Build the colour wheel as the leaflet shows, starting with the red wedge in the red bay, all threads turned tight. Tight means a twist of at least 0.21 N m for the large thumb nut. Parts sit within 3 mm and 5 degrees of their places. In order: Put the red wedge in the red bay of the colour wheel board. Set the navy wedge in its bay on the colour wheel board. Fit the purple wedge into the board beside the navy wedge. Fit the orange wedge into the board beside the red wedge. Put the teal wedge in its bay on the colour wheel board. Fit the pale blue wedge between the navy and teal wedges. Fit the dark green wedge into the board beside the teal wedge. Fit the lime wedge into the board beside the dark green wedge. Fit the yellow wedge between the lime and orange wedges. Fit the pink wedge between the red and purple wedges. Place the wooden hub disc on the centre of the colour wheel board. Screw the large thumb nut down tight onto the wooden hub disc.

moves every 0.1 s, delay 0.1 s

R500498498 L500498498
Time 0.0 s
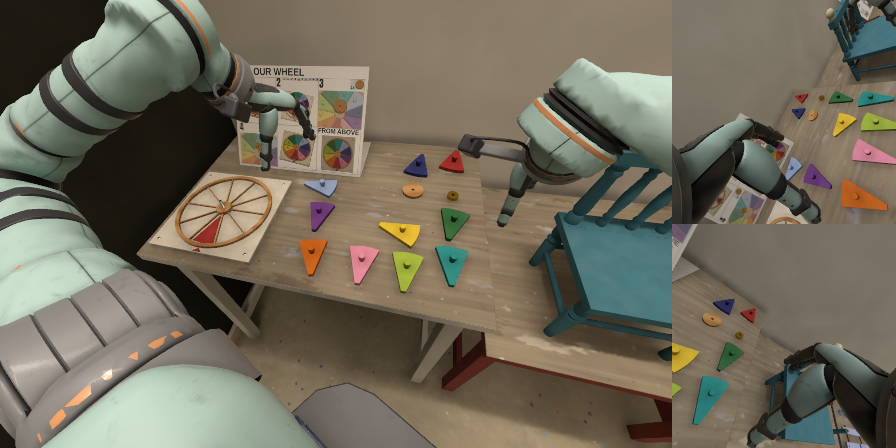C550 R559576322500600500563500578080t513490603i518589604m503590605e595523248 L475561342500600500437500422080t513510603i518411604m503411605e393546313

B502498502
B507491508
B514482517
B520475524
B526468531
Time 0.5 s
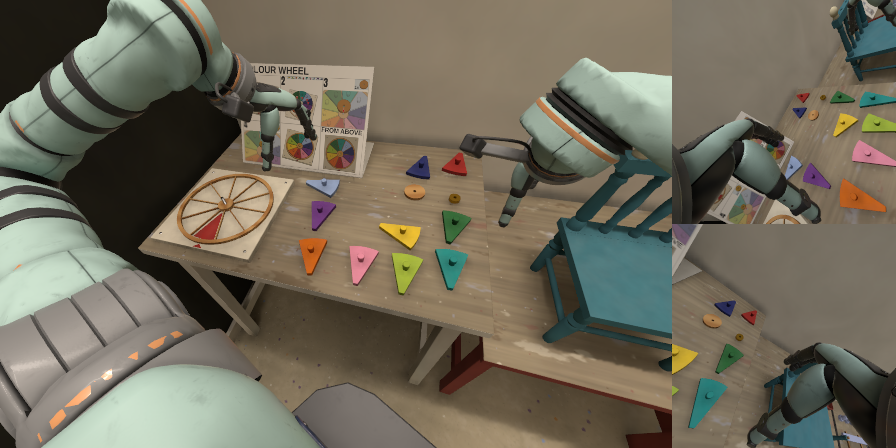C550 R560575321501600500563500578080t513490603i518589604m503590605e596523247 L476561342500600500437500422080t513510603i518411604m503411605e395546314

R503500499 B532461537
B537456542
B540453545
B541452547
B542451548
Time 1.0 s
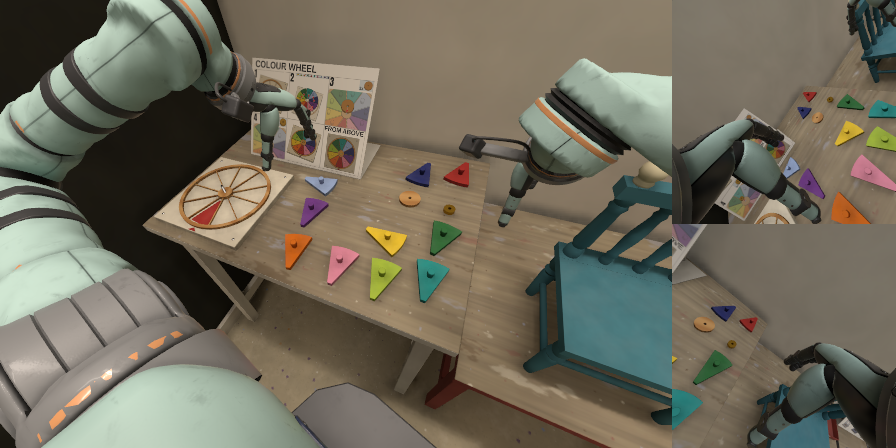C549 R560576322500600500563500578080t513490603i518589604m503590605e595523248 L475561343500600500437500422080t513510603i518411604m503411605e393546313

B541451547
B539454545
B535458541
B531463536
B526469530
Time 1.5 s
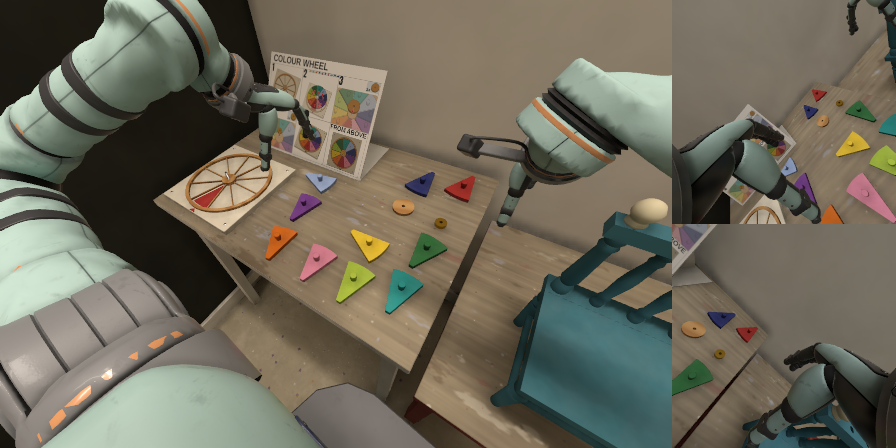C549 R559576322500600500563501578080t513490603i518589604m503590605e592523247 L475561342500600500437500422080t513510603i518411604m503411605e390546314

B519476522
B512484515
B506493507
hold
hold
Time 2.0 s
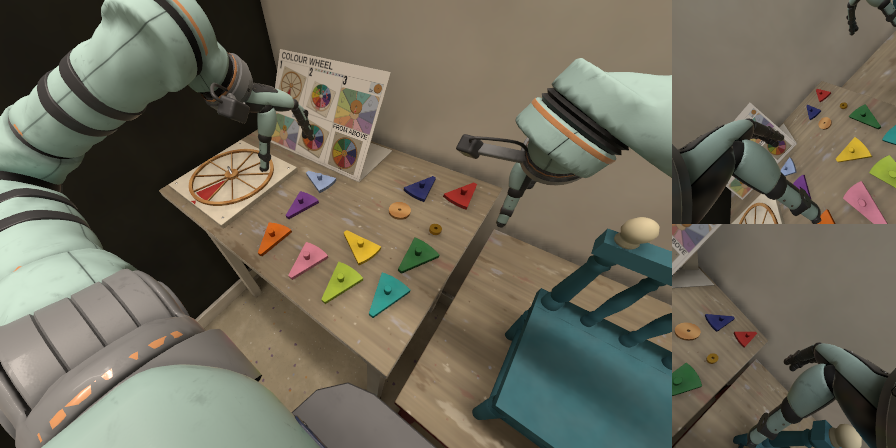C549 R559576321500600500563500578080t513490603i518589604m503590605e594523248 L474561342500600500437500422080t513510603i518411604m503411605e391547312

hold
hold
hold
hold
hold
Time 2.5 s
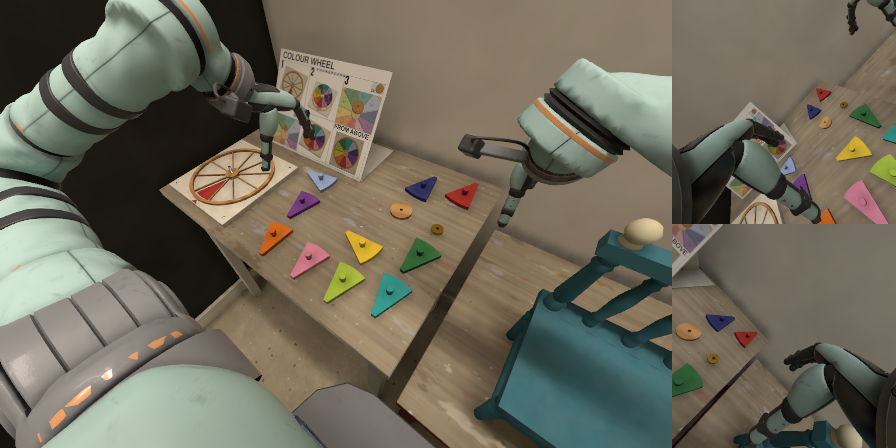C550 R559576322500600499563500578080t513490603i518589604m503590605e595523248 L475561342500600500437500422080t513510603i518411604m503411605e393546313

hold
hold
hold
R501498498 L501500498
R501497498e500502501 L501504499e499503499
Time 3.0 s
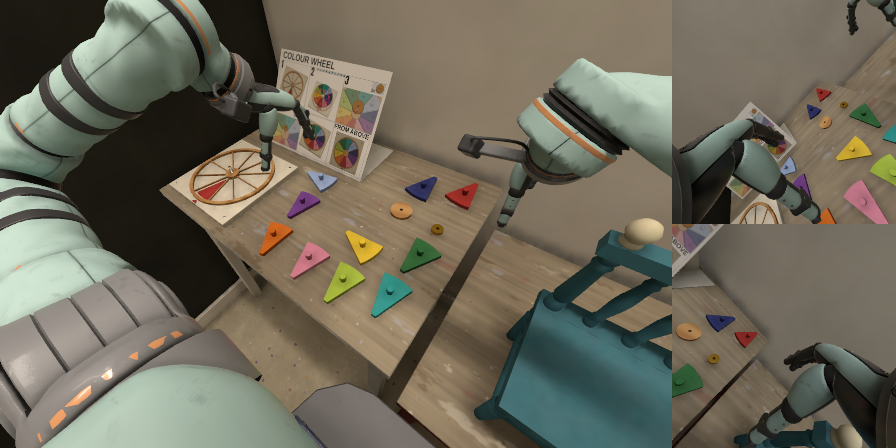C550 R559576322500600499563500578080t513490603i518589604m503590605e595523248 L475561342500600500437500422080t513510603i518411604m503411605e393546312

Re501505501 L501508499e501507500
Re501507502 L500511499e502512501
R500497499e501507502 L500514499e501517501
Re501507502 L500516499e502520502
Re501509502 L500517498e503521503
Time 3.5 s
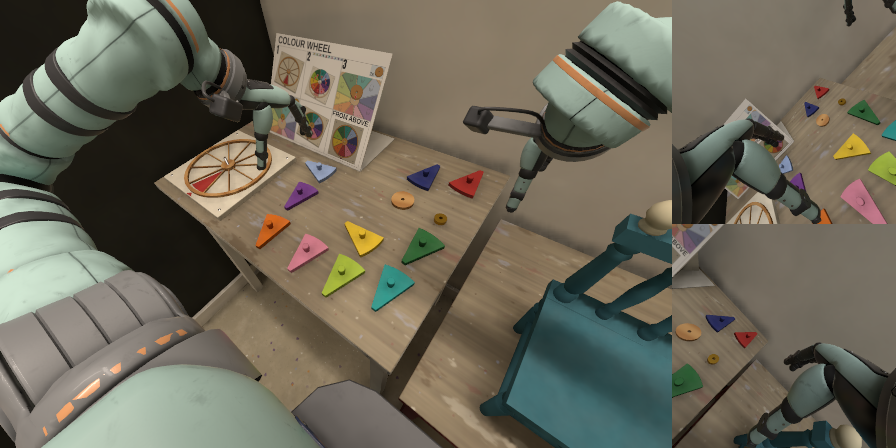C551 R557568318500600500563500578080t513490603i518589604m503590605e593517245 L472560339500600500437500422080t513510603i518411604m503411605e390544309

Re502509502 L500516498e503520502
Re502510503 L500516498e503521502
Re501510503 L500514498e503520503
R500498499e501508503 L500511498e502516502
R500499498e501507502 L499509498e501511500
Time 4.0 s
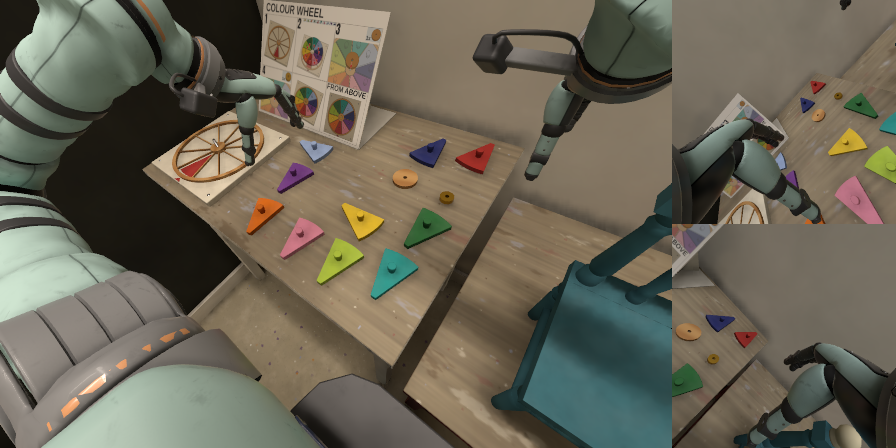C553 R552555313500600500562500578080t513490603i518589604m503590605e590510241 L468558334500600500438500422080t513510603i518411604m503411605e386544304

R500499498e500506502 L499505497e500507500
R500500498 Le500503500
hold
L500499498
hold
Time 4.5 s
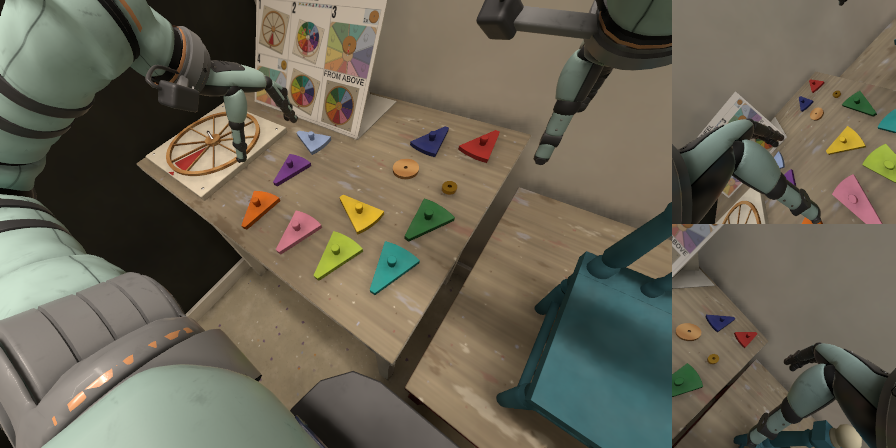C554 R550551311500600500562500578080t513490603i518589604m503590605e589508240 L466556331500600500438500422080t513510603i518411604m503411605e385543301

hold
hold
hold
Li501500500
Lm501500500
Li502500500m502500500
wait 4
L500499499500501500500i500501500
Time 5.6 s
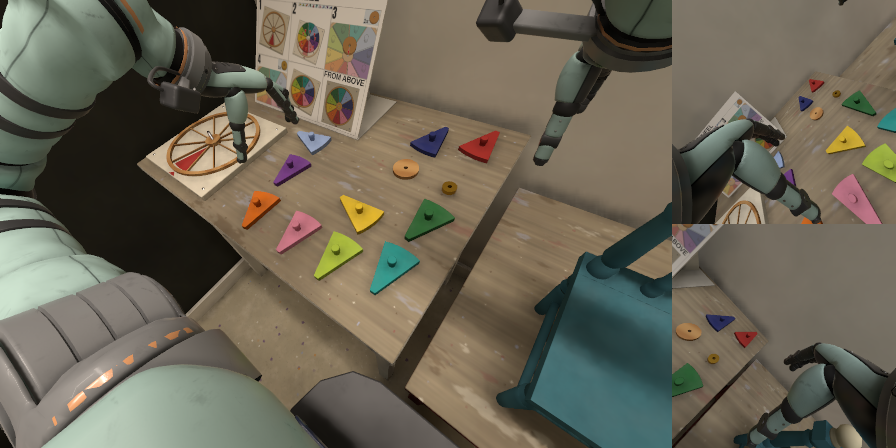C554 R550551312500600500562500578080t513490603i518589604m503590605e589508240 L466556332500600500438500422080t513510603i520411604m505411605e385543301

L500500501500504500500t500494501i500509501m500506500
L499502504500508500500t500489501i500514501m500512500
L499507508500516500500t500488501i500513500m500512500
L499510513500524500500t500488500i500512500m500512500
L498512517501529500500t500489500i500512500m500512500
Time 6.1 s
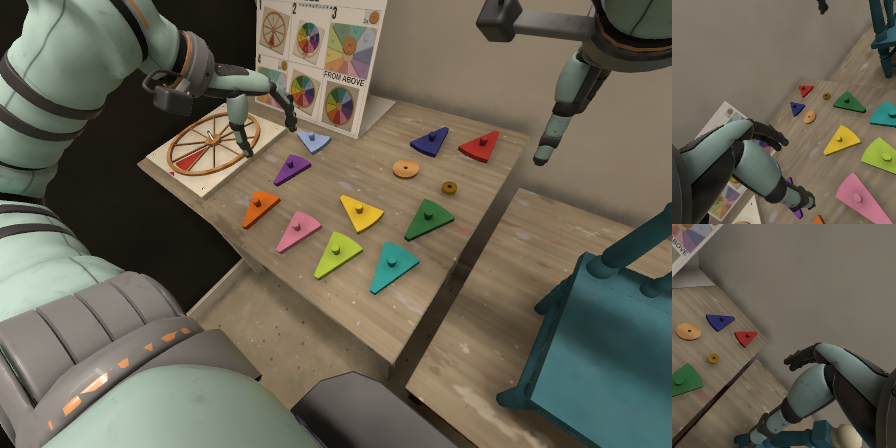C554 R550551312500600500562500578080t513490603i518589604m503590605e589508240 L465559335500600499424499435062t513499605i520426605m505422605e384547301

L498514519501532500500t500488500i500512500m500512500
L502515520501530500500t500488500i500505500m500512500
L508515521501524500500t500490500i500505500m500505500
L518515522t500497500m500505500
Re500501501 L527515523501497500500i500501500m500501500e516486519
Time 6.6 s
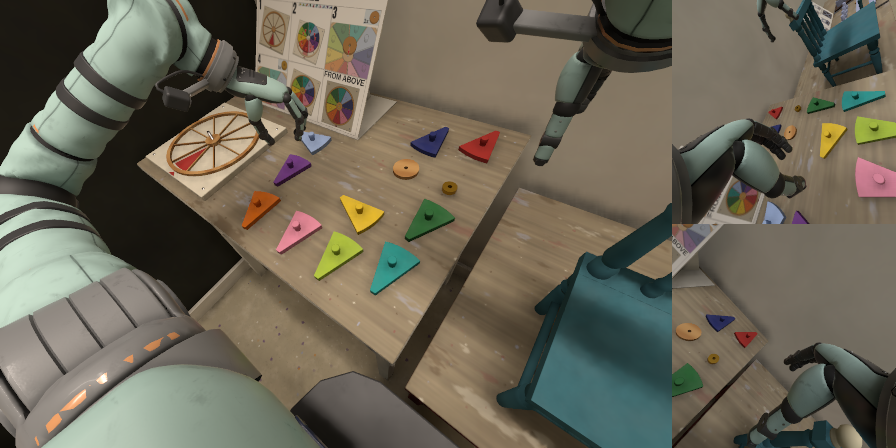C554 R550551311500600500562500578080t513490603i518589604m503590605e590508240 L468568347500600499402500481031t513482605i520439605m505438605e388552306

L537514523501484500500t501491498i500505499m500506498e520474521
L544513522501477500500t500498500i500501500m500501500e524447518
L535510517501479499500t500492498i500504499m500504499e524445512
L521504512502484498500t499503501i500498501m500499501e516488512
L517503510502487498500i500498500e512528518
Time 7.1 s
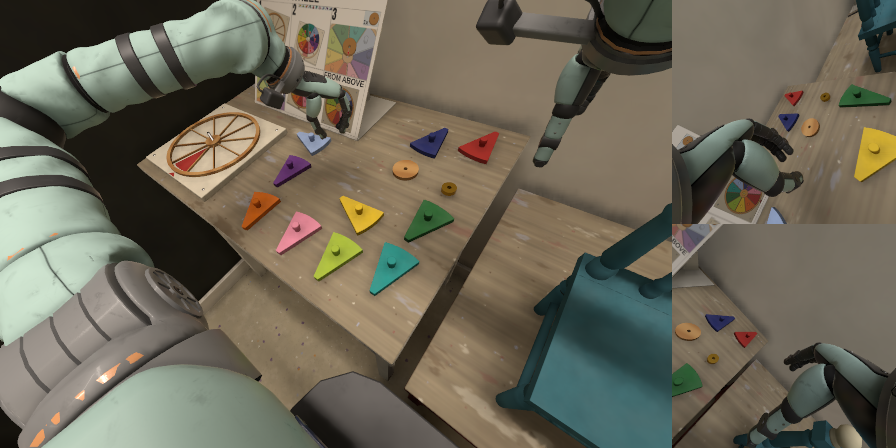C554 R550552312500600500562500578080t513490603i518589604m503590605e589508240 L486576359498600499412498453021t513477604i520443605m505443605e399531316

L518504509501488499500t500504501
L519504509501488499500
L528507513501484499500
L541511519501476500500
L549512523501472500500
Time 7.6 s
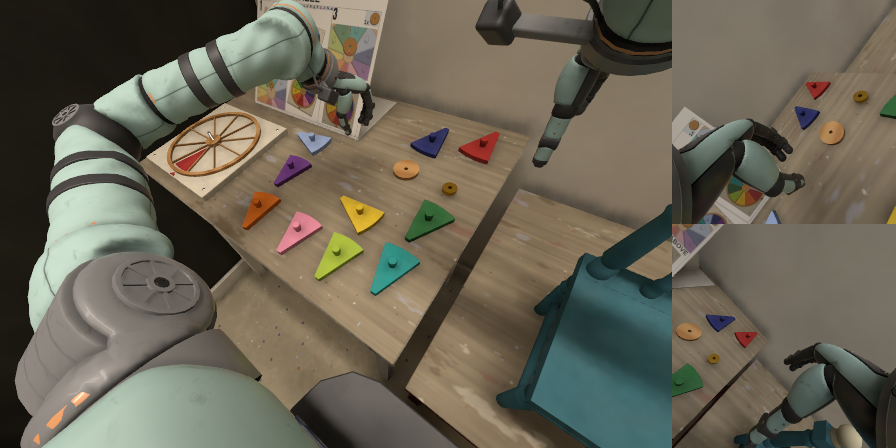C554 R550551312500600500562500578080t513490603i518589604m503590605e590508240 L499581367500600499428499430027t513481605i520440605m505441605e410545326

L552512523502472500500
L552511519502478500500
L554509513502487499500
L556507506502496499500
L559504500502504499500
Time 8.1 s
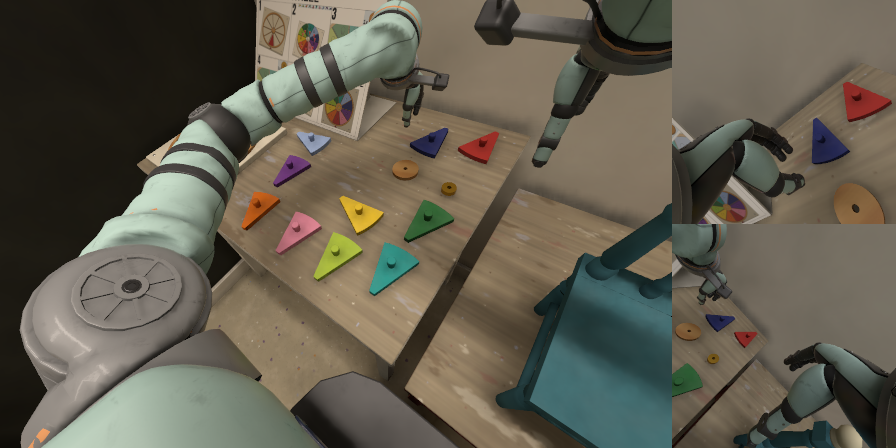C554 R550551311500600499562500578080t513490603i518589604m503590605e589508240 L528588378499600499459498409027t513481605i520440605m505441605e444557337

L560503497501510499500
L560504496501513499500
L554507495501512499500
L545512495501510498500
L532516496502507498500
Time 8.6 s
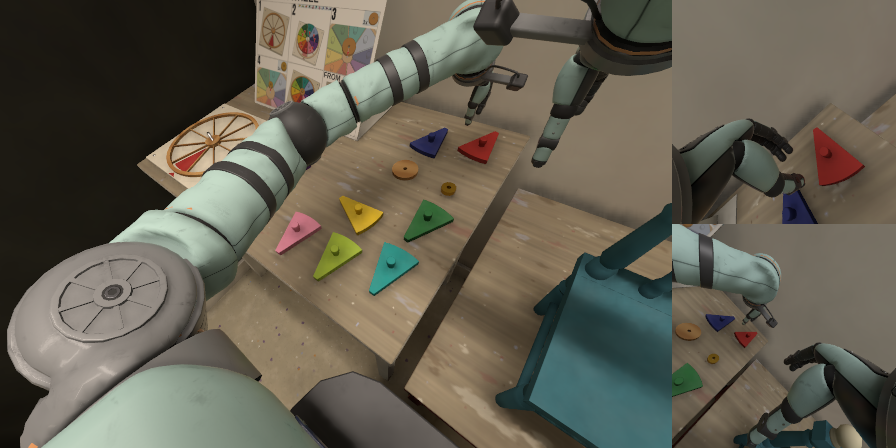C554 R550551311500600499562500578080t513490603i518589604m503590605e589508240 L559592377499600499443498418027t513481605i520440605m505441605e474559334

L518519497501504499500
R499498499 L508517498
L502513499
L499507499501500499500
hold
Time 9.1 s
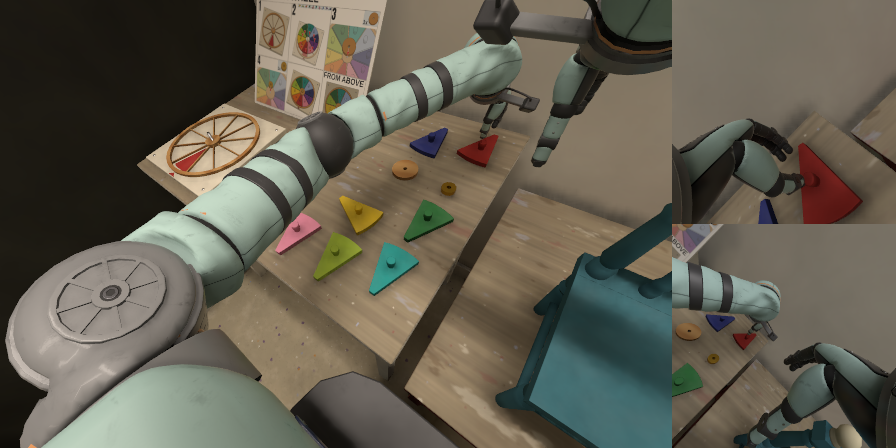C554 R550551311500600500562500578080t513490603i518589604m503590605e589508240 L567601377499600500438499421027t513481605i520440605m505441605e484562330

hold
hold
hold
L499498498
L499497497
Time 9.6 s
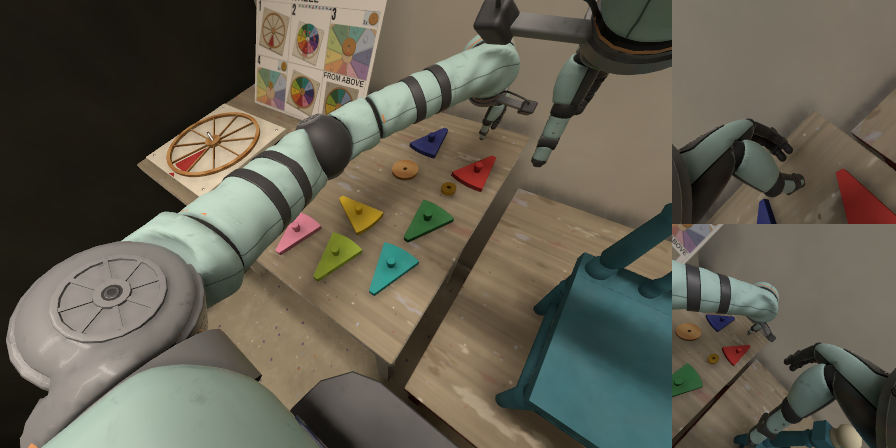C554 R550551312500600500562500578080t513490603i518589604m503590605e589508240 L567602377500600500438500421027t513481605i520440605m505441605e483563330

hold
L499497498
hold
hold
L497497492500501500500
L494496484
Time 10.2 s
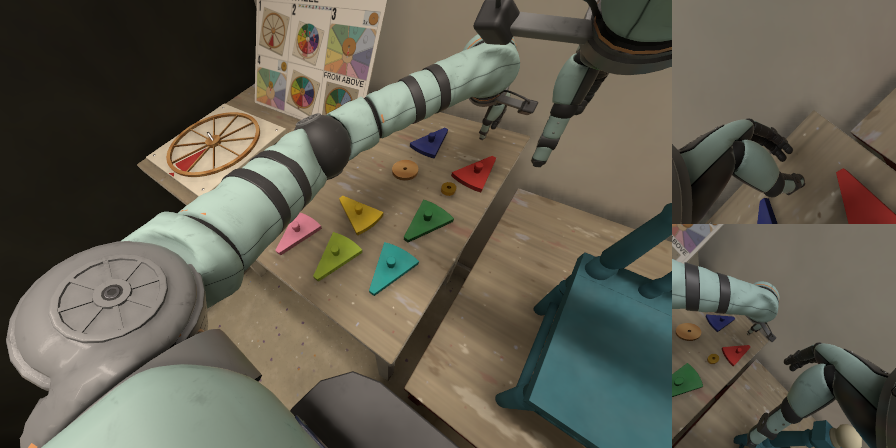C554 R550551312500600500562500578080t513490603i518589604m503590605e589508240 L566601377500600500438500421027t513481605i520440605m505441605e483563330

L489495475500502500500
L485495466500504500500
L485497464499504500500
L486500468499503500500
L491502478499502501500
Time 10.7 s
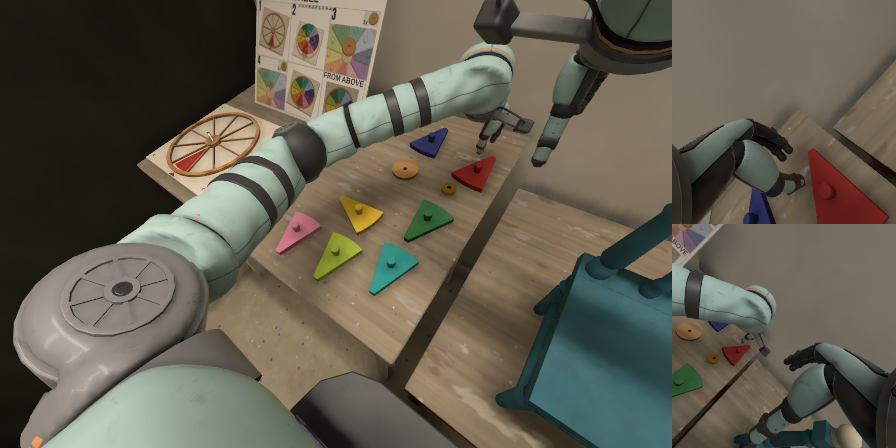C554 R550551311500600500562500578080t513490603i518589604m503590605e589508240 L561600363501600501434501425027t513481605i520440605m505441605e472567333

L496502488499501501500
L498501494
hold
hold
L500498499
hold
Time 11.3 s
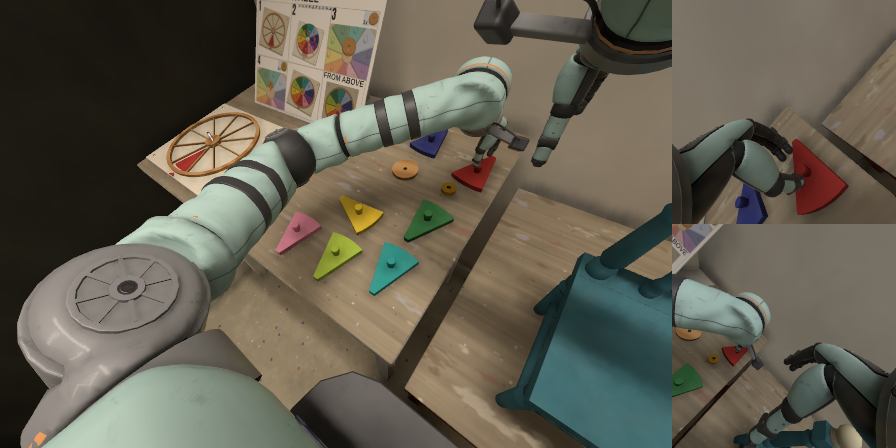C554 R550551312500600500562500578080t513490603i518589604m503590605e589508240 L558601357500600500433500426027t513481605i520440605m505441605e468569333

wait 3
L500506498
L500513498t500496500i500502500m500503500
L500514498t500494500i500504500m500505500
L500512498t500494500m500505500
L500506499t500495500i500504501m500505500
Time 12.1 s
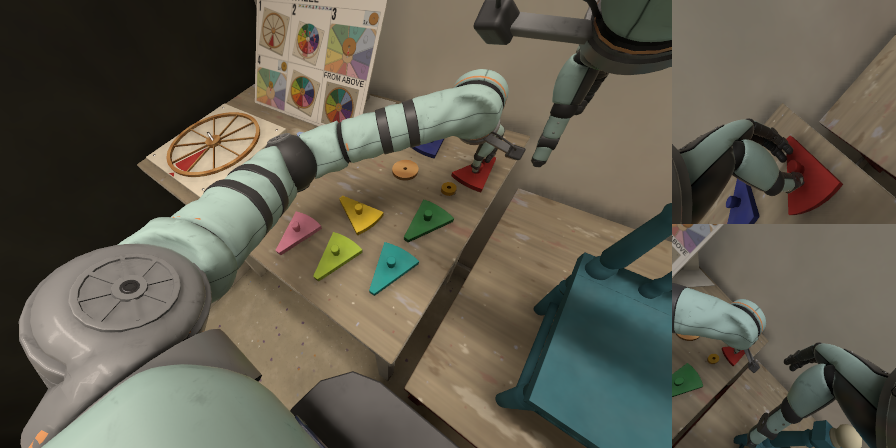C554 R550551312500600500562500578080t513490603i518589604m503590605e589508240 L558606356500600500433500426022t513478605i520442605m505444605e468571333

Lt500495500i500504501m500505500
Lt500495500i500505500m500505500
Lt500499500i500507500m500506500
Li500507499m500501499
Li500507499
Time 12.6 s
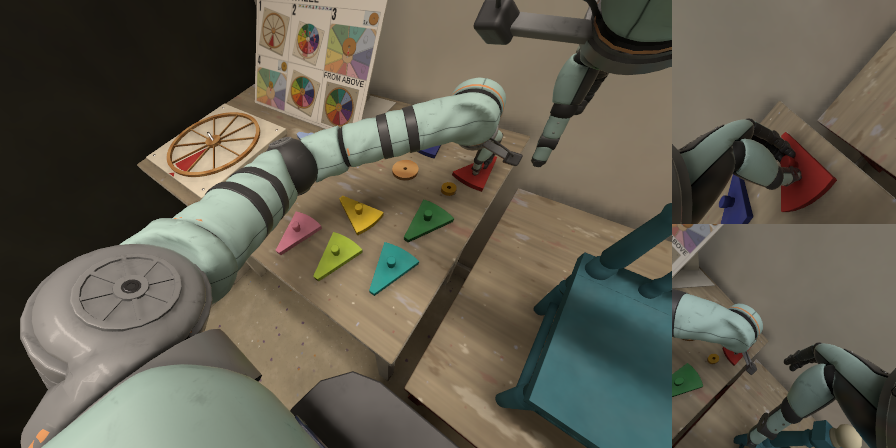C554 R550551312500600500562500578080t513490603i518589604m503590605e589508240 L558608356500600500433500426011t513473605i520449606m505450606e468572332

Lt500495499i500502499m500502499
Lt500491498i499502499m500505499
L499494498i499502499
L499489499i499503499
L500481499i499504499
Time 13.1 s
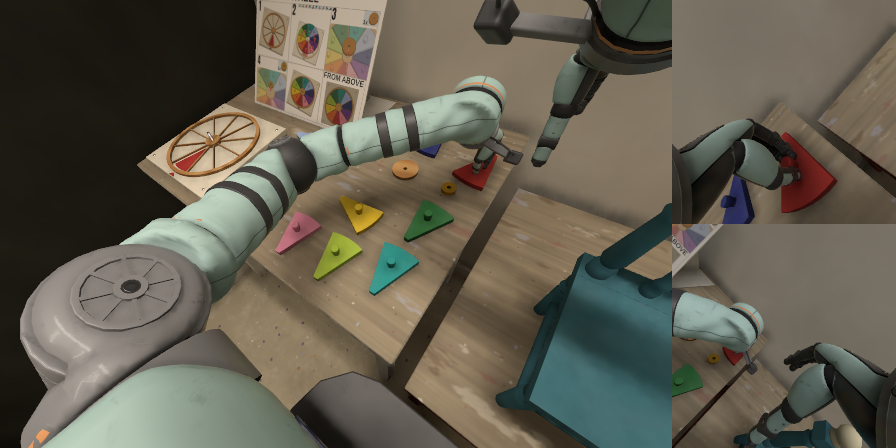C554 R550551312500600500562500578080t513490603i518589604m503590605e589508240 L558607356500600500433500426009t513473605i520452606m506451606e468572332

L499474499
L495471499500502500500
L488471501500505500500e490484507
L476477504500509500500
L465484506500512500500t501491497
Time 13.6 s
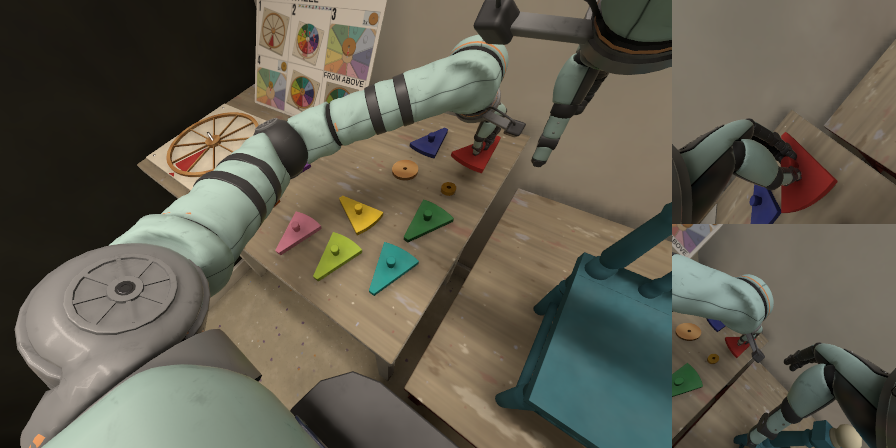C554 R550551312500600500562500578080t513490603i518589604m503590605e589508240 L554594357500600500429500430008t513473605i520452606m506451606e466566335

L454491508499515501500t501490497m500505498
L446496510498518501500
L443498511498518501500t501490497i499505498
L443498511499516501500m499505498
L443499511499513501500
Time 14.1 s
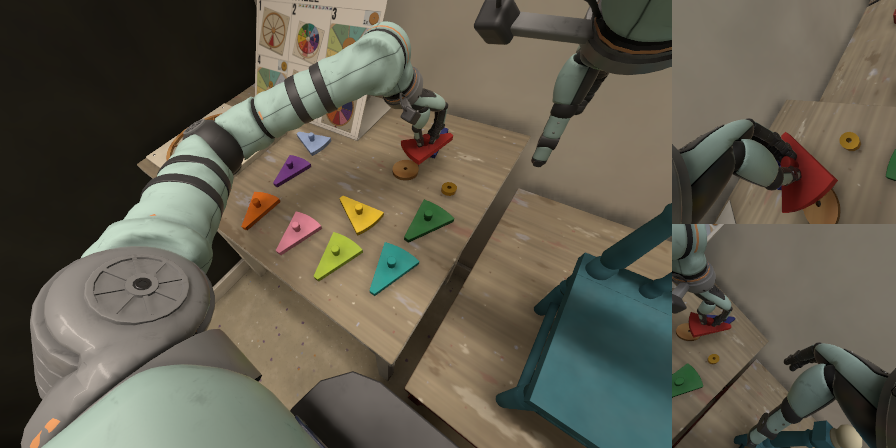C554 R550551312500600500562500578080t513490603i518589604m503590605e589508240 L527591363499600499411499454008t513472605i520452606m506452606e439562336

L443499511498511501500
L443499511498510501500e461492486
L443499511499509501500e464492484
L443499511499506502500
L442499511498504502500
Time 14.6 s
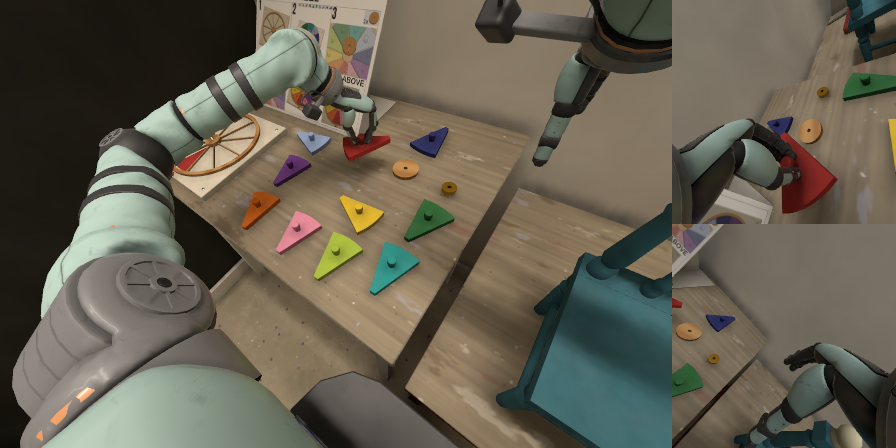C554 R550551311500600500562500578080t513490603i518589604m503590605e589508240 L495591369498600497404497473008t513472605i520452605m505452606e414557328

L442499510
L442499510
L442499511499499502500e479489482
L442499511499497502500e483494485
L441499510499495502500
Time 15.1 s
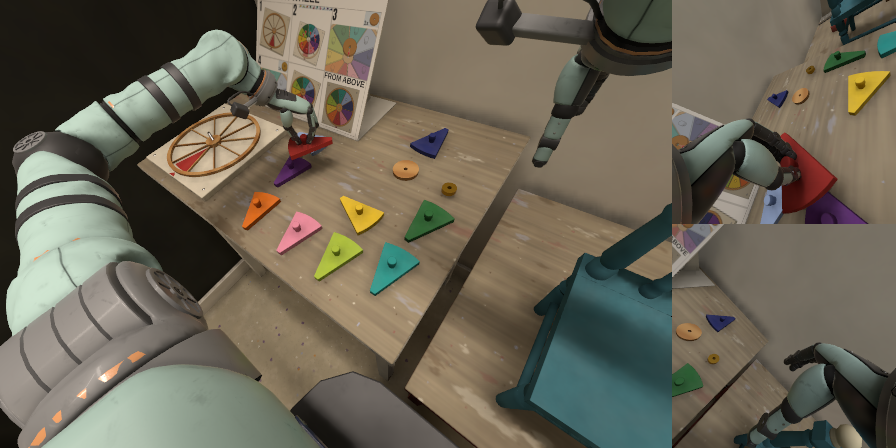C554 R550551312500600500562500578080t513490603i518589604m503590605e590508240 L464591376497600496403496474008t513472605i520452605m505452606e399548317

L442499510499493502500
L442498510499491502500
L442499510499489502500
L442499510500487503500
L442499510500486503500
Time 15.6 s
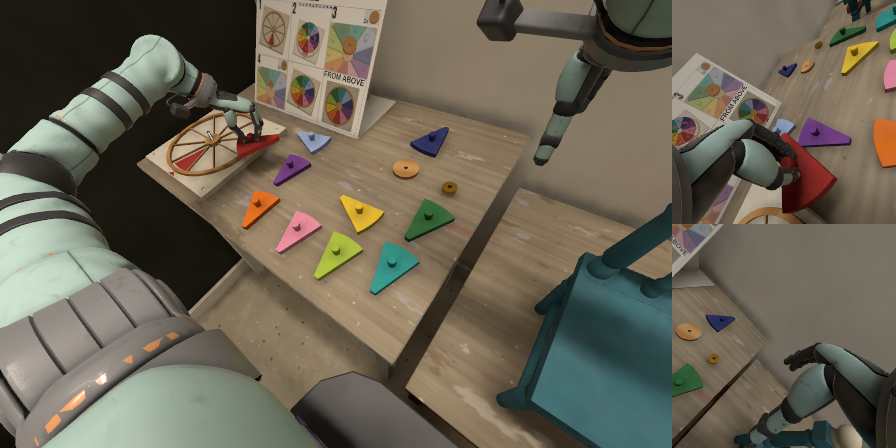C554 R550551311500600500562500578080t513490603i518589604m503590605e590508240 L432590382496600493409494459008t513472605i520452605m505452606e390548309

L441499510500484503500
L442499509500481504500
L442499509500479504500
L443499510500479504500
L448502509501479503500
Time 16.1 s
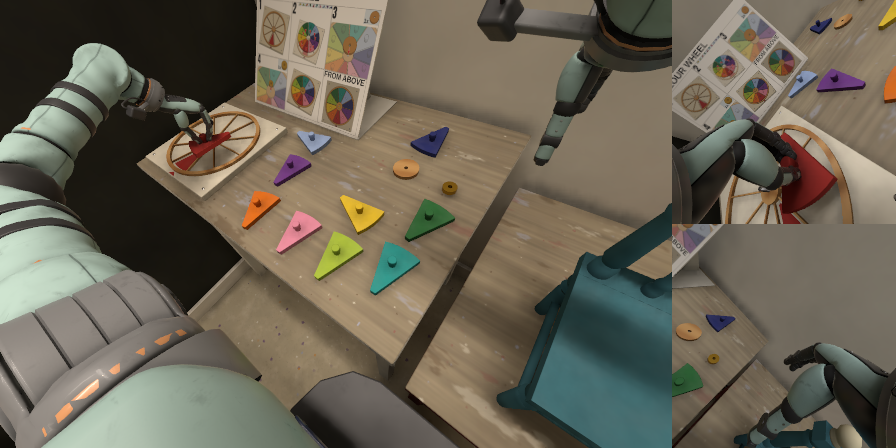C554 R550551311500600500562500578080t513490603i518589604m503590605e590508240 L400590388494599491428490431007t513472605i520452605m505452606e387549305

L454506507501480503500
L466510504501485503500
L478513502501491503500e503502504
Re500502502 L488512500500495502500e503503504
L496508499
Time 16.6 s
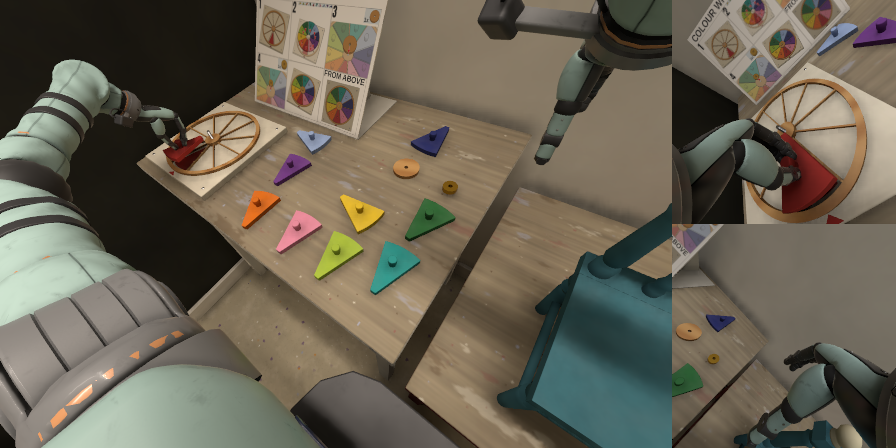C554 R550551311500600499562500578080t513490603i518589604m503590605e590508240 L381596392493599490449488415007t513472605i520452605m505452606e389549307

Lt500491497i499503499m500504498
L500500497t500493498
hold
Lm500503499
Li500503499
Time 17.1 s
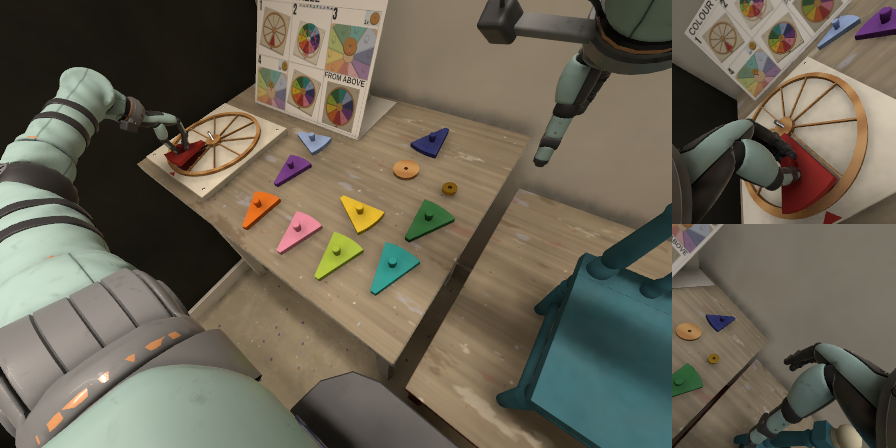C554 R551551312500600499562500578080t513490603i518589604m503590605e590509240 L381599392493599490450488414008t513472605i520452605m505452605e389551307

hold
hold
hold
hold
L501497497
hold
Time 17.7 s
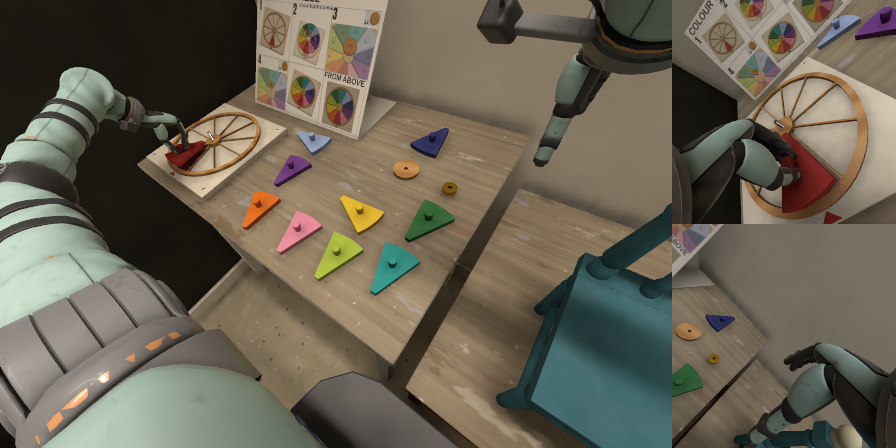C554 R550551312500600499562500578080t513490603i518589604m503590605e590509240 L381599392493599490450488414008t513472605i521452605m505451606e389551307

hold
hold
L500499498500500501500
L500501498500501502500
L501504498
L501506498
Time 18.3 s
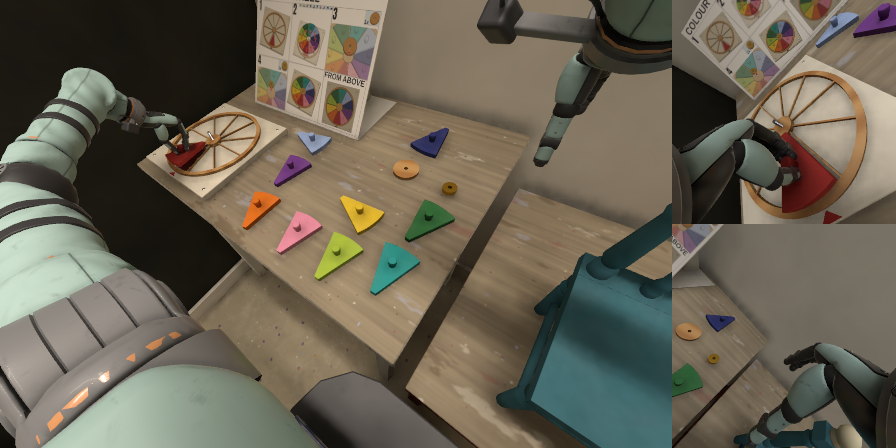C554 R550551312500600500562500578080t513490603i518589604m503590605e590509240 L381599392491599490450487415008t513472605i521452605m505451606e389551307

L502503500
L503500501501500500500
L502500499503500499500
L501502497505500497500
L499503496506500495500
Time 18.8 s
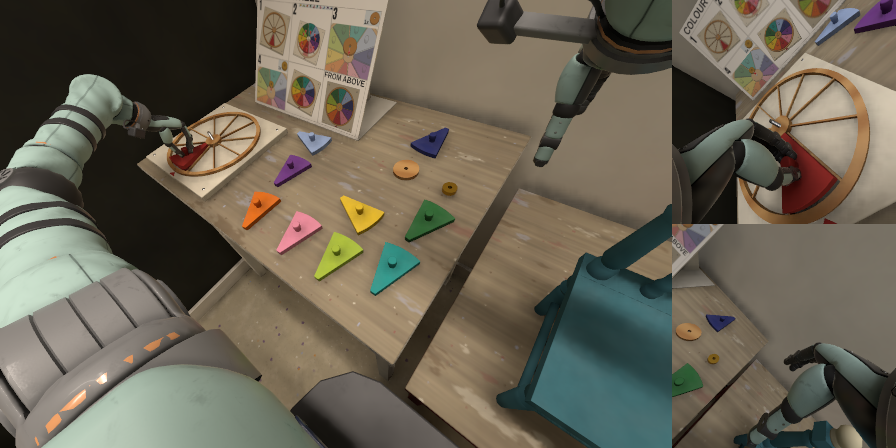C554 R550551312500600499562500578080t513490603i518589604m503590605e590509240 L382602393493600494450491414008t513472605i521452605m505452606e388554306

L499504496506500495500
L500502497504500497500t500491497m500505498
hold
Lt501490497i499504499
hold
Lt501492498i499503499m500503498
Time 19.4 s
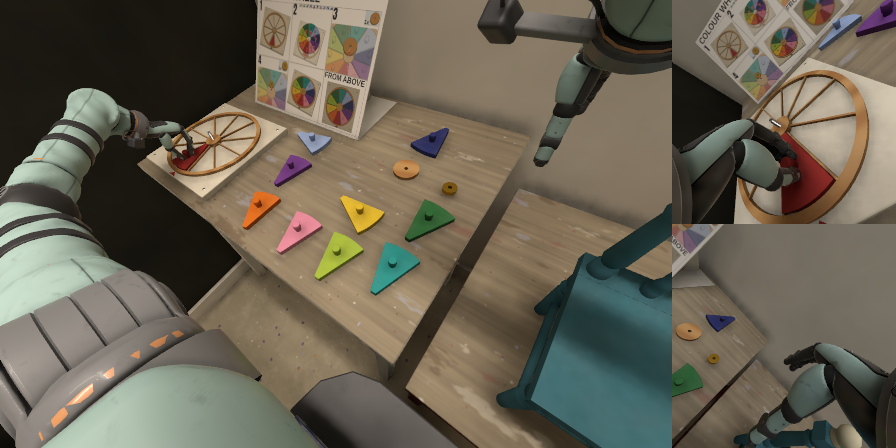C554 R551551312500600500562500578080t513490603i518589604m503590605e590509240 L382604393498600500449499414008t513473605i520453605m506452606e387557304

L500498498t500497500i500501500m500501500
Lt500501500i500499500m500499500
Lt500501500i500498500m500499500
Lt500502500i500497500m500498500
Lt500503500i500497500m500497500
L501497498t500506500i500493500m500492500
L501494498t500509499i500490500m500489499
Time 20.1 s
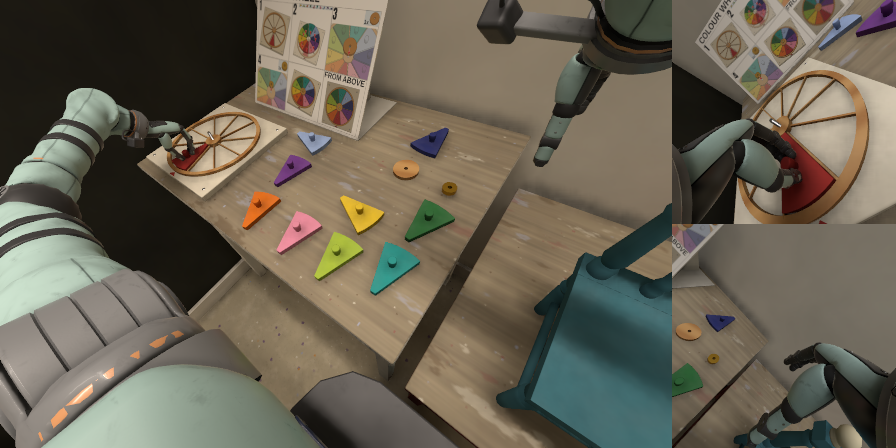C554 R550551312500600500562500578080t513490603i518589604m503590605e590509240 L382604393498600500449499414014t512476605i520449605m506449606e387556304

L501488498t500505500i500492500m500492500
L502481498t500502500i500496500m500497500
L504475500t500499500
L513475504m500501500
L523478509
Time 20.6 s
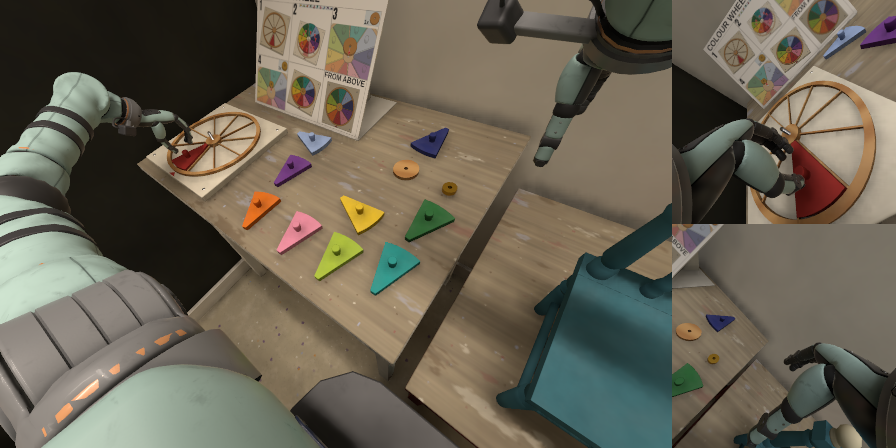C554 R551551312500600500562500578080t513490603i518589604m503590605e590509240 L383595394498600500449499414028t512481605i520441605m506440605e387553304

L535485515
L546491519
Re499502502 L553495519501500499500e516492519
Re498497500 L556497517e516494519
L558497513
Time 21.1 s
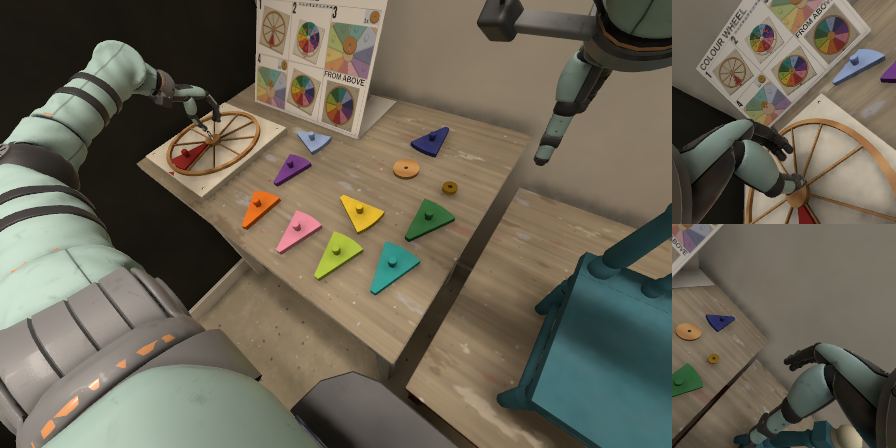C554 R550551311500600499562500578080t513490603i518589604m503590605e590508240 L406590403498600499449498414027t512481605i520441605m506441605e392546311

L559496509
L559498504
L561498499
L561498493
L560498488
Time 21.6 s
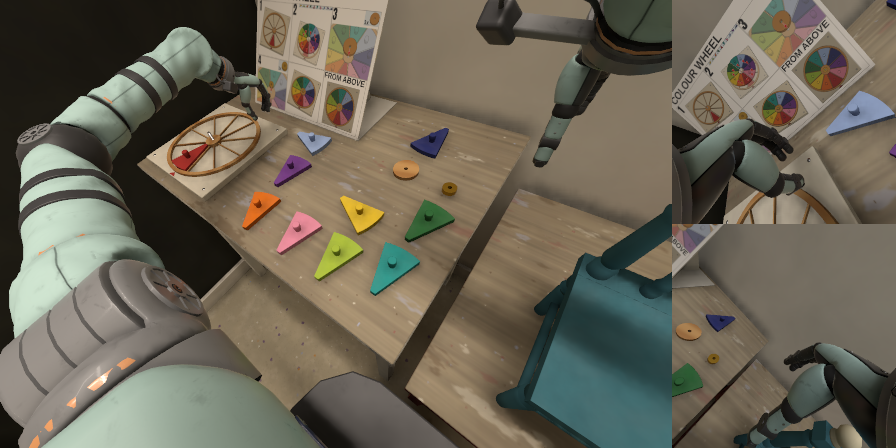C554 R550551312500600499562500578080t513490603i518589604m503590605e589508240 L439591407498600500450499414027t512481605i520441605m506441605e400547319

L558498482
L556497477500501498500
L554498472
L552498468
L549498465
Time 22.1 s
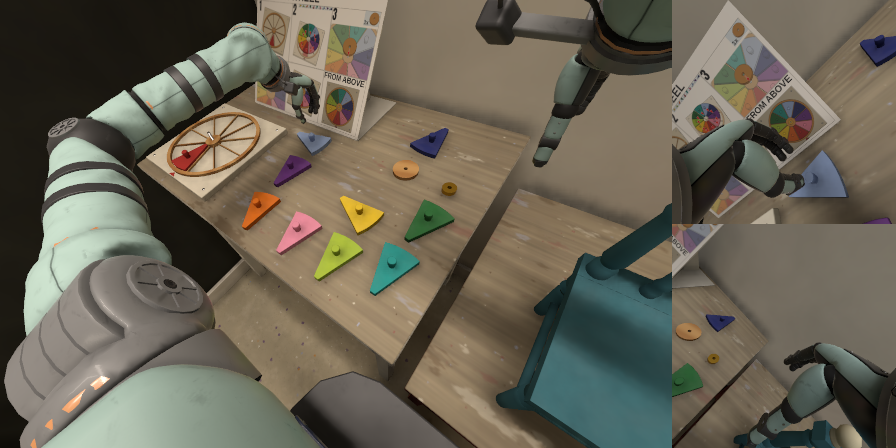C554 R550551312500600499562500578080t513490603i518589604m503590605e589508240 L471591396499600500449499414027t512481605i520441605m506441605e406548323

L547499462500500499500
L545499463
L546500468
L548502479
L551504490
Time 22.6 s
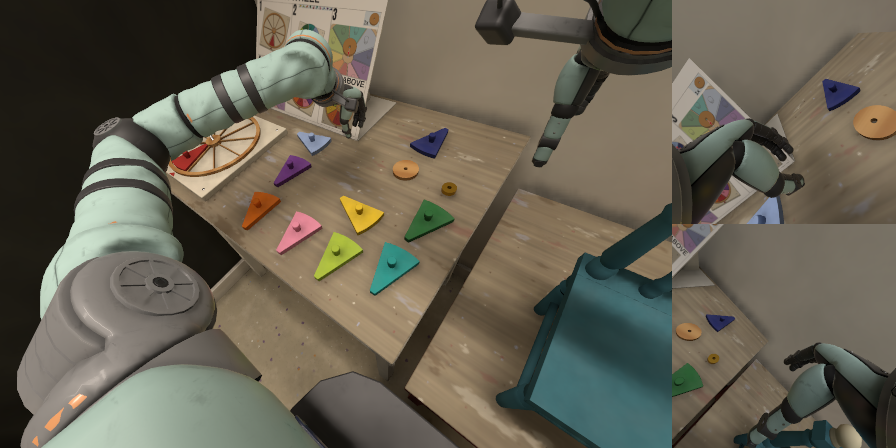C554 R550551312500600499562500578080t513490603i518589604m503590605e589508240 L497591378499600501449500414027t512481605i520441605m506441605e415553329

L553506501
L555507509
L555508512
L552509512501499499500
L543510509
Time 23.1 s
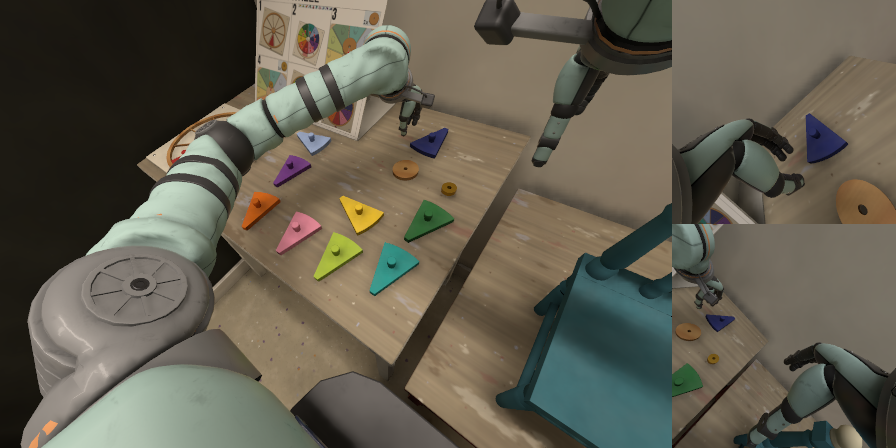C554 R550551312500600499562500578080t513490603i518589604m503590605e589507240 L527596381499600499449499414027t512481605i520441605m506441605e443564336

L533510507
L520509505
L509506502
L502503500
hold
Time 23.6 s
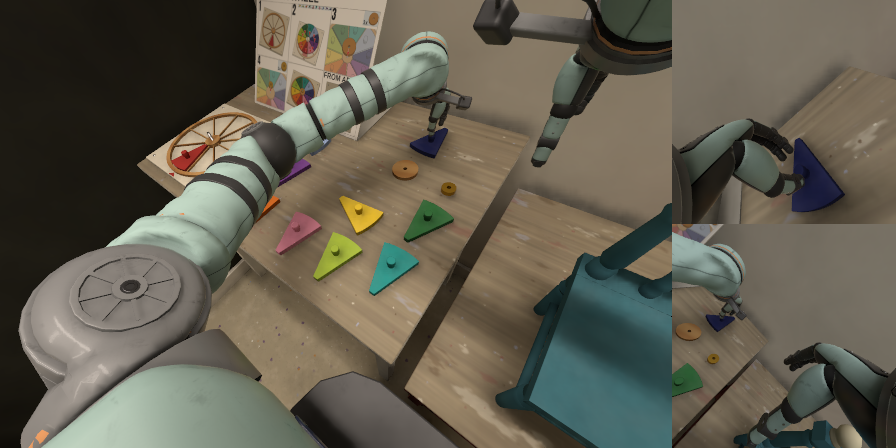C554 R550551312500600500562500578080t513490603i518589604m503590605e589507240 L541601385500600500450500414027t512481605i520441605m506441605e460566336

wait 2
L500498499
hold
L499498499499500500500
L499498500498500499500
L498498502497500498500
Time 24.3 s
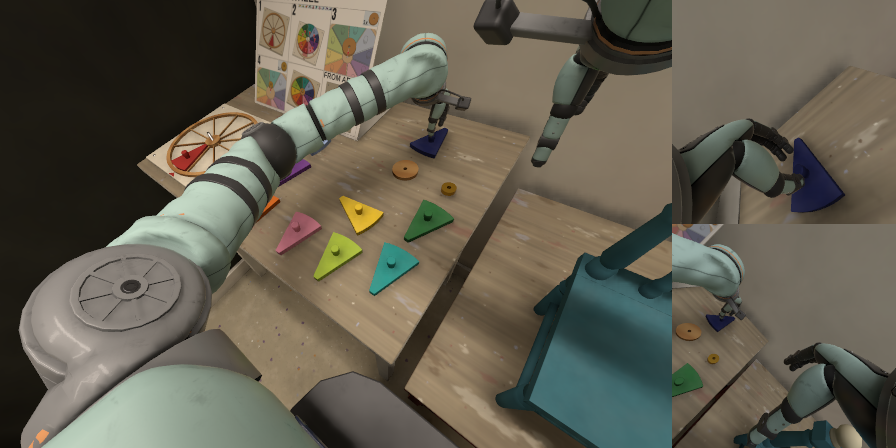C554 R550551312500600499562500578080t513490603i518589604m503590605e589507240 L540601385500600499450499414027t512481605i520441605m506441605e460567336

L497499503495500497500
L496499503494500496500
L497499503495500497500
L498499502497500498500
L499500500498500498500
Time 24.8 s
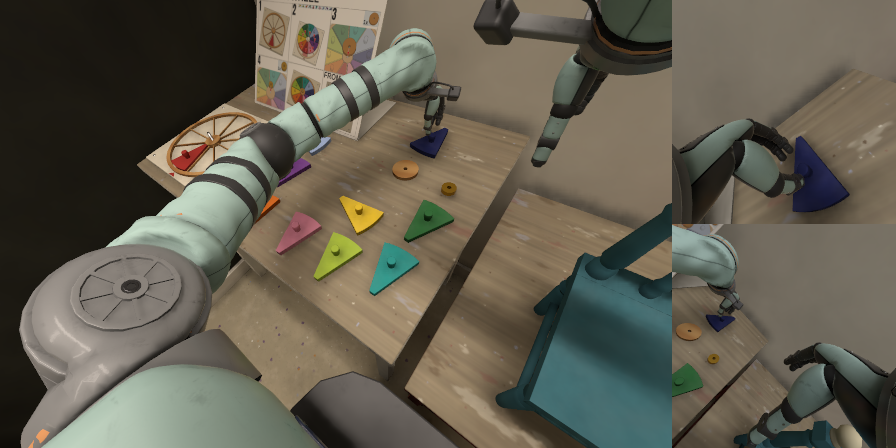C554 R550551312500600499562500578080t513490603i518589604m503590605e589507240 L539602387506599490450494414027t512481605i520441605m506441605e460567336

L499505498
L500510497t500497500i500503500m500503500
L501512497t500495500i500506500m500505500
L501510497t500495500m500505500
L500505497t500495500i499506500m500505500
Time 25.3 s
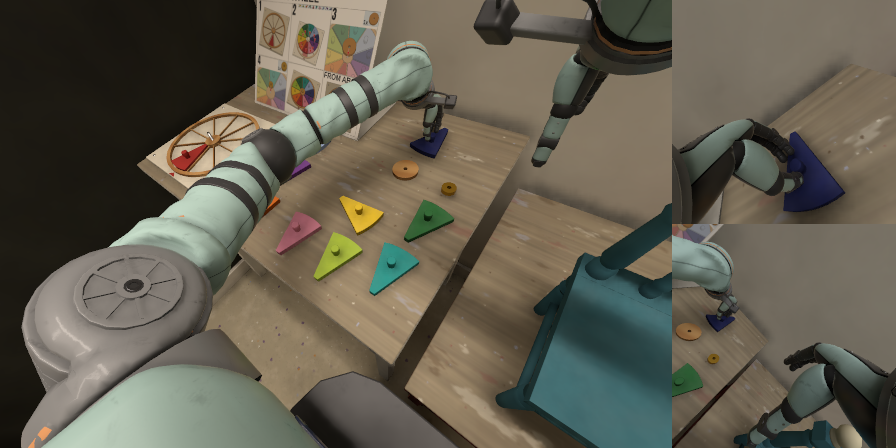C554 R550551312500600499562500578080t513490603i518589604m503590605e589507240 L539607387507599489449494414020t513478605i521444606m506444605e460569335

Lt500496500i499506500m500505500
Lt500501500i500506500m500505500
L500499499t500501500i500506500m500505500
Li500501500m500505500
Lm500505500
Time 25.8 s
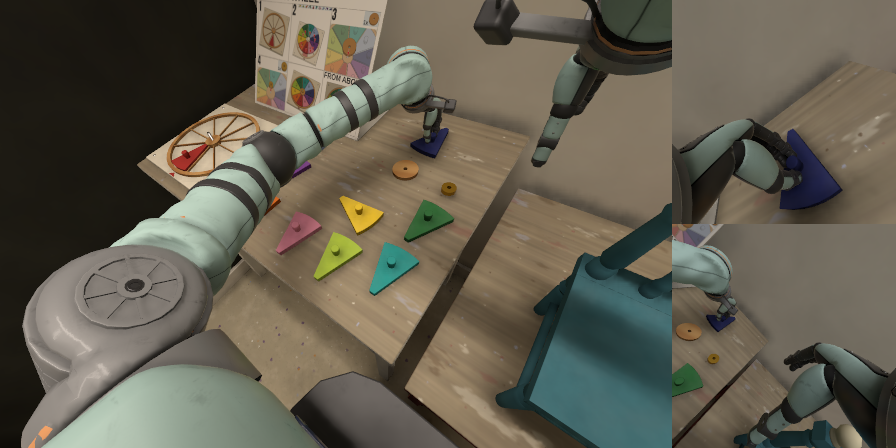C554 R550551312500600500562500578080t513490603i518589604m503590605e589507240 L539608387507599489449494414012t512477605i520452606m506452605e459570335

Li500499499m500505500
L500498498t501495499i500504499m500500499
L500494499t501491498i499506499m500500499
L500488499t501490497i499507498m500501498
L500480498t501494499i499505499m500501500
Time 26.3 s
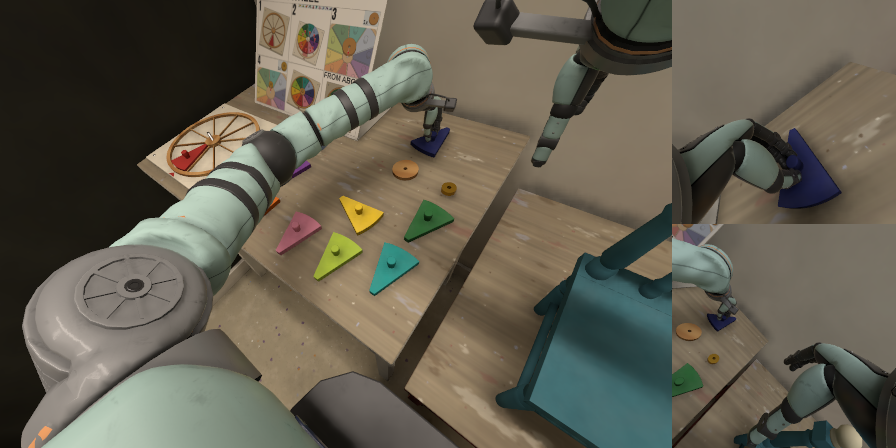C554 R550551312500600499562500578080t513490603i518589604m503590605e589507240 L539607387507599489449494414008t512474604i520452606m506456604e460569335

L499473498t501497499
L495470497500498501500t502497500i499506498m500499501
L489470495499495501500
L477476492499490501500
L466483489499485501500t502494499
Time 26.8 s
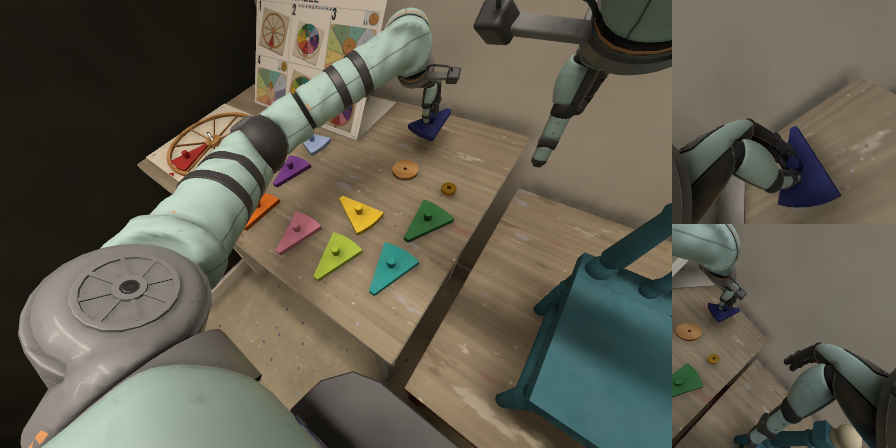C554 R550551312500600500562500578080t513490603i518589604m503590605e589507240 L536593386507599489455493411008t512475605i521453606m506456604e457564337

L454490488499480502500t502492498m500501499
L446496488499477503500i498505498
L443498489498475503500t503492498i498506498
L442498490498474502500t503492498m499501500
L441499493498474502500
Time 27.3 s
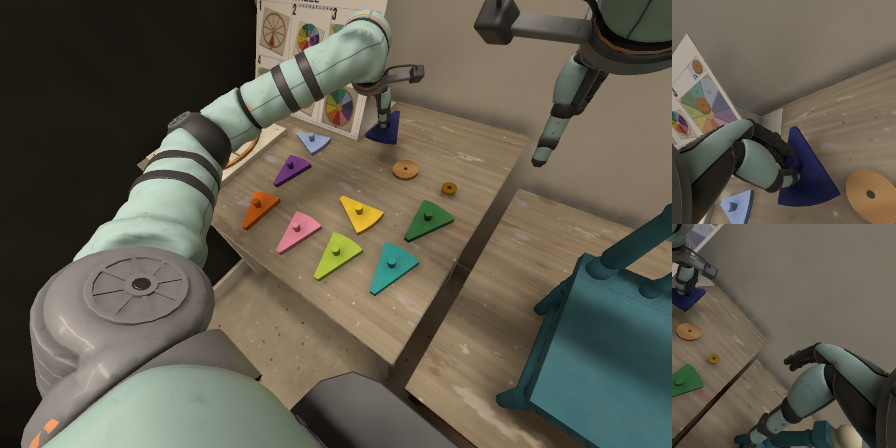C554 R550551312500600499562500578080t513490603i518589604m503590605e589507240 L508590380509599491495491401007t512474605i521452606m506457604e436559336

L441499496498473503500m500501500
L441498499498473503500
L441498502497473503500
L441499505497473503500
L441499508498473502500
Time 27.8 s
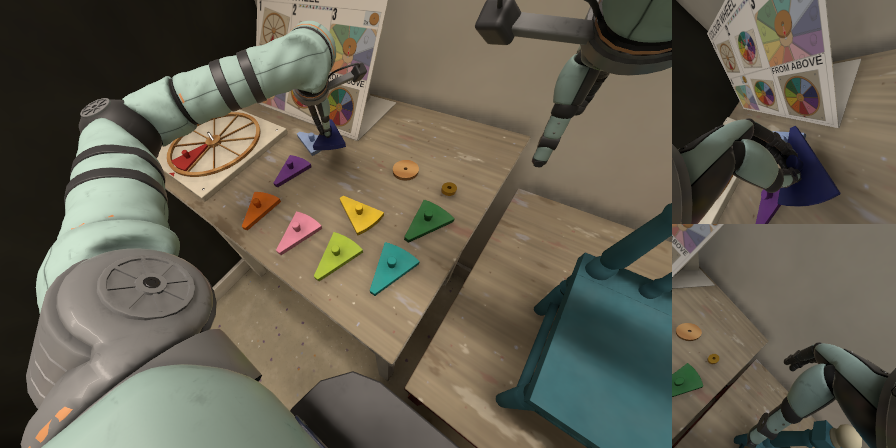C554 R550551312500600500562500578080t513490603i518589604m503590605e589508240 L476590380510599492545489411006t512474605i521452606m505458604e416547330

L442498510498472502500
L442498513498472502500i498508497
L443498516498473502500
L444498518498474502500
L445498521499474502500
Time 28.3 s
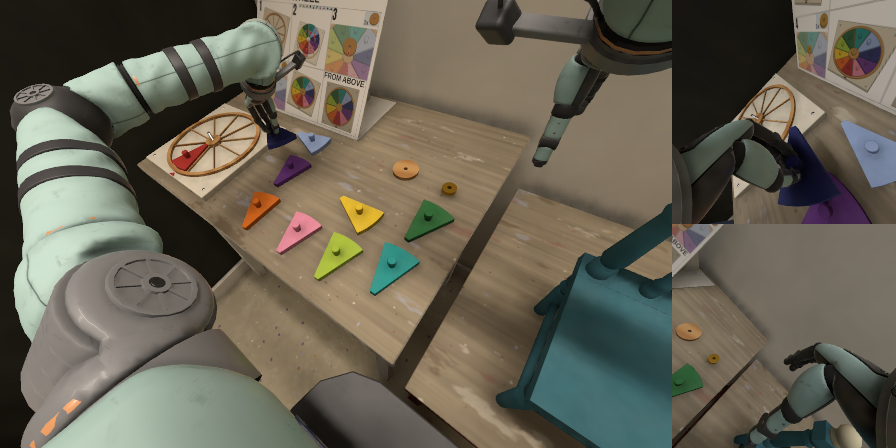C554 R550551312500600500562500578080t513490603i518589604m503590605e589508240 L444590388511599494583487446006t512474605i521452606m505458604e407537323

L447499523499474502500
L452502522499477501500
L458506520499480501500
L470510514499485502500
L481513508500491502500
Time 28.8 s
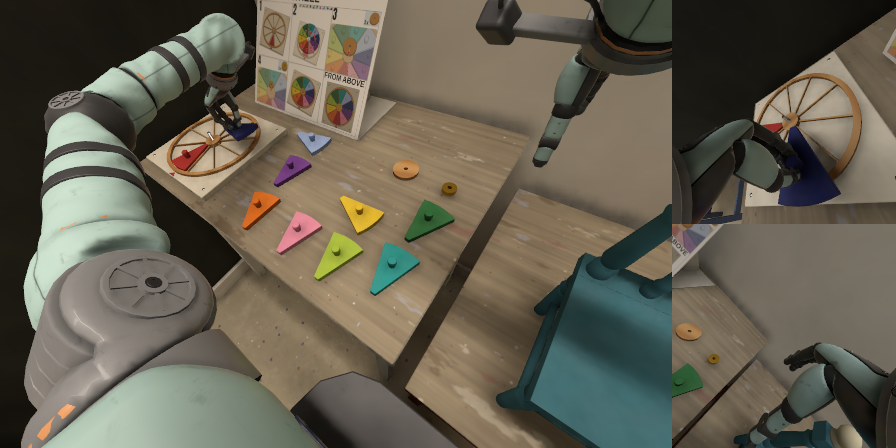C554 R550551312500600500562500578080t513490603i518589604m503590605e590508240 L418592400512599495598487486006t512474605i521452606m505458604e411542326

L490511504501496501500
L497508500
L500504498t503494498m500499500
Lt503496499i498506498m500498501
Li498505498
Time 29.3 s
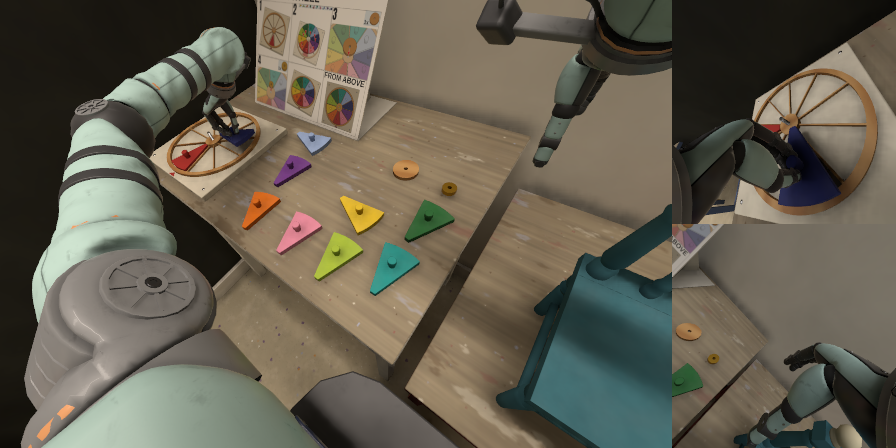C554 R550551311500600500562500578080t513490603i518589604m503590605e589508240 L414598402512599496599488492006t512474604i521453606m505457604e414546328

hold
hold
L499501494506492495500
L497504491510486490500
L496506493507490492500
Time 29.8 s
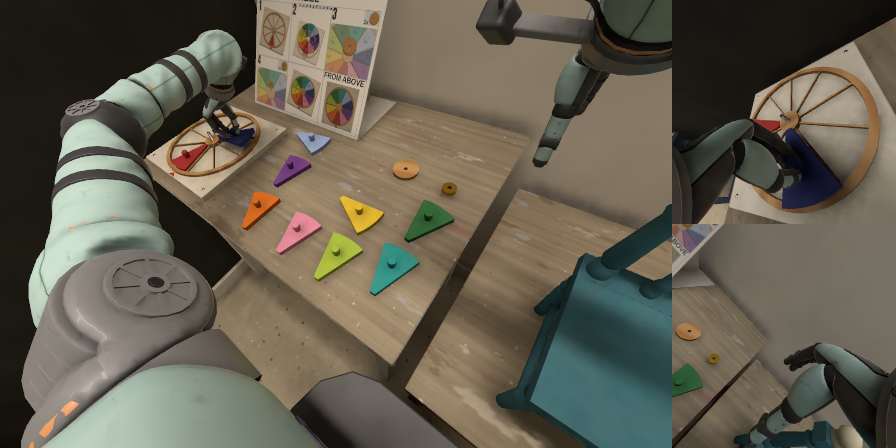C554 R550551311500600499562500578080t513490603i518589604m503590605e589508240 L414599401517599503599483499008t513475605i520452606m505456605e411545327

L497506496
L498504499t500495499i500505499
L497501500
L498501499501500503500
L500502498503500506500
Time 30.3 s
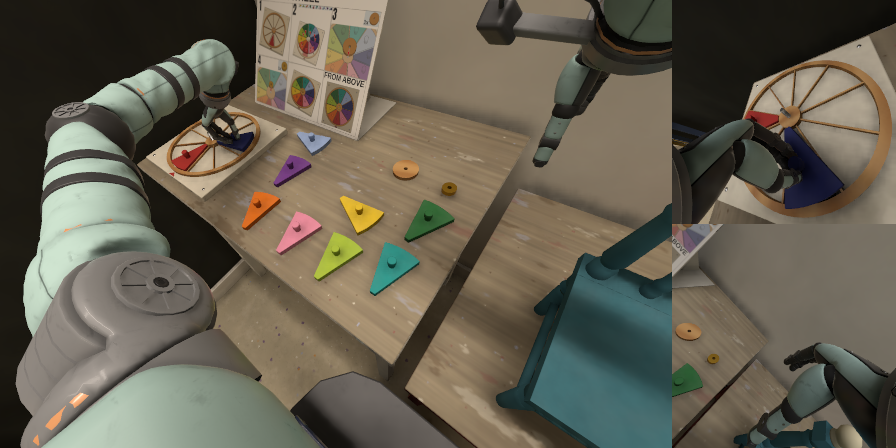C554 R550552312500600499562500578080t513490603i518589604m503590605e589508240 L413602401521598508598479504008t512475605i520454606m505456605e408545325

L502504498503500507500
L502506498502500507500t502493499
L502506498501500505500t503492498
hold
Lt503491498i499503499m500499501
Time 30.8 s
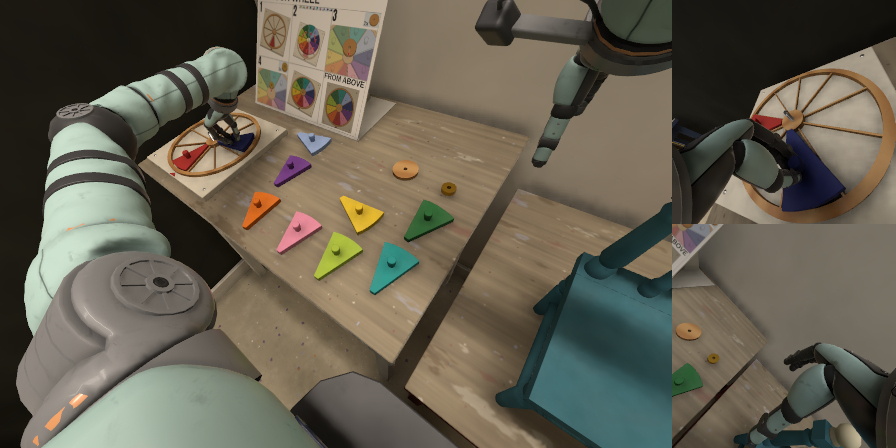C554 R550552312500600500562500578080t513490603i518589604m503590605e589508241 L413603401509599513599490503006t512475605i520455605m505457603e409545326

hold
L501505499t503491497
L501500499
L502494499498501499500t504491498
L503488502492507499500i498505498
L505484503486512499500t501494499i499504499m500501500
L504488501490509500500t499499500
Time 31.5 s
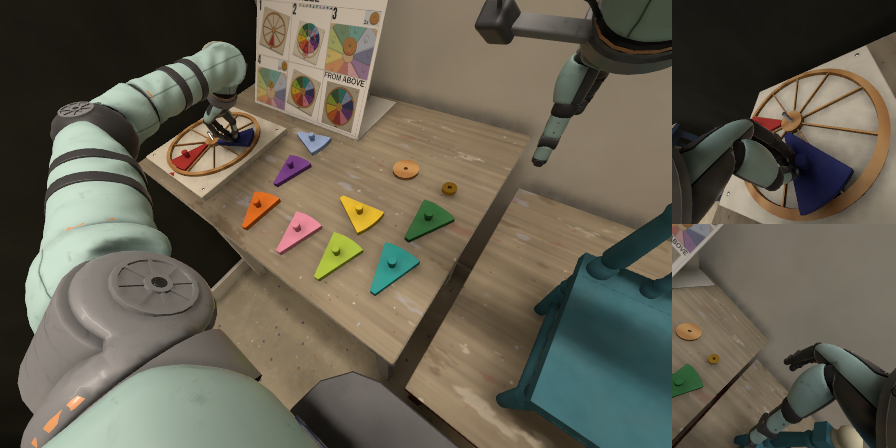C554 R550551312500600499562500578080t513490603i518589604m503590605e589508240 L414600401511599506599489499000t514468603i519457604m505456604e410545326

Lt499498499i500502499m500502499
Lt499501502i500501501m500501501
L500498498500500500500t499499502
Lt500498501
Lt500497500
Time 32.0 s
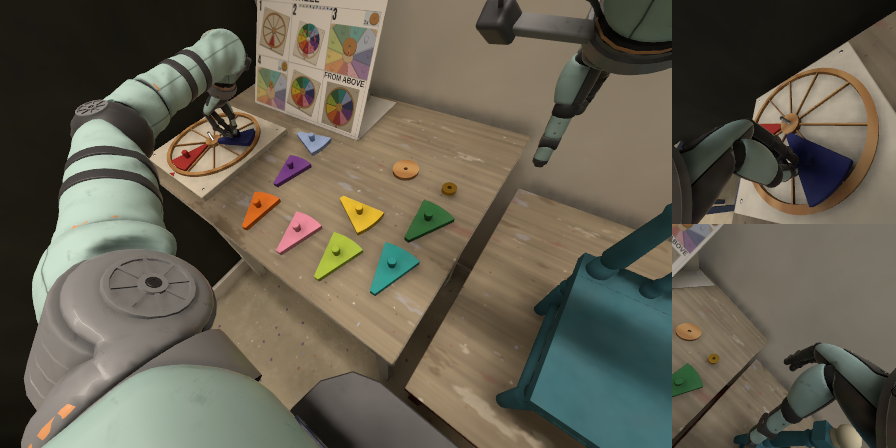C554 R550551312500600500562500578080t513490603i518589604m503590605e589508240 L414598402511599496599489492000t513468605i520458606m505458605e414546328

Lt501494498i500503499m500503499
L500496498
L500492498t500501499i500497500m500496500
L500488499t500510500i501489501m500487500
L501485501501500502500t500515500i501484500m501485500
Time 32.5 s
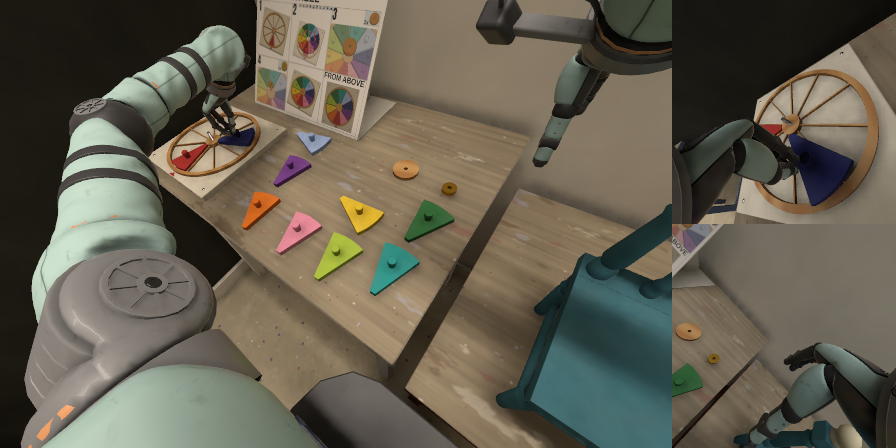C554 R550551312500600499562500578080t513490603i518589604m503590605e589508240 L414596402511599496599489492000t513466604i520457605m505456605e414546328

L501484503502500504500i500485500m500487500
L502487504502500506500i499491499
L502491505502499507500
L501495504502499505500
L501498502502500503500
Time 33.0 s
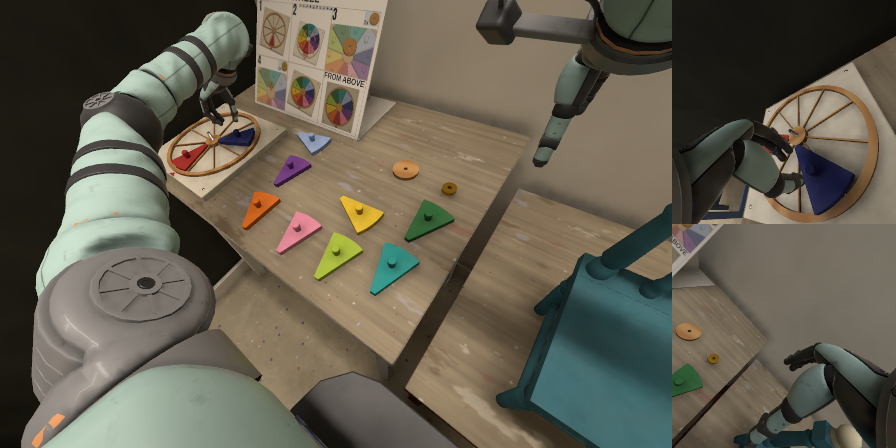C554 R550551312500600499562500578080t513490603i518589604m503590605e589508240 L415590405502600499600498493027t513480604i520441605m505441605e417545330

hold
hold
hold
hold
hold
L498515497502500498500
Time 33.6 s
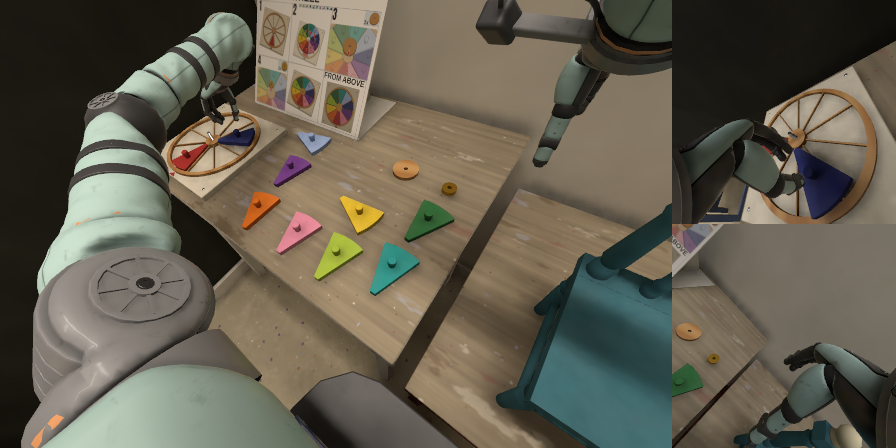C554 R550551312500600500562500578080t513490603i518589604m503590605e589508240 L415590406500600500600500493027t513481604i520440605m505441605e418546331

L496530497503500497500t500498500i500501500m500503500
L497526498502500497500t500495500i500504500m500505500
L499515498m500505500
L500506497t500496500i500504500m500505500
Lt500501500i500504500m500505500
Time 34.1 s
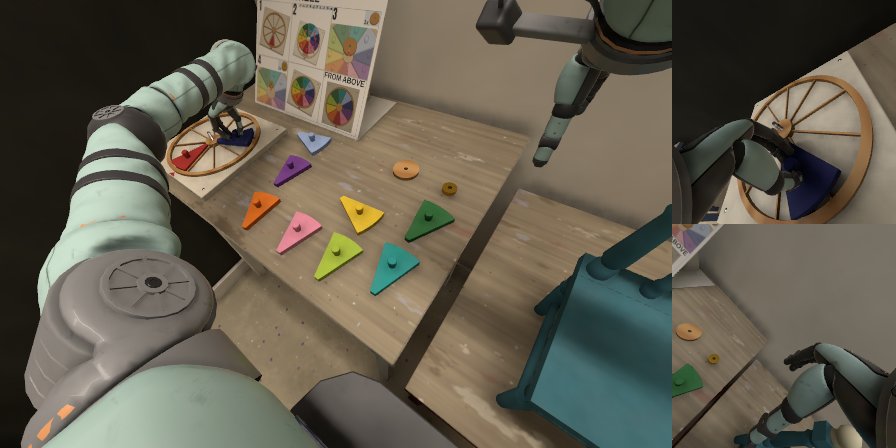C554 R550551312500600499562500578080t513490603i518589604m503590605e589508240 L414602405504600503600496493019t513477604i520444605m505446605e416549329

L501499498i500504500m500505500
Li500504500m500505500
Li500504500m500505500
Li500504500m500504500
Li500504500m500504500
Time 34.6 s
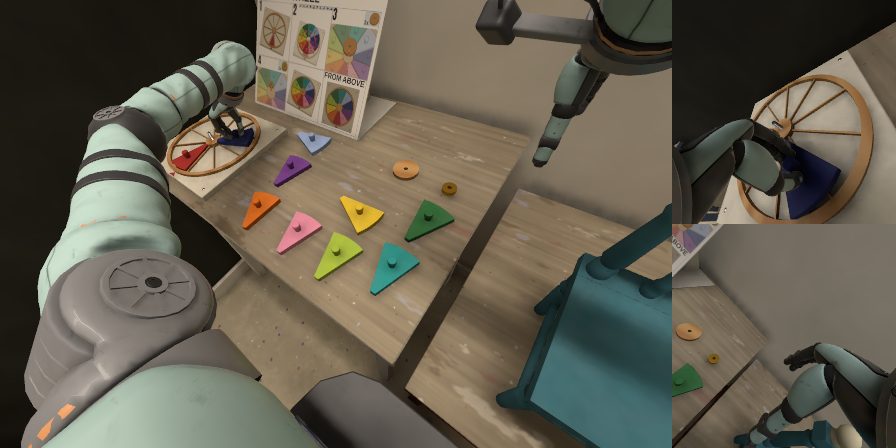C554 R550551312500600499562500578080t513490603i518589604m503590605e589508240 L414602405504600503600496493014t513478604i520450605m505454605e416550330

L501498498i500504500m500504500
L501494498i500505500
L501490498t500495499i499501499m500500499
L500482498500501500500t500491498i499501499m500501499
L500476497500503500500t501490498i499501499
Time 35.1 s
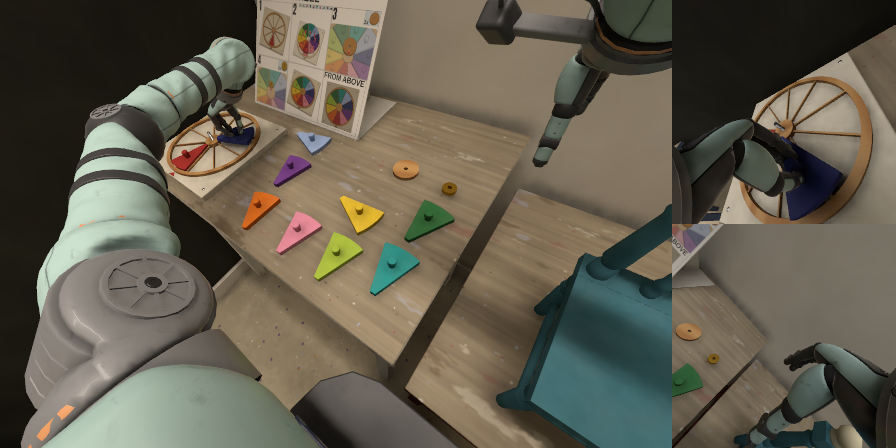C554 R550551312500600499562500578080t513490603i518589604m503590605e589508240 L414600405504600503600496493010t513477604i520453605m505457604e416549329

L500476495499508499500i499504499m499503499
L500481494498513498500t500495499
L500490493498517496500m500502499
L500500492498519495500
L500507493498515496500t501494499i499505498m500502499
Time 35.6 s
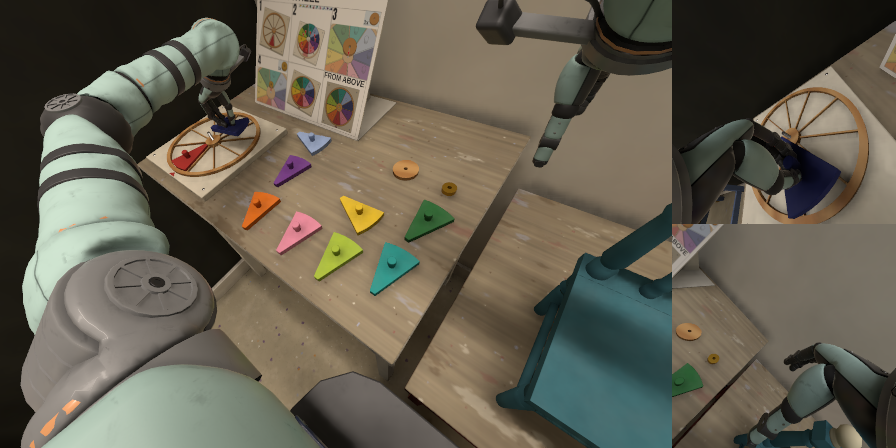C554 R550551312500600499562500578080t513490603i518589604m503590605e589508240 L414592403508600499595492470007t513475604i520452606m505457604e409542326

L500511495499510497500
L501511497499505498500t500495499m500501499
L500507498t500496499i500504499
L500503498
R500498498 L500500498501500500500m500501500
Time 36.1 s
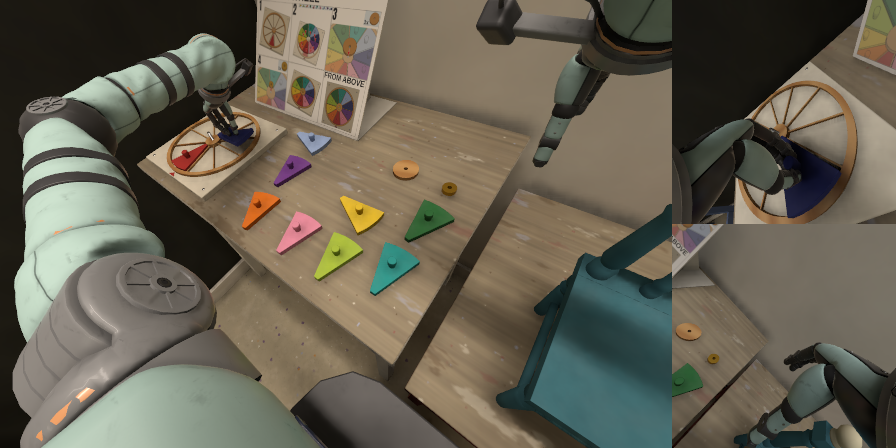C554 R550551312500600499562500578080t513490603i518589604m503590605e589508240 L414598402511599495590488458008t512475604i520452605m505457604e406541323

hold
L500497498
hold
hold
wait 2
L499501497501494498500
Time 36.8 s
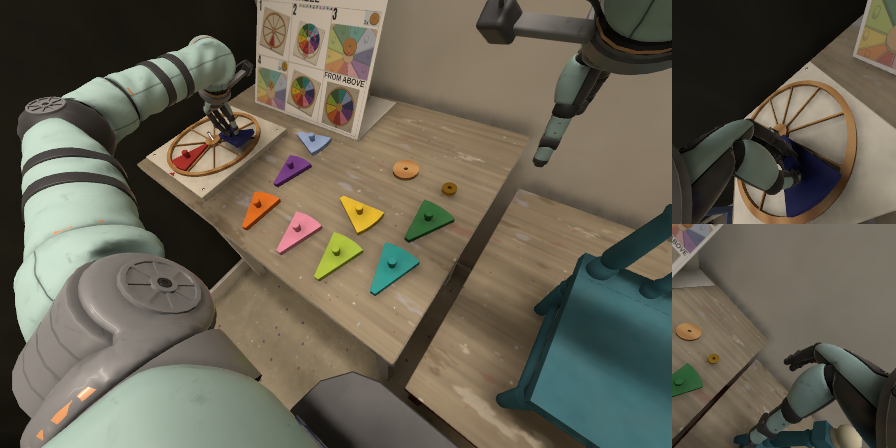C554 R550551312500600499562500578080t513490603i518589604m503590605e589508240 L414598402511599496590488458008t512475604i521453606m505457605e405541323

L497504496503490497500
L498506497502493498500
L498506499
L497504500
L496501500
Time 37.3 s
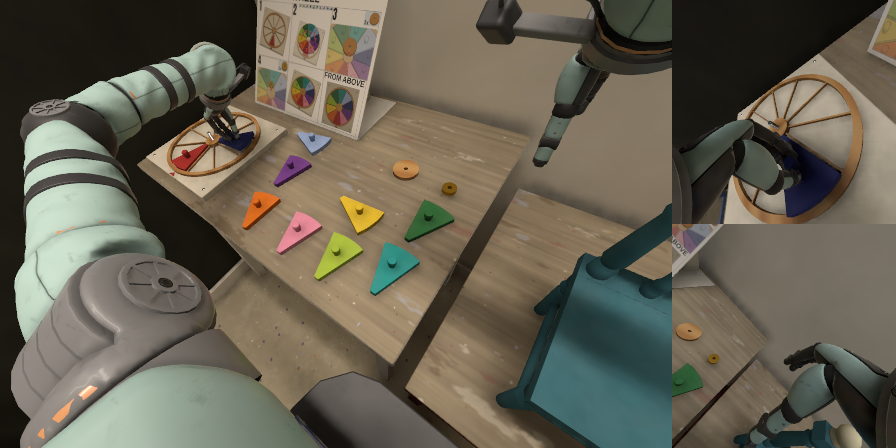C554 R550551312500600500562500578080t513490603i518589604m503590605e589508240 L414601401515599499593486467008t512475604i521453606m505457605e405542323

L498500499502500503500t502495499
L501501498503500506500
L502502497503500507500
L502503497503500507500
L501502498502500505500
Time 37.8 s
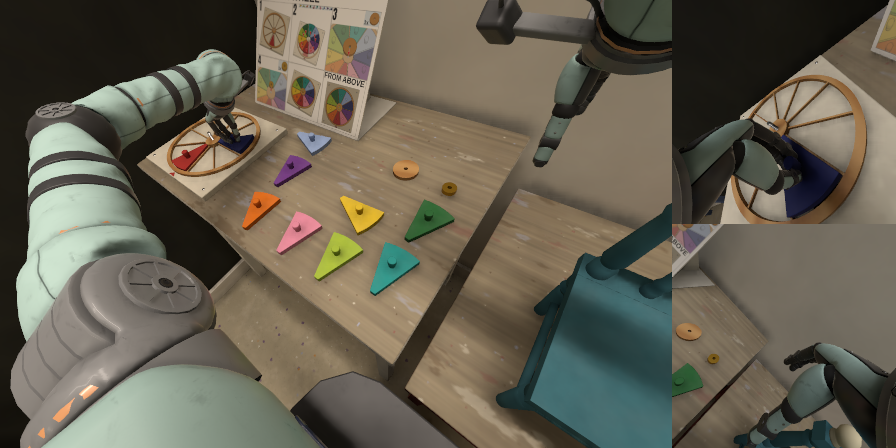C554 R550551312500600500562500578080t513490603i518589604m503590605e589508240 L413603402507600502594494467008t513475604i521453606m505457605e405543323

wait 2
L500499499i499503499
Lt500498500i500501500m500501500
Lt500501500i500499500m500499500
Lt500501500i500498500m500498500
Lt500502500i500497500m500497500
L501498498t500503500i500496500m500497500
L500494498t500506500i500491500m500492500
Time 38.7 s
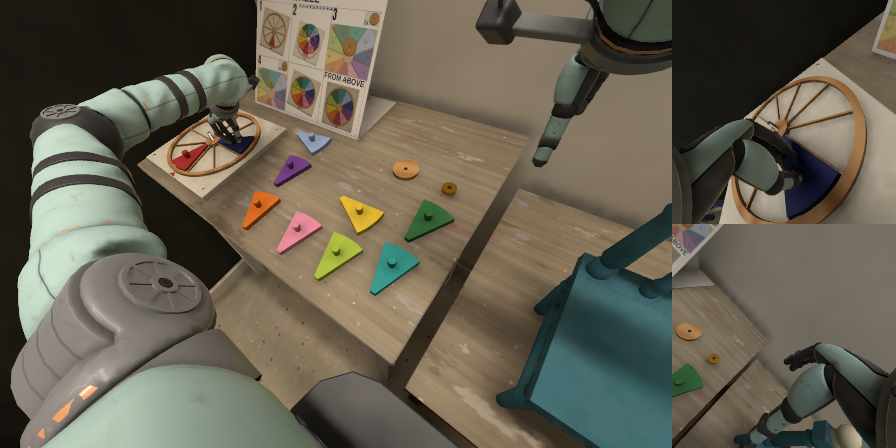C554 R550551312500600499562500578080t513490603i518589604m503590605e589508240 L413604402503600504594499466010t512477604i520452605m505456604e406544323

L500488499t500507500i501487500m500483500
L502480499t500503500i500491500m500487501
L504474498500502500500t500499500i499497500m500493501
L513473496500507500500
L524475495500513501500
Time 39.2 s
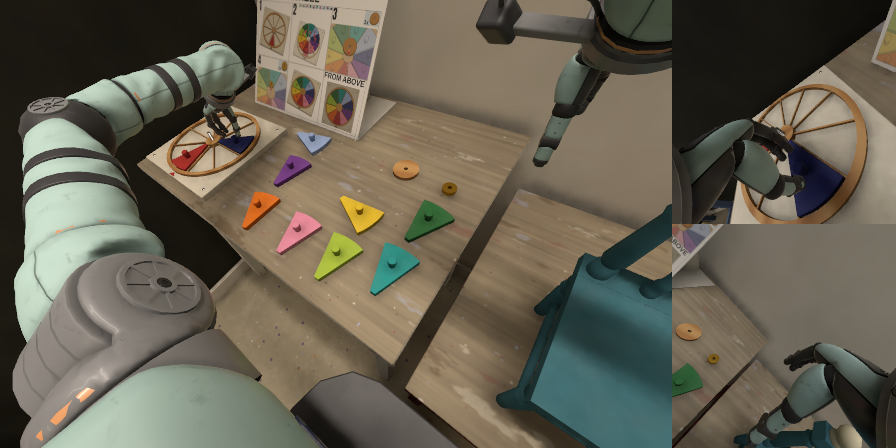C554 R550551312500600499562500578080t513490603i518589604m503590605e589507240 L414597402503600504594498465030t512483604i520440605m505441605e405540322

L538482493500520501500t500499500
L548488492499526502500
L555492491499529502500
L559494490499531501500
L560495490499532501500
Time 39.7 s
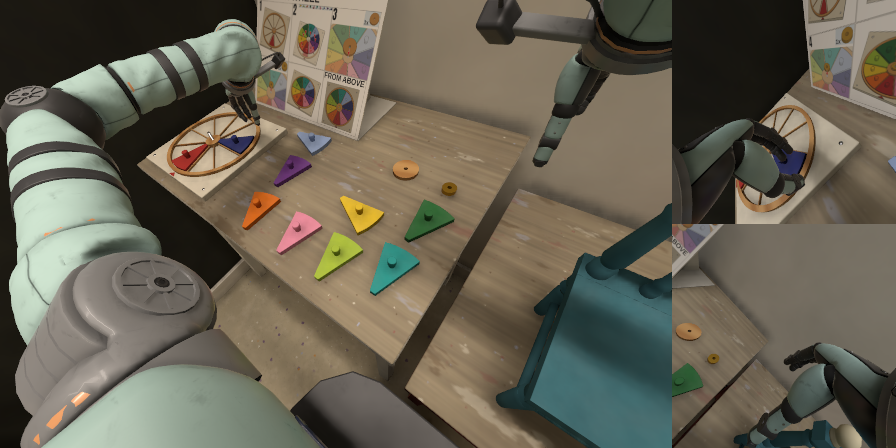C554 R550551312500600499562500578080t513490603i518589604m503590605e589508240 L436589398501600502572501431028t512481605i520441605m505440605e405537322

L559495490499532500500
L553495491499529500500
L545496492499524500500
L533497494499517500500
L520497496500511499500
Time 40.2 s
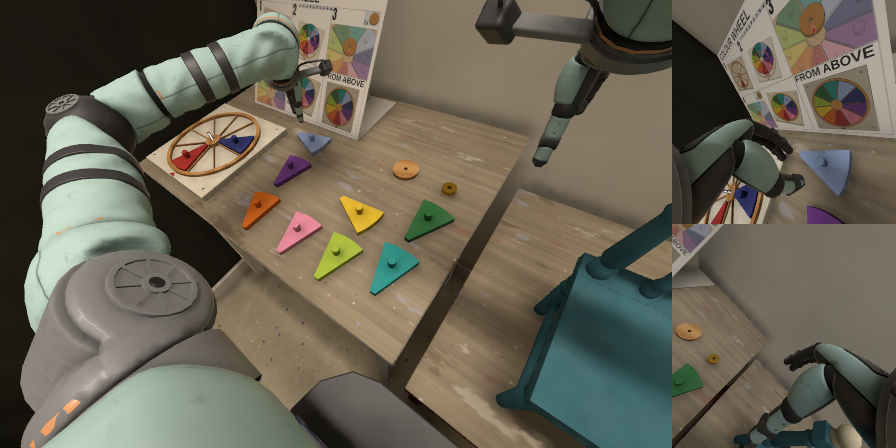C554 R550551312500600499562500578080t513490603i518589604m503590605e589507240 L466587394499600500524500403028t512481605i520441605m505440605e411543327

L509498497500506499500
hold
L501498498
hold
L500498499 B500501501
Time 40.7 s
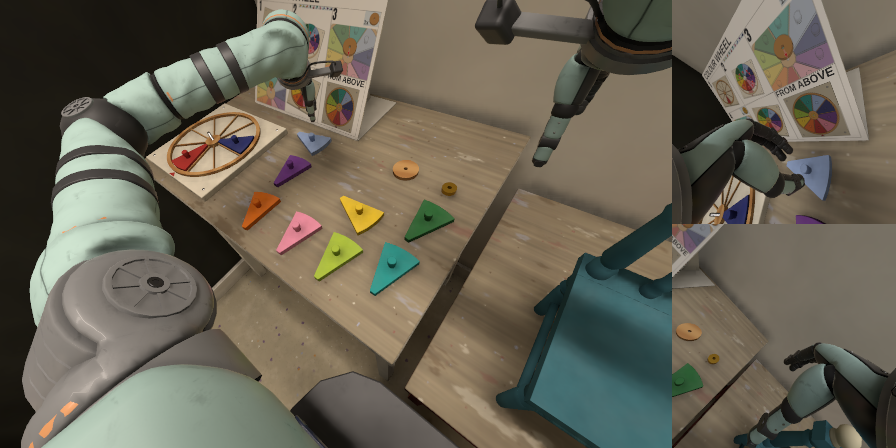C554 R550551312500600500562500578080t513490603i518589604m503590605e589507240 L472587393500600500514500401028t512481605i520441605m505440605e412545328

B499508504
B497522511
B495536519
B493547525
B492553528
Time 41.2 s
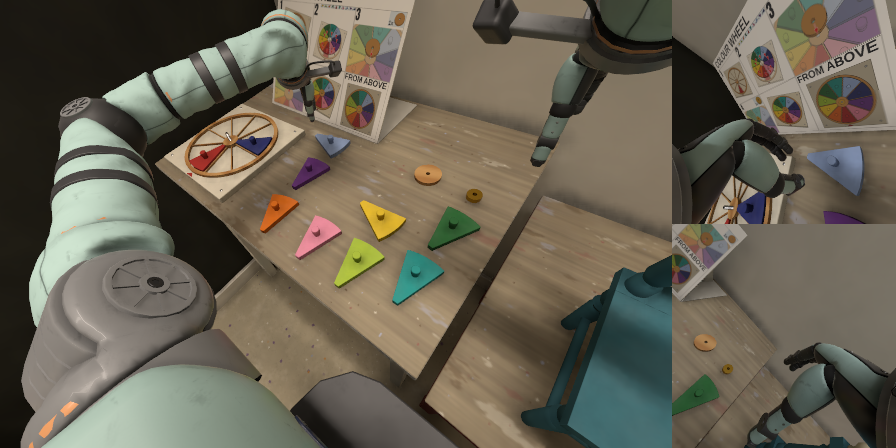C553 R549551312500600500562500578080t513490603i518589604m503590605e590507239 L470586394499600500514500401028t512481605i520441605m505440605e413545328

B492554528
B493550526
B494542522
B496530516
B498515508
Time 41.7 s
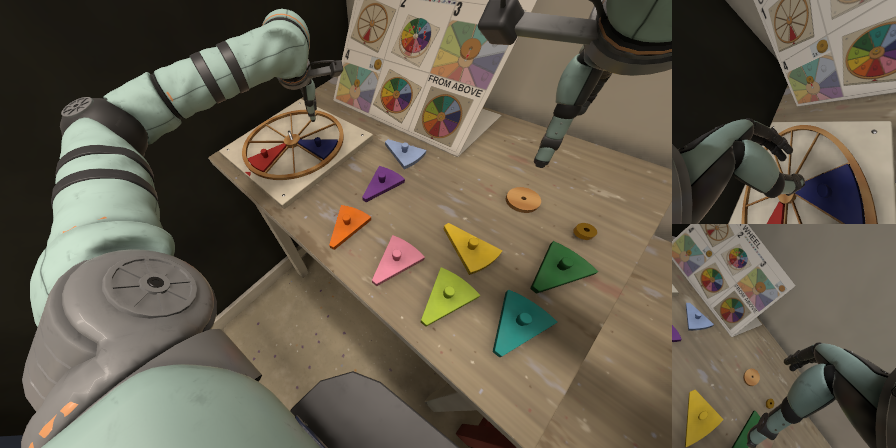C554 R551551311500600499562500578080t513490603i518589604m503590605e593507237 L472587393500600499514499401028t512481605i520441605m505440605e416545326

hold
hold
hold
hold
hold
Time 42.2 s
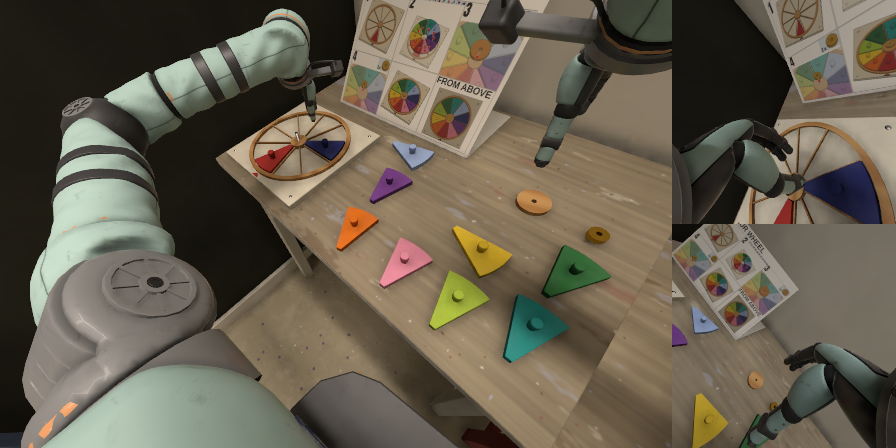C554 R550551312500600500562500578080t513490603i518589604m503590605e589508240 L471586393499600500514500401028t512481605i520441605m505440605e411545328

hold
hold
hold
hold
R504497495500501500500 L504499494
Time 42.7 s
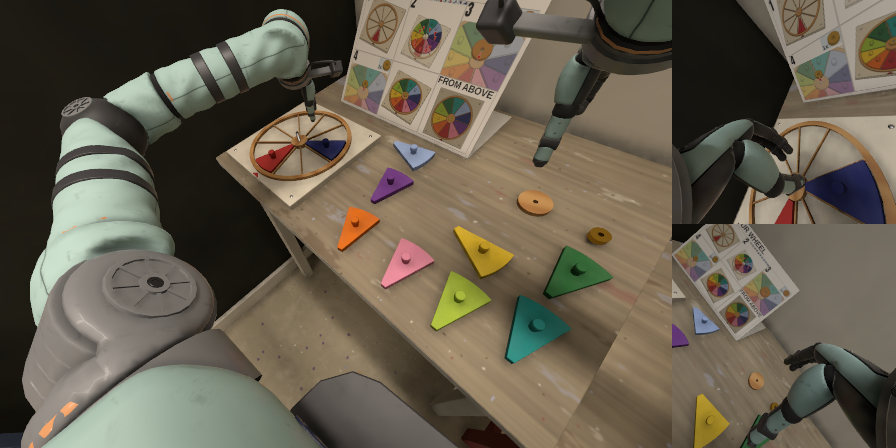C554 R550551312500600500562500578080t513490603i518589604m503590605e589508240 L471587393500600499514500401028t512481605i520441605m505440605e412545328

R510495491500502500500 L509501489
R520492484500503500500 L518503481
R529489477500504500500 L526505473500501500500
R535487472500505500500 L533507466
R539485469500506500500 L537508462500501500500
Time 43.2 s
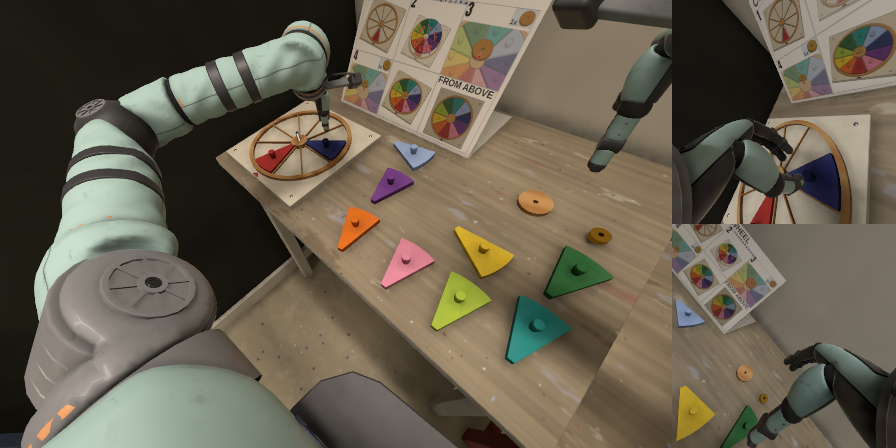C554 R561548304500600500566500575080t513490603i518589604m503590605e595506232 L481589384500600500513500401028t512481605i520441605m505440605e414546329

R541485469500507500500 L538509462500502500500
R541485468499507500500 L538509462
R541484468499506500500e516502462 L537509462500501499500
R542484468500506499500 L535510464
R542485468500507499500 L529511470500501500500
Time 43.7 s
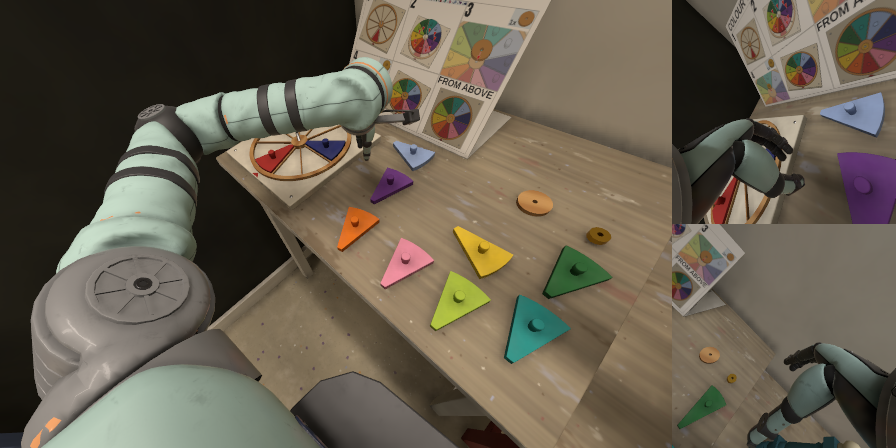C554 R583540287500600500575500566080t513490603i518589604m503590605e606504210 L502596363500600501511500401028t512481605i520441605m505440605e427554335

R541485468499507500500 L522510476
R540484468499507500500 L514508485499501500500
R541484469500507499500 L506506492
R541484469500506499500 L501502497
R540485469499506500500 L500499499
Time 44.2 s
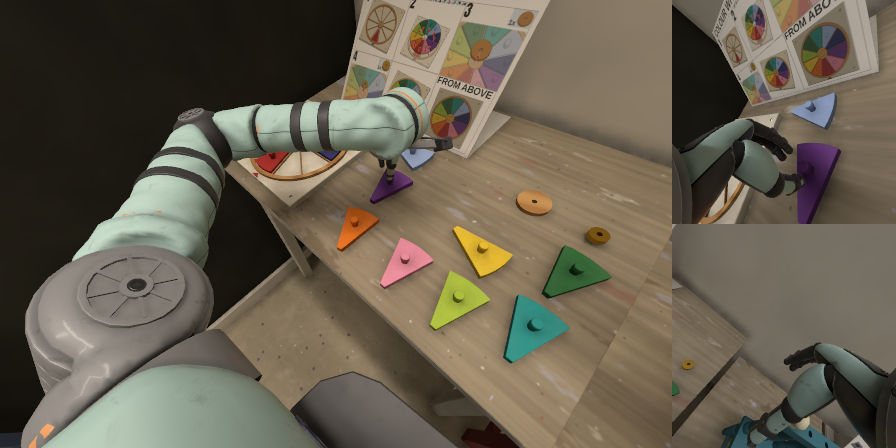C554 R607533270500600501583500556080t513490603i518589604m503590605e609506188 L511601355500600500510500400028t512481605i520441605m505440605e438558337

R535487472499506500500
R530488477500505499500
R521491484500504499500
R512494490
R505496495
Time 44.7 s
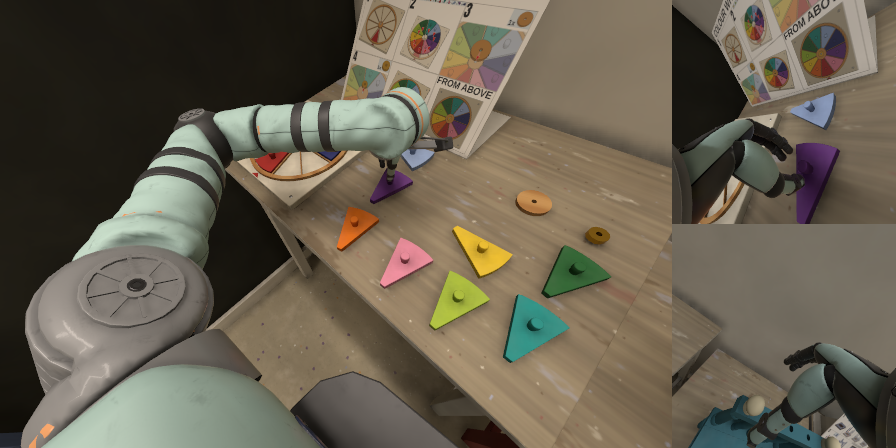C554 R624527257499600500587500548080t513490603i518589604m503590605e609509175 L511601355500600500510500400028t512481605i520441605m505440605e438559337

R501498498 L499499499
hold
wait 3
R498498499 L499498500
R497497499 L498499501
hold
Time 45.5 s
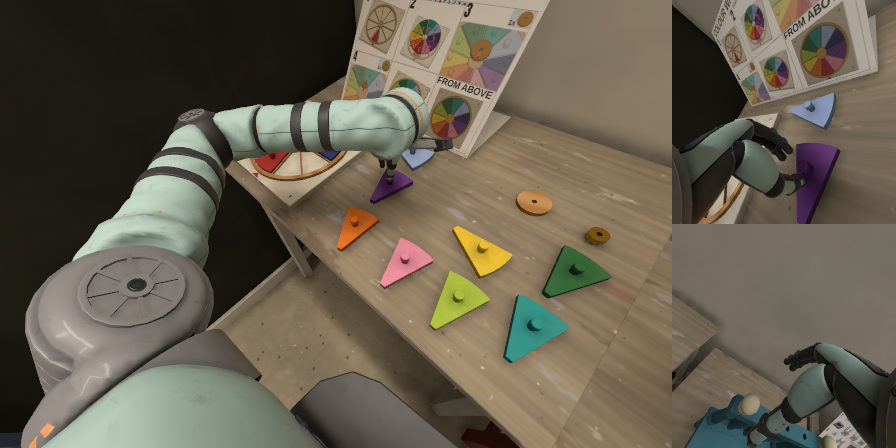C554 R624527257500600500588500548080t513490603i518589604m503590605e609509175 L511601355500600500510500400028t512481605i520441605m505440605e438559337

hold
hold
L501507499
L503515499t500497500i500502500m500503500
L502515500t500495500i500504500m500505500
L500512500t500495500i500504500m500505500
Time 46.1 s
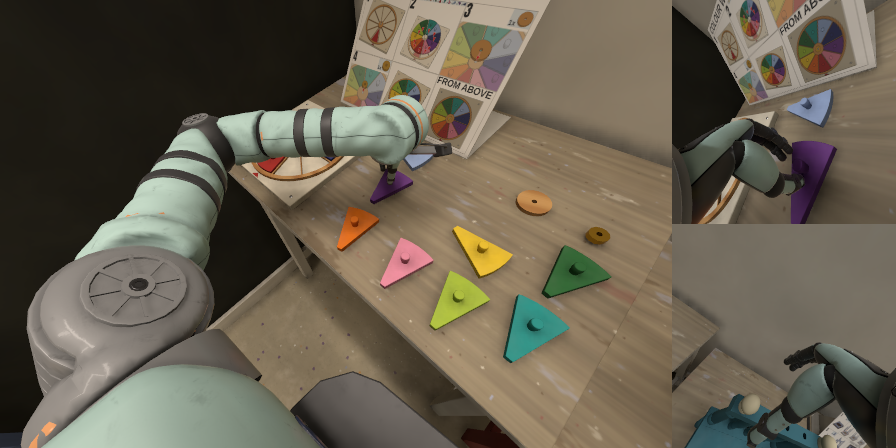C554 R624526257500600500588500548080t513490603i518589604m503590605e609509175 L511605355500600500510500400026t513480605i520441605m505441605e438561337

L499507499t500495500i500504500m500506500
L499501499501500500500t500496500i500504500m500506500
Lt500495500i500504500m500506500
Lt500495500i500505500m500506500
Lt500495500i500505500m500506500
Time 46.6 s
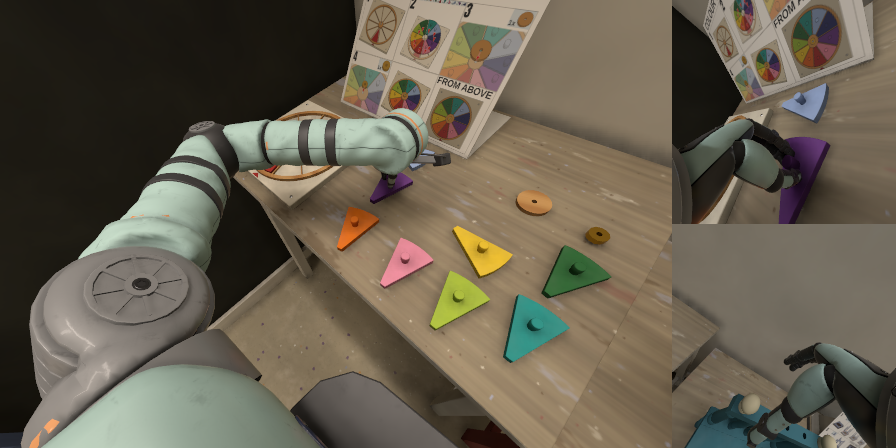C554 R624526257500600500588500548080t513490603i518589604m503590605e609509175 L511609355500600500510500400011t513473605i520448605m505451606e439563336

Lt500498499i500501499m500501499
R499498499 Lt501494498i500502499m500502498
L499499499t501490497i499503499m500503498
L499495499
L499489499i499504499
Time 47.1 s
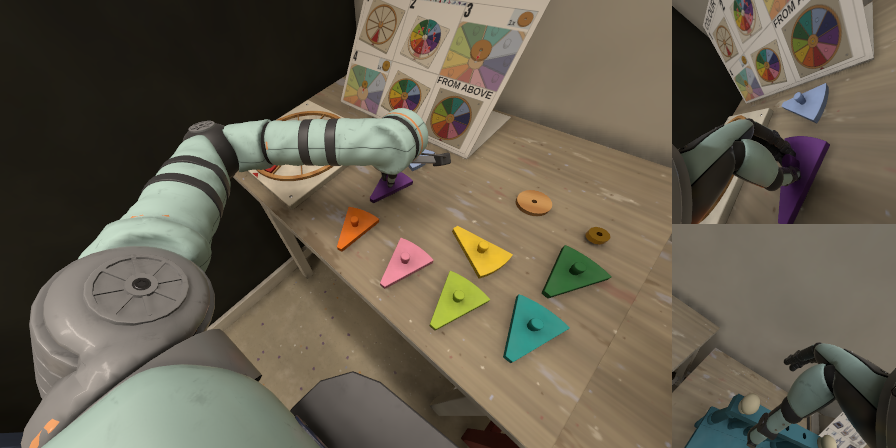C554 R624526257500600500588500548080t513490603i518589604m503590605e609509175 L511608355500600500510500400008t513472604i520449605m506453605e438563336

L500480499t500493498
L499473499t500495499
L497469501500503500500
L493469502499507500500
L487476505499514499500i500503499
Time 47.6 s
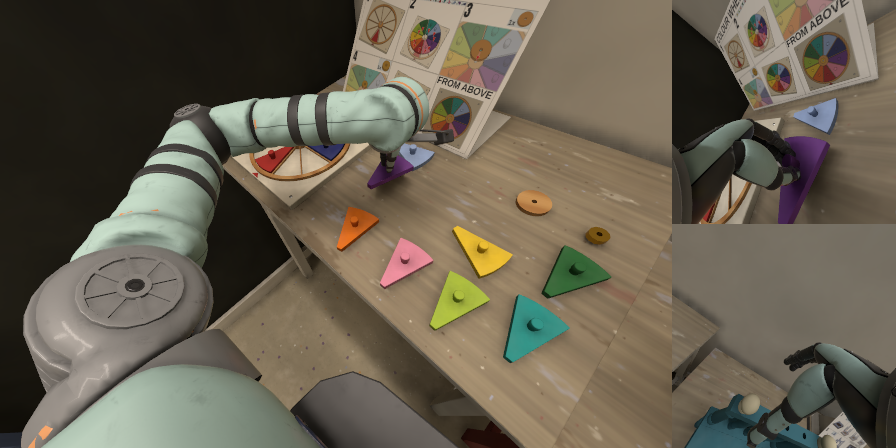C554 R624526257500600500588500548080t513490603i518589604m503590605e609509175 L510596356500600500506500400008t513472605i520449605m506453605e437557337

L481484509498522499500t501493498e465500491
L475492511498528499500t501492498
L471497513498532498500t501491497i499504499
L470498514499535498500
L470498514499536498500
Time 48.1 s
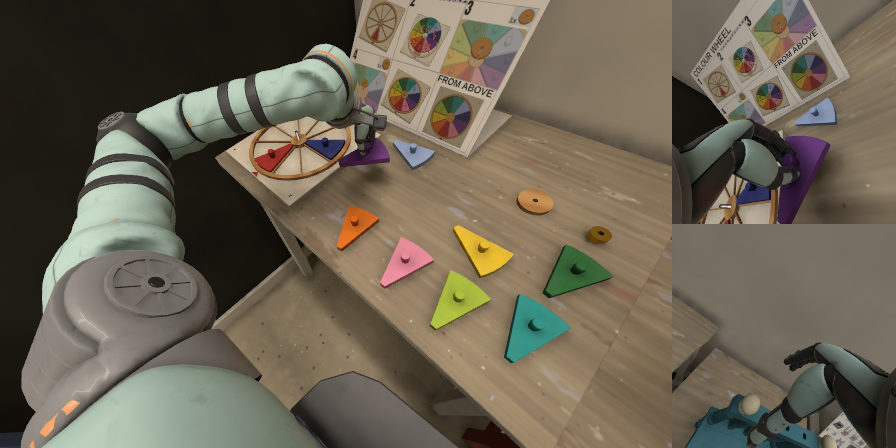C554 R624526257500600500587500548080t513490603i518589604m503590605e609508175 L498590361501600496458497410007t513471604i520449606m506453605e416552330

L470498514499536497500i499505498
L470499515499535497500e479493484
L470499515499534497500e487508490
L469499515499535496500
L470499515499535496500
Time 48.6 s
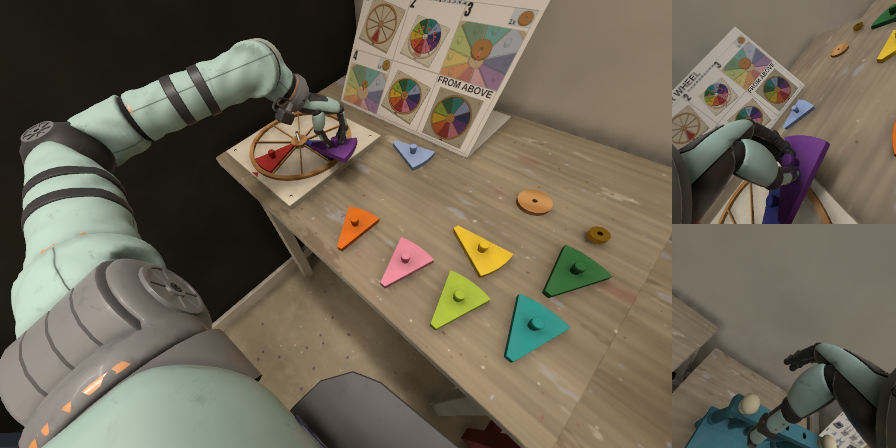C554 R624526257500600500587500548080t513490603i518589604m503590605e609508175 L480590370504600493407501463007t513471604i520449605m506453605e400549320

L471499513499535497500
L473503511499533497500
L477507509500529497500
L483511506500521498500
L489513503500514500500
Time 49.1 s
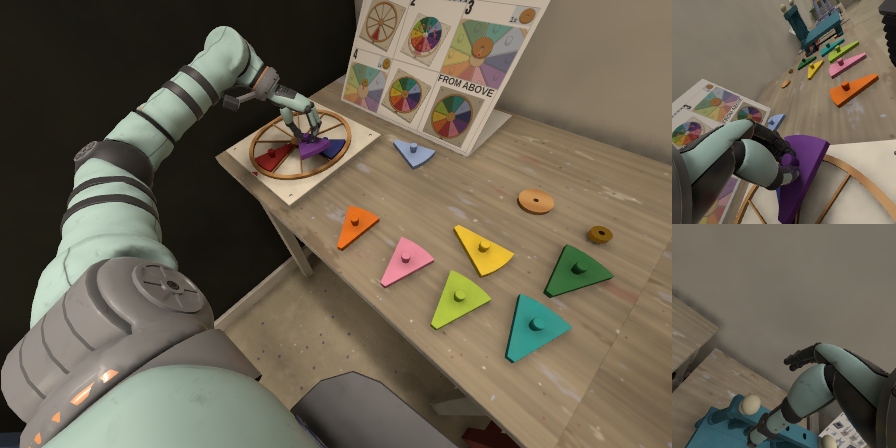C554 R624525257500600500588500548080t513490603i518589604m503590605e609508175 L468592376506599490401508515007t513471604i520449605m506454605e406557323

L495512501500508501500
L499509499
L500505498
hold
hold
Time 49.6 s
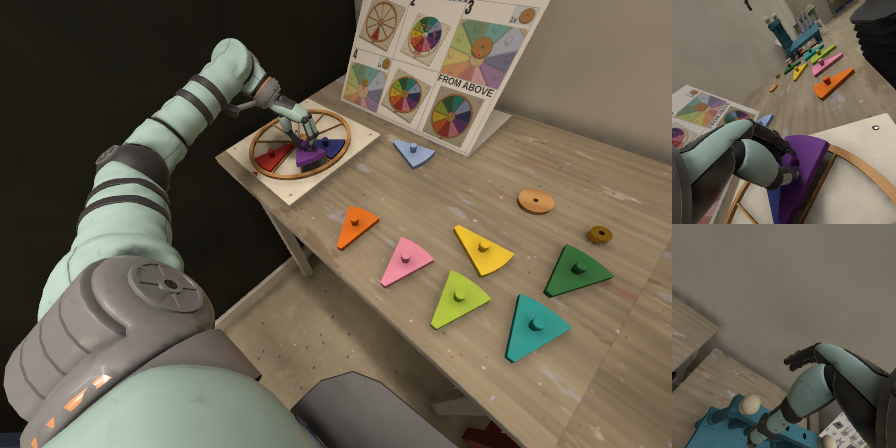C554 R624525257500600500588500548080t513490603i518589604m503590605e609508175 L466597377505599489403508524007t513471604i520449605m506454605e410561325

hold
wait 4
L500498498
hold
hold
L502500499499499502500
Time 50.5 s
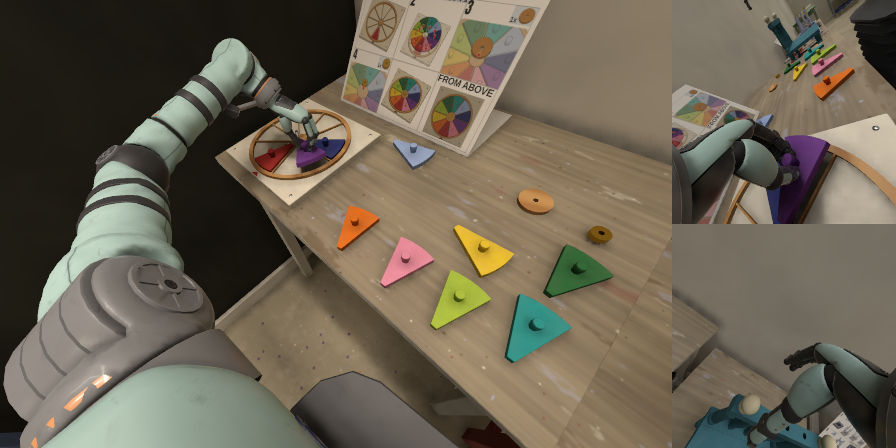C554 R624526257500600500588500548080t513490603i518589604m503590605e609508175 L466597377505599489403507524007t513471604i520449605m506454605e410561325

L505503500498499504500
L504506500498499503500
L501507500
L498504501
L497501502501500500500
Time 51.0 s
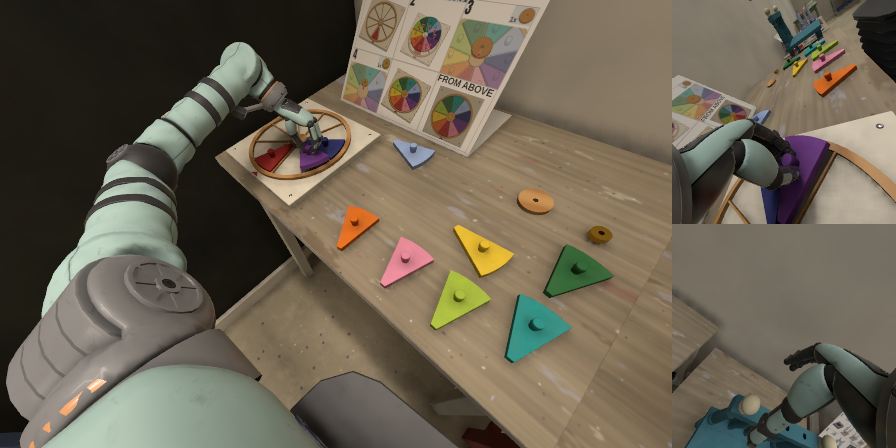C554 R624526257500600500588500548080t513490603i518589604m503590605e609508175 L467601378501599486403504523007t513471604i520449605m506454605e412562326

L499501501503500501500
L501502499506500503500
L501503497507500503500
L500503496507500503500
L500501497505500502500
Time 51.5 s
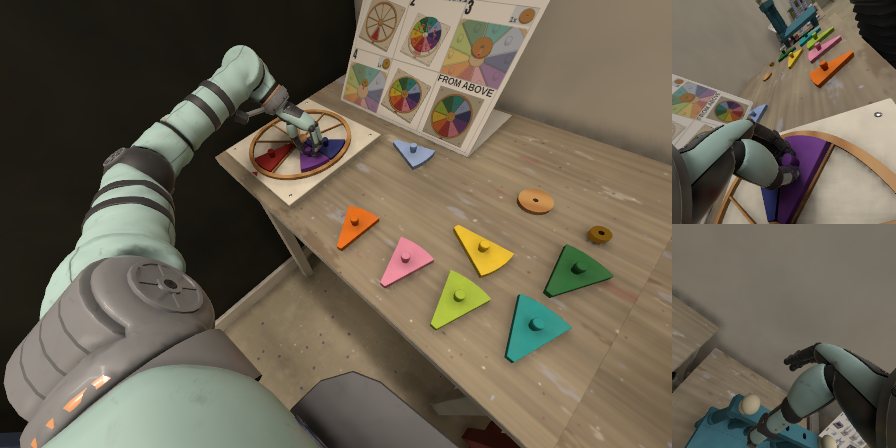C554 R624526257500600500588500548080t513490603i518589604m503590605e609508175 L467603378497600495403499523007t513471604i520449605m506454605e411563326

hold
hold
Lt500495498i499504499m500502499
Lt500498500i500501500m500501500
Lt500501500i500499500m500499500
Lt500501500i500498500m500498500
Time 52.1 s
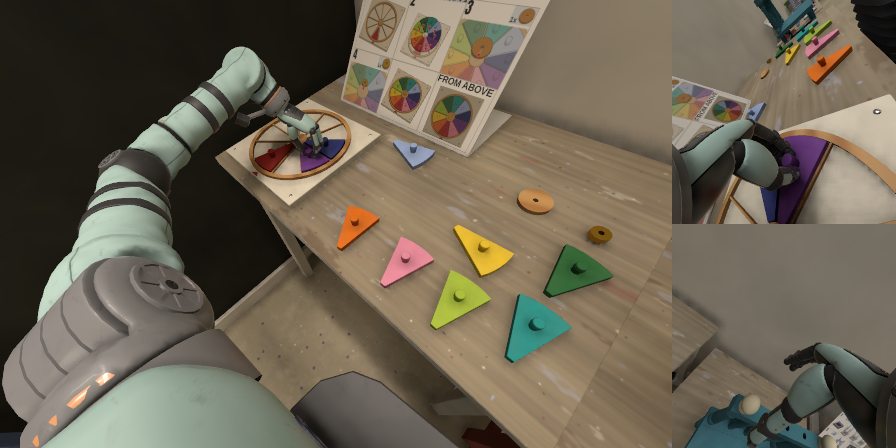C554 R624526257500600500588500548080t513490603i518589604m503590605e609508175 L467603378496600498403497523007t513471604i520449605m506454605e410563325

Lt500502500i500498500m500497500
L500497499t500502500i500497500m500497500
L500494498t500505500i500494500m500492500
L500489498t500507500i500492500m500489500
L500482498i500495500m500492500
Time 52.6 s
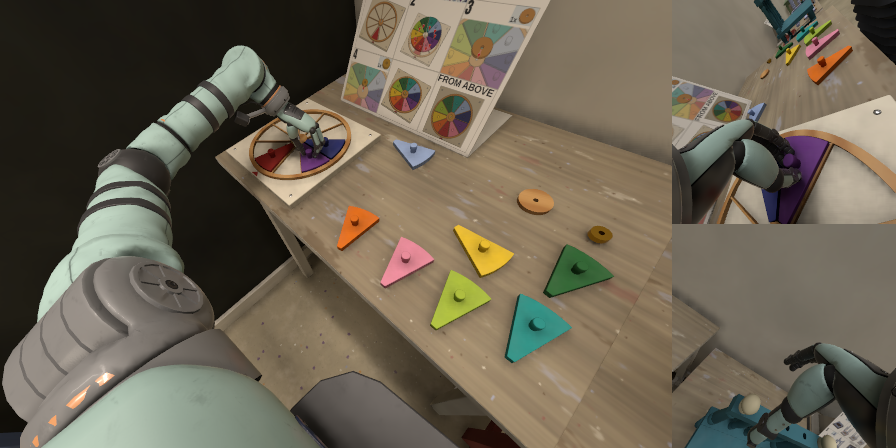C554 R624526257500600500588500548080t513490603i518589604m503590605e609508175 L467602378496600498403497523015t513475605i520444605m506449605e409563325

L502476497i500499500
L508475492500499500500
L515477485500497500500
L523483475500495499500
L530491466500494499500
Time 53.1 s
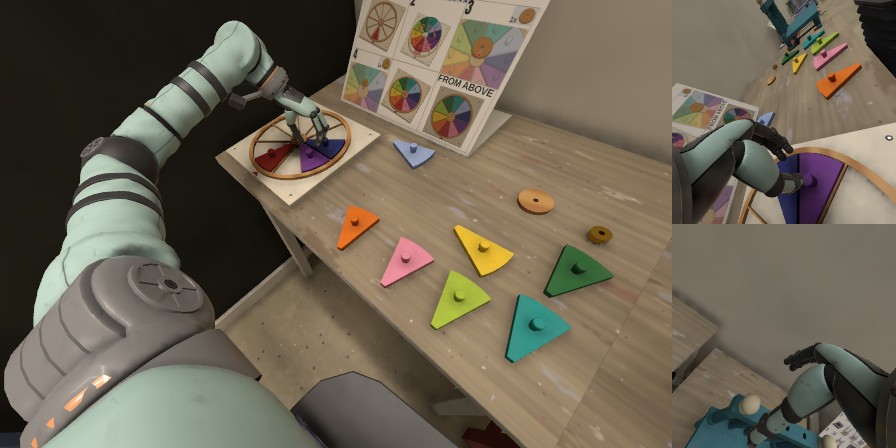C554 R624526257500600500588500548080t513490603i518589604m503590605e609508175 L470591375496600498402496520027t513480605i520440605m506441605e408556325

L531499461501493499500
L529504458501492498500
L524508455500492498500
L519510453500493498500
L514510451500493498500
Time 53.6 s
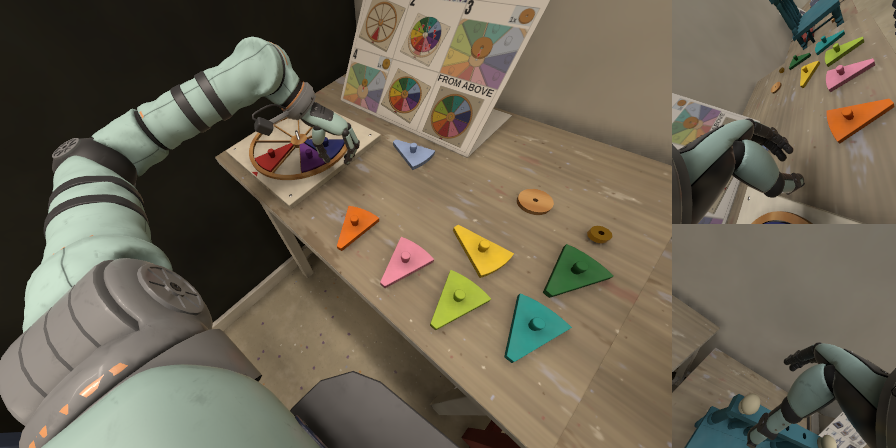C554 R624526257500600500588500548080t513490603i518589604m503590605e609508175 L486592354497600500400497507027t513480605i520441605m506441605e402554321

L510510451500493498500e490499491
L506510457500494498500
L503509466500496498500
L501507479499498499500
L500505490499499500500
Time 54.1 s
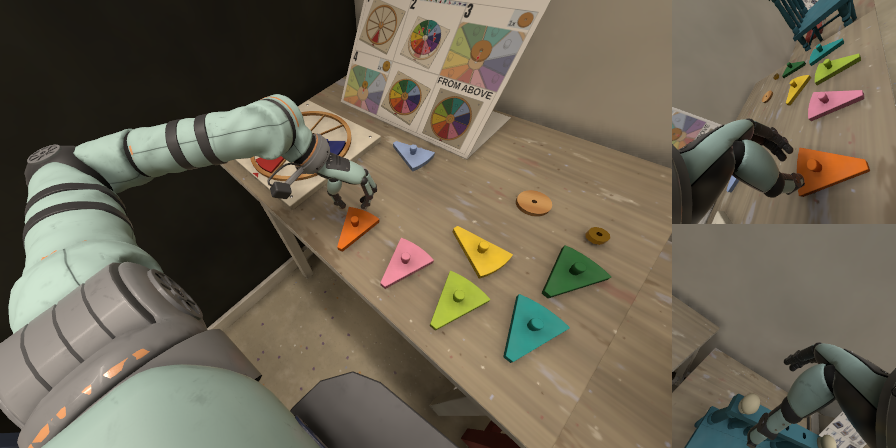C554 R624526257500600500588500548080t513490603i518589604m503590605e609509176 L492599331500600501400500495027t513480605i520441605m506441605e397553317

L499503495
L499500498
hold
hold
hold
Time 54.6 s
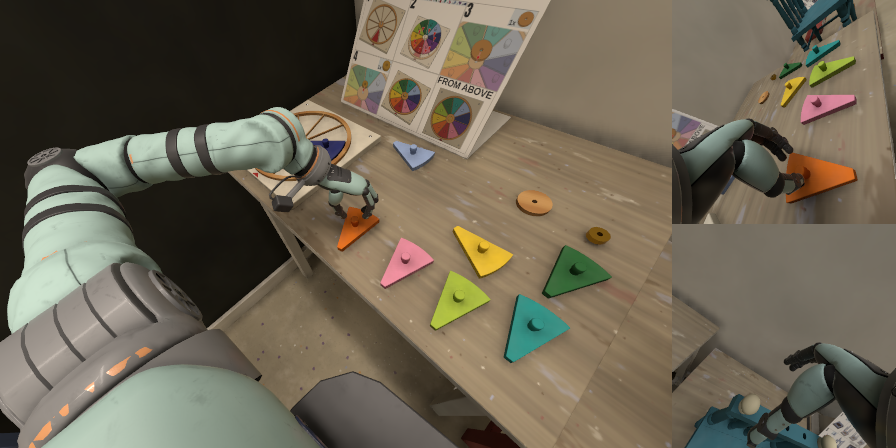C554 R624526257500600500588500548080t513490603i518589604m503590605e609509175 L492601328500600500400500494027t513480605i520441605m506441605e397554316

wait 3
L499499500
hold
hold
L498507500
L497515500t500496500i500502500m500502500
L498516500t500494500i500505500m500505500
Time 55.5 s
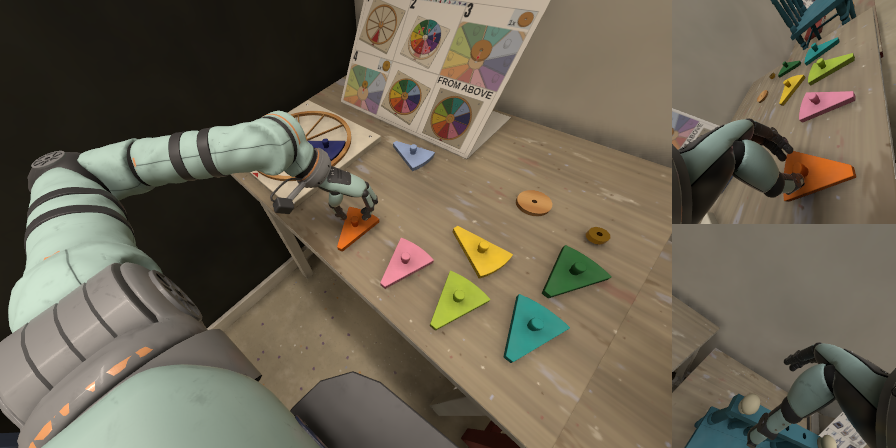C554 R624526257500600500588500548080t513490603i518589604m503590605e609509175 L492604329500600500400500494027t513480605i520441605m506441605e397555316

L499513500t500494500
L499507499t500495500i500505500m500505500
Lt500496500i500505500m500505500
Lt500496500i500505500m500505500
Lt500495500i500505500m500505500
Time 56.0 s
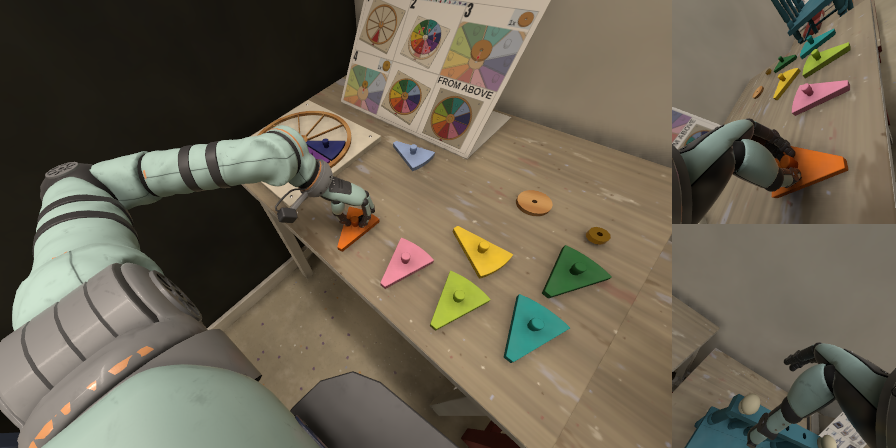C554 R624526257500600500588500548080t513490603i518589604m503590605e609509175 L492609329500600500400500494012t513473605i520448605m506448605e397559315

Lt500499500i500505500m500499500
Lt500496498i499501499m500502498
Lt501491497i499502499m499504498
L499498499m499505498
L500494499i499503499
L500489499i499504499
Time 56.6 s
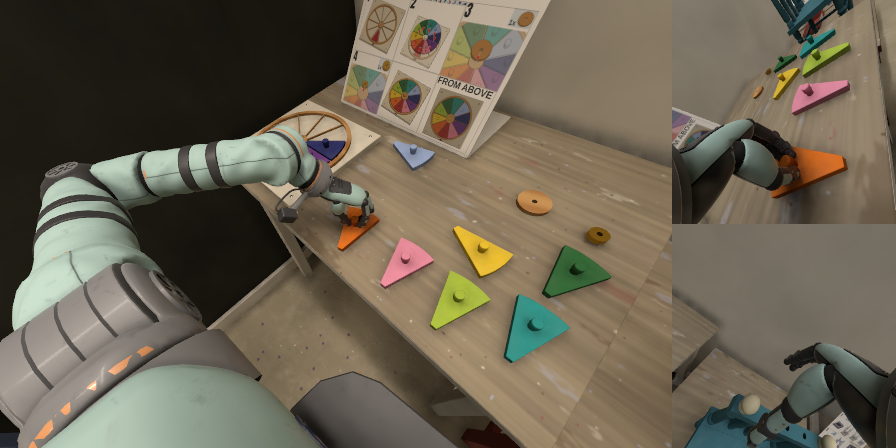C554 R624526257500600500588500548080t513490603i518589604m503590605e609509175 L491608329500600500400500494009t513471604i520450606m505449605e397559315

L499481499t500493498
L499475499500499500500
L499471503500497500500e501481502
L498470507500495500500
L497475516500489500500
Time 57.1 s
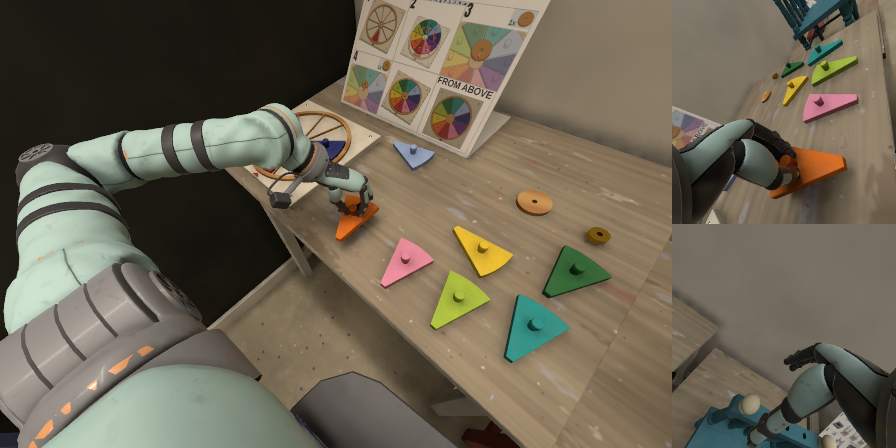C554 R624526257500600500588500548080t513490603i518589604m503590605e609509175 L491598330500600500400500492008t513471604i520450606m505450605e396551316

L495482527500481501500
L491490536500475501500
L489496542501470501500
L486498543501468502500e507487504
L483498542502467502500e507495505
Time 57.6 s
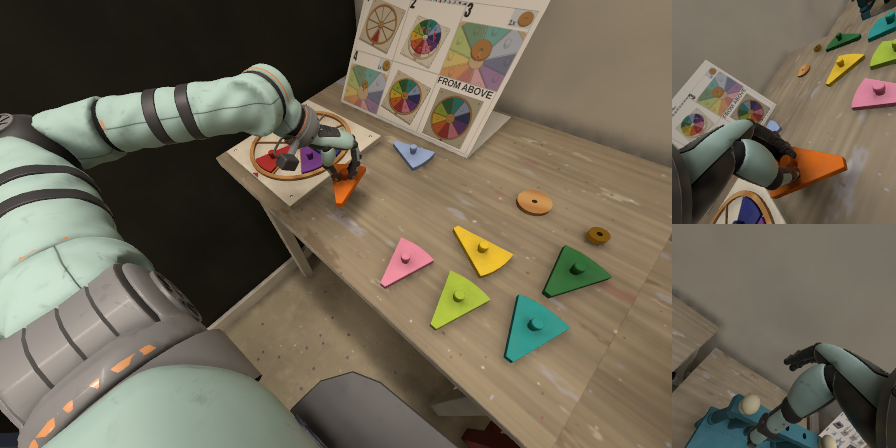C554 R624526257500600500588500548080t513490603i518589604m503590605e609509175 L488590346498600499411498454008t513471604i520450606m505450605e397539316

L480498539502466502500e505501505
L478498537502466502500
L475499536503467502500
L473499533503467503500
L470499531502467503500
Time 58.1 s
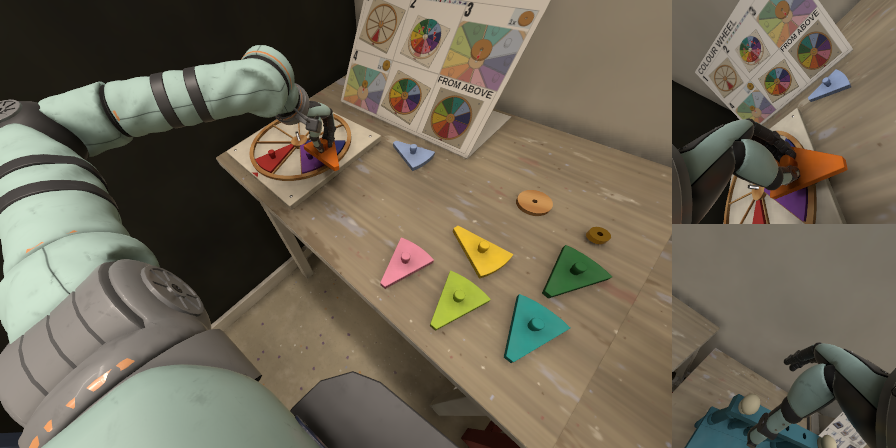C554 R624526257500600500588500548080t513490603i518589604m503590605e609509175 L477590368495600499456497410008t513471604i520450606m505450605e400538318

L467499529503467503500
L465499526503467503500
L463499524503467503500
L460499521504466503500
L458500519504467503500
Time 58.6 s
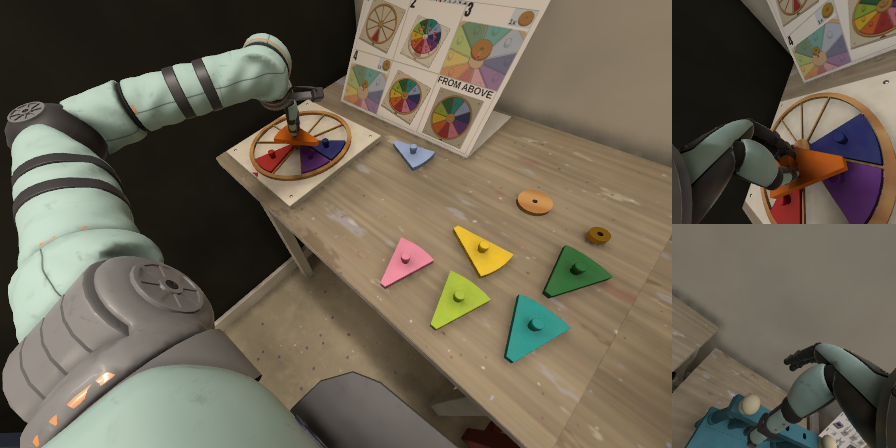C554 R624526257500600500588500548080t513490603i518589604m503590605e609509175 L459590385492600498518500402008t513471604i520450606m505450605e403541321

L460503516503471503500
L464507513503475503500
L473510508502481502500
L483513504502488502500
L491512501501494502500
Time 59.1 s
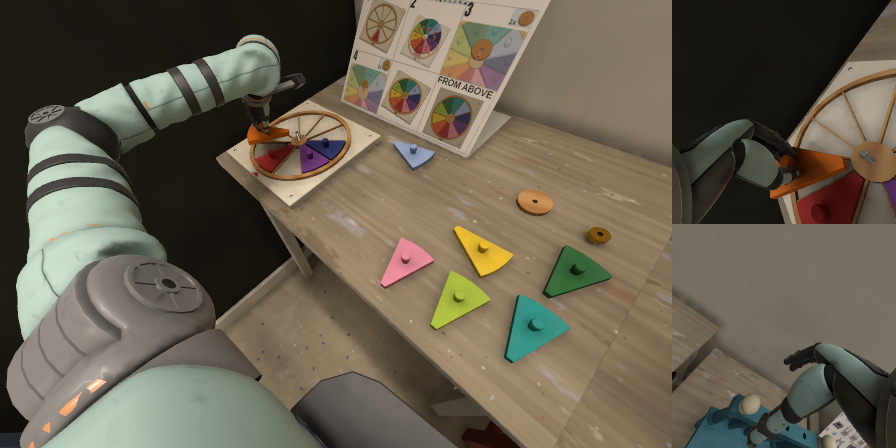C554 R624526257500600500588500548080t513490603i518589604m503590605e609509175 L439593393489599498565506424008t513471604i520450606m505450605e405544323

L497509499
Lt499493498i499505498
L500500499
hold
hold
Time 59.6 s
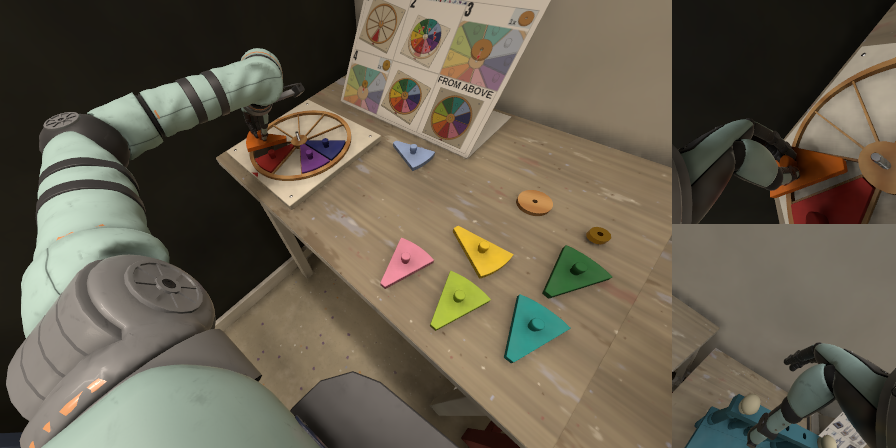C554 R624526257500600500588500548080t513490603i518589604m503590605e609509175 L436598394488599498568507427008t512471604i520451605m505450605e405547324

hold
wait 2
L500498498
hold
hold
L500500499498496500500
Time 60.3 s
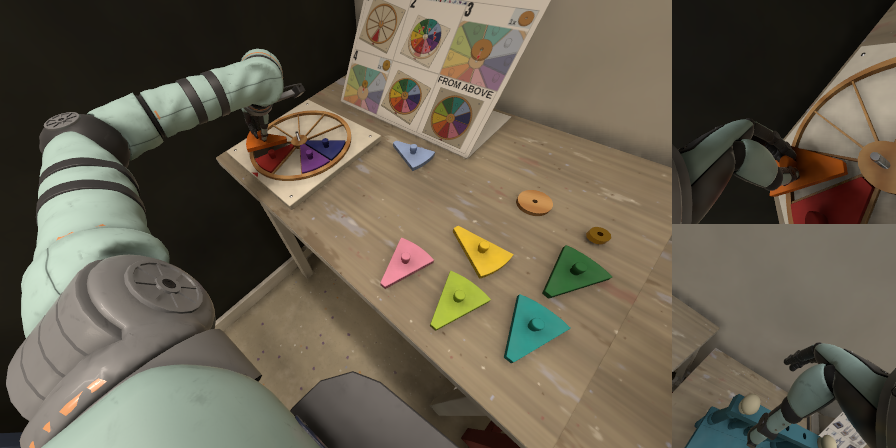C554 R624526257500600500588500548080t513490603i518589604m503590605e609509175 L437598394488599498568507427008t511471604i520451605m505450605e405546324

L501503499497494500500
L502506500498496500500
L501508499t502492498i499503499
L503504499
L504500499
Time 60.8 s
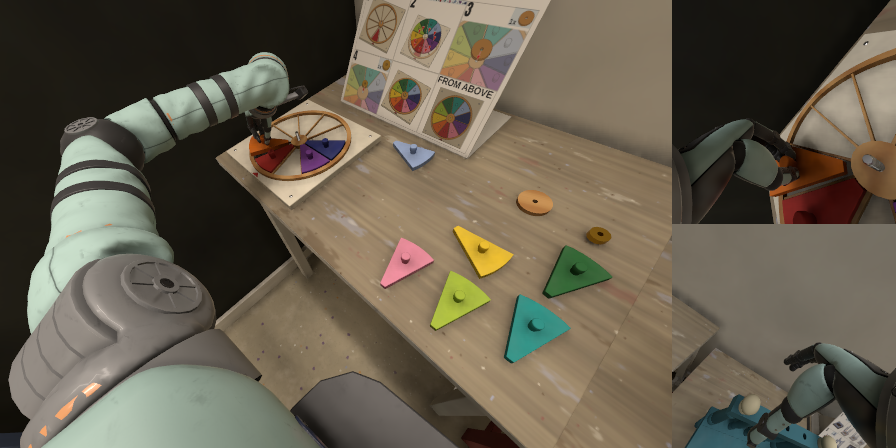C554 R624526257500600500588500548080t513490603i518589604m503590605e609509175 L437601394488599494573505432008t512471604i520451605m505450605e408550325

L502500499501500497500
L499502499501500494500
L497503498501500493500
L497504498501500492500
hold
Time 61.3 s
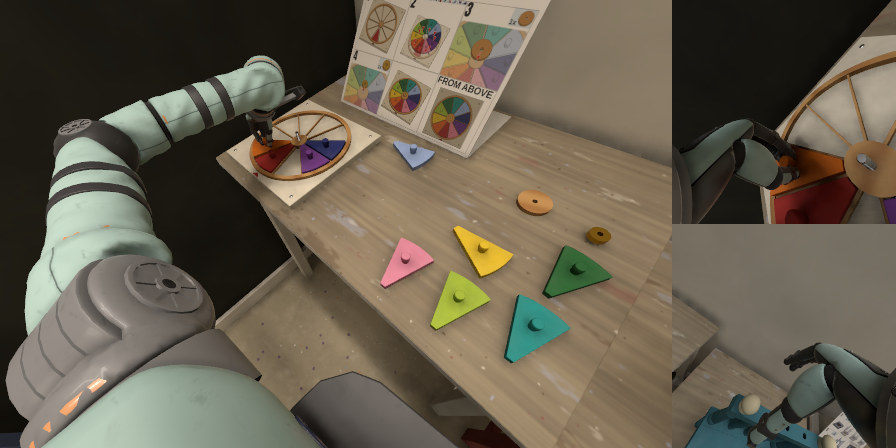C554 R624526257500600500588500548080t513490603i518589604m503590605e609509175 L438603394497600496573499432008t512470604i520451605m505449605e406550324

hold
L500499499
hold
Lt501495498m500503499
L500498499t500498500i500501500m500501500
Lt500501500i500499500m500499500
Lt500501500i500498500m500499500
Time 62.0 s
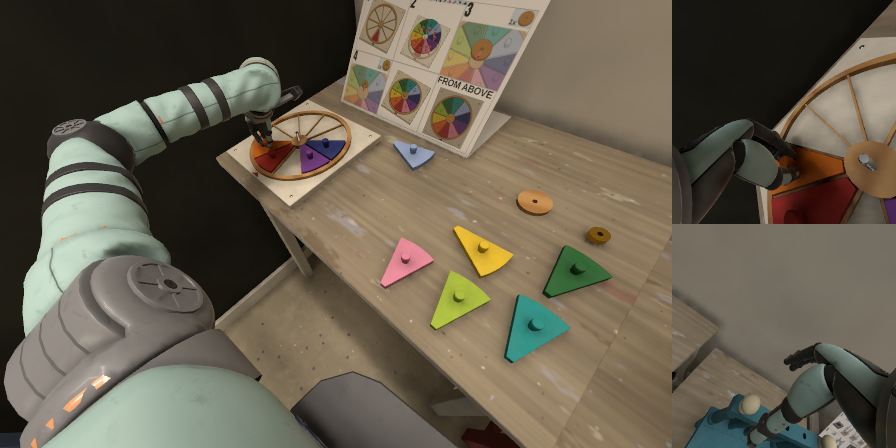C554 R624526257500600500588500548080t513490603i518589604m503590605e609509175 L438604394499600496573498431009t512471604i520451605m505449605e405549324

Lt500502500i500497500m500498500
Lt500502500i500497500m500497500
L500497499t500506500i500494500m500494500
L500494499t501507500i500491500m500492500
L499489498t501506500i500494500m500496500
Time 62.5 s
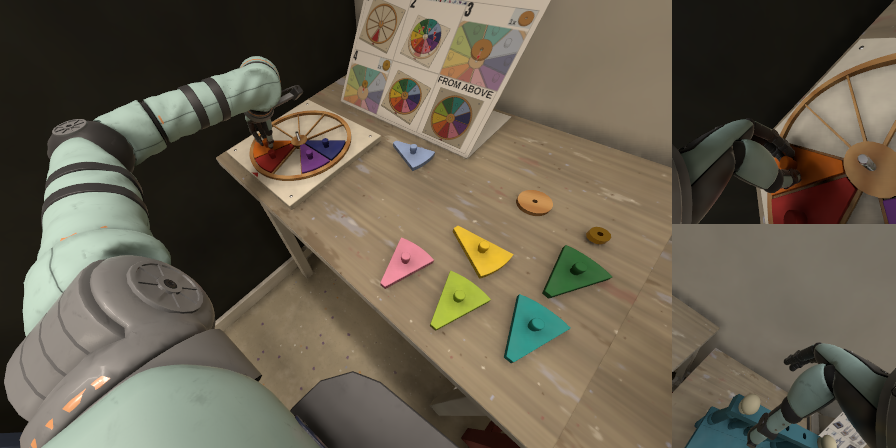C554 R624526257500600500588500548080t513490603i518589604m503590605e609509175 L438603394499600496573497432019t512476605i520445605m505443606e405549324

L500481498
L503475497500502499500
L510474493500506499500
L519478488500510500500
L532484482500515500500
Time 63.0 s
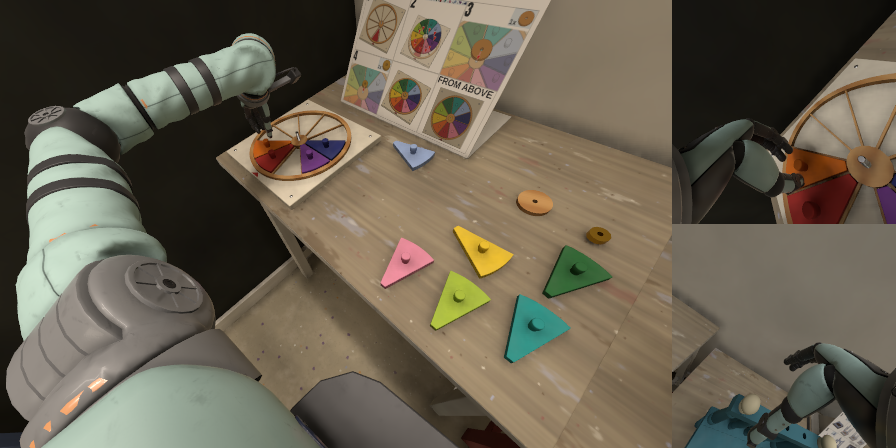C554 R624526257500600500588500548080t513490603i518589604m503590605e609509175 L441593392500600496568497427027t512480605i520441605m505441606e404544323

L542491477500520499500
L546495473500523498500
L549497470500525498500
L549499467500524499500e510517508
L549500466500523499500
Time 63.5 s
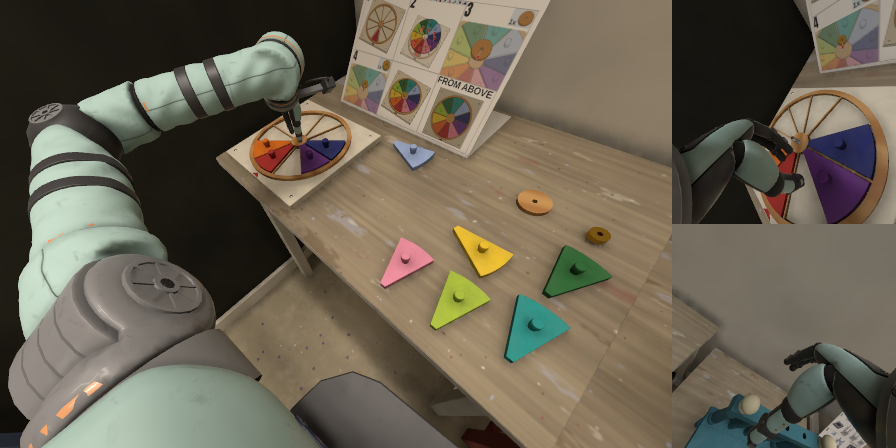C554 R624526257500600500588500548080t513490603i518589604m503590605e609509175 L466590378499600497533497406027t512480605i520441605m505441606e405543323

L548501466500522498500
L547503465500521498500
L546504463500520499500
L544505462500519499500
L543505460499517499500
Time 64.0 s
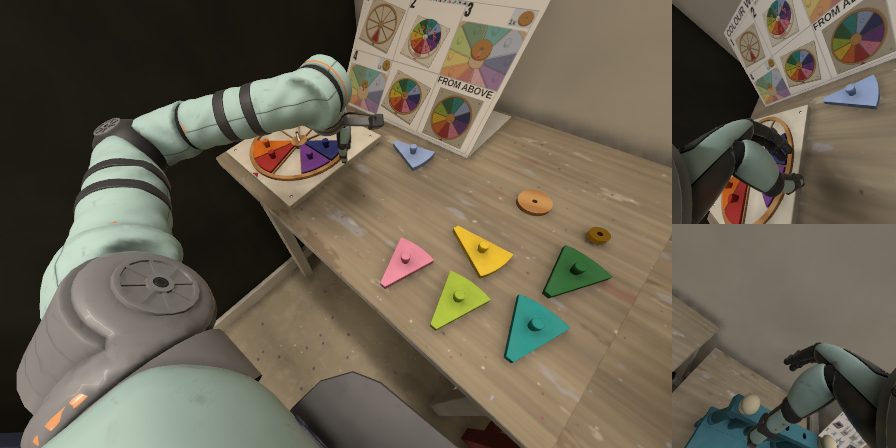C554 R624526257500600500588500548080t513490603i518589604m503590605e609509175 L492592359499600498493498400027t512480605i520441605m505441606e414553329

L543503459499516499500e535524511
L542502458500516499500
L540502457500515499500
L539501456500513499500
L538501455500512499500
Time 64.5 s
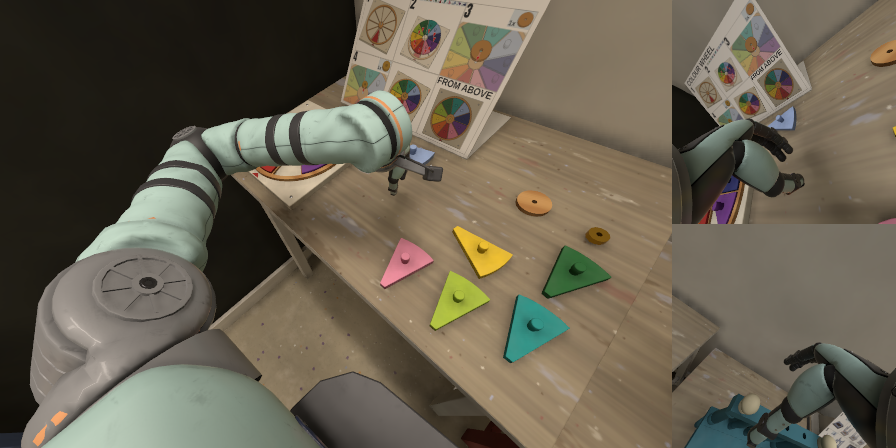C554 R624526257500600500588500548080t513490603i518589604m503590605e609509175 L515594337500600499464499407027t512480605i520441605m505441606e434564335

L536501454500512499500e549511502
L535501453500510499500e551509499
L533501452500509500500e553503495
L532500451500508500500e553499492
L531500449499507499500e554492489
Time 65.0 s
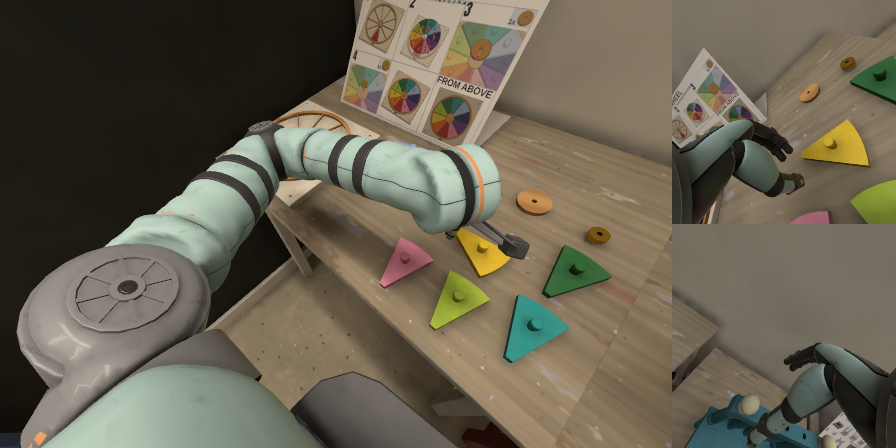C554 R624526257500600500588500548080t513490603i518589604m503590605e609509175 L537596308500600500445500416027t512480605i520441605m505441606e468566335

L529501449499506499500e553482487
L527501450500504499500e553475483
L525502452500503500500e550479478
L520503459
L514505468499502499500
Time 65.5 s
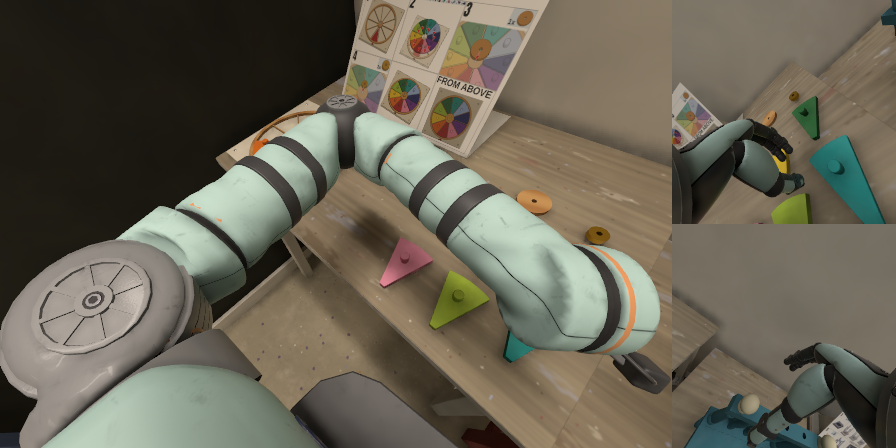C554 R624526257500600500588500548080t513490603i518589604m503590605e608509175 L551598284499600501439500420027t512480605i520441605m505441606e492556327

L508505481
L503504491
L500502496
hold
hold
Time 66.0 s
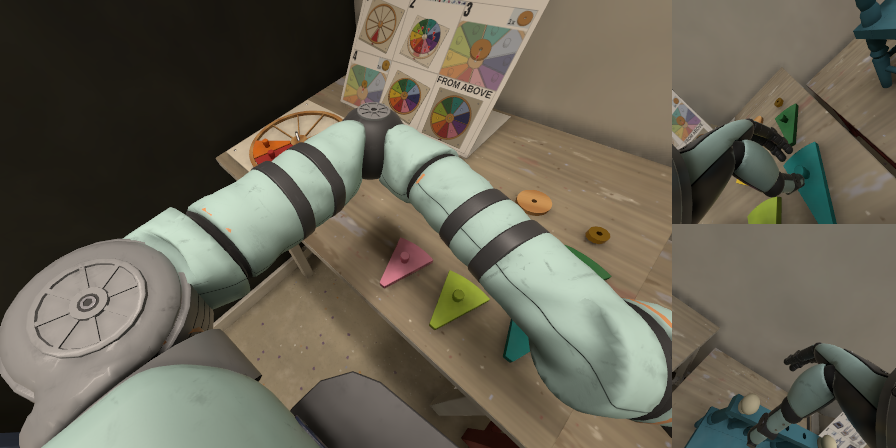C554 R624526257500600500588500548080t513490603i518589604m503590605e608508175 L555601276500600500438500421027t512480605i520441605m505441606e501556321

hold
hold
L498498501
L497499501
hold
hold
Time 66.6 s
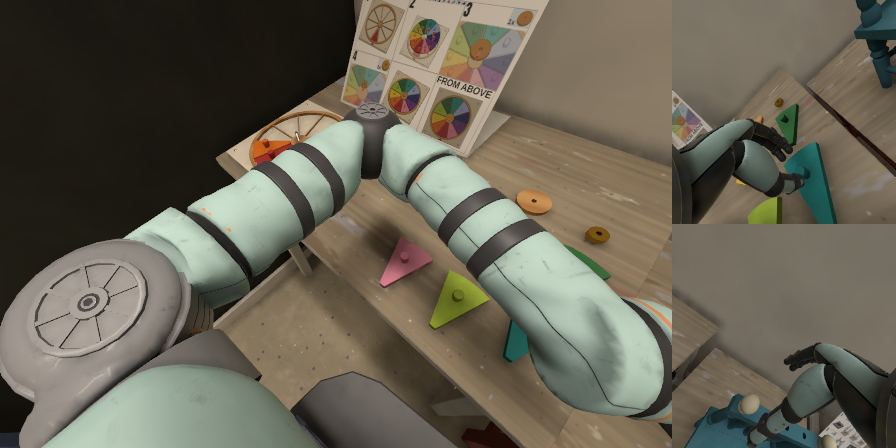C554 R624526257500600500588500548080t513490603i518589604m503590605e608509175 L555601276500600500438500421027t512480605i520441605m505441606e500556321

hold
L497507501
L495516501t500496500i500502500m501503500e493521501
L495517501t500493500i500504500m501505500
L497513500m500506500
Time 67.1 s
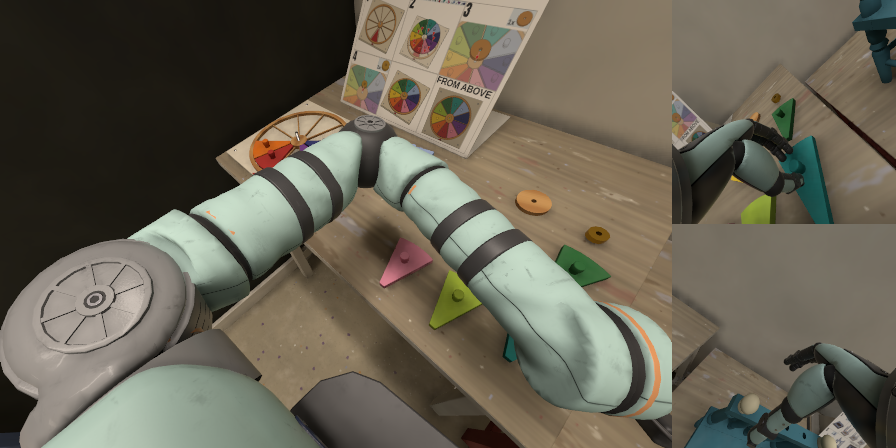C554 R624526257500600500588500548080t513490603i518589604m503590605e608509175 L554606277500600500438500421024t512479605i520442605m505442606e499560321

L499507499t500495500i500504501m500506500
L499501499t500495500i500504501m500506500
Lt501495500i500505500m500506500
L499499500500500500500t501494500i500507500m500506500
Lt500493499m500501499
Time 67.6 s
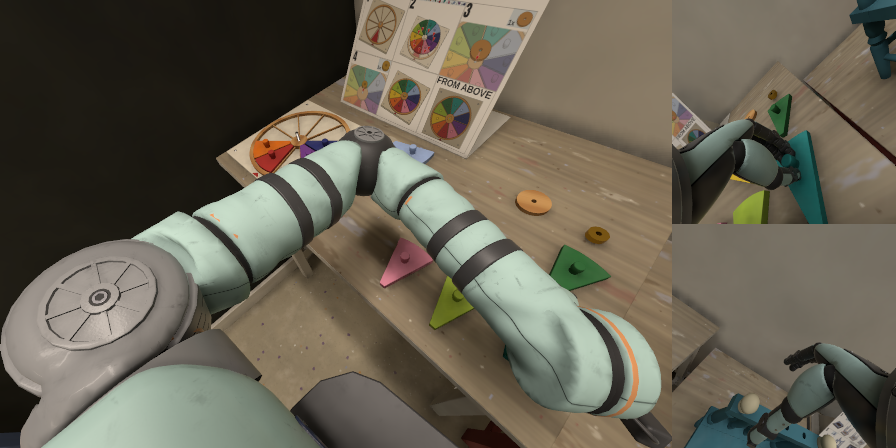C554 R624526257500600500588500548080t513490603i518589604m503590605e609509176 L554608277500600500438500421010t512472605i520448606m506451606e498564321

Lt501495498i500503498m500502498
Lt501491497i499504498m499504498
Lt501490496i499504498
L499495500
L499489500t501491497i499505498
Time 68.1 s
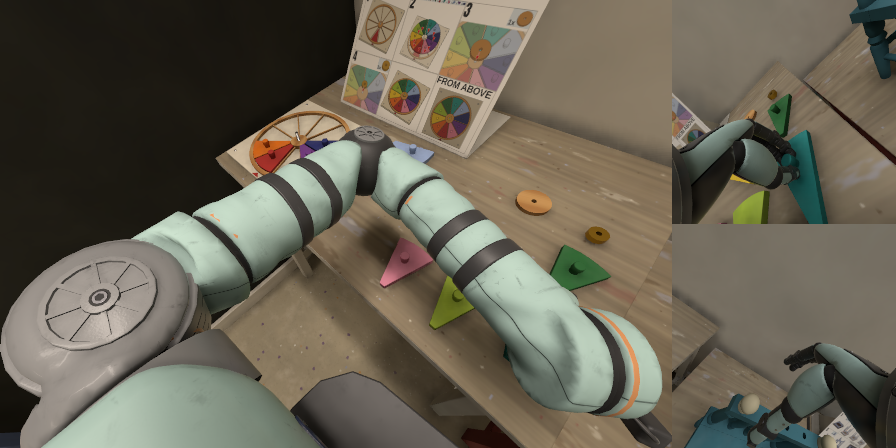C554 R624526257500600500588500548080t513490603i518589604m503590605e608509175 L554608277500600500438500421007t512470604i521448606m505453605e498563321

L498481500
L498474500
L496469503e500468505
L494469508e494466509
L488475518e483480515
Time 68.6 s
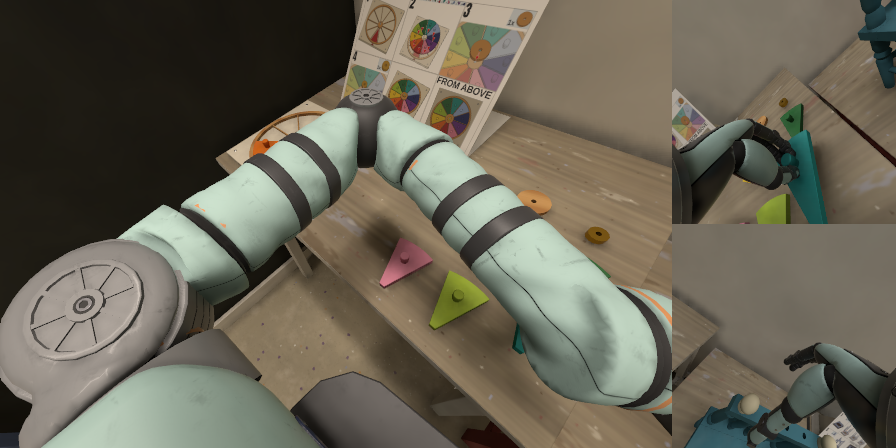C554 R624526257500600500588500548080t513490603i518589604m503590605e608509175 L553596278500600500438500421007t512470604i521448605m505453605e499552323

L481483529501500500500e470495521
L475490539501500499500e457507525
L471495546e446515526
L469498549501500500500e440519522
L469499550502500499500e437521515
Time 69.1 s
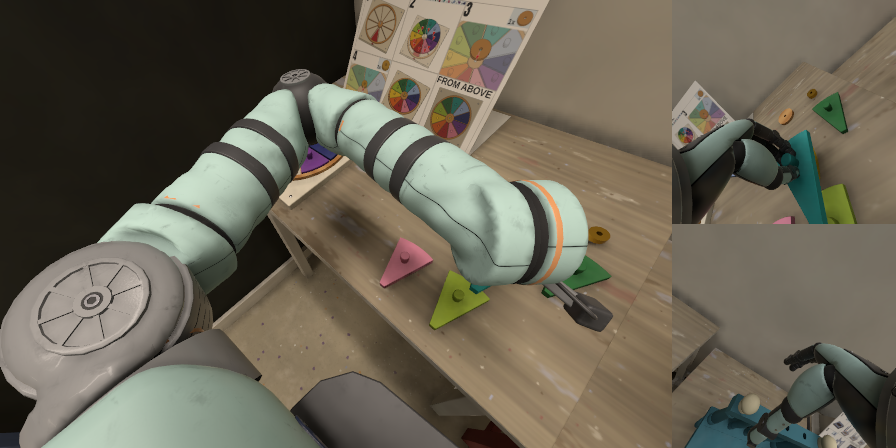C554 R624526257500600500588500548080t513490603i518589604m503590605e608508175 L541590298502600501438501422007t512470604i521448605m505453605e479549334

L469499550e435522509
L469499550e436517503
L469499550501499499500
L469499550502499499500
L469499549502500499500
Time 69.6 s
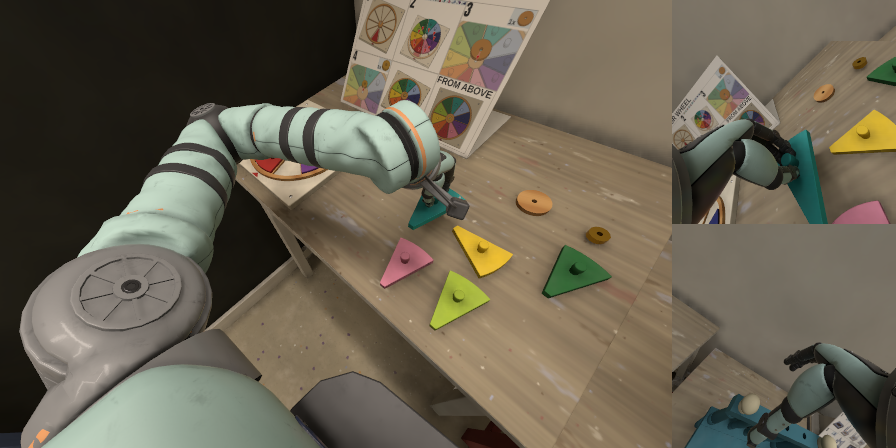C554 R624526257500600500588500548080t513490603i518589604m503590605e609509175 L524590327503600502438504421006t512470604i521448605m505453605e443558338

L469499549
L469499549502500499500
L469498550
L469498550501500499500
L470499549501500499500
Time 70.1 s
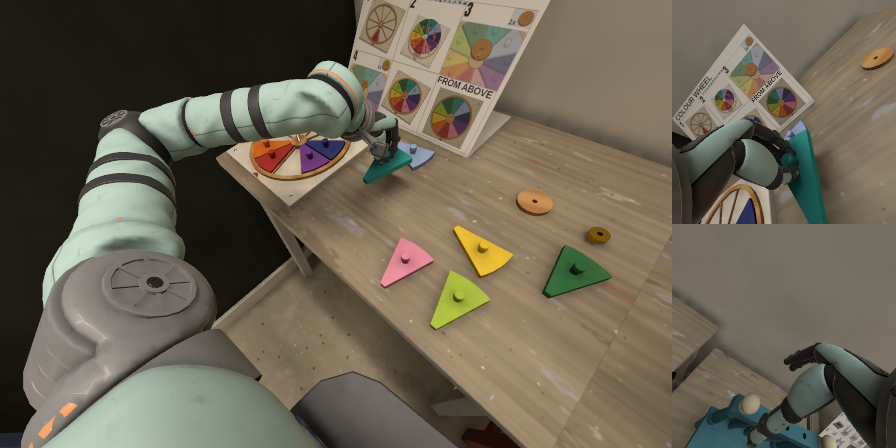C554 R624526257500600500588500548080t513490603i518589604m503590605e609509175 L507590355505600504438506422006t512470604i521448605m505453605e417552331

L470499549502500499500
L469498549
L469498549502500499500
L469498549
L470499549502499499500
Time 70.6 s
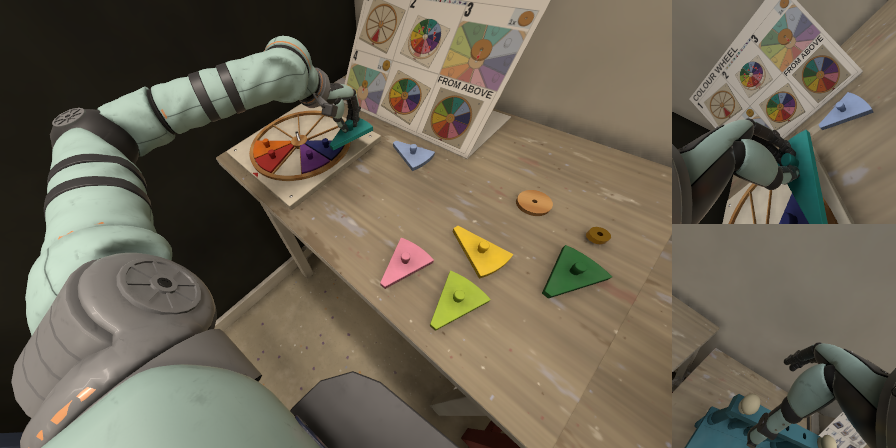C554 R624526257500600500588500548080t513490603i518589604m503590605e609509175 L490590383507600506438509422006t512470604i521448605m505453605e408546326

L471500548
L473502544501500499500
L477506538501500499500t500493498i498506498m501502499
L483511527
L490513516
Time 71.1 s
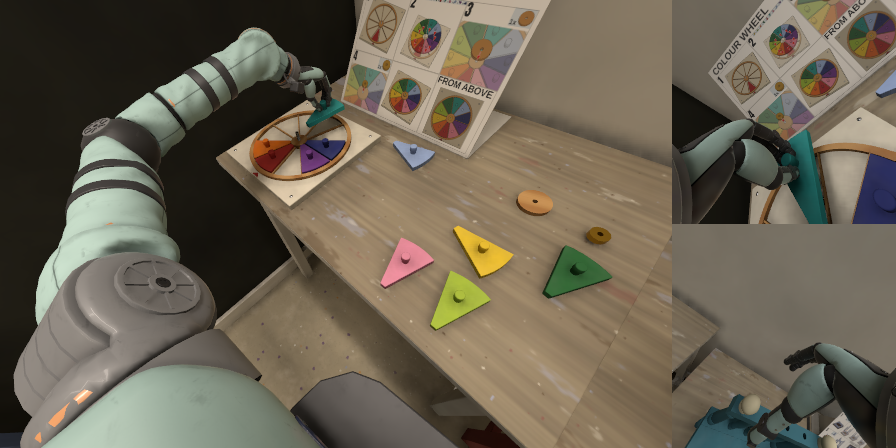C554 R624526257500600500588500548080t513490603i518589604m503590605e609509175 L475592408509599507439512422006t512470604i520448605m505453605e412552328

L496512507
L500508500501500500500
L501503498t501493498m500500499
Lt500495499i499505499
L500499498
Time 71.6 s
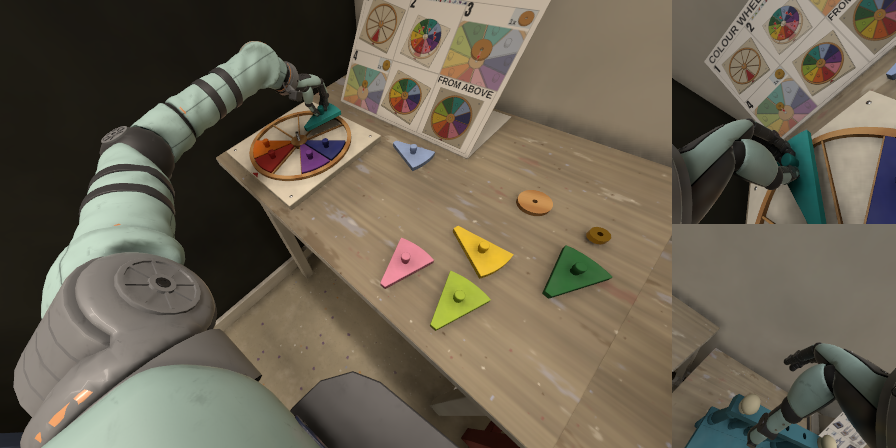C554 R624526257500600500588500548080t513490603i518589604m503590605e609509175 L473597412509599508439512422007t512470604i520448605m506453605e414557329

Lm500501500
Lt501494498
hold
hold
hold
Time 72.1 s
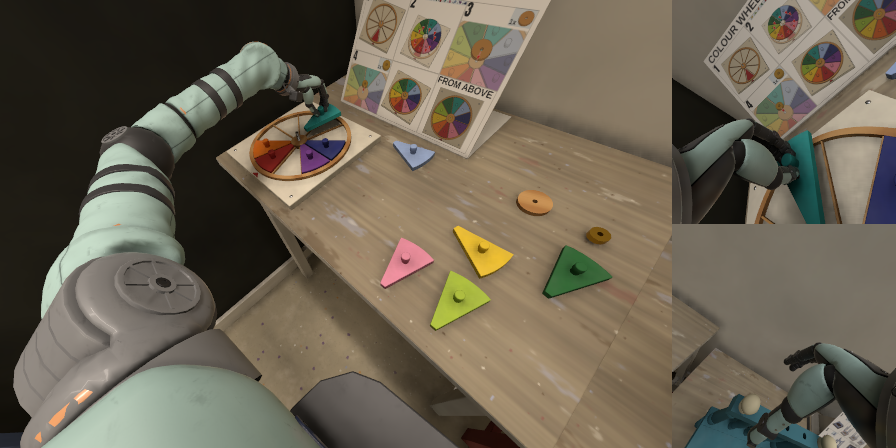C554 R624526257500600500588500548080t513490603i518589604m503590605e609509175 L473598411509599508439512422007t512470604i520449606m506452605e414557329

hold
L501497498t501493498
Lm500502499
L500498498i499506498
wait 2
L499502500497498498500t501492498
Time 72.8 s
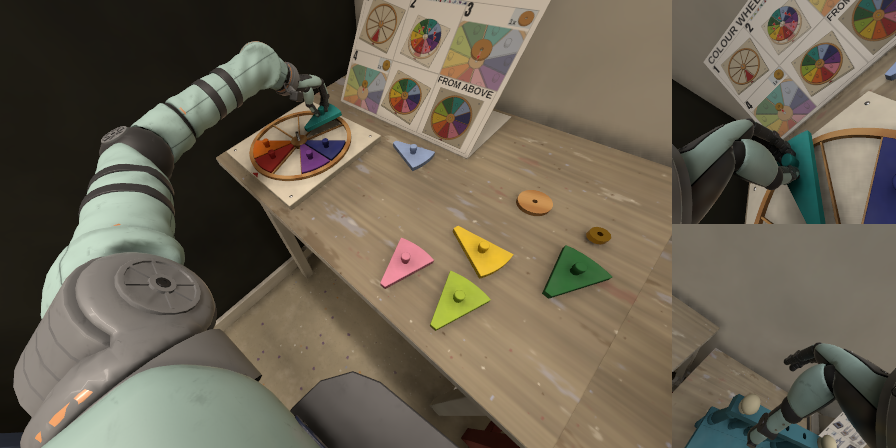C554 R624526257500600500588500548080t513490603i518589604m503590605e609509175 L474597411509599508439512422007t512470604i520449606m506453605e414556329

L498506500494497496500
L499507499495498497500
L499507498
L497504497
L496500496
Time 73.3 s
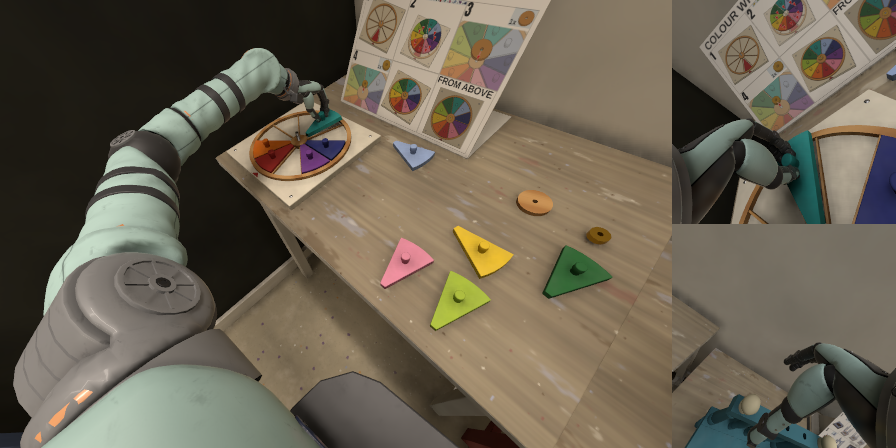C554 R624526257500600500588500548080t513490603i518589604m503590605e609509175 L473602411513599502442509419007t512470605i520449606m506453605e415559329

L498500497498500502500
L501502499496500505500
L502503500495500506500
L502503500495500506500
L501501499
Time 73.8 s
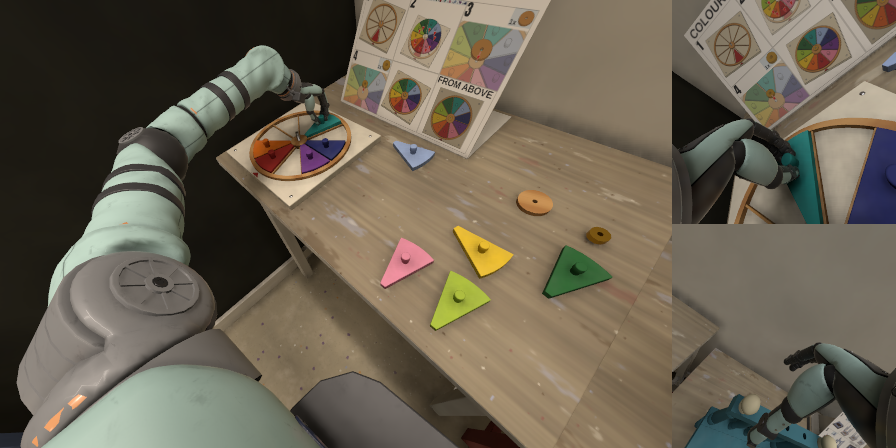C554 R624526257500600500588500548080t513490603i518589604m503590605e609509175 L472604411506600496441500419007t512470604i520448606m506453605e418559330

L500499498499500501500
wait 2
Lt501494498i499505498m500501500
L500498498t500498500i500502500
Lt500501500i500499500m500499500
Lt500501500i500499500m500498500
Lt500502500i500498500m500498500
L500498499t500503500i500497500m500497500
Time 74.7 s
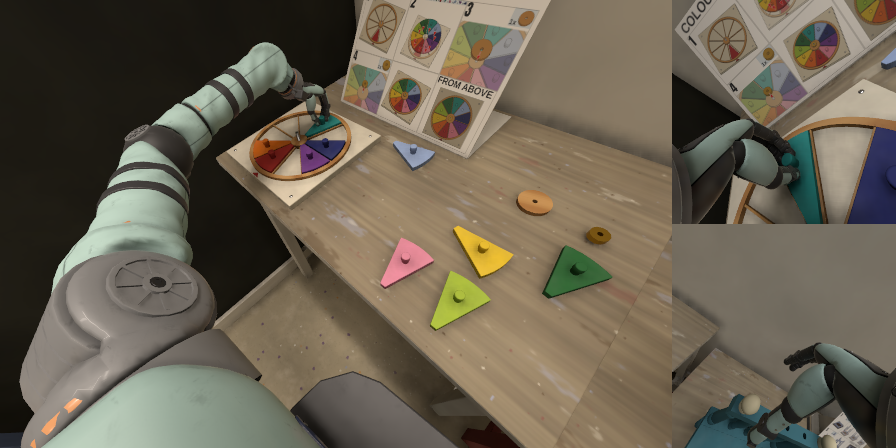C554 R624526257500600500588500548080t513490603i518589604m503590605e609509175 L473604411504600494441497419009t512472605i520447606m505452605e420559331

L500494499t500506500i500494500m500493500
L500489499t501508499i499490499m500488500
L501481498i500494500m500491501
L503475496501501500500t501504500i500499500m500496501
L510475492501503500500i500502500
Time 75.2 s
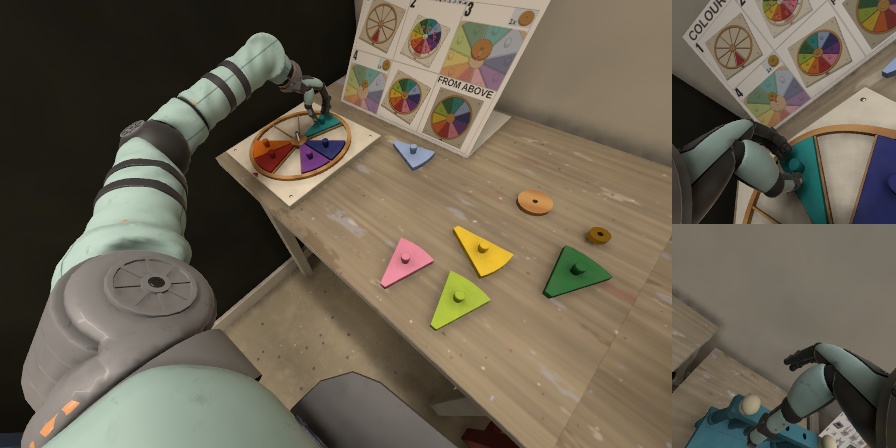C554 R624526257500600500588500548080t513490603i518589604m503590605e609509175 L473598411504600494441498419028t513480604i520438605m505440605e420557331

L519480487501506500500m500501500
L530488480501510500500
L540497474501513500500
L546502471501514500500
L549504469502515500500
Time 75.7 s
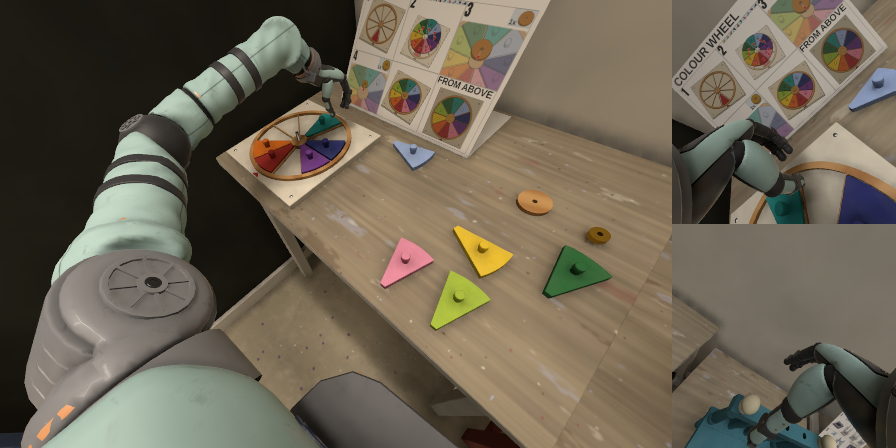C554 R624526257500600500588500548080t513490603i518589604m503590605e609509175 L489592401503600496428499431028t513481605i520440605m505441606e421555332

L549505468502515500500
L548505468502515500500
L548505468501516500500
L546506470501515501500
L538507475501512501500
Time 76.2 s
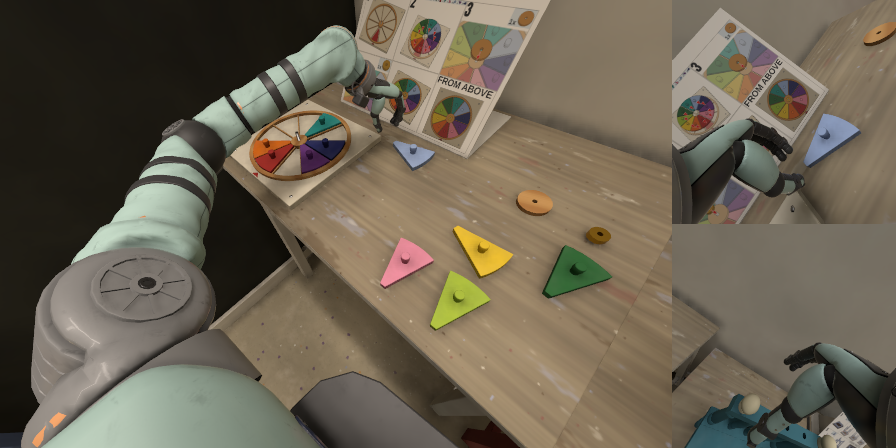C554 R624526257500600500588500548080t513490603i518589604m503590605e609509175 L516596384501600499411500455028t513481605i520440605m505441606e432561335

L529508480501509500500
L517507488501506499500
L508505494
L502502497500501500500
hold
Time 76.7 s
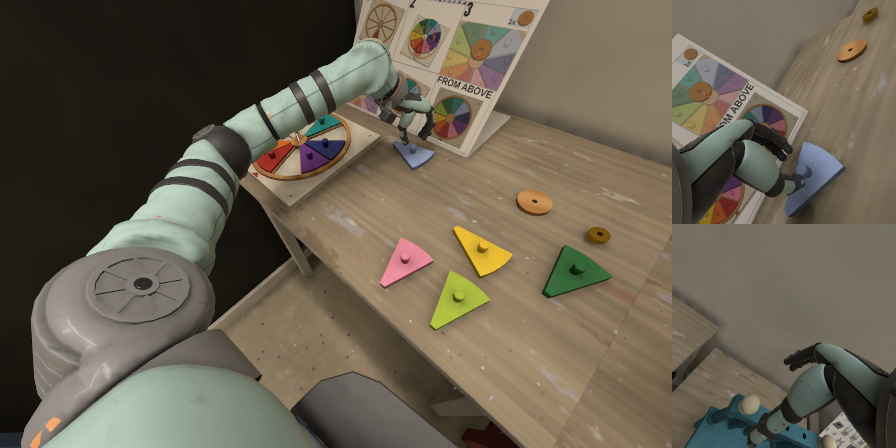C554 R624526257500600500588500548080t513490603i518589604m503590605e609509175 L528601377500600500406500466028t513481605i520440605m505441606e441565336

L499499499
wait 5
L499498500
hold
hold
L499499499
hold
L499500499
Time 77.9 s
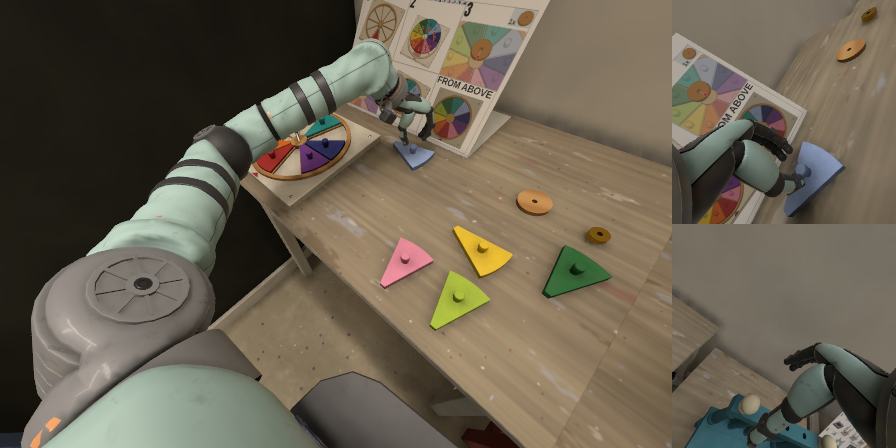C554 R624526257500600500588500548080t513490603i518589604m503590605e609509175 L528601377500600500406500466028t513481605i520440605m505441606e441565336

L499506500
L498513501t500497500i500502500m500504500
L499515500t500494500i500504500m500506500
L500513499i500504500m500506500
L499507499t500495500i500505500m500506500
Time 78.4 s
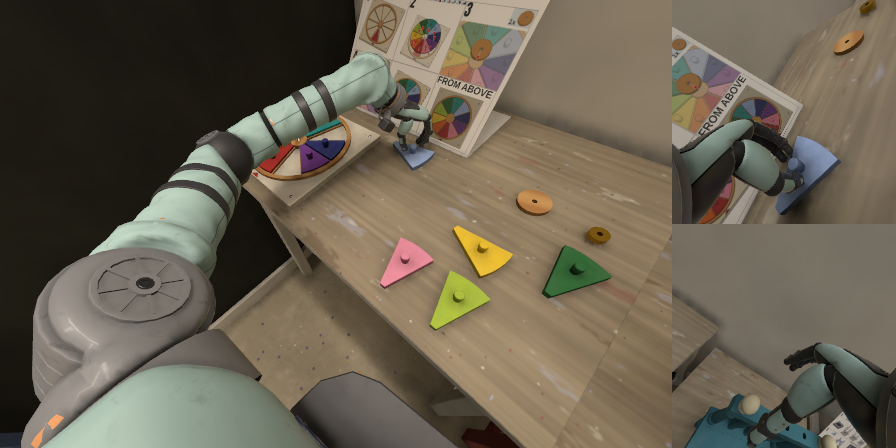C554 R624526257500600500588500548080t513490603i518589604m503590605e609509175 L527606377500600500406500466023t513478605i520442605m505444606e441568335

Lt500495500i500505500m500506500
Lt500495500i500505500m500506500
Lt500495500i500505500m500506500
Lt500500499i500505500m500501499
Lt500495498i500501499m500502498
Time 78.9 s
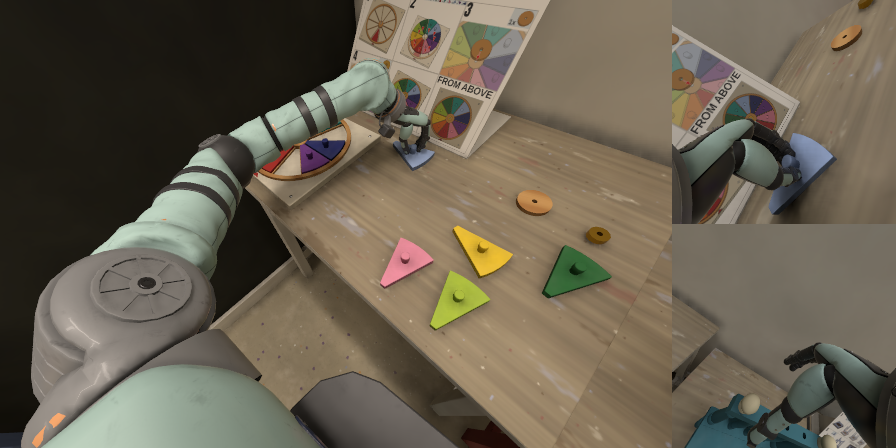C554 R624526257500600500588500548080t513490603i518589604m503590605e609509175 L527608377500600500406500466010t513473605i520449606m506452606e441569335

Lt501490497i499502499m500503498
Lm500504498
L500494499i499503499
L500489499
L499480499i499504499
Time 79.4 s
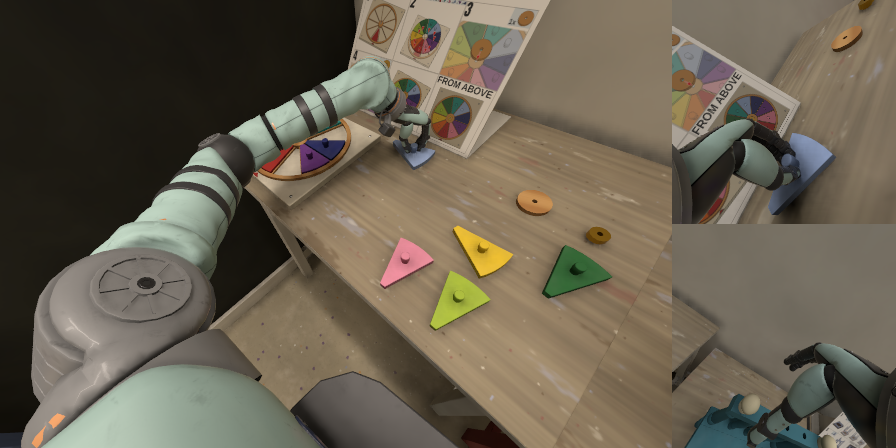C554 R624526257500600500588500548080t513490603i518589604m503590605e609509175 L528607377500600500406500466008t513471604i520449605m506452605e441569335

L498473499
L495470501500497499500
L489470504500493499500
L478475509500487498500
L466483514499480498500
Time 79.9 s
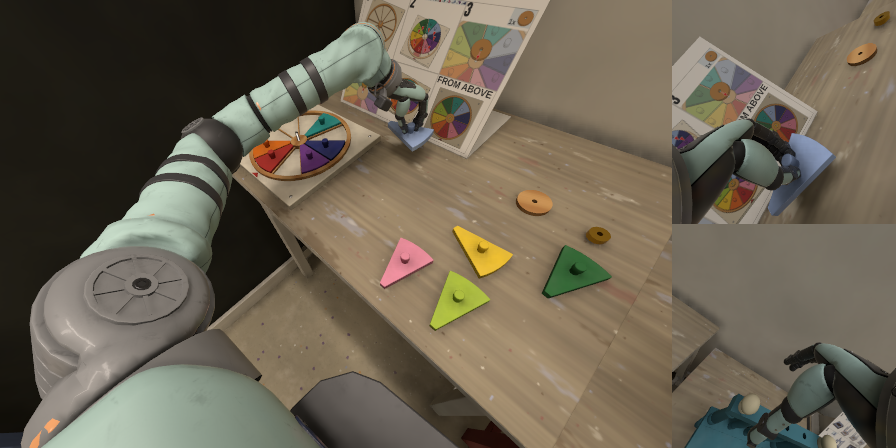C554 R624526257500600500588500548080t513490603i518589604m503590605e609509175 L524593379501600500409501459008t513471604i519449606m506452605e439562336

L455491519499473497500
L448496522499468496500
L445498523499466496500
L446499524498467496500
L451502522498470496500
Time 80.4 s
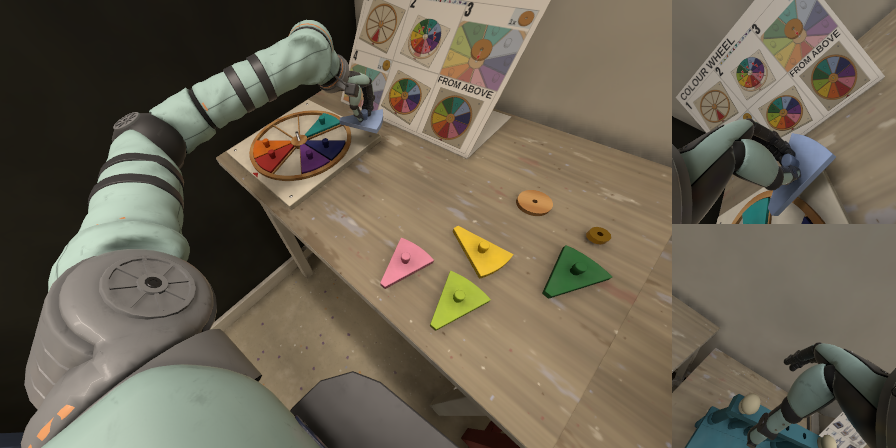C554 R624526257500600500588500548080t513490603i518589604m503590605e609509175 L498590391508600501446505416008t513471604i519449606m506452605e420554332

L457506518498473497500
L468510513498480498500t499493498i500504498m499504499
L480513508499487499500
L489512504500493500500
L497508500
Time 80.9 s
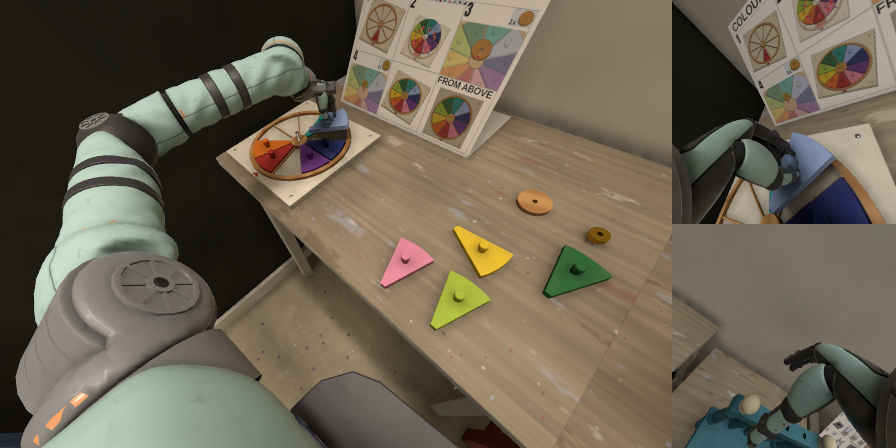C554 R624526257500600500588500548080t513490603i518589604m503590605e609509175 L480596399513599501482504402007t513471604i520449605m505453605e412550328

L500503499
hold
L500498498
hold
hold
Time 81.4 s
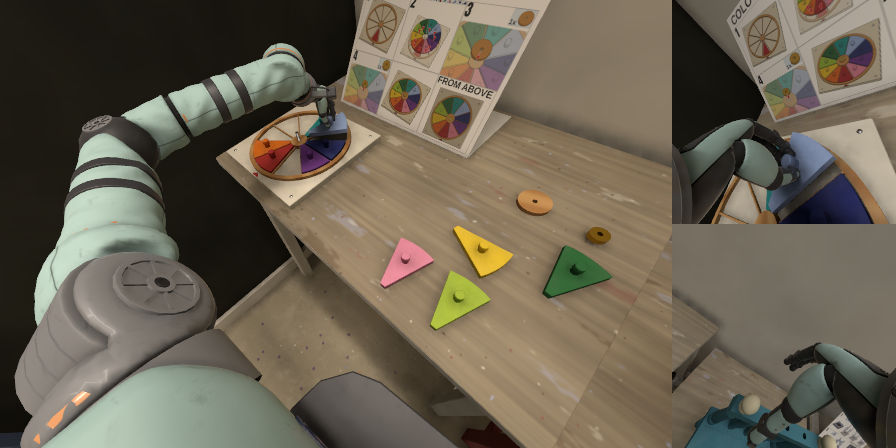C554 R624526257500600500588500548080t513490603i518589604m503590605e609509175 L479598399512599502483504402007t513471604i520449605m505453605e412551328

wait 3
L500498499
hold
hold
L500501499496501501500
L499504499493501501500
L499506499495501500500
L498506499
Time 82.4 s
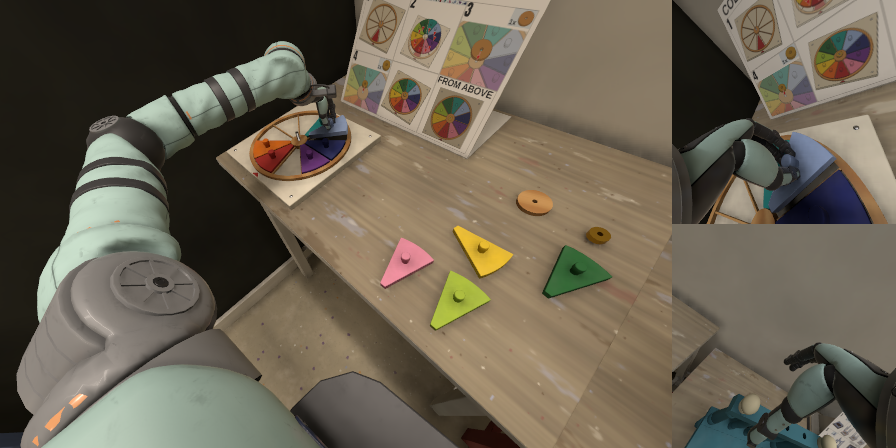C554 R624526257500600500588500548080t513490603i518589604m503590605e609509175 L479600399512599495481497402007t512471604i520449605m505453605e413553329

L496504499
L495501498
L497501498500500503500
L500502499500500506500
L502503499499500508500t501492498i499504499m500502499
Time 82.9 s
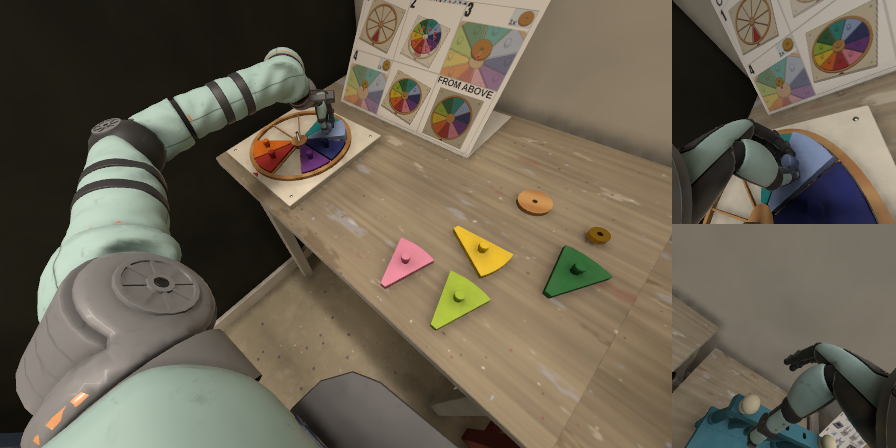C554 R624526257500600500588500548080t513490603i518589604m503590605e609509175 L478602399509599494481496402007t512471604i520449605m505453605e413553329

L503504499499500508500
L502502499500500505500
hold
hold
hold
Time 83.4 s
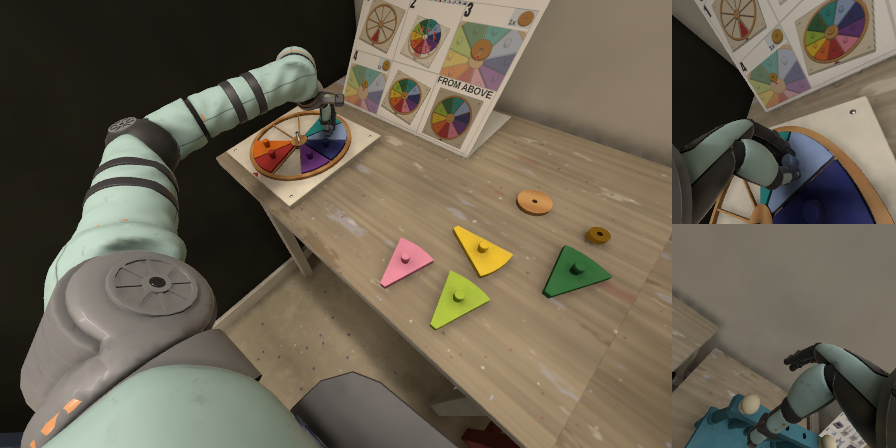C554 R624526257500600500588500548080t513490603i518589604m503590605e609509175 L479604399500600494482494402007t513471605i520449605m505453605e417555331

Lt501494498i499504499
L499498499t500498500i500501500m500501500
Lt500501500i500499500m500499500
Lt500501500i500498500m500498500
Lt500502500i500497500m500497500
Lt500502500i500497500m500497500
L500494499t500506500i500494500m500492500
L500489499t500507500i500490500m500488500
L501481498i500494500m500491500
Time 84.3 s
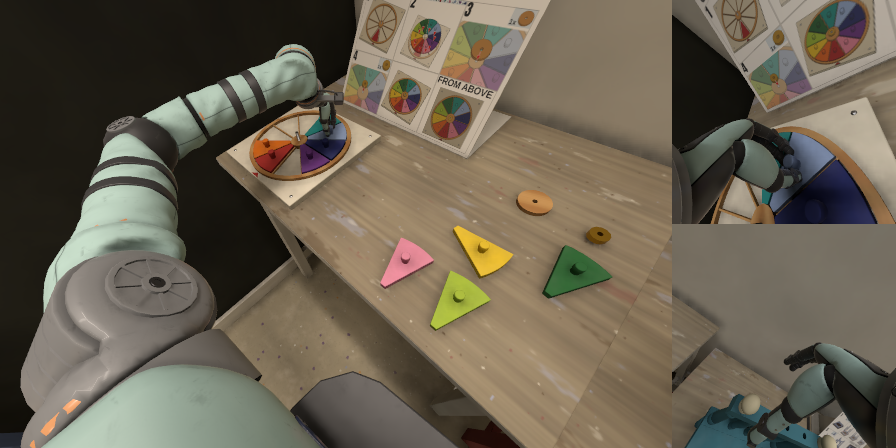C554 R624526257500600500588500548080t513490603i518589604m503590605e609509175 L478603399500600493482494402019t513476605i520443605m505447605e417554330

L502476496i500499500m500496500
L507476490500501500500i500502500
L515478483500503500500
L525486474500505500500
L533493465500507499500
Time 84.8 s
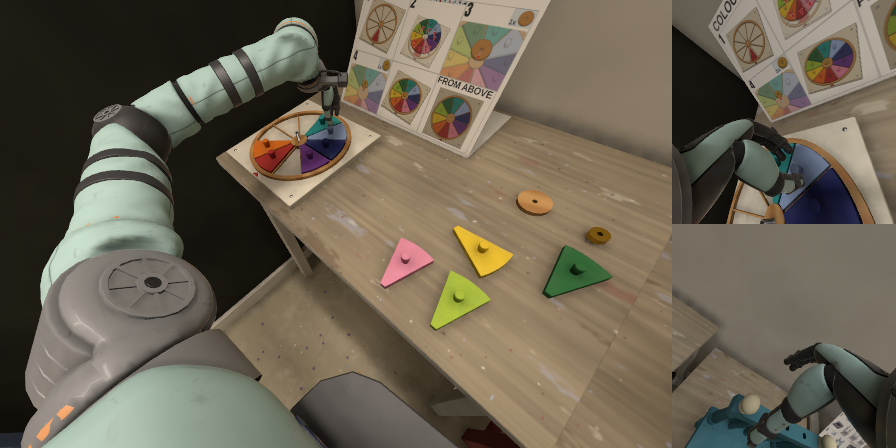C554 R624526257500600500588500548080t513490603i518589604m503590605e609509175 L484592394499600494479494402027t512480605i520440605m505440605e417550331

L537499460500508499500
L539501458501508500500
L540501457501508499500
L540501457500508499500
L540502457500509500500
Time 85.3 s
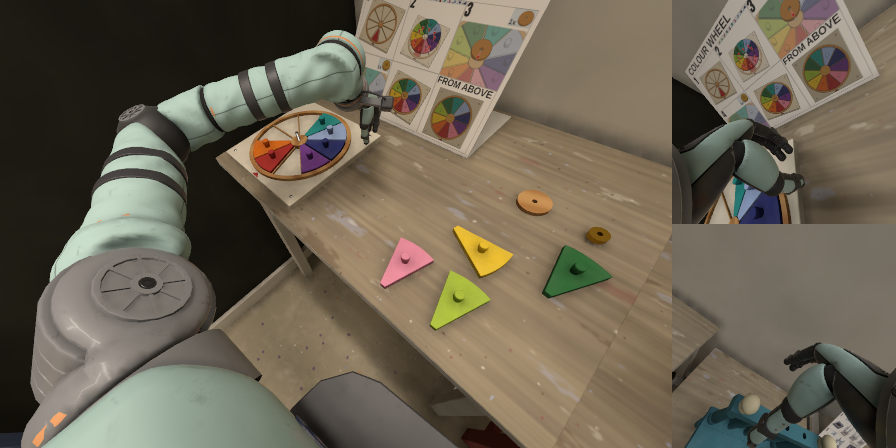C554 R624526257500600500588500548080t513490603i518589604m503590605e609509175 L507592369499600496463496407027t512480605i520440605m505440605e425553334

L540502458500509499500
L540501458500508499500
L540501457500508499500
L540502457500508499500
L539502457500508500500
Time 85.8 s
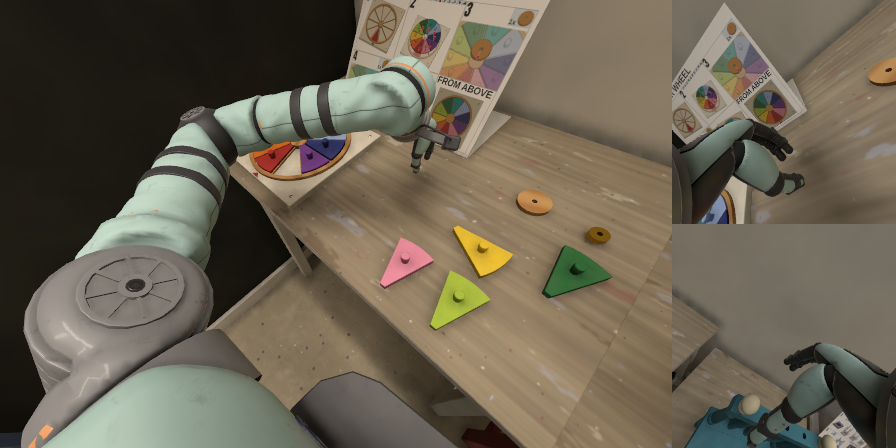C554 R624526257500600500588500548080t513490603i518589604m503590605e609509175 L528594348500600497450497413027t512480605i520440605m505440605e440558337

L539501457501508500500
L540501458501508499500
L540501458500509499500
L539501457500509499500
L539502457501508499500
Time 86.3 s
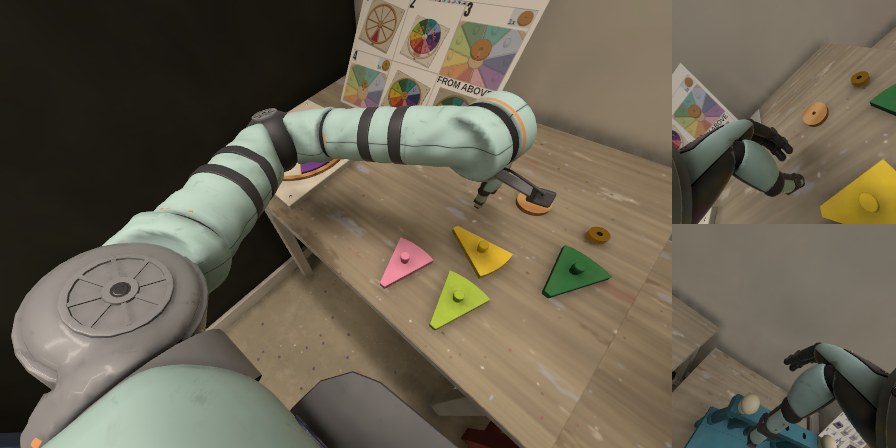C554 R624526257500600500588500548080t513490603i518589604m503590605e609509175 L551595325499600498437498423027t512480605i520440605m505440605e465562336

L538502458501508499500
L538502459500508499500
L536502461500508499500
L530504467500507499500
L522506475500505499500
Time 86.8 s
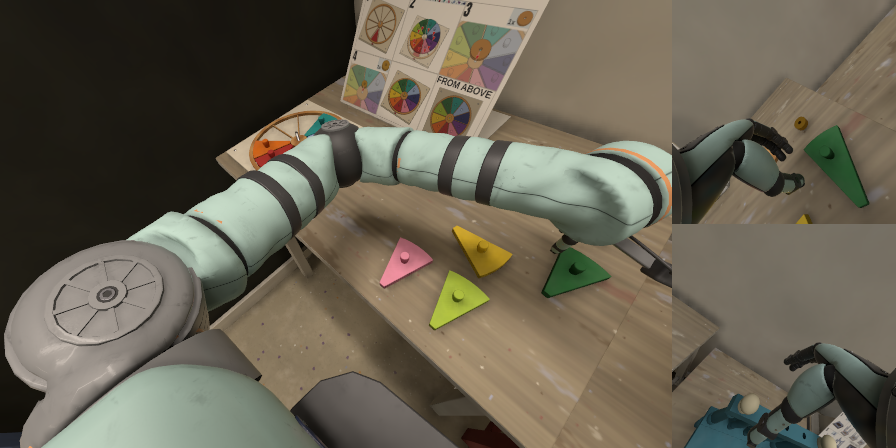C554 R624526257500600500588500548080t513490603i518589604m503590605e608509175 L572598302499600500426499433027t512480605i520440605m505440605e490564327

L512506485500503499500
L505504493
L501502498
hold
hold
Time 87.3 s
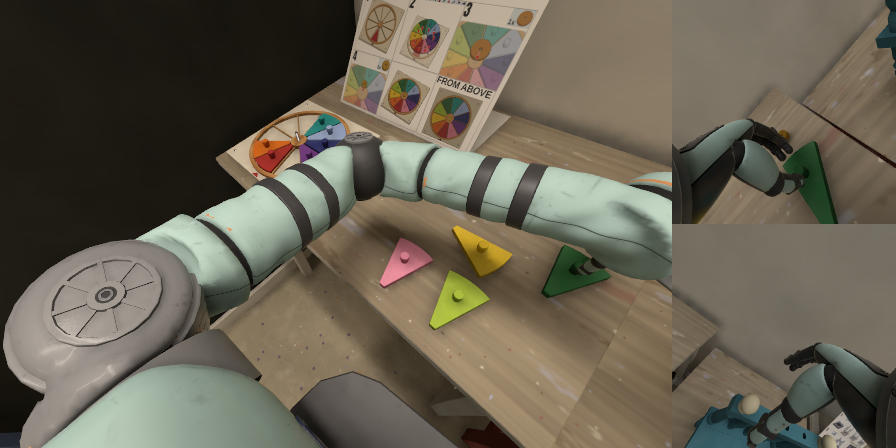C554 R624526257500600500588500548080t513490603i518589604m503590605e608508175 L578601296500600500423500436027t512480605i520440605m505440605e497566321

hold
hold
hold
L497498501
hold
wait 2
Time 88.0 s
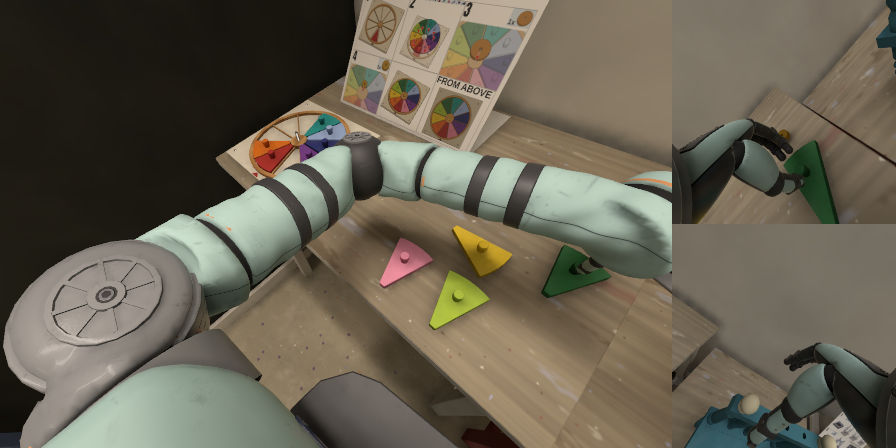C554 R624526257500600500588500548080t513490603i518589604m503590605e608509175 L577601297500600500423500436027t512480605i520440605m505440605e496566321

L497507501
L496515502t500496500i500502501m500503500
L497516502t500494500i500504501m500505500
L498512501t500494500i500505500m500505500
L498506499t500494500i500507500m500505500
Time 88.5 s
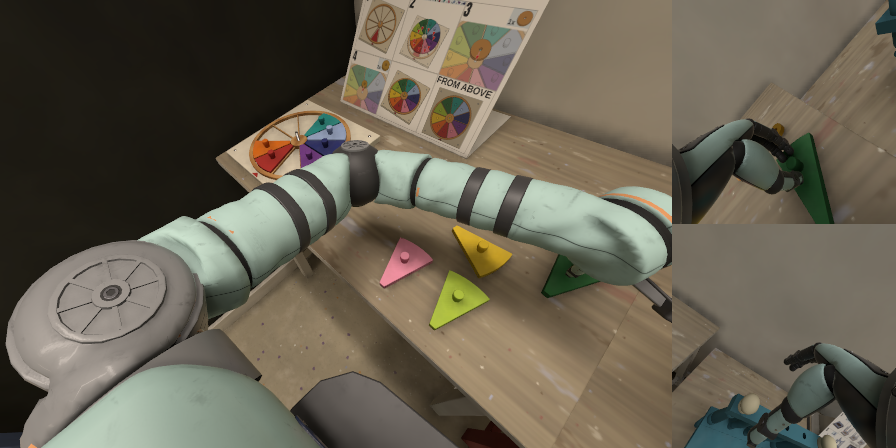C554 R624526257500600500588500548080t513490603i518589604m503590605e608509175 L577607297500600500423500436020t513476605i520443606m505444605e495569321

L499501499t500494500i500507500m500505500
Lt500494500i500506500m500505500
Lt500499499i500507499m500505500
Li500502499m500505500
Lm500505500
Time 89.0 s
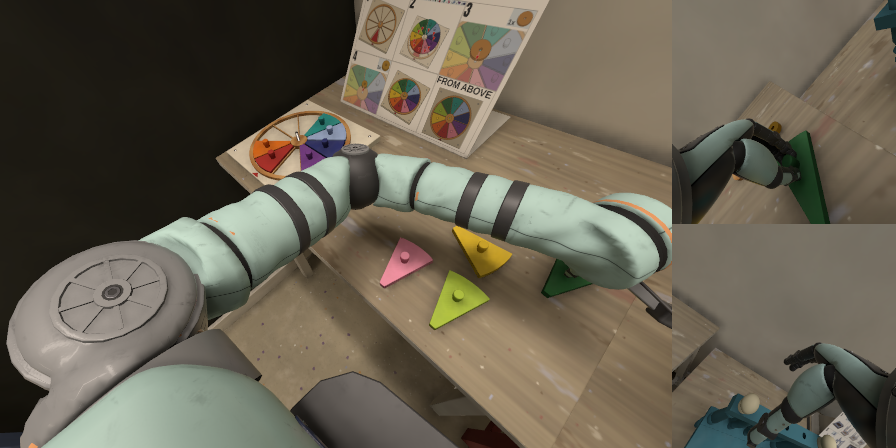C554 R624526257500600500588500548080t513490603i518589604m503590605e608509175 L577608297500600500423500436010t512473605i521450606m505451606e494571321

Lm500506500
L498497500t501497499i499503499m500501499
L498494500t501492498i499505499m500501499
L499489500
L499481499m500501499
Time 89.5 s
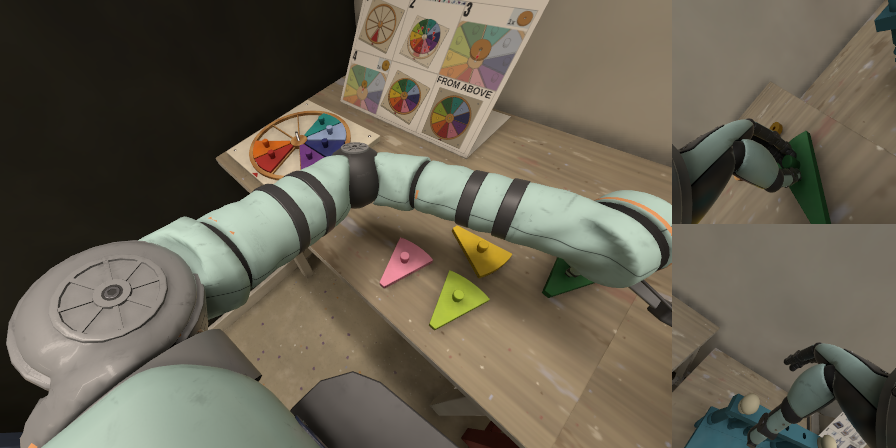C554 R624526257500600500588500548080t513490603i518589604m503590605e608509175 L577607297500600500423500436008t513473604i520450606m505454605e494570321

L498475500
L495470503
L491470507501499500500
L484476515501497500500
L476483524500495500500i499505498m500502499
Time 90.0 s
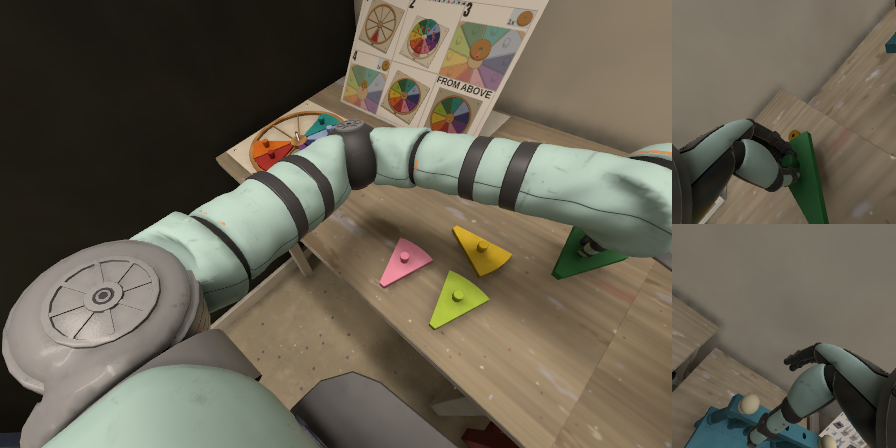C554 R624526257500600500588500548080t513490603i518589604m503590605e608509175 L574593300500600501424501435008t512472604i521450606m505454605e494563324

L468490533501494500500t501492498m500503499
L462496539501493500500i499506498
L459498541501492500500
L459498541501491500500
L459499542501491500500
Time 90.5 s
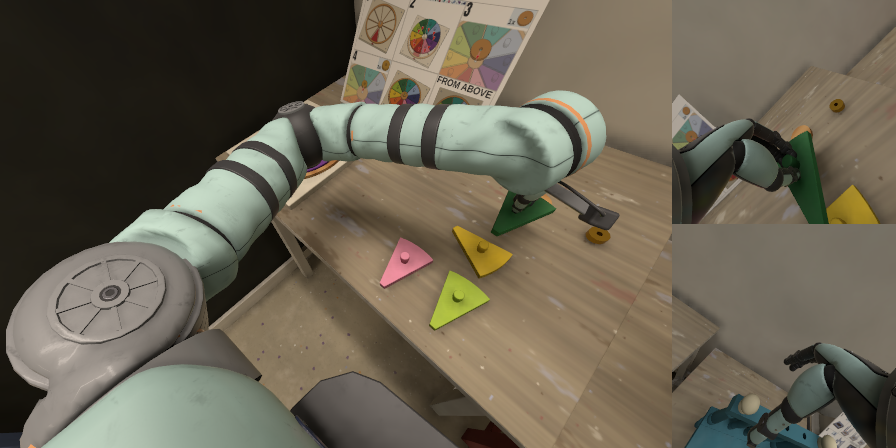C554 R624526257500600500588500548080t513490603i518589604m503590605e609509175 L553590322501600502435503424007t512472604i521451606m505454605e471559336

L459499542501492500500
L458499542502492501500e455501505
L459499542502492500500
L460499541501492500500
L459499541501492500500
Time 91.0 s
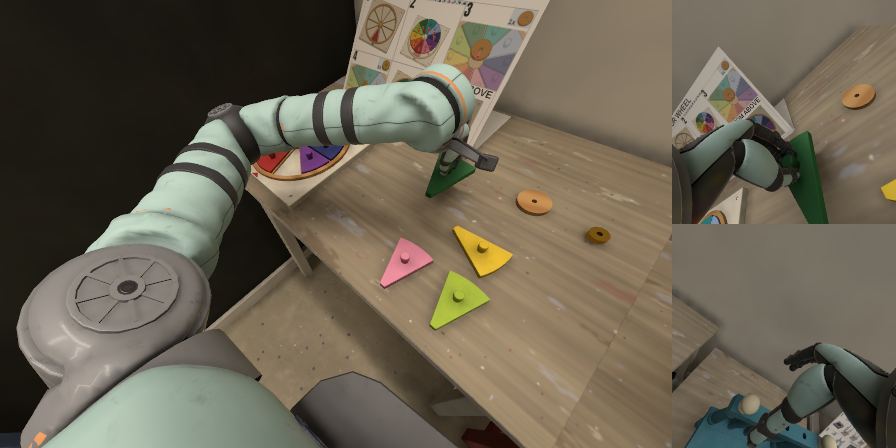C554 R624526257500600500588500548080t513490603i518589604m503590605e609509175 L533590343501600504446504416007t512472604i521451606m505454605e450559338

L459499541502492500500
L460499541502491500500
L460499541501491499500
L460498541501492499500
L460498540502492500500
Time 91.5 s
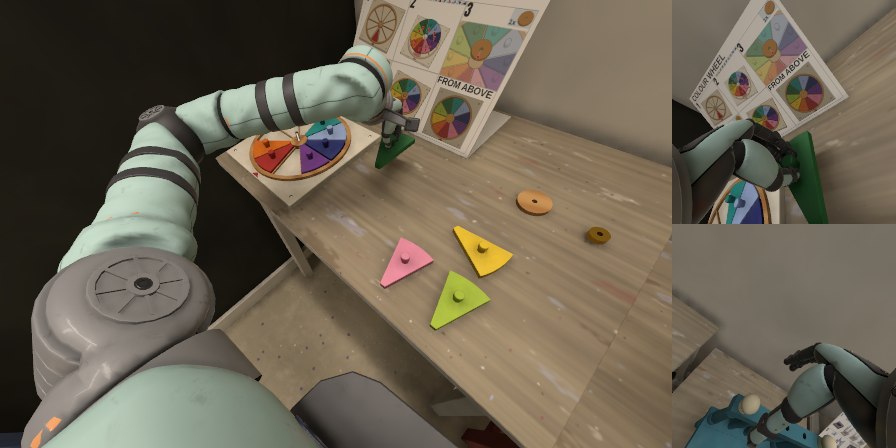C554 R624526257500600500588500548080t513490603i518589604m503590605e609509175 L511590367502600506460507409007t512472604i521451606m505454605e428554335

L459498540502492500500
L460498541501492499500
L460499541501492499500
L460499540502492499500
L460498540502491499500
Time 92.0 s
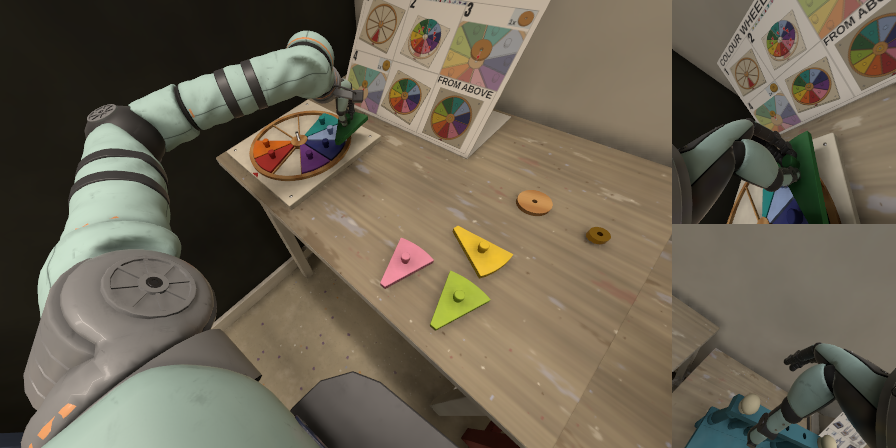C554 R624526257500600500588500548080t513490603i518589604m503590605e609509175 L489590390502600508474509404007t512472604i521451606m505454605e415549330

L460498541502491499500
L461499540502492499500
L464502536502493499500
L469506531502494500500
L478510522501495500500
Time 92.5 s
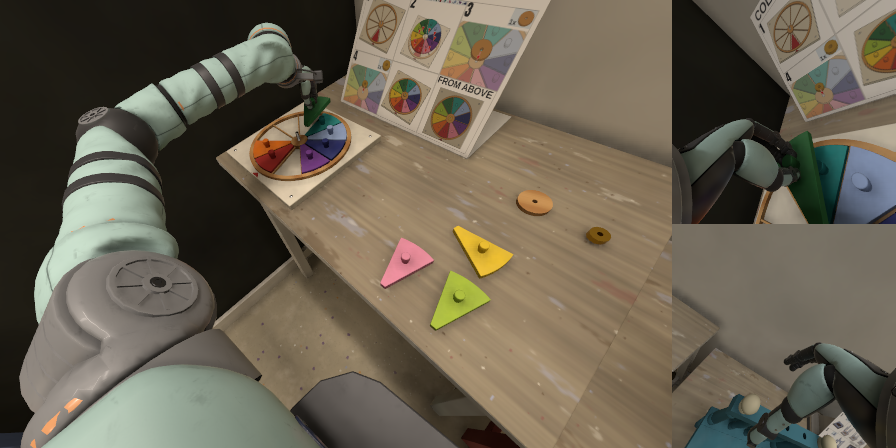C554 R624526257500600500588500548080t513490603i518589604m503590605e609509175 L467591413503599511489511401007t512472604i521451606m505454605e413549329

L487513513501497500500
L494512505
L498508500501499500500
L501503498
L501500498
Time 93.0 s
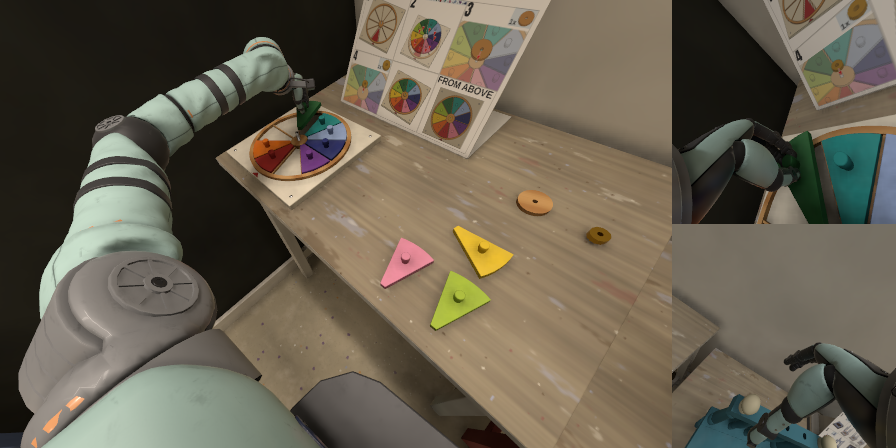C554 R624526257500600500588500548080t513490603i518589604m503590605e609509175 L462598418502599512493512401007t512472604i521451606m505454605e415553329

hold
hold
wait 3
L501497498
L502497498
hold
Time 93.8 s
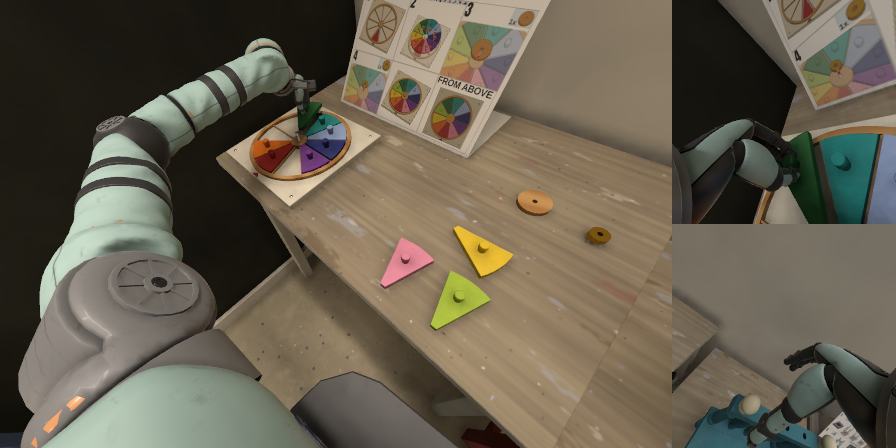C554 R624526257500600500588500548080t513490603i518589604m503590605e609509175 L462598418502599512493512401007t512472604i521451606m505454605e415553329

L500498498
hold
hold
L499501500498498498500
L498504501496496496500
L498506500497497496500
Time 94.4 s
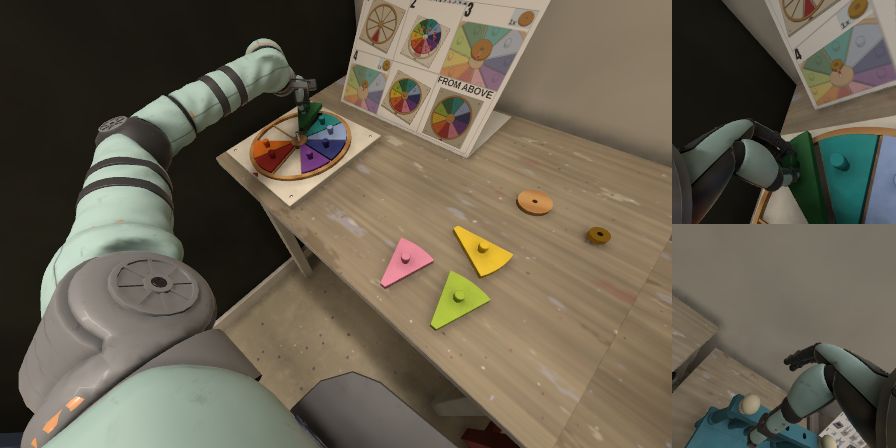C554 R624526257500600500588500548080t513490603i518589604m503590605e609509175 L462599418504599510496510401007t512472604i521451606m505454605e415553330

L498506498
L499504496
L499501494
L499501496497500501500
L499501499494500501500
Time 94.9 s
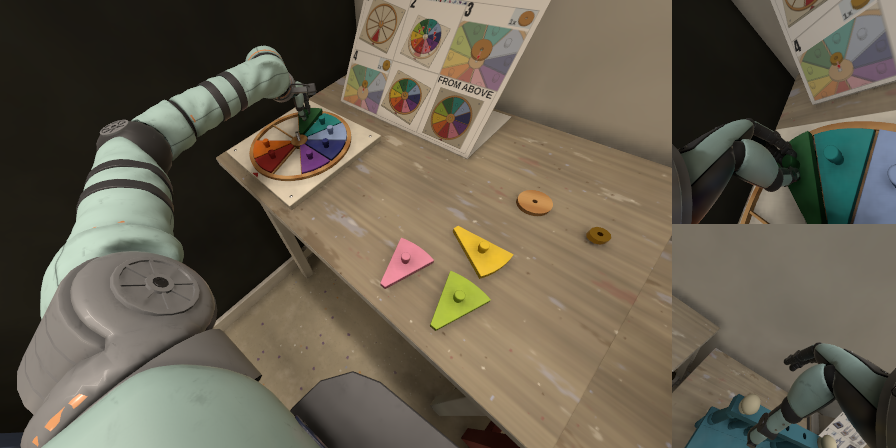C554 R624526257500600500588500548080t513490603i518589604m503590605e609509175 L462602417506600508498508400007t512472604i521451606m505454605e415554329

L500503501493500502500
L501504501492500502500
L501502500
hold
Lt502491497m500501499
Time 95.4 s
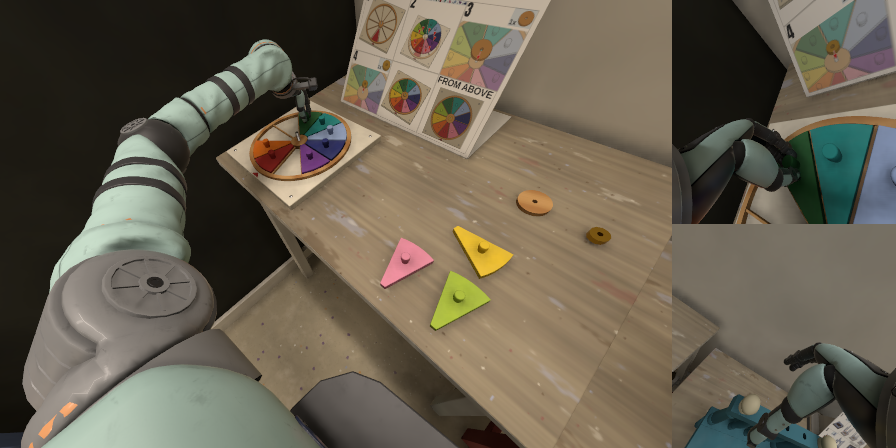C554 R624526257500600500588500548080t513490603i518589604m503590605e609509175 L462604418504600496498497400007t512473605i521451606m505455605e420556332

hold
Lt502493498i498504498
L500499499499500500500t501497500i499502500m500501500
L500498499t500501500i500499500m500500501
Lt500501500m500499500
Lt500502500i501498500m500498500
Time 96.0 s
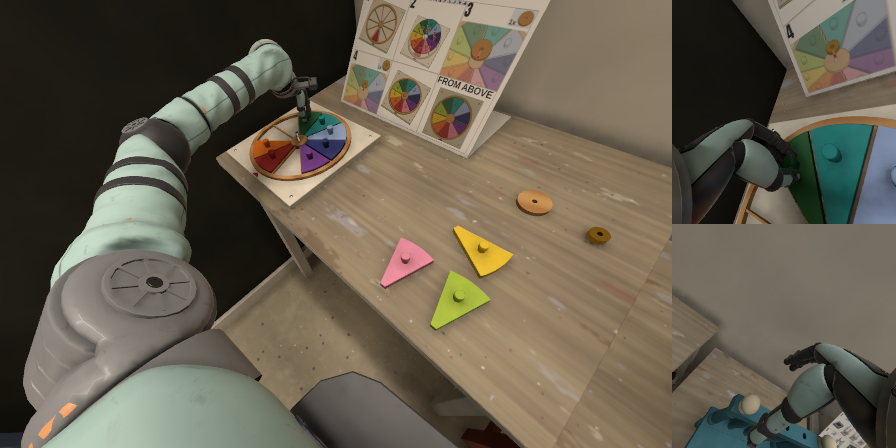C554 R624526257500600500588500548080t513490603i518589604m503590605e609509175 L462604418504600496498496400009t512474605i521450606m505454605e420556332

Lt500502500i500497500m500497500
Lt500505500i500493500m500493500
L500494498t501507500i500489500m500486500
L500489498t501504500i500489500m500487500
L500482498500501500500i499496500m500494500
L501475496i499501500
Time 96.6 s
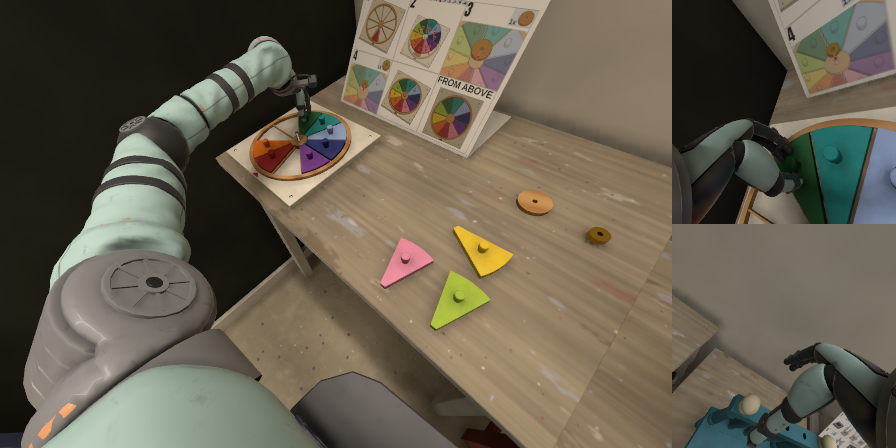C554 R624526257500600500588500548080t513490603i518589604m503590605e609509175 L462602417504600496498496400027t512480605i521440605m505441605e420555332

L507474489501504500500m500501500
L515476481501509500500
L523483470501514500500e488487494
L529491460501518500500
L532496454500520499500
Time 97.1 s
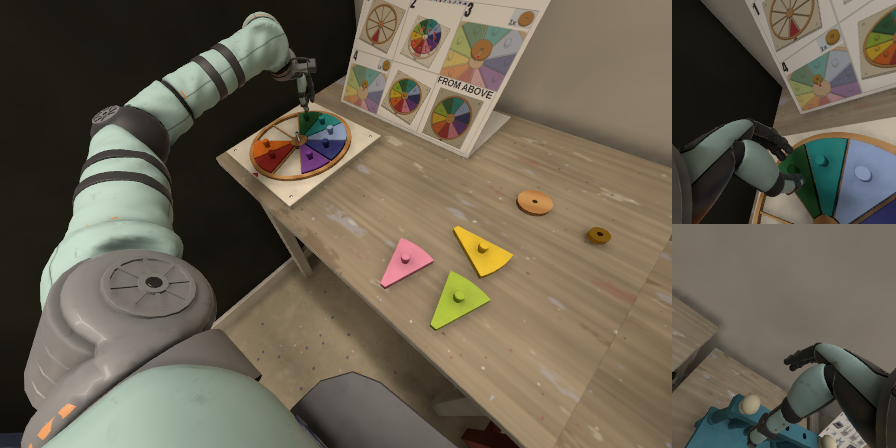C554 R624526257500600500588500548080t513490603i518589604m503590605e609509175 L468591409503600497484498401027t512481605i520441605m505440605e415549330

L534498451500522499500
L535498449500523499500
L535499448500523499500
L533500448500523499500
L531502448500523500500
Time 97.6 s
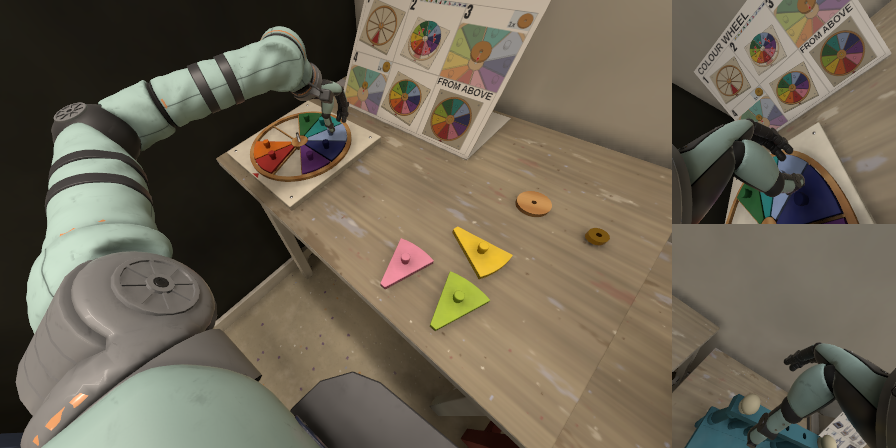C554 R624527257500600500588500548080t513490603i518589604m503590605e609509175 L487591383502600498446500416027t512481605i520441605m505440605e409545326

L530504448500522500500
L529506447500522499500
L528507447500522499500
L528506447500522500500
L527504445500523500500
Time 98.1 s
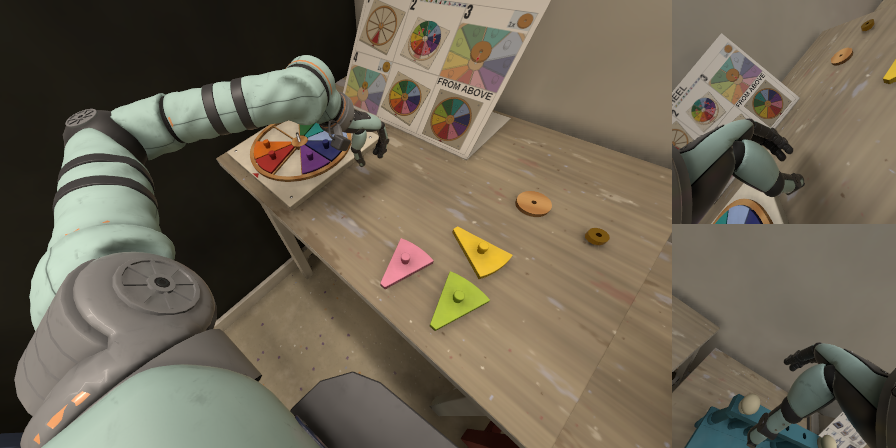C554 R624527257500600500588500548080t513490603i518589604m503590605e609509175 L505594352501600499414501449027t512481605i520441605m505440605e412551328

L526503444500523500500
L525502443500523500500
L525501443499523500500
L523501443499523500500
L522502442500523500500
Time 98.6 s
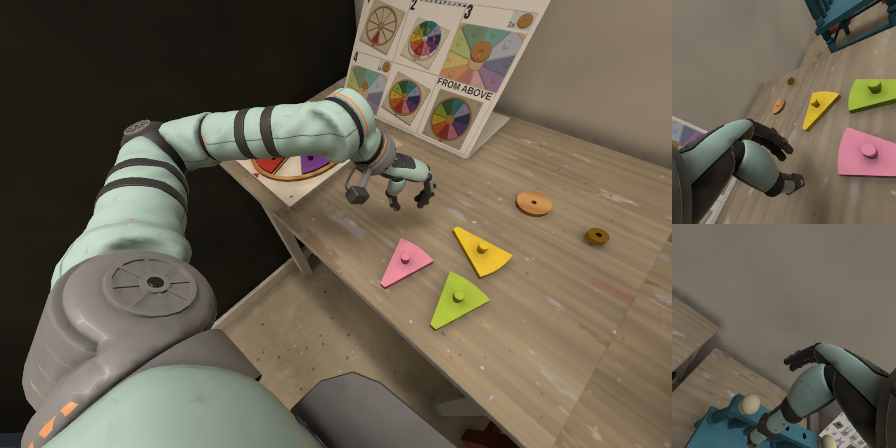C554 R624527257500600500588500548080t513490603i518589604m503590605e609509175 L518596324500600500401500486027t512481605i520441605m505440605e422558333

L521503442500523500500
L519503444500522500500
L515504453500518500500
L511505463499514500500
L507506476499509499500
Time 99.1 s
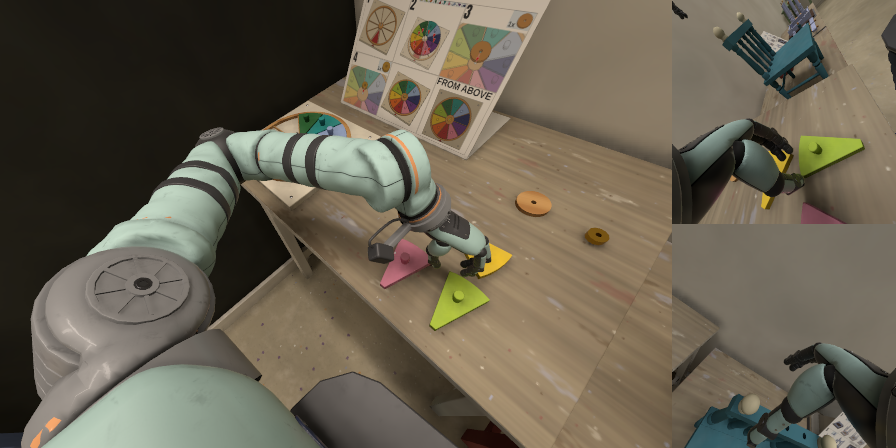C554 R624527257500600500588500548080t513490603i518589604m503590605e609509175 L529599295500600501403499526027t512481605i520441605m505440605e444567336

L503505488500504499500
L500502495500502500500
hold
hold
hold
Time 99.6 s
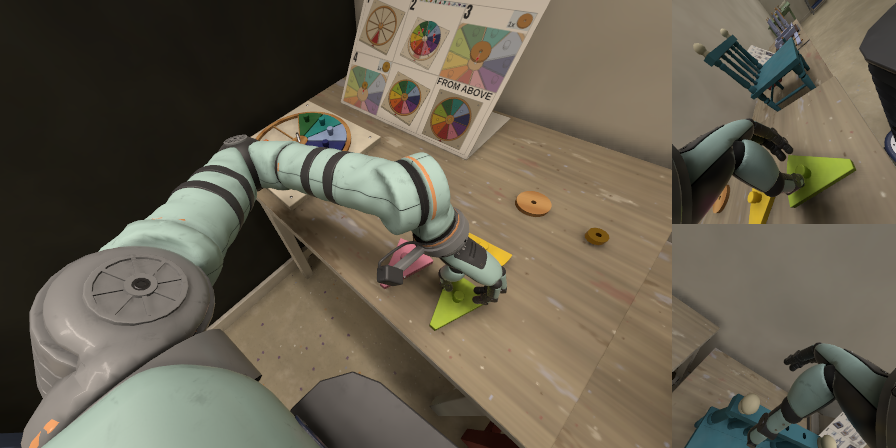C554 R624527257500600500588500548080t513490603i518589604m503590605e609509175 L531601288500600500406500535027t512481605i520441605m505440605e449571336

hold
L499499500
L499500500
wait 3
L498507500
L497515501t500496500i500503500m500502500e494517495
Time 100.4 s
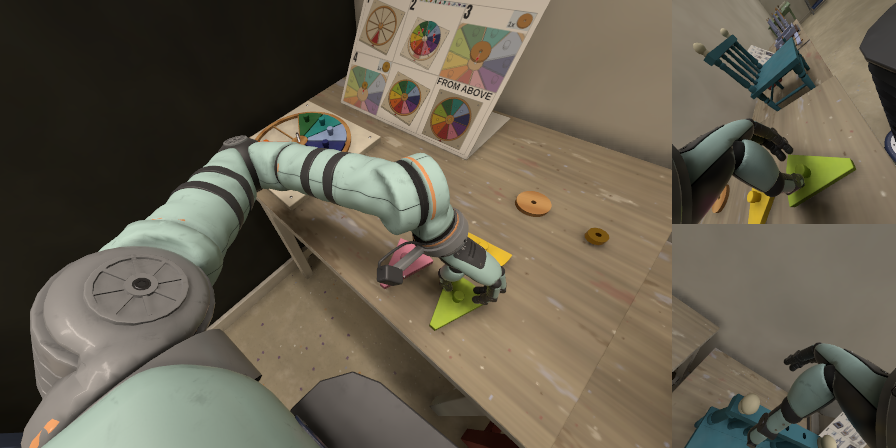C554 R624527257500600500588500548080t513490603i518589604m503590605e609509175 L531601288500600500406500535027t512481605i520441605m505440605e449571335

L498516500t500494500i500505500m500504500e495517495
L499513499i500505500m500504500
L499506500t500495500i500506500m500505500
L499501500t500495500i500506500m500505500
Lt500495500i500506500m500505500
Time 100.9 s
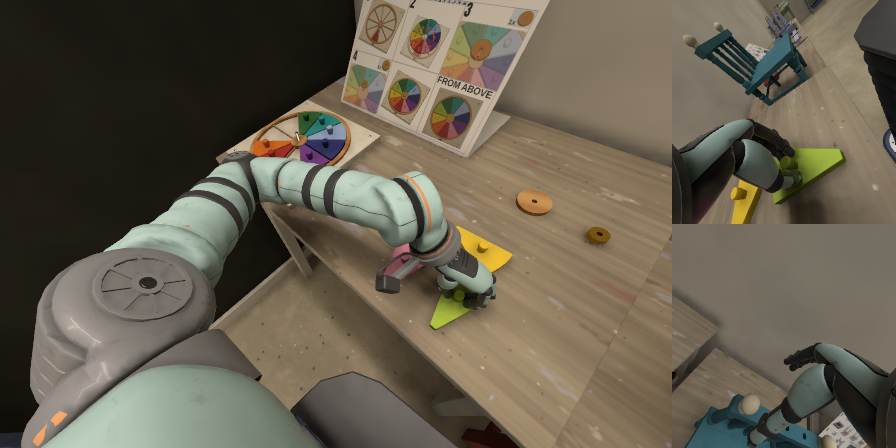C554 R624526257500600500588500548080t513490603i518589604m503590605e609509175 L531608288500600500406500535015t513474605i520447606m505446605e446577333

Lt500494500i500506500m500505500
Lt500498499i500502499m500501500
Lt500494498i499503499m500501499
Lt501490496i499504498m500503498
hold
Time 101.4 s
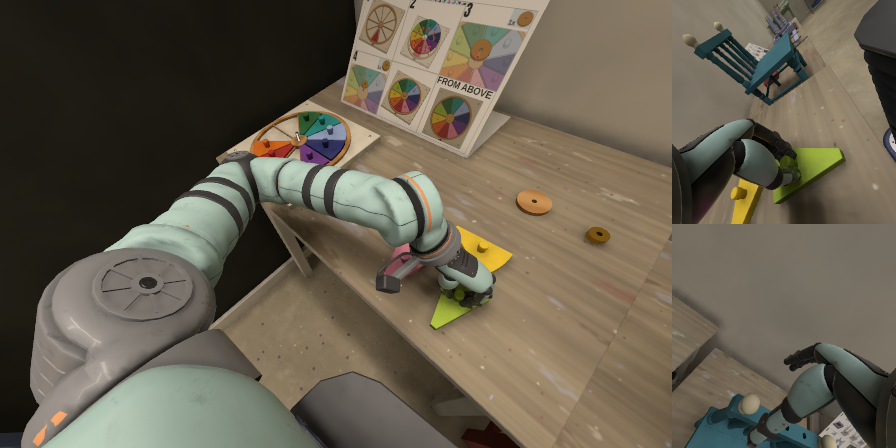C554 R624526257500600500588500548080t513490603i518589604m503590605e609509175 L531608288500600500406500535009t513472605i520451606m505449605e447577333

L499495499i499505498m500504498
L499489499
L499481499t501492498
L499474500
L498471503499499500500
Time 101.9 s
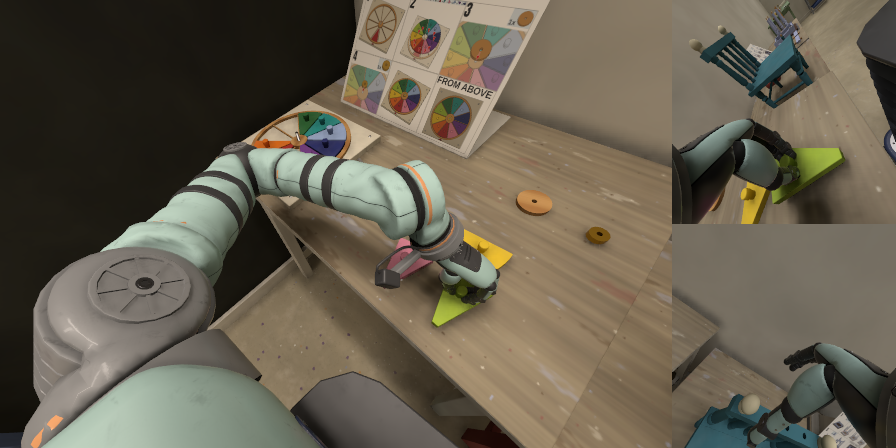C554 R624526257500600500588500548080t513490603i518589604m503590605e609509175 L531603288500600500406500535008t513471604i520451605m505449605e447573334

L496470508499497500500
L491475518500495500500
L486483529501493500500
L482490540501490500500
L478496548501487500500e458489493
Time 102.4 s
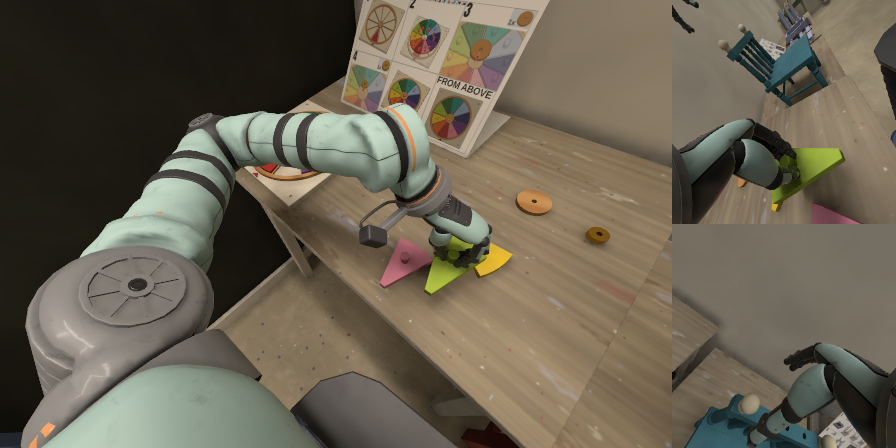C554 R624526257500600500588500548080t513490603i518589604m503590605e609509175 L526590299500600501403500526008t513471604i520451605m505449605e441561337

L475499550501486501500e458490490
L474499551502487501500
L474499551502487501500
L473500550502486501500
L472499549502486500500
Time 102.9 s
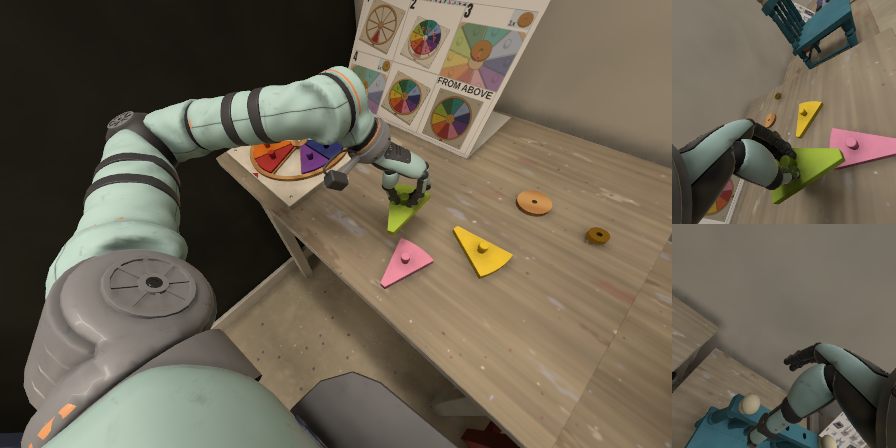C554 R624526257500600500588500548080t513490603i518589604m503590605e609509175 L513590328499600502400499500008t513471604i520451605m505449605e419553332

L472499549502486500500
L471499549502486500500
L470499549502486500500
L469499548503486501500
L468499547503486501500
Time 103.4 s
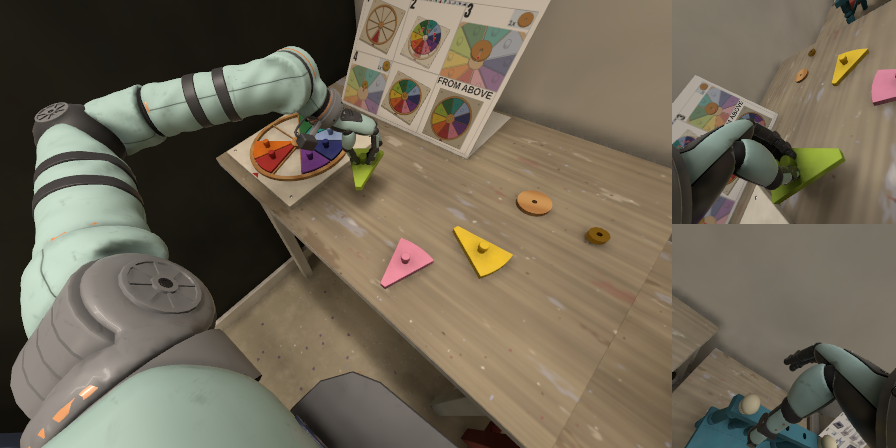C554 R624526257500600500588500548080t513490603i518589604m503590605e609509175 L497590356498600504404499473008t513471604i520451605m505449605e406543324

L467499546502486500500
L466499546502486500500
L466499545502486500500
L466499544502486500500
L464500544503485500500
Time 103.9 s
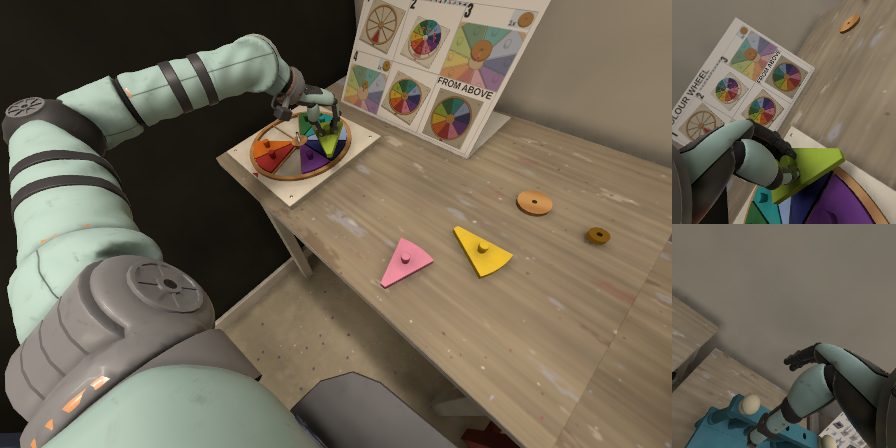C554 R624526257500600500588500548080t513490603i518589604m503590605e609509175 L478590382497600507414501449008t513471604i520451605m505449605e403540321

L463500544503486500500
L463499543502486500500
L464500541502486500500
L467504537503487500500
L471508531502489500500
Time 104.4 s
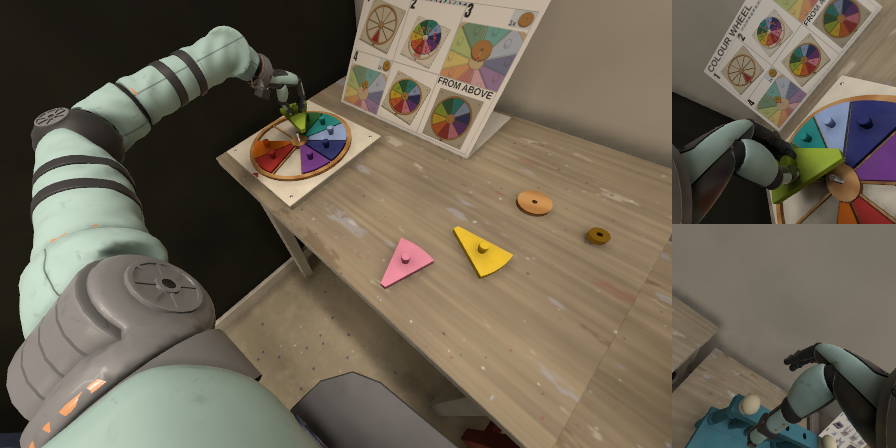C554 R624526257500600500588500548080t513490603i518589604m503590605e609509175 L457591407496600509431504428008t513471604i520451605m505449605e405545323

L479511522502492500500
L487513513502495500500
L495512506
L499509501
R500499498500501500500 L501504498
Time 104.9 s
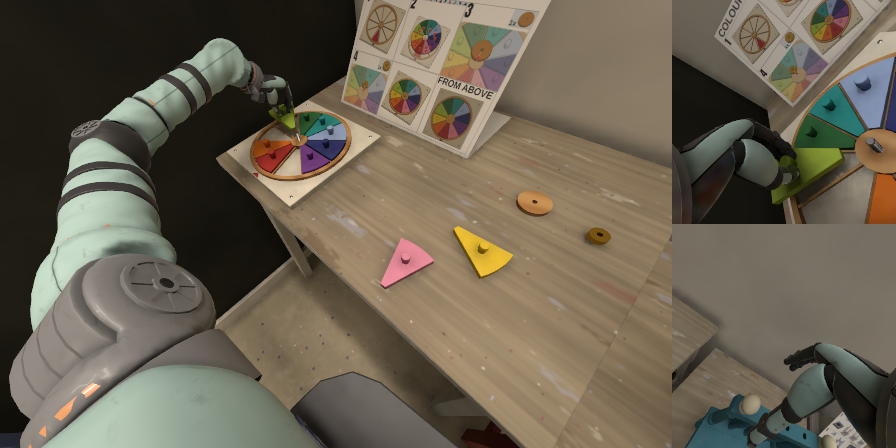C554 R624526257500600500588500548080t513490603i518589604m503590605e609509175 L449598417495599511438506421008t513471604i520451605m505449605e409551326

hold
hold
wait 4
L501497498
hold
hold
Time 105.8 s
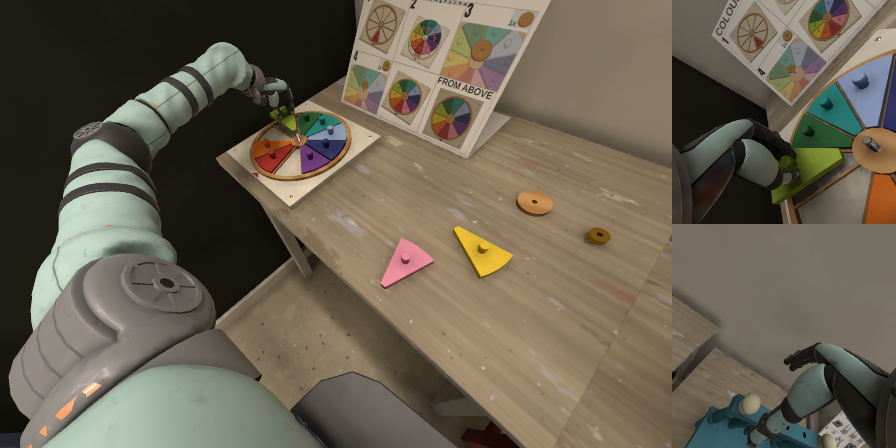C554 R624526257500600500588500548080t513490603i518589604m503590605e609509175 L449598416495599511439506421008t513471604i520451605m505449605e409552326

hold
L500500498497500500500
L500503498495501500500
L500505498496501500500
L501506498
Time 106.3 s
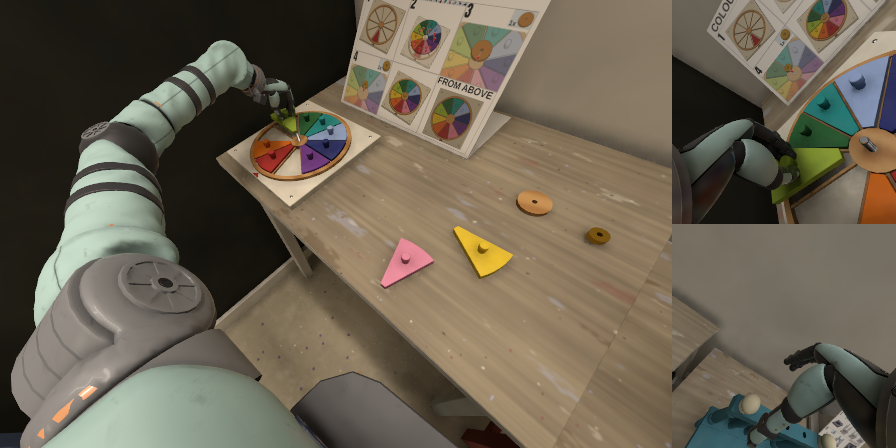C554 R624526257500600500588500548080t513490603i518589604m503590605e609509175 L449600416495600506438502422008t513471604i520451605m505449605e411553327

L501504496
L501501494
L501500496498500498500
L500502499495500497500
L499504501493500497500
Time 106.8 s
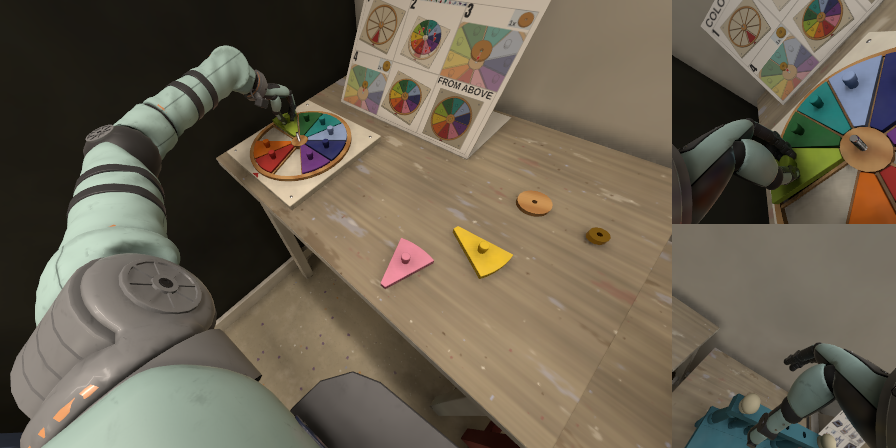C554 R624526257500600500588500548080t513490603i518589604m503590605e609509175 L450602415497600503438501422008t513471604i520451605m505449605e411554327

L499504501493500497500
L500501499496500498500
hold
hold
L500499498500500500500
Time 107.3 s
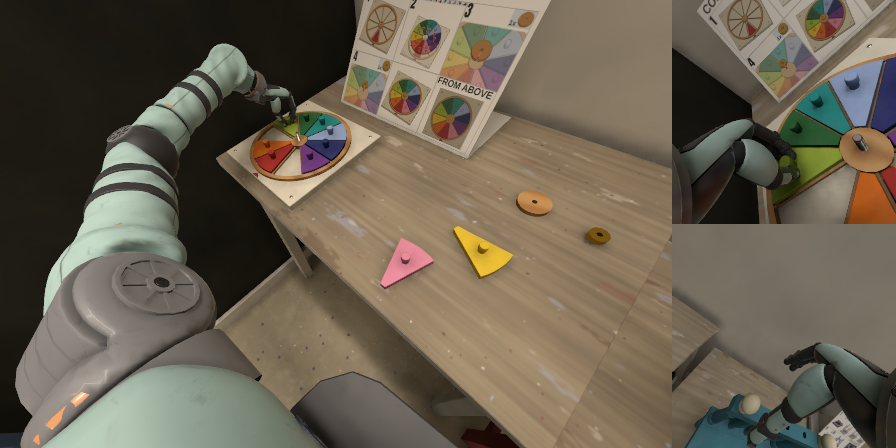C554 R624526257500600500588500548080t513490603i518589604m503590605e609509175 L449604415501600495438497422008t513471605i520451605m505449604e416557329

Lt501493498i499504499m500502499
L500498498t500498500i500501500m500501500
Lt500501500i500499500m500499500
Lt500501500i500498500m500499500
Lt500502500i500497500m500498500
Lt500502500i500497500m500497500
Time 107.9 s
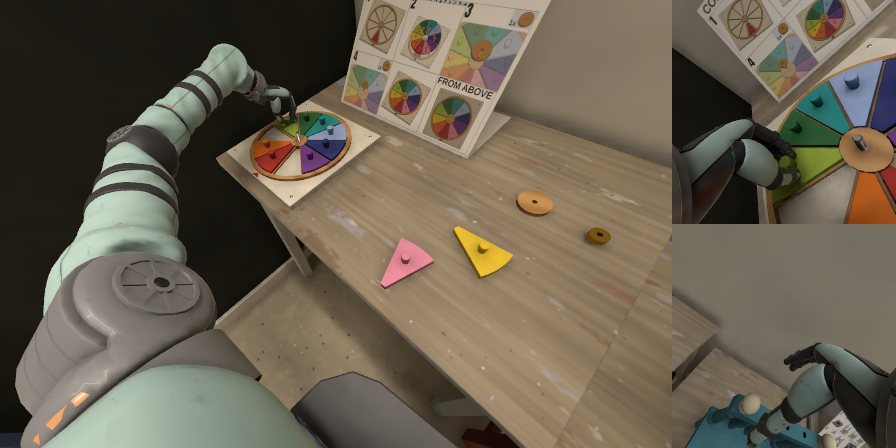C554 R624526257500600500588500548080t513490603i518589604m503590605e609509175 L449604415501600495438497422011t512472605i520450605m505448605e416557330

L500497499t500506500i500493500m500494500
L500493499t500507500i500490500m500490500
L500489498i500493500m500494500
L501481498i500497500m500499500
L502475496500501500500
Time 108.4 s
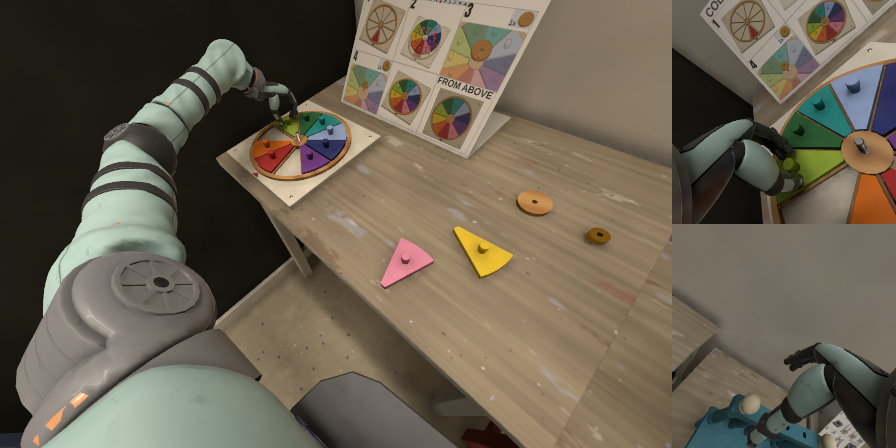C554 R624526257500600500588500548080t513490603i518589604m503590605e609509175 L450601415501600495438496422027t512479605i520440605m505439605e416556329

L508475489500504500500
L516478482500508499500t501501500
L524485472501513499500
L531493464501517499500m500500501
L536498459500519499500e491495495
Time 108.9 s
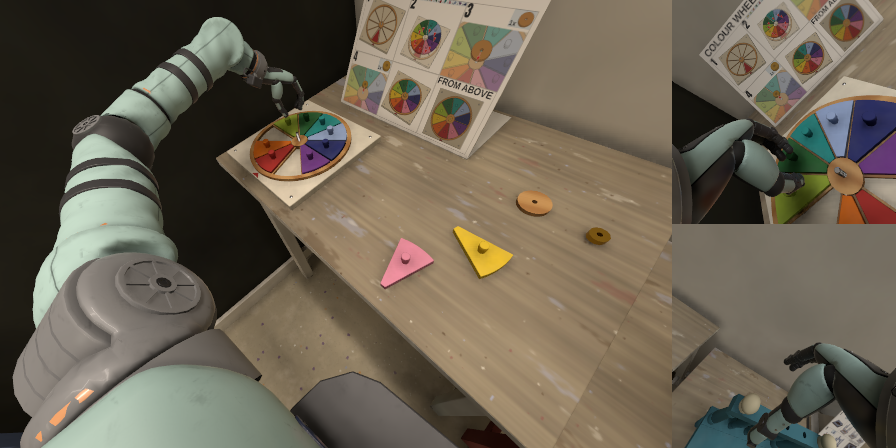C554 R624526257500600500588500548080t513490603i518589604m503590605e609509175 L458591406500600496426498432027t513480605i520440605m505441605e411550327

L539501456500520499500
L540502455500521499500
L540501455500521498500
L540501455500521498500
L539501455499521499500
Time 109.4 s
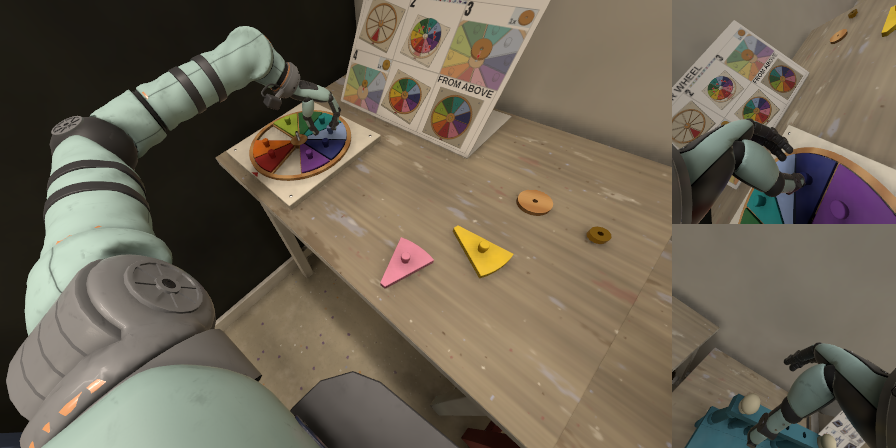C554 R624526257500600500588500548080t513490603i518589604m503590605e609508175 L480592382500600498406499465027t513481605i520440605m505440606e406548324

L539502455499521499500
L540502455500521499500
L541501455500521499500
L541501455500521499500
L540501455500520499500
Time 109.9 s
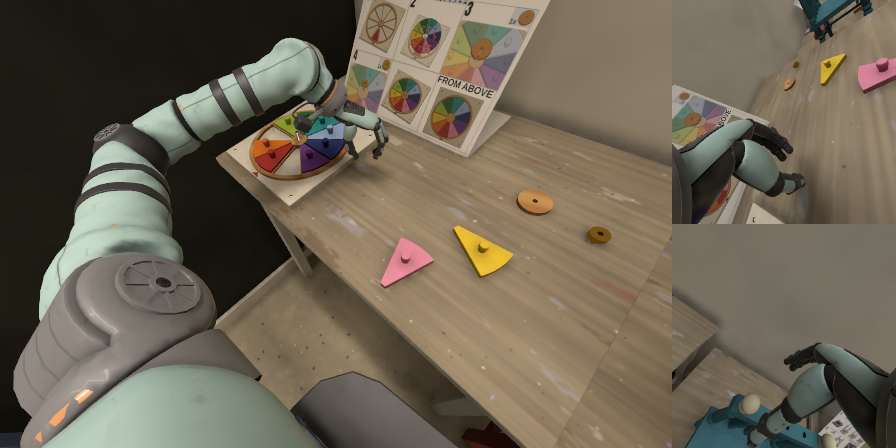C554 R624526257500600500588500548080t513490603i518589604m503590605e609508175 L502594358500600498400500504027t513481605i520440605m505440606e413555328

L540501455500520499500
L540502456500521499500
L539501456500521499500
L539501456501520499500
L539501456501520499500
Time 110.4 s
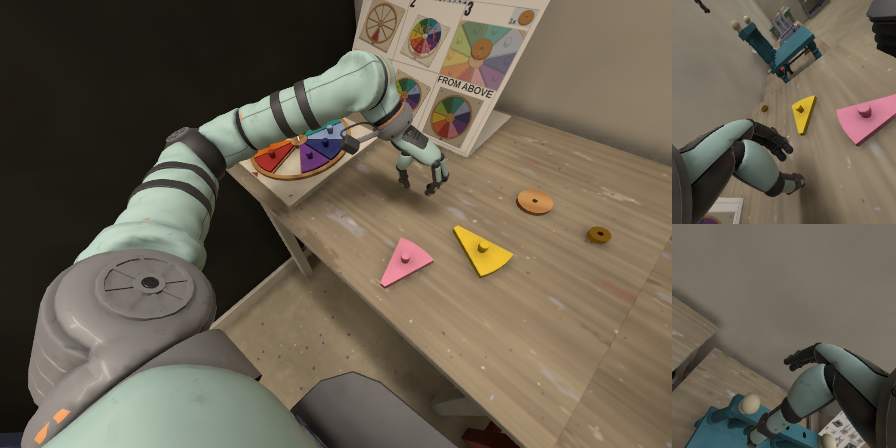C554 R624526257500600500588500548080t513490603i518589604m503590605e609508175 L524595334500600499409500542027t513481605i520440605m505440606e432564335

L538502456500520499500
L536503459500519499500
L530504466500516500500
L522505474500512500500
L513505483500507499500
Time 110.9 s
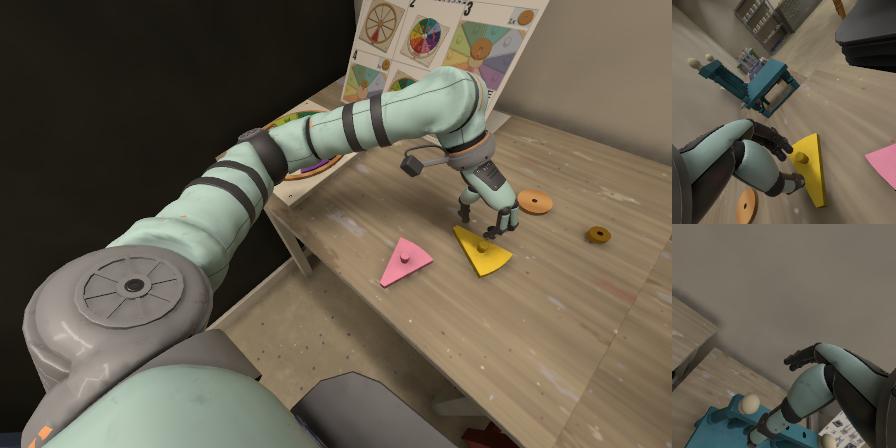C554 R624526257500600500588500548080t513490603i518589604m503590605e608508175 L544598312499600500430500571027t513481605i520440605m505440606e457569336

L506505492500503499500
R498498500 L501502497500501499500
hold
hold
hold
hold
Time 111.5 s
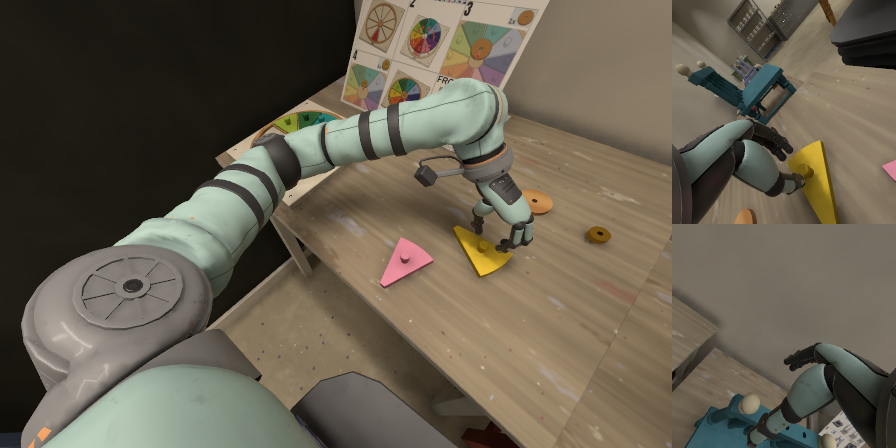C554 R624526257500600500588500548080t513490603i518589604m503590605e608508175 L547600309500600500433500574027t513481605i520440605m505440606e462571334

hold
L498499501
hold
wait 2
L497508500
L496517500t500496500i500502500m500504500
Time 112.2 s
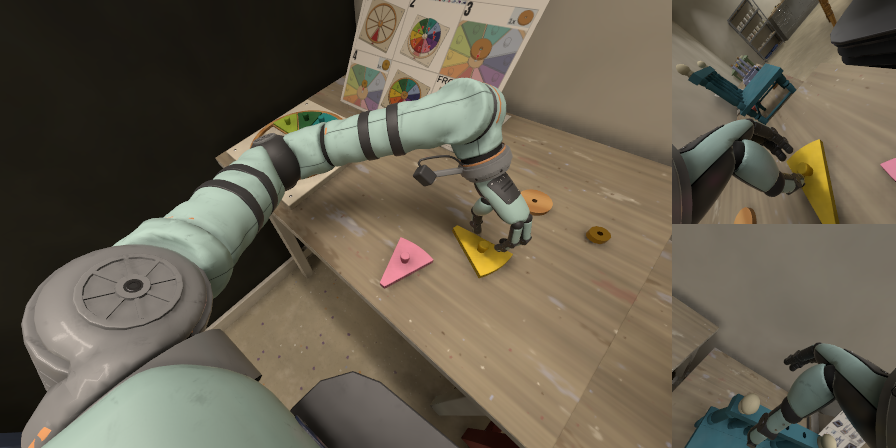C554 R624526257500600500588500548080t513490603i518589604m503590605e609508175 L547600310500600500433500574027t513481605i520440605m505440606e462571334

L497517500t500494500i500505500m500506500
L498513500t500494500m500506500
L499507500t500495500i500505500m500506500
Lt500495500i500505500m500506500
Lt499494499i500505500m500506499
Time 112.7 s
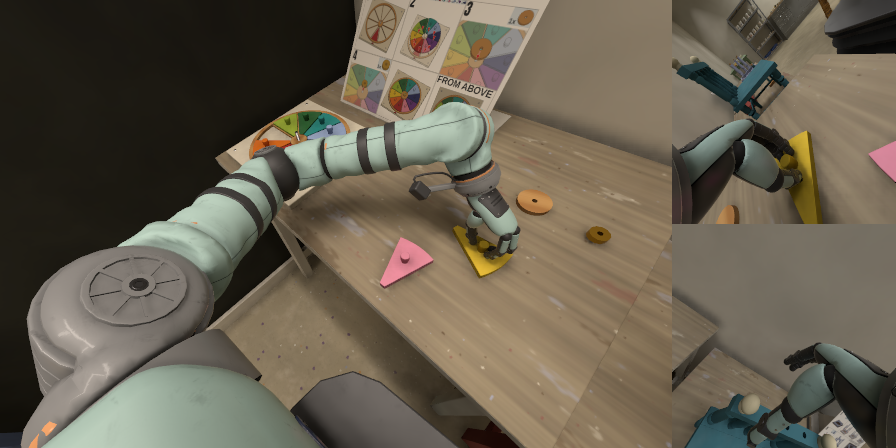C554 R624526257500600500588500548080t513490603i518589604m503590605e609508175 L546608310500600500433500574016t513475605i520446605m505447606e461576333

Lt500494499i500505500m500501499
Lt500499499i500502500m500502499
Lt500495498i499502499m500504498
Lt501491497i499503498m500506498
L499498500
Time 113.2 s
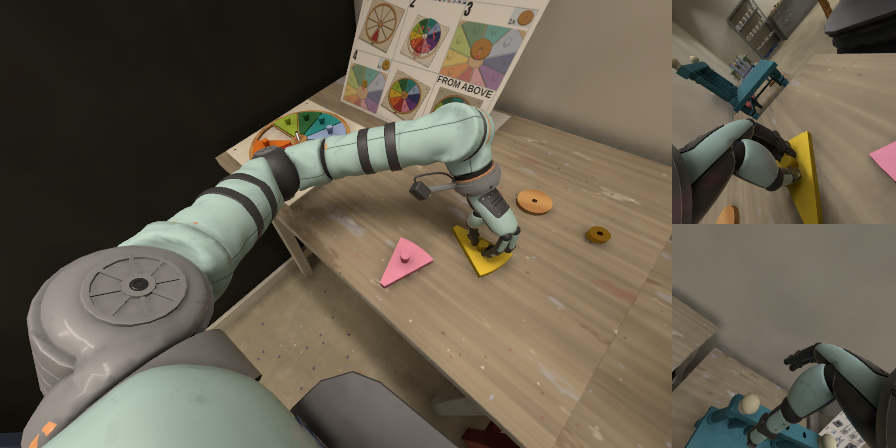C554 R624526257500600500588500548080t513490603i518589604m503590605e609508175 L546608310500600500433500574009t513472604i520449605m505450605e461576333

L499494500i499503499
L499489499
L499481499t500492498
L498474500
L496470502500498500500
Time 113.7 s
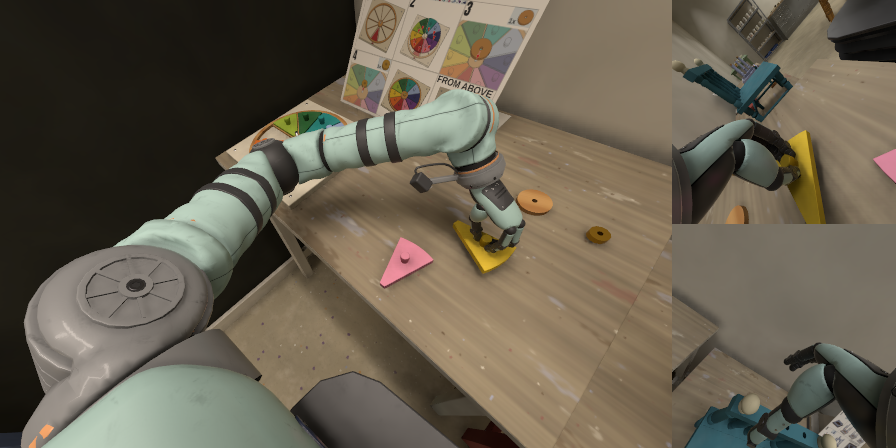C554 R624526257500600500588500548080t513490603i518589604m503590605e608508175 L546602310500600500433500574008t513471604i520449605m506451605e461573334

L493469505500494500500
L487475511500488500500
L479483517500481501500
L472491524500474501500
L468496528500469501500
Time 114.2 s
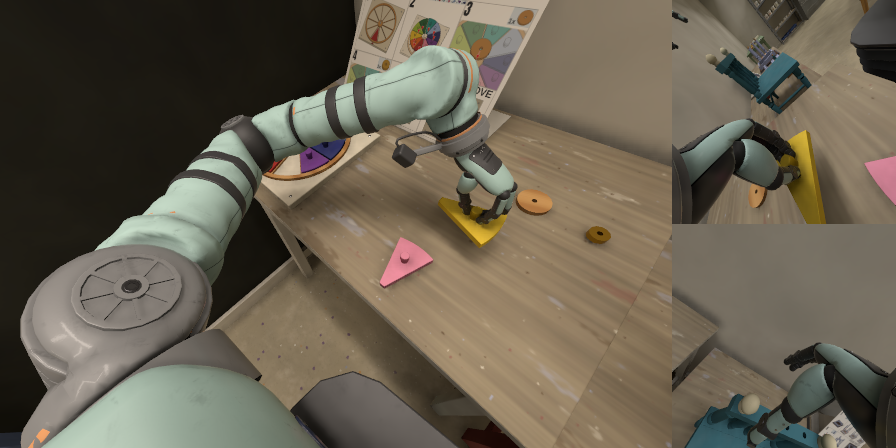C554 R624526257500600500588500548080t513490603i518589604m503590605e608508175 L538590316499600500417499556008t513471604i520449605m506451605e453564337

L465498530501466501500e453490496
L465498530501466501500
L465499530501466501500
L465499531502466501500
L466499530502467501500
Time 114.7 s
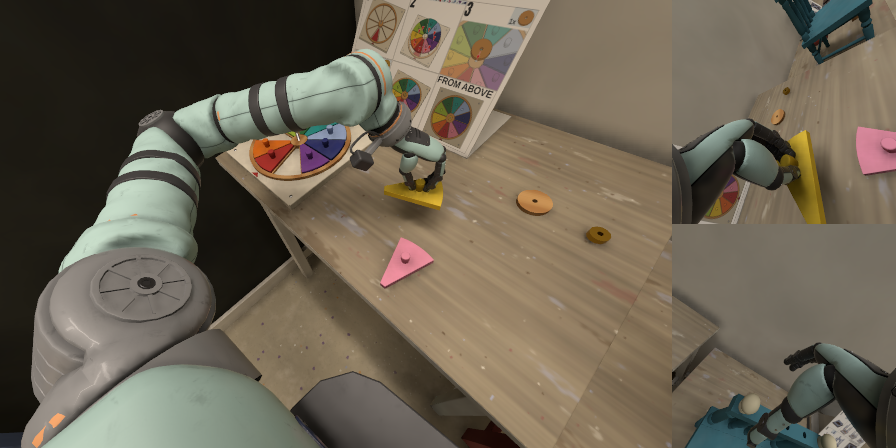C554 R624526257500600500588500548080t513490603i518589604m503590605e609508175 L520590334498600501400498494008t513471604i520449605m506451605e427556334

L466499530502466500500
L465499531502466500500
L466499530502466501500
L466499530502466501500
L465498530502466501500
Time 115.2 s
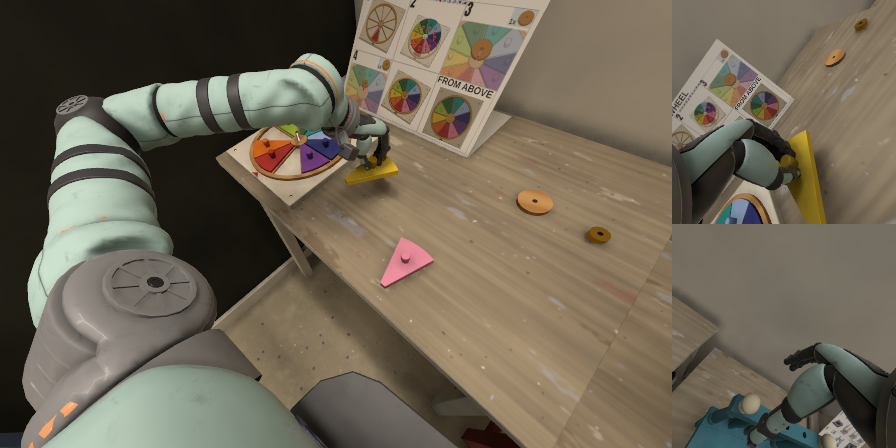C554 R624526257500600500588500548080t513490603i518589604m503590605e609508175 L501590351496600502425498434008t513471604i520449605m506451605e411544328

L465498530502466501500
L466499530503466501500
L466499531503466501500
L466499531503466500500t499493498
L466499530503466500500
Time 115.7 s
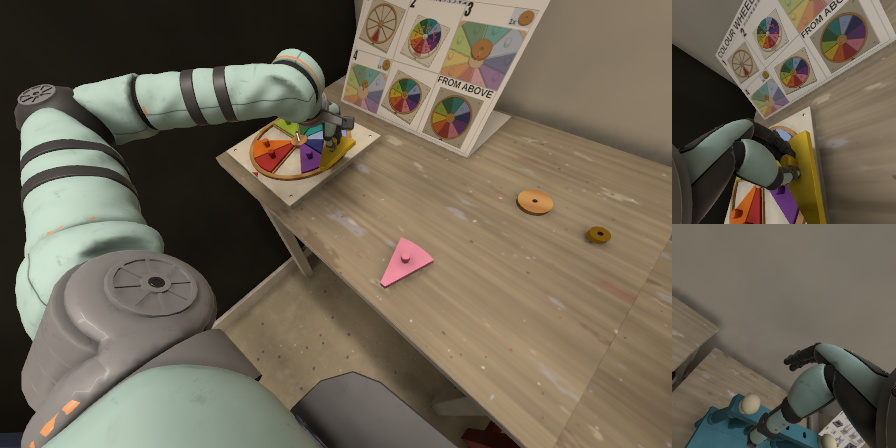C554 R624526257500600500588500548080t513490603i518589604m503590605e609508175 L481590369494600503481502402008t513471604i520449605m506451605e407538324

L465499530503466501500
L465499530503466501500
L466499530503465501500
L467499530504465500500
L467500530504466500500
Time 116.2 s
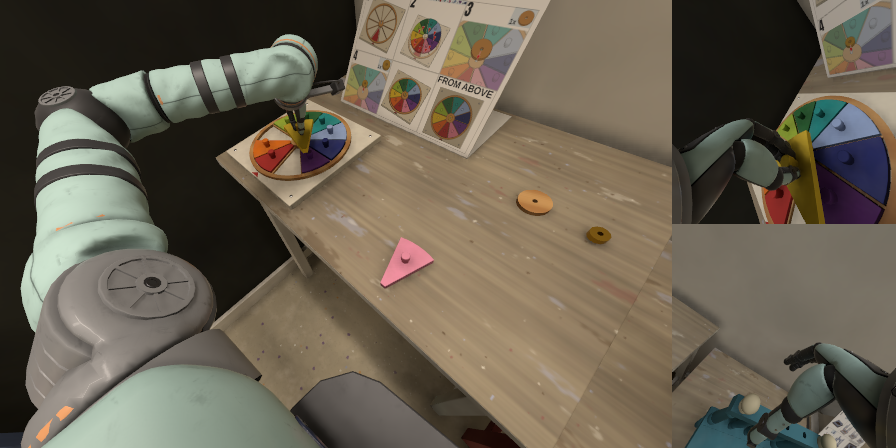C554 R624526257500600500588500548080t513490603i518589604m503590605e609508175 L462590386493600504546507412008t513471604i520449605m506451605e410540326

L466500529503466501500
L467500529503467500500
L470503527504470500500
L474506523504474500500
L481511516502480500500
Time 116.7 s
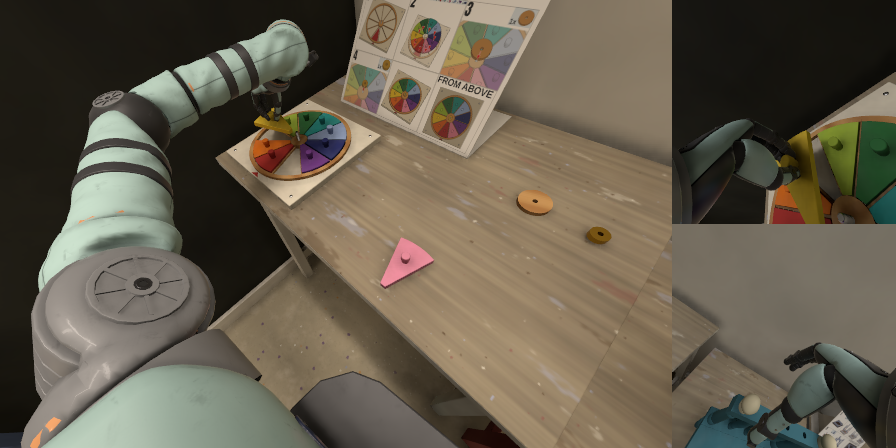C554 R624526257500600500588500548080t513490603i518589604m503590605e609508175 L444591403491599505589511456008t513471604i520450605m506451605e419546332

L489513509501488501500
L495512503501494501500
L500509500
L501505498
hold
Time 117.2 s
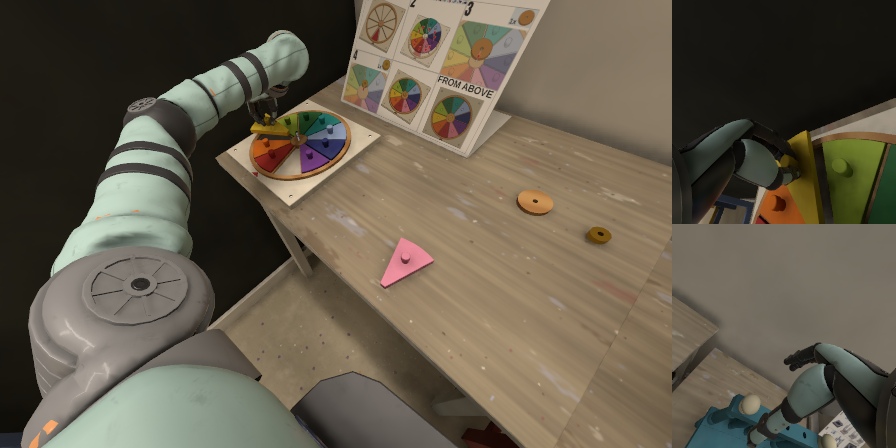C554 R624526257500600500588500548080t513490603i518589604m503590605e609508175 L439598407489599506595512472008t513471604i520450605m506451605e425551334

hold
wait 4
L501497498
hold
L500498498
hold
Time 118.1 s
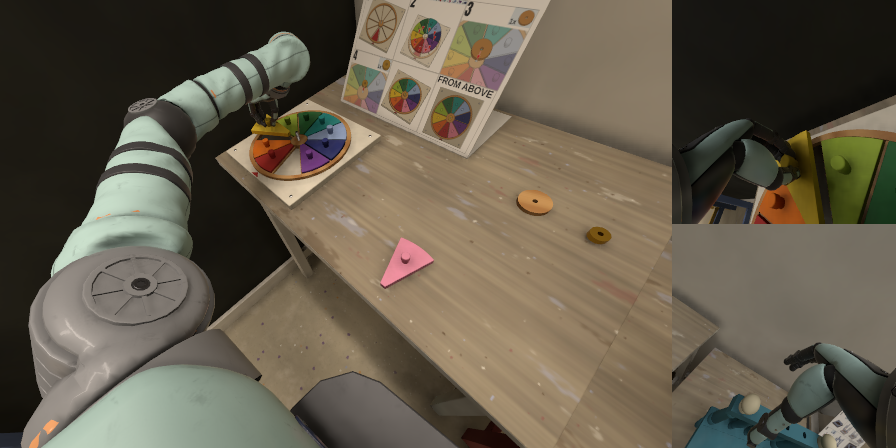C554 R624526257500600500588500548080t513490603i518589604m503590605e609508175 L439598407489599505595512472008t513471604i520450605m506451605e425551334

hold
L500501499500501499500
L499503499500502498500
L500505499
L501507498
L502505497500500499500
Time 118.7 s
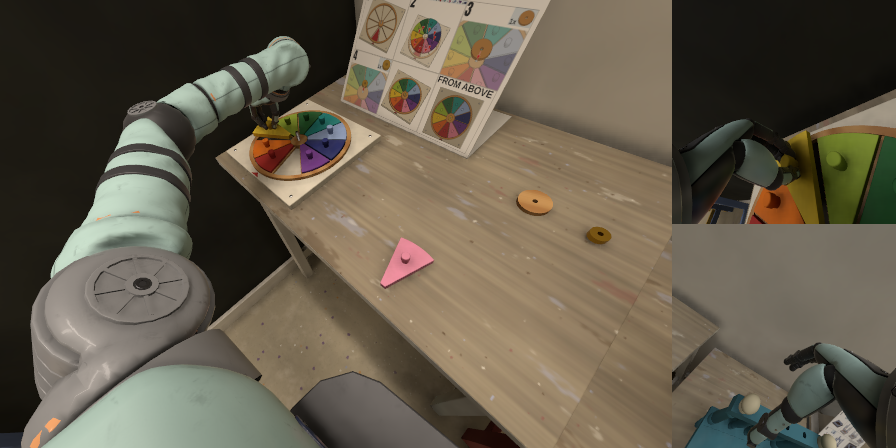C554 R624526257500600500588500548080t513490603i518589604m503590605e609508175 L439600407491599506595510470008t513471604i520450605m506451605e425552334

L503501496
L502500497499500497500
L500501499498500495500
L498503500497500493500
L498504500496500493500
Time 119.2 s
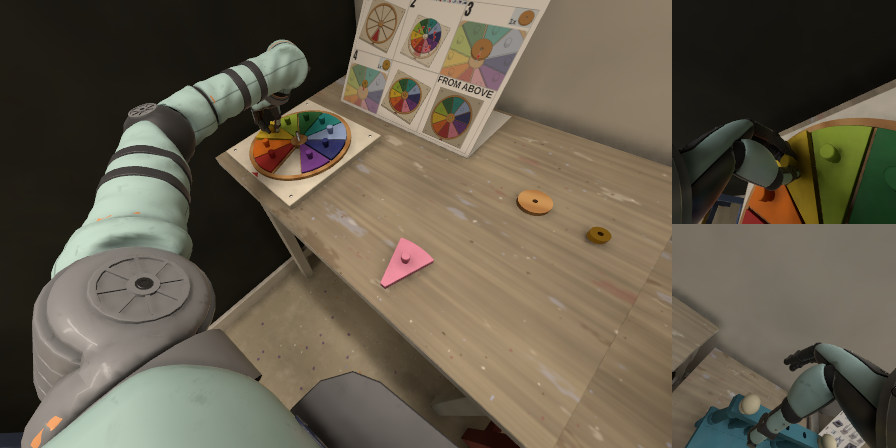C554 R624526257500600500588500548080t513490603i518589604m503590605e609508175 L440603406497600503595504470008t513471604i520449605m506451605e424552334

L499501499498500496500
hold
L500499499
hold
Lt500494498i500502499m500503499
Lt500498500i500501500m500501500
Lt500501500i500499500m500499500
Lt500501500i500498500m500498500
Lt500502500i500498500m500498500
Lt500503500i500497500m500497500
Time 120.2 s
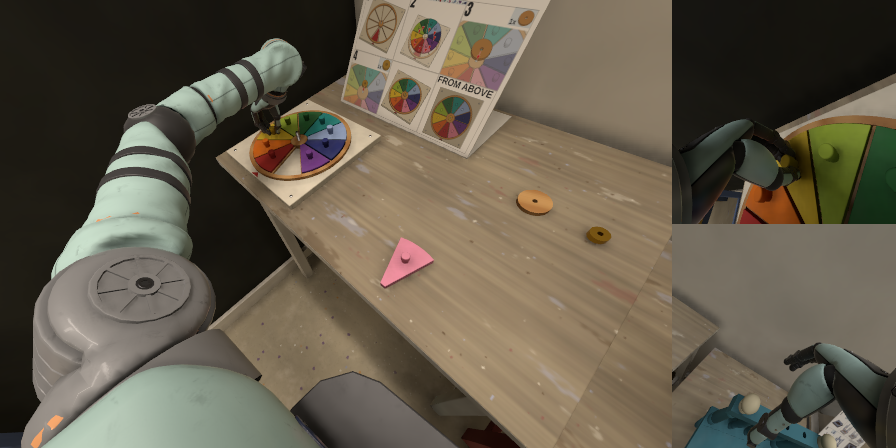C554 R624526257500600500588500548080t513490603i518589604m503590605e609508175 L440604407502600500595498470011t513472605i520448605m505450605e424553334

L499498498t500507500i500494500m500493500
L499494499t500510500i500490500m500490500
L500489499t500507500i500492500
L500481498500501500500t500503500i500498500m500497500
L501474497500502500500
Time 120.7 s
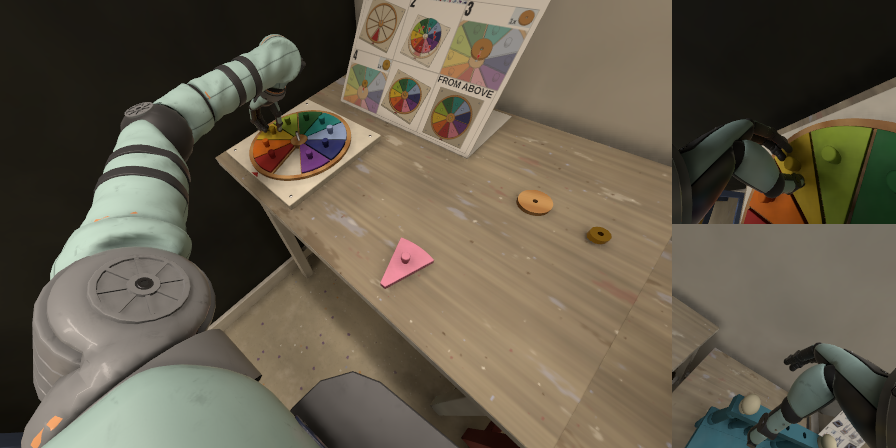C554 R624526257500600500588500548080t513490603i518589604m503590605e609508175 L440601406502600500595498469029t513481605i520439605m505440605e424552333

L507474494500507500500t500499500
L513477491500513500500
L519484487500520500500
L525491484500527500500
L529495481500531500500
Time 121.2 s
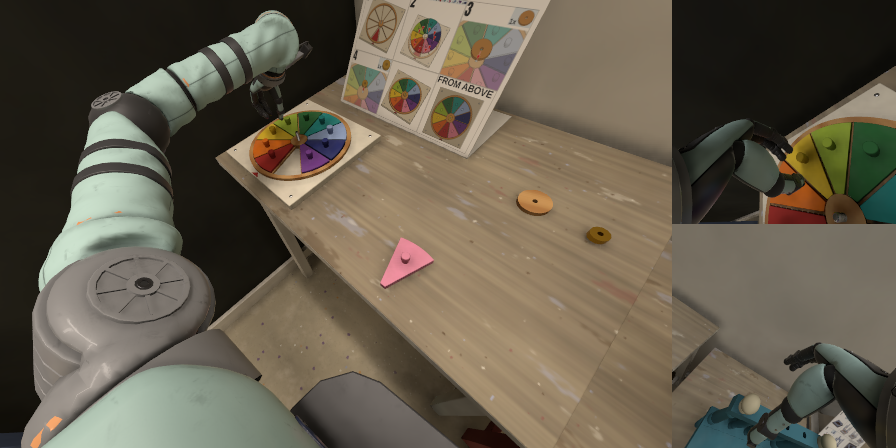C554 R624526257500600500588500548080t513490603i518589604m503590605e609508175 L447590402502600500584499446028t513481605i520440605m505440605e419546332

L530497479500533500500
L529498478500534499500
L529499477500535499500
L529499476500535499500
L528498476500534499500
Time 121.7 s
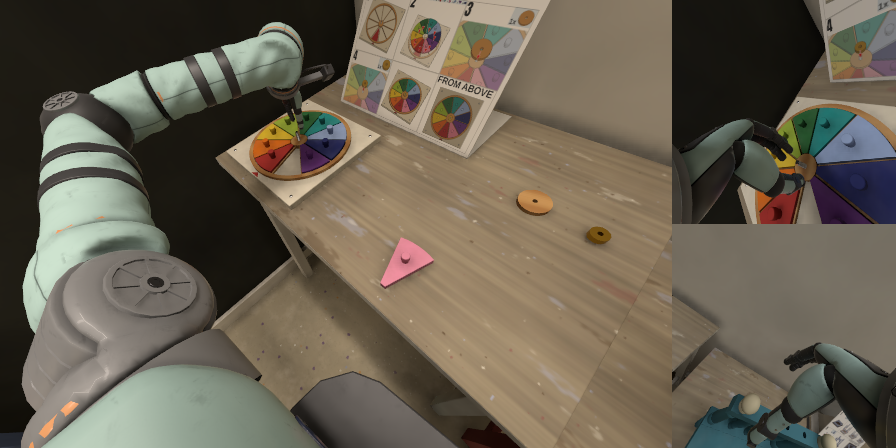C554 R624526257500600500588500548080t513490603i518589604m503590605e609508175 L464590391501600500534500406027t513480605i520440605m505440605e410542326

L526498476501534499500
L526498475501534500500
L525499474500534500500
L524499474499535499500
L523499474500535499500
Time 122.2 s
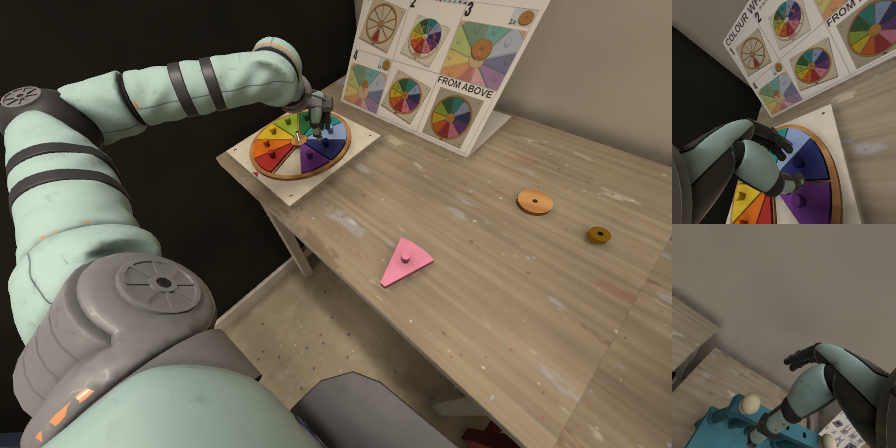C554 R624526257500600500588500548080t513490603i518589604m503590605e609508175 L478590377501600500470500405027t513480605i520440605m505440605e404537322

L522499473500534499500
L521501472500534500500
L521503472500535500500
L520505471500535499500
L519507470499534499500
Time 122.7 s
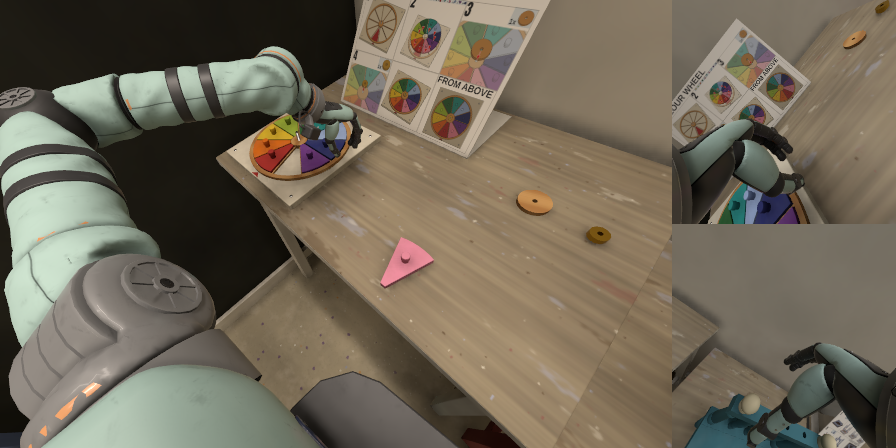C554 R624526257500600500588500548080t513490603i518589604m503590605e609508175 L491591362500600501417501444027t513480605i520440605m505440605e403536321

L518507470499534500500
L518505470500535500500
L517503469500535499500
L516502467499534499500
L515501467499534500500
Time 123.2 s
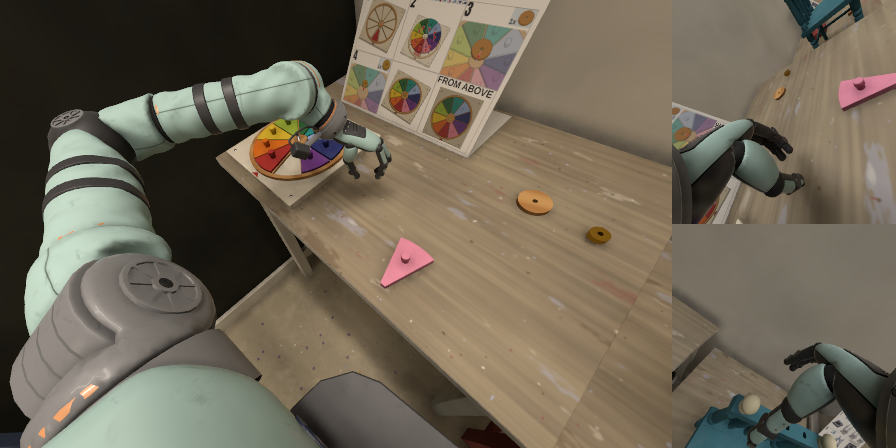C554 R624526257500600500588500548080t513490603i518589604m503590605e609508175 L501595345501600501400501506027t513480605i520440605m505440605e407547325

L514501466500535500500
L513501466500534500500
L513500465500534500500
L512500464499534500500
L510501464499534501500
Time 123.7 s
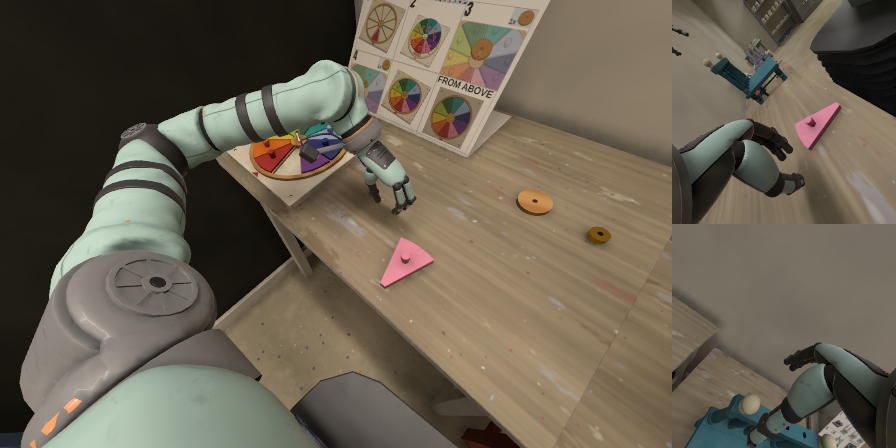C554 R624526257500600500588500548080t513490603i518589604m503590605e609508175 L508596326501600500425500567027t513480605i520440605m505440605e419558331

L509502465500534501500
L509502466500532500500
L507504470500526500500
L504505477500520500500
L502505486499512500500
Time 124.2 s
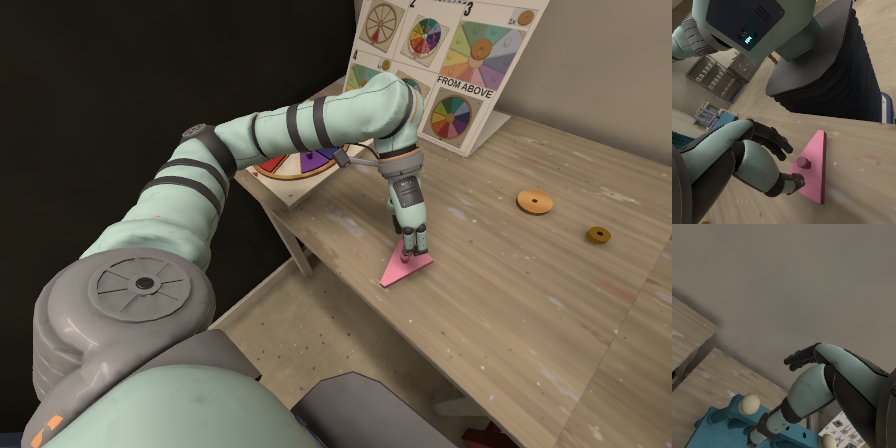C554 R624526257500600500588500548080t513490603i518589604m503590605e609508175 L513598309500600501474499597027t513480605i520440605m505440605e437564336

L501504492499506500500
L500502497
L499500499
hold
hold
hold
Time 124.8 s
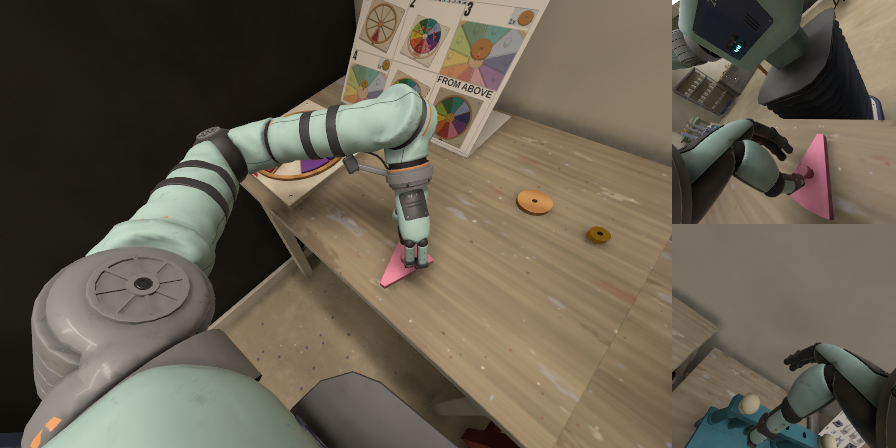C554 R624526257500600500588500548080t513490603i518589604m503590605e609508175 L513600306500600500483500599027t513480605i520440605m505440605e441566336

hold
L499499500
L498499501
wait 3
L498507500
L497515501t500497500i500502500m500502500
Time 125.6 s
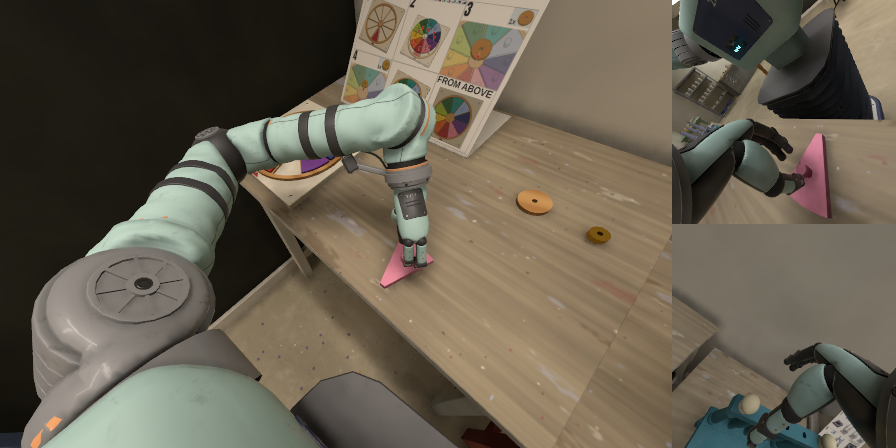C554 R624526257500600500588500548080t513490603i518589604m503590605e609508175 L513600306500600500483500599027t513480605i520440605m505440605e441566336

L497516500t500495500i500504500m500504500
L498513500t500495500m500504500
L499507499t500496500i500504500m500504500
L500501499t500496500i500504500m500504500
Lt500496500i500504500m500504500
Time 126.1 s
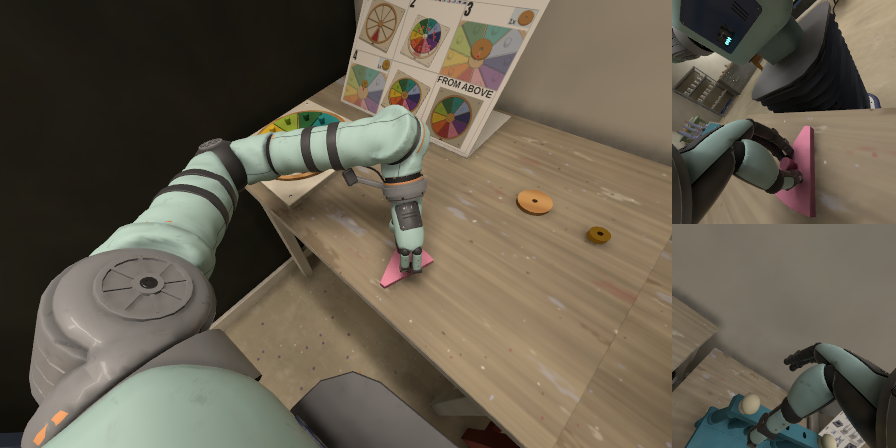C554 R624526257500600500588500548080t513490603i518589604m503590605e609508175 L512608307500600499483501598018t513475605i520444605m505445605e439571334

Lt500496500i500504500m500504500
Lt500495500i500504500m500504500
Lt499500500i500504500m500499500
Li500504500
L499498499t500501499i500505500
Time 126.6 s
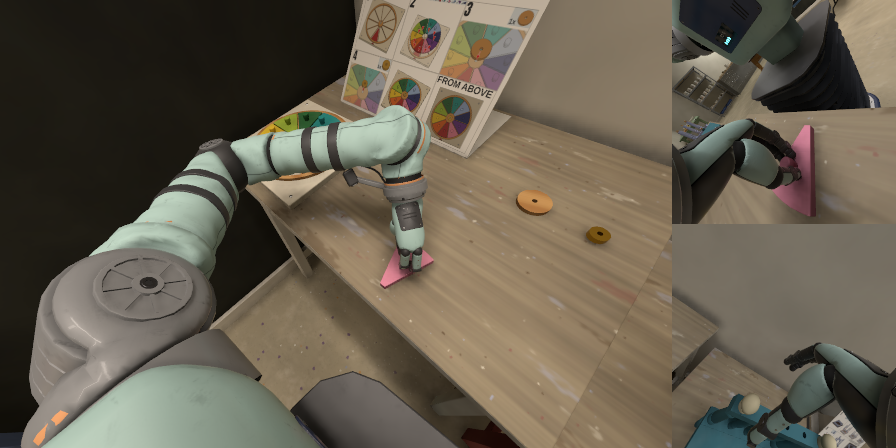C554 R624526257500600500588500548080t513490603i518589604m503590605e609508175 L513608307500600500483500599011t513472605i520450605m505448606e439571334

L499494499t501493498i499500499m500503499
L499489500t501490498i499500499m500505499
L499481500t500493498m500504499
L499474500t500494499i500502500m500505499
L499471502500497500500
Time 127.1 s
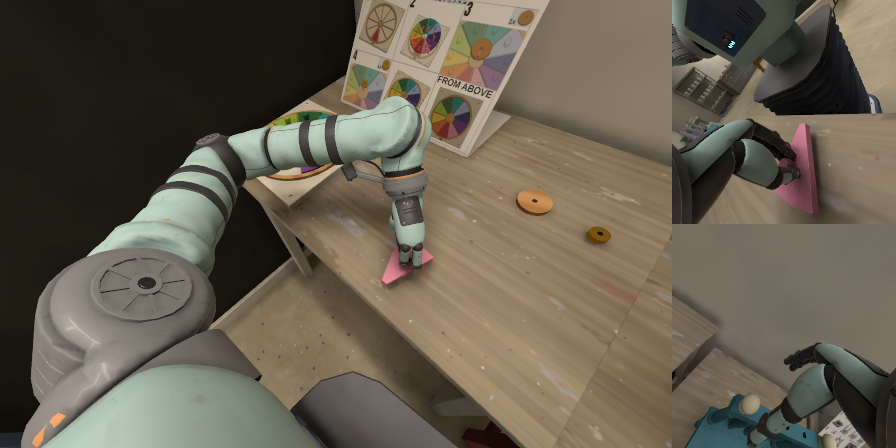C554 R624526257500600500588500548080t513490603i518589604m503590605e609508175 L512603307500600500483500599009t513470604i520451605m506447606e440568335

L498471506500493500500
L497476513500487500500i499502499m499505498
L496484519499479501500
L494492525499472501500
L492496529499468500500
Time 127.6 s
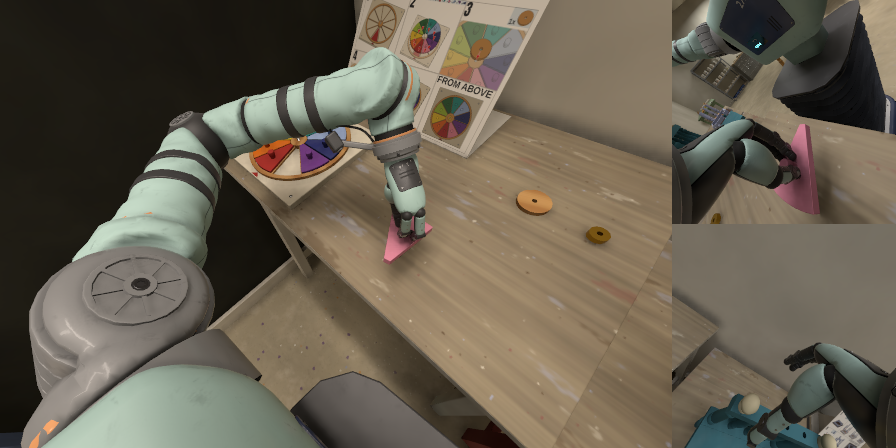C554 R624526257500600500588500548080t513490603i518589604m503590605e609508175 L511591313500600499463500593008t513471605i520453605m505447606e434558336

L491498530499466500500
L490499530499466501500t499493498i500501500
L489499529500466501500t499492497m500505497
L489499528500466501500i500502499m500506497
L488499526499466501500
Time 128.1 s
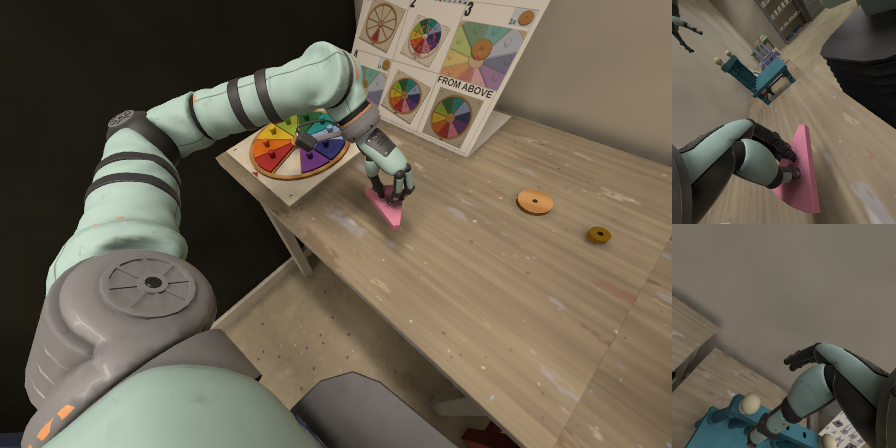C554 R624526257500600500588500548080t513490603i518589604m503590605e609508175 L507590329499600497414501551008t513470605i520452605m505447606e417552331

L486498526500465501500
L485498525500466501500i500501500
L484498523500466502500
L483499523500466502500
L483499522500466502500
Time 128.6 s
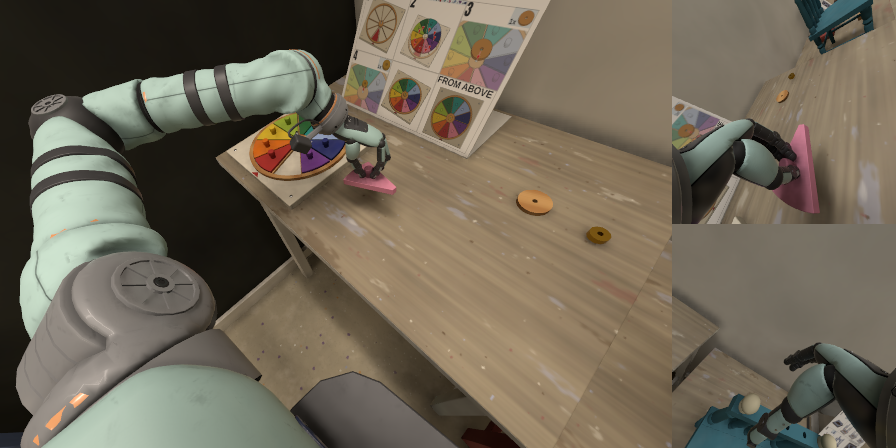C554 R624526257500600500588500548080t513490603i518589604m503590605e609508175 L499590344499600495401498486007t513470604i520453605m505447605e407540324

L481499521500466502500
L480498520500466503500
L479498519499465503500
L478499519500465503500
L477499518500466503500
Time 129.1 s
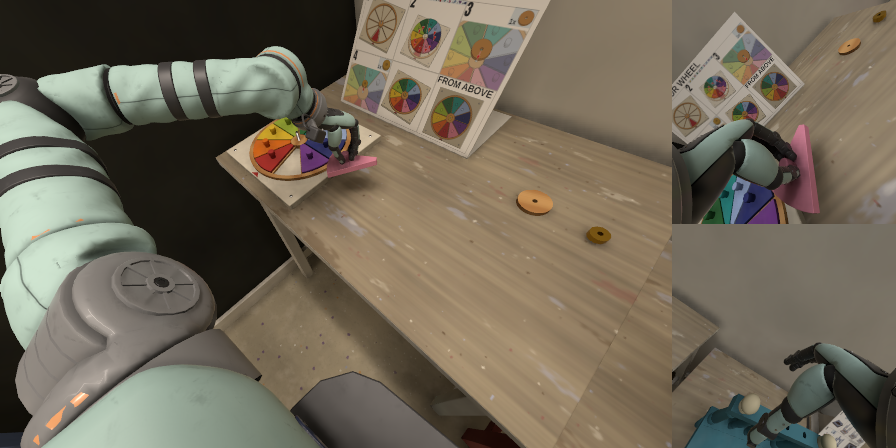C554 R624526257500600500588500548080t513490603i518589604m503590605e609508175 L489590356499600492431494428007t513470604i520453605m505447605e403532320

L476499517500465504500
L475499516500465504500
L474498515500466504500t498492498
L473498514500466505500
L472499513500466505500
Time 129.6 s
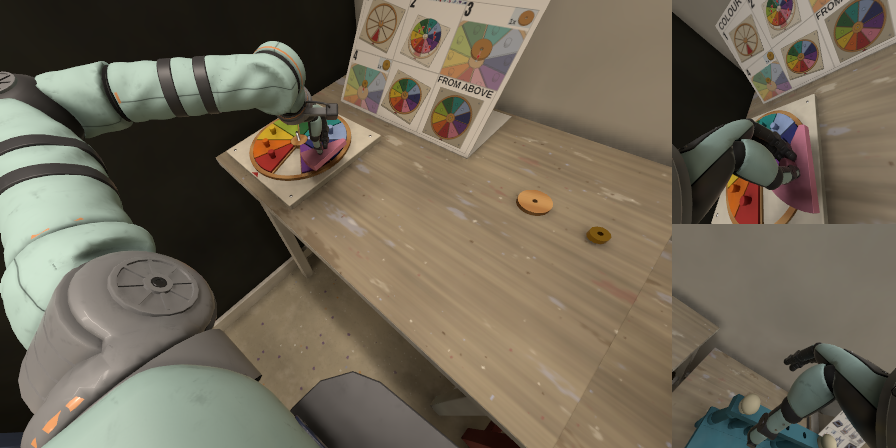C554 R624526257500600500588500548080t513490603i518589604m503590605e609508175 L475590366500600491491491401007t513470604i520453605m505447605e404532320

L471499512500466505500
L470500511499466505500
L472502509499469505500
L476506507499473505500
L482510505500480504500
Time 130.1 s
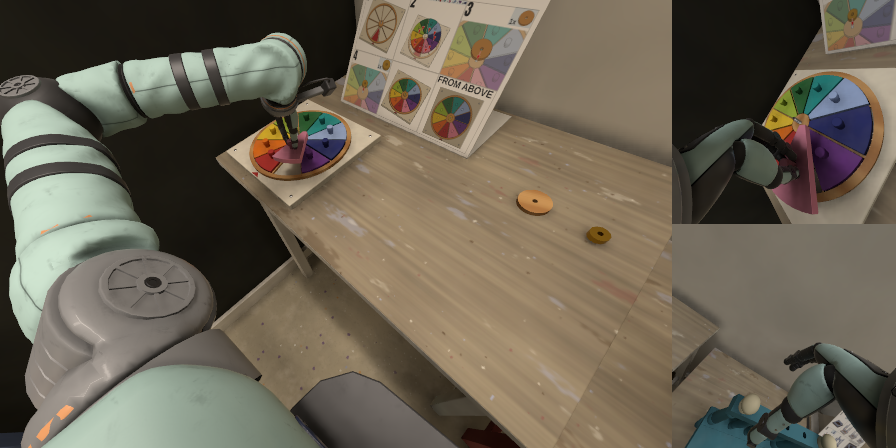C554 R624526257500600500588500548080t513490603i518589604m503590605e609508175 L460591373499599489553491416007t512470605i520453605m505447605e406535323

L488513503500487503500
L494512500
L498509499500499501500
hold
L500500499500500500500
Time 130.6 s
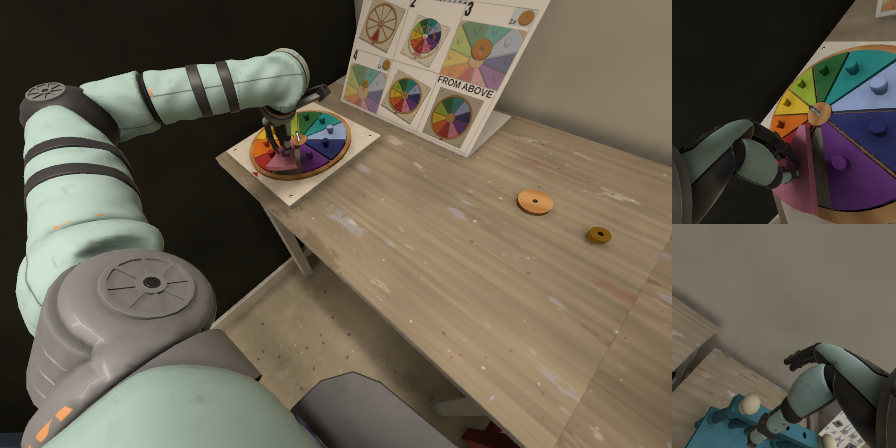C554 R624526257500600500588500548080t513490603i518589604m503590605e609508175 L454597375498599488570493429007t512470605i520453605m505447605e408538325

hold
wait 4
L500498498
hold
hold
L501500499498505500500
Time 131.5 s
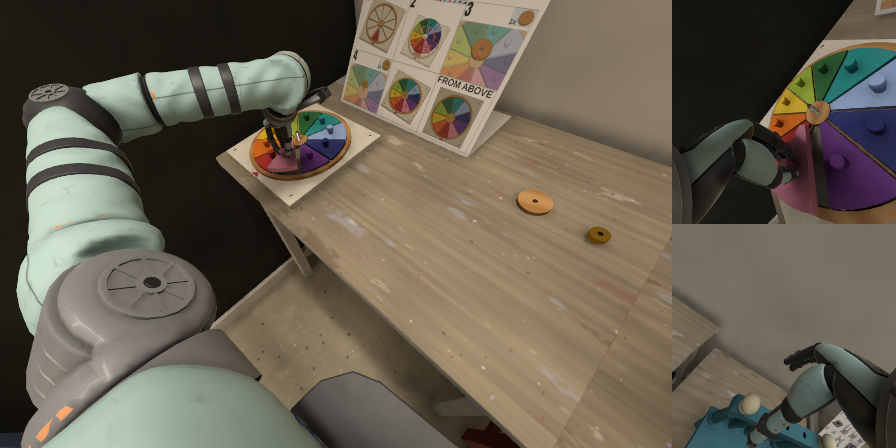C554 R624526257500600500588500548080t513490603i518589604m503590605e609508175 L454598375498599488570493429007t512470605i520453605m505447605e408538325

L503503500496509500500
L502506500497506500500
L501507500
L501504502
L500501504
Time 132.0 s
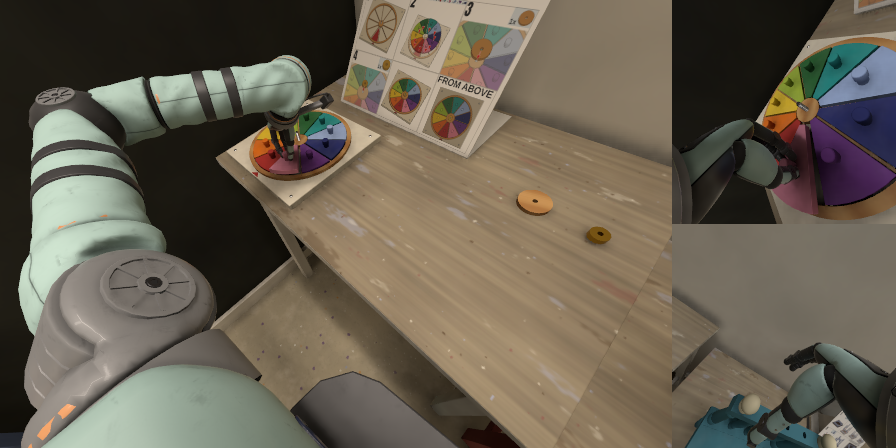C554 R624526257500600500588500548080t513490603i518589604m503590605e609508175 L455601375496599484564490424007t512470605i520453605m505447605e409540325

L500501501503500500500
L500502498506500499500
L499503497508500498500
L499503497508500498500
L499502497
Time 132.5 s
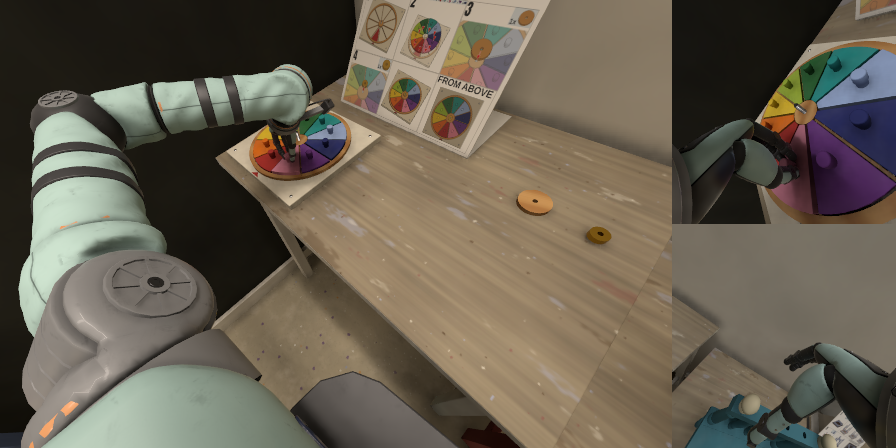C554 R624526257500600500588500548080t513490603i518589604m503590605e609508175 L455603376498600492564495423007t512470605i520453605m505447605e408540325

hold
hold
Lt499494498i499500500m500506498
L500498499t500498499i499500500m500502499
L499498499501500500500t500501500i500499500m500499500
Lt500501500i501499500m500499500
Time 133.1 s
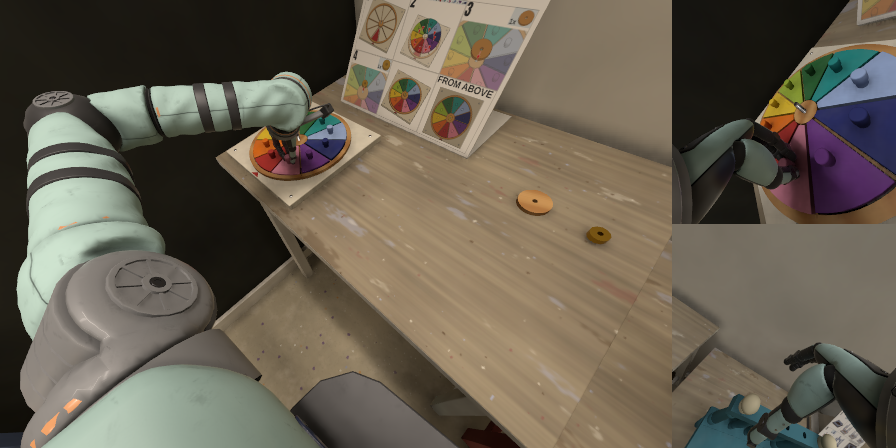C554 R624526257500600500588500548080t513490603i518589604m503590605e609508175 L455604376498600495564497423008t512471605i519453605m505447606e407540324

L500498499t500502500i501498500m500498500
L500497499t500503500i500497500m500498500
L500494499t500507500i500493500m500495500
L500489499t500508500i500491501m500494500
L501481499m500496500
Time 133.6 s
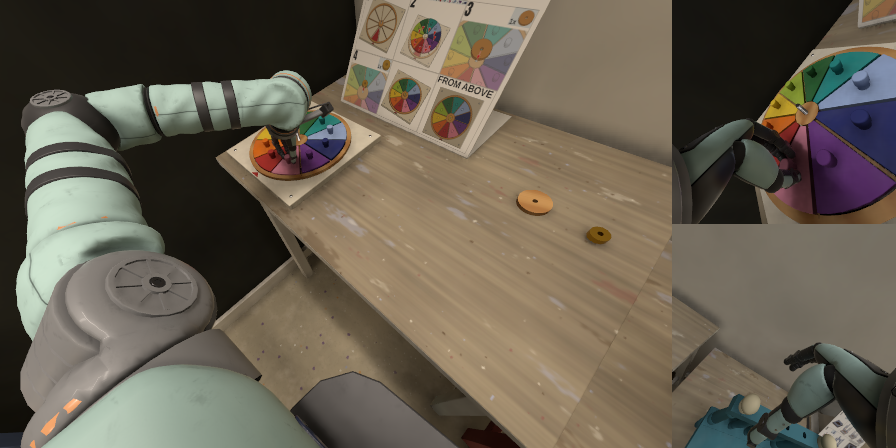C554 R624526257500600500588500548080t513490603i518589604m503590605e609508175 L455601376498600496564498423021t512477605i520445605m505441606e407539324

L504475497500501500500t501502500i500497500m500501500
L512475494500505500500t501502500i500497500m500500499
L523479491500508499500
L536488487500513499500t500504500i500496500m500497500
L547496483500517499500t500502500i500498500m500498500
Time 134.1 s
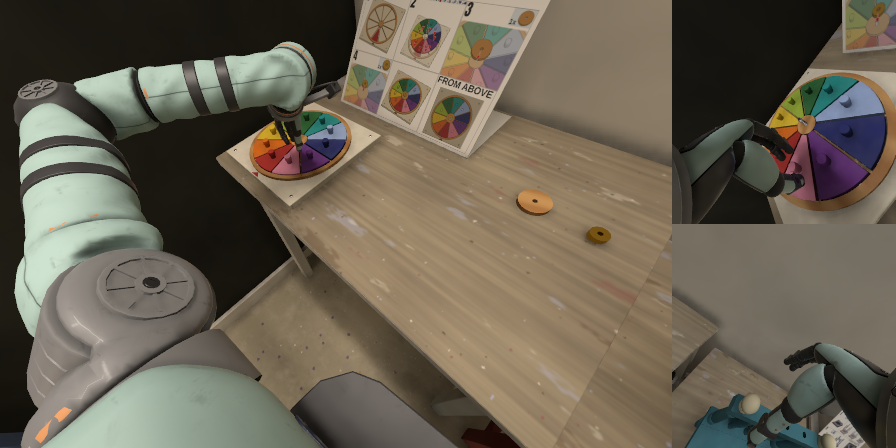C554 R624526257500600500588500548080t513490603i518589604m503590605e609508175 L463591373499600496556498418028t513481605i520440606m505440605e408537325

L553500480500518499500t500504500i500496500m500496500
L555501479500519499500t500502500i500498500m500498500
L556502479500520499500t500505500i500495500m500496500
L557502479501520499500t500502500i500498500m500499500
L556502479501520498500t500505500i500495500m500495500
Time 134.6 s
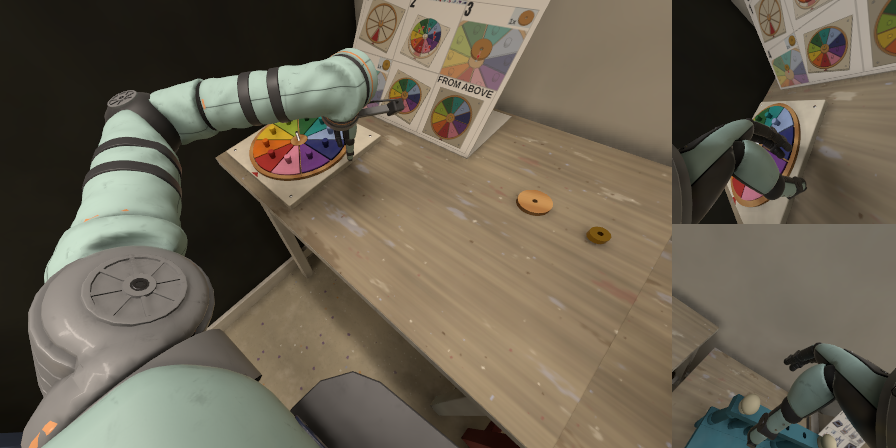C554 R624526257500600500588500548080t513490603i518589604m503590605e609508175 L494592363498600497523497403038t512486605i520435606m505435605e422547333

L556502479500520498500t500502500i500498500m500498500
L556502479500520499500t500505500i500495500m500495500
L556502479500520499500t500502500i500499500m500498500
L556503479500520498500t500506500i500495500m500495500
L556503480501520498500t500502500i500498500m500498500
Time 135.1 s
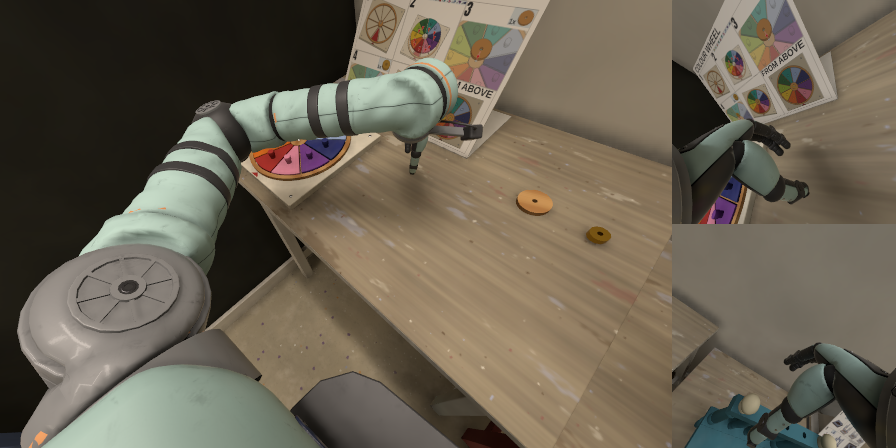C554 R624526257500600500588500548080t513490603i518589604m503590605e609508175 L525594352498600498484498401047t512490605i520431606m505430605e446557338

L556502480501521498500t500506500i500495500m500495500
L555502480500520499500t500503500i500497500m500497500
L555503480500520499500t500505500i500495500m500495500
L556503480501520498500
L552505481501519498500t501505500i500496500m500496500
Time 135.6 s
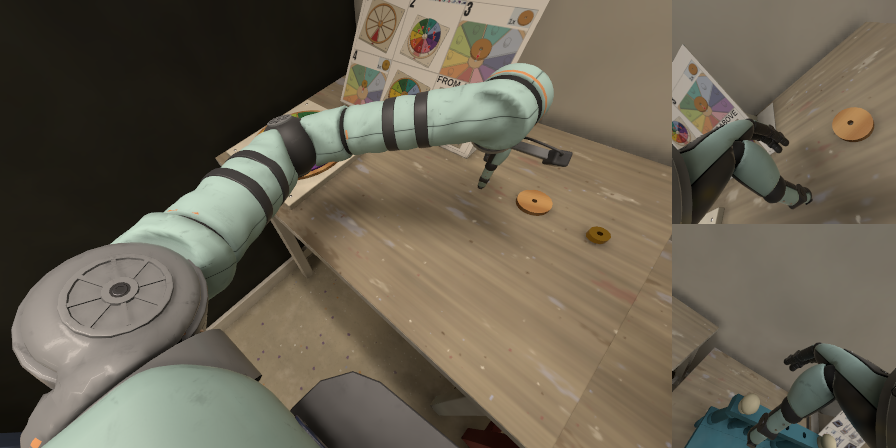C554 R624526257500600500588500548080t513490603i518589604m503590605e608508175 L557596341498600499448498415060t512497605i520424606m505424605e470564335

L546507483501517498500i500497500m500497500
L534511488500513498500t500503500m500497500
L522513492500509498500
L510512496
L502509500500501499500
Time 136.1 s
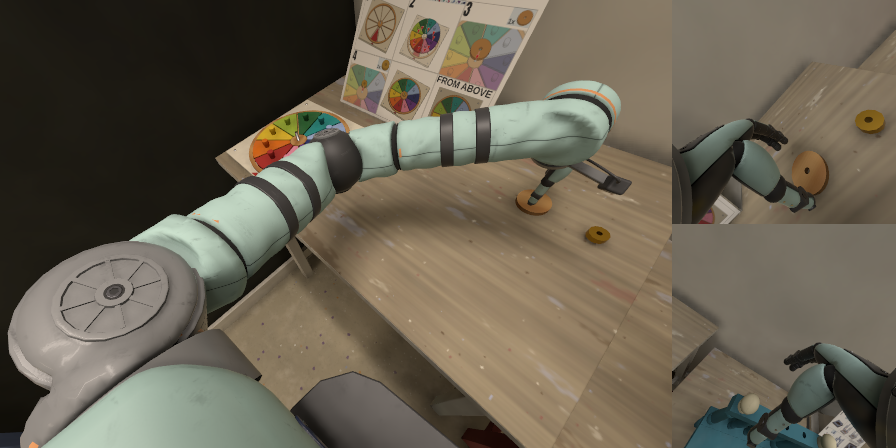C554 R624526257500600500588500548080t513490603i518589604m503590605e608508175 L578602333499600500428499431068t513501605i520421606m505420605e487567327

L499505501
hold
hold
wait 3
L498498501
hold
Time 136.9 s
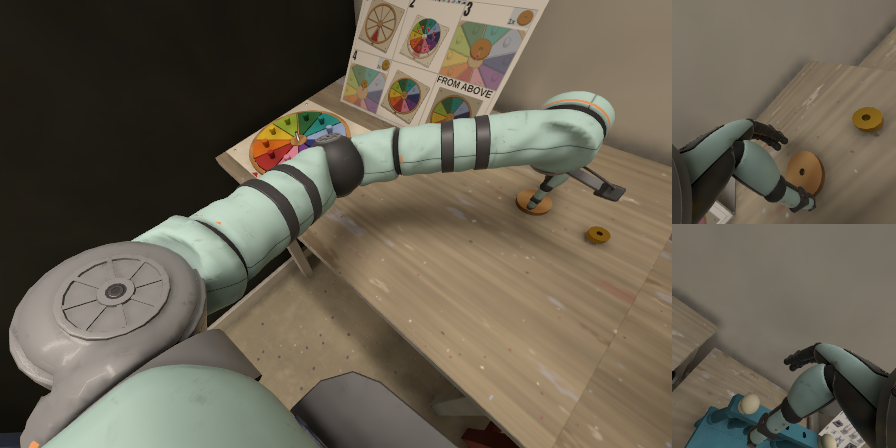C554 R624526257500600500588500548080t513490603i518589604m503590605e608508175 L578604333500600500428500431068t513501605i520421606m505420605e487569326

L498498500
hold
hold
L497507500
L496515501
L497516501
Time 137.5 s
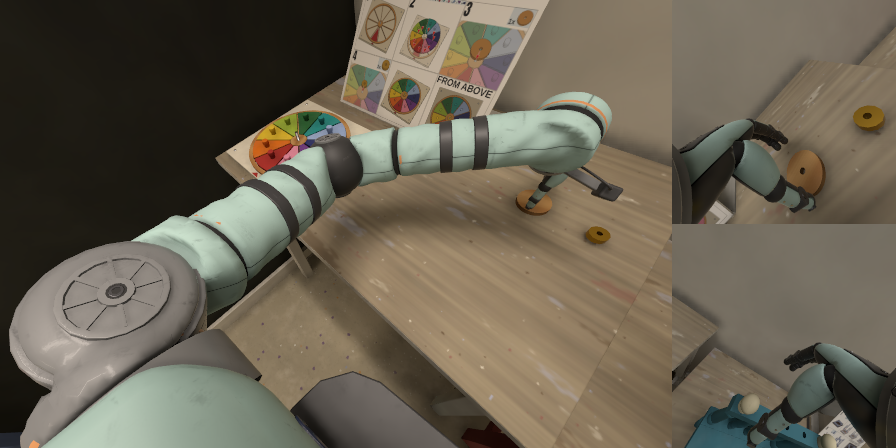C554 R624526257500600500588500548080t513490603i518589604m503590605e608508175 L578607334500600500428500431068t513501605i520421606m505420605e486571326

L498513500t500498500i500501500m500503500
L499506500t500496500i500504500m500505500
Lm500505500
Lt500497500i500503500m500505501
Lt500497500i500503500m500505501
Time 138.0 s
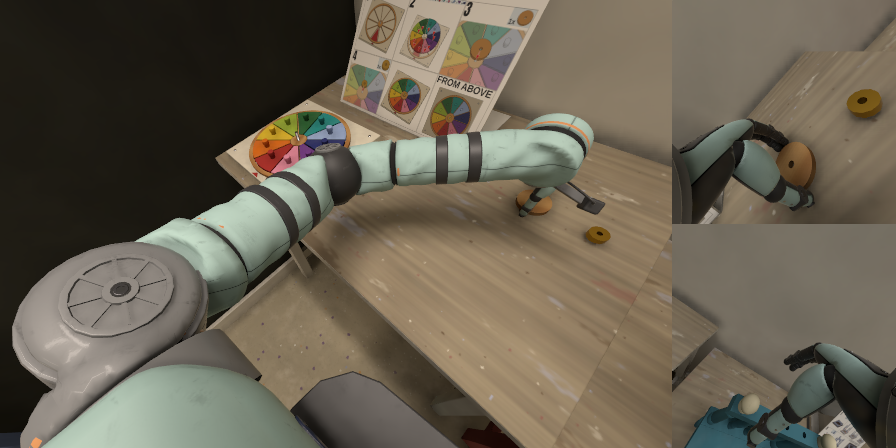C554 R624526257500600500588500548080t513490603i518589604m503590605e608508175 L577611334500600500428500431062t513498605i520424606m505423605e486573326

Lt500497500i500504500m500505500
L498500499t500497500m500505500
Lt500497500i500504500m500505500
Lt500497500i500504500m500505500
Lt500497500i500504500m500505500
L498500500500500500500t500501500i500499500m500505500
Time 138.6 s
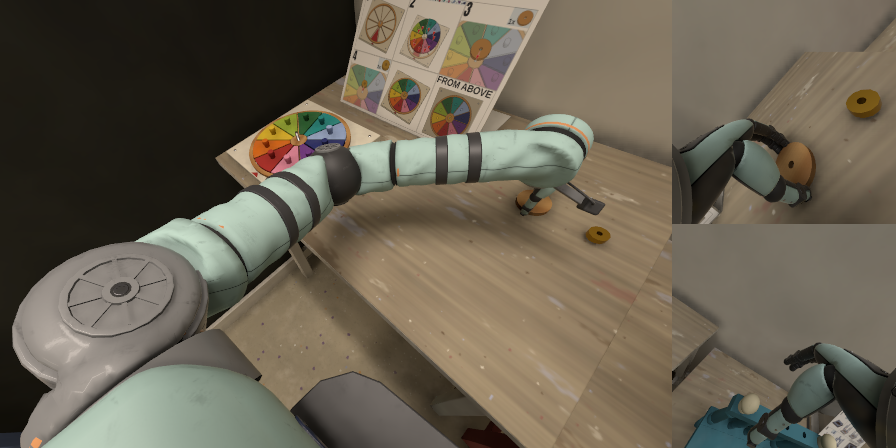C554 R624526257500600500588500548080t513490603i518589604m503590605e608508175 L577611334500600500428500431052t513494605i520430606m505429605e486573326

Lt500498500i500501500m500501500
Lt500492500i499503500m500503500
Lt501486499i499506499m500505499
Li499507499m500506499
Lt501486499i500508499m500508499
L499499500m500508499
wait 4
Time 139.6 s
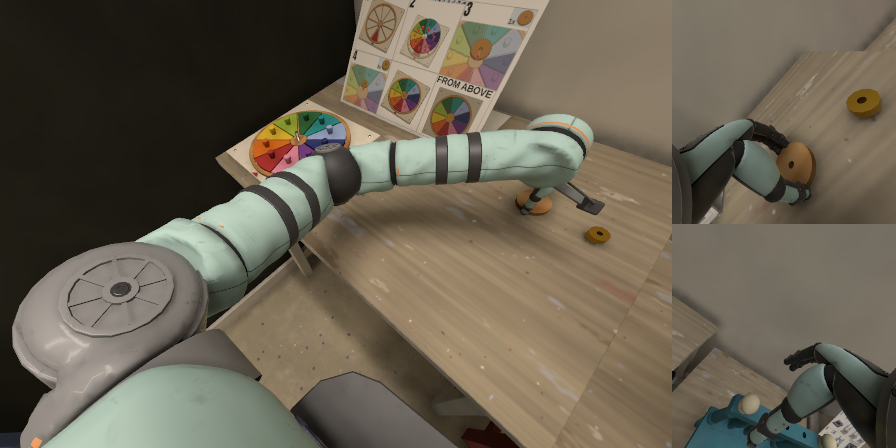C554 R624526257500600500588500548080t513490603i518589604m503590605e608508175 L577611334500600500428500431049t513493605i520431605m505430605e486573326

L499495500
L499489499
L498480499
L498472500
L497466501
L493465502
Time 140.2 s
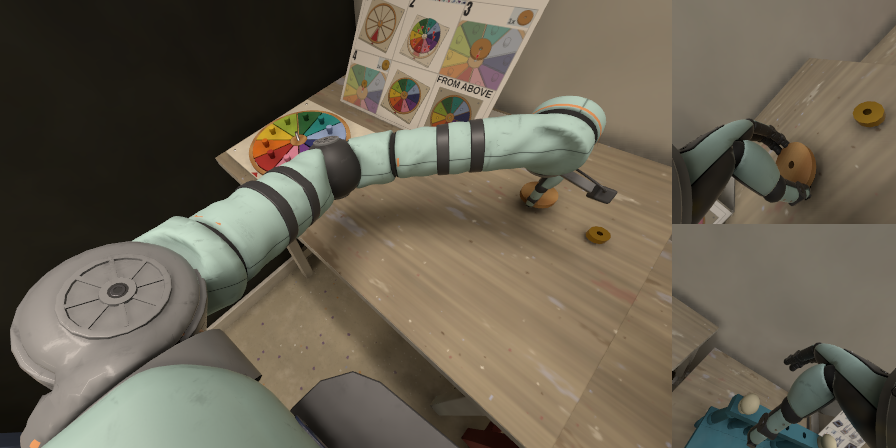C554 R624526257500600500588500548080t513490603i518589604m503590605e608508175 L577604334500600500428500431049t513493605i520431605m505430605e486569327

L484470507
L474478513
L462486520
L452493524
L446497527
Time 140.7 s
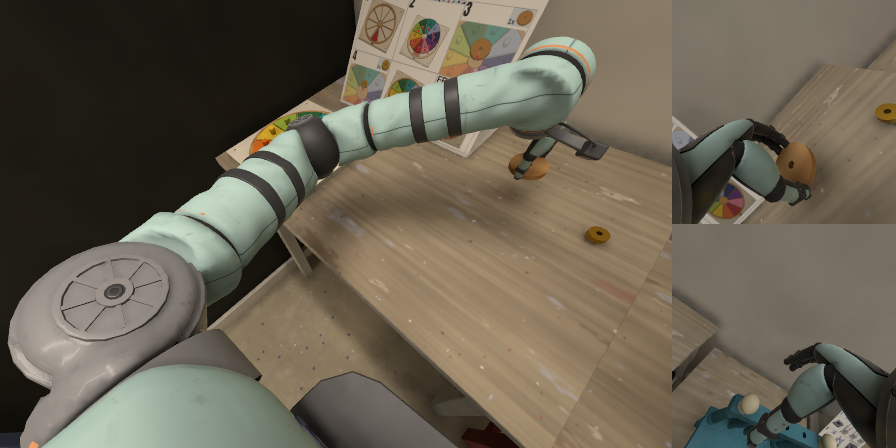C554 R624526257500600500588500548080t513490603i518589604m503590605e608508175 L566590340500600501428501431049t513493605i520431605m505430605e476564333

L444499528
L444499528
L444499529
L444499529
L444500528
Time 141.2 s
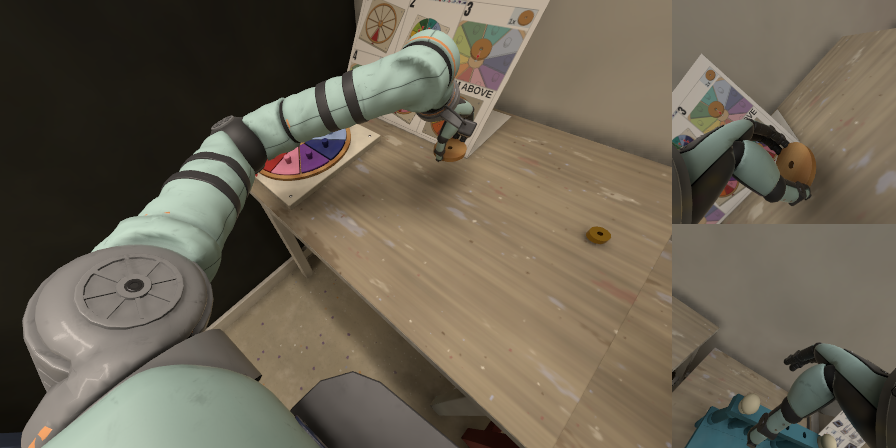C554 R624526257500600500588500548080t513490603i518589604m503590605e609508175 L533590357500600500428501431049t513493605i520431605m505430605e440562337

L445499528
L445499528
L445499528
L445499528
L445499528
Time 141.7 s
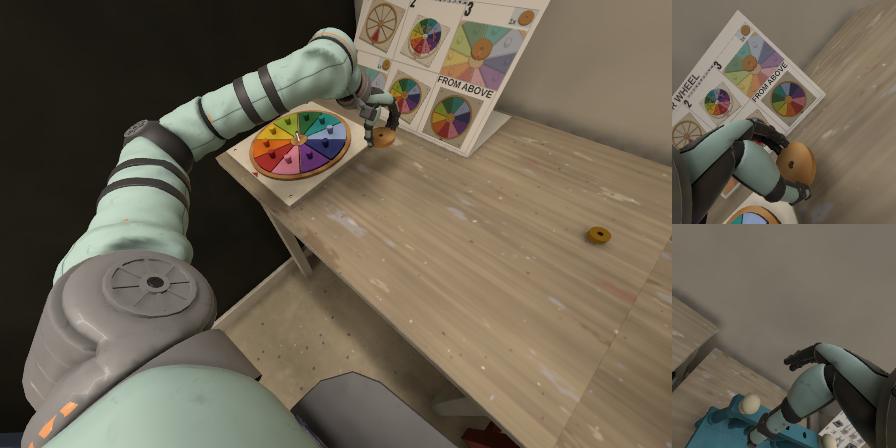C554 R624526257500600500588500548080t513490603i518589604m503590605e609508175 L506590371500600500428500431049t513493605i520431605m505430605e419556331

L445498528
L445498527
L446499526
L449501525
L454504523t500486499
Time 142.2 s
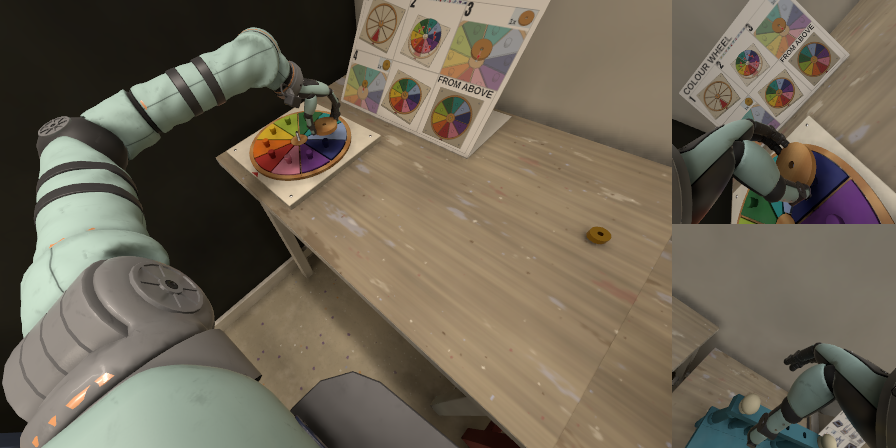C554 R624526257500600500588500548080t513490603i518589604m503590605e609508175 L475590387501600500428500431049t513493605i520431605m505430605e403546322

L464508518
L475510512
L486509505
L495507501
L499503499
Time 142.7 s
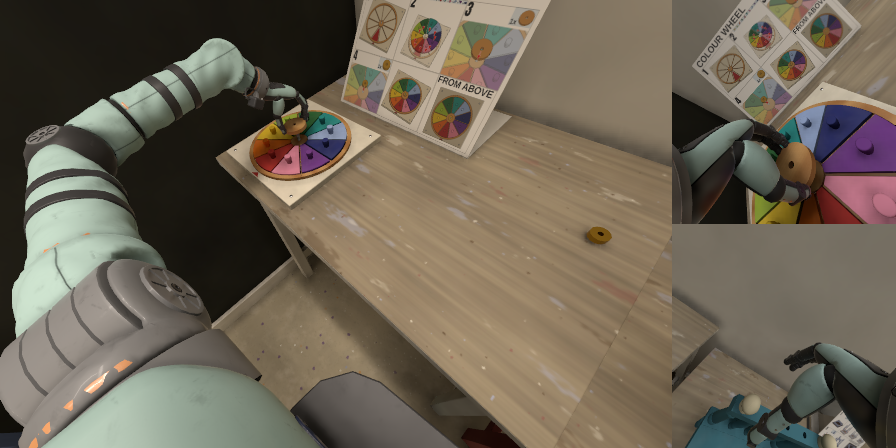C554 R624526257500600500588500548080t513490603i518589604m503590605e609508175 L458595396501600500428500431049t513493605i520431605m505430605e401548320

L500500498
hold
hold
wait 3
L501498497
hold
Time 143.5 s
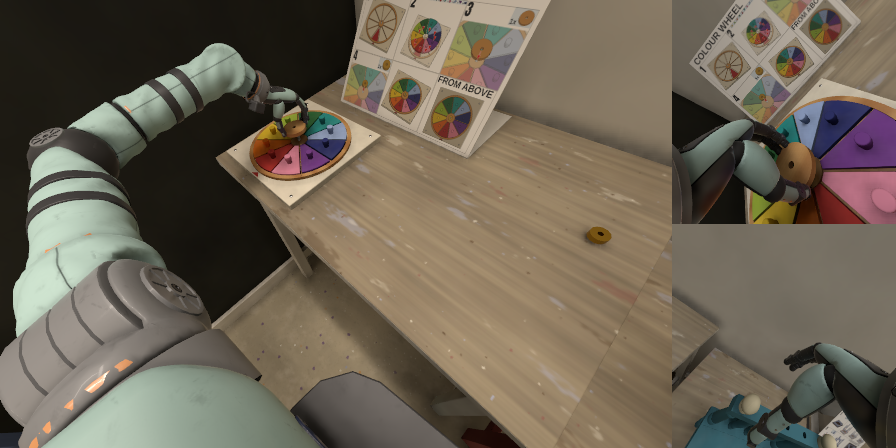C554 R624526257500600500588500548080t513490603i518589604m503590605e609508175 L458596397500600500428500431049t513493605i520431605m505430605e401549320

hold
hold
L500498499
L501500500501500500500
L501502500501500501500
L500503499
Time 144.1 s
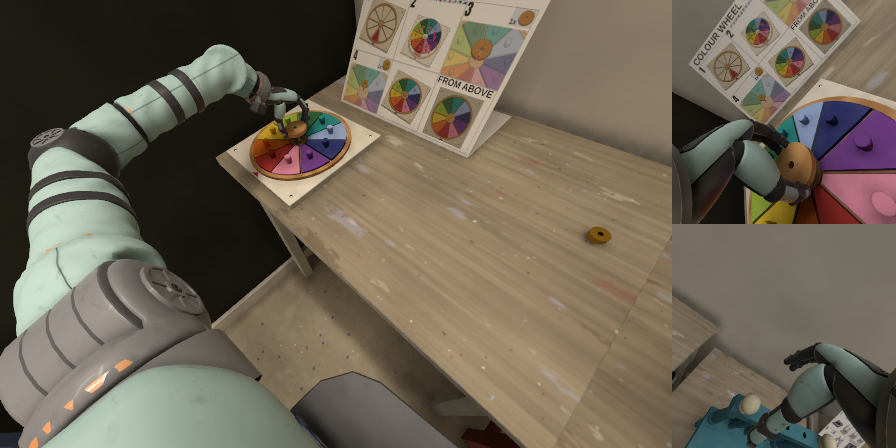C554 R624526257500600500588500548080t513490603i518589604m503590605e609508175 L458597397500600501428500431049t513493605i520431605m505430605e401549320

L500503499
L500503499
L500505499
L500507499
L499497500
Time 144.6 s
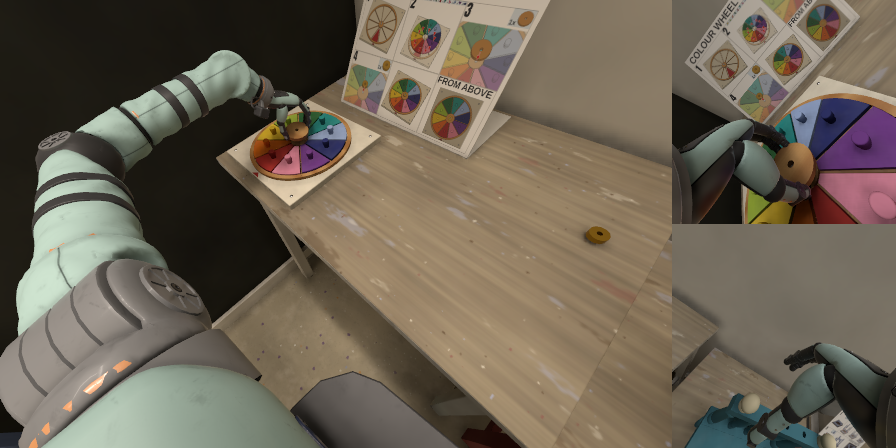C554 R624526257500600500588500548080t513490603i518589604m503590605e609508176 L459599397499600501428500431049t512493605i520432605m505431605e401551321

L499493499
hold
hold
hold
hold
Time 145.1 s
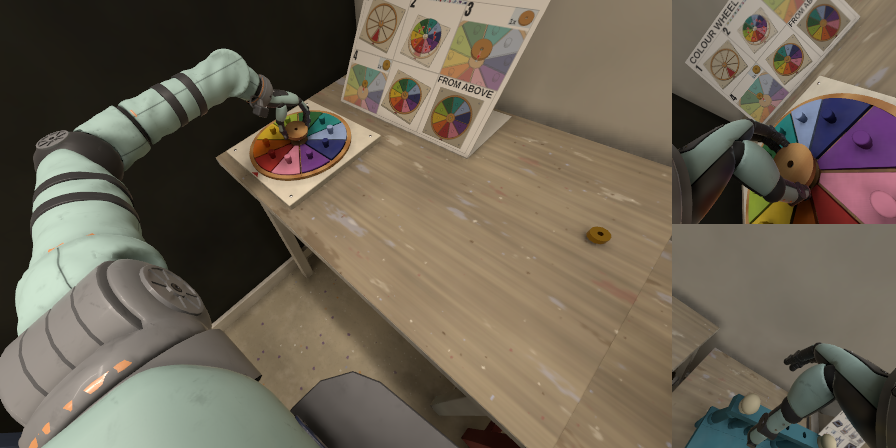C554 R624526257500600500588500548080t513490603i518589604m503590605e609508175 L458598397499600501428500431049t512493605i520432605m505431605e401550320

L499498499499500498500
L499498500495500494500
L498498500492500491500
L498499500491500491500t502485499
L498500500492500492500
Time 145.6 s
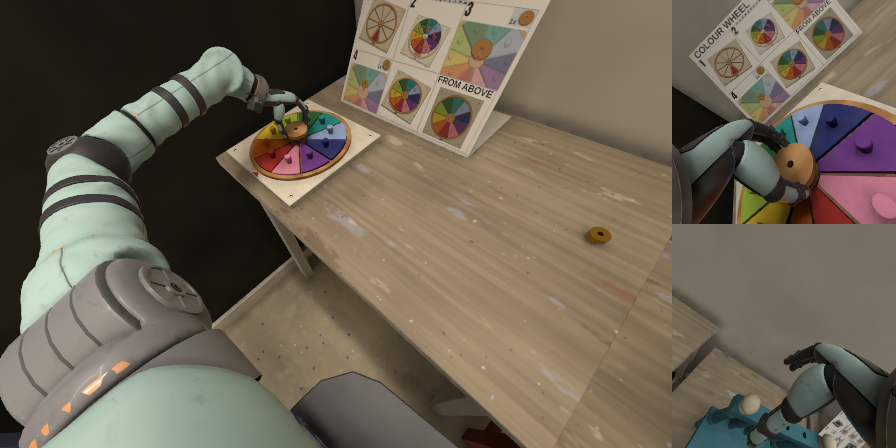C554 R624526257500600500588500548080t513490603i518589604m503590605e609508175 L458598397509599492428501431049t512493605i520432605m505431605e402553321

L499501499
L500502499
L500503499
L500503498
L499504498
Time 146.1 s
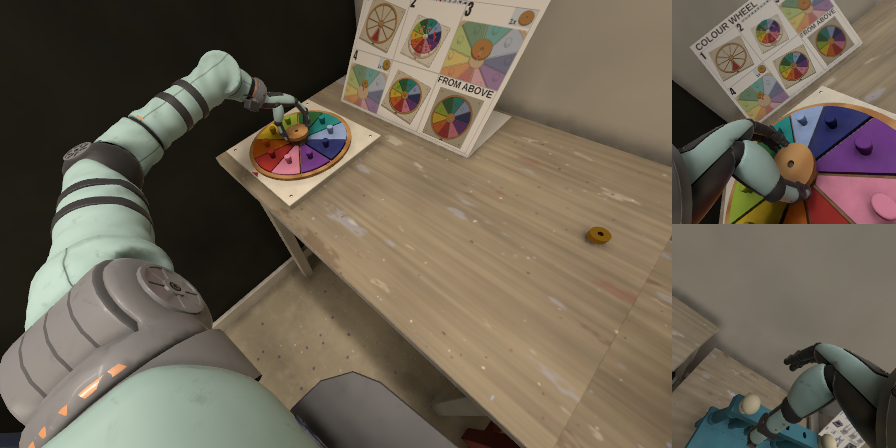C554 R624526257500600500588500548080t513490603i518589604m503590605e609508175 L458600397514598487428501431049t513493605i520432605m505431605e404557322

L499504499
L500503499
L501503498
L500503498
L500501499
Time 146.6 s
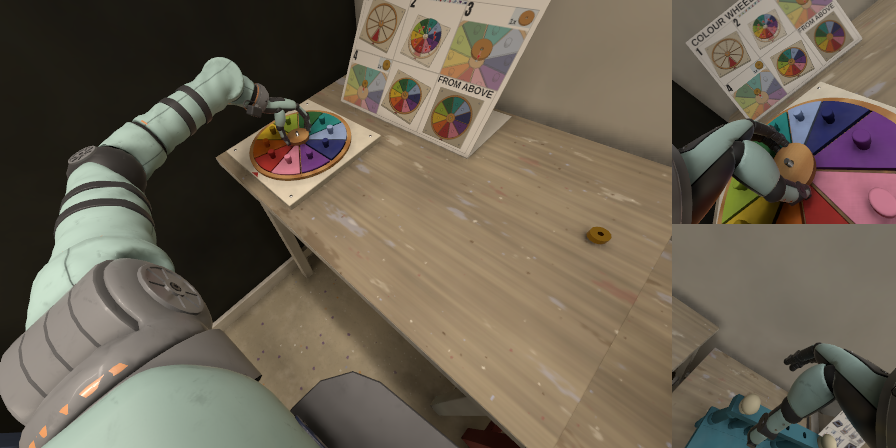C554 R624526257500600500588500548080t513490603i518589604m503590605e609508175 L458604397514598487428501431049t513493605i520432605m505431605e404558322

hold
hold
Lt500490499i500505500m499505499
Lt500497500i500501500m500501500
L499498499t500501500i500499500m500499500
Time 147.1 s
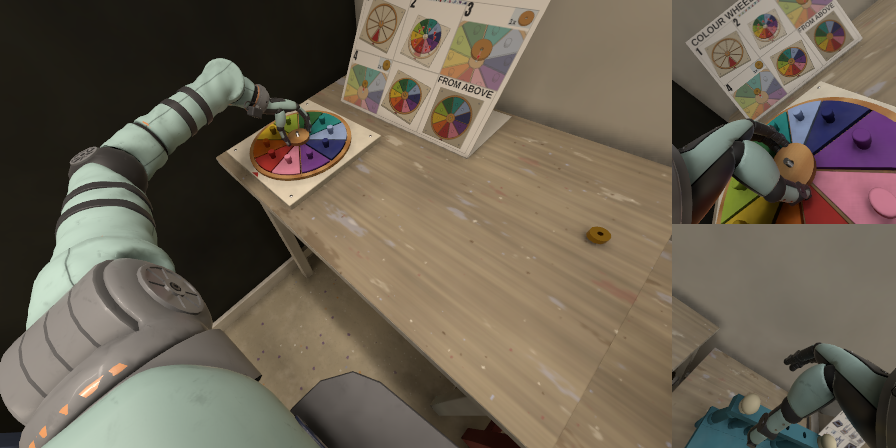C554 R624526257500600500588500548080t513490603i518589604m503590605e609508176 L458604397514598487428501431049t513493605i521432605m505431605e404559322

Lt500501500i500498500m500498500
L500499498t500501500i500498500m500498500
L500498498t500502500i500497500m500497500
L500494498t500506500i500492500m500492500
L500488499t500507500i500491500m500489500
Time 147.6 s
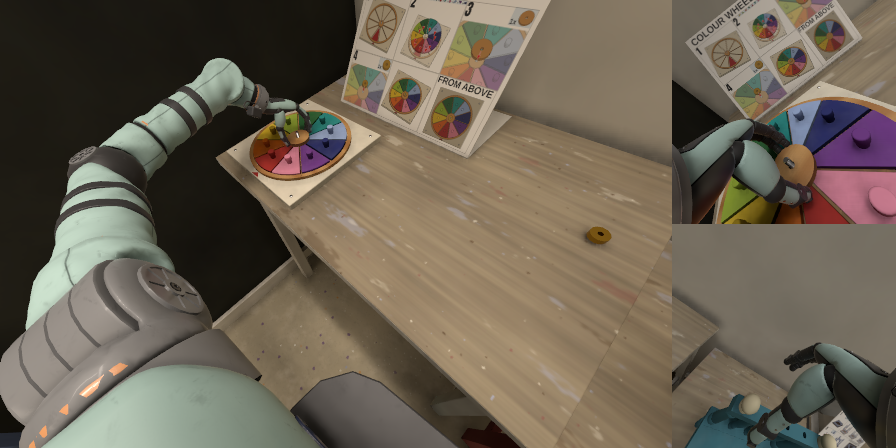C554 R624526257500600500588500548080t513490603i518589604m503590605e609508175 L458604397514598487428501431055t513496605i521428605m505428605e404558322

L501481498t500504500m500493500
L504475496i499498500m500498500
L511474491500499500500
L521478485500498501500t500498500i500502500m500502500
L533486478500498502500t500497500i500502500m500502500
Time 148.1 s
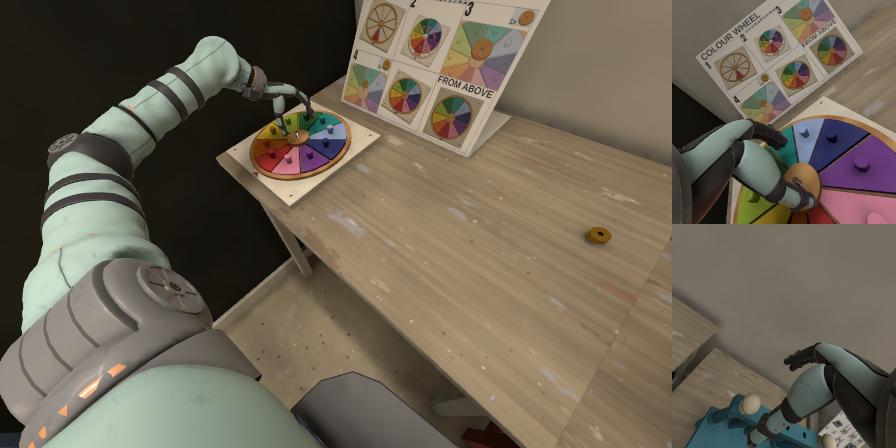C554 R624526257500600500588500548080t513490603i518589604m503590605e609508175 L462593395514598487429501430068t513501605i520421605m505420605e403553321

L543494472501497501500t500499500i500502500m500502500
L548498469501497501500t500499500m500502500
L551500466501497501500t500494500i500504500m500504500
L552501466501496501500t499500500i500501500m500501500
L552501466501496501500t500496500i500503500m500503500
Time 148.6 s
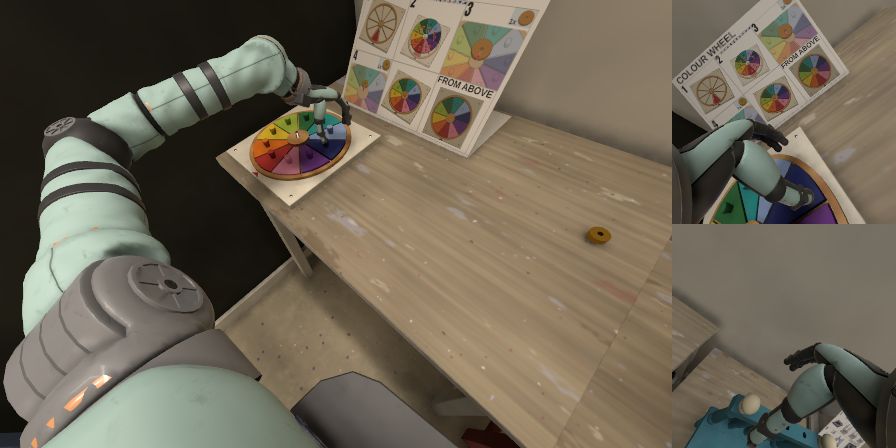C554 R624526257500600500588500548080t513490603i518589604m503590605e609508175 L487592379511599490433499426060t513496605i520424605m505424605e405548323

L552500467501497501500t500499500i500501500
L551500467501497501500t500498500i500502500
L552501466501496501500t500493500i500504500m500504500
L552501466501496501500t500497500i500503500m500503500
L551501467501496502500t500498500i500502500
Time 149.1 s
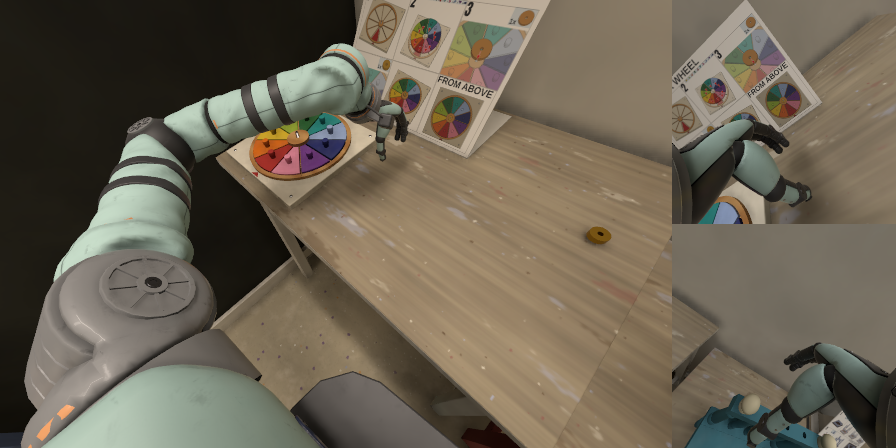C554 R624526257500600500588500548080t513490603i518589604m503590605e609508175 L516593361508599492439499421052t513492605i520428605m505428605e422557333

L551501467501496502500i500502500m500502500
L551501466501497501500t500498500
L551501466501497501500t500493499i500504500m500503500
L551501467501496501500t500501500i500501500m500500501
L551501467502496501500t500497500i500503500m500503500
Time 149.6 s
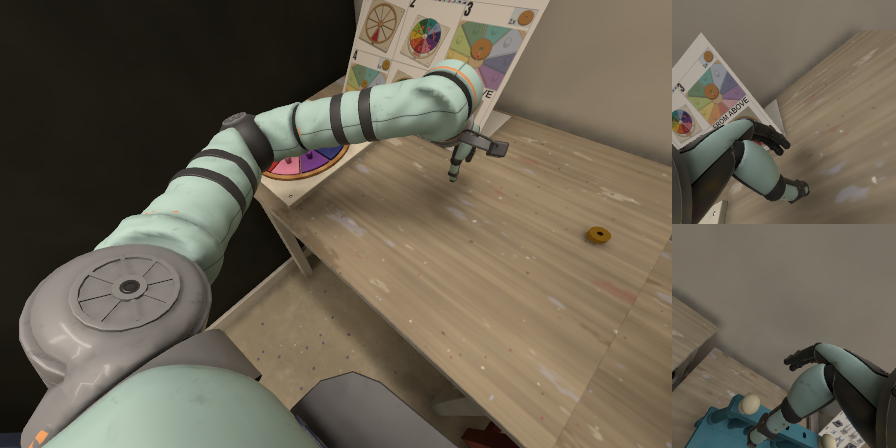C554 R624526257500600500588500548080t513490603i518589604m503590605e609508175 L545595343505600495445498417044t513488604i520432605m505431605e453563337

L551501466502496501500t500501500i500501500m500502500
L551501467501496501500t500498500i500502500m500503500
L551501467501497501500t500497500i500502500
L550501467502497501500t500493499i500504499m500503499
L547504469501496500500t500499500i500501500m500501500
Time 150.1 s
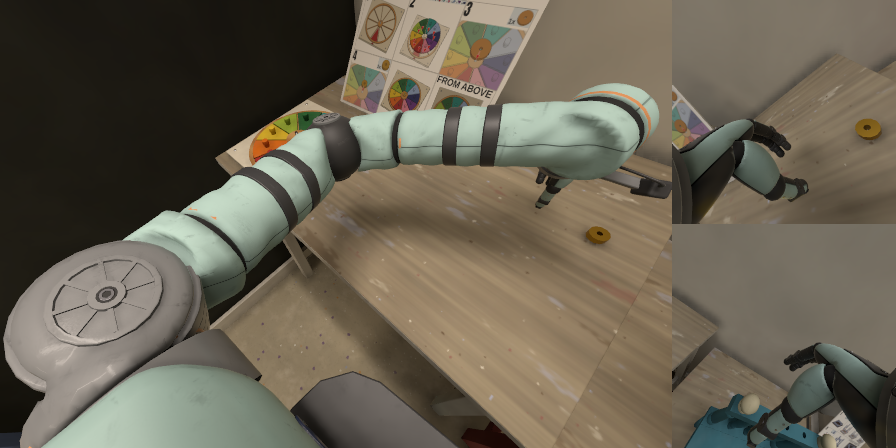C554 R624526257500600500588500548080t513490603i518589604m503590605e608508175 L575596325501600498451499413040t513487605i520434605m505434605e487562328

L543506472501497500500t500496499i500503500m500503499
L533508478501498500500t499501500i500500501m500501500
L522510485501498499500
L511510492
L503508497
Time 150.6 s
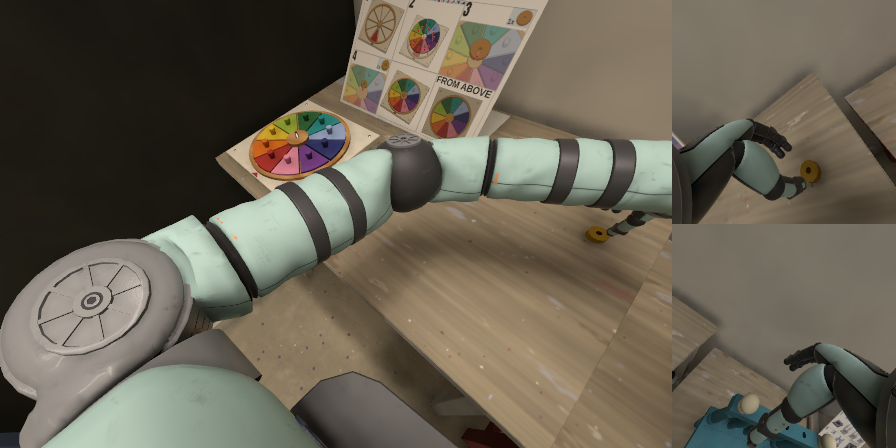C554 R624526257500600500588500548080t513490603i518589604m503590605e608508176 L594601313500600501456500410036t513484604i520436606m505436605e509560310

L500505500t500501500
hold
hold
hold
hold
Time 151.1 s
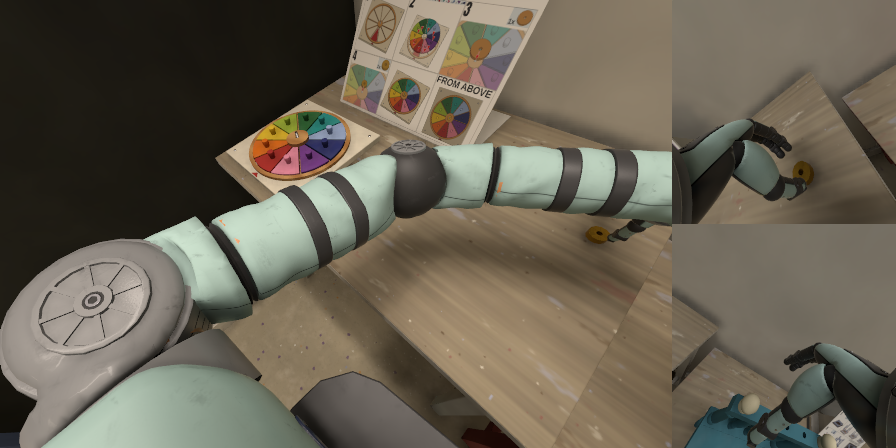C554 R624526257500600500588500548080t513490603i518589604m503590605e608508176 L595603312500600500455501410037t512485604i520436606m505436605e510562308

hold
L497499501
hold
L497498500
hold
hold
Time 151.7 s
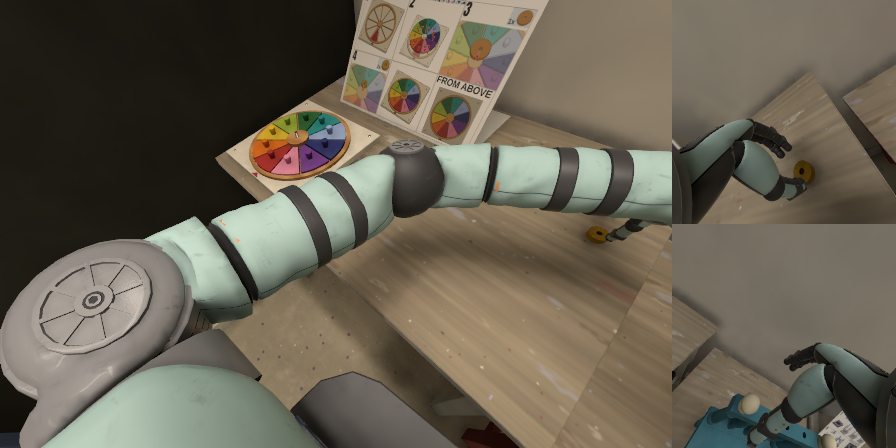C554 R624526257500600500588500548080t513490603i518589604m503590605e608508175 L594603313501600500456501410037t512485604i520436606m505436605e510562309

L497506500500500501500
L497514500
L497515500
L497513500t500498500i500504499m500502500
L498507500t500495500i500507499m500504500
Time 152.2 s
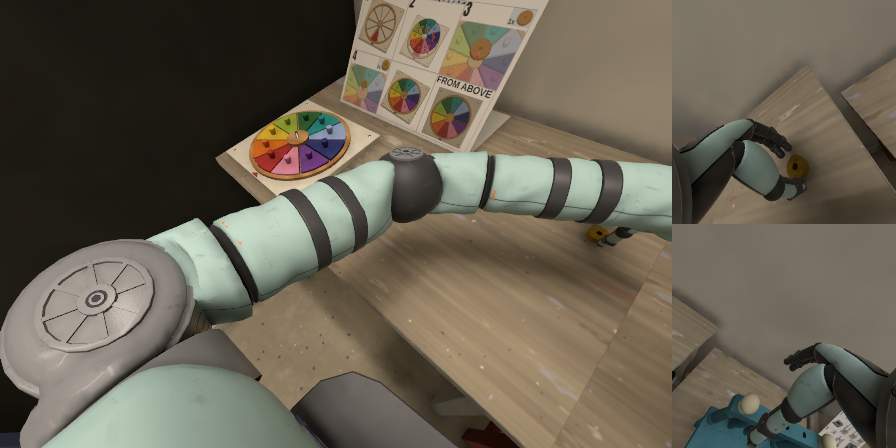C554 R624526257500600500588500548080t513490603i518589604m503590605e608508176 L594608313499600500456500410037t512485604i520436606m505436605e509564308

Lm500504500
Lt500496500i500504500m500504500
Lt500496500i500504500m500504500
Lm500504500
Lt500501500i500499500m500504500
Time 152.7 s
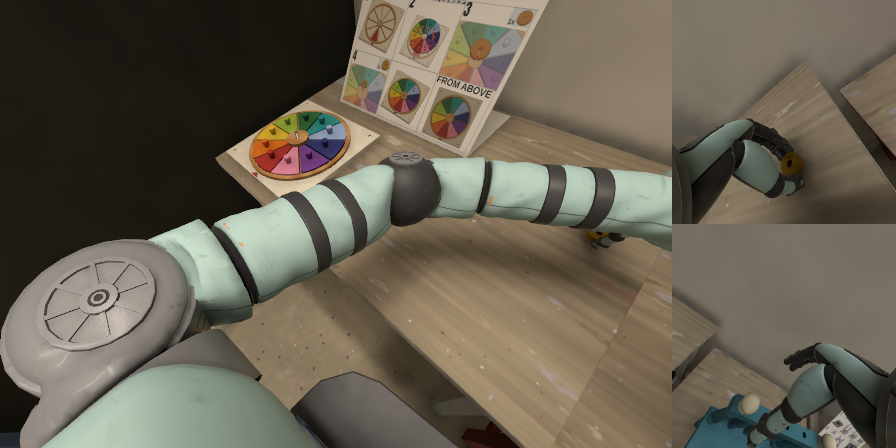C554 R624526257500600500588500548080t513490603i518589604m503590605e608508176 L594610313500600500456500410026t512481604i520443605m505441605e509566308

Lm500504500
Lt500499500i500501500m500499500
Lt501490498i499505499m500502499
Lt501484497i499507499m500505498
Lt501487497
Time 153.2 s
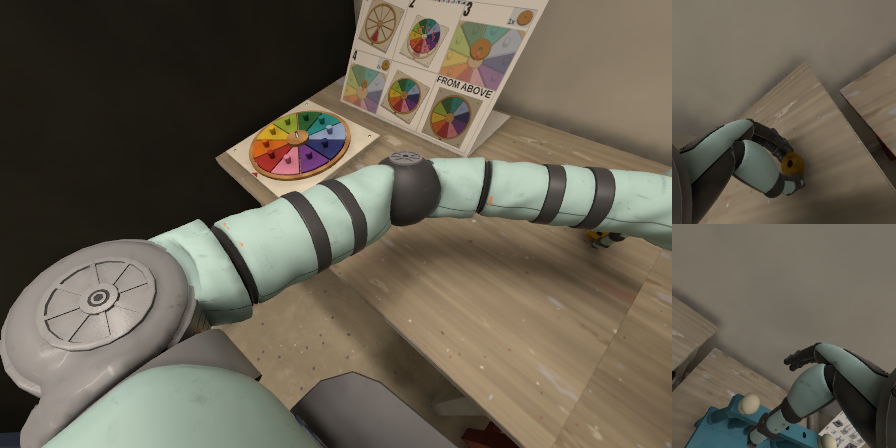C554 R624526257500600500588500548080t513490603i518589604m503590605e608508176 L594610313500600500456500410024t513480604i520443605m505444605e509566308

Lt501487497i499508498m500506498
Lt501485495i499509497m500507497
Li499510497
Lt502483495i499511497m499508497
Lt502482495
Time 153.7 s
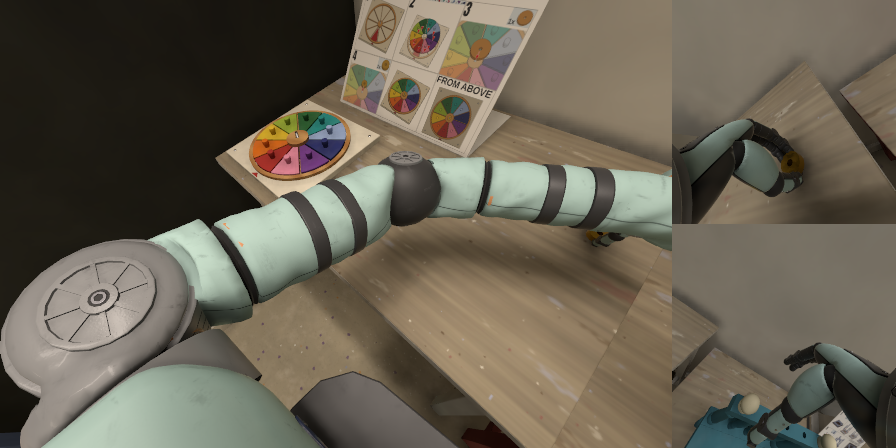C554 R624526257500600500588500548080t513490603i518589604m503590605e608508175 L594610313500600500456500410021t512478604i520444605m506445604e509566308

hold
Lt502481494
L498494500i498511497m500508497
L498488500t502480494
L499480499
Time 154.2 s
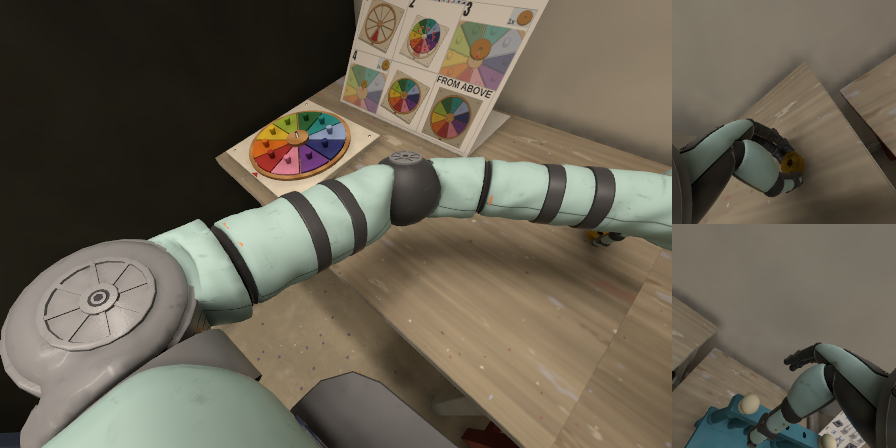C554 R624526257500600500588500548080t513490603i518589604m503590605e608508175 L594609313500600500456500410021t512478604i520444605m505445604e509565309

L499473499i498512496m500509497
L496468501t502479493
L493466503500499500500t503477492i498513496m500510496
L484472509500498500500
L474479515500497500500e483493521
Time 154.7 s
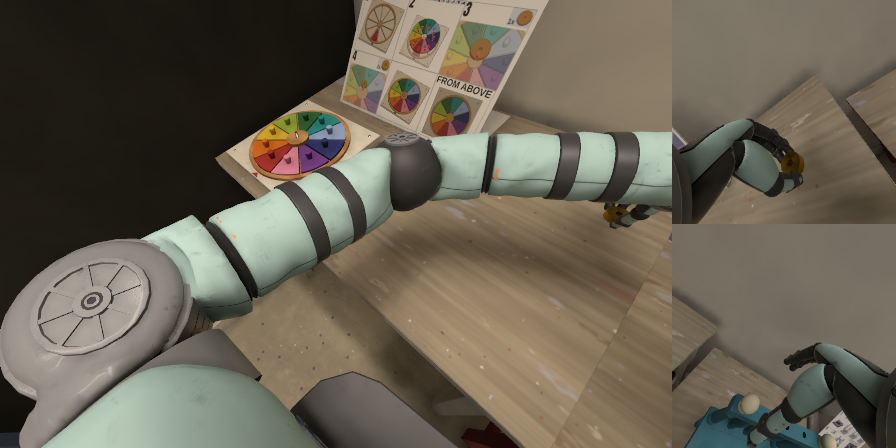C554 R624526257500600500588500548080t513490603i518589604m503590605e608508176 L592594314500600500456500410020t512478604i520444605m505446605e508559313

L462487523499496500500e473497528
L453493528499495501500
L449497530500494501500
L448499531500494501500
L448499531500495501500
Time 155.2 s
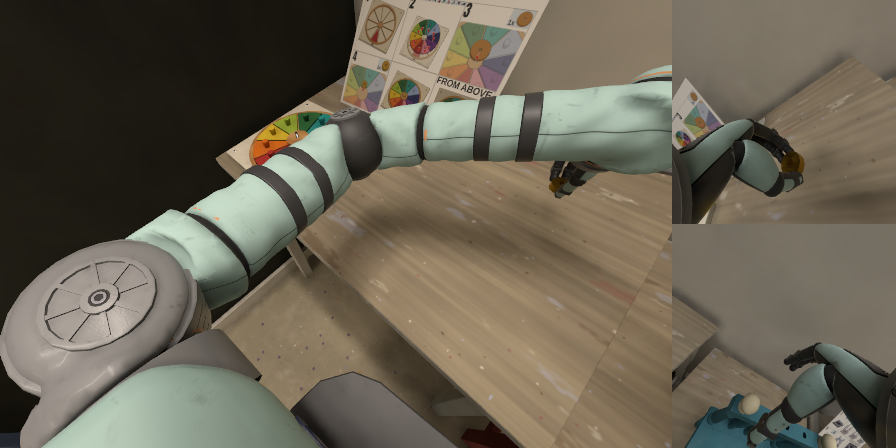C554 R624526257500600500588500548080t513490603i518589604m503590605e608508175 L572590326500600500463500407020t513478604i520444605m505446605e492559326

L447499531500495501500
L447499532499494501500
L447499532499494501500
L447499531500494501500
L447499531500494501500
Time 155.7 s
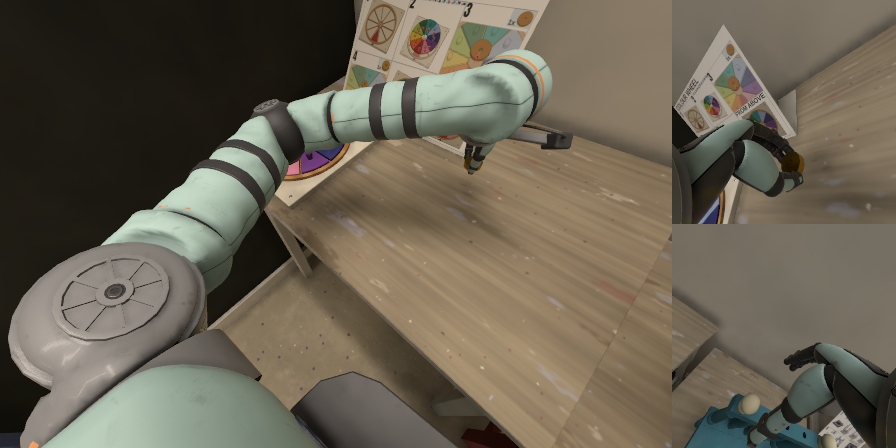C554 R624526257500600500588500548080t513490603i518589604m503590605e609508175 L541590346500600500474500404020t513478604i520444605m505446605e459558338

L447499532500494501500e451500501
L448498532500494501500
L448499531500494501500
L448499530500494500500
L448498531500495500500
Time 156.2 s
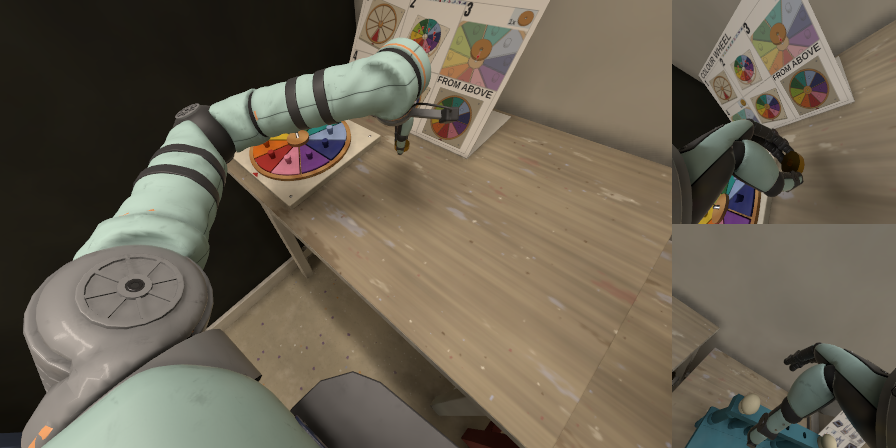C554 R624526257500600500588500548080t513490603i518589604m503590605e609508175 L515590361500600500484500401020t513478604i520444605m505446604e436556337

L448498531500495501500
L448498530500494501500
L448498530500494500500
L449498531501494500500
L450498530501495501500
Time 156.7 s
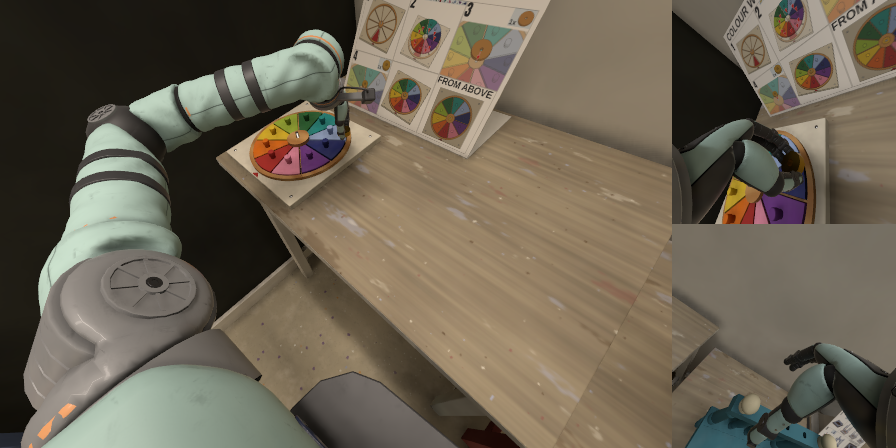C554 R624526257500600500588500548080t513490603i518589604m503590605e609508175 L486590379500600499494499400020t513478604i520444605m505446604e414548329

L452500528500495500500
L455502526500495500500
L465506520501496501500
L475508514501497500500
L486508507
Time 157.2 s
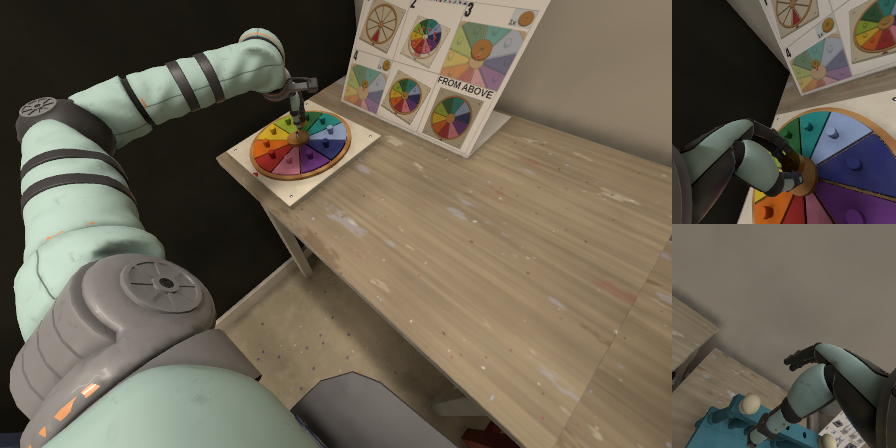C554 R624526257500600500588500548080t513490603i518589604m503590605e609508175 L461592394499600500503500400020t513478604i520444605m505446604e405541323

L495506501t501477492
L499503499
hold
hold
hold
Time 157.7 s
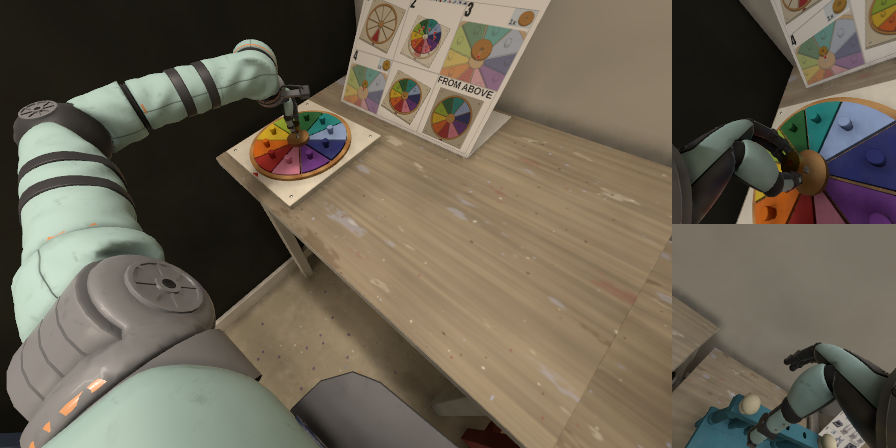C554 R624526257500600500588500548080t513490603i518589604m503590605e609508175 L458595397500600500504500400020t512478604i520444605m505446605e404541322

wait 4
L500498498
L501497497
hold
hold
L500498499
hold
Lt503477492i498513496
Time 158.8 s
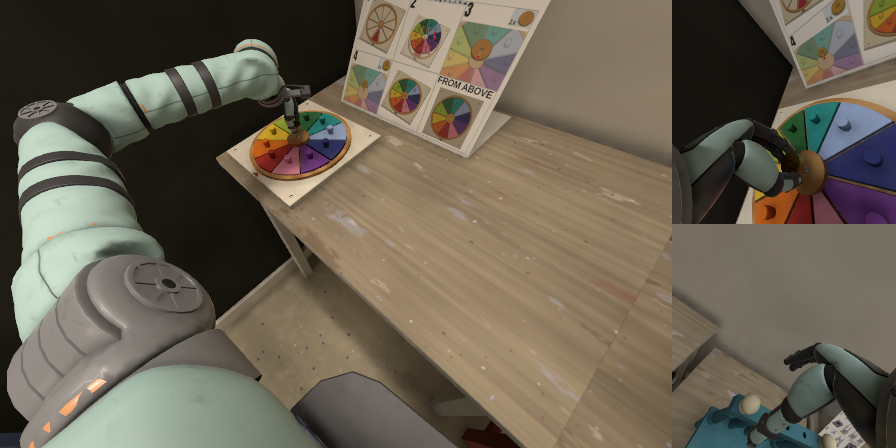C554 R624526257500600500588500548080t513490603i518589604m503590605e609508175 L458595396500600500504500400020t512478604i520444605m505446605e404541322

L499500499
L499502500
L499503501500500499500
L499504500
L499504499
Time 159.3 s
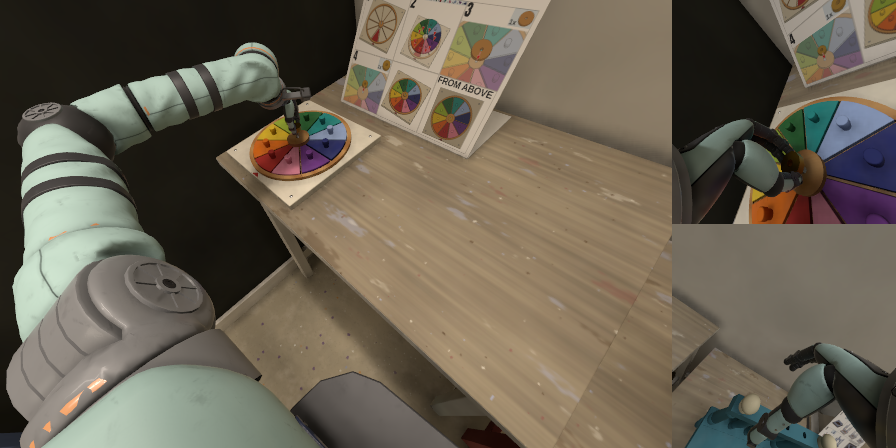C554 R624526257500600500588500548080t513490603i518589604m503590605e609508175 L458597397501600500504500400020t512478604i519444605m505446604e404542322

L500503499
L500503499
L499503499
L499502498
hold
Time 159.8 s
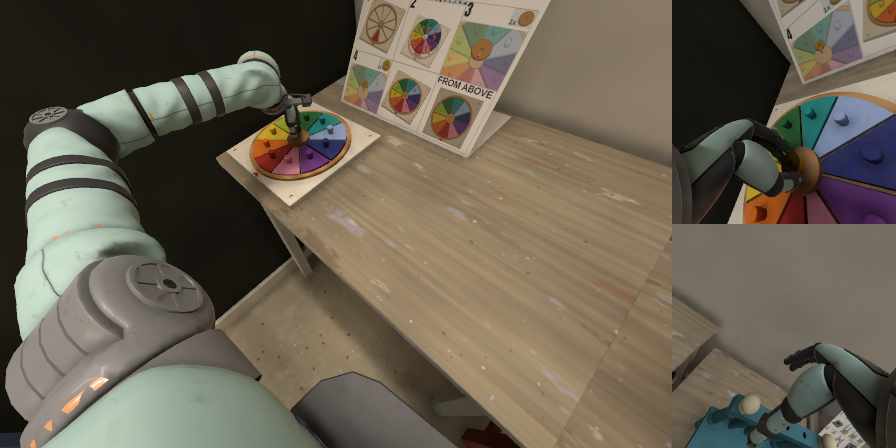C554 R624526257500600500588500548080t513490603i518589604m503590605e609508175 L458600397501600500504500400020t512478604i519444605m505446604e404544322

L500499499
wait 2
L500499499500516500500
L500499498500538500500
L500499498500548500500
L499499499501549500500t503479493m500509497
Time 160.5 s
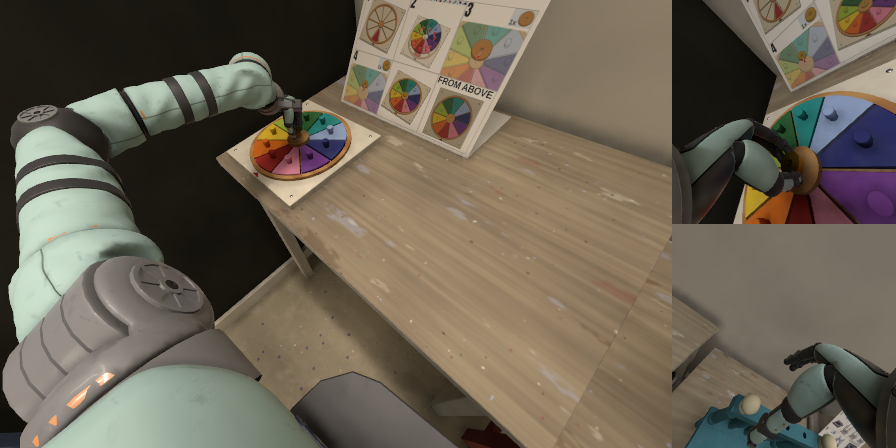C554 R624526257500600500588500548080t513490603i518589604m503590605e609508175 L458600397500600499476499403020t512477604i519444605m505445604e402541321

L500498499501536499500t501490497i500507498m500505498
L500498498500516499500t499500500i500501500m500501500
L500498498t499501500i500499500m500499500
Lt500501500i499498500m500498500
L501498500t500501500i500498500m500498500
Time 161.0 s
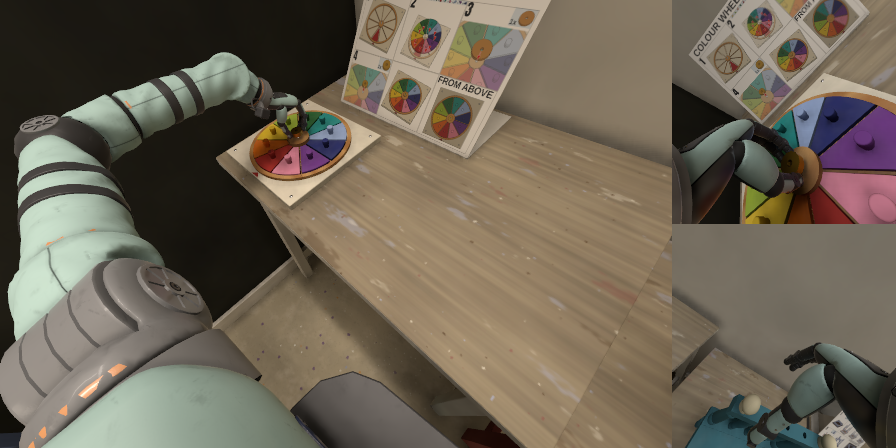C554 R624526257500600500588500548080t513490603i518589604m503590605e609508175 L458600397501600500431500427023t512480604i520443605m505444605e401545320

L504499504500498501500t500501500i500498500m500498500
L502499510501497501500t500501500i500499500
L495498516501497500500
L486499507500497500500t500495499
L479498486500497500500t500494499
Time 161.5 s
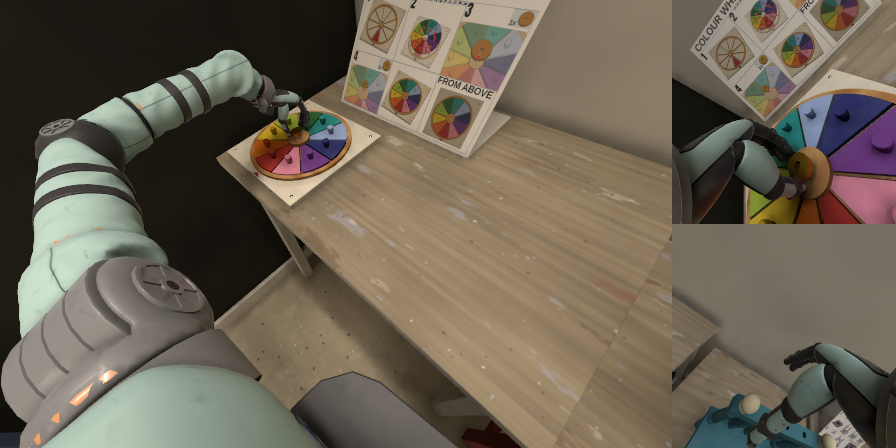C554 R624526257500600500588500548080t513490603i518589604m503590605e609509176 L458600402500600500434500425032t512486605i519440605m505442605e404548323

L488497478501497500500t500498500
L507497482501497500500m500499500
L518498484500497500500
L519498480499497500500i502509499
L519498489499498500500i501511499
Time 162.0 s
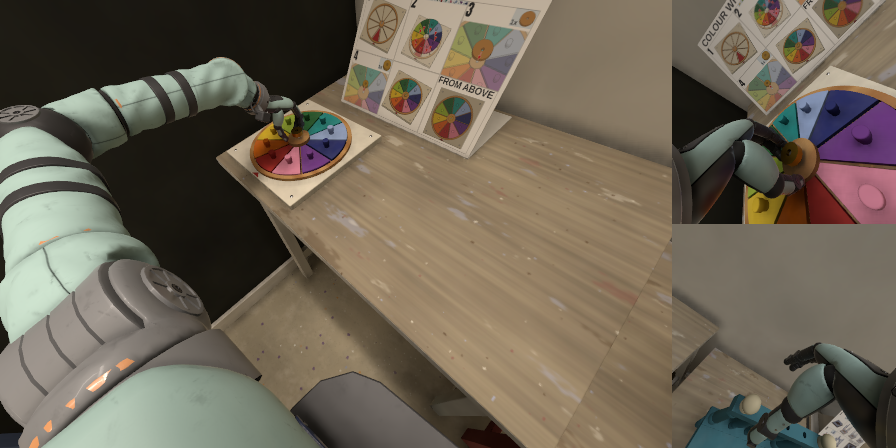C554 R624526257500600500588500548080t513490603i518589604m503590605e609508175 L456600395499600501439500421034t512481604i519432606m504437606e400539318

L519498509500498500500i501507499m501510498
L509498518500497500500i500501500m501509498
L492499514500497500500i500498500m500502500
L483499512500497500500t499499500
L481499516500497500500m500498500
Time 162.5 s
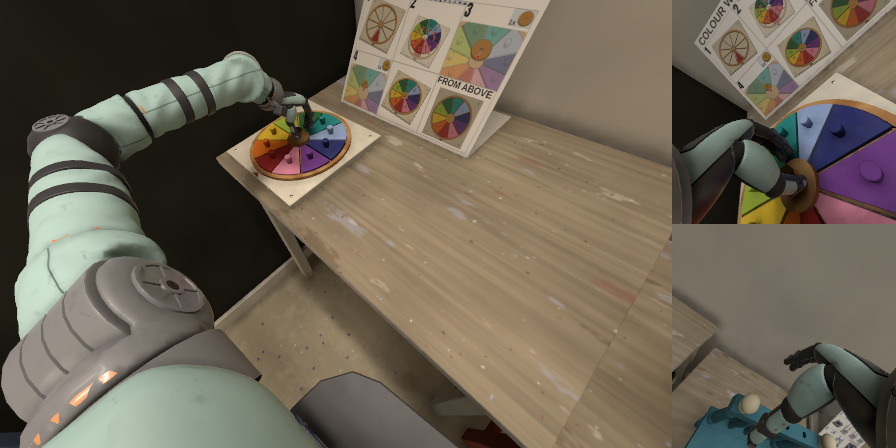C554 R624526257500600500588500548080t513490603i518589604m503590605e609508176 L461600398499600500444499417030t517485605i520442605m505442604e403546322

L480499506501497500500t493492499m500499500
L480499485501497500500t495490498
L492497477501497500500t499496499
L510496483500497500500t501500500
L520498486499497500500
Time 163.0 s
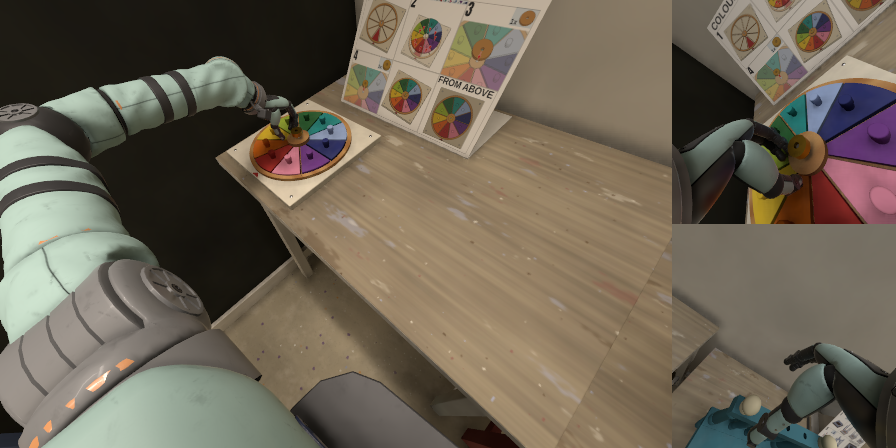C554 R624526257500600500588500548080t513490603i518589604m503590605e609508175 L452600396499600501449500414027t511479604i519438605m505441605e400538317

L522498482500498500500i501509499
L520498492500498499500i501511499
L517498513500498499500t501501500m501510498
L506498520500497500500i500501500m501508498
L490500512500497500500i500498500m500502500
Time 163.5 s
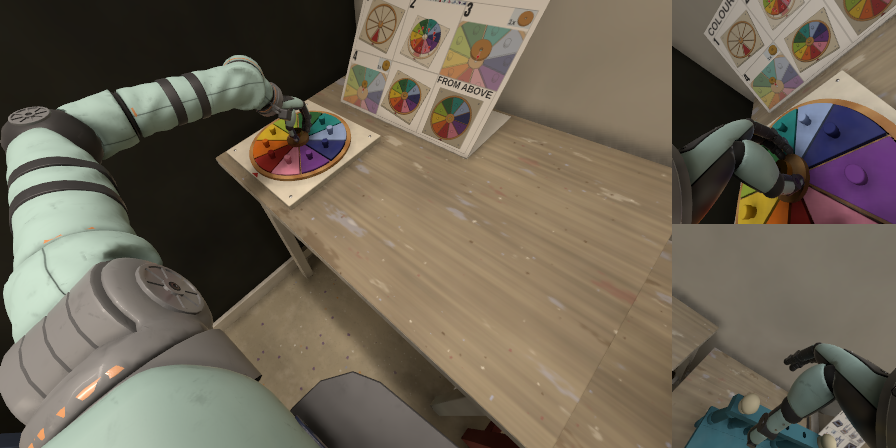C554 R624526257500600500588500548080t513490603i518589604m503590605e609509175 L462600396500600500454500411027t512481604i520442605m505439605e402544321

L481499509500497500500m500499500
L478499513500497500500t494497500m500498501
L480499503501497500500t492492499
L483499483501497500500t494490499
L495498477500497500500t499496500
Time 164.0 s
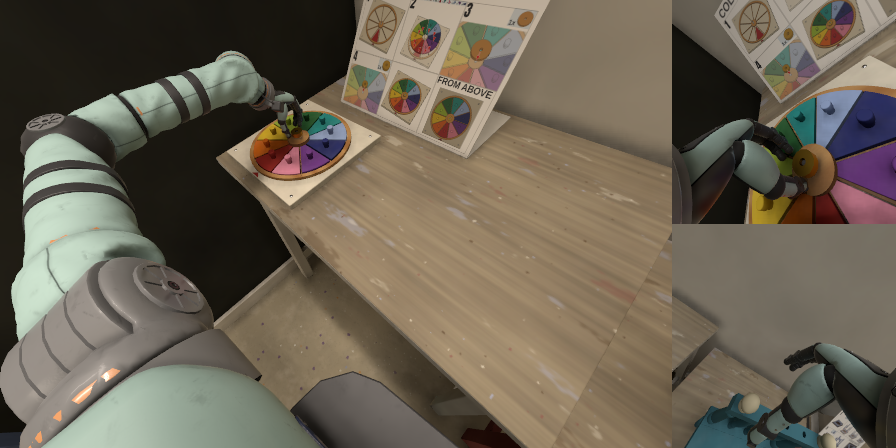C554 R624526257500600500588500548080t513490603i518589604m503590605e609508176 L454600401500600500459500409031t513484605i520440605m505440605e402544321

L512497485t501500500
L522498489500498500500t502501500
L523498485500497500500i501509500
L520498495500497500500i500510499m500504499
L516498515500498500500m501510498
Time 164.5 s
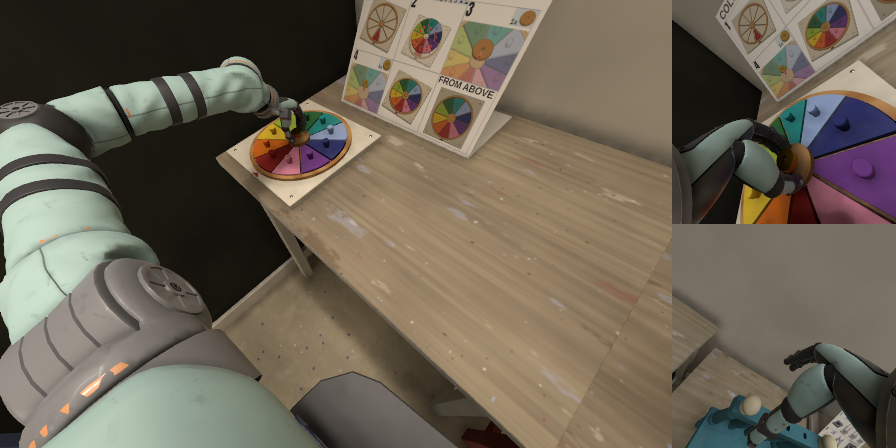C554 R624526257500600500588500548080t513490603i518589604m503590605e609508175 L459600393500600501465500406034t512481604i520437606m505432607e400539318

L504498520499498500500i500501500m500508498
L488500511500497500500i500498500m500502499
L479499506501497500500m500499500
L476499510501497500500t494497500i500499500
L479499501500497500500t491493500
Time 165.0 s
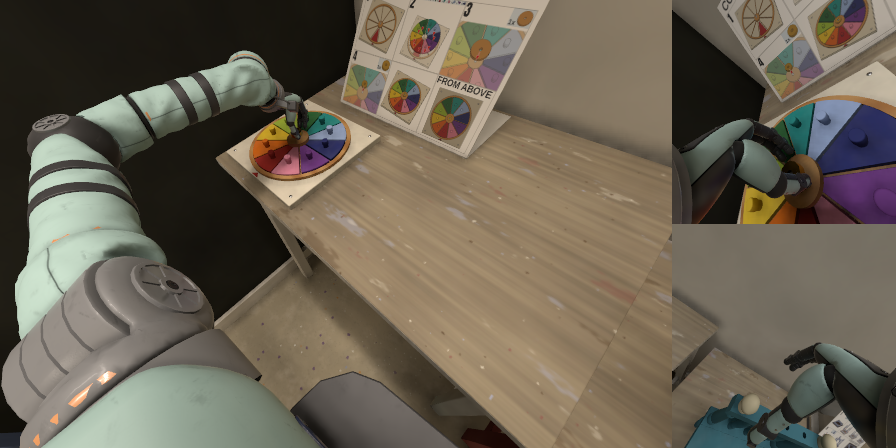C554 R624526257500600500588500548080t513490603i518589604m503590605e609508176 L458600399500600500470500405033t519487605i520441605m505441604e402545322

L485500481500497500500t493490499
L498499477500497500500t498496499
L513497487500497500500t501500499
L523497492500497500500t502501500
L525498489500498500500i501508499
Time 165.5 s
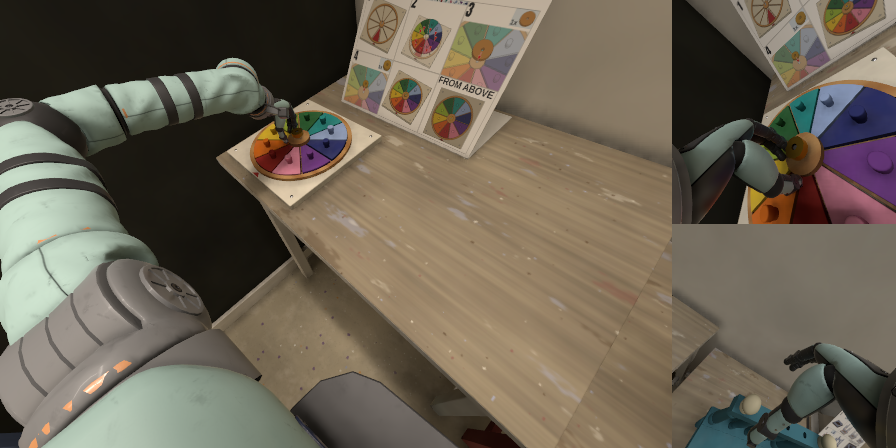C554 R624526257500600500588500548080t513490603i518589604m503590605e610508175 L455601395499600500476500403030t511480604i519434606m506440605e400539318

L521498498500498500500i501510499m500503500
L514498517500498500500m501509499
L501498520500497499500t501500500i500501500m500507499
L487499508500497499500i500498500m500502499
L478499503500497500500t499499500m500499500
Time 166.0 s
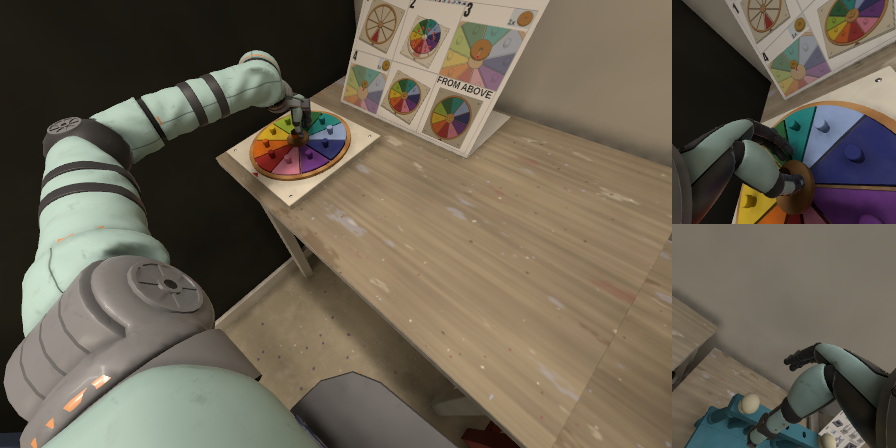C554 R624526257500600500588500548080t513490603i518589604m503590605e609508175 L462600399500600500482500402028t514482605i520442605m506441605e405548324

L475499507500497501500t494497499m500499500
L479499498501497500500t491493499
L487499480501497500500t493490499
L501499477500497500500t498496500
L515498489499497500500t501499500
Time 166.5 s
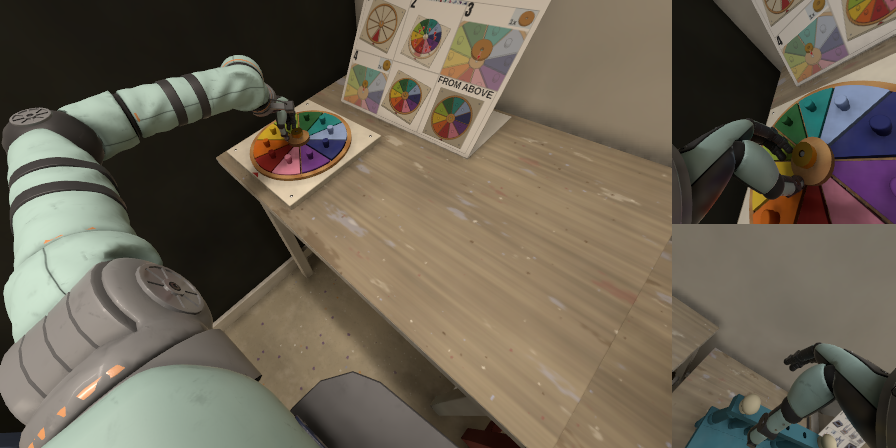C554 R624526257500600500588500548080t513490603i518589604m503590605e609508175 L453601396500600500488500401028t511481604i520440605m505441605e401540319

L523498495499498500500t502501500i500503500
L526498492500498500500i501508500
L521498501500498500500i500510499
L511498518500498500500m501509498
L498498520500497500500i500501500m500507499
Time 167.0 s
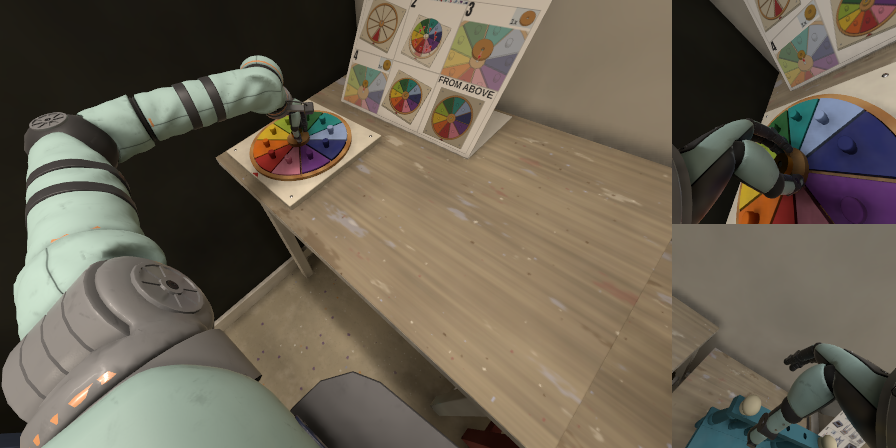C554 R624526257500600500588500548080t513490603i518589604m503590605e609508175 L462601394499600500493500400030t512481604i520441605m505436606e404546322

L486499506500497500500i500498500m500501500
L477499500500497500500
L474499503500497500500
L481499501501497500500t492492499
L495500491501497500500t494490499
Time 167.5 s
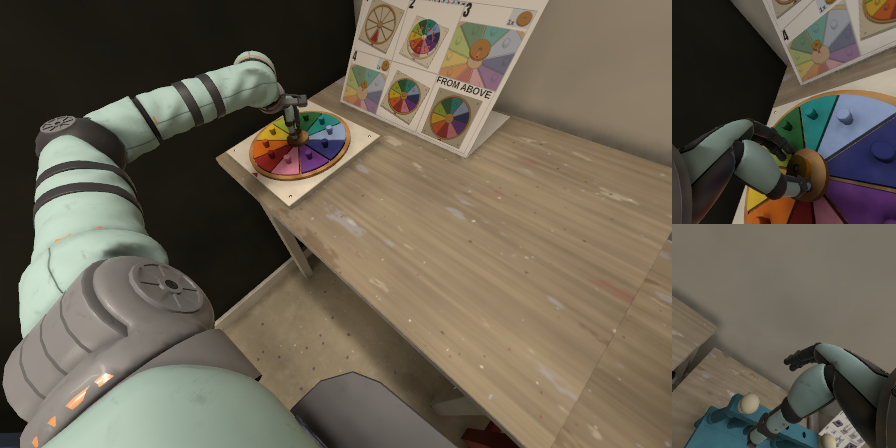C554 R624526257500600500588500548080t513490603i518589604m503590605e609509176 L455600400500600499499499400035t516488605i520441605m506441605e403547323

L507499488500497500500
L513498493500497500500t501500500
L512497497
hold
hold
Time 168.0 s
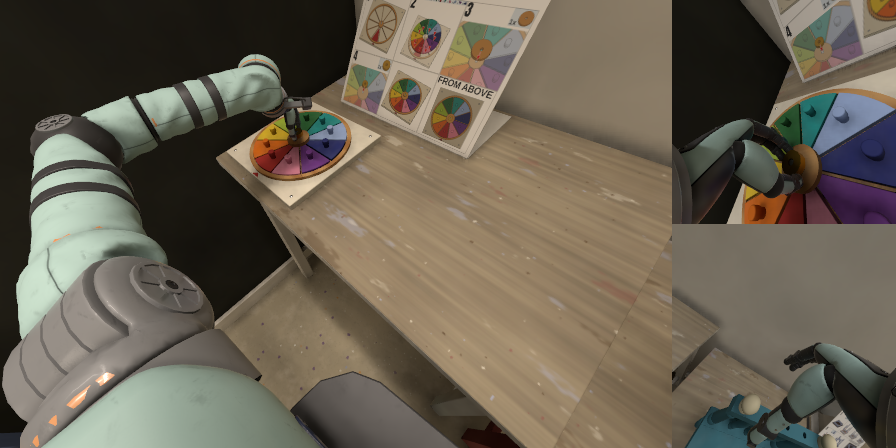C554 R624526257500600500588500548080t513490603i518589604m503590605e609508175 L457601397500600500504500400027t511480604i520440605m506441605e404546322

L499499499t502500500
hold
hold
L500499499
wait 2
L499499500
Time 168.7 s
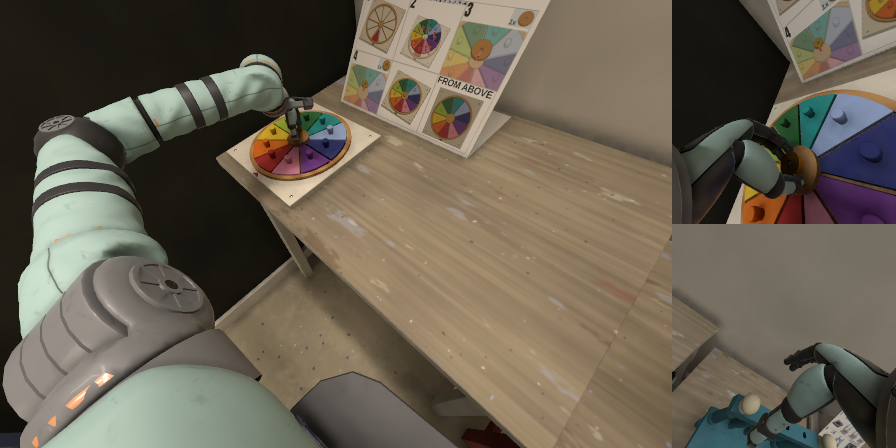C554 R624526257500600500588500548080t513490603i518589604m503590605e609508175 L458601397500600500504500400028t513482604i520440605m506441605e404547323

L499499504
L498498507
L490498508t500496500
L482498505t500493500
L486498489t500491500
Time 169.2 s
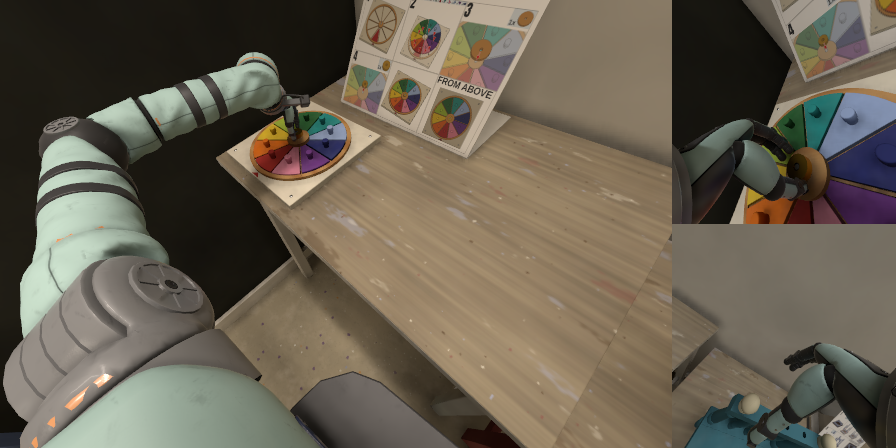C554 R624526257500600500588500548080t513490603i518589604m503590605e609508176 L455601400500600500504500400034t513487605i520440605m506441605e404548323

L497499474t500492499
L509498481t500499499
L519498496t500501500
L525498499i501505500
L525498497t500502500i501509499
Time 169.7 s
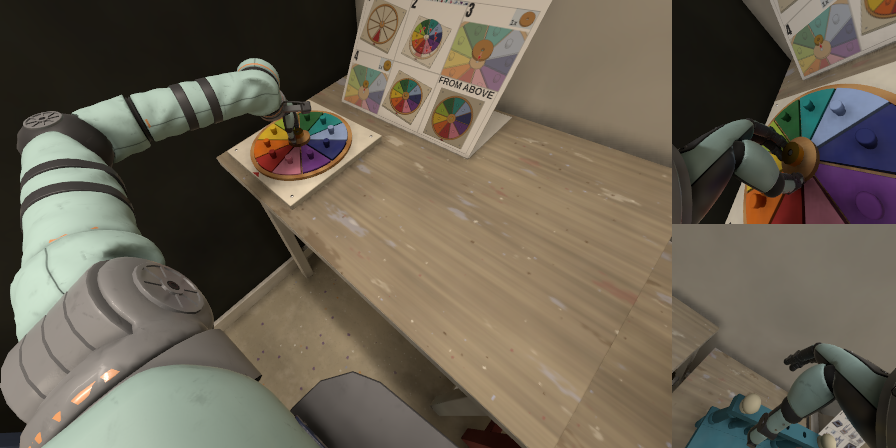C554 R624526257500600500588500548080t513490603i518589604m503590605e610508175 L458601394499600500505500400031t513480604i519434606m505439605e403544321

L516498508i500509499
L504498522i500503500m500508499
L490498515500500500500i500499500
L481499500m500501500
L476499498t496499500m500499500
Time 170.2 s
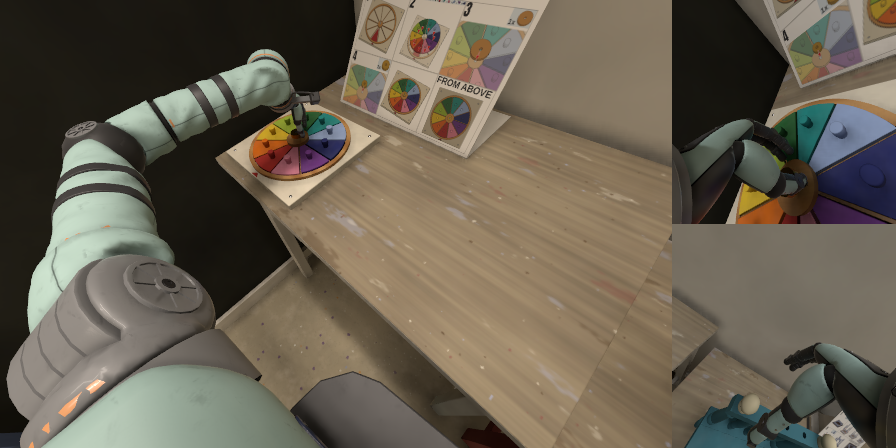C554 R624526257500600500588500548080t513490603i518589604m503590605e608508175 L460601400500600500505500400029t518483604i520442605m505441605e407551325

L475499501t492496500
L483499489t491491499
L496499475t495491499
L510499482t500498500
L519498497t502500500
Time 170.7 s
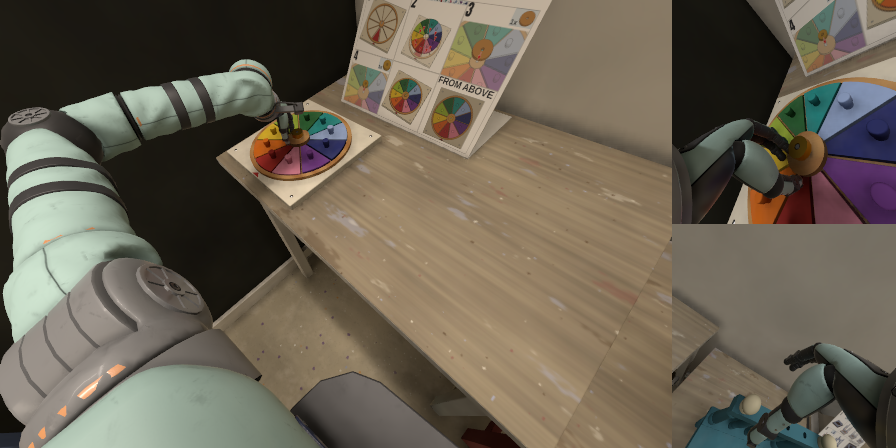C554 R624526257500600500588500548080t513490603i518589604m503590605e609508175 L453601394499600501505501400028t510480604i520438605m505440605e401542319

L525498498t502501500
L525498496i501508500
L516498509i500509499m501505499
L504498522i500503500m501509498
L490498514i500499500
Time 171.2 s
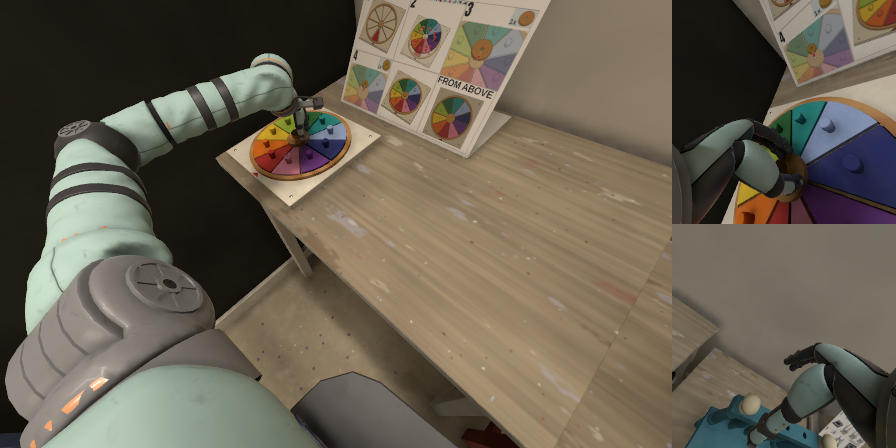C554 R624526257500600500588500548080t513490603i518589604m503590605e609509175 L462601398499600500505500400027t512480604i520442605m505439605e406550324

L481499501m500501500
L476499500t497498500
L475498501t493496500
L482499488t491491499m500499500
L495500475t493489498
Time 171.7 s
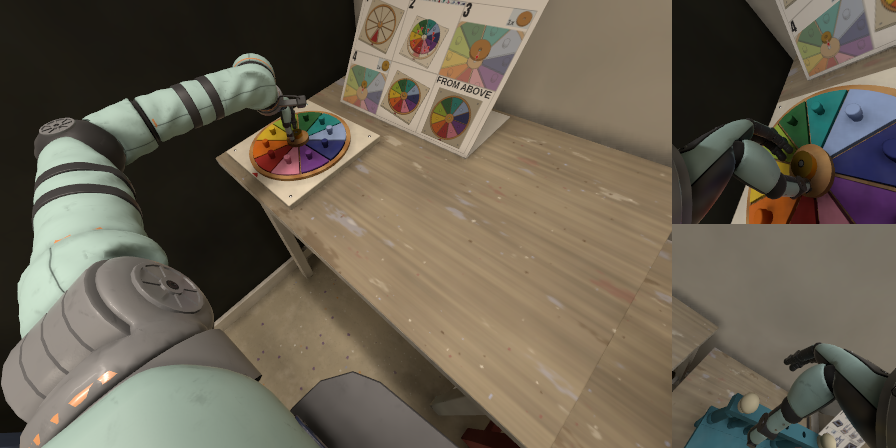C554 R624526257500600500588500548080t513490603i518589604m503590605e609508176 L453601399500600500505500400032t514485605i520440605m506441605e403547323

L510499483t499497499
L519497497t501501500
L525498499
L527498497i501507499
L519498509i501509499m500503500
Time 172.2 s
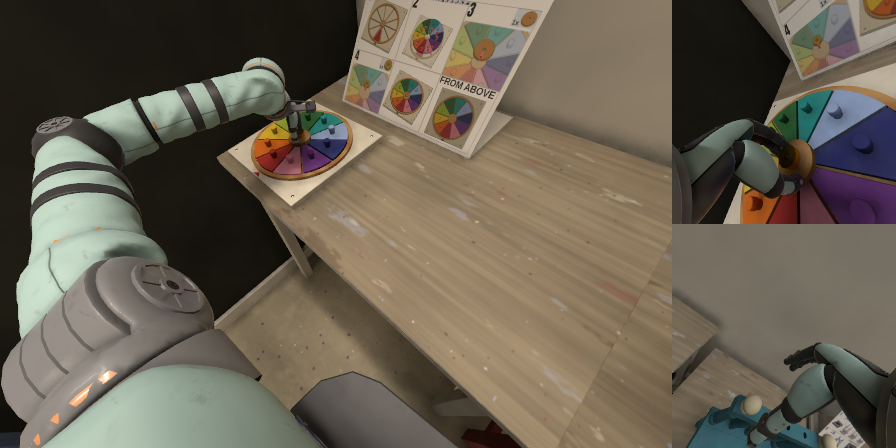C554 R624526257500600500588500548080t513490603i518589604m503590605e610508175 L460602394499600500506500400033t512481604i520435606m505435606e404547322

L507498521i500507499m501508499
L491498514t501500500i501501500m500504499
L481499500i500499500m500501499
L475498499m500499500
L475499502i500498500
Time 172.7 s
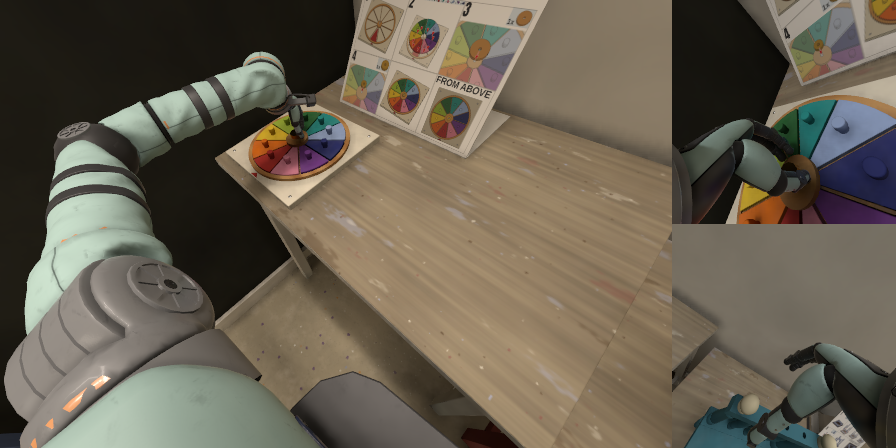C554 R624526257500600500588500548080t513490603i518589604m503590605e608508175 L458601399500600500505500400030t522484604i520442605m505441605e405550324

L485499496
L498499489t489489499
L509499491
L513498497t499499500
L510498499t502501500
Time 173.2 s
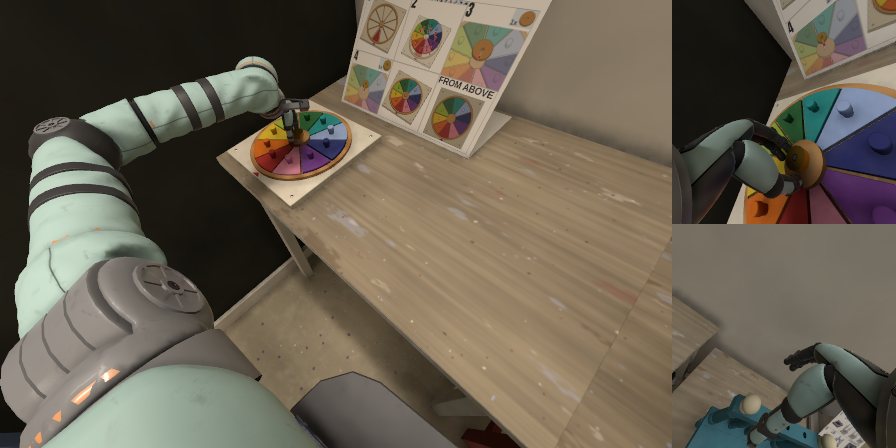C554 R624526257500600500588500548080t513490603i518589604m503590605e609508175 L456602397500600500505500400027t511480604i520440605m505440605e403547321

hold
hold
Lt501498500i500502500m500502500
Lt500496500i500504500m500505500
hold
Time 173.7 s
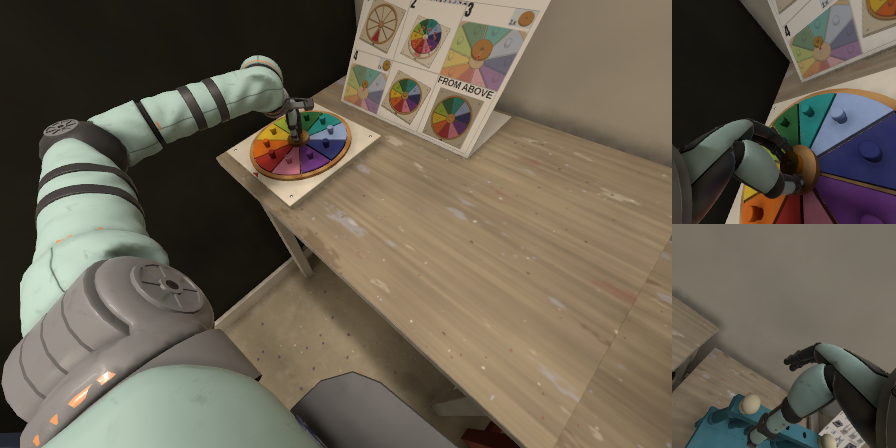C554 R624526257500600500588500548080t513490603i518589604m503590605e609508175 L458602397500600500505500400027t513481604i520441605m505441605e404548323

Lt500501500i500504500m500505500
L499498499i500499500m500502500
Lt501490498i499503499m500504498
Lt502479494i499508497m500508496
Lt503473491i498513497m500512495
Li498512497
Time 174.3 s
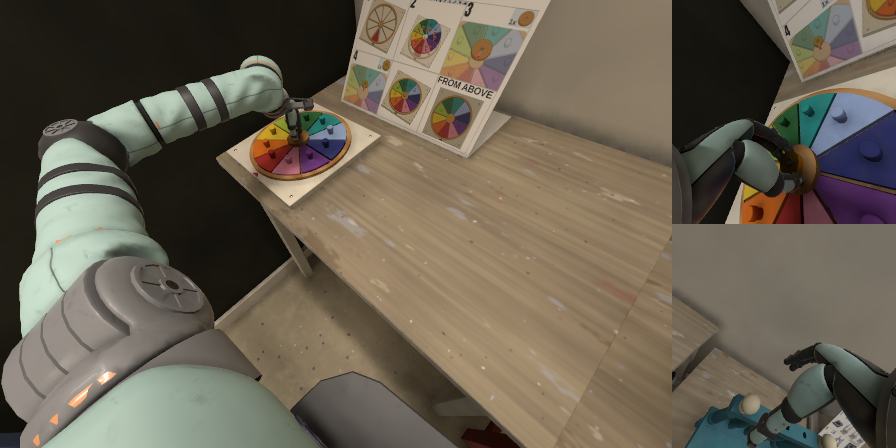C554 R624526257500600500588500548080t513490603i518589604m503590605e609508175 L458602397500600500504500400020t512478604i520444605m505446605e404548322

Lt503475491i498513496
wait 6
L500497499
hold
hold
hold
L500497499500519500500
L500498498500538500500
L501498498500543500500
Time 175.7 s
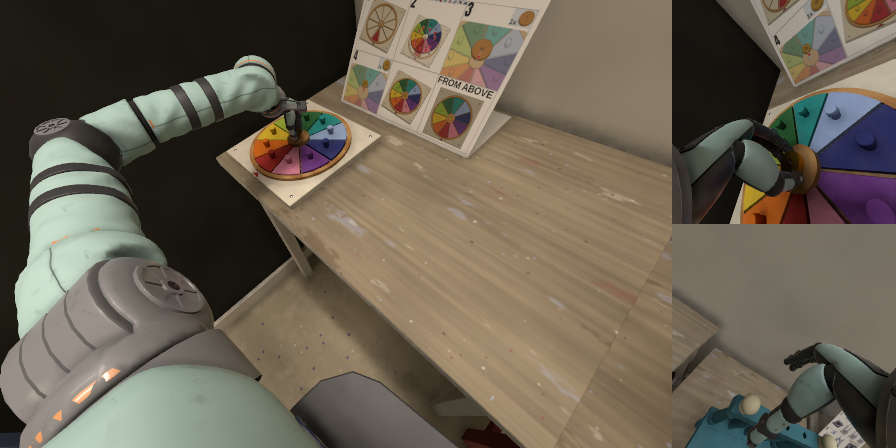C554 R624526257500600500588500548080t513490603i518589604m503590605e609508175 L457602397499600500484499401020t515478604i520444605m505447605e403547321

L501497498500543500500e498514499
L502497498500544499500t496476491i499515496
L502497497500542499500
L503497496500533499500t491476491i500516495m500507497
L503497495500522500500t489477491i500517495
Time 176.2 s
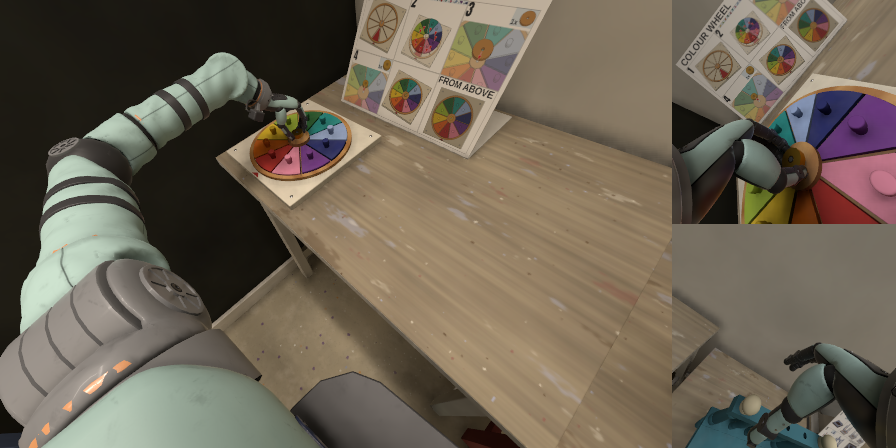C554 R624526257500600500588500548080t513490603i518589604m503590605e609508175 L457601397500600500419500441018t522476604i518441606m505450604e402553320

L500497497500495500500
Lt487477490
hold
Lt488477491
hold
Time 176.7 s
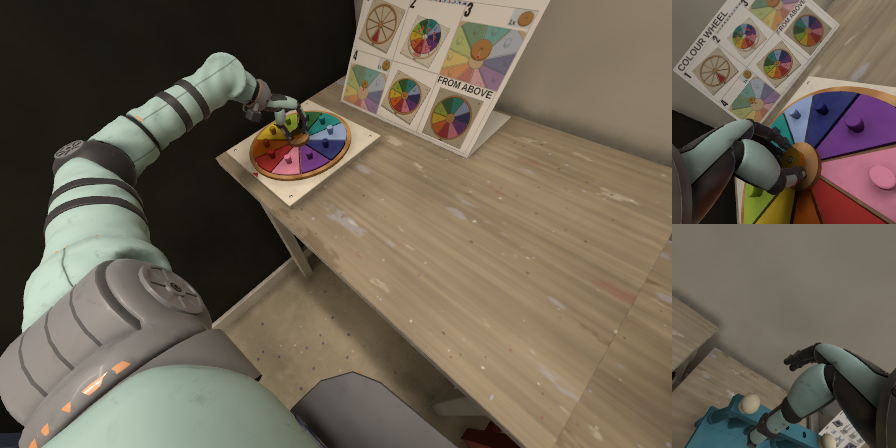C554 R624526257500600500588500548080t513490603i518589604m503590605e609509175 L457601398500600500420500440019t520476604i521441606m504449604e402555321

Lt491483495i498512497m500505498
Lt497495499i499503500m500501500
Lt501500500i500499500m500499500
Lt500501500i500499500m500498500
Lt500502500i500499500m500498500
Lt499502500i500498500m500497500
Lt499504500i500497500m500496500
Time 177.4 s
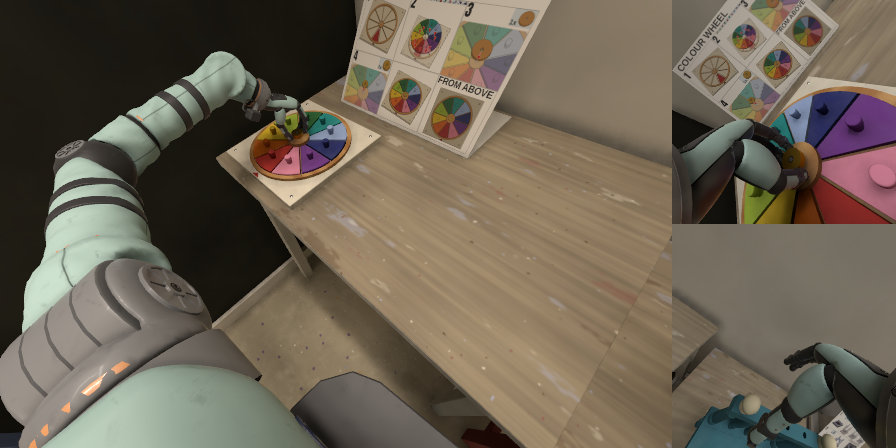C554 R624526257500600500588500548080t513490603i518589604m503590605e609508175 L457601398500600500419500441024t520479604i522438606m504446605e403555321

Li500497499m501496499
Lt500502500i500500499m501496500
Lm500498500
Lt499500499i500501500
Lt496500500i499501500m500498500
Lt495500500i499502500
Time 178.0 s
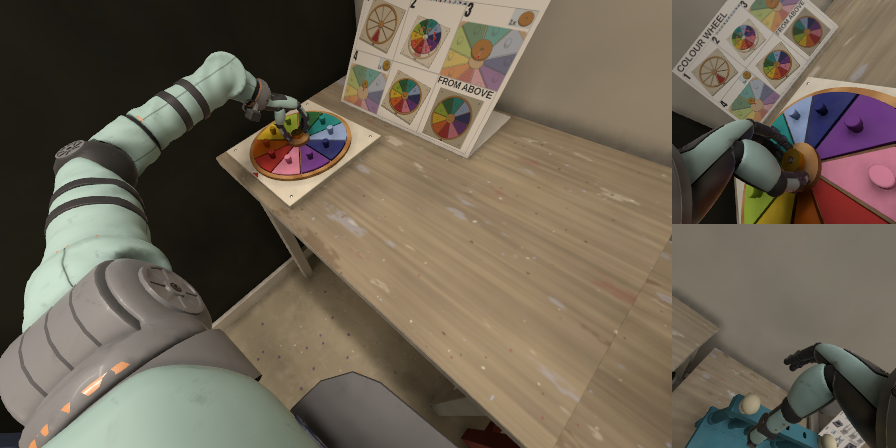C554 R624526257500600500588500548080t513490603i518589604m503590605e609508175 L457601398500600500419500441030t520482604i522437605m504442605e403555321

Lt495500501m501498501
Li499501500
L500497498501495500500t498500500
L501497497500475501500
L502496496500456500500
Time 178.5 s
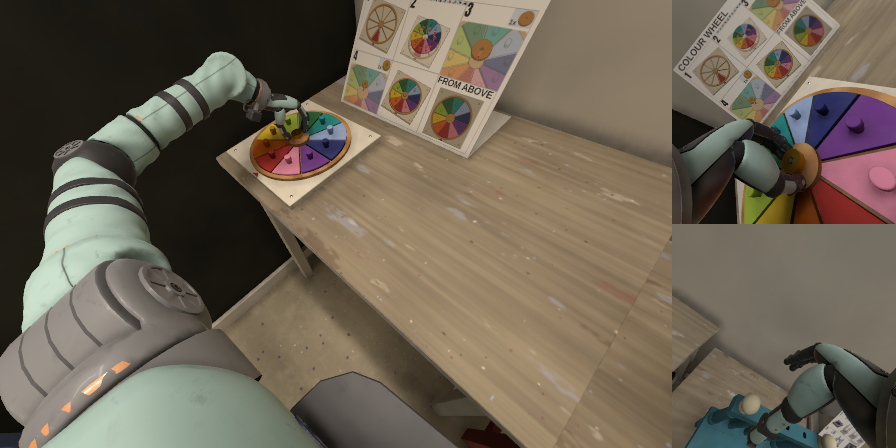C554 R624526257500600500588500548080t513490603i518589604m503590605e609508175 L457601397500600501421500439031t514482605i520438605m505439605e402554321

L502497495500449500500
L501497497500453499500t499497500i500503500m500504500
L501497500501471499500t500495500i500505500m500505500
Li500505500m500506500
L499498499t500501500i500505500m500501500
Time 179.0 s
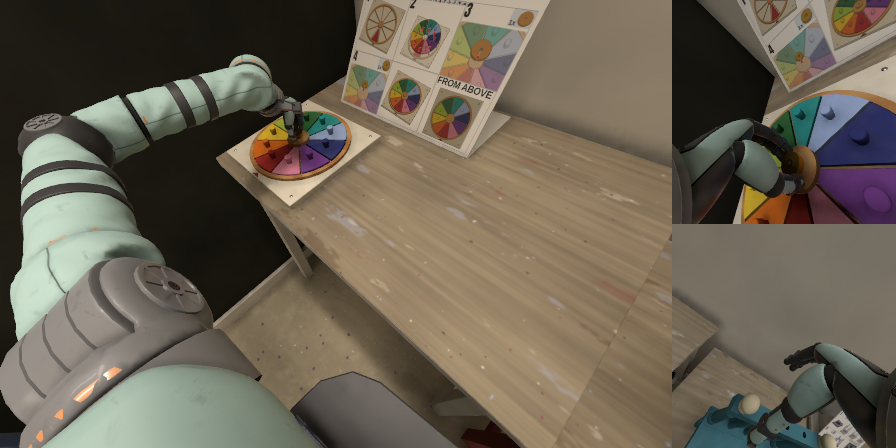C554 R624526257500600500588500548080t513490603i518589604m503590605e609508176 L458601397500600500486500401026t513480604i520441605m505442606e402545321

Lt500493498i500503499m500504498
Lt502480494i499508497m500509496
Lt503470489i498514496m499514494
Lt503469487i498515495m499515493
Li497515495m499516493
Li497515495
hold
L499498499
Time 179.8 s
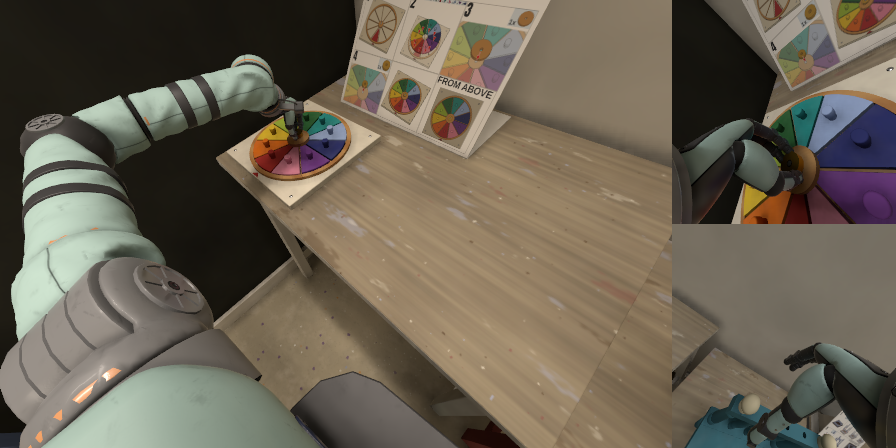C554 R624526257500600500588500548080t513490603i518589604m503590605e609508175 L458601397500600500487500401020t514477604i520443605m504444605e402545321

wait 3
L499499499500522500500
L499499499500545500500
L499498499500552500500t499471488i499516495m501515494
L500498499501549500500i499518494
L503497497501531499500
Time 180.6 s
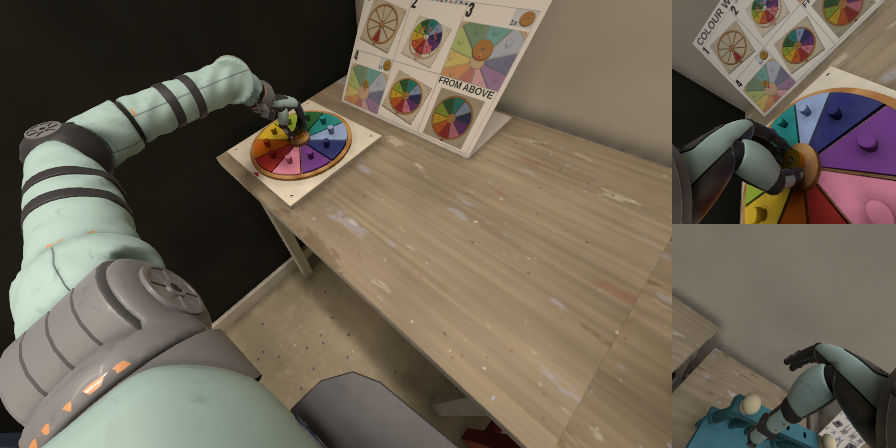C554 R624526257500600500588500548080t513490603i518589604m503590605e610508175 L458601397499600500431499427018t518475604i519441606m504448604e401547320

Lt494473488i498521493m501509495
L504497495500503500500t491473488i499521493m501508496
L501496497500500500500
Lt489473488
hold
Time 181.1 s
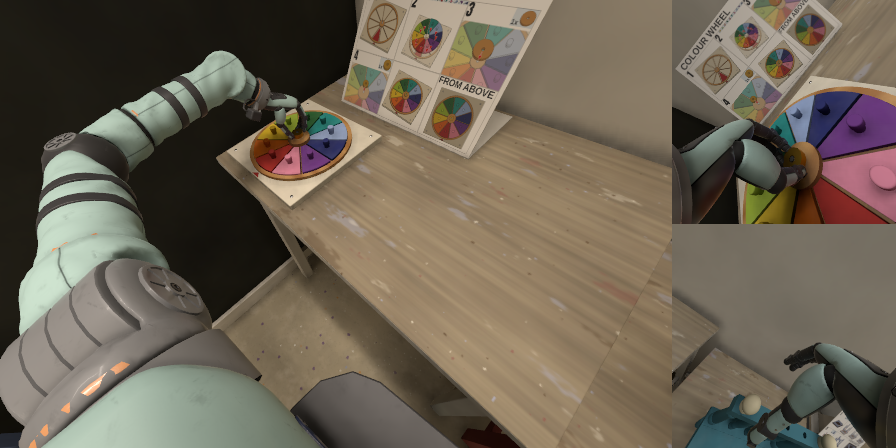C554 R624526257500600500588500548080t513490603i518589604m503590605e609509175 L457601397500600501421500439017t521475604i519441605m504450605e402552320

hold
Lt488472487i498520493
hold
Lt487472487
L500497498500500500500
hold
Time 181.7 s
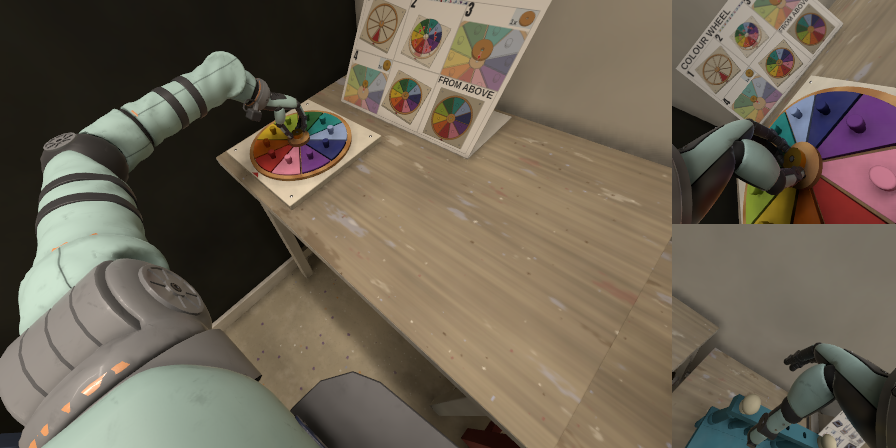C554 R624526257500600500588500548080t513490603i518589604m503590605e609509175 L457601397500600501421501438018t518476604i518441605m504449605e402552320

Lt488472487
Lt502480492i499523492m500510496
Lt512490497i499518495m500510496
L498497494t512491497i498517495m499511495
Lt511489496i497518494m499512494
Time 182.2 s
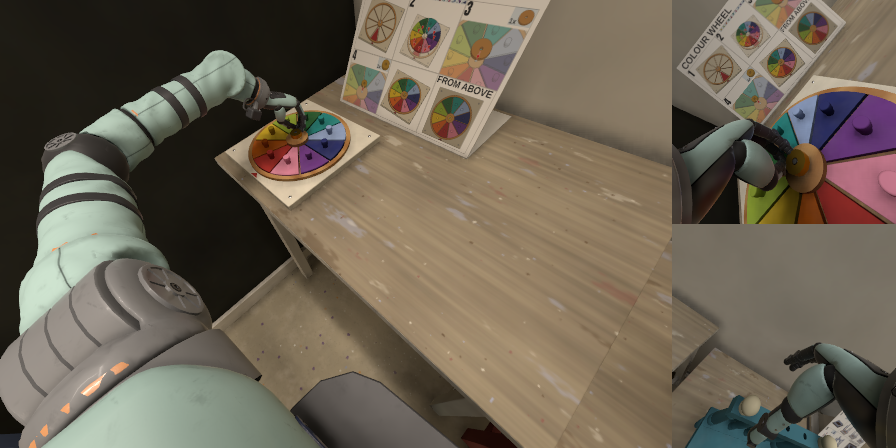C554 R624526257500600500588500548080t513490603i518589604m503590605e609508174 L457601398500600501421501438000t505456597i520446605m506452604e402552320

Lt510489495i497520493m499514493
Lt510490495i497520493m499513494
Lt508499499i498514495m497508496
Lt506515504i499502498m498497499
Lt505527506i500494499m499487501
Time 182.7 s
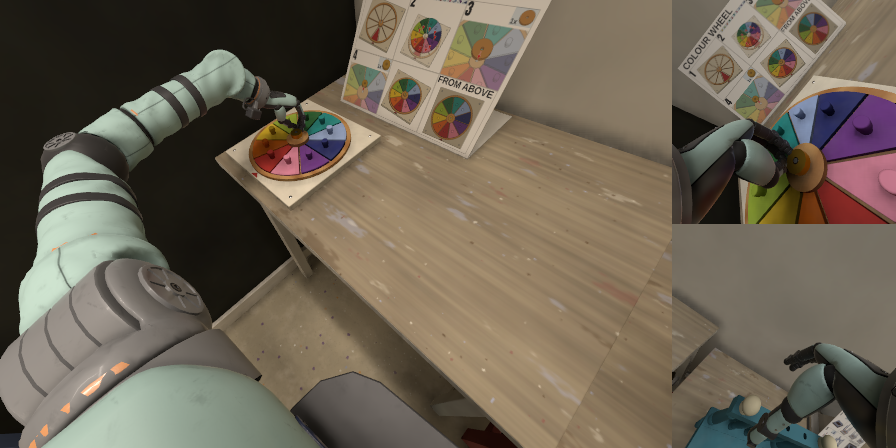C554 R624526256500600500588500548080t513490603i518589604m503590605e609508174 L457600398500600501421501438000t506455597i520445606m506451605e402551320

Lt507530507i500494499
Lt507534508i500494500
Lt509533507i500497501
Lt506519503i500500501
Lt501499501i500503500
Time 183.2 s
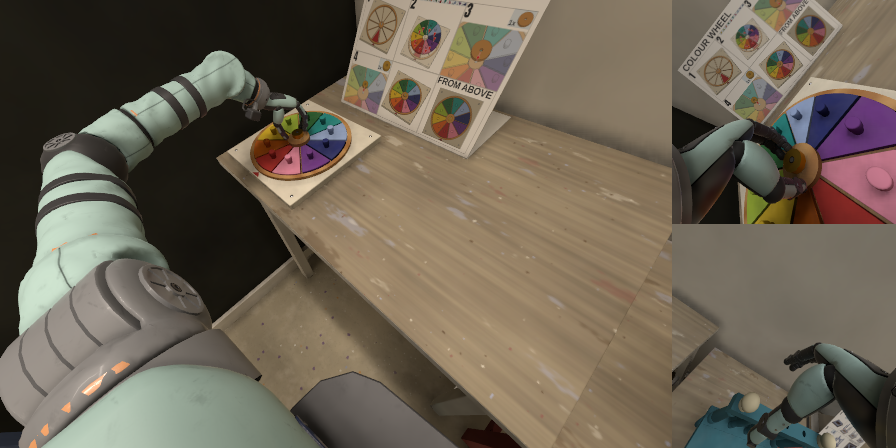C554 R624526257500600500588500548080t513490603i518589604m503590605e609509176 L457600398500600501421501439040t514490604i520436606m506439606e402552321

Lt498491500
Li500502499
hold
hold
L500493498t500499500i500503500
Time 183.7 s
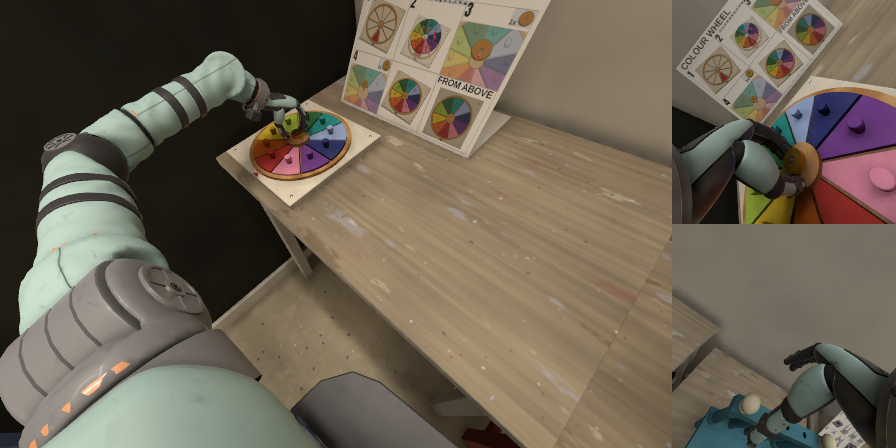C554 R624526257500600500588500548080t513490603i518589604m503590605e609508175 L457601397500600501421500439032t513483604i520438605m506439606e402552321

L501488498500501500500
L501480497
L500472497i500501500
L499467494i500499500
L499465490
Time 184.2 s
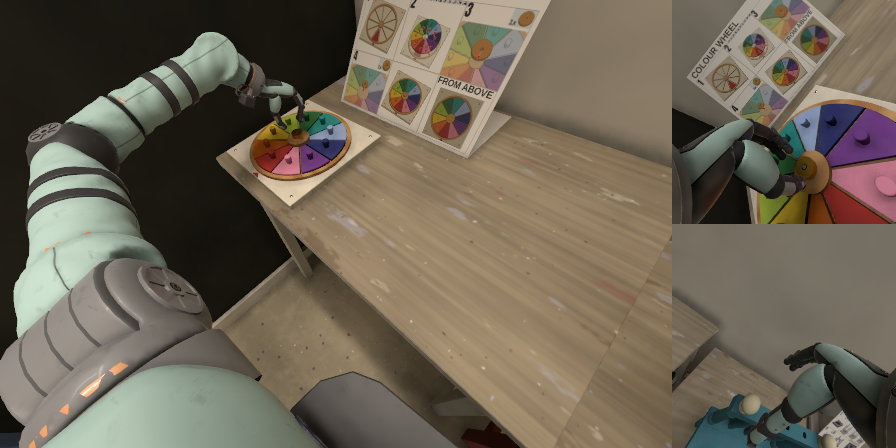C554 R624526257500600500588500548080t513490603i518589604m503590605e609508175 L457591397500600501420500440031t513483604i520441605m506439606e402548321

L498469486
L498476483i500499500
L498479481e495470487
L500481478e492486488
L500483475500501500500e486510489
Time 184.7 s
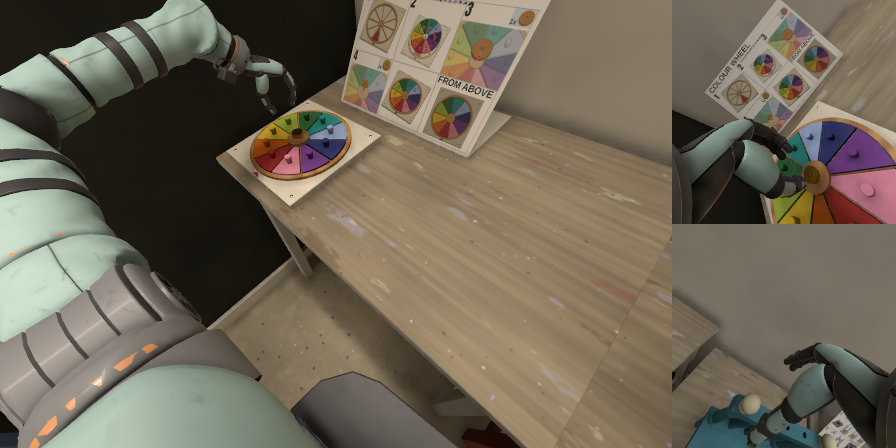C554 R624526257500600500588500548080t513490603i518589604m503590605e609508175 L457577389500600501420500440031t513483604i520439605m506439606e398532315

L497483476
L497486481
L498489487
hold
hold
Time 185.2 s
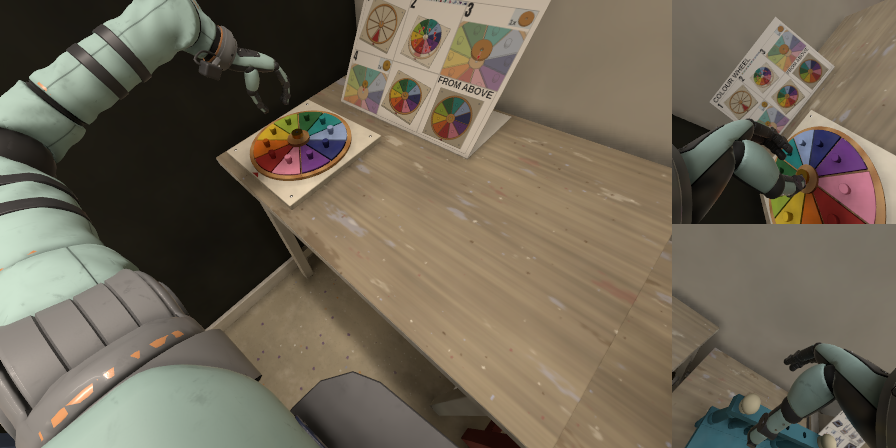C554 R624526257500600500588500548080t513490603i518589604m503590605e609508176 L456571380500600501420501440031t513483604i520439605m506439606e392539310

L500498498
L500498498
hold
hold
hold
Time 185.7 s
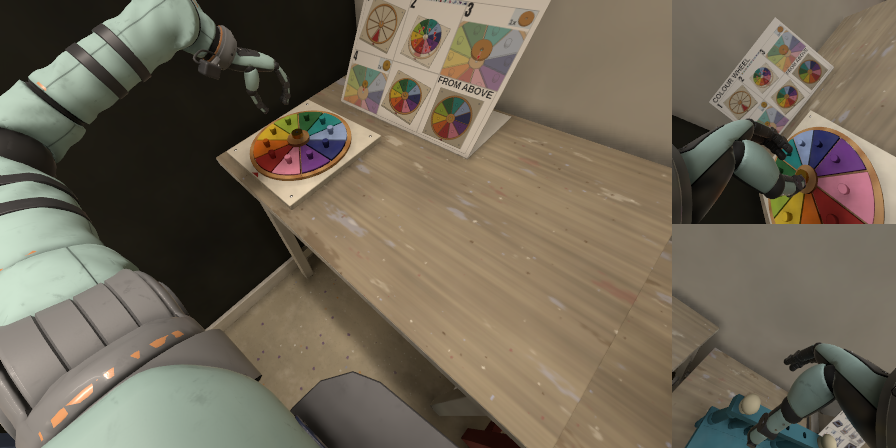C554 R624526257500600500588500548080t513490603i518589604m503590605e609508175 L456571380500600501420500440031t513483604i520439605m506439606e392539310

hold
hold
hold
hold
hold
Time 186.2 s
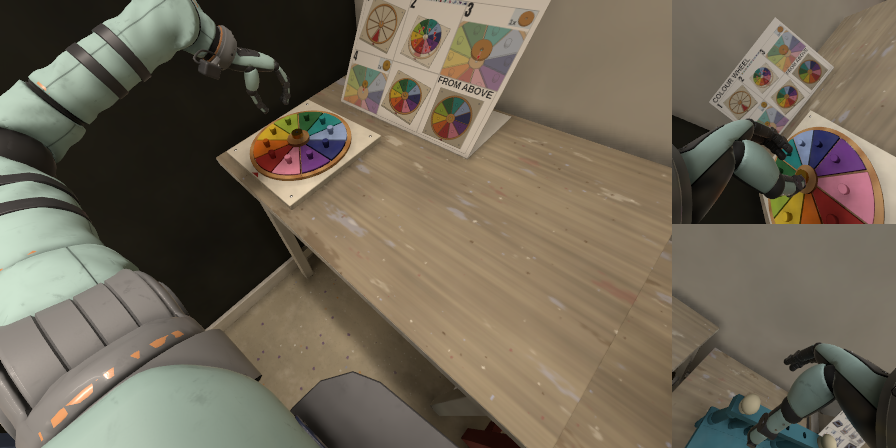C554 R624526257500600500588500548080t513490603i518589604m503590605e609508175 L456571380500600501420500440031t513483604i520439605m506439606e392539310

done
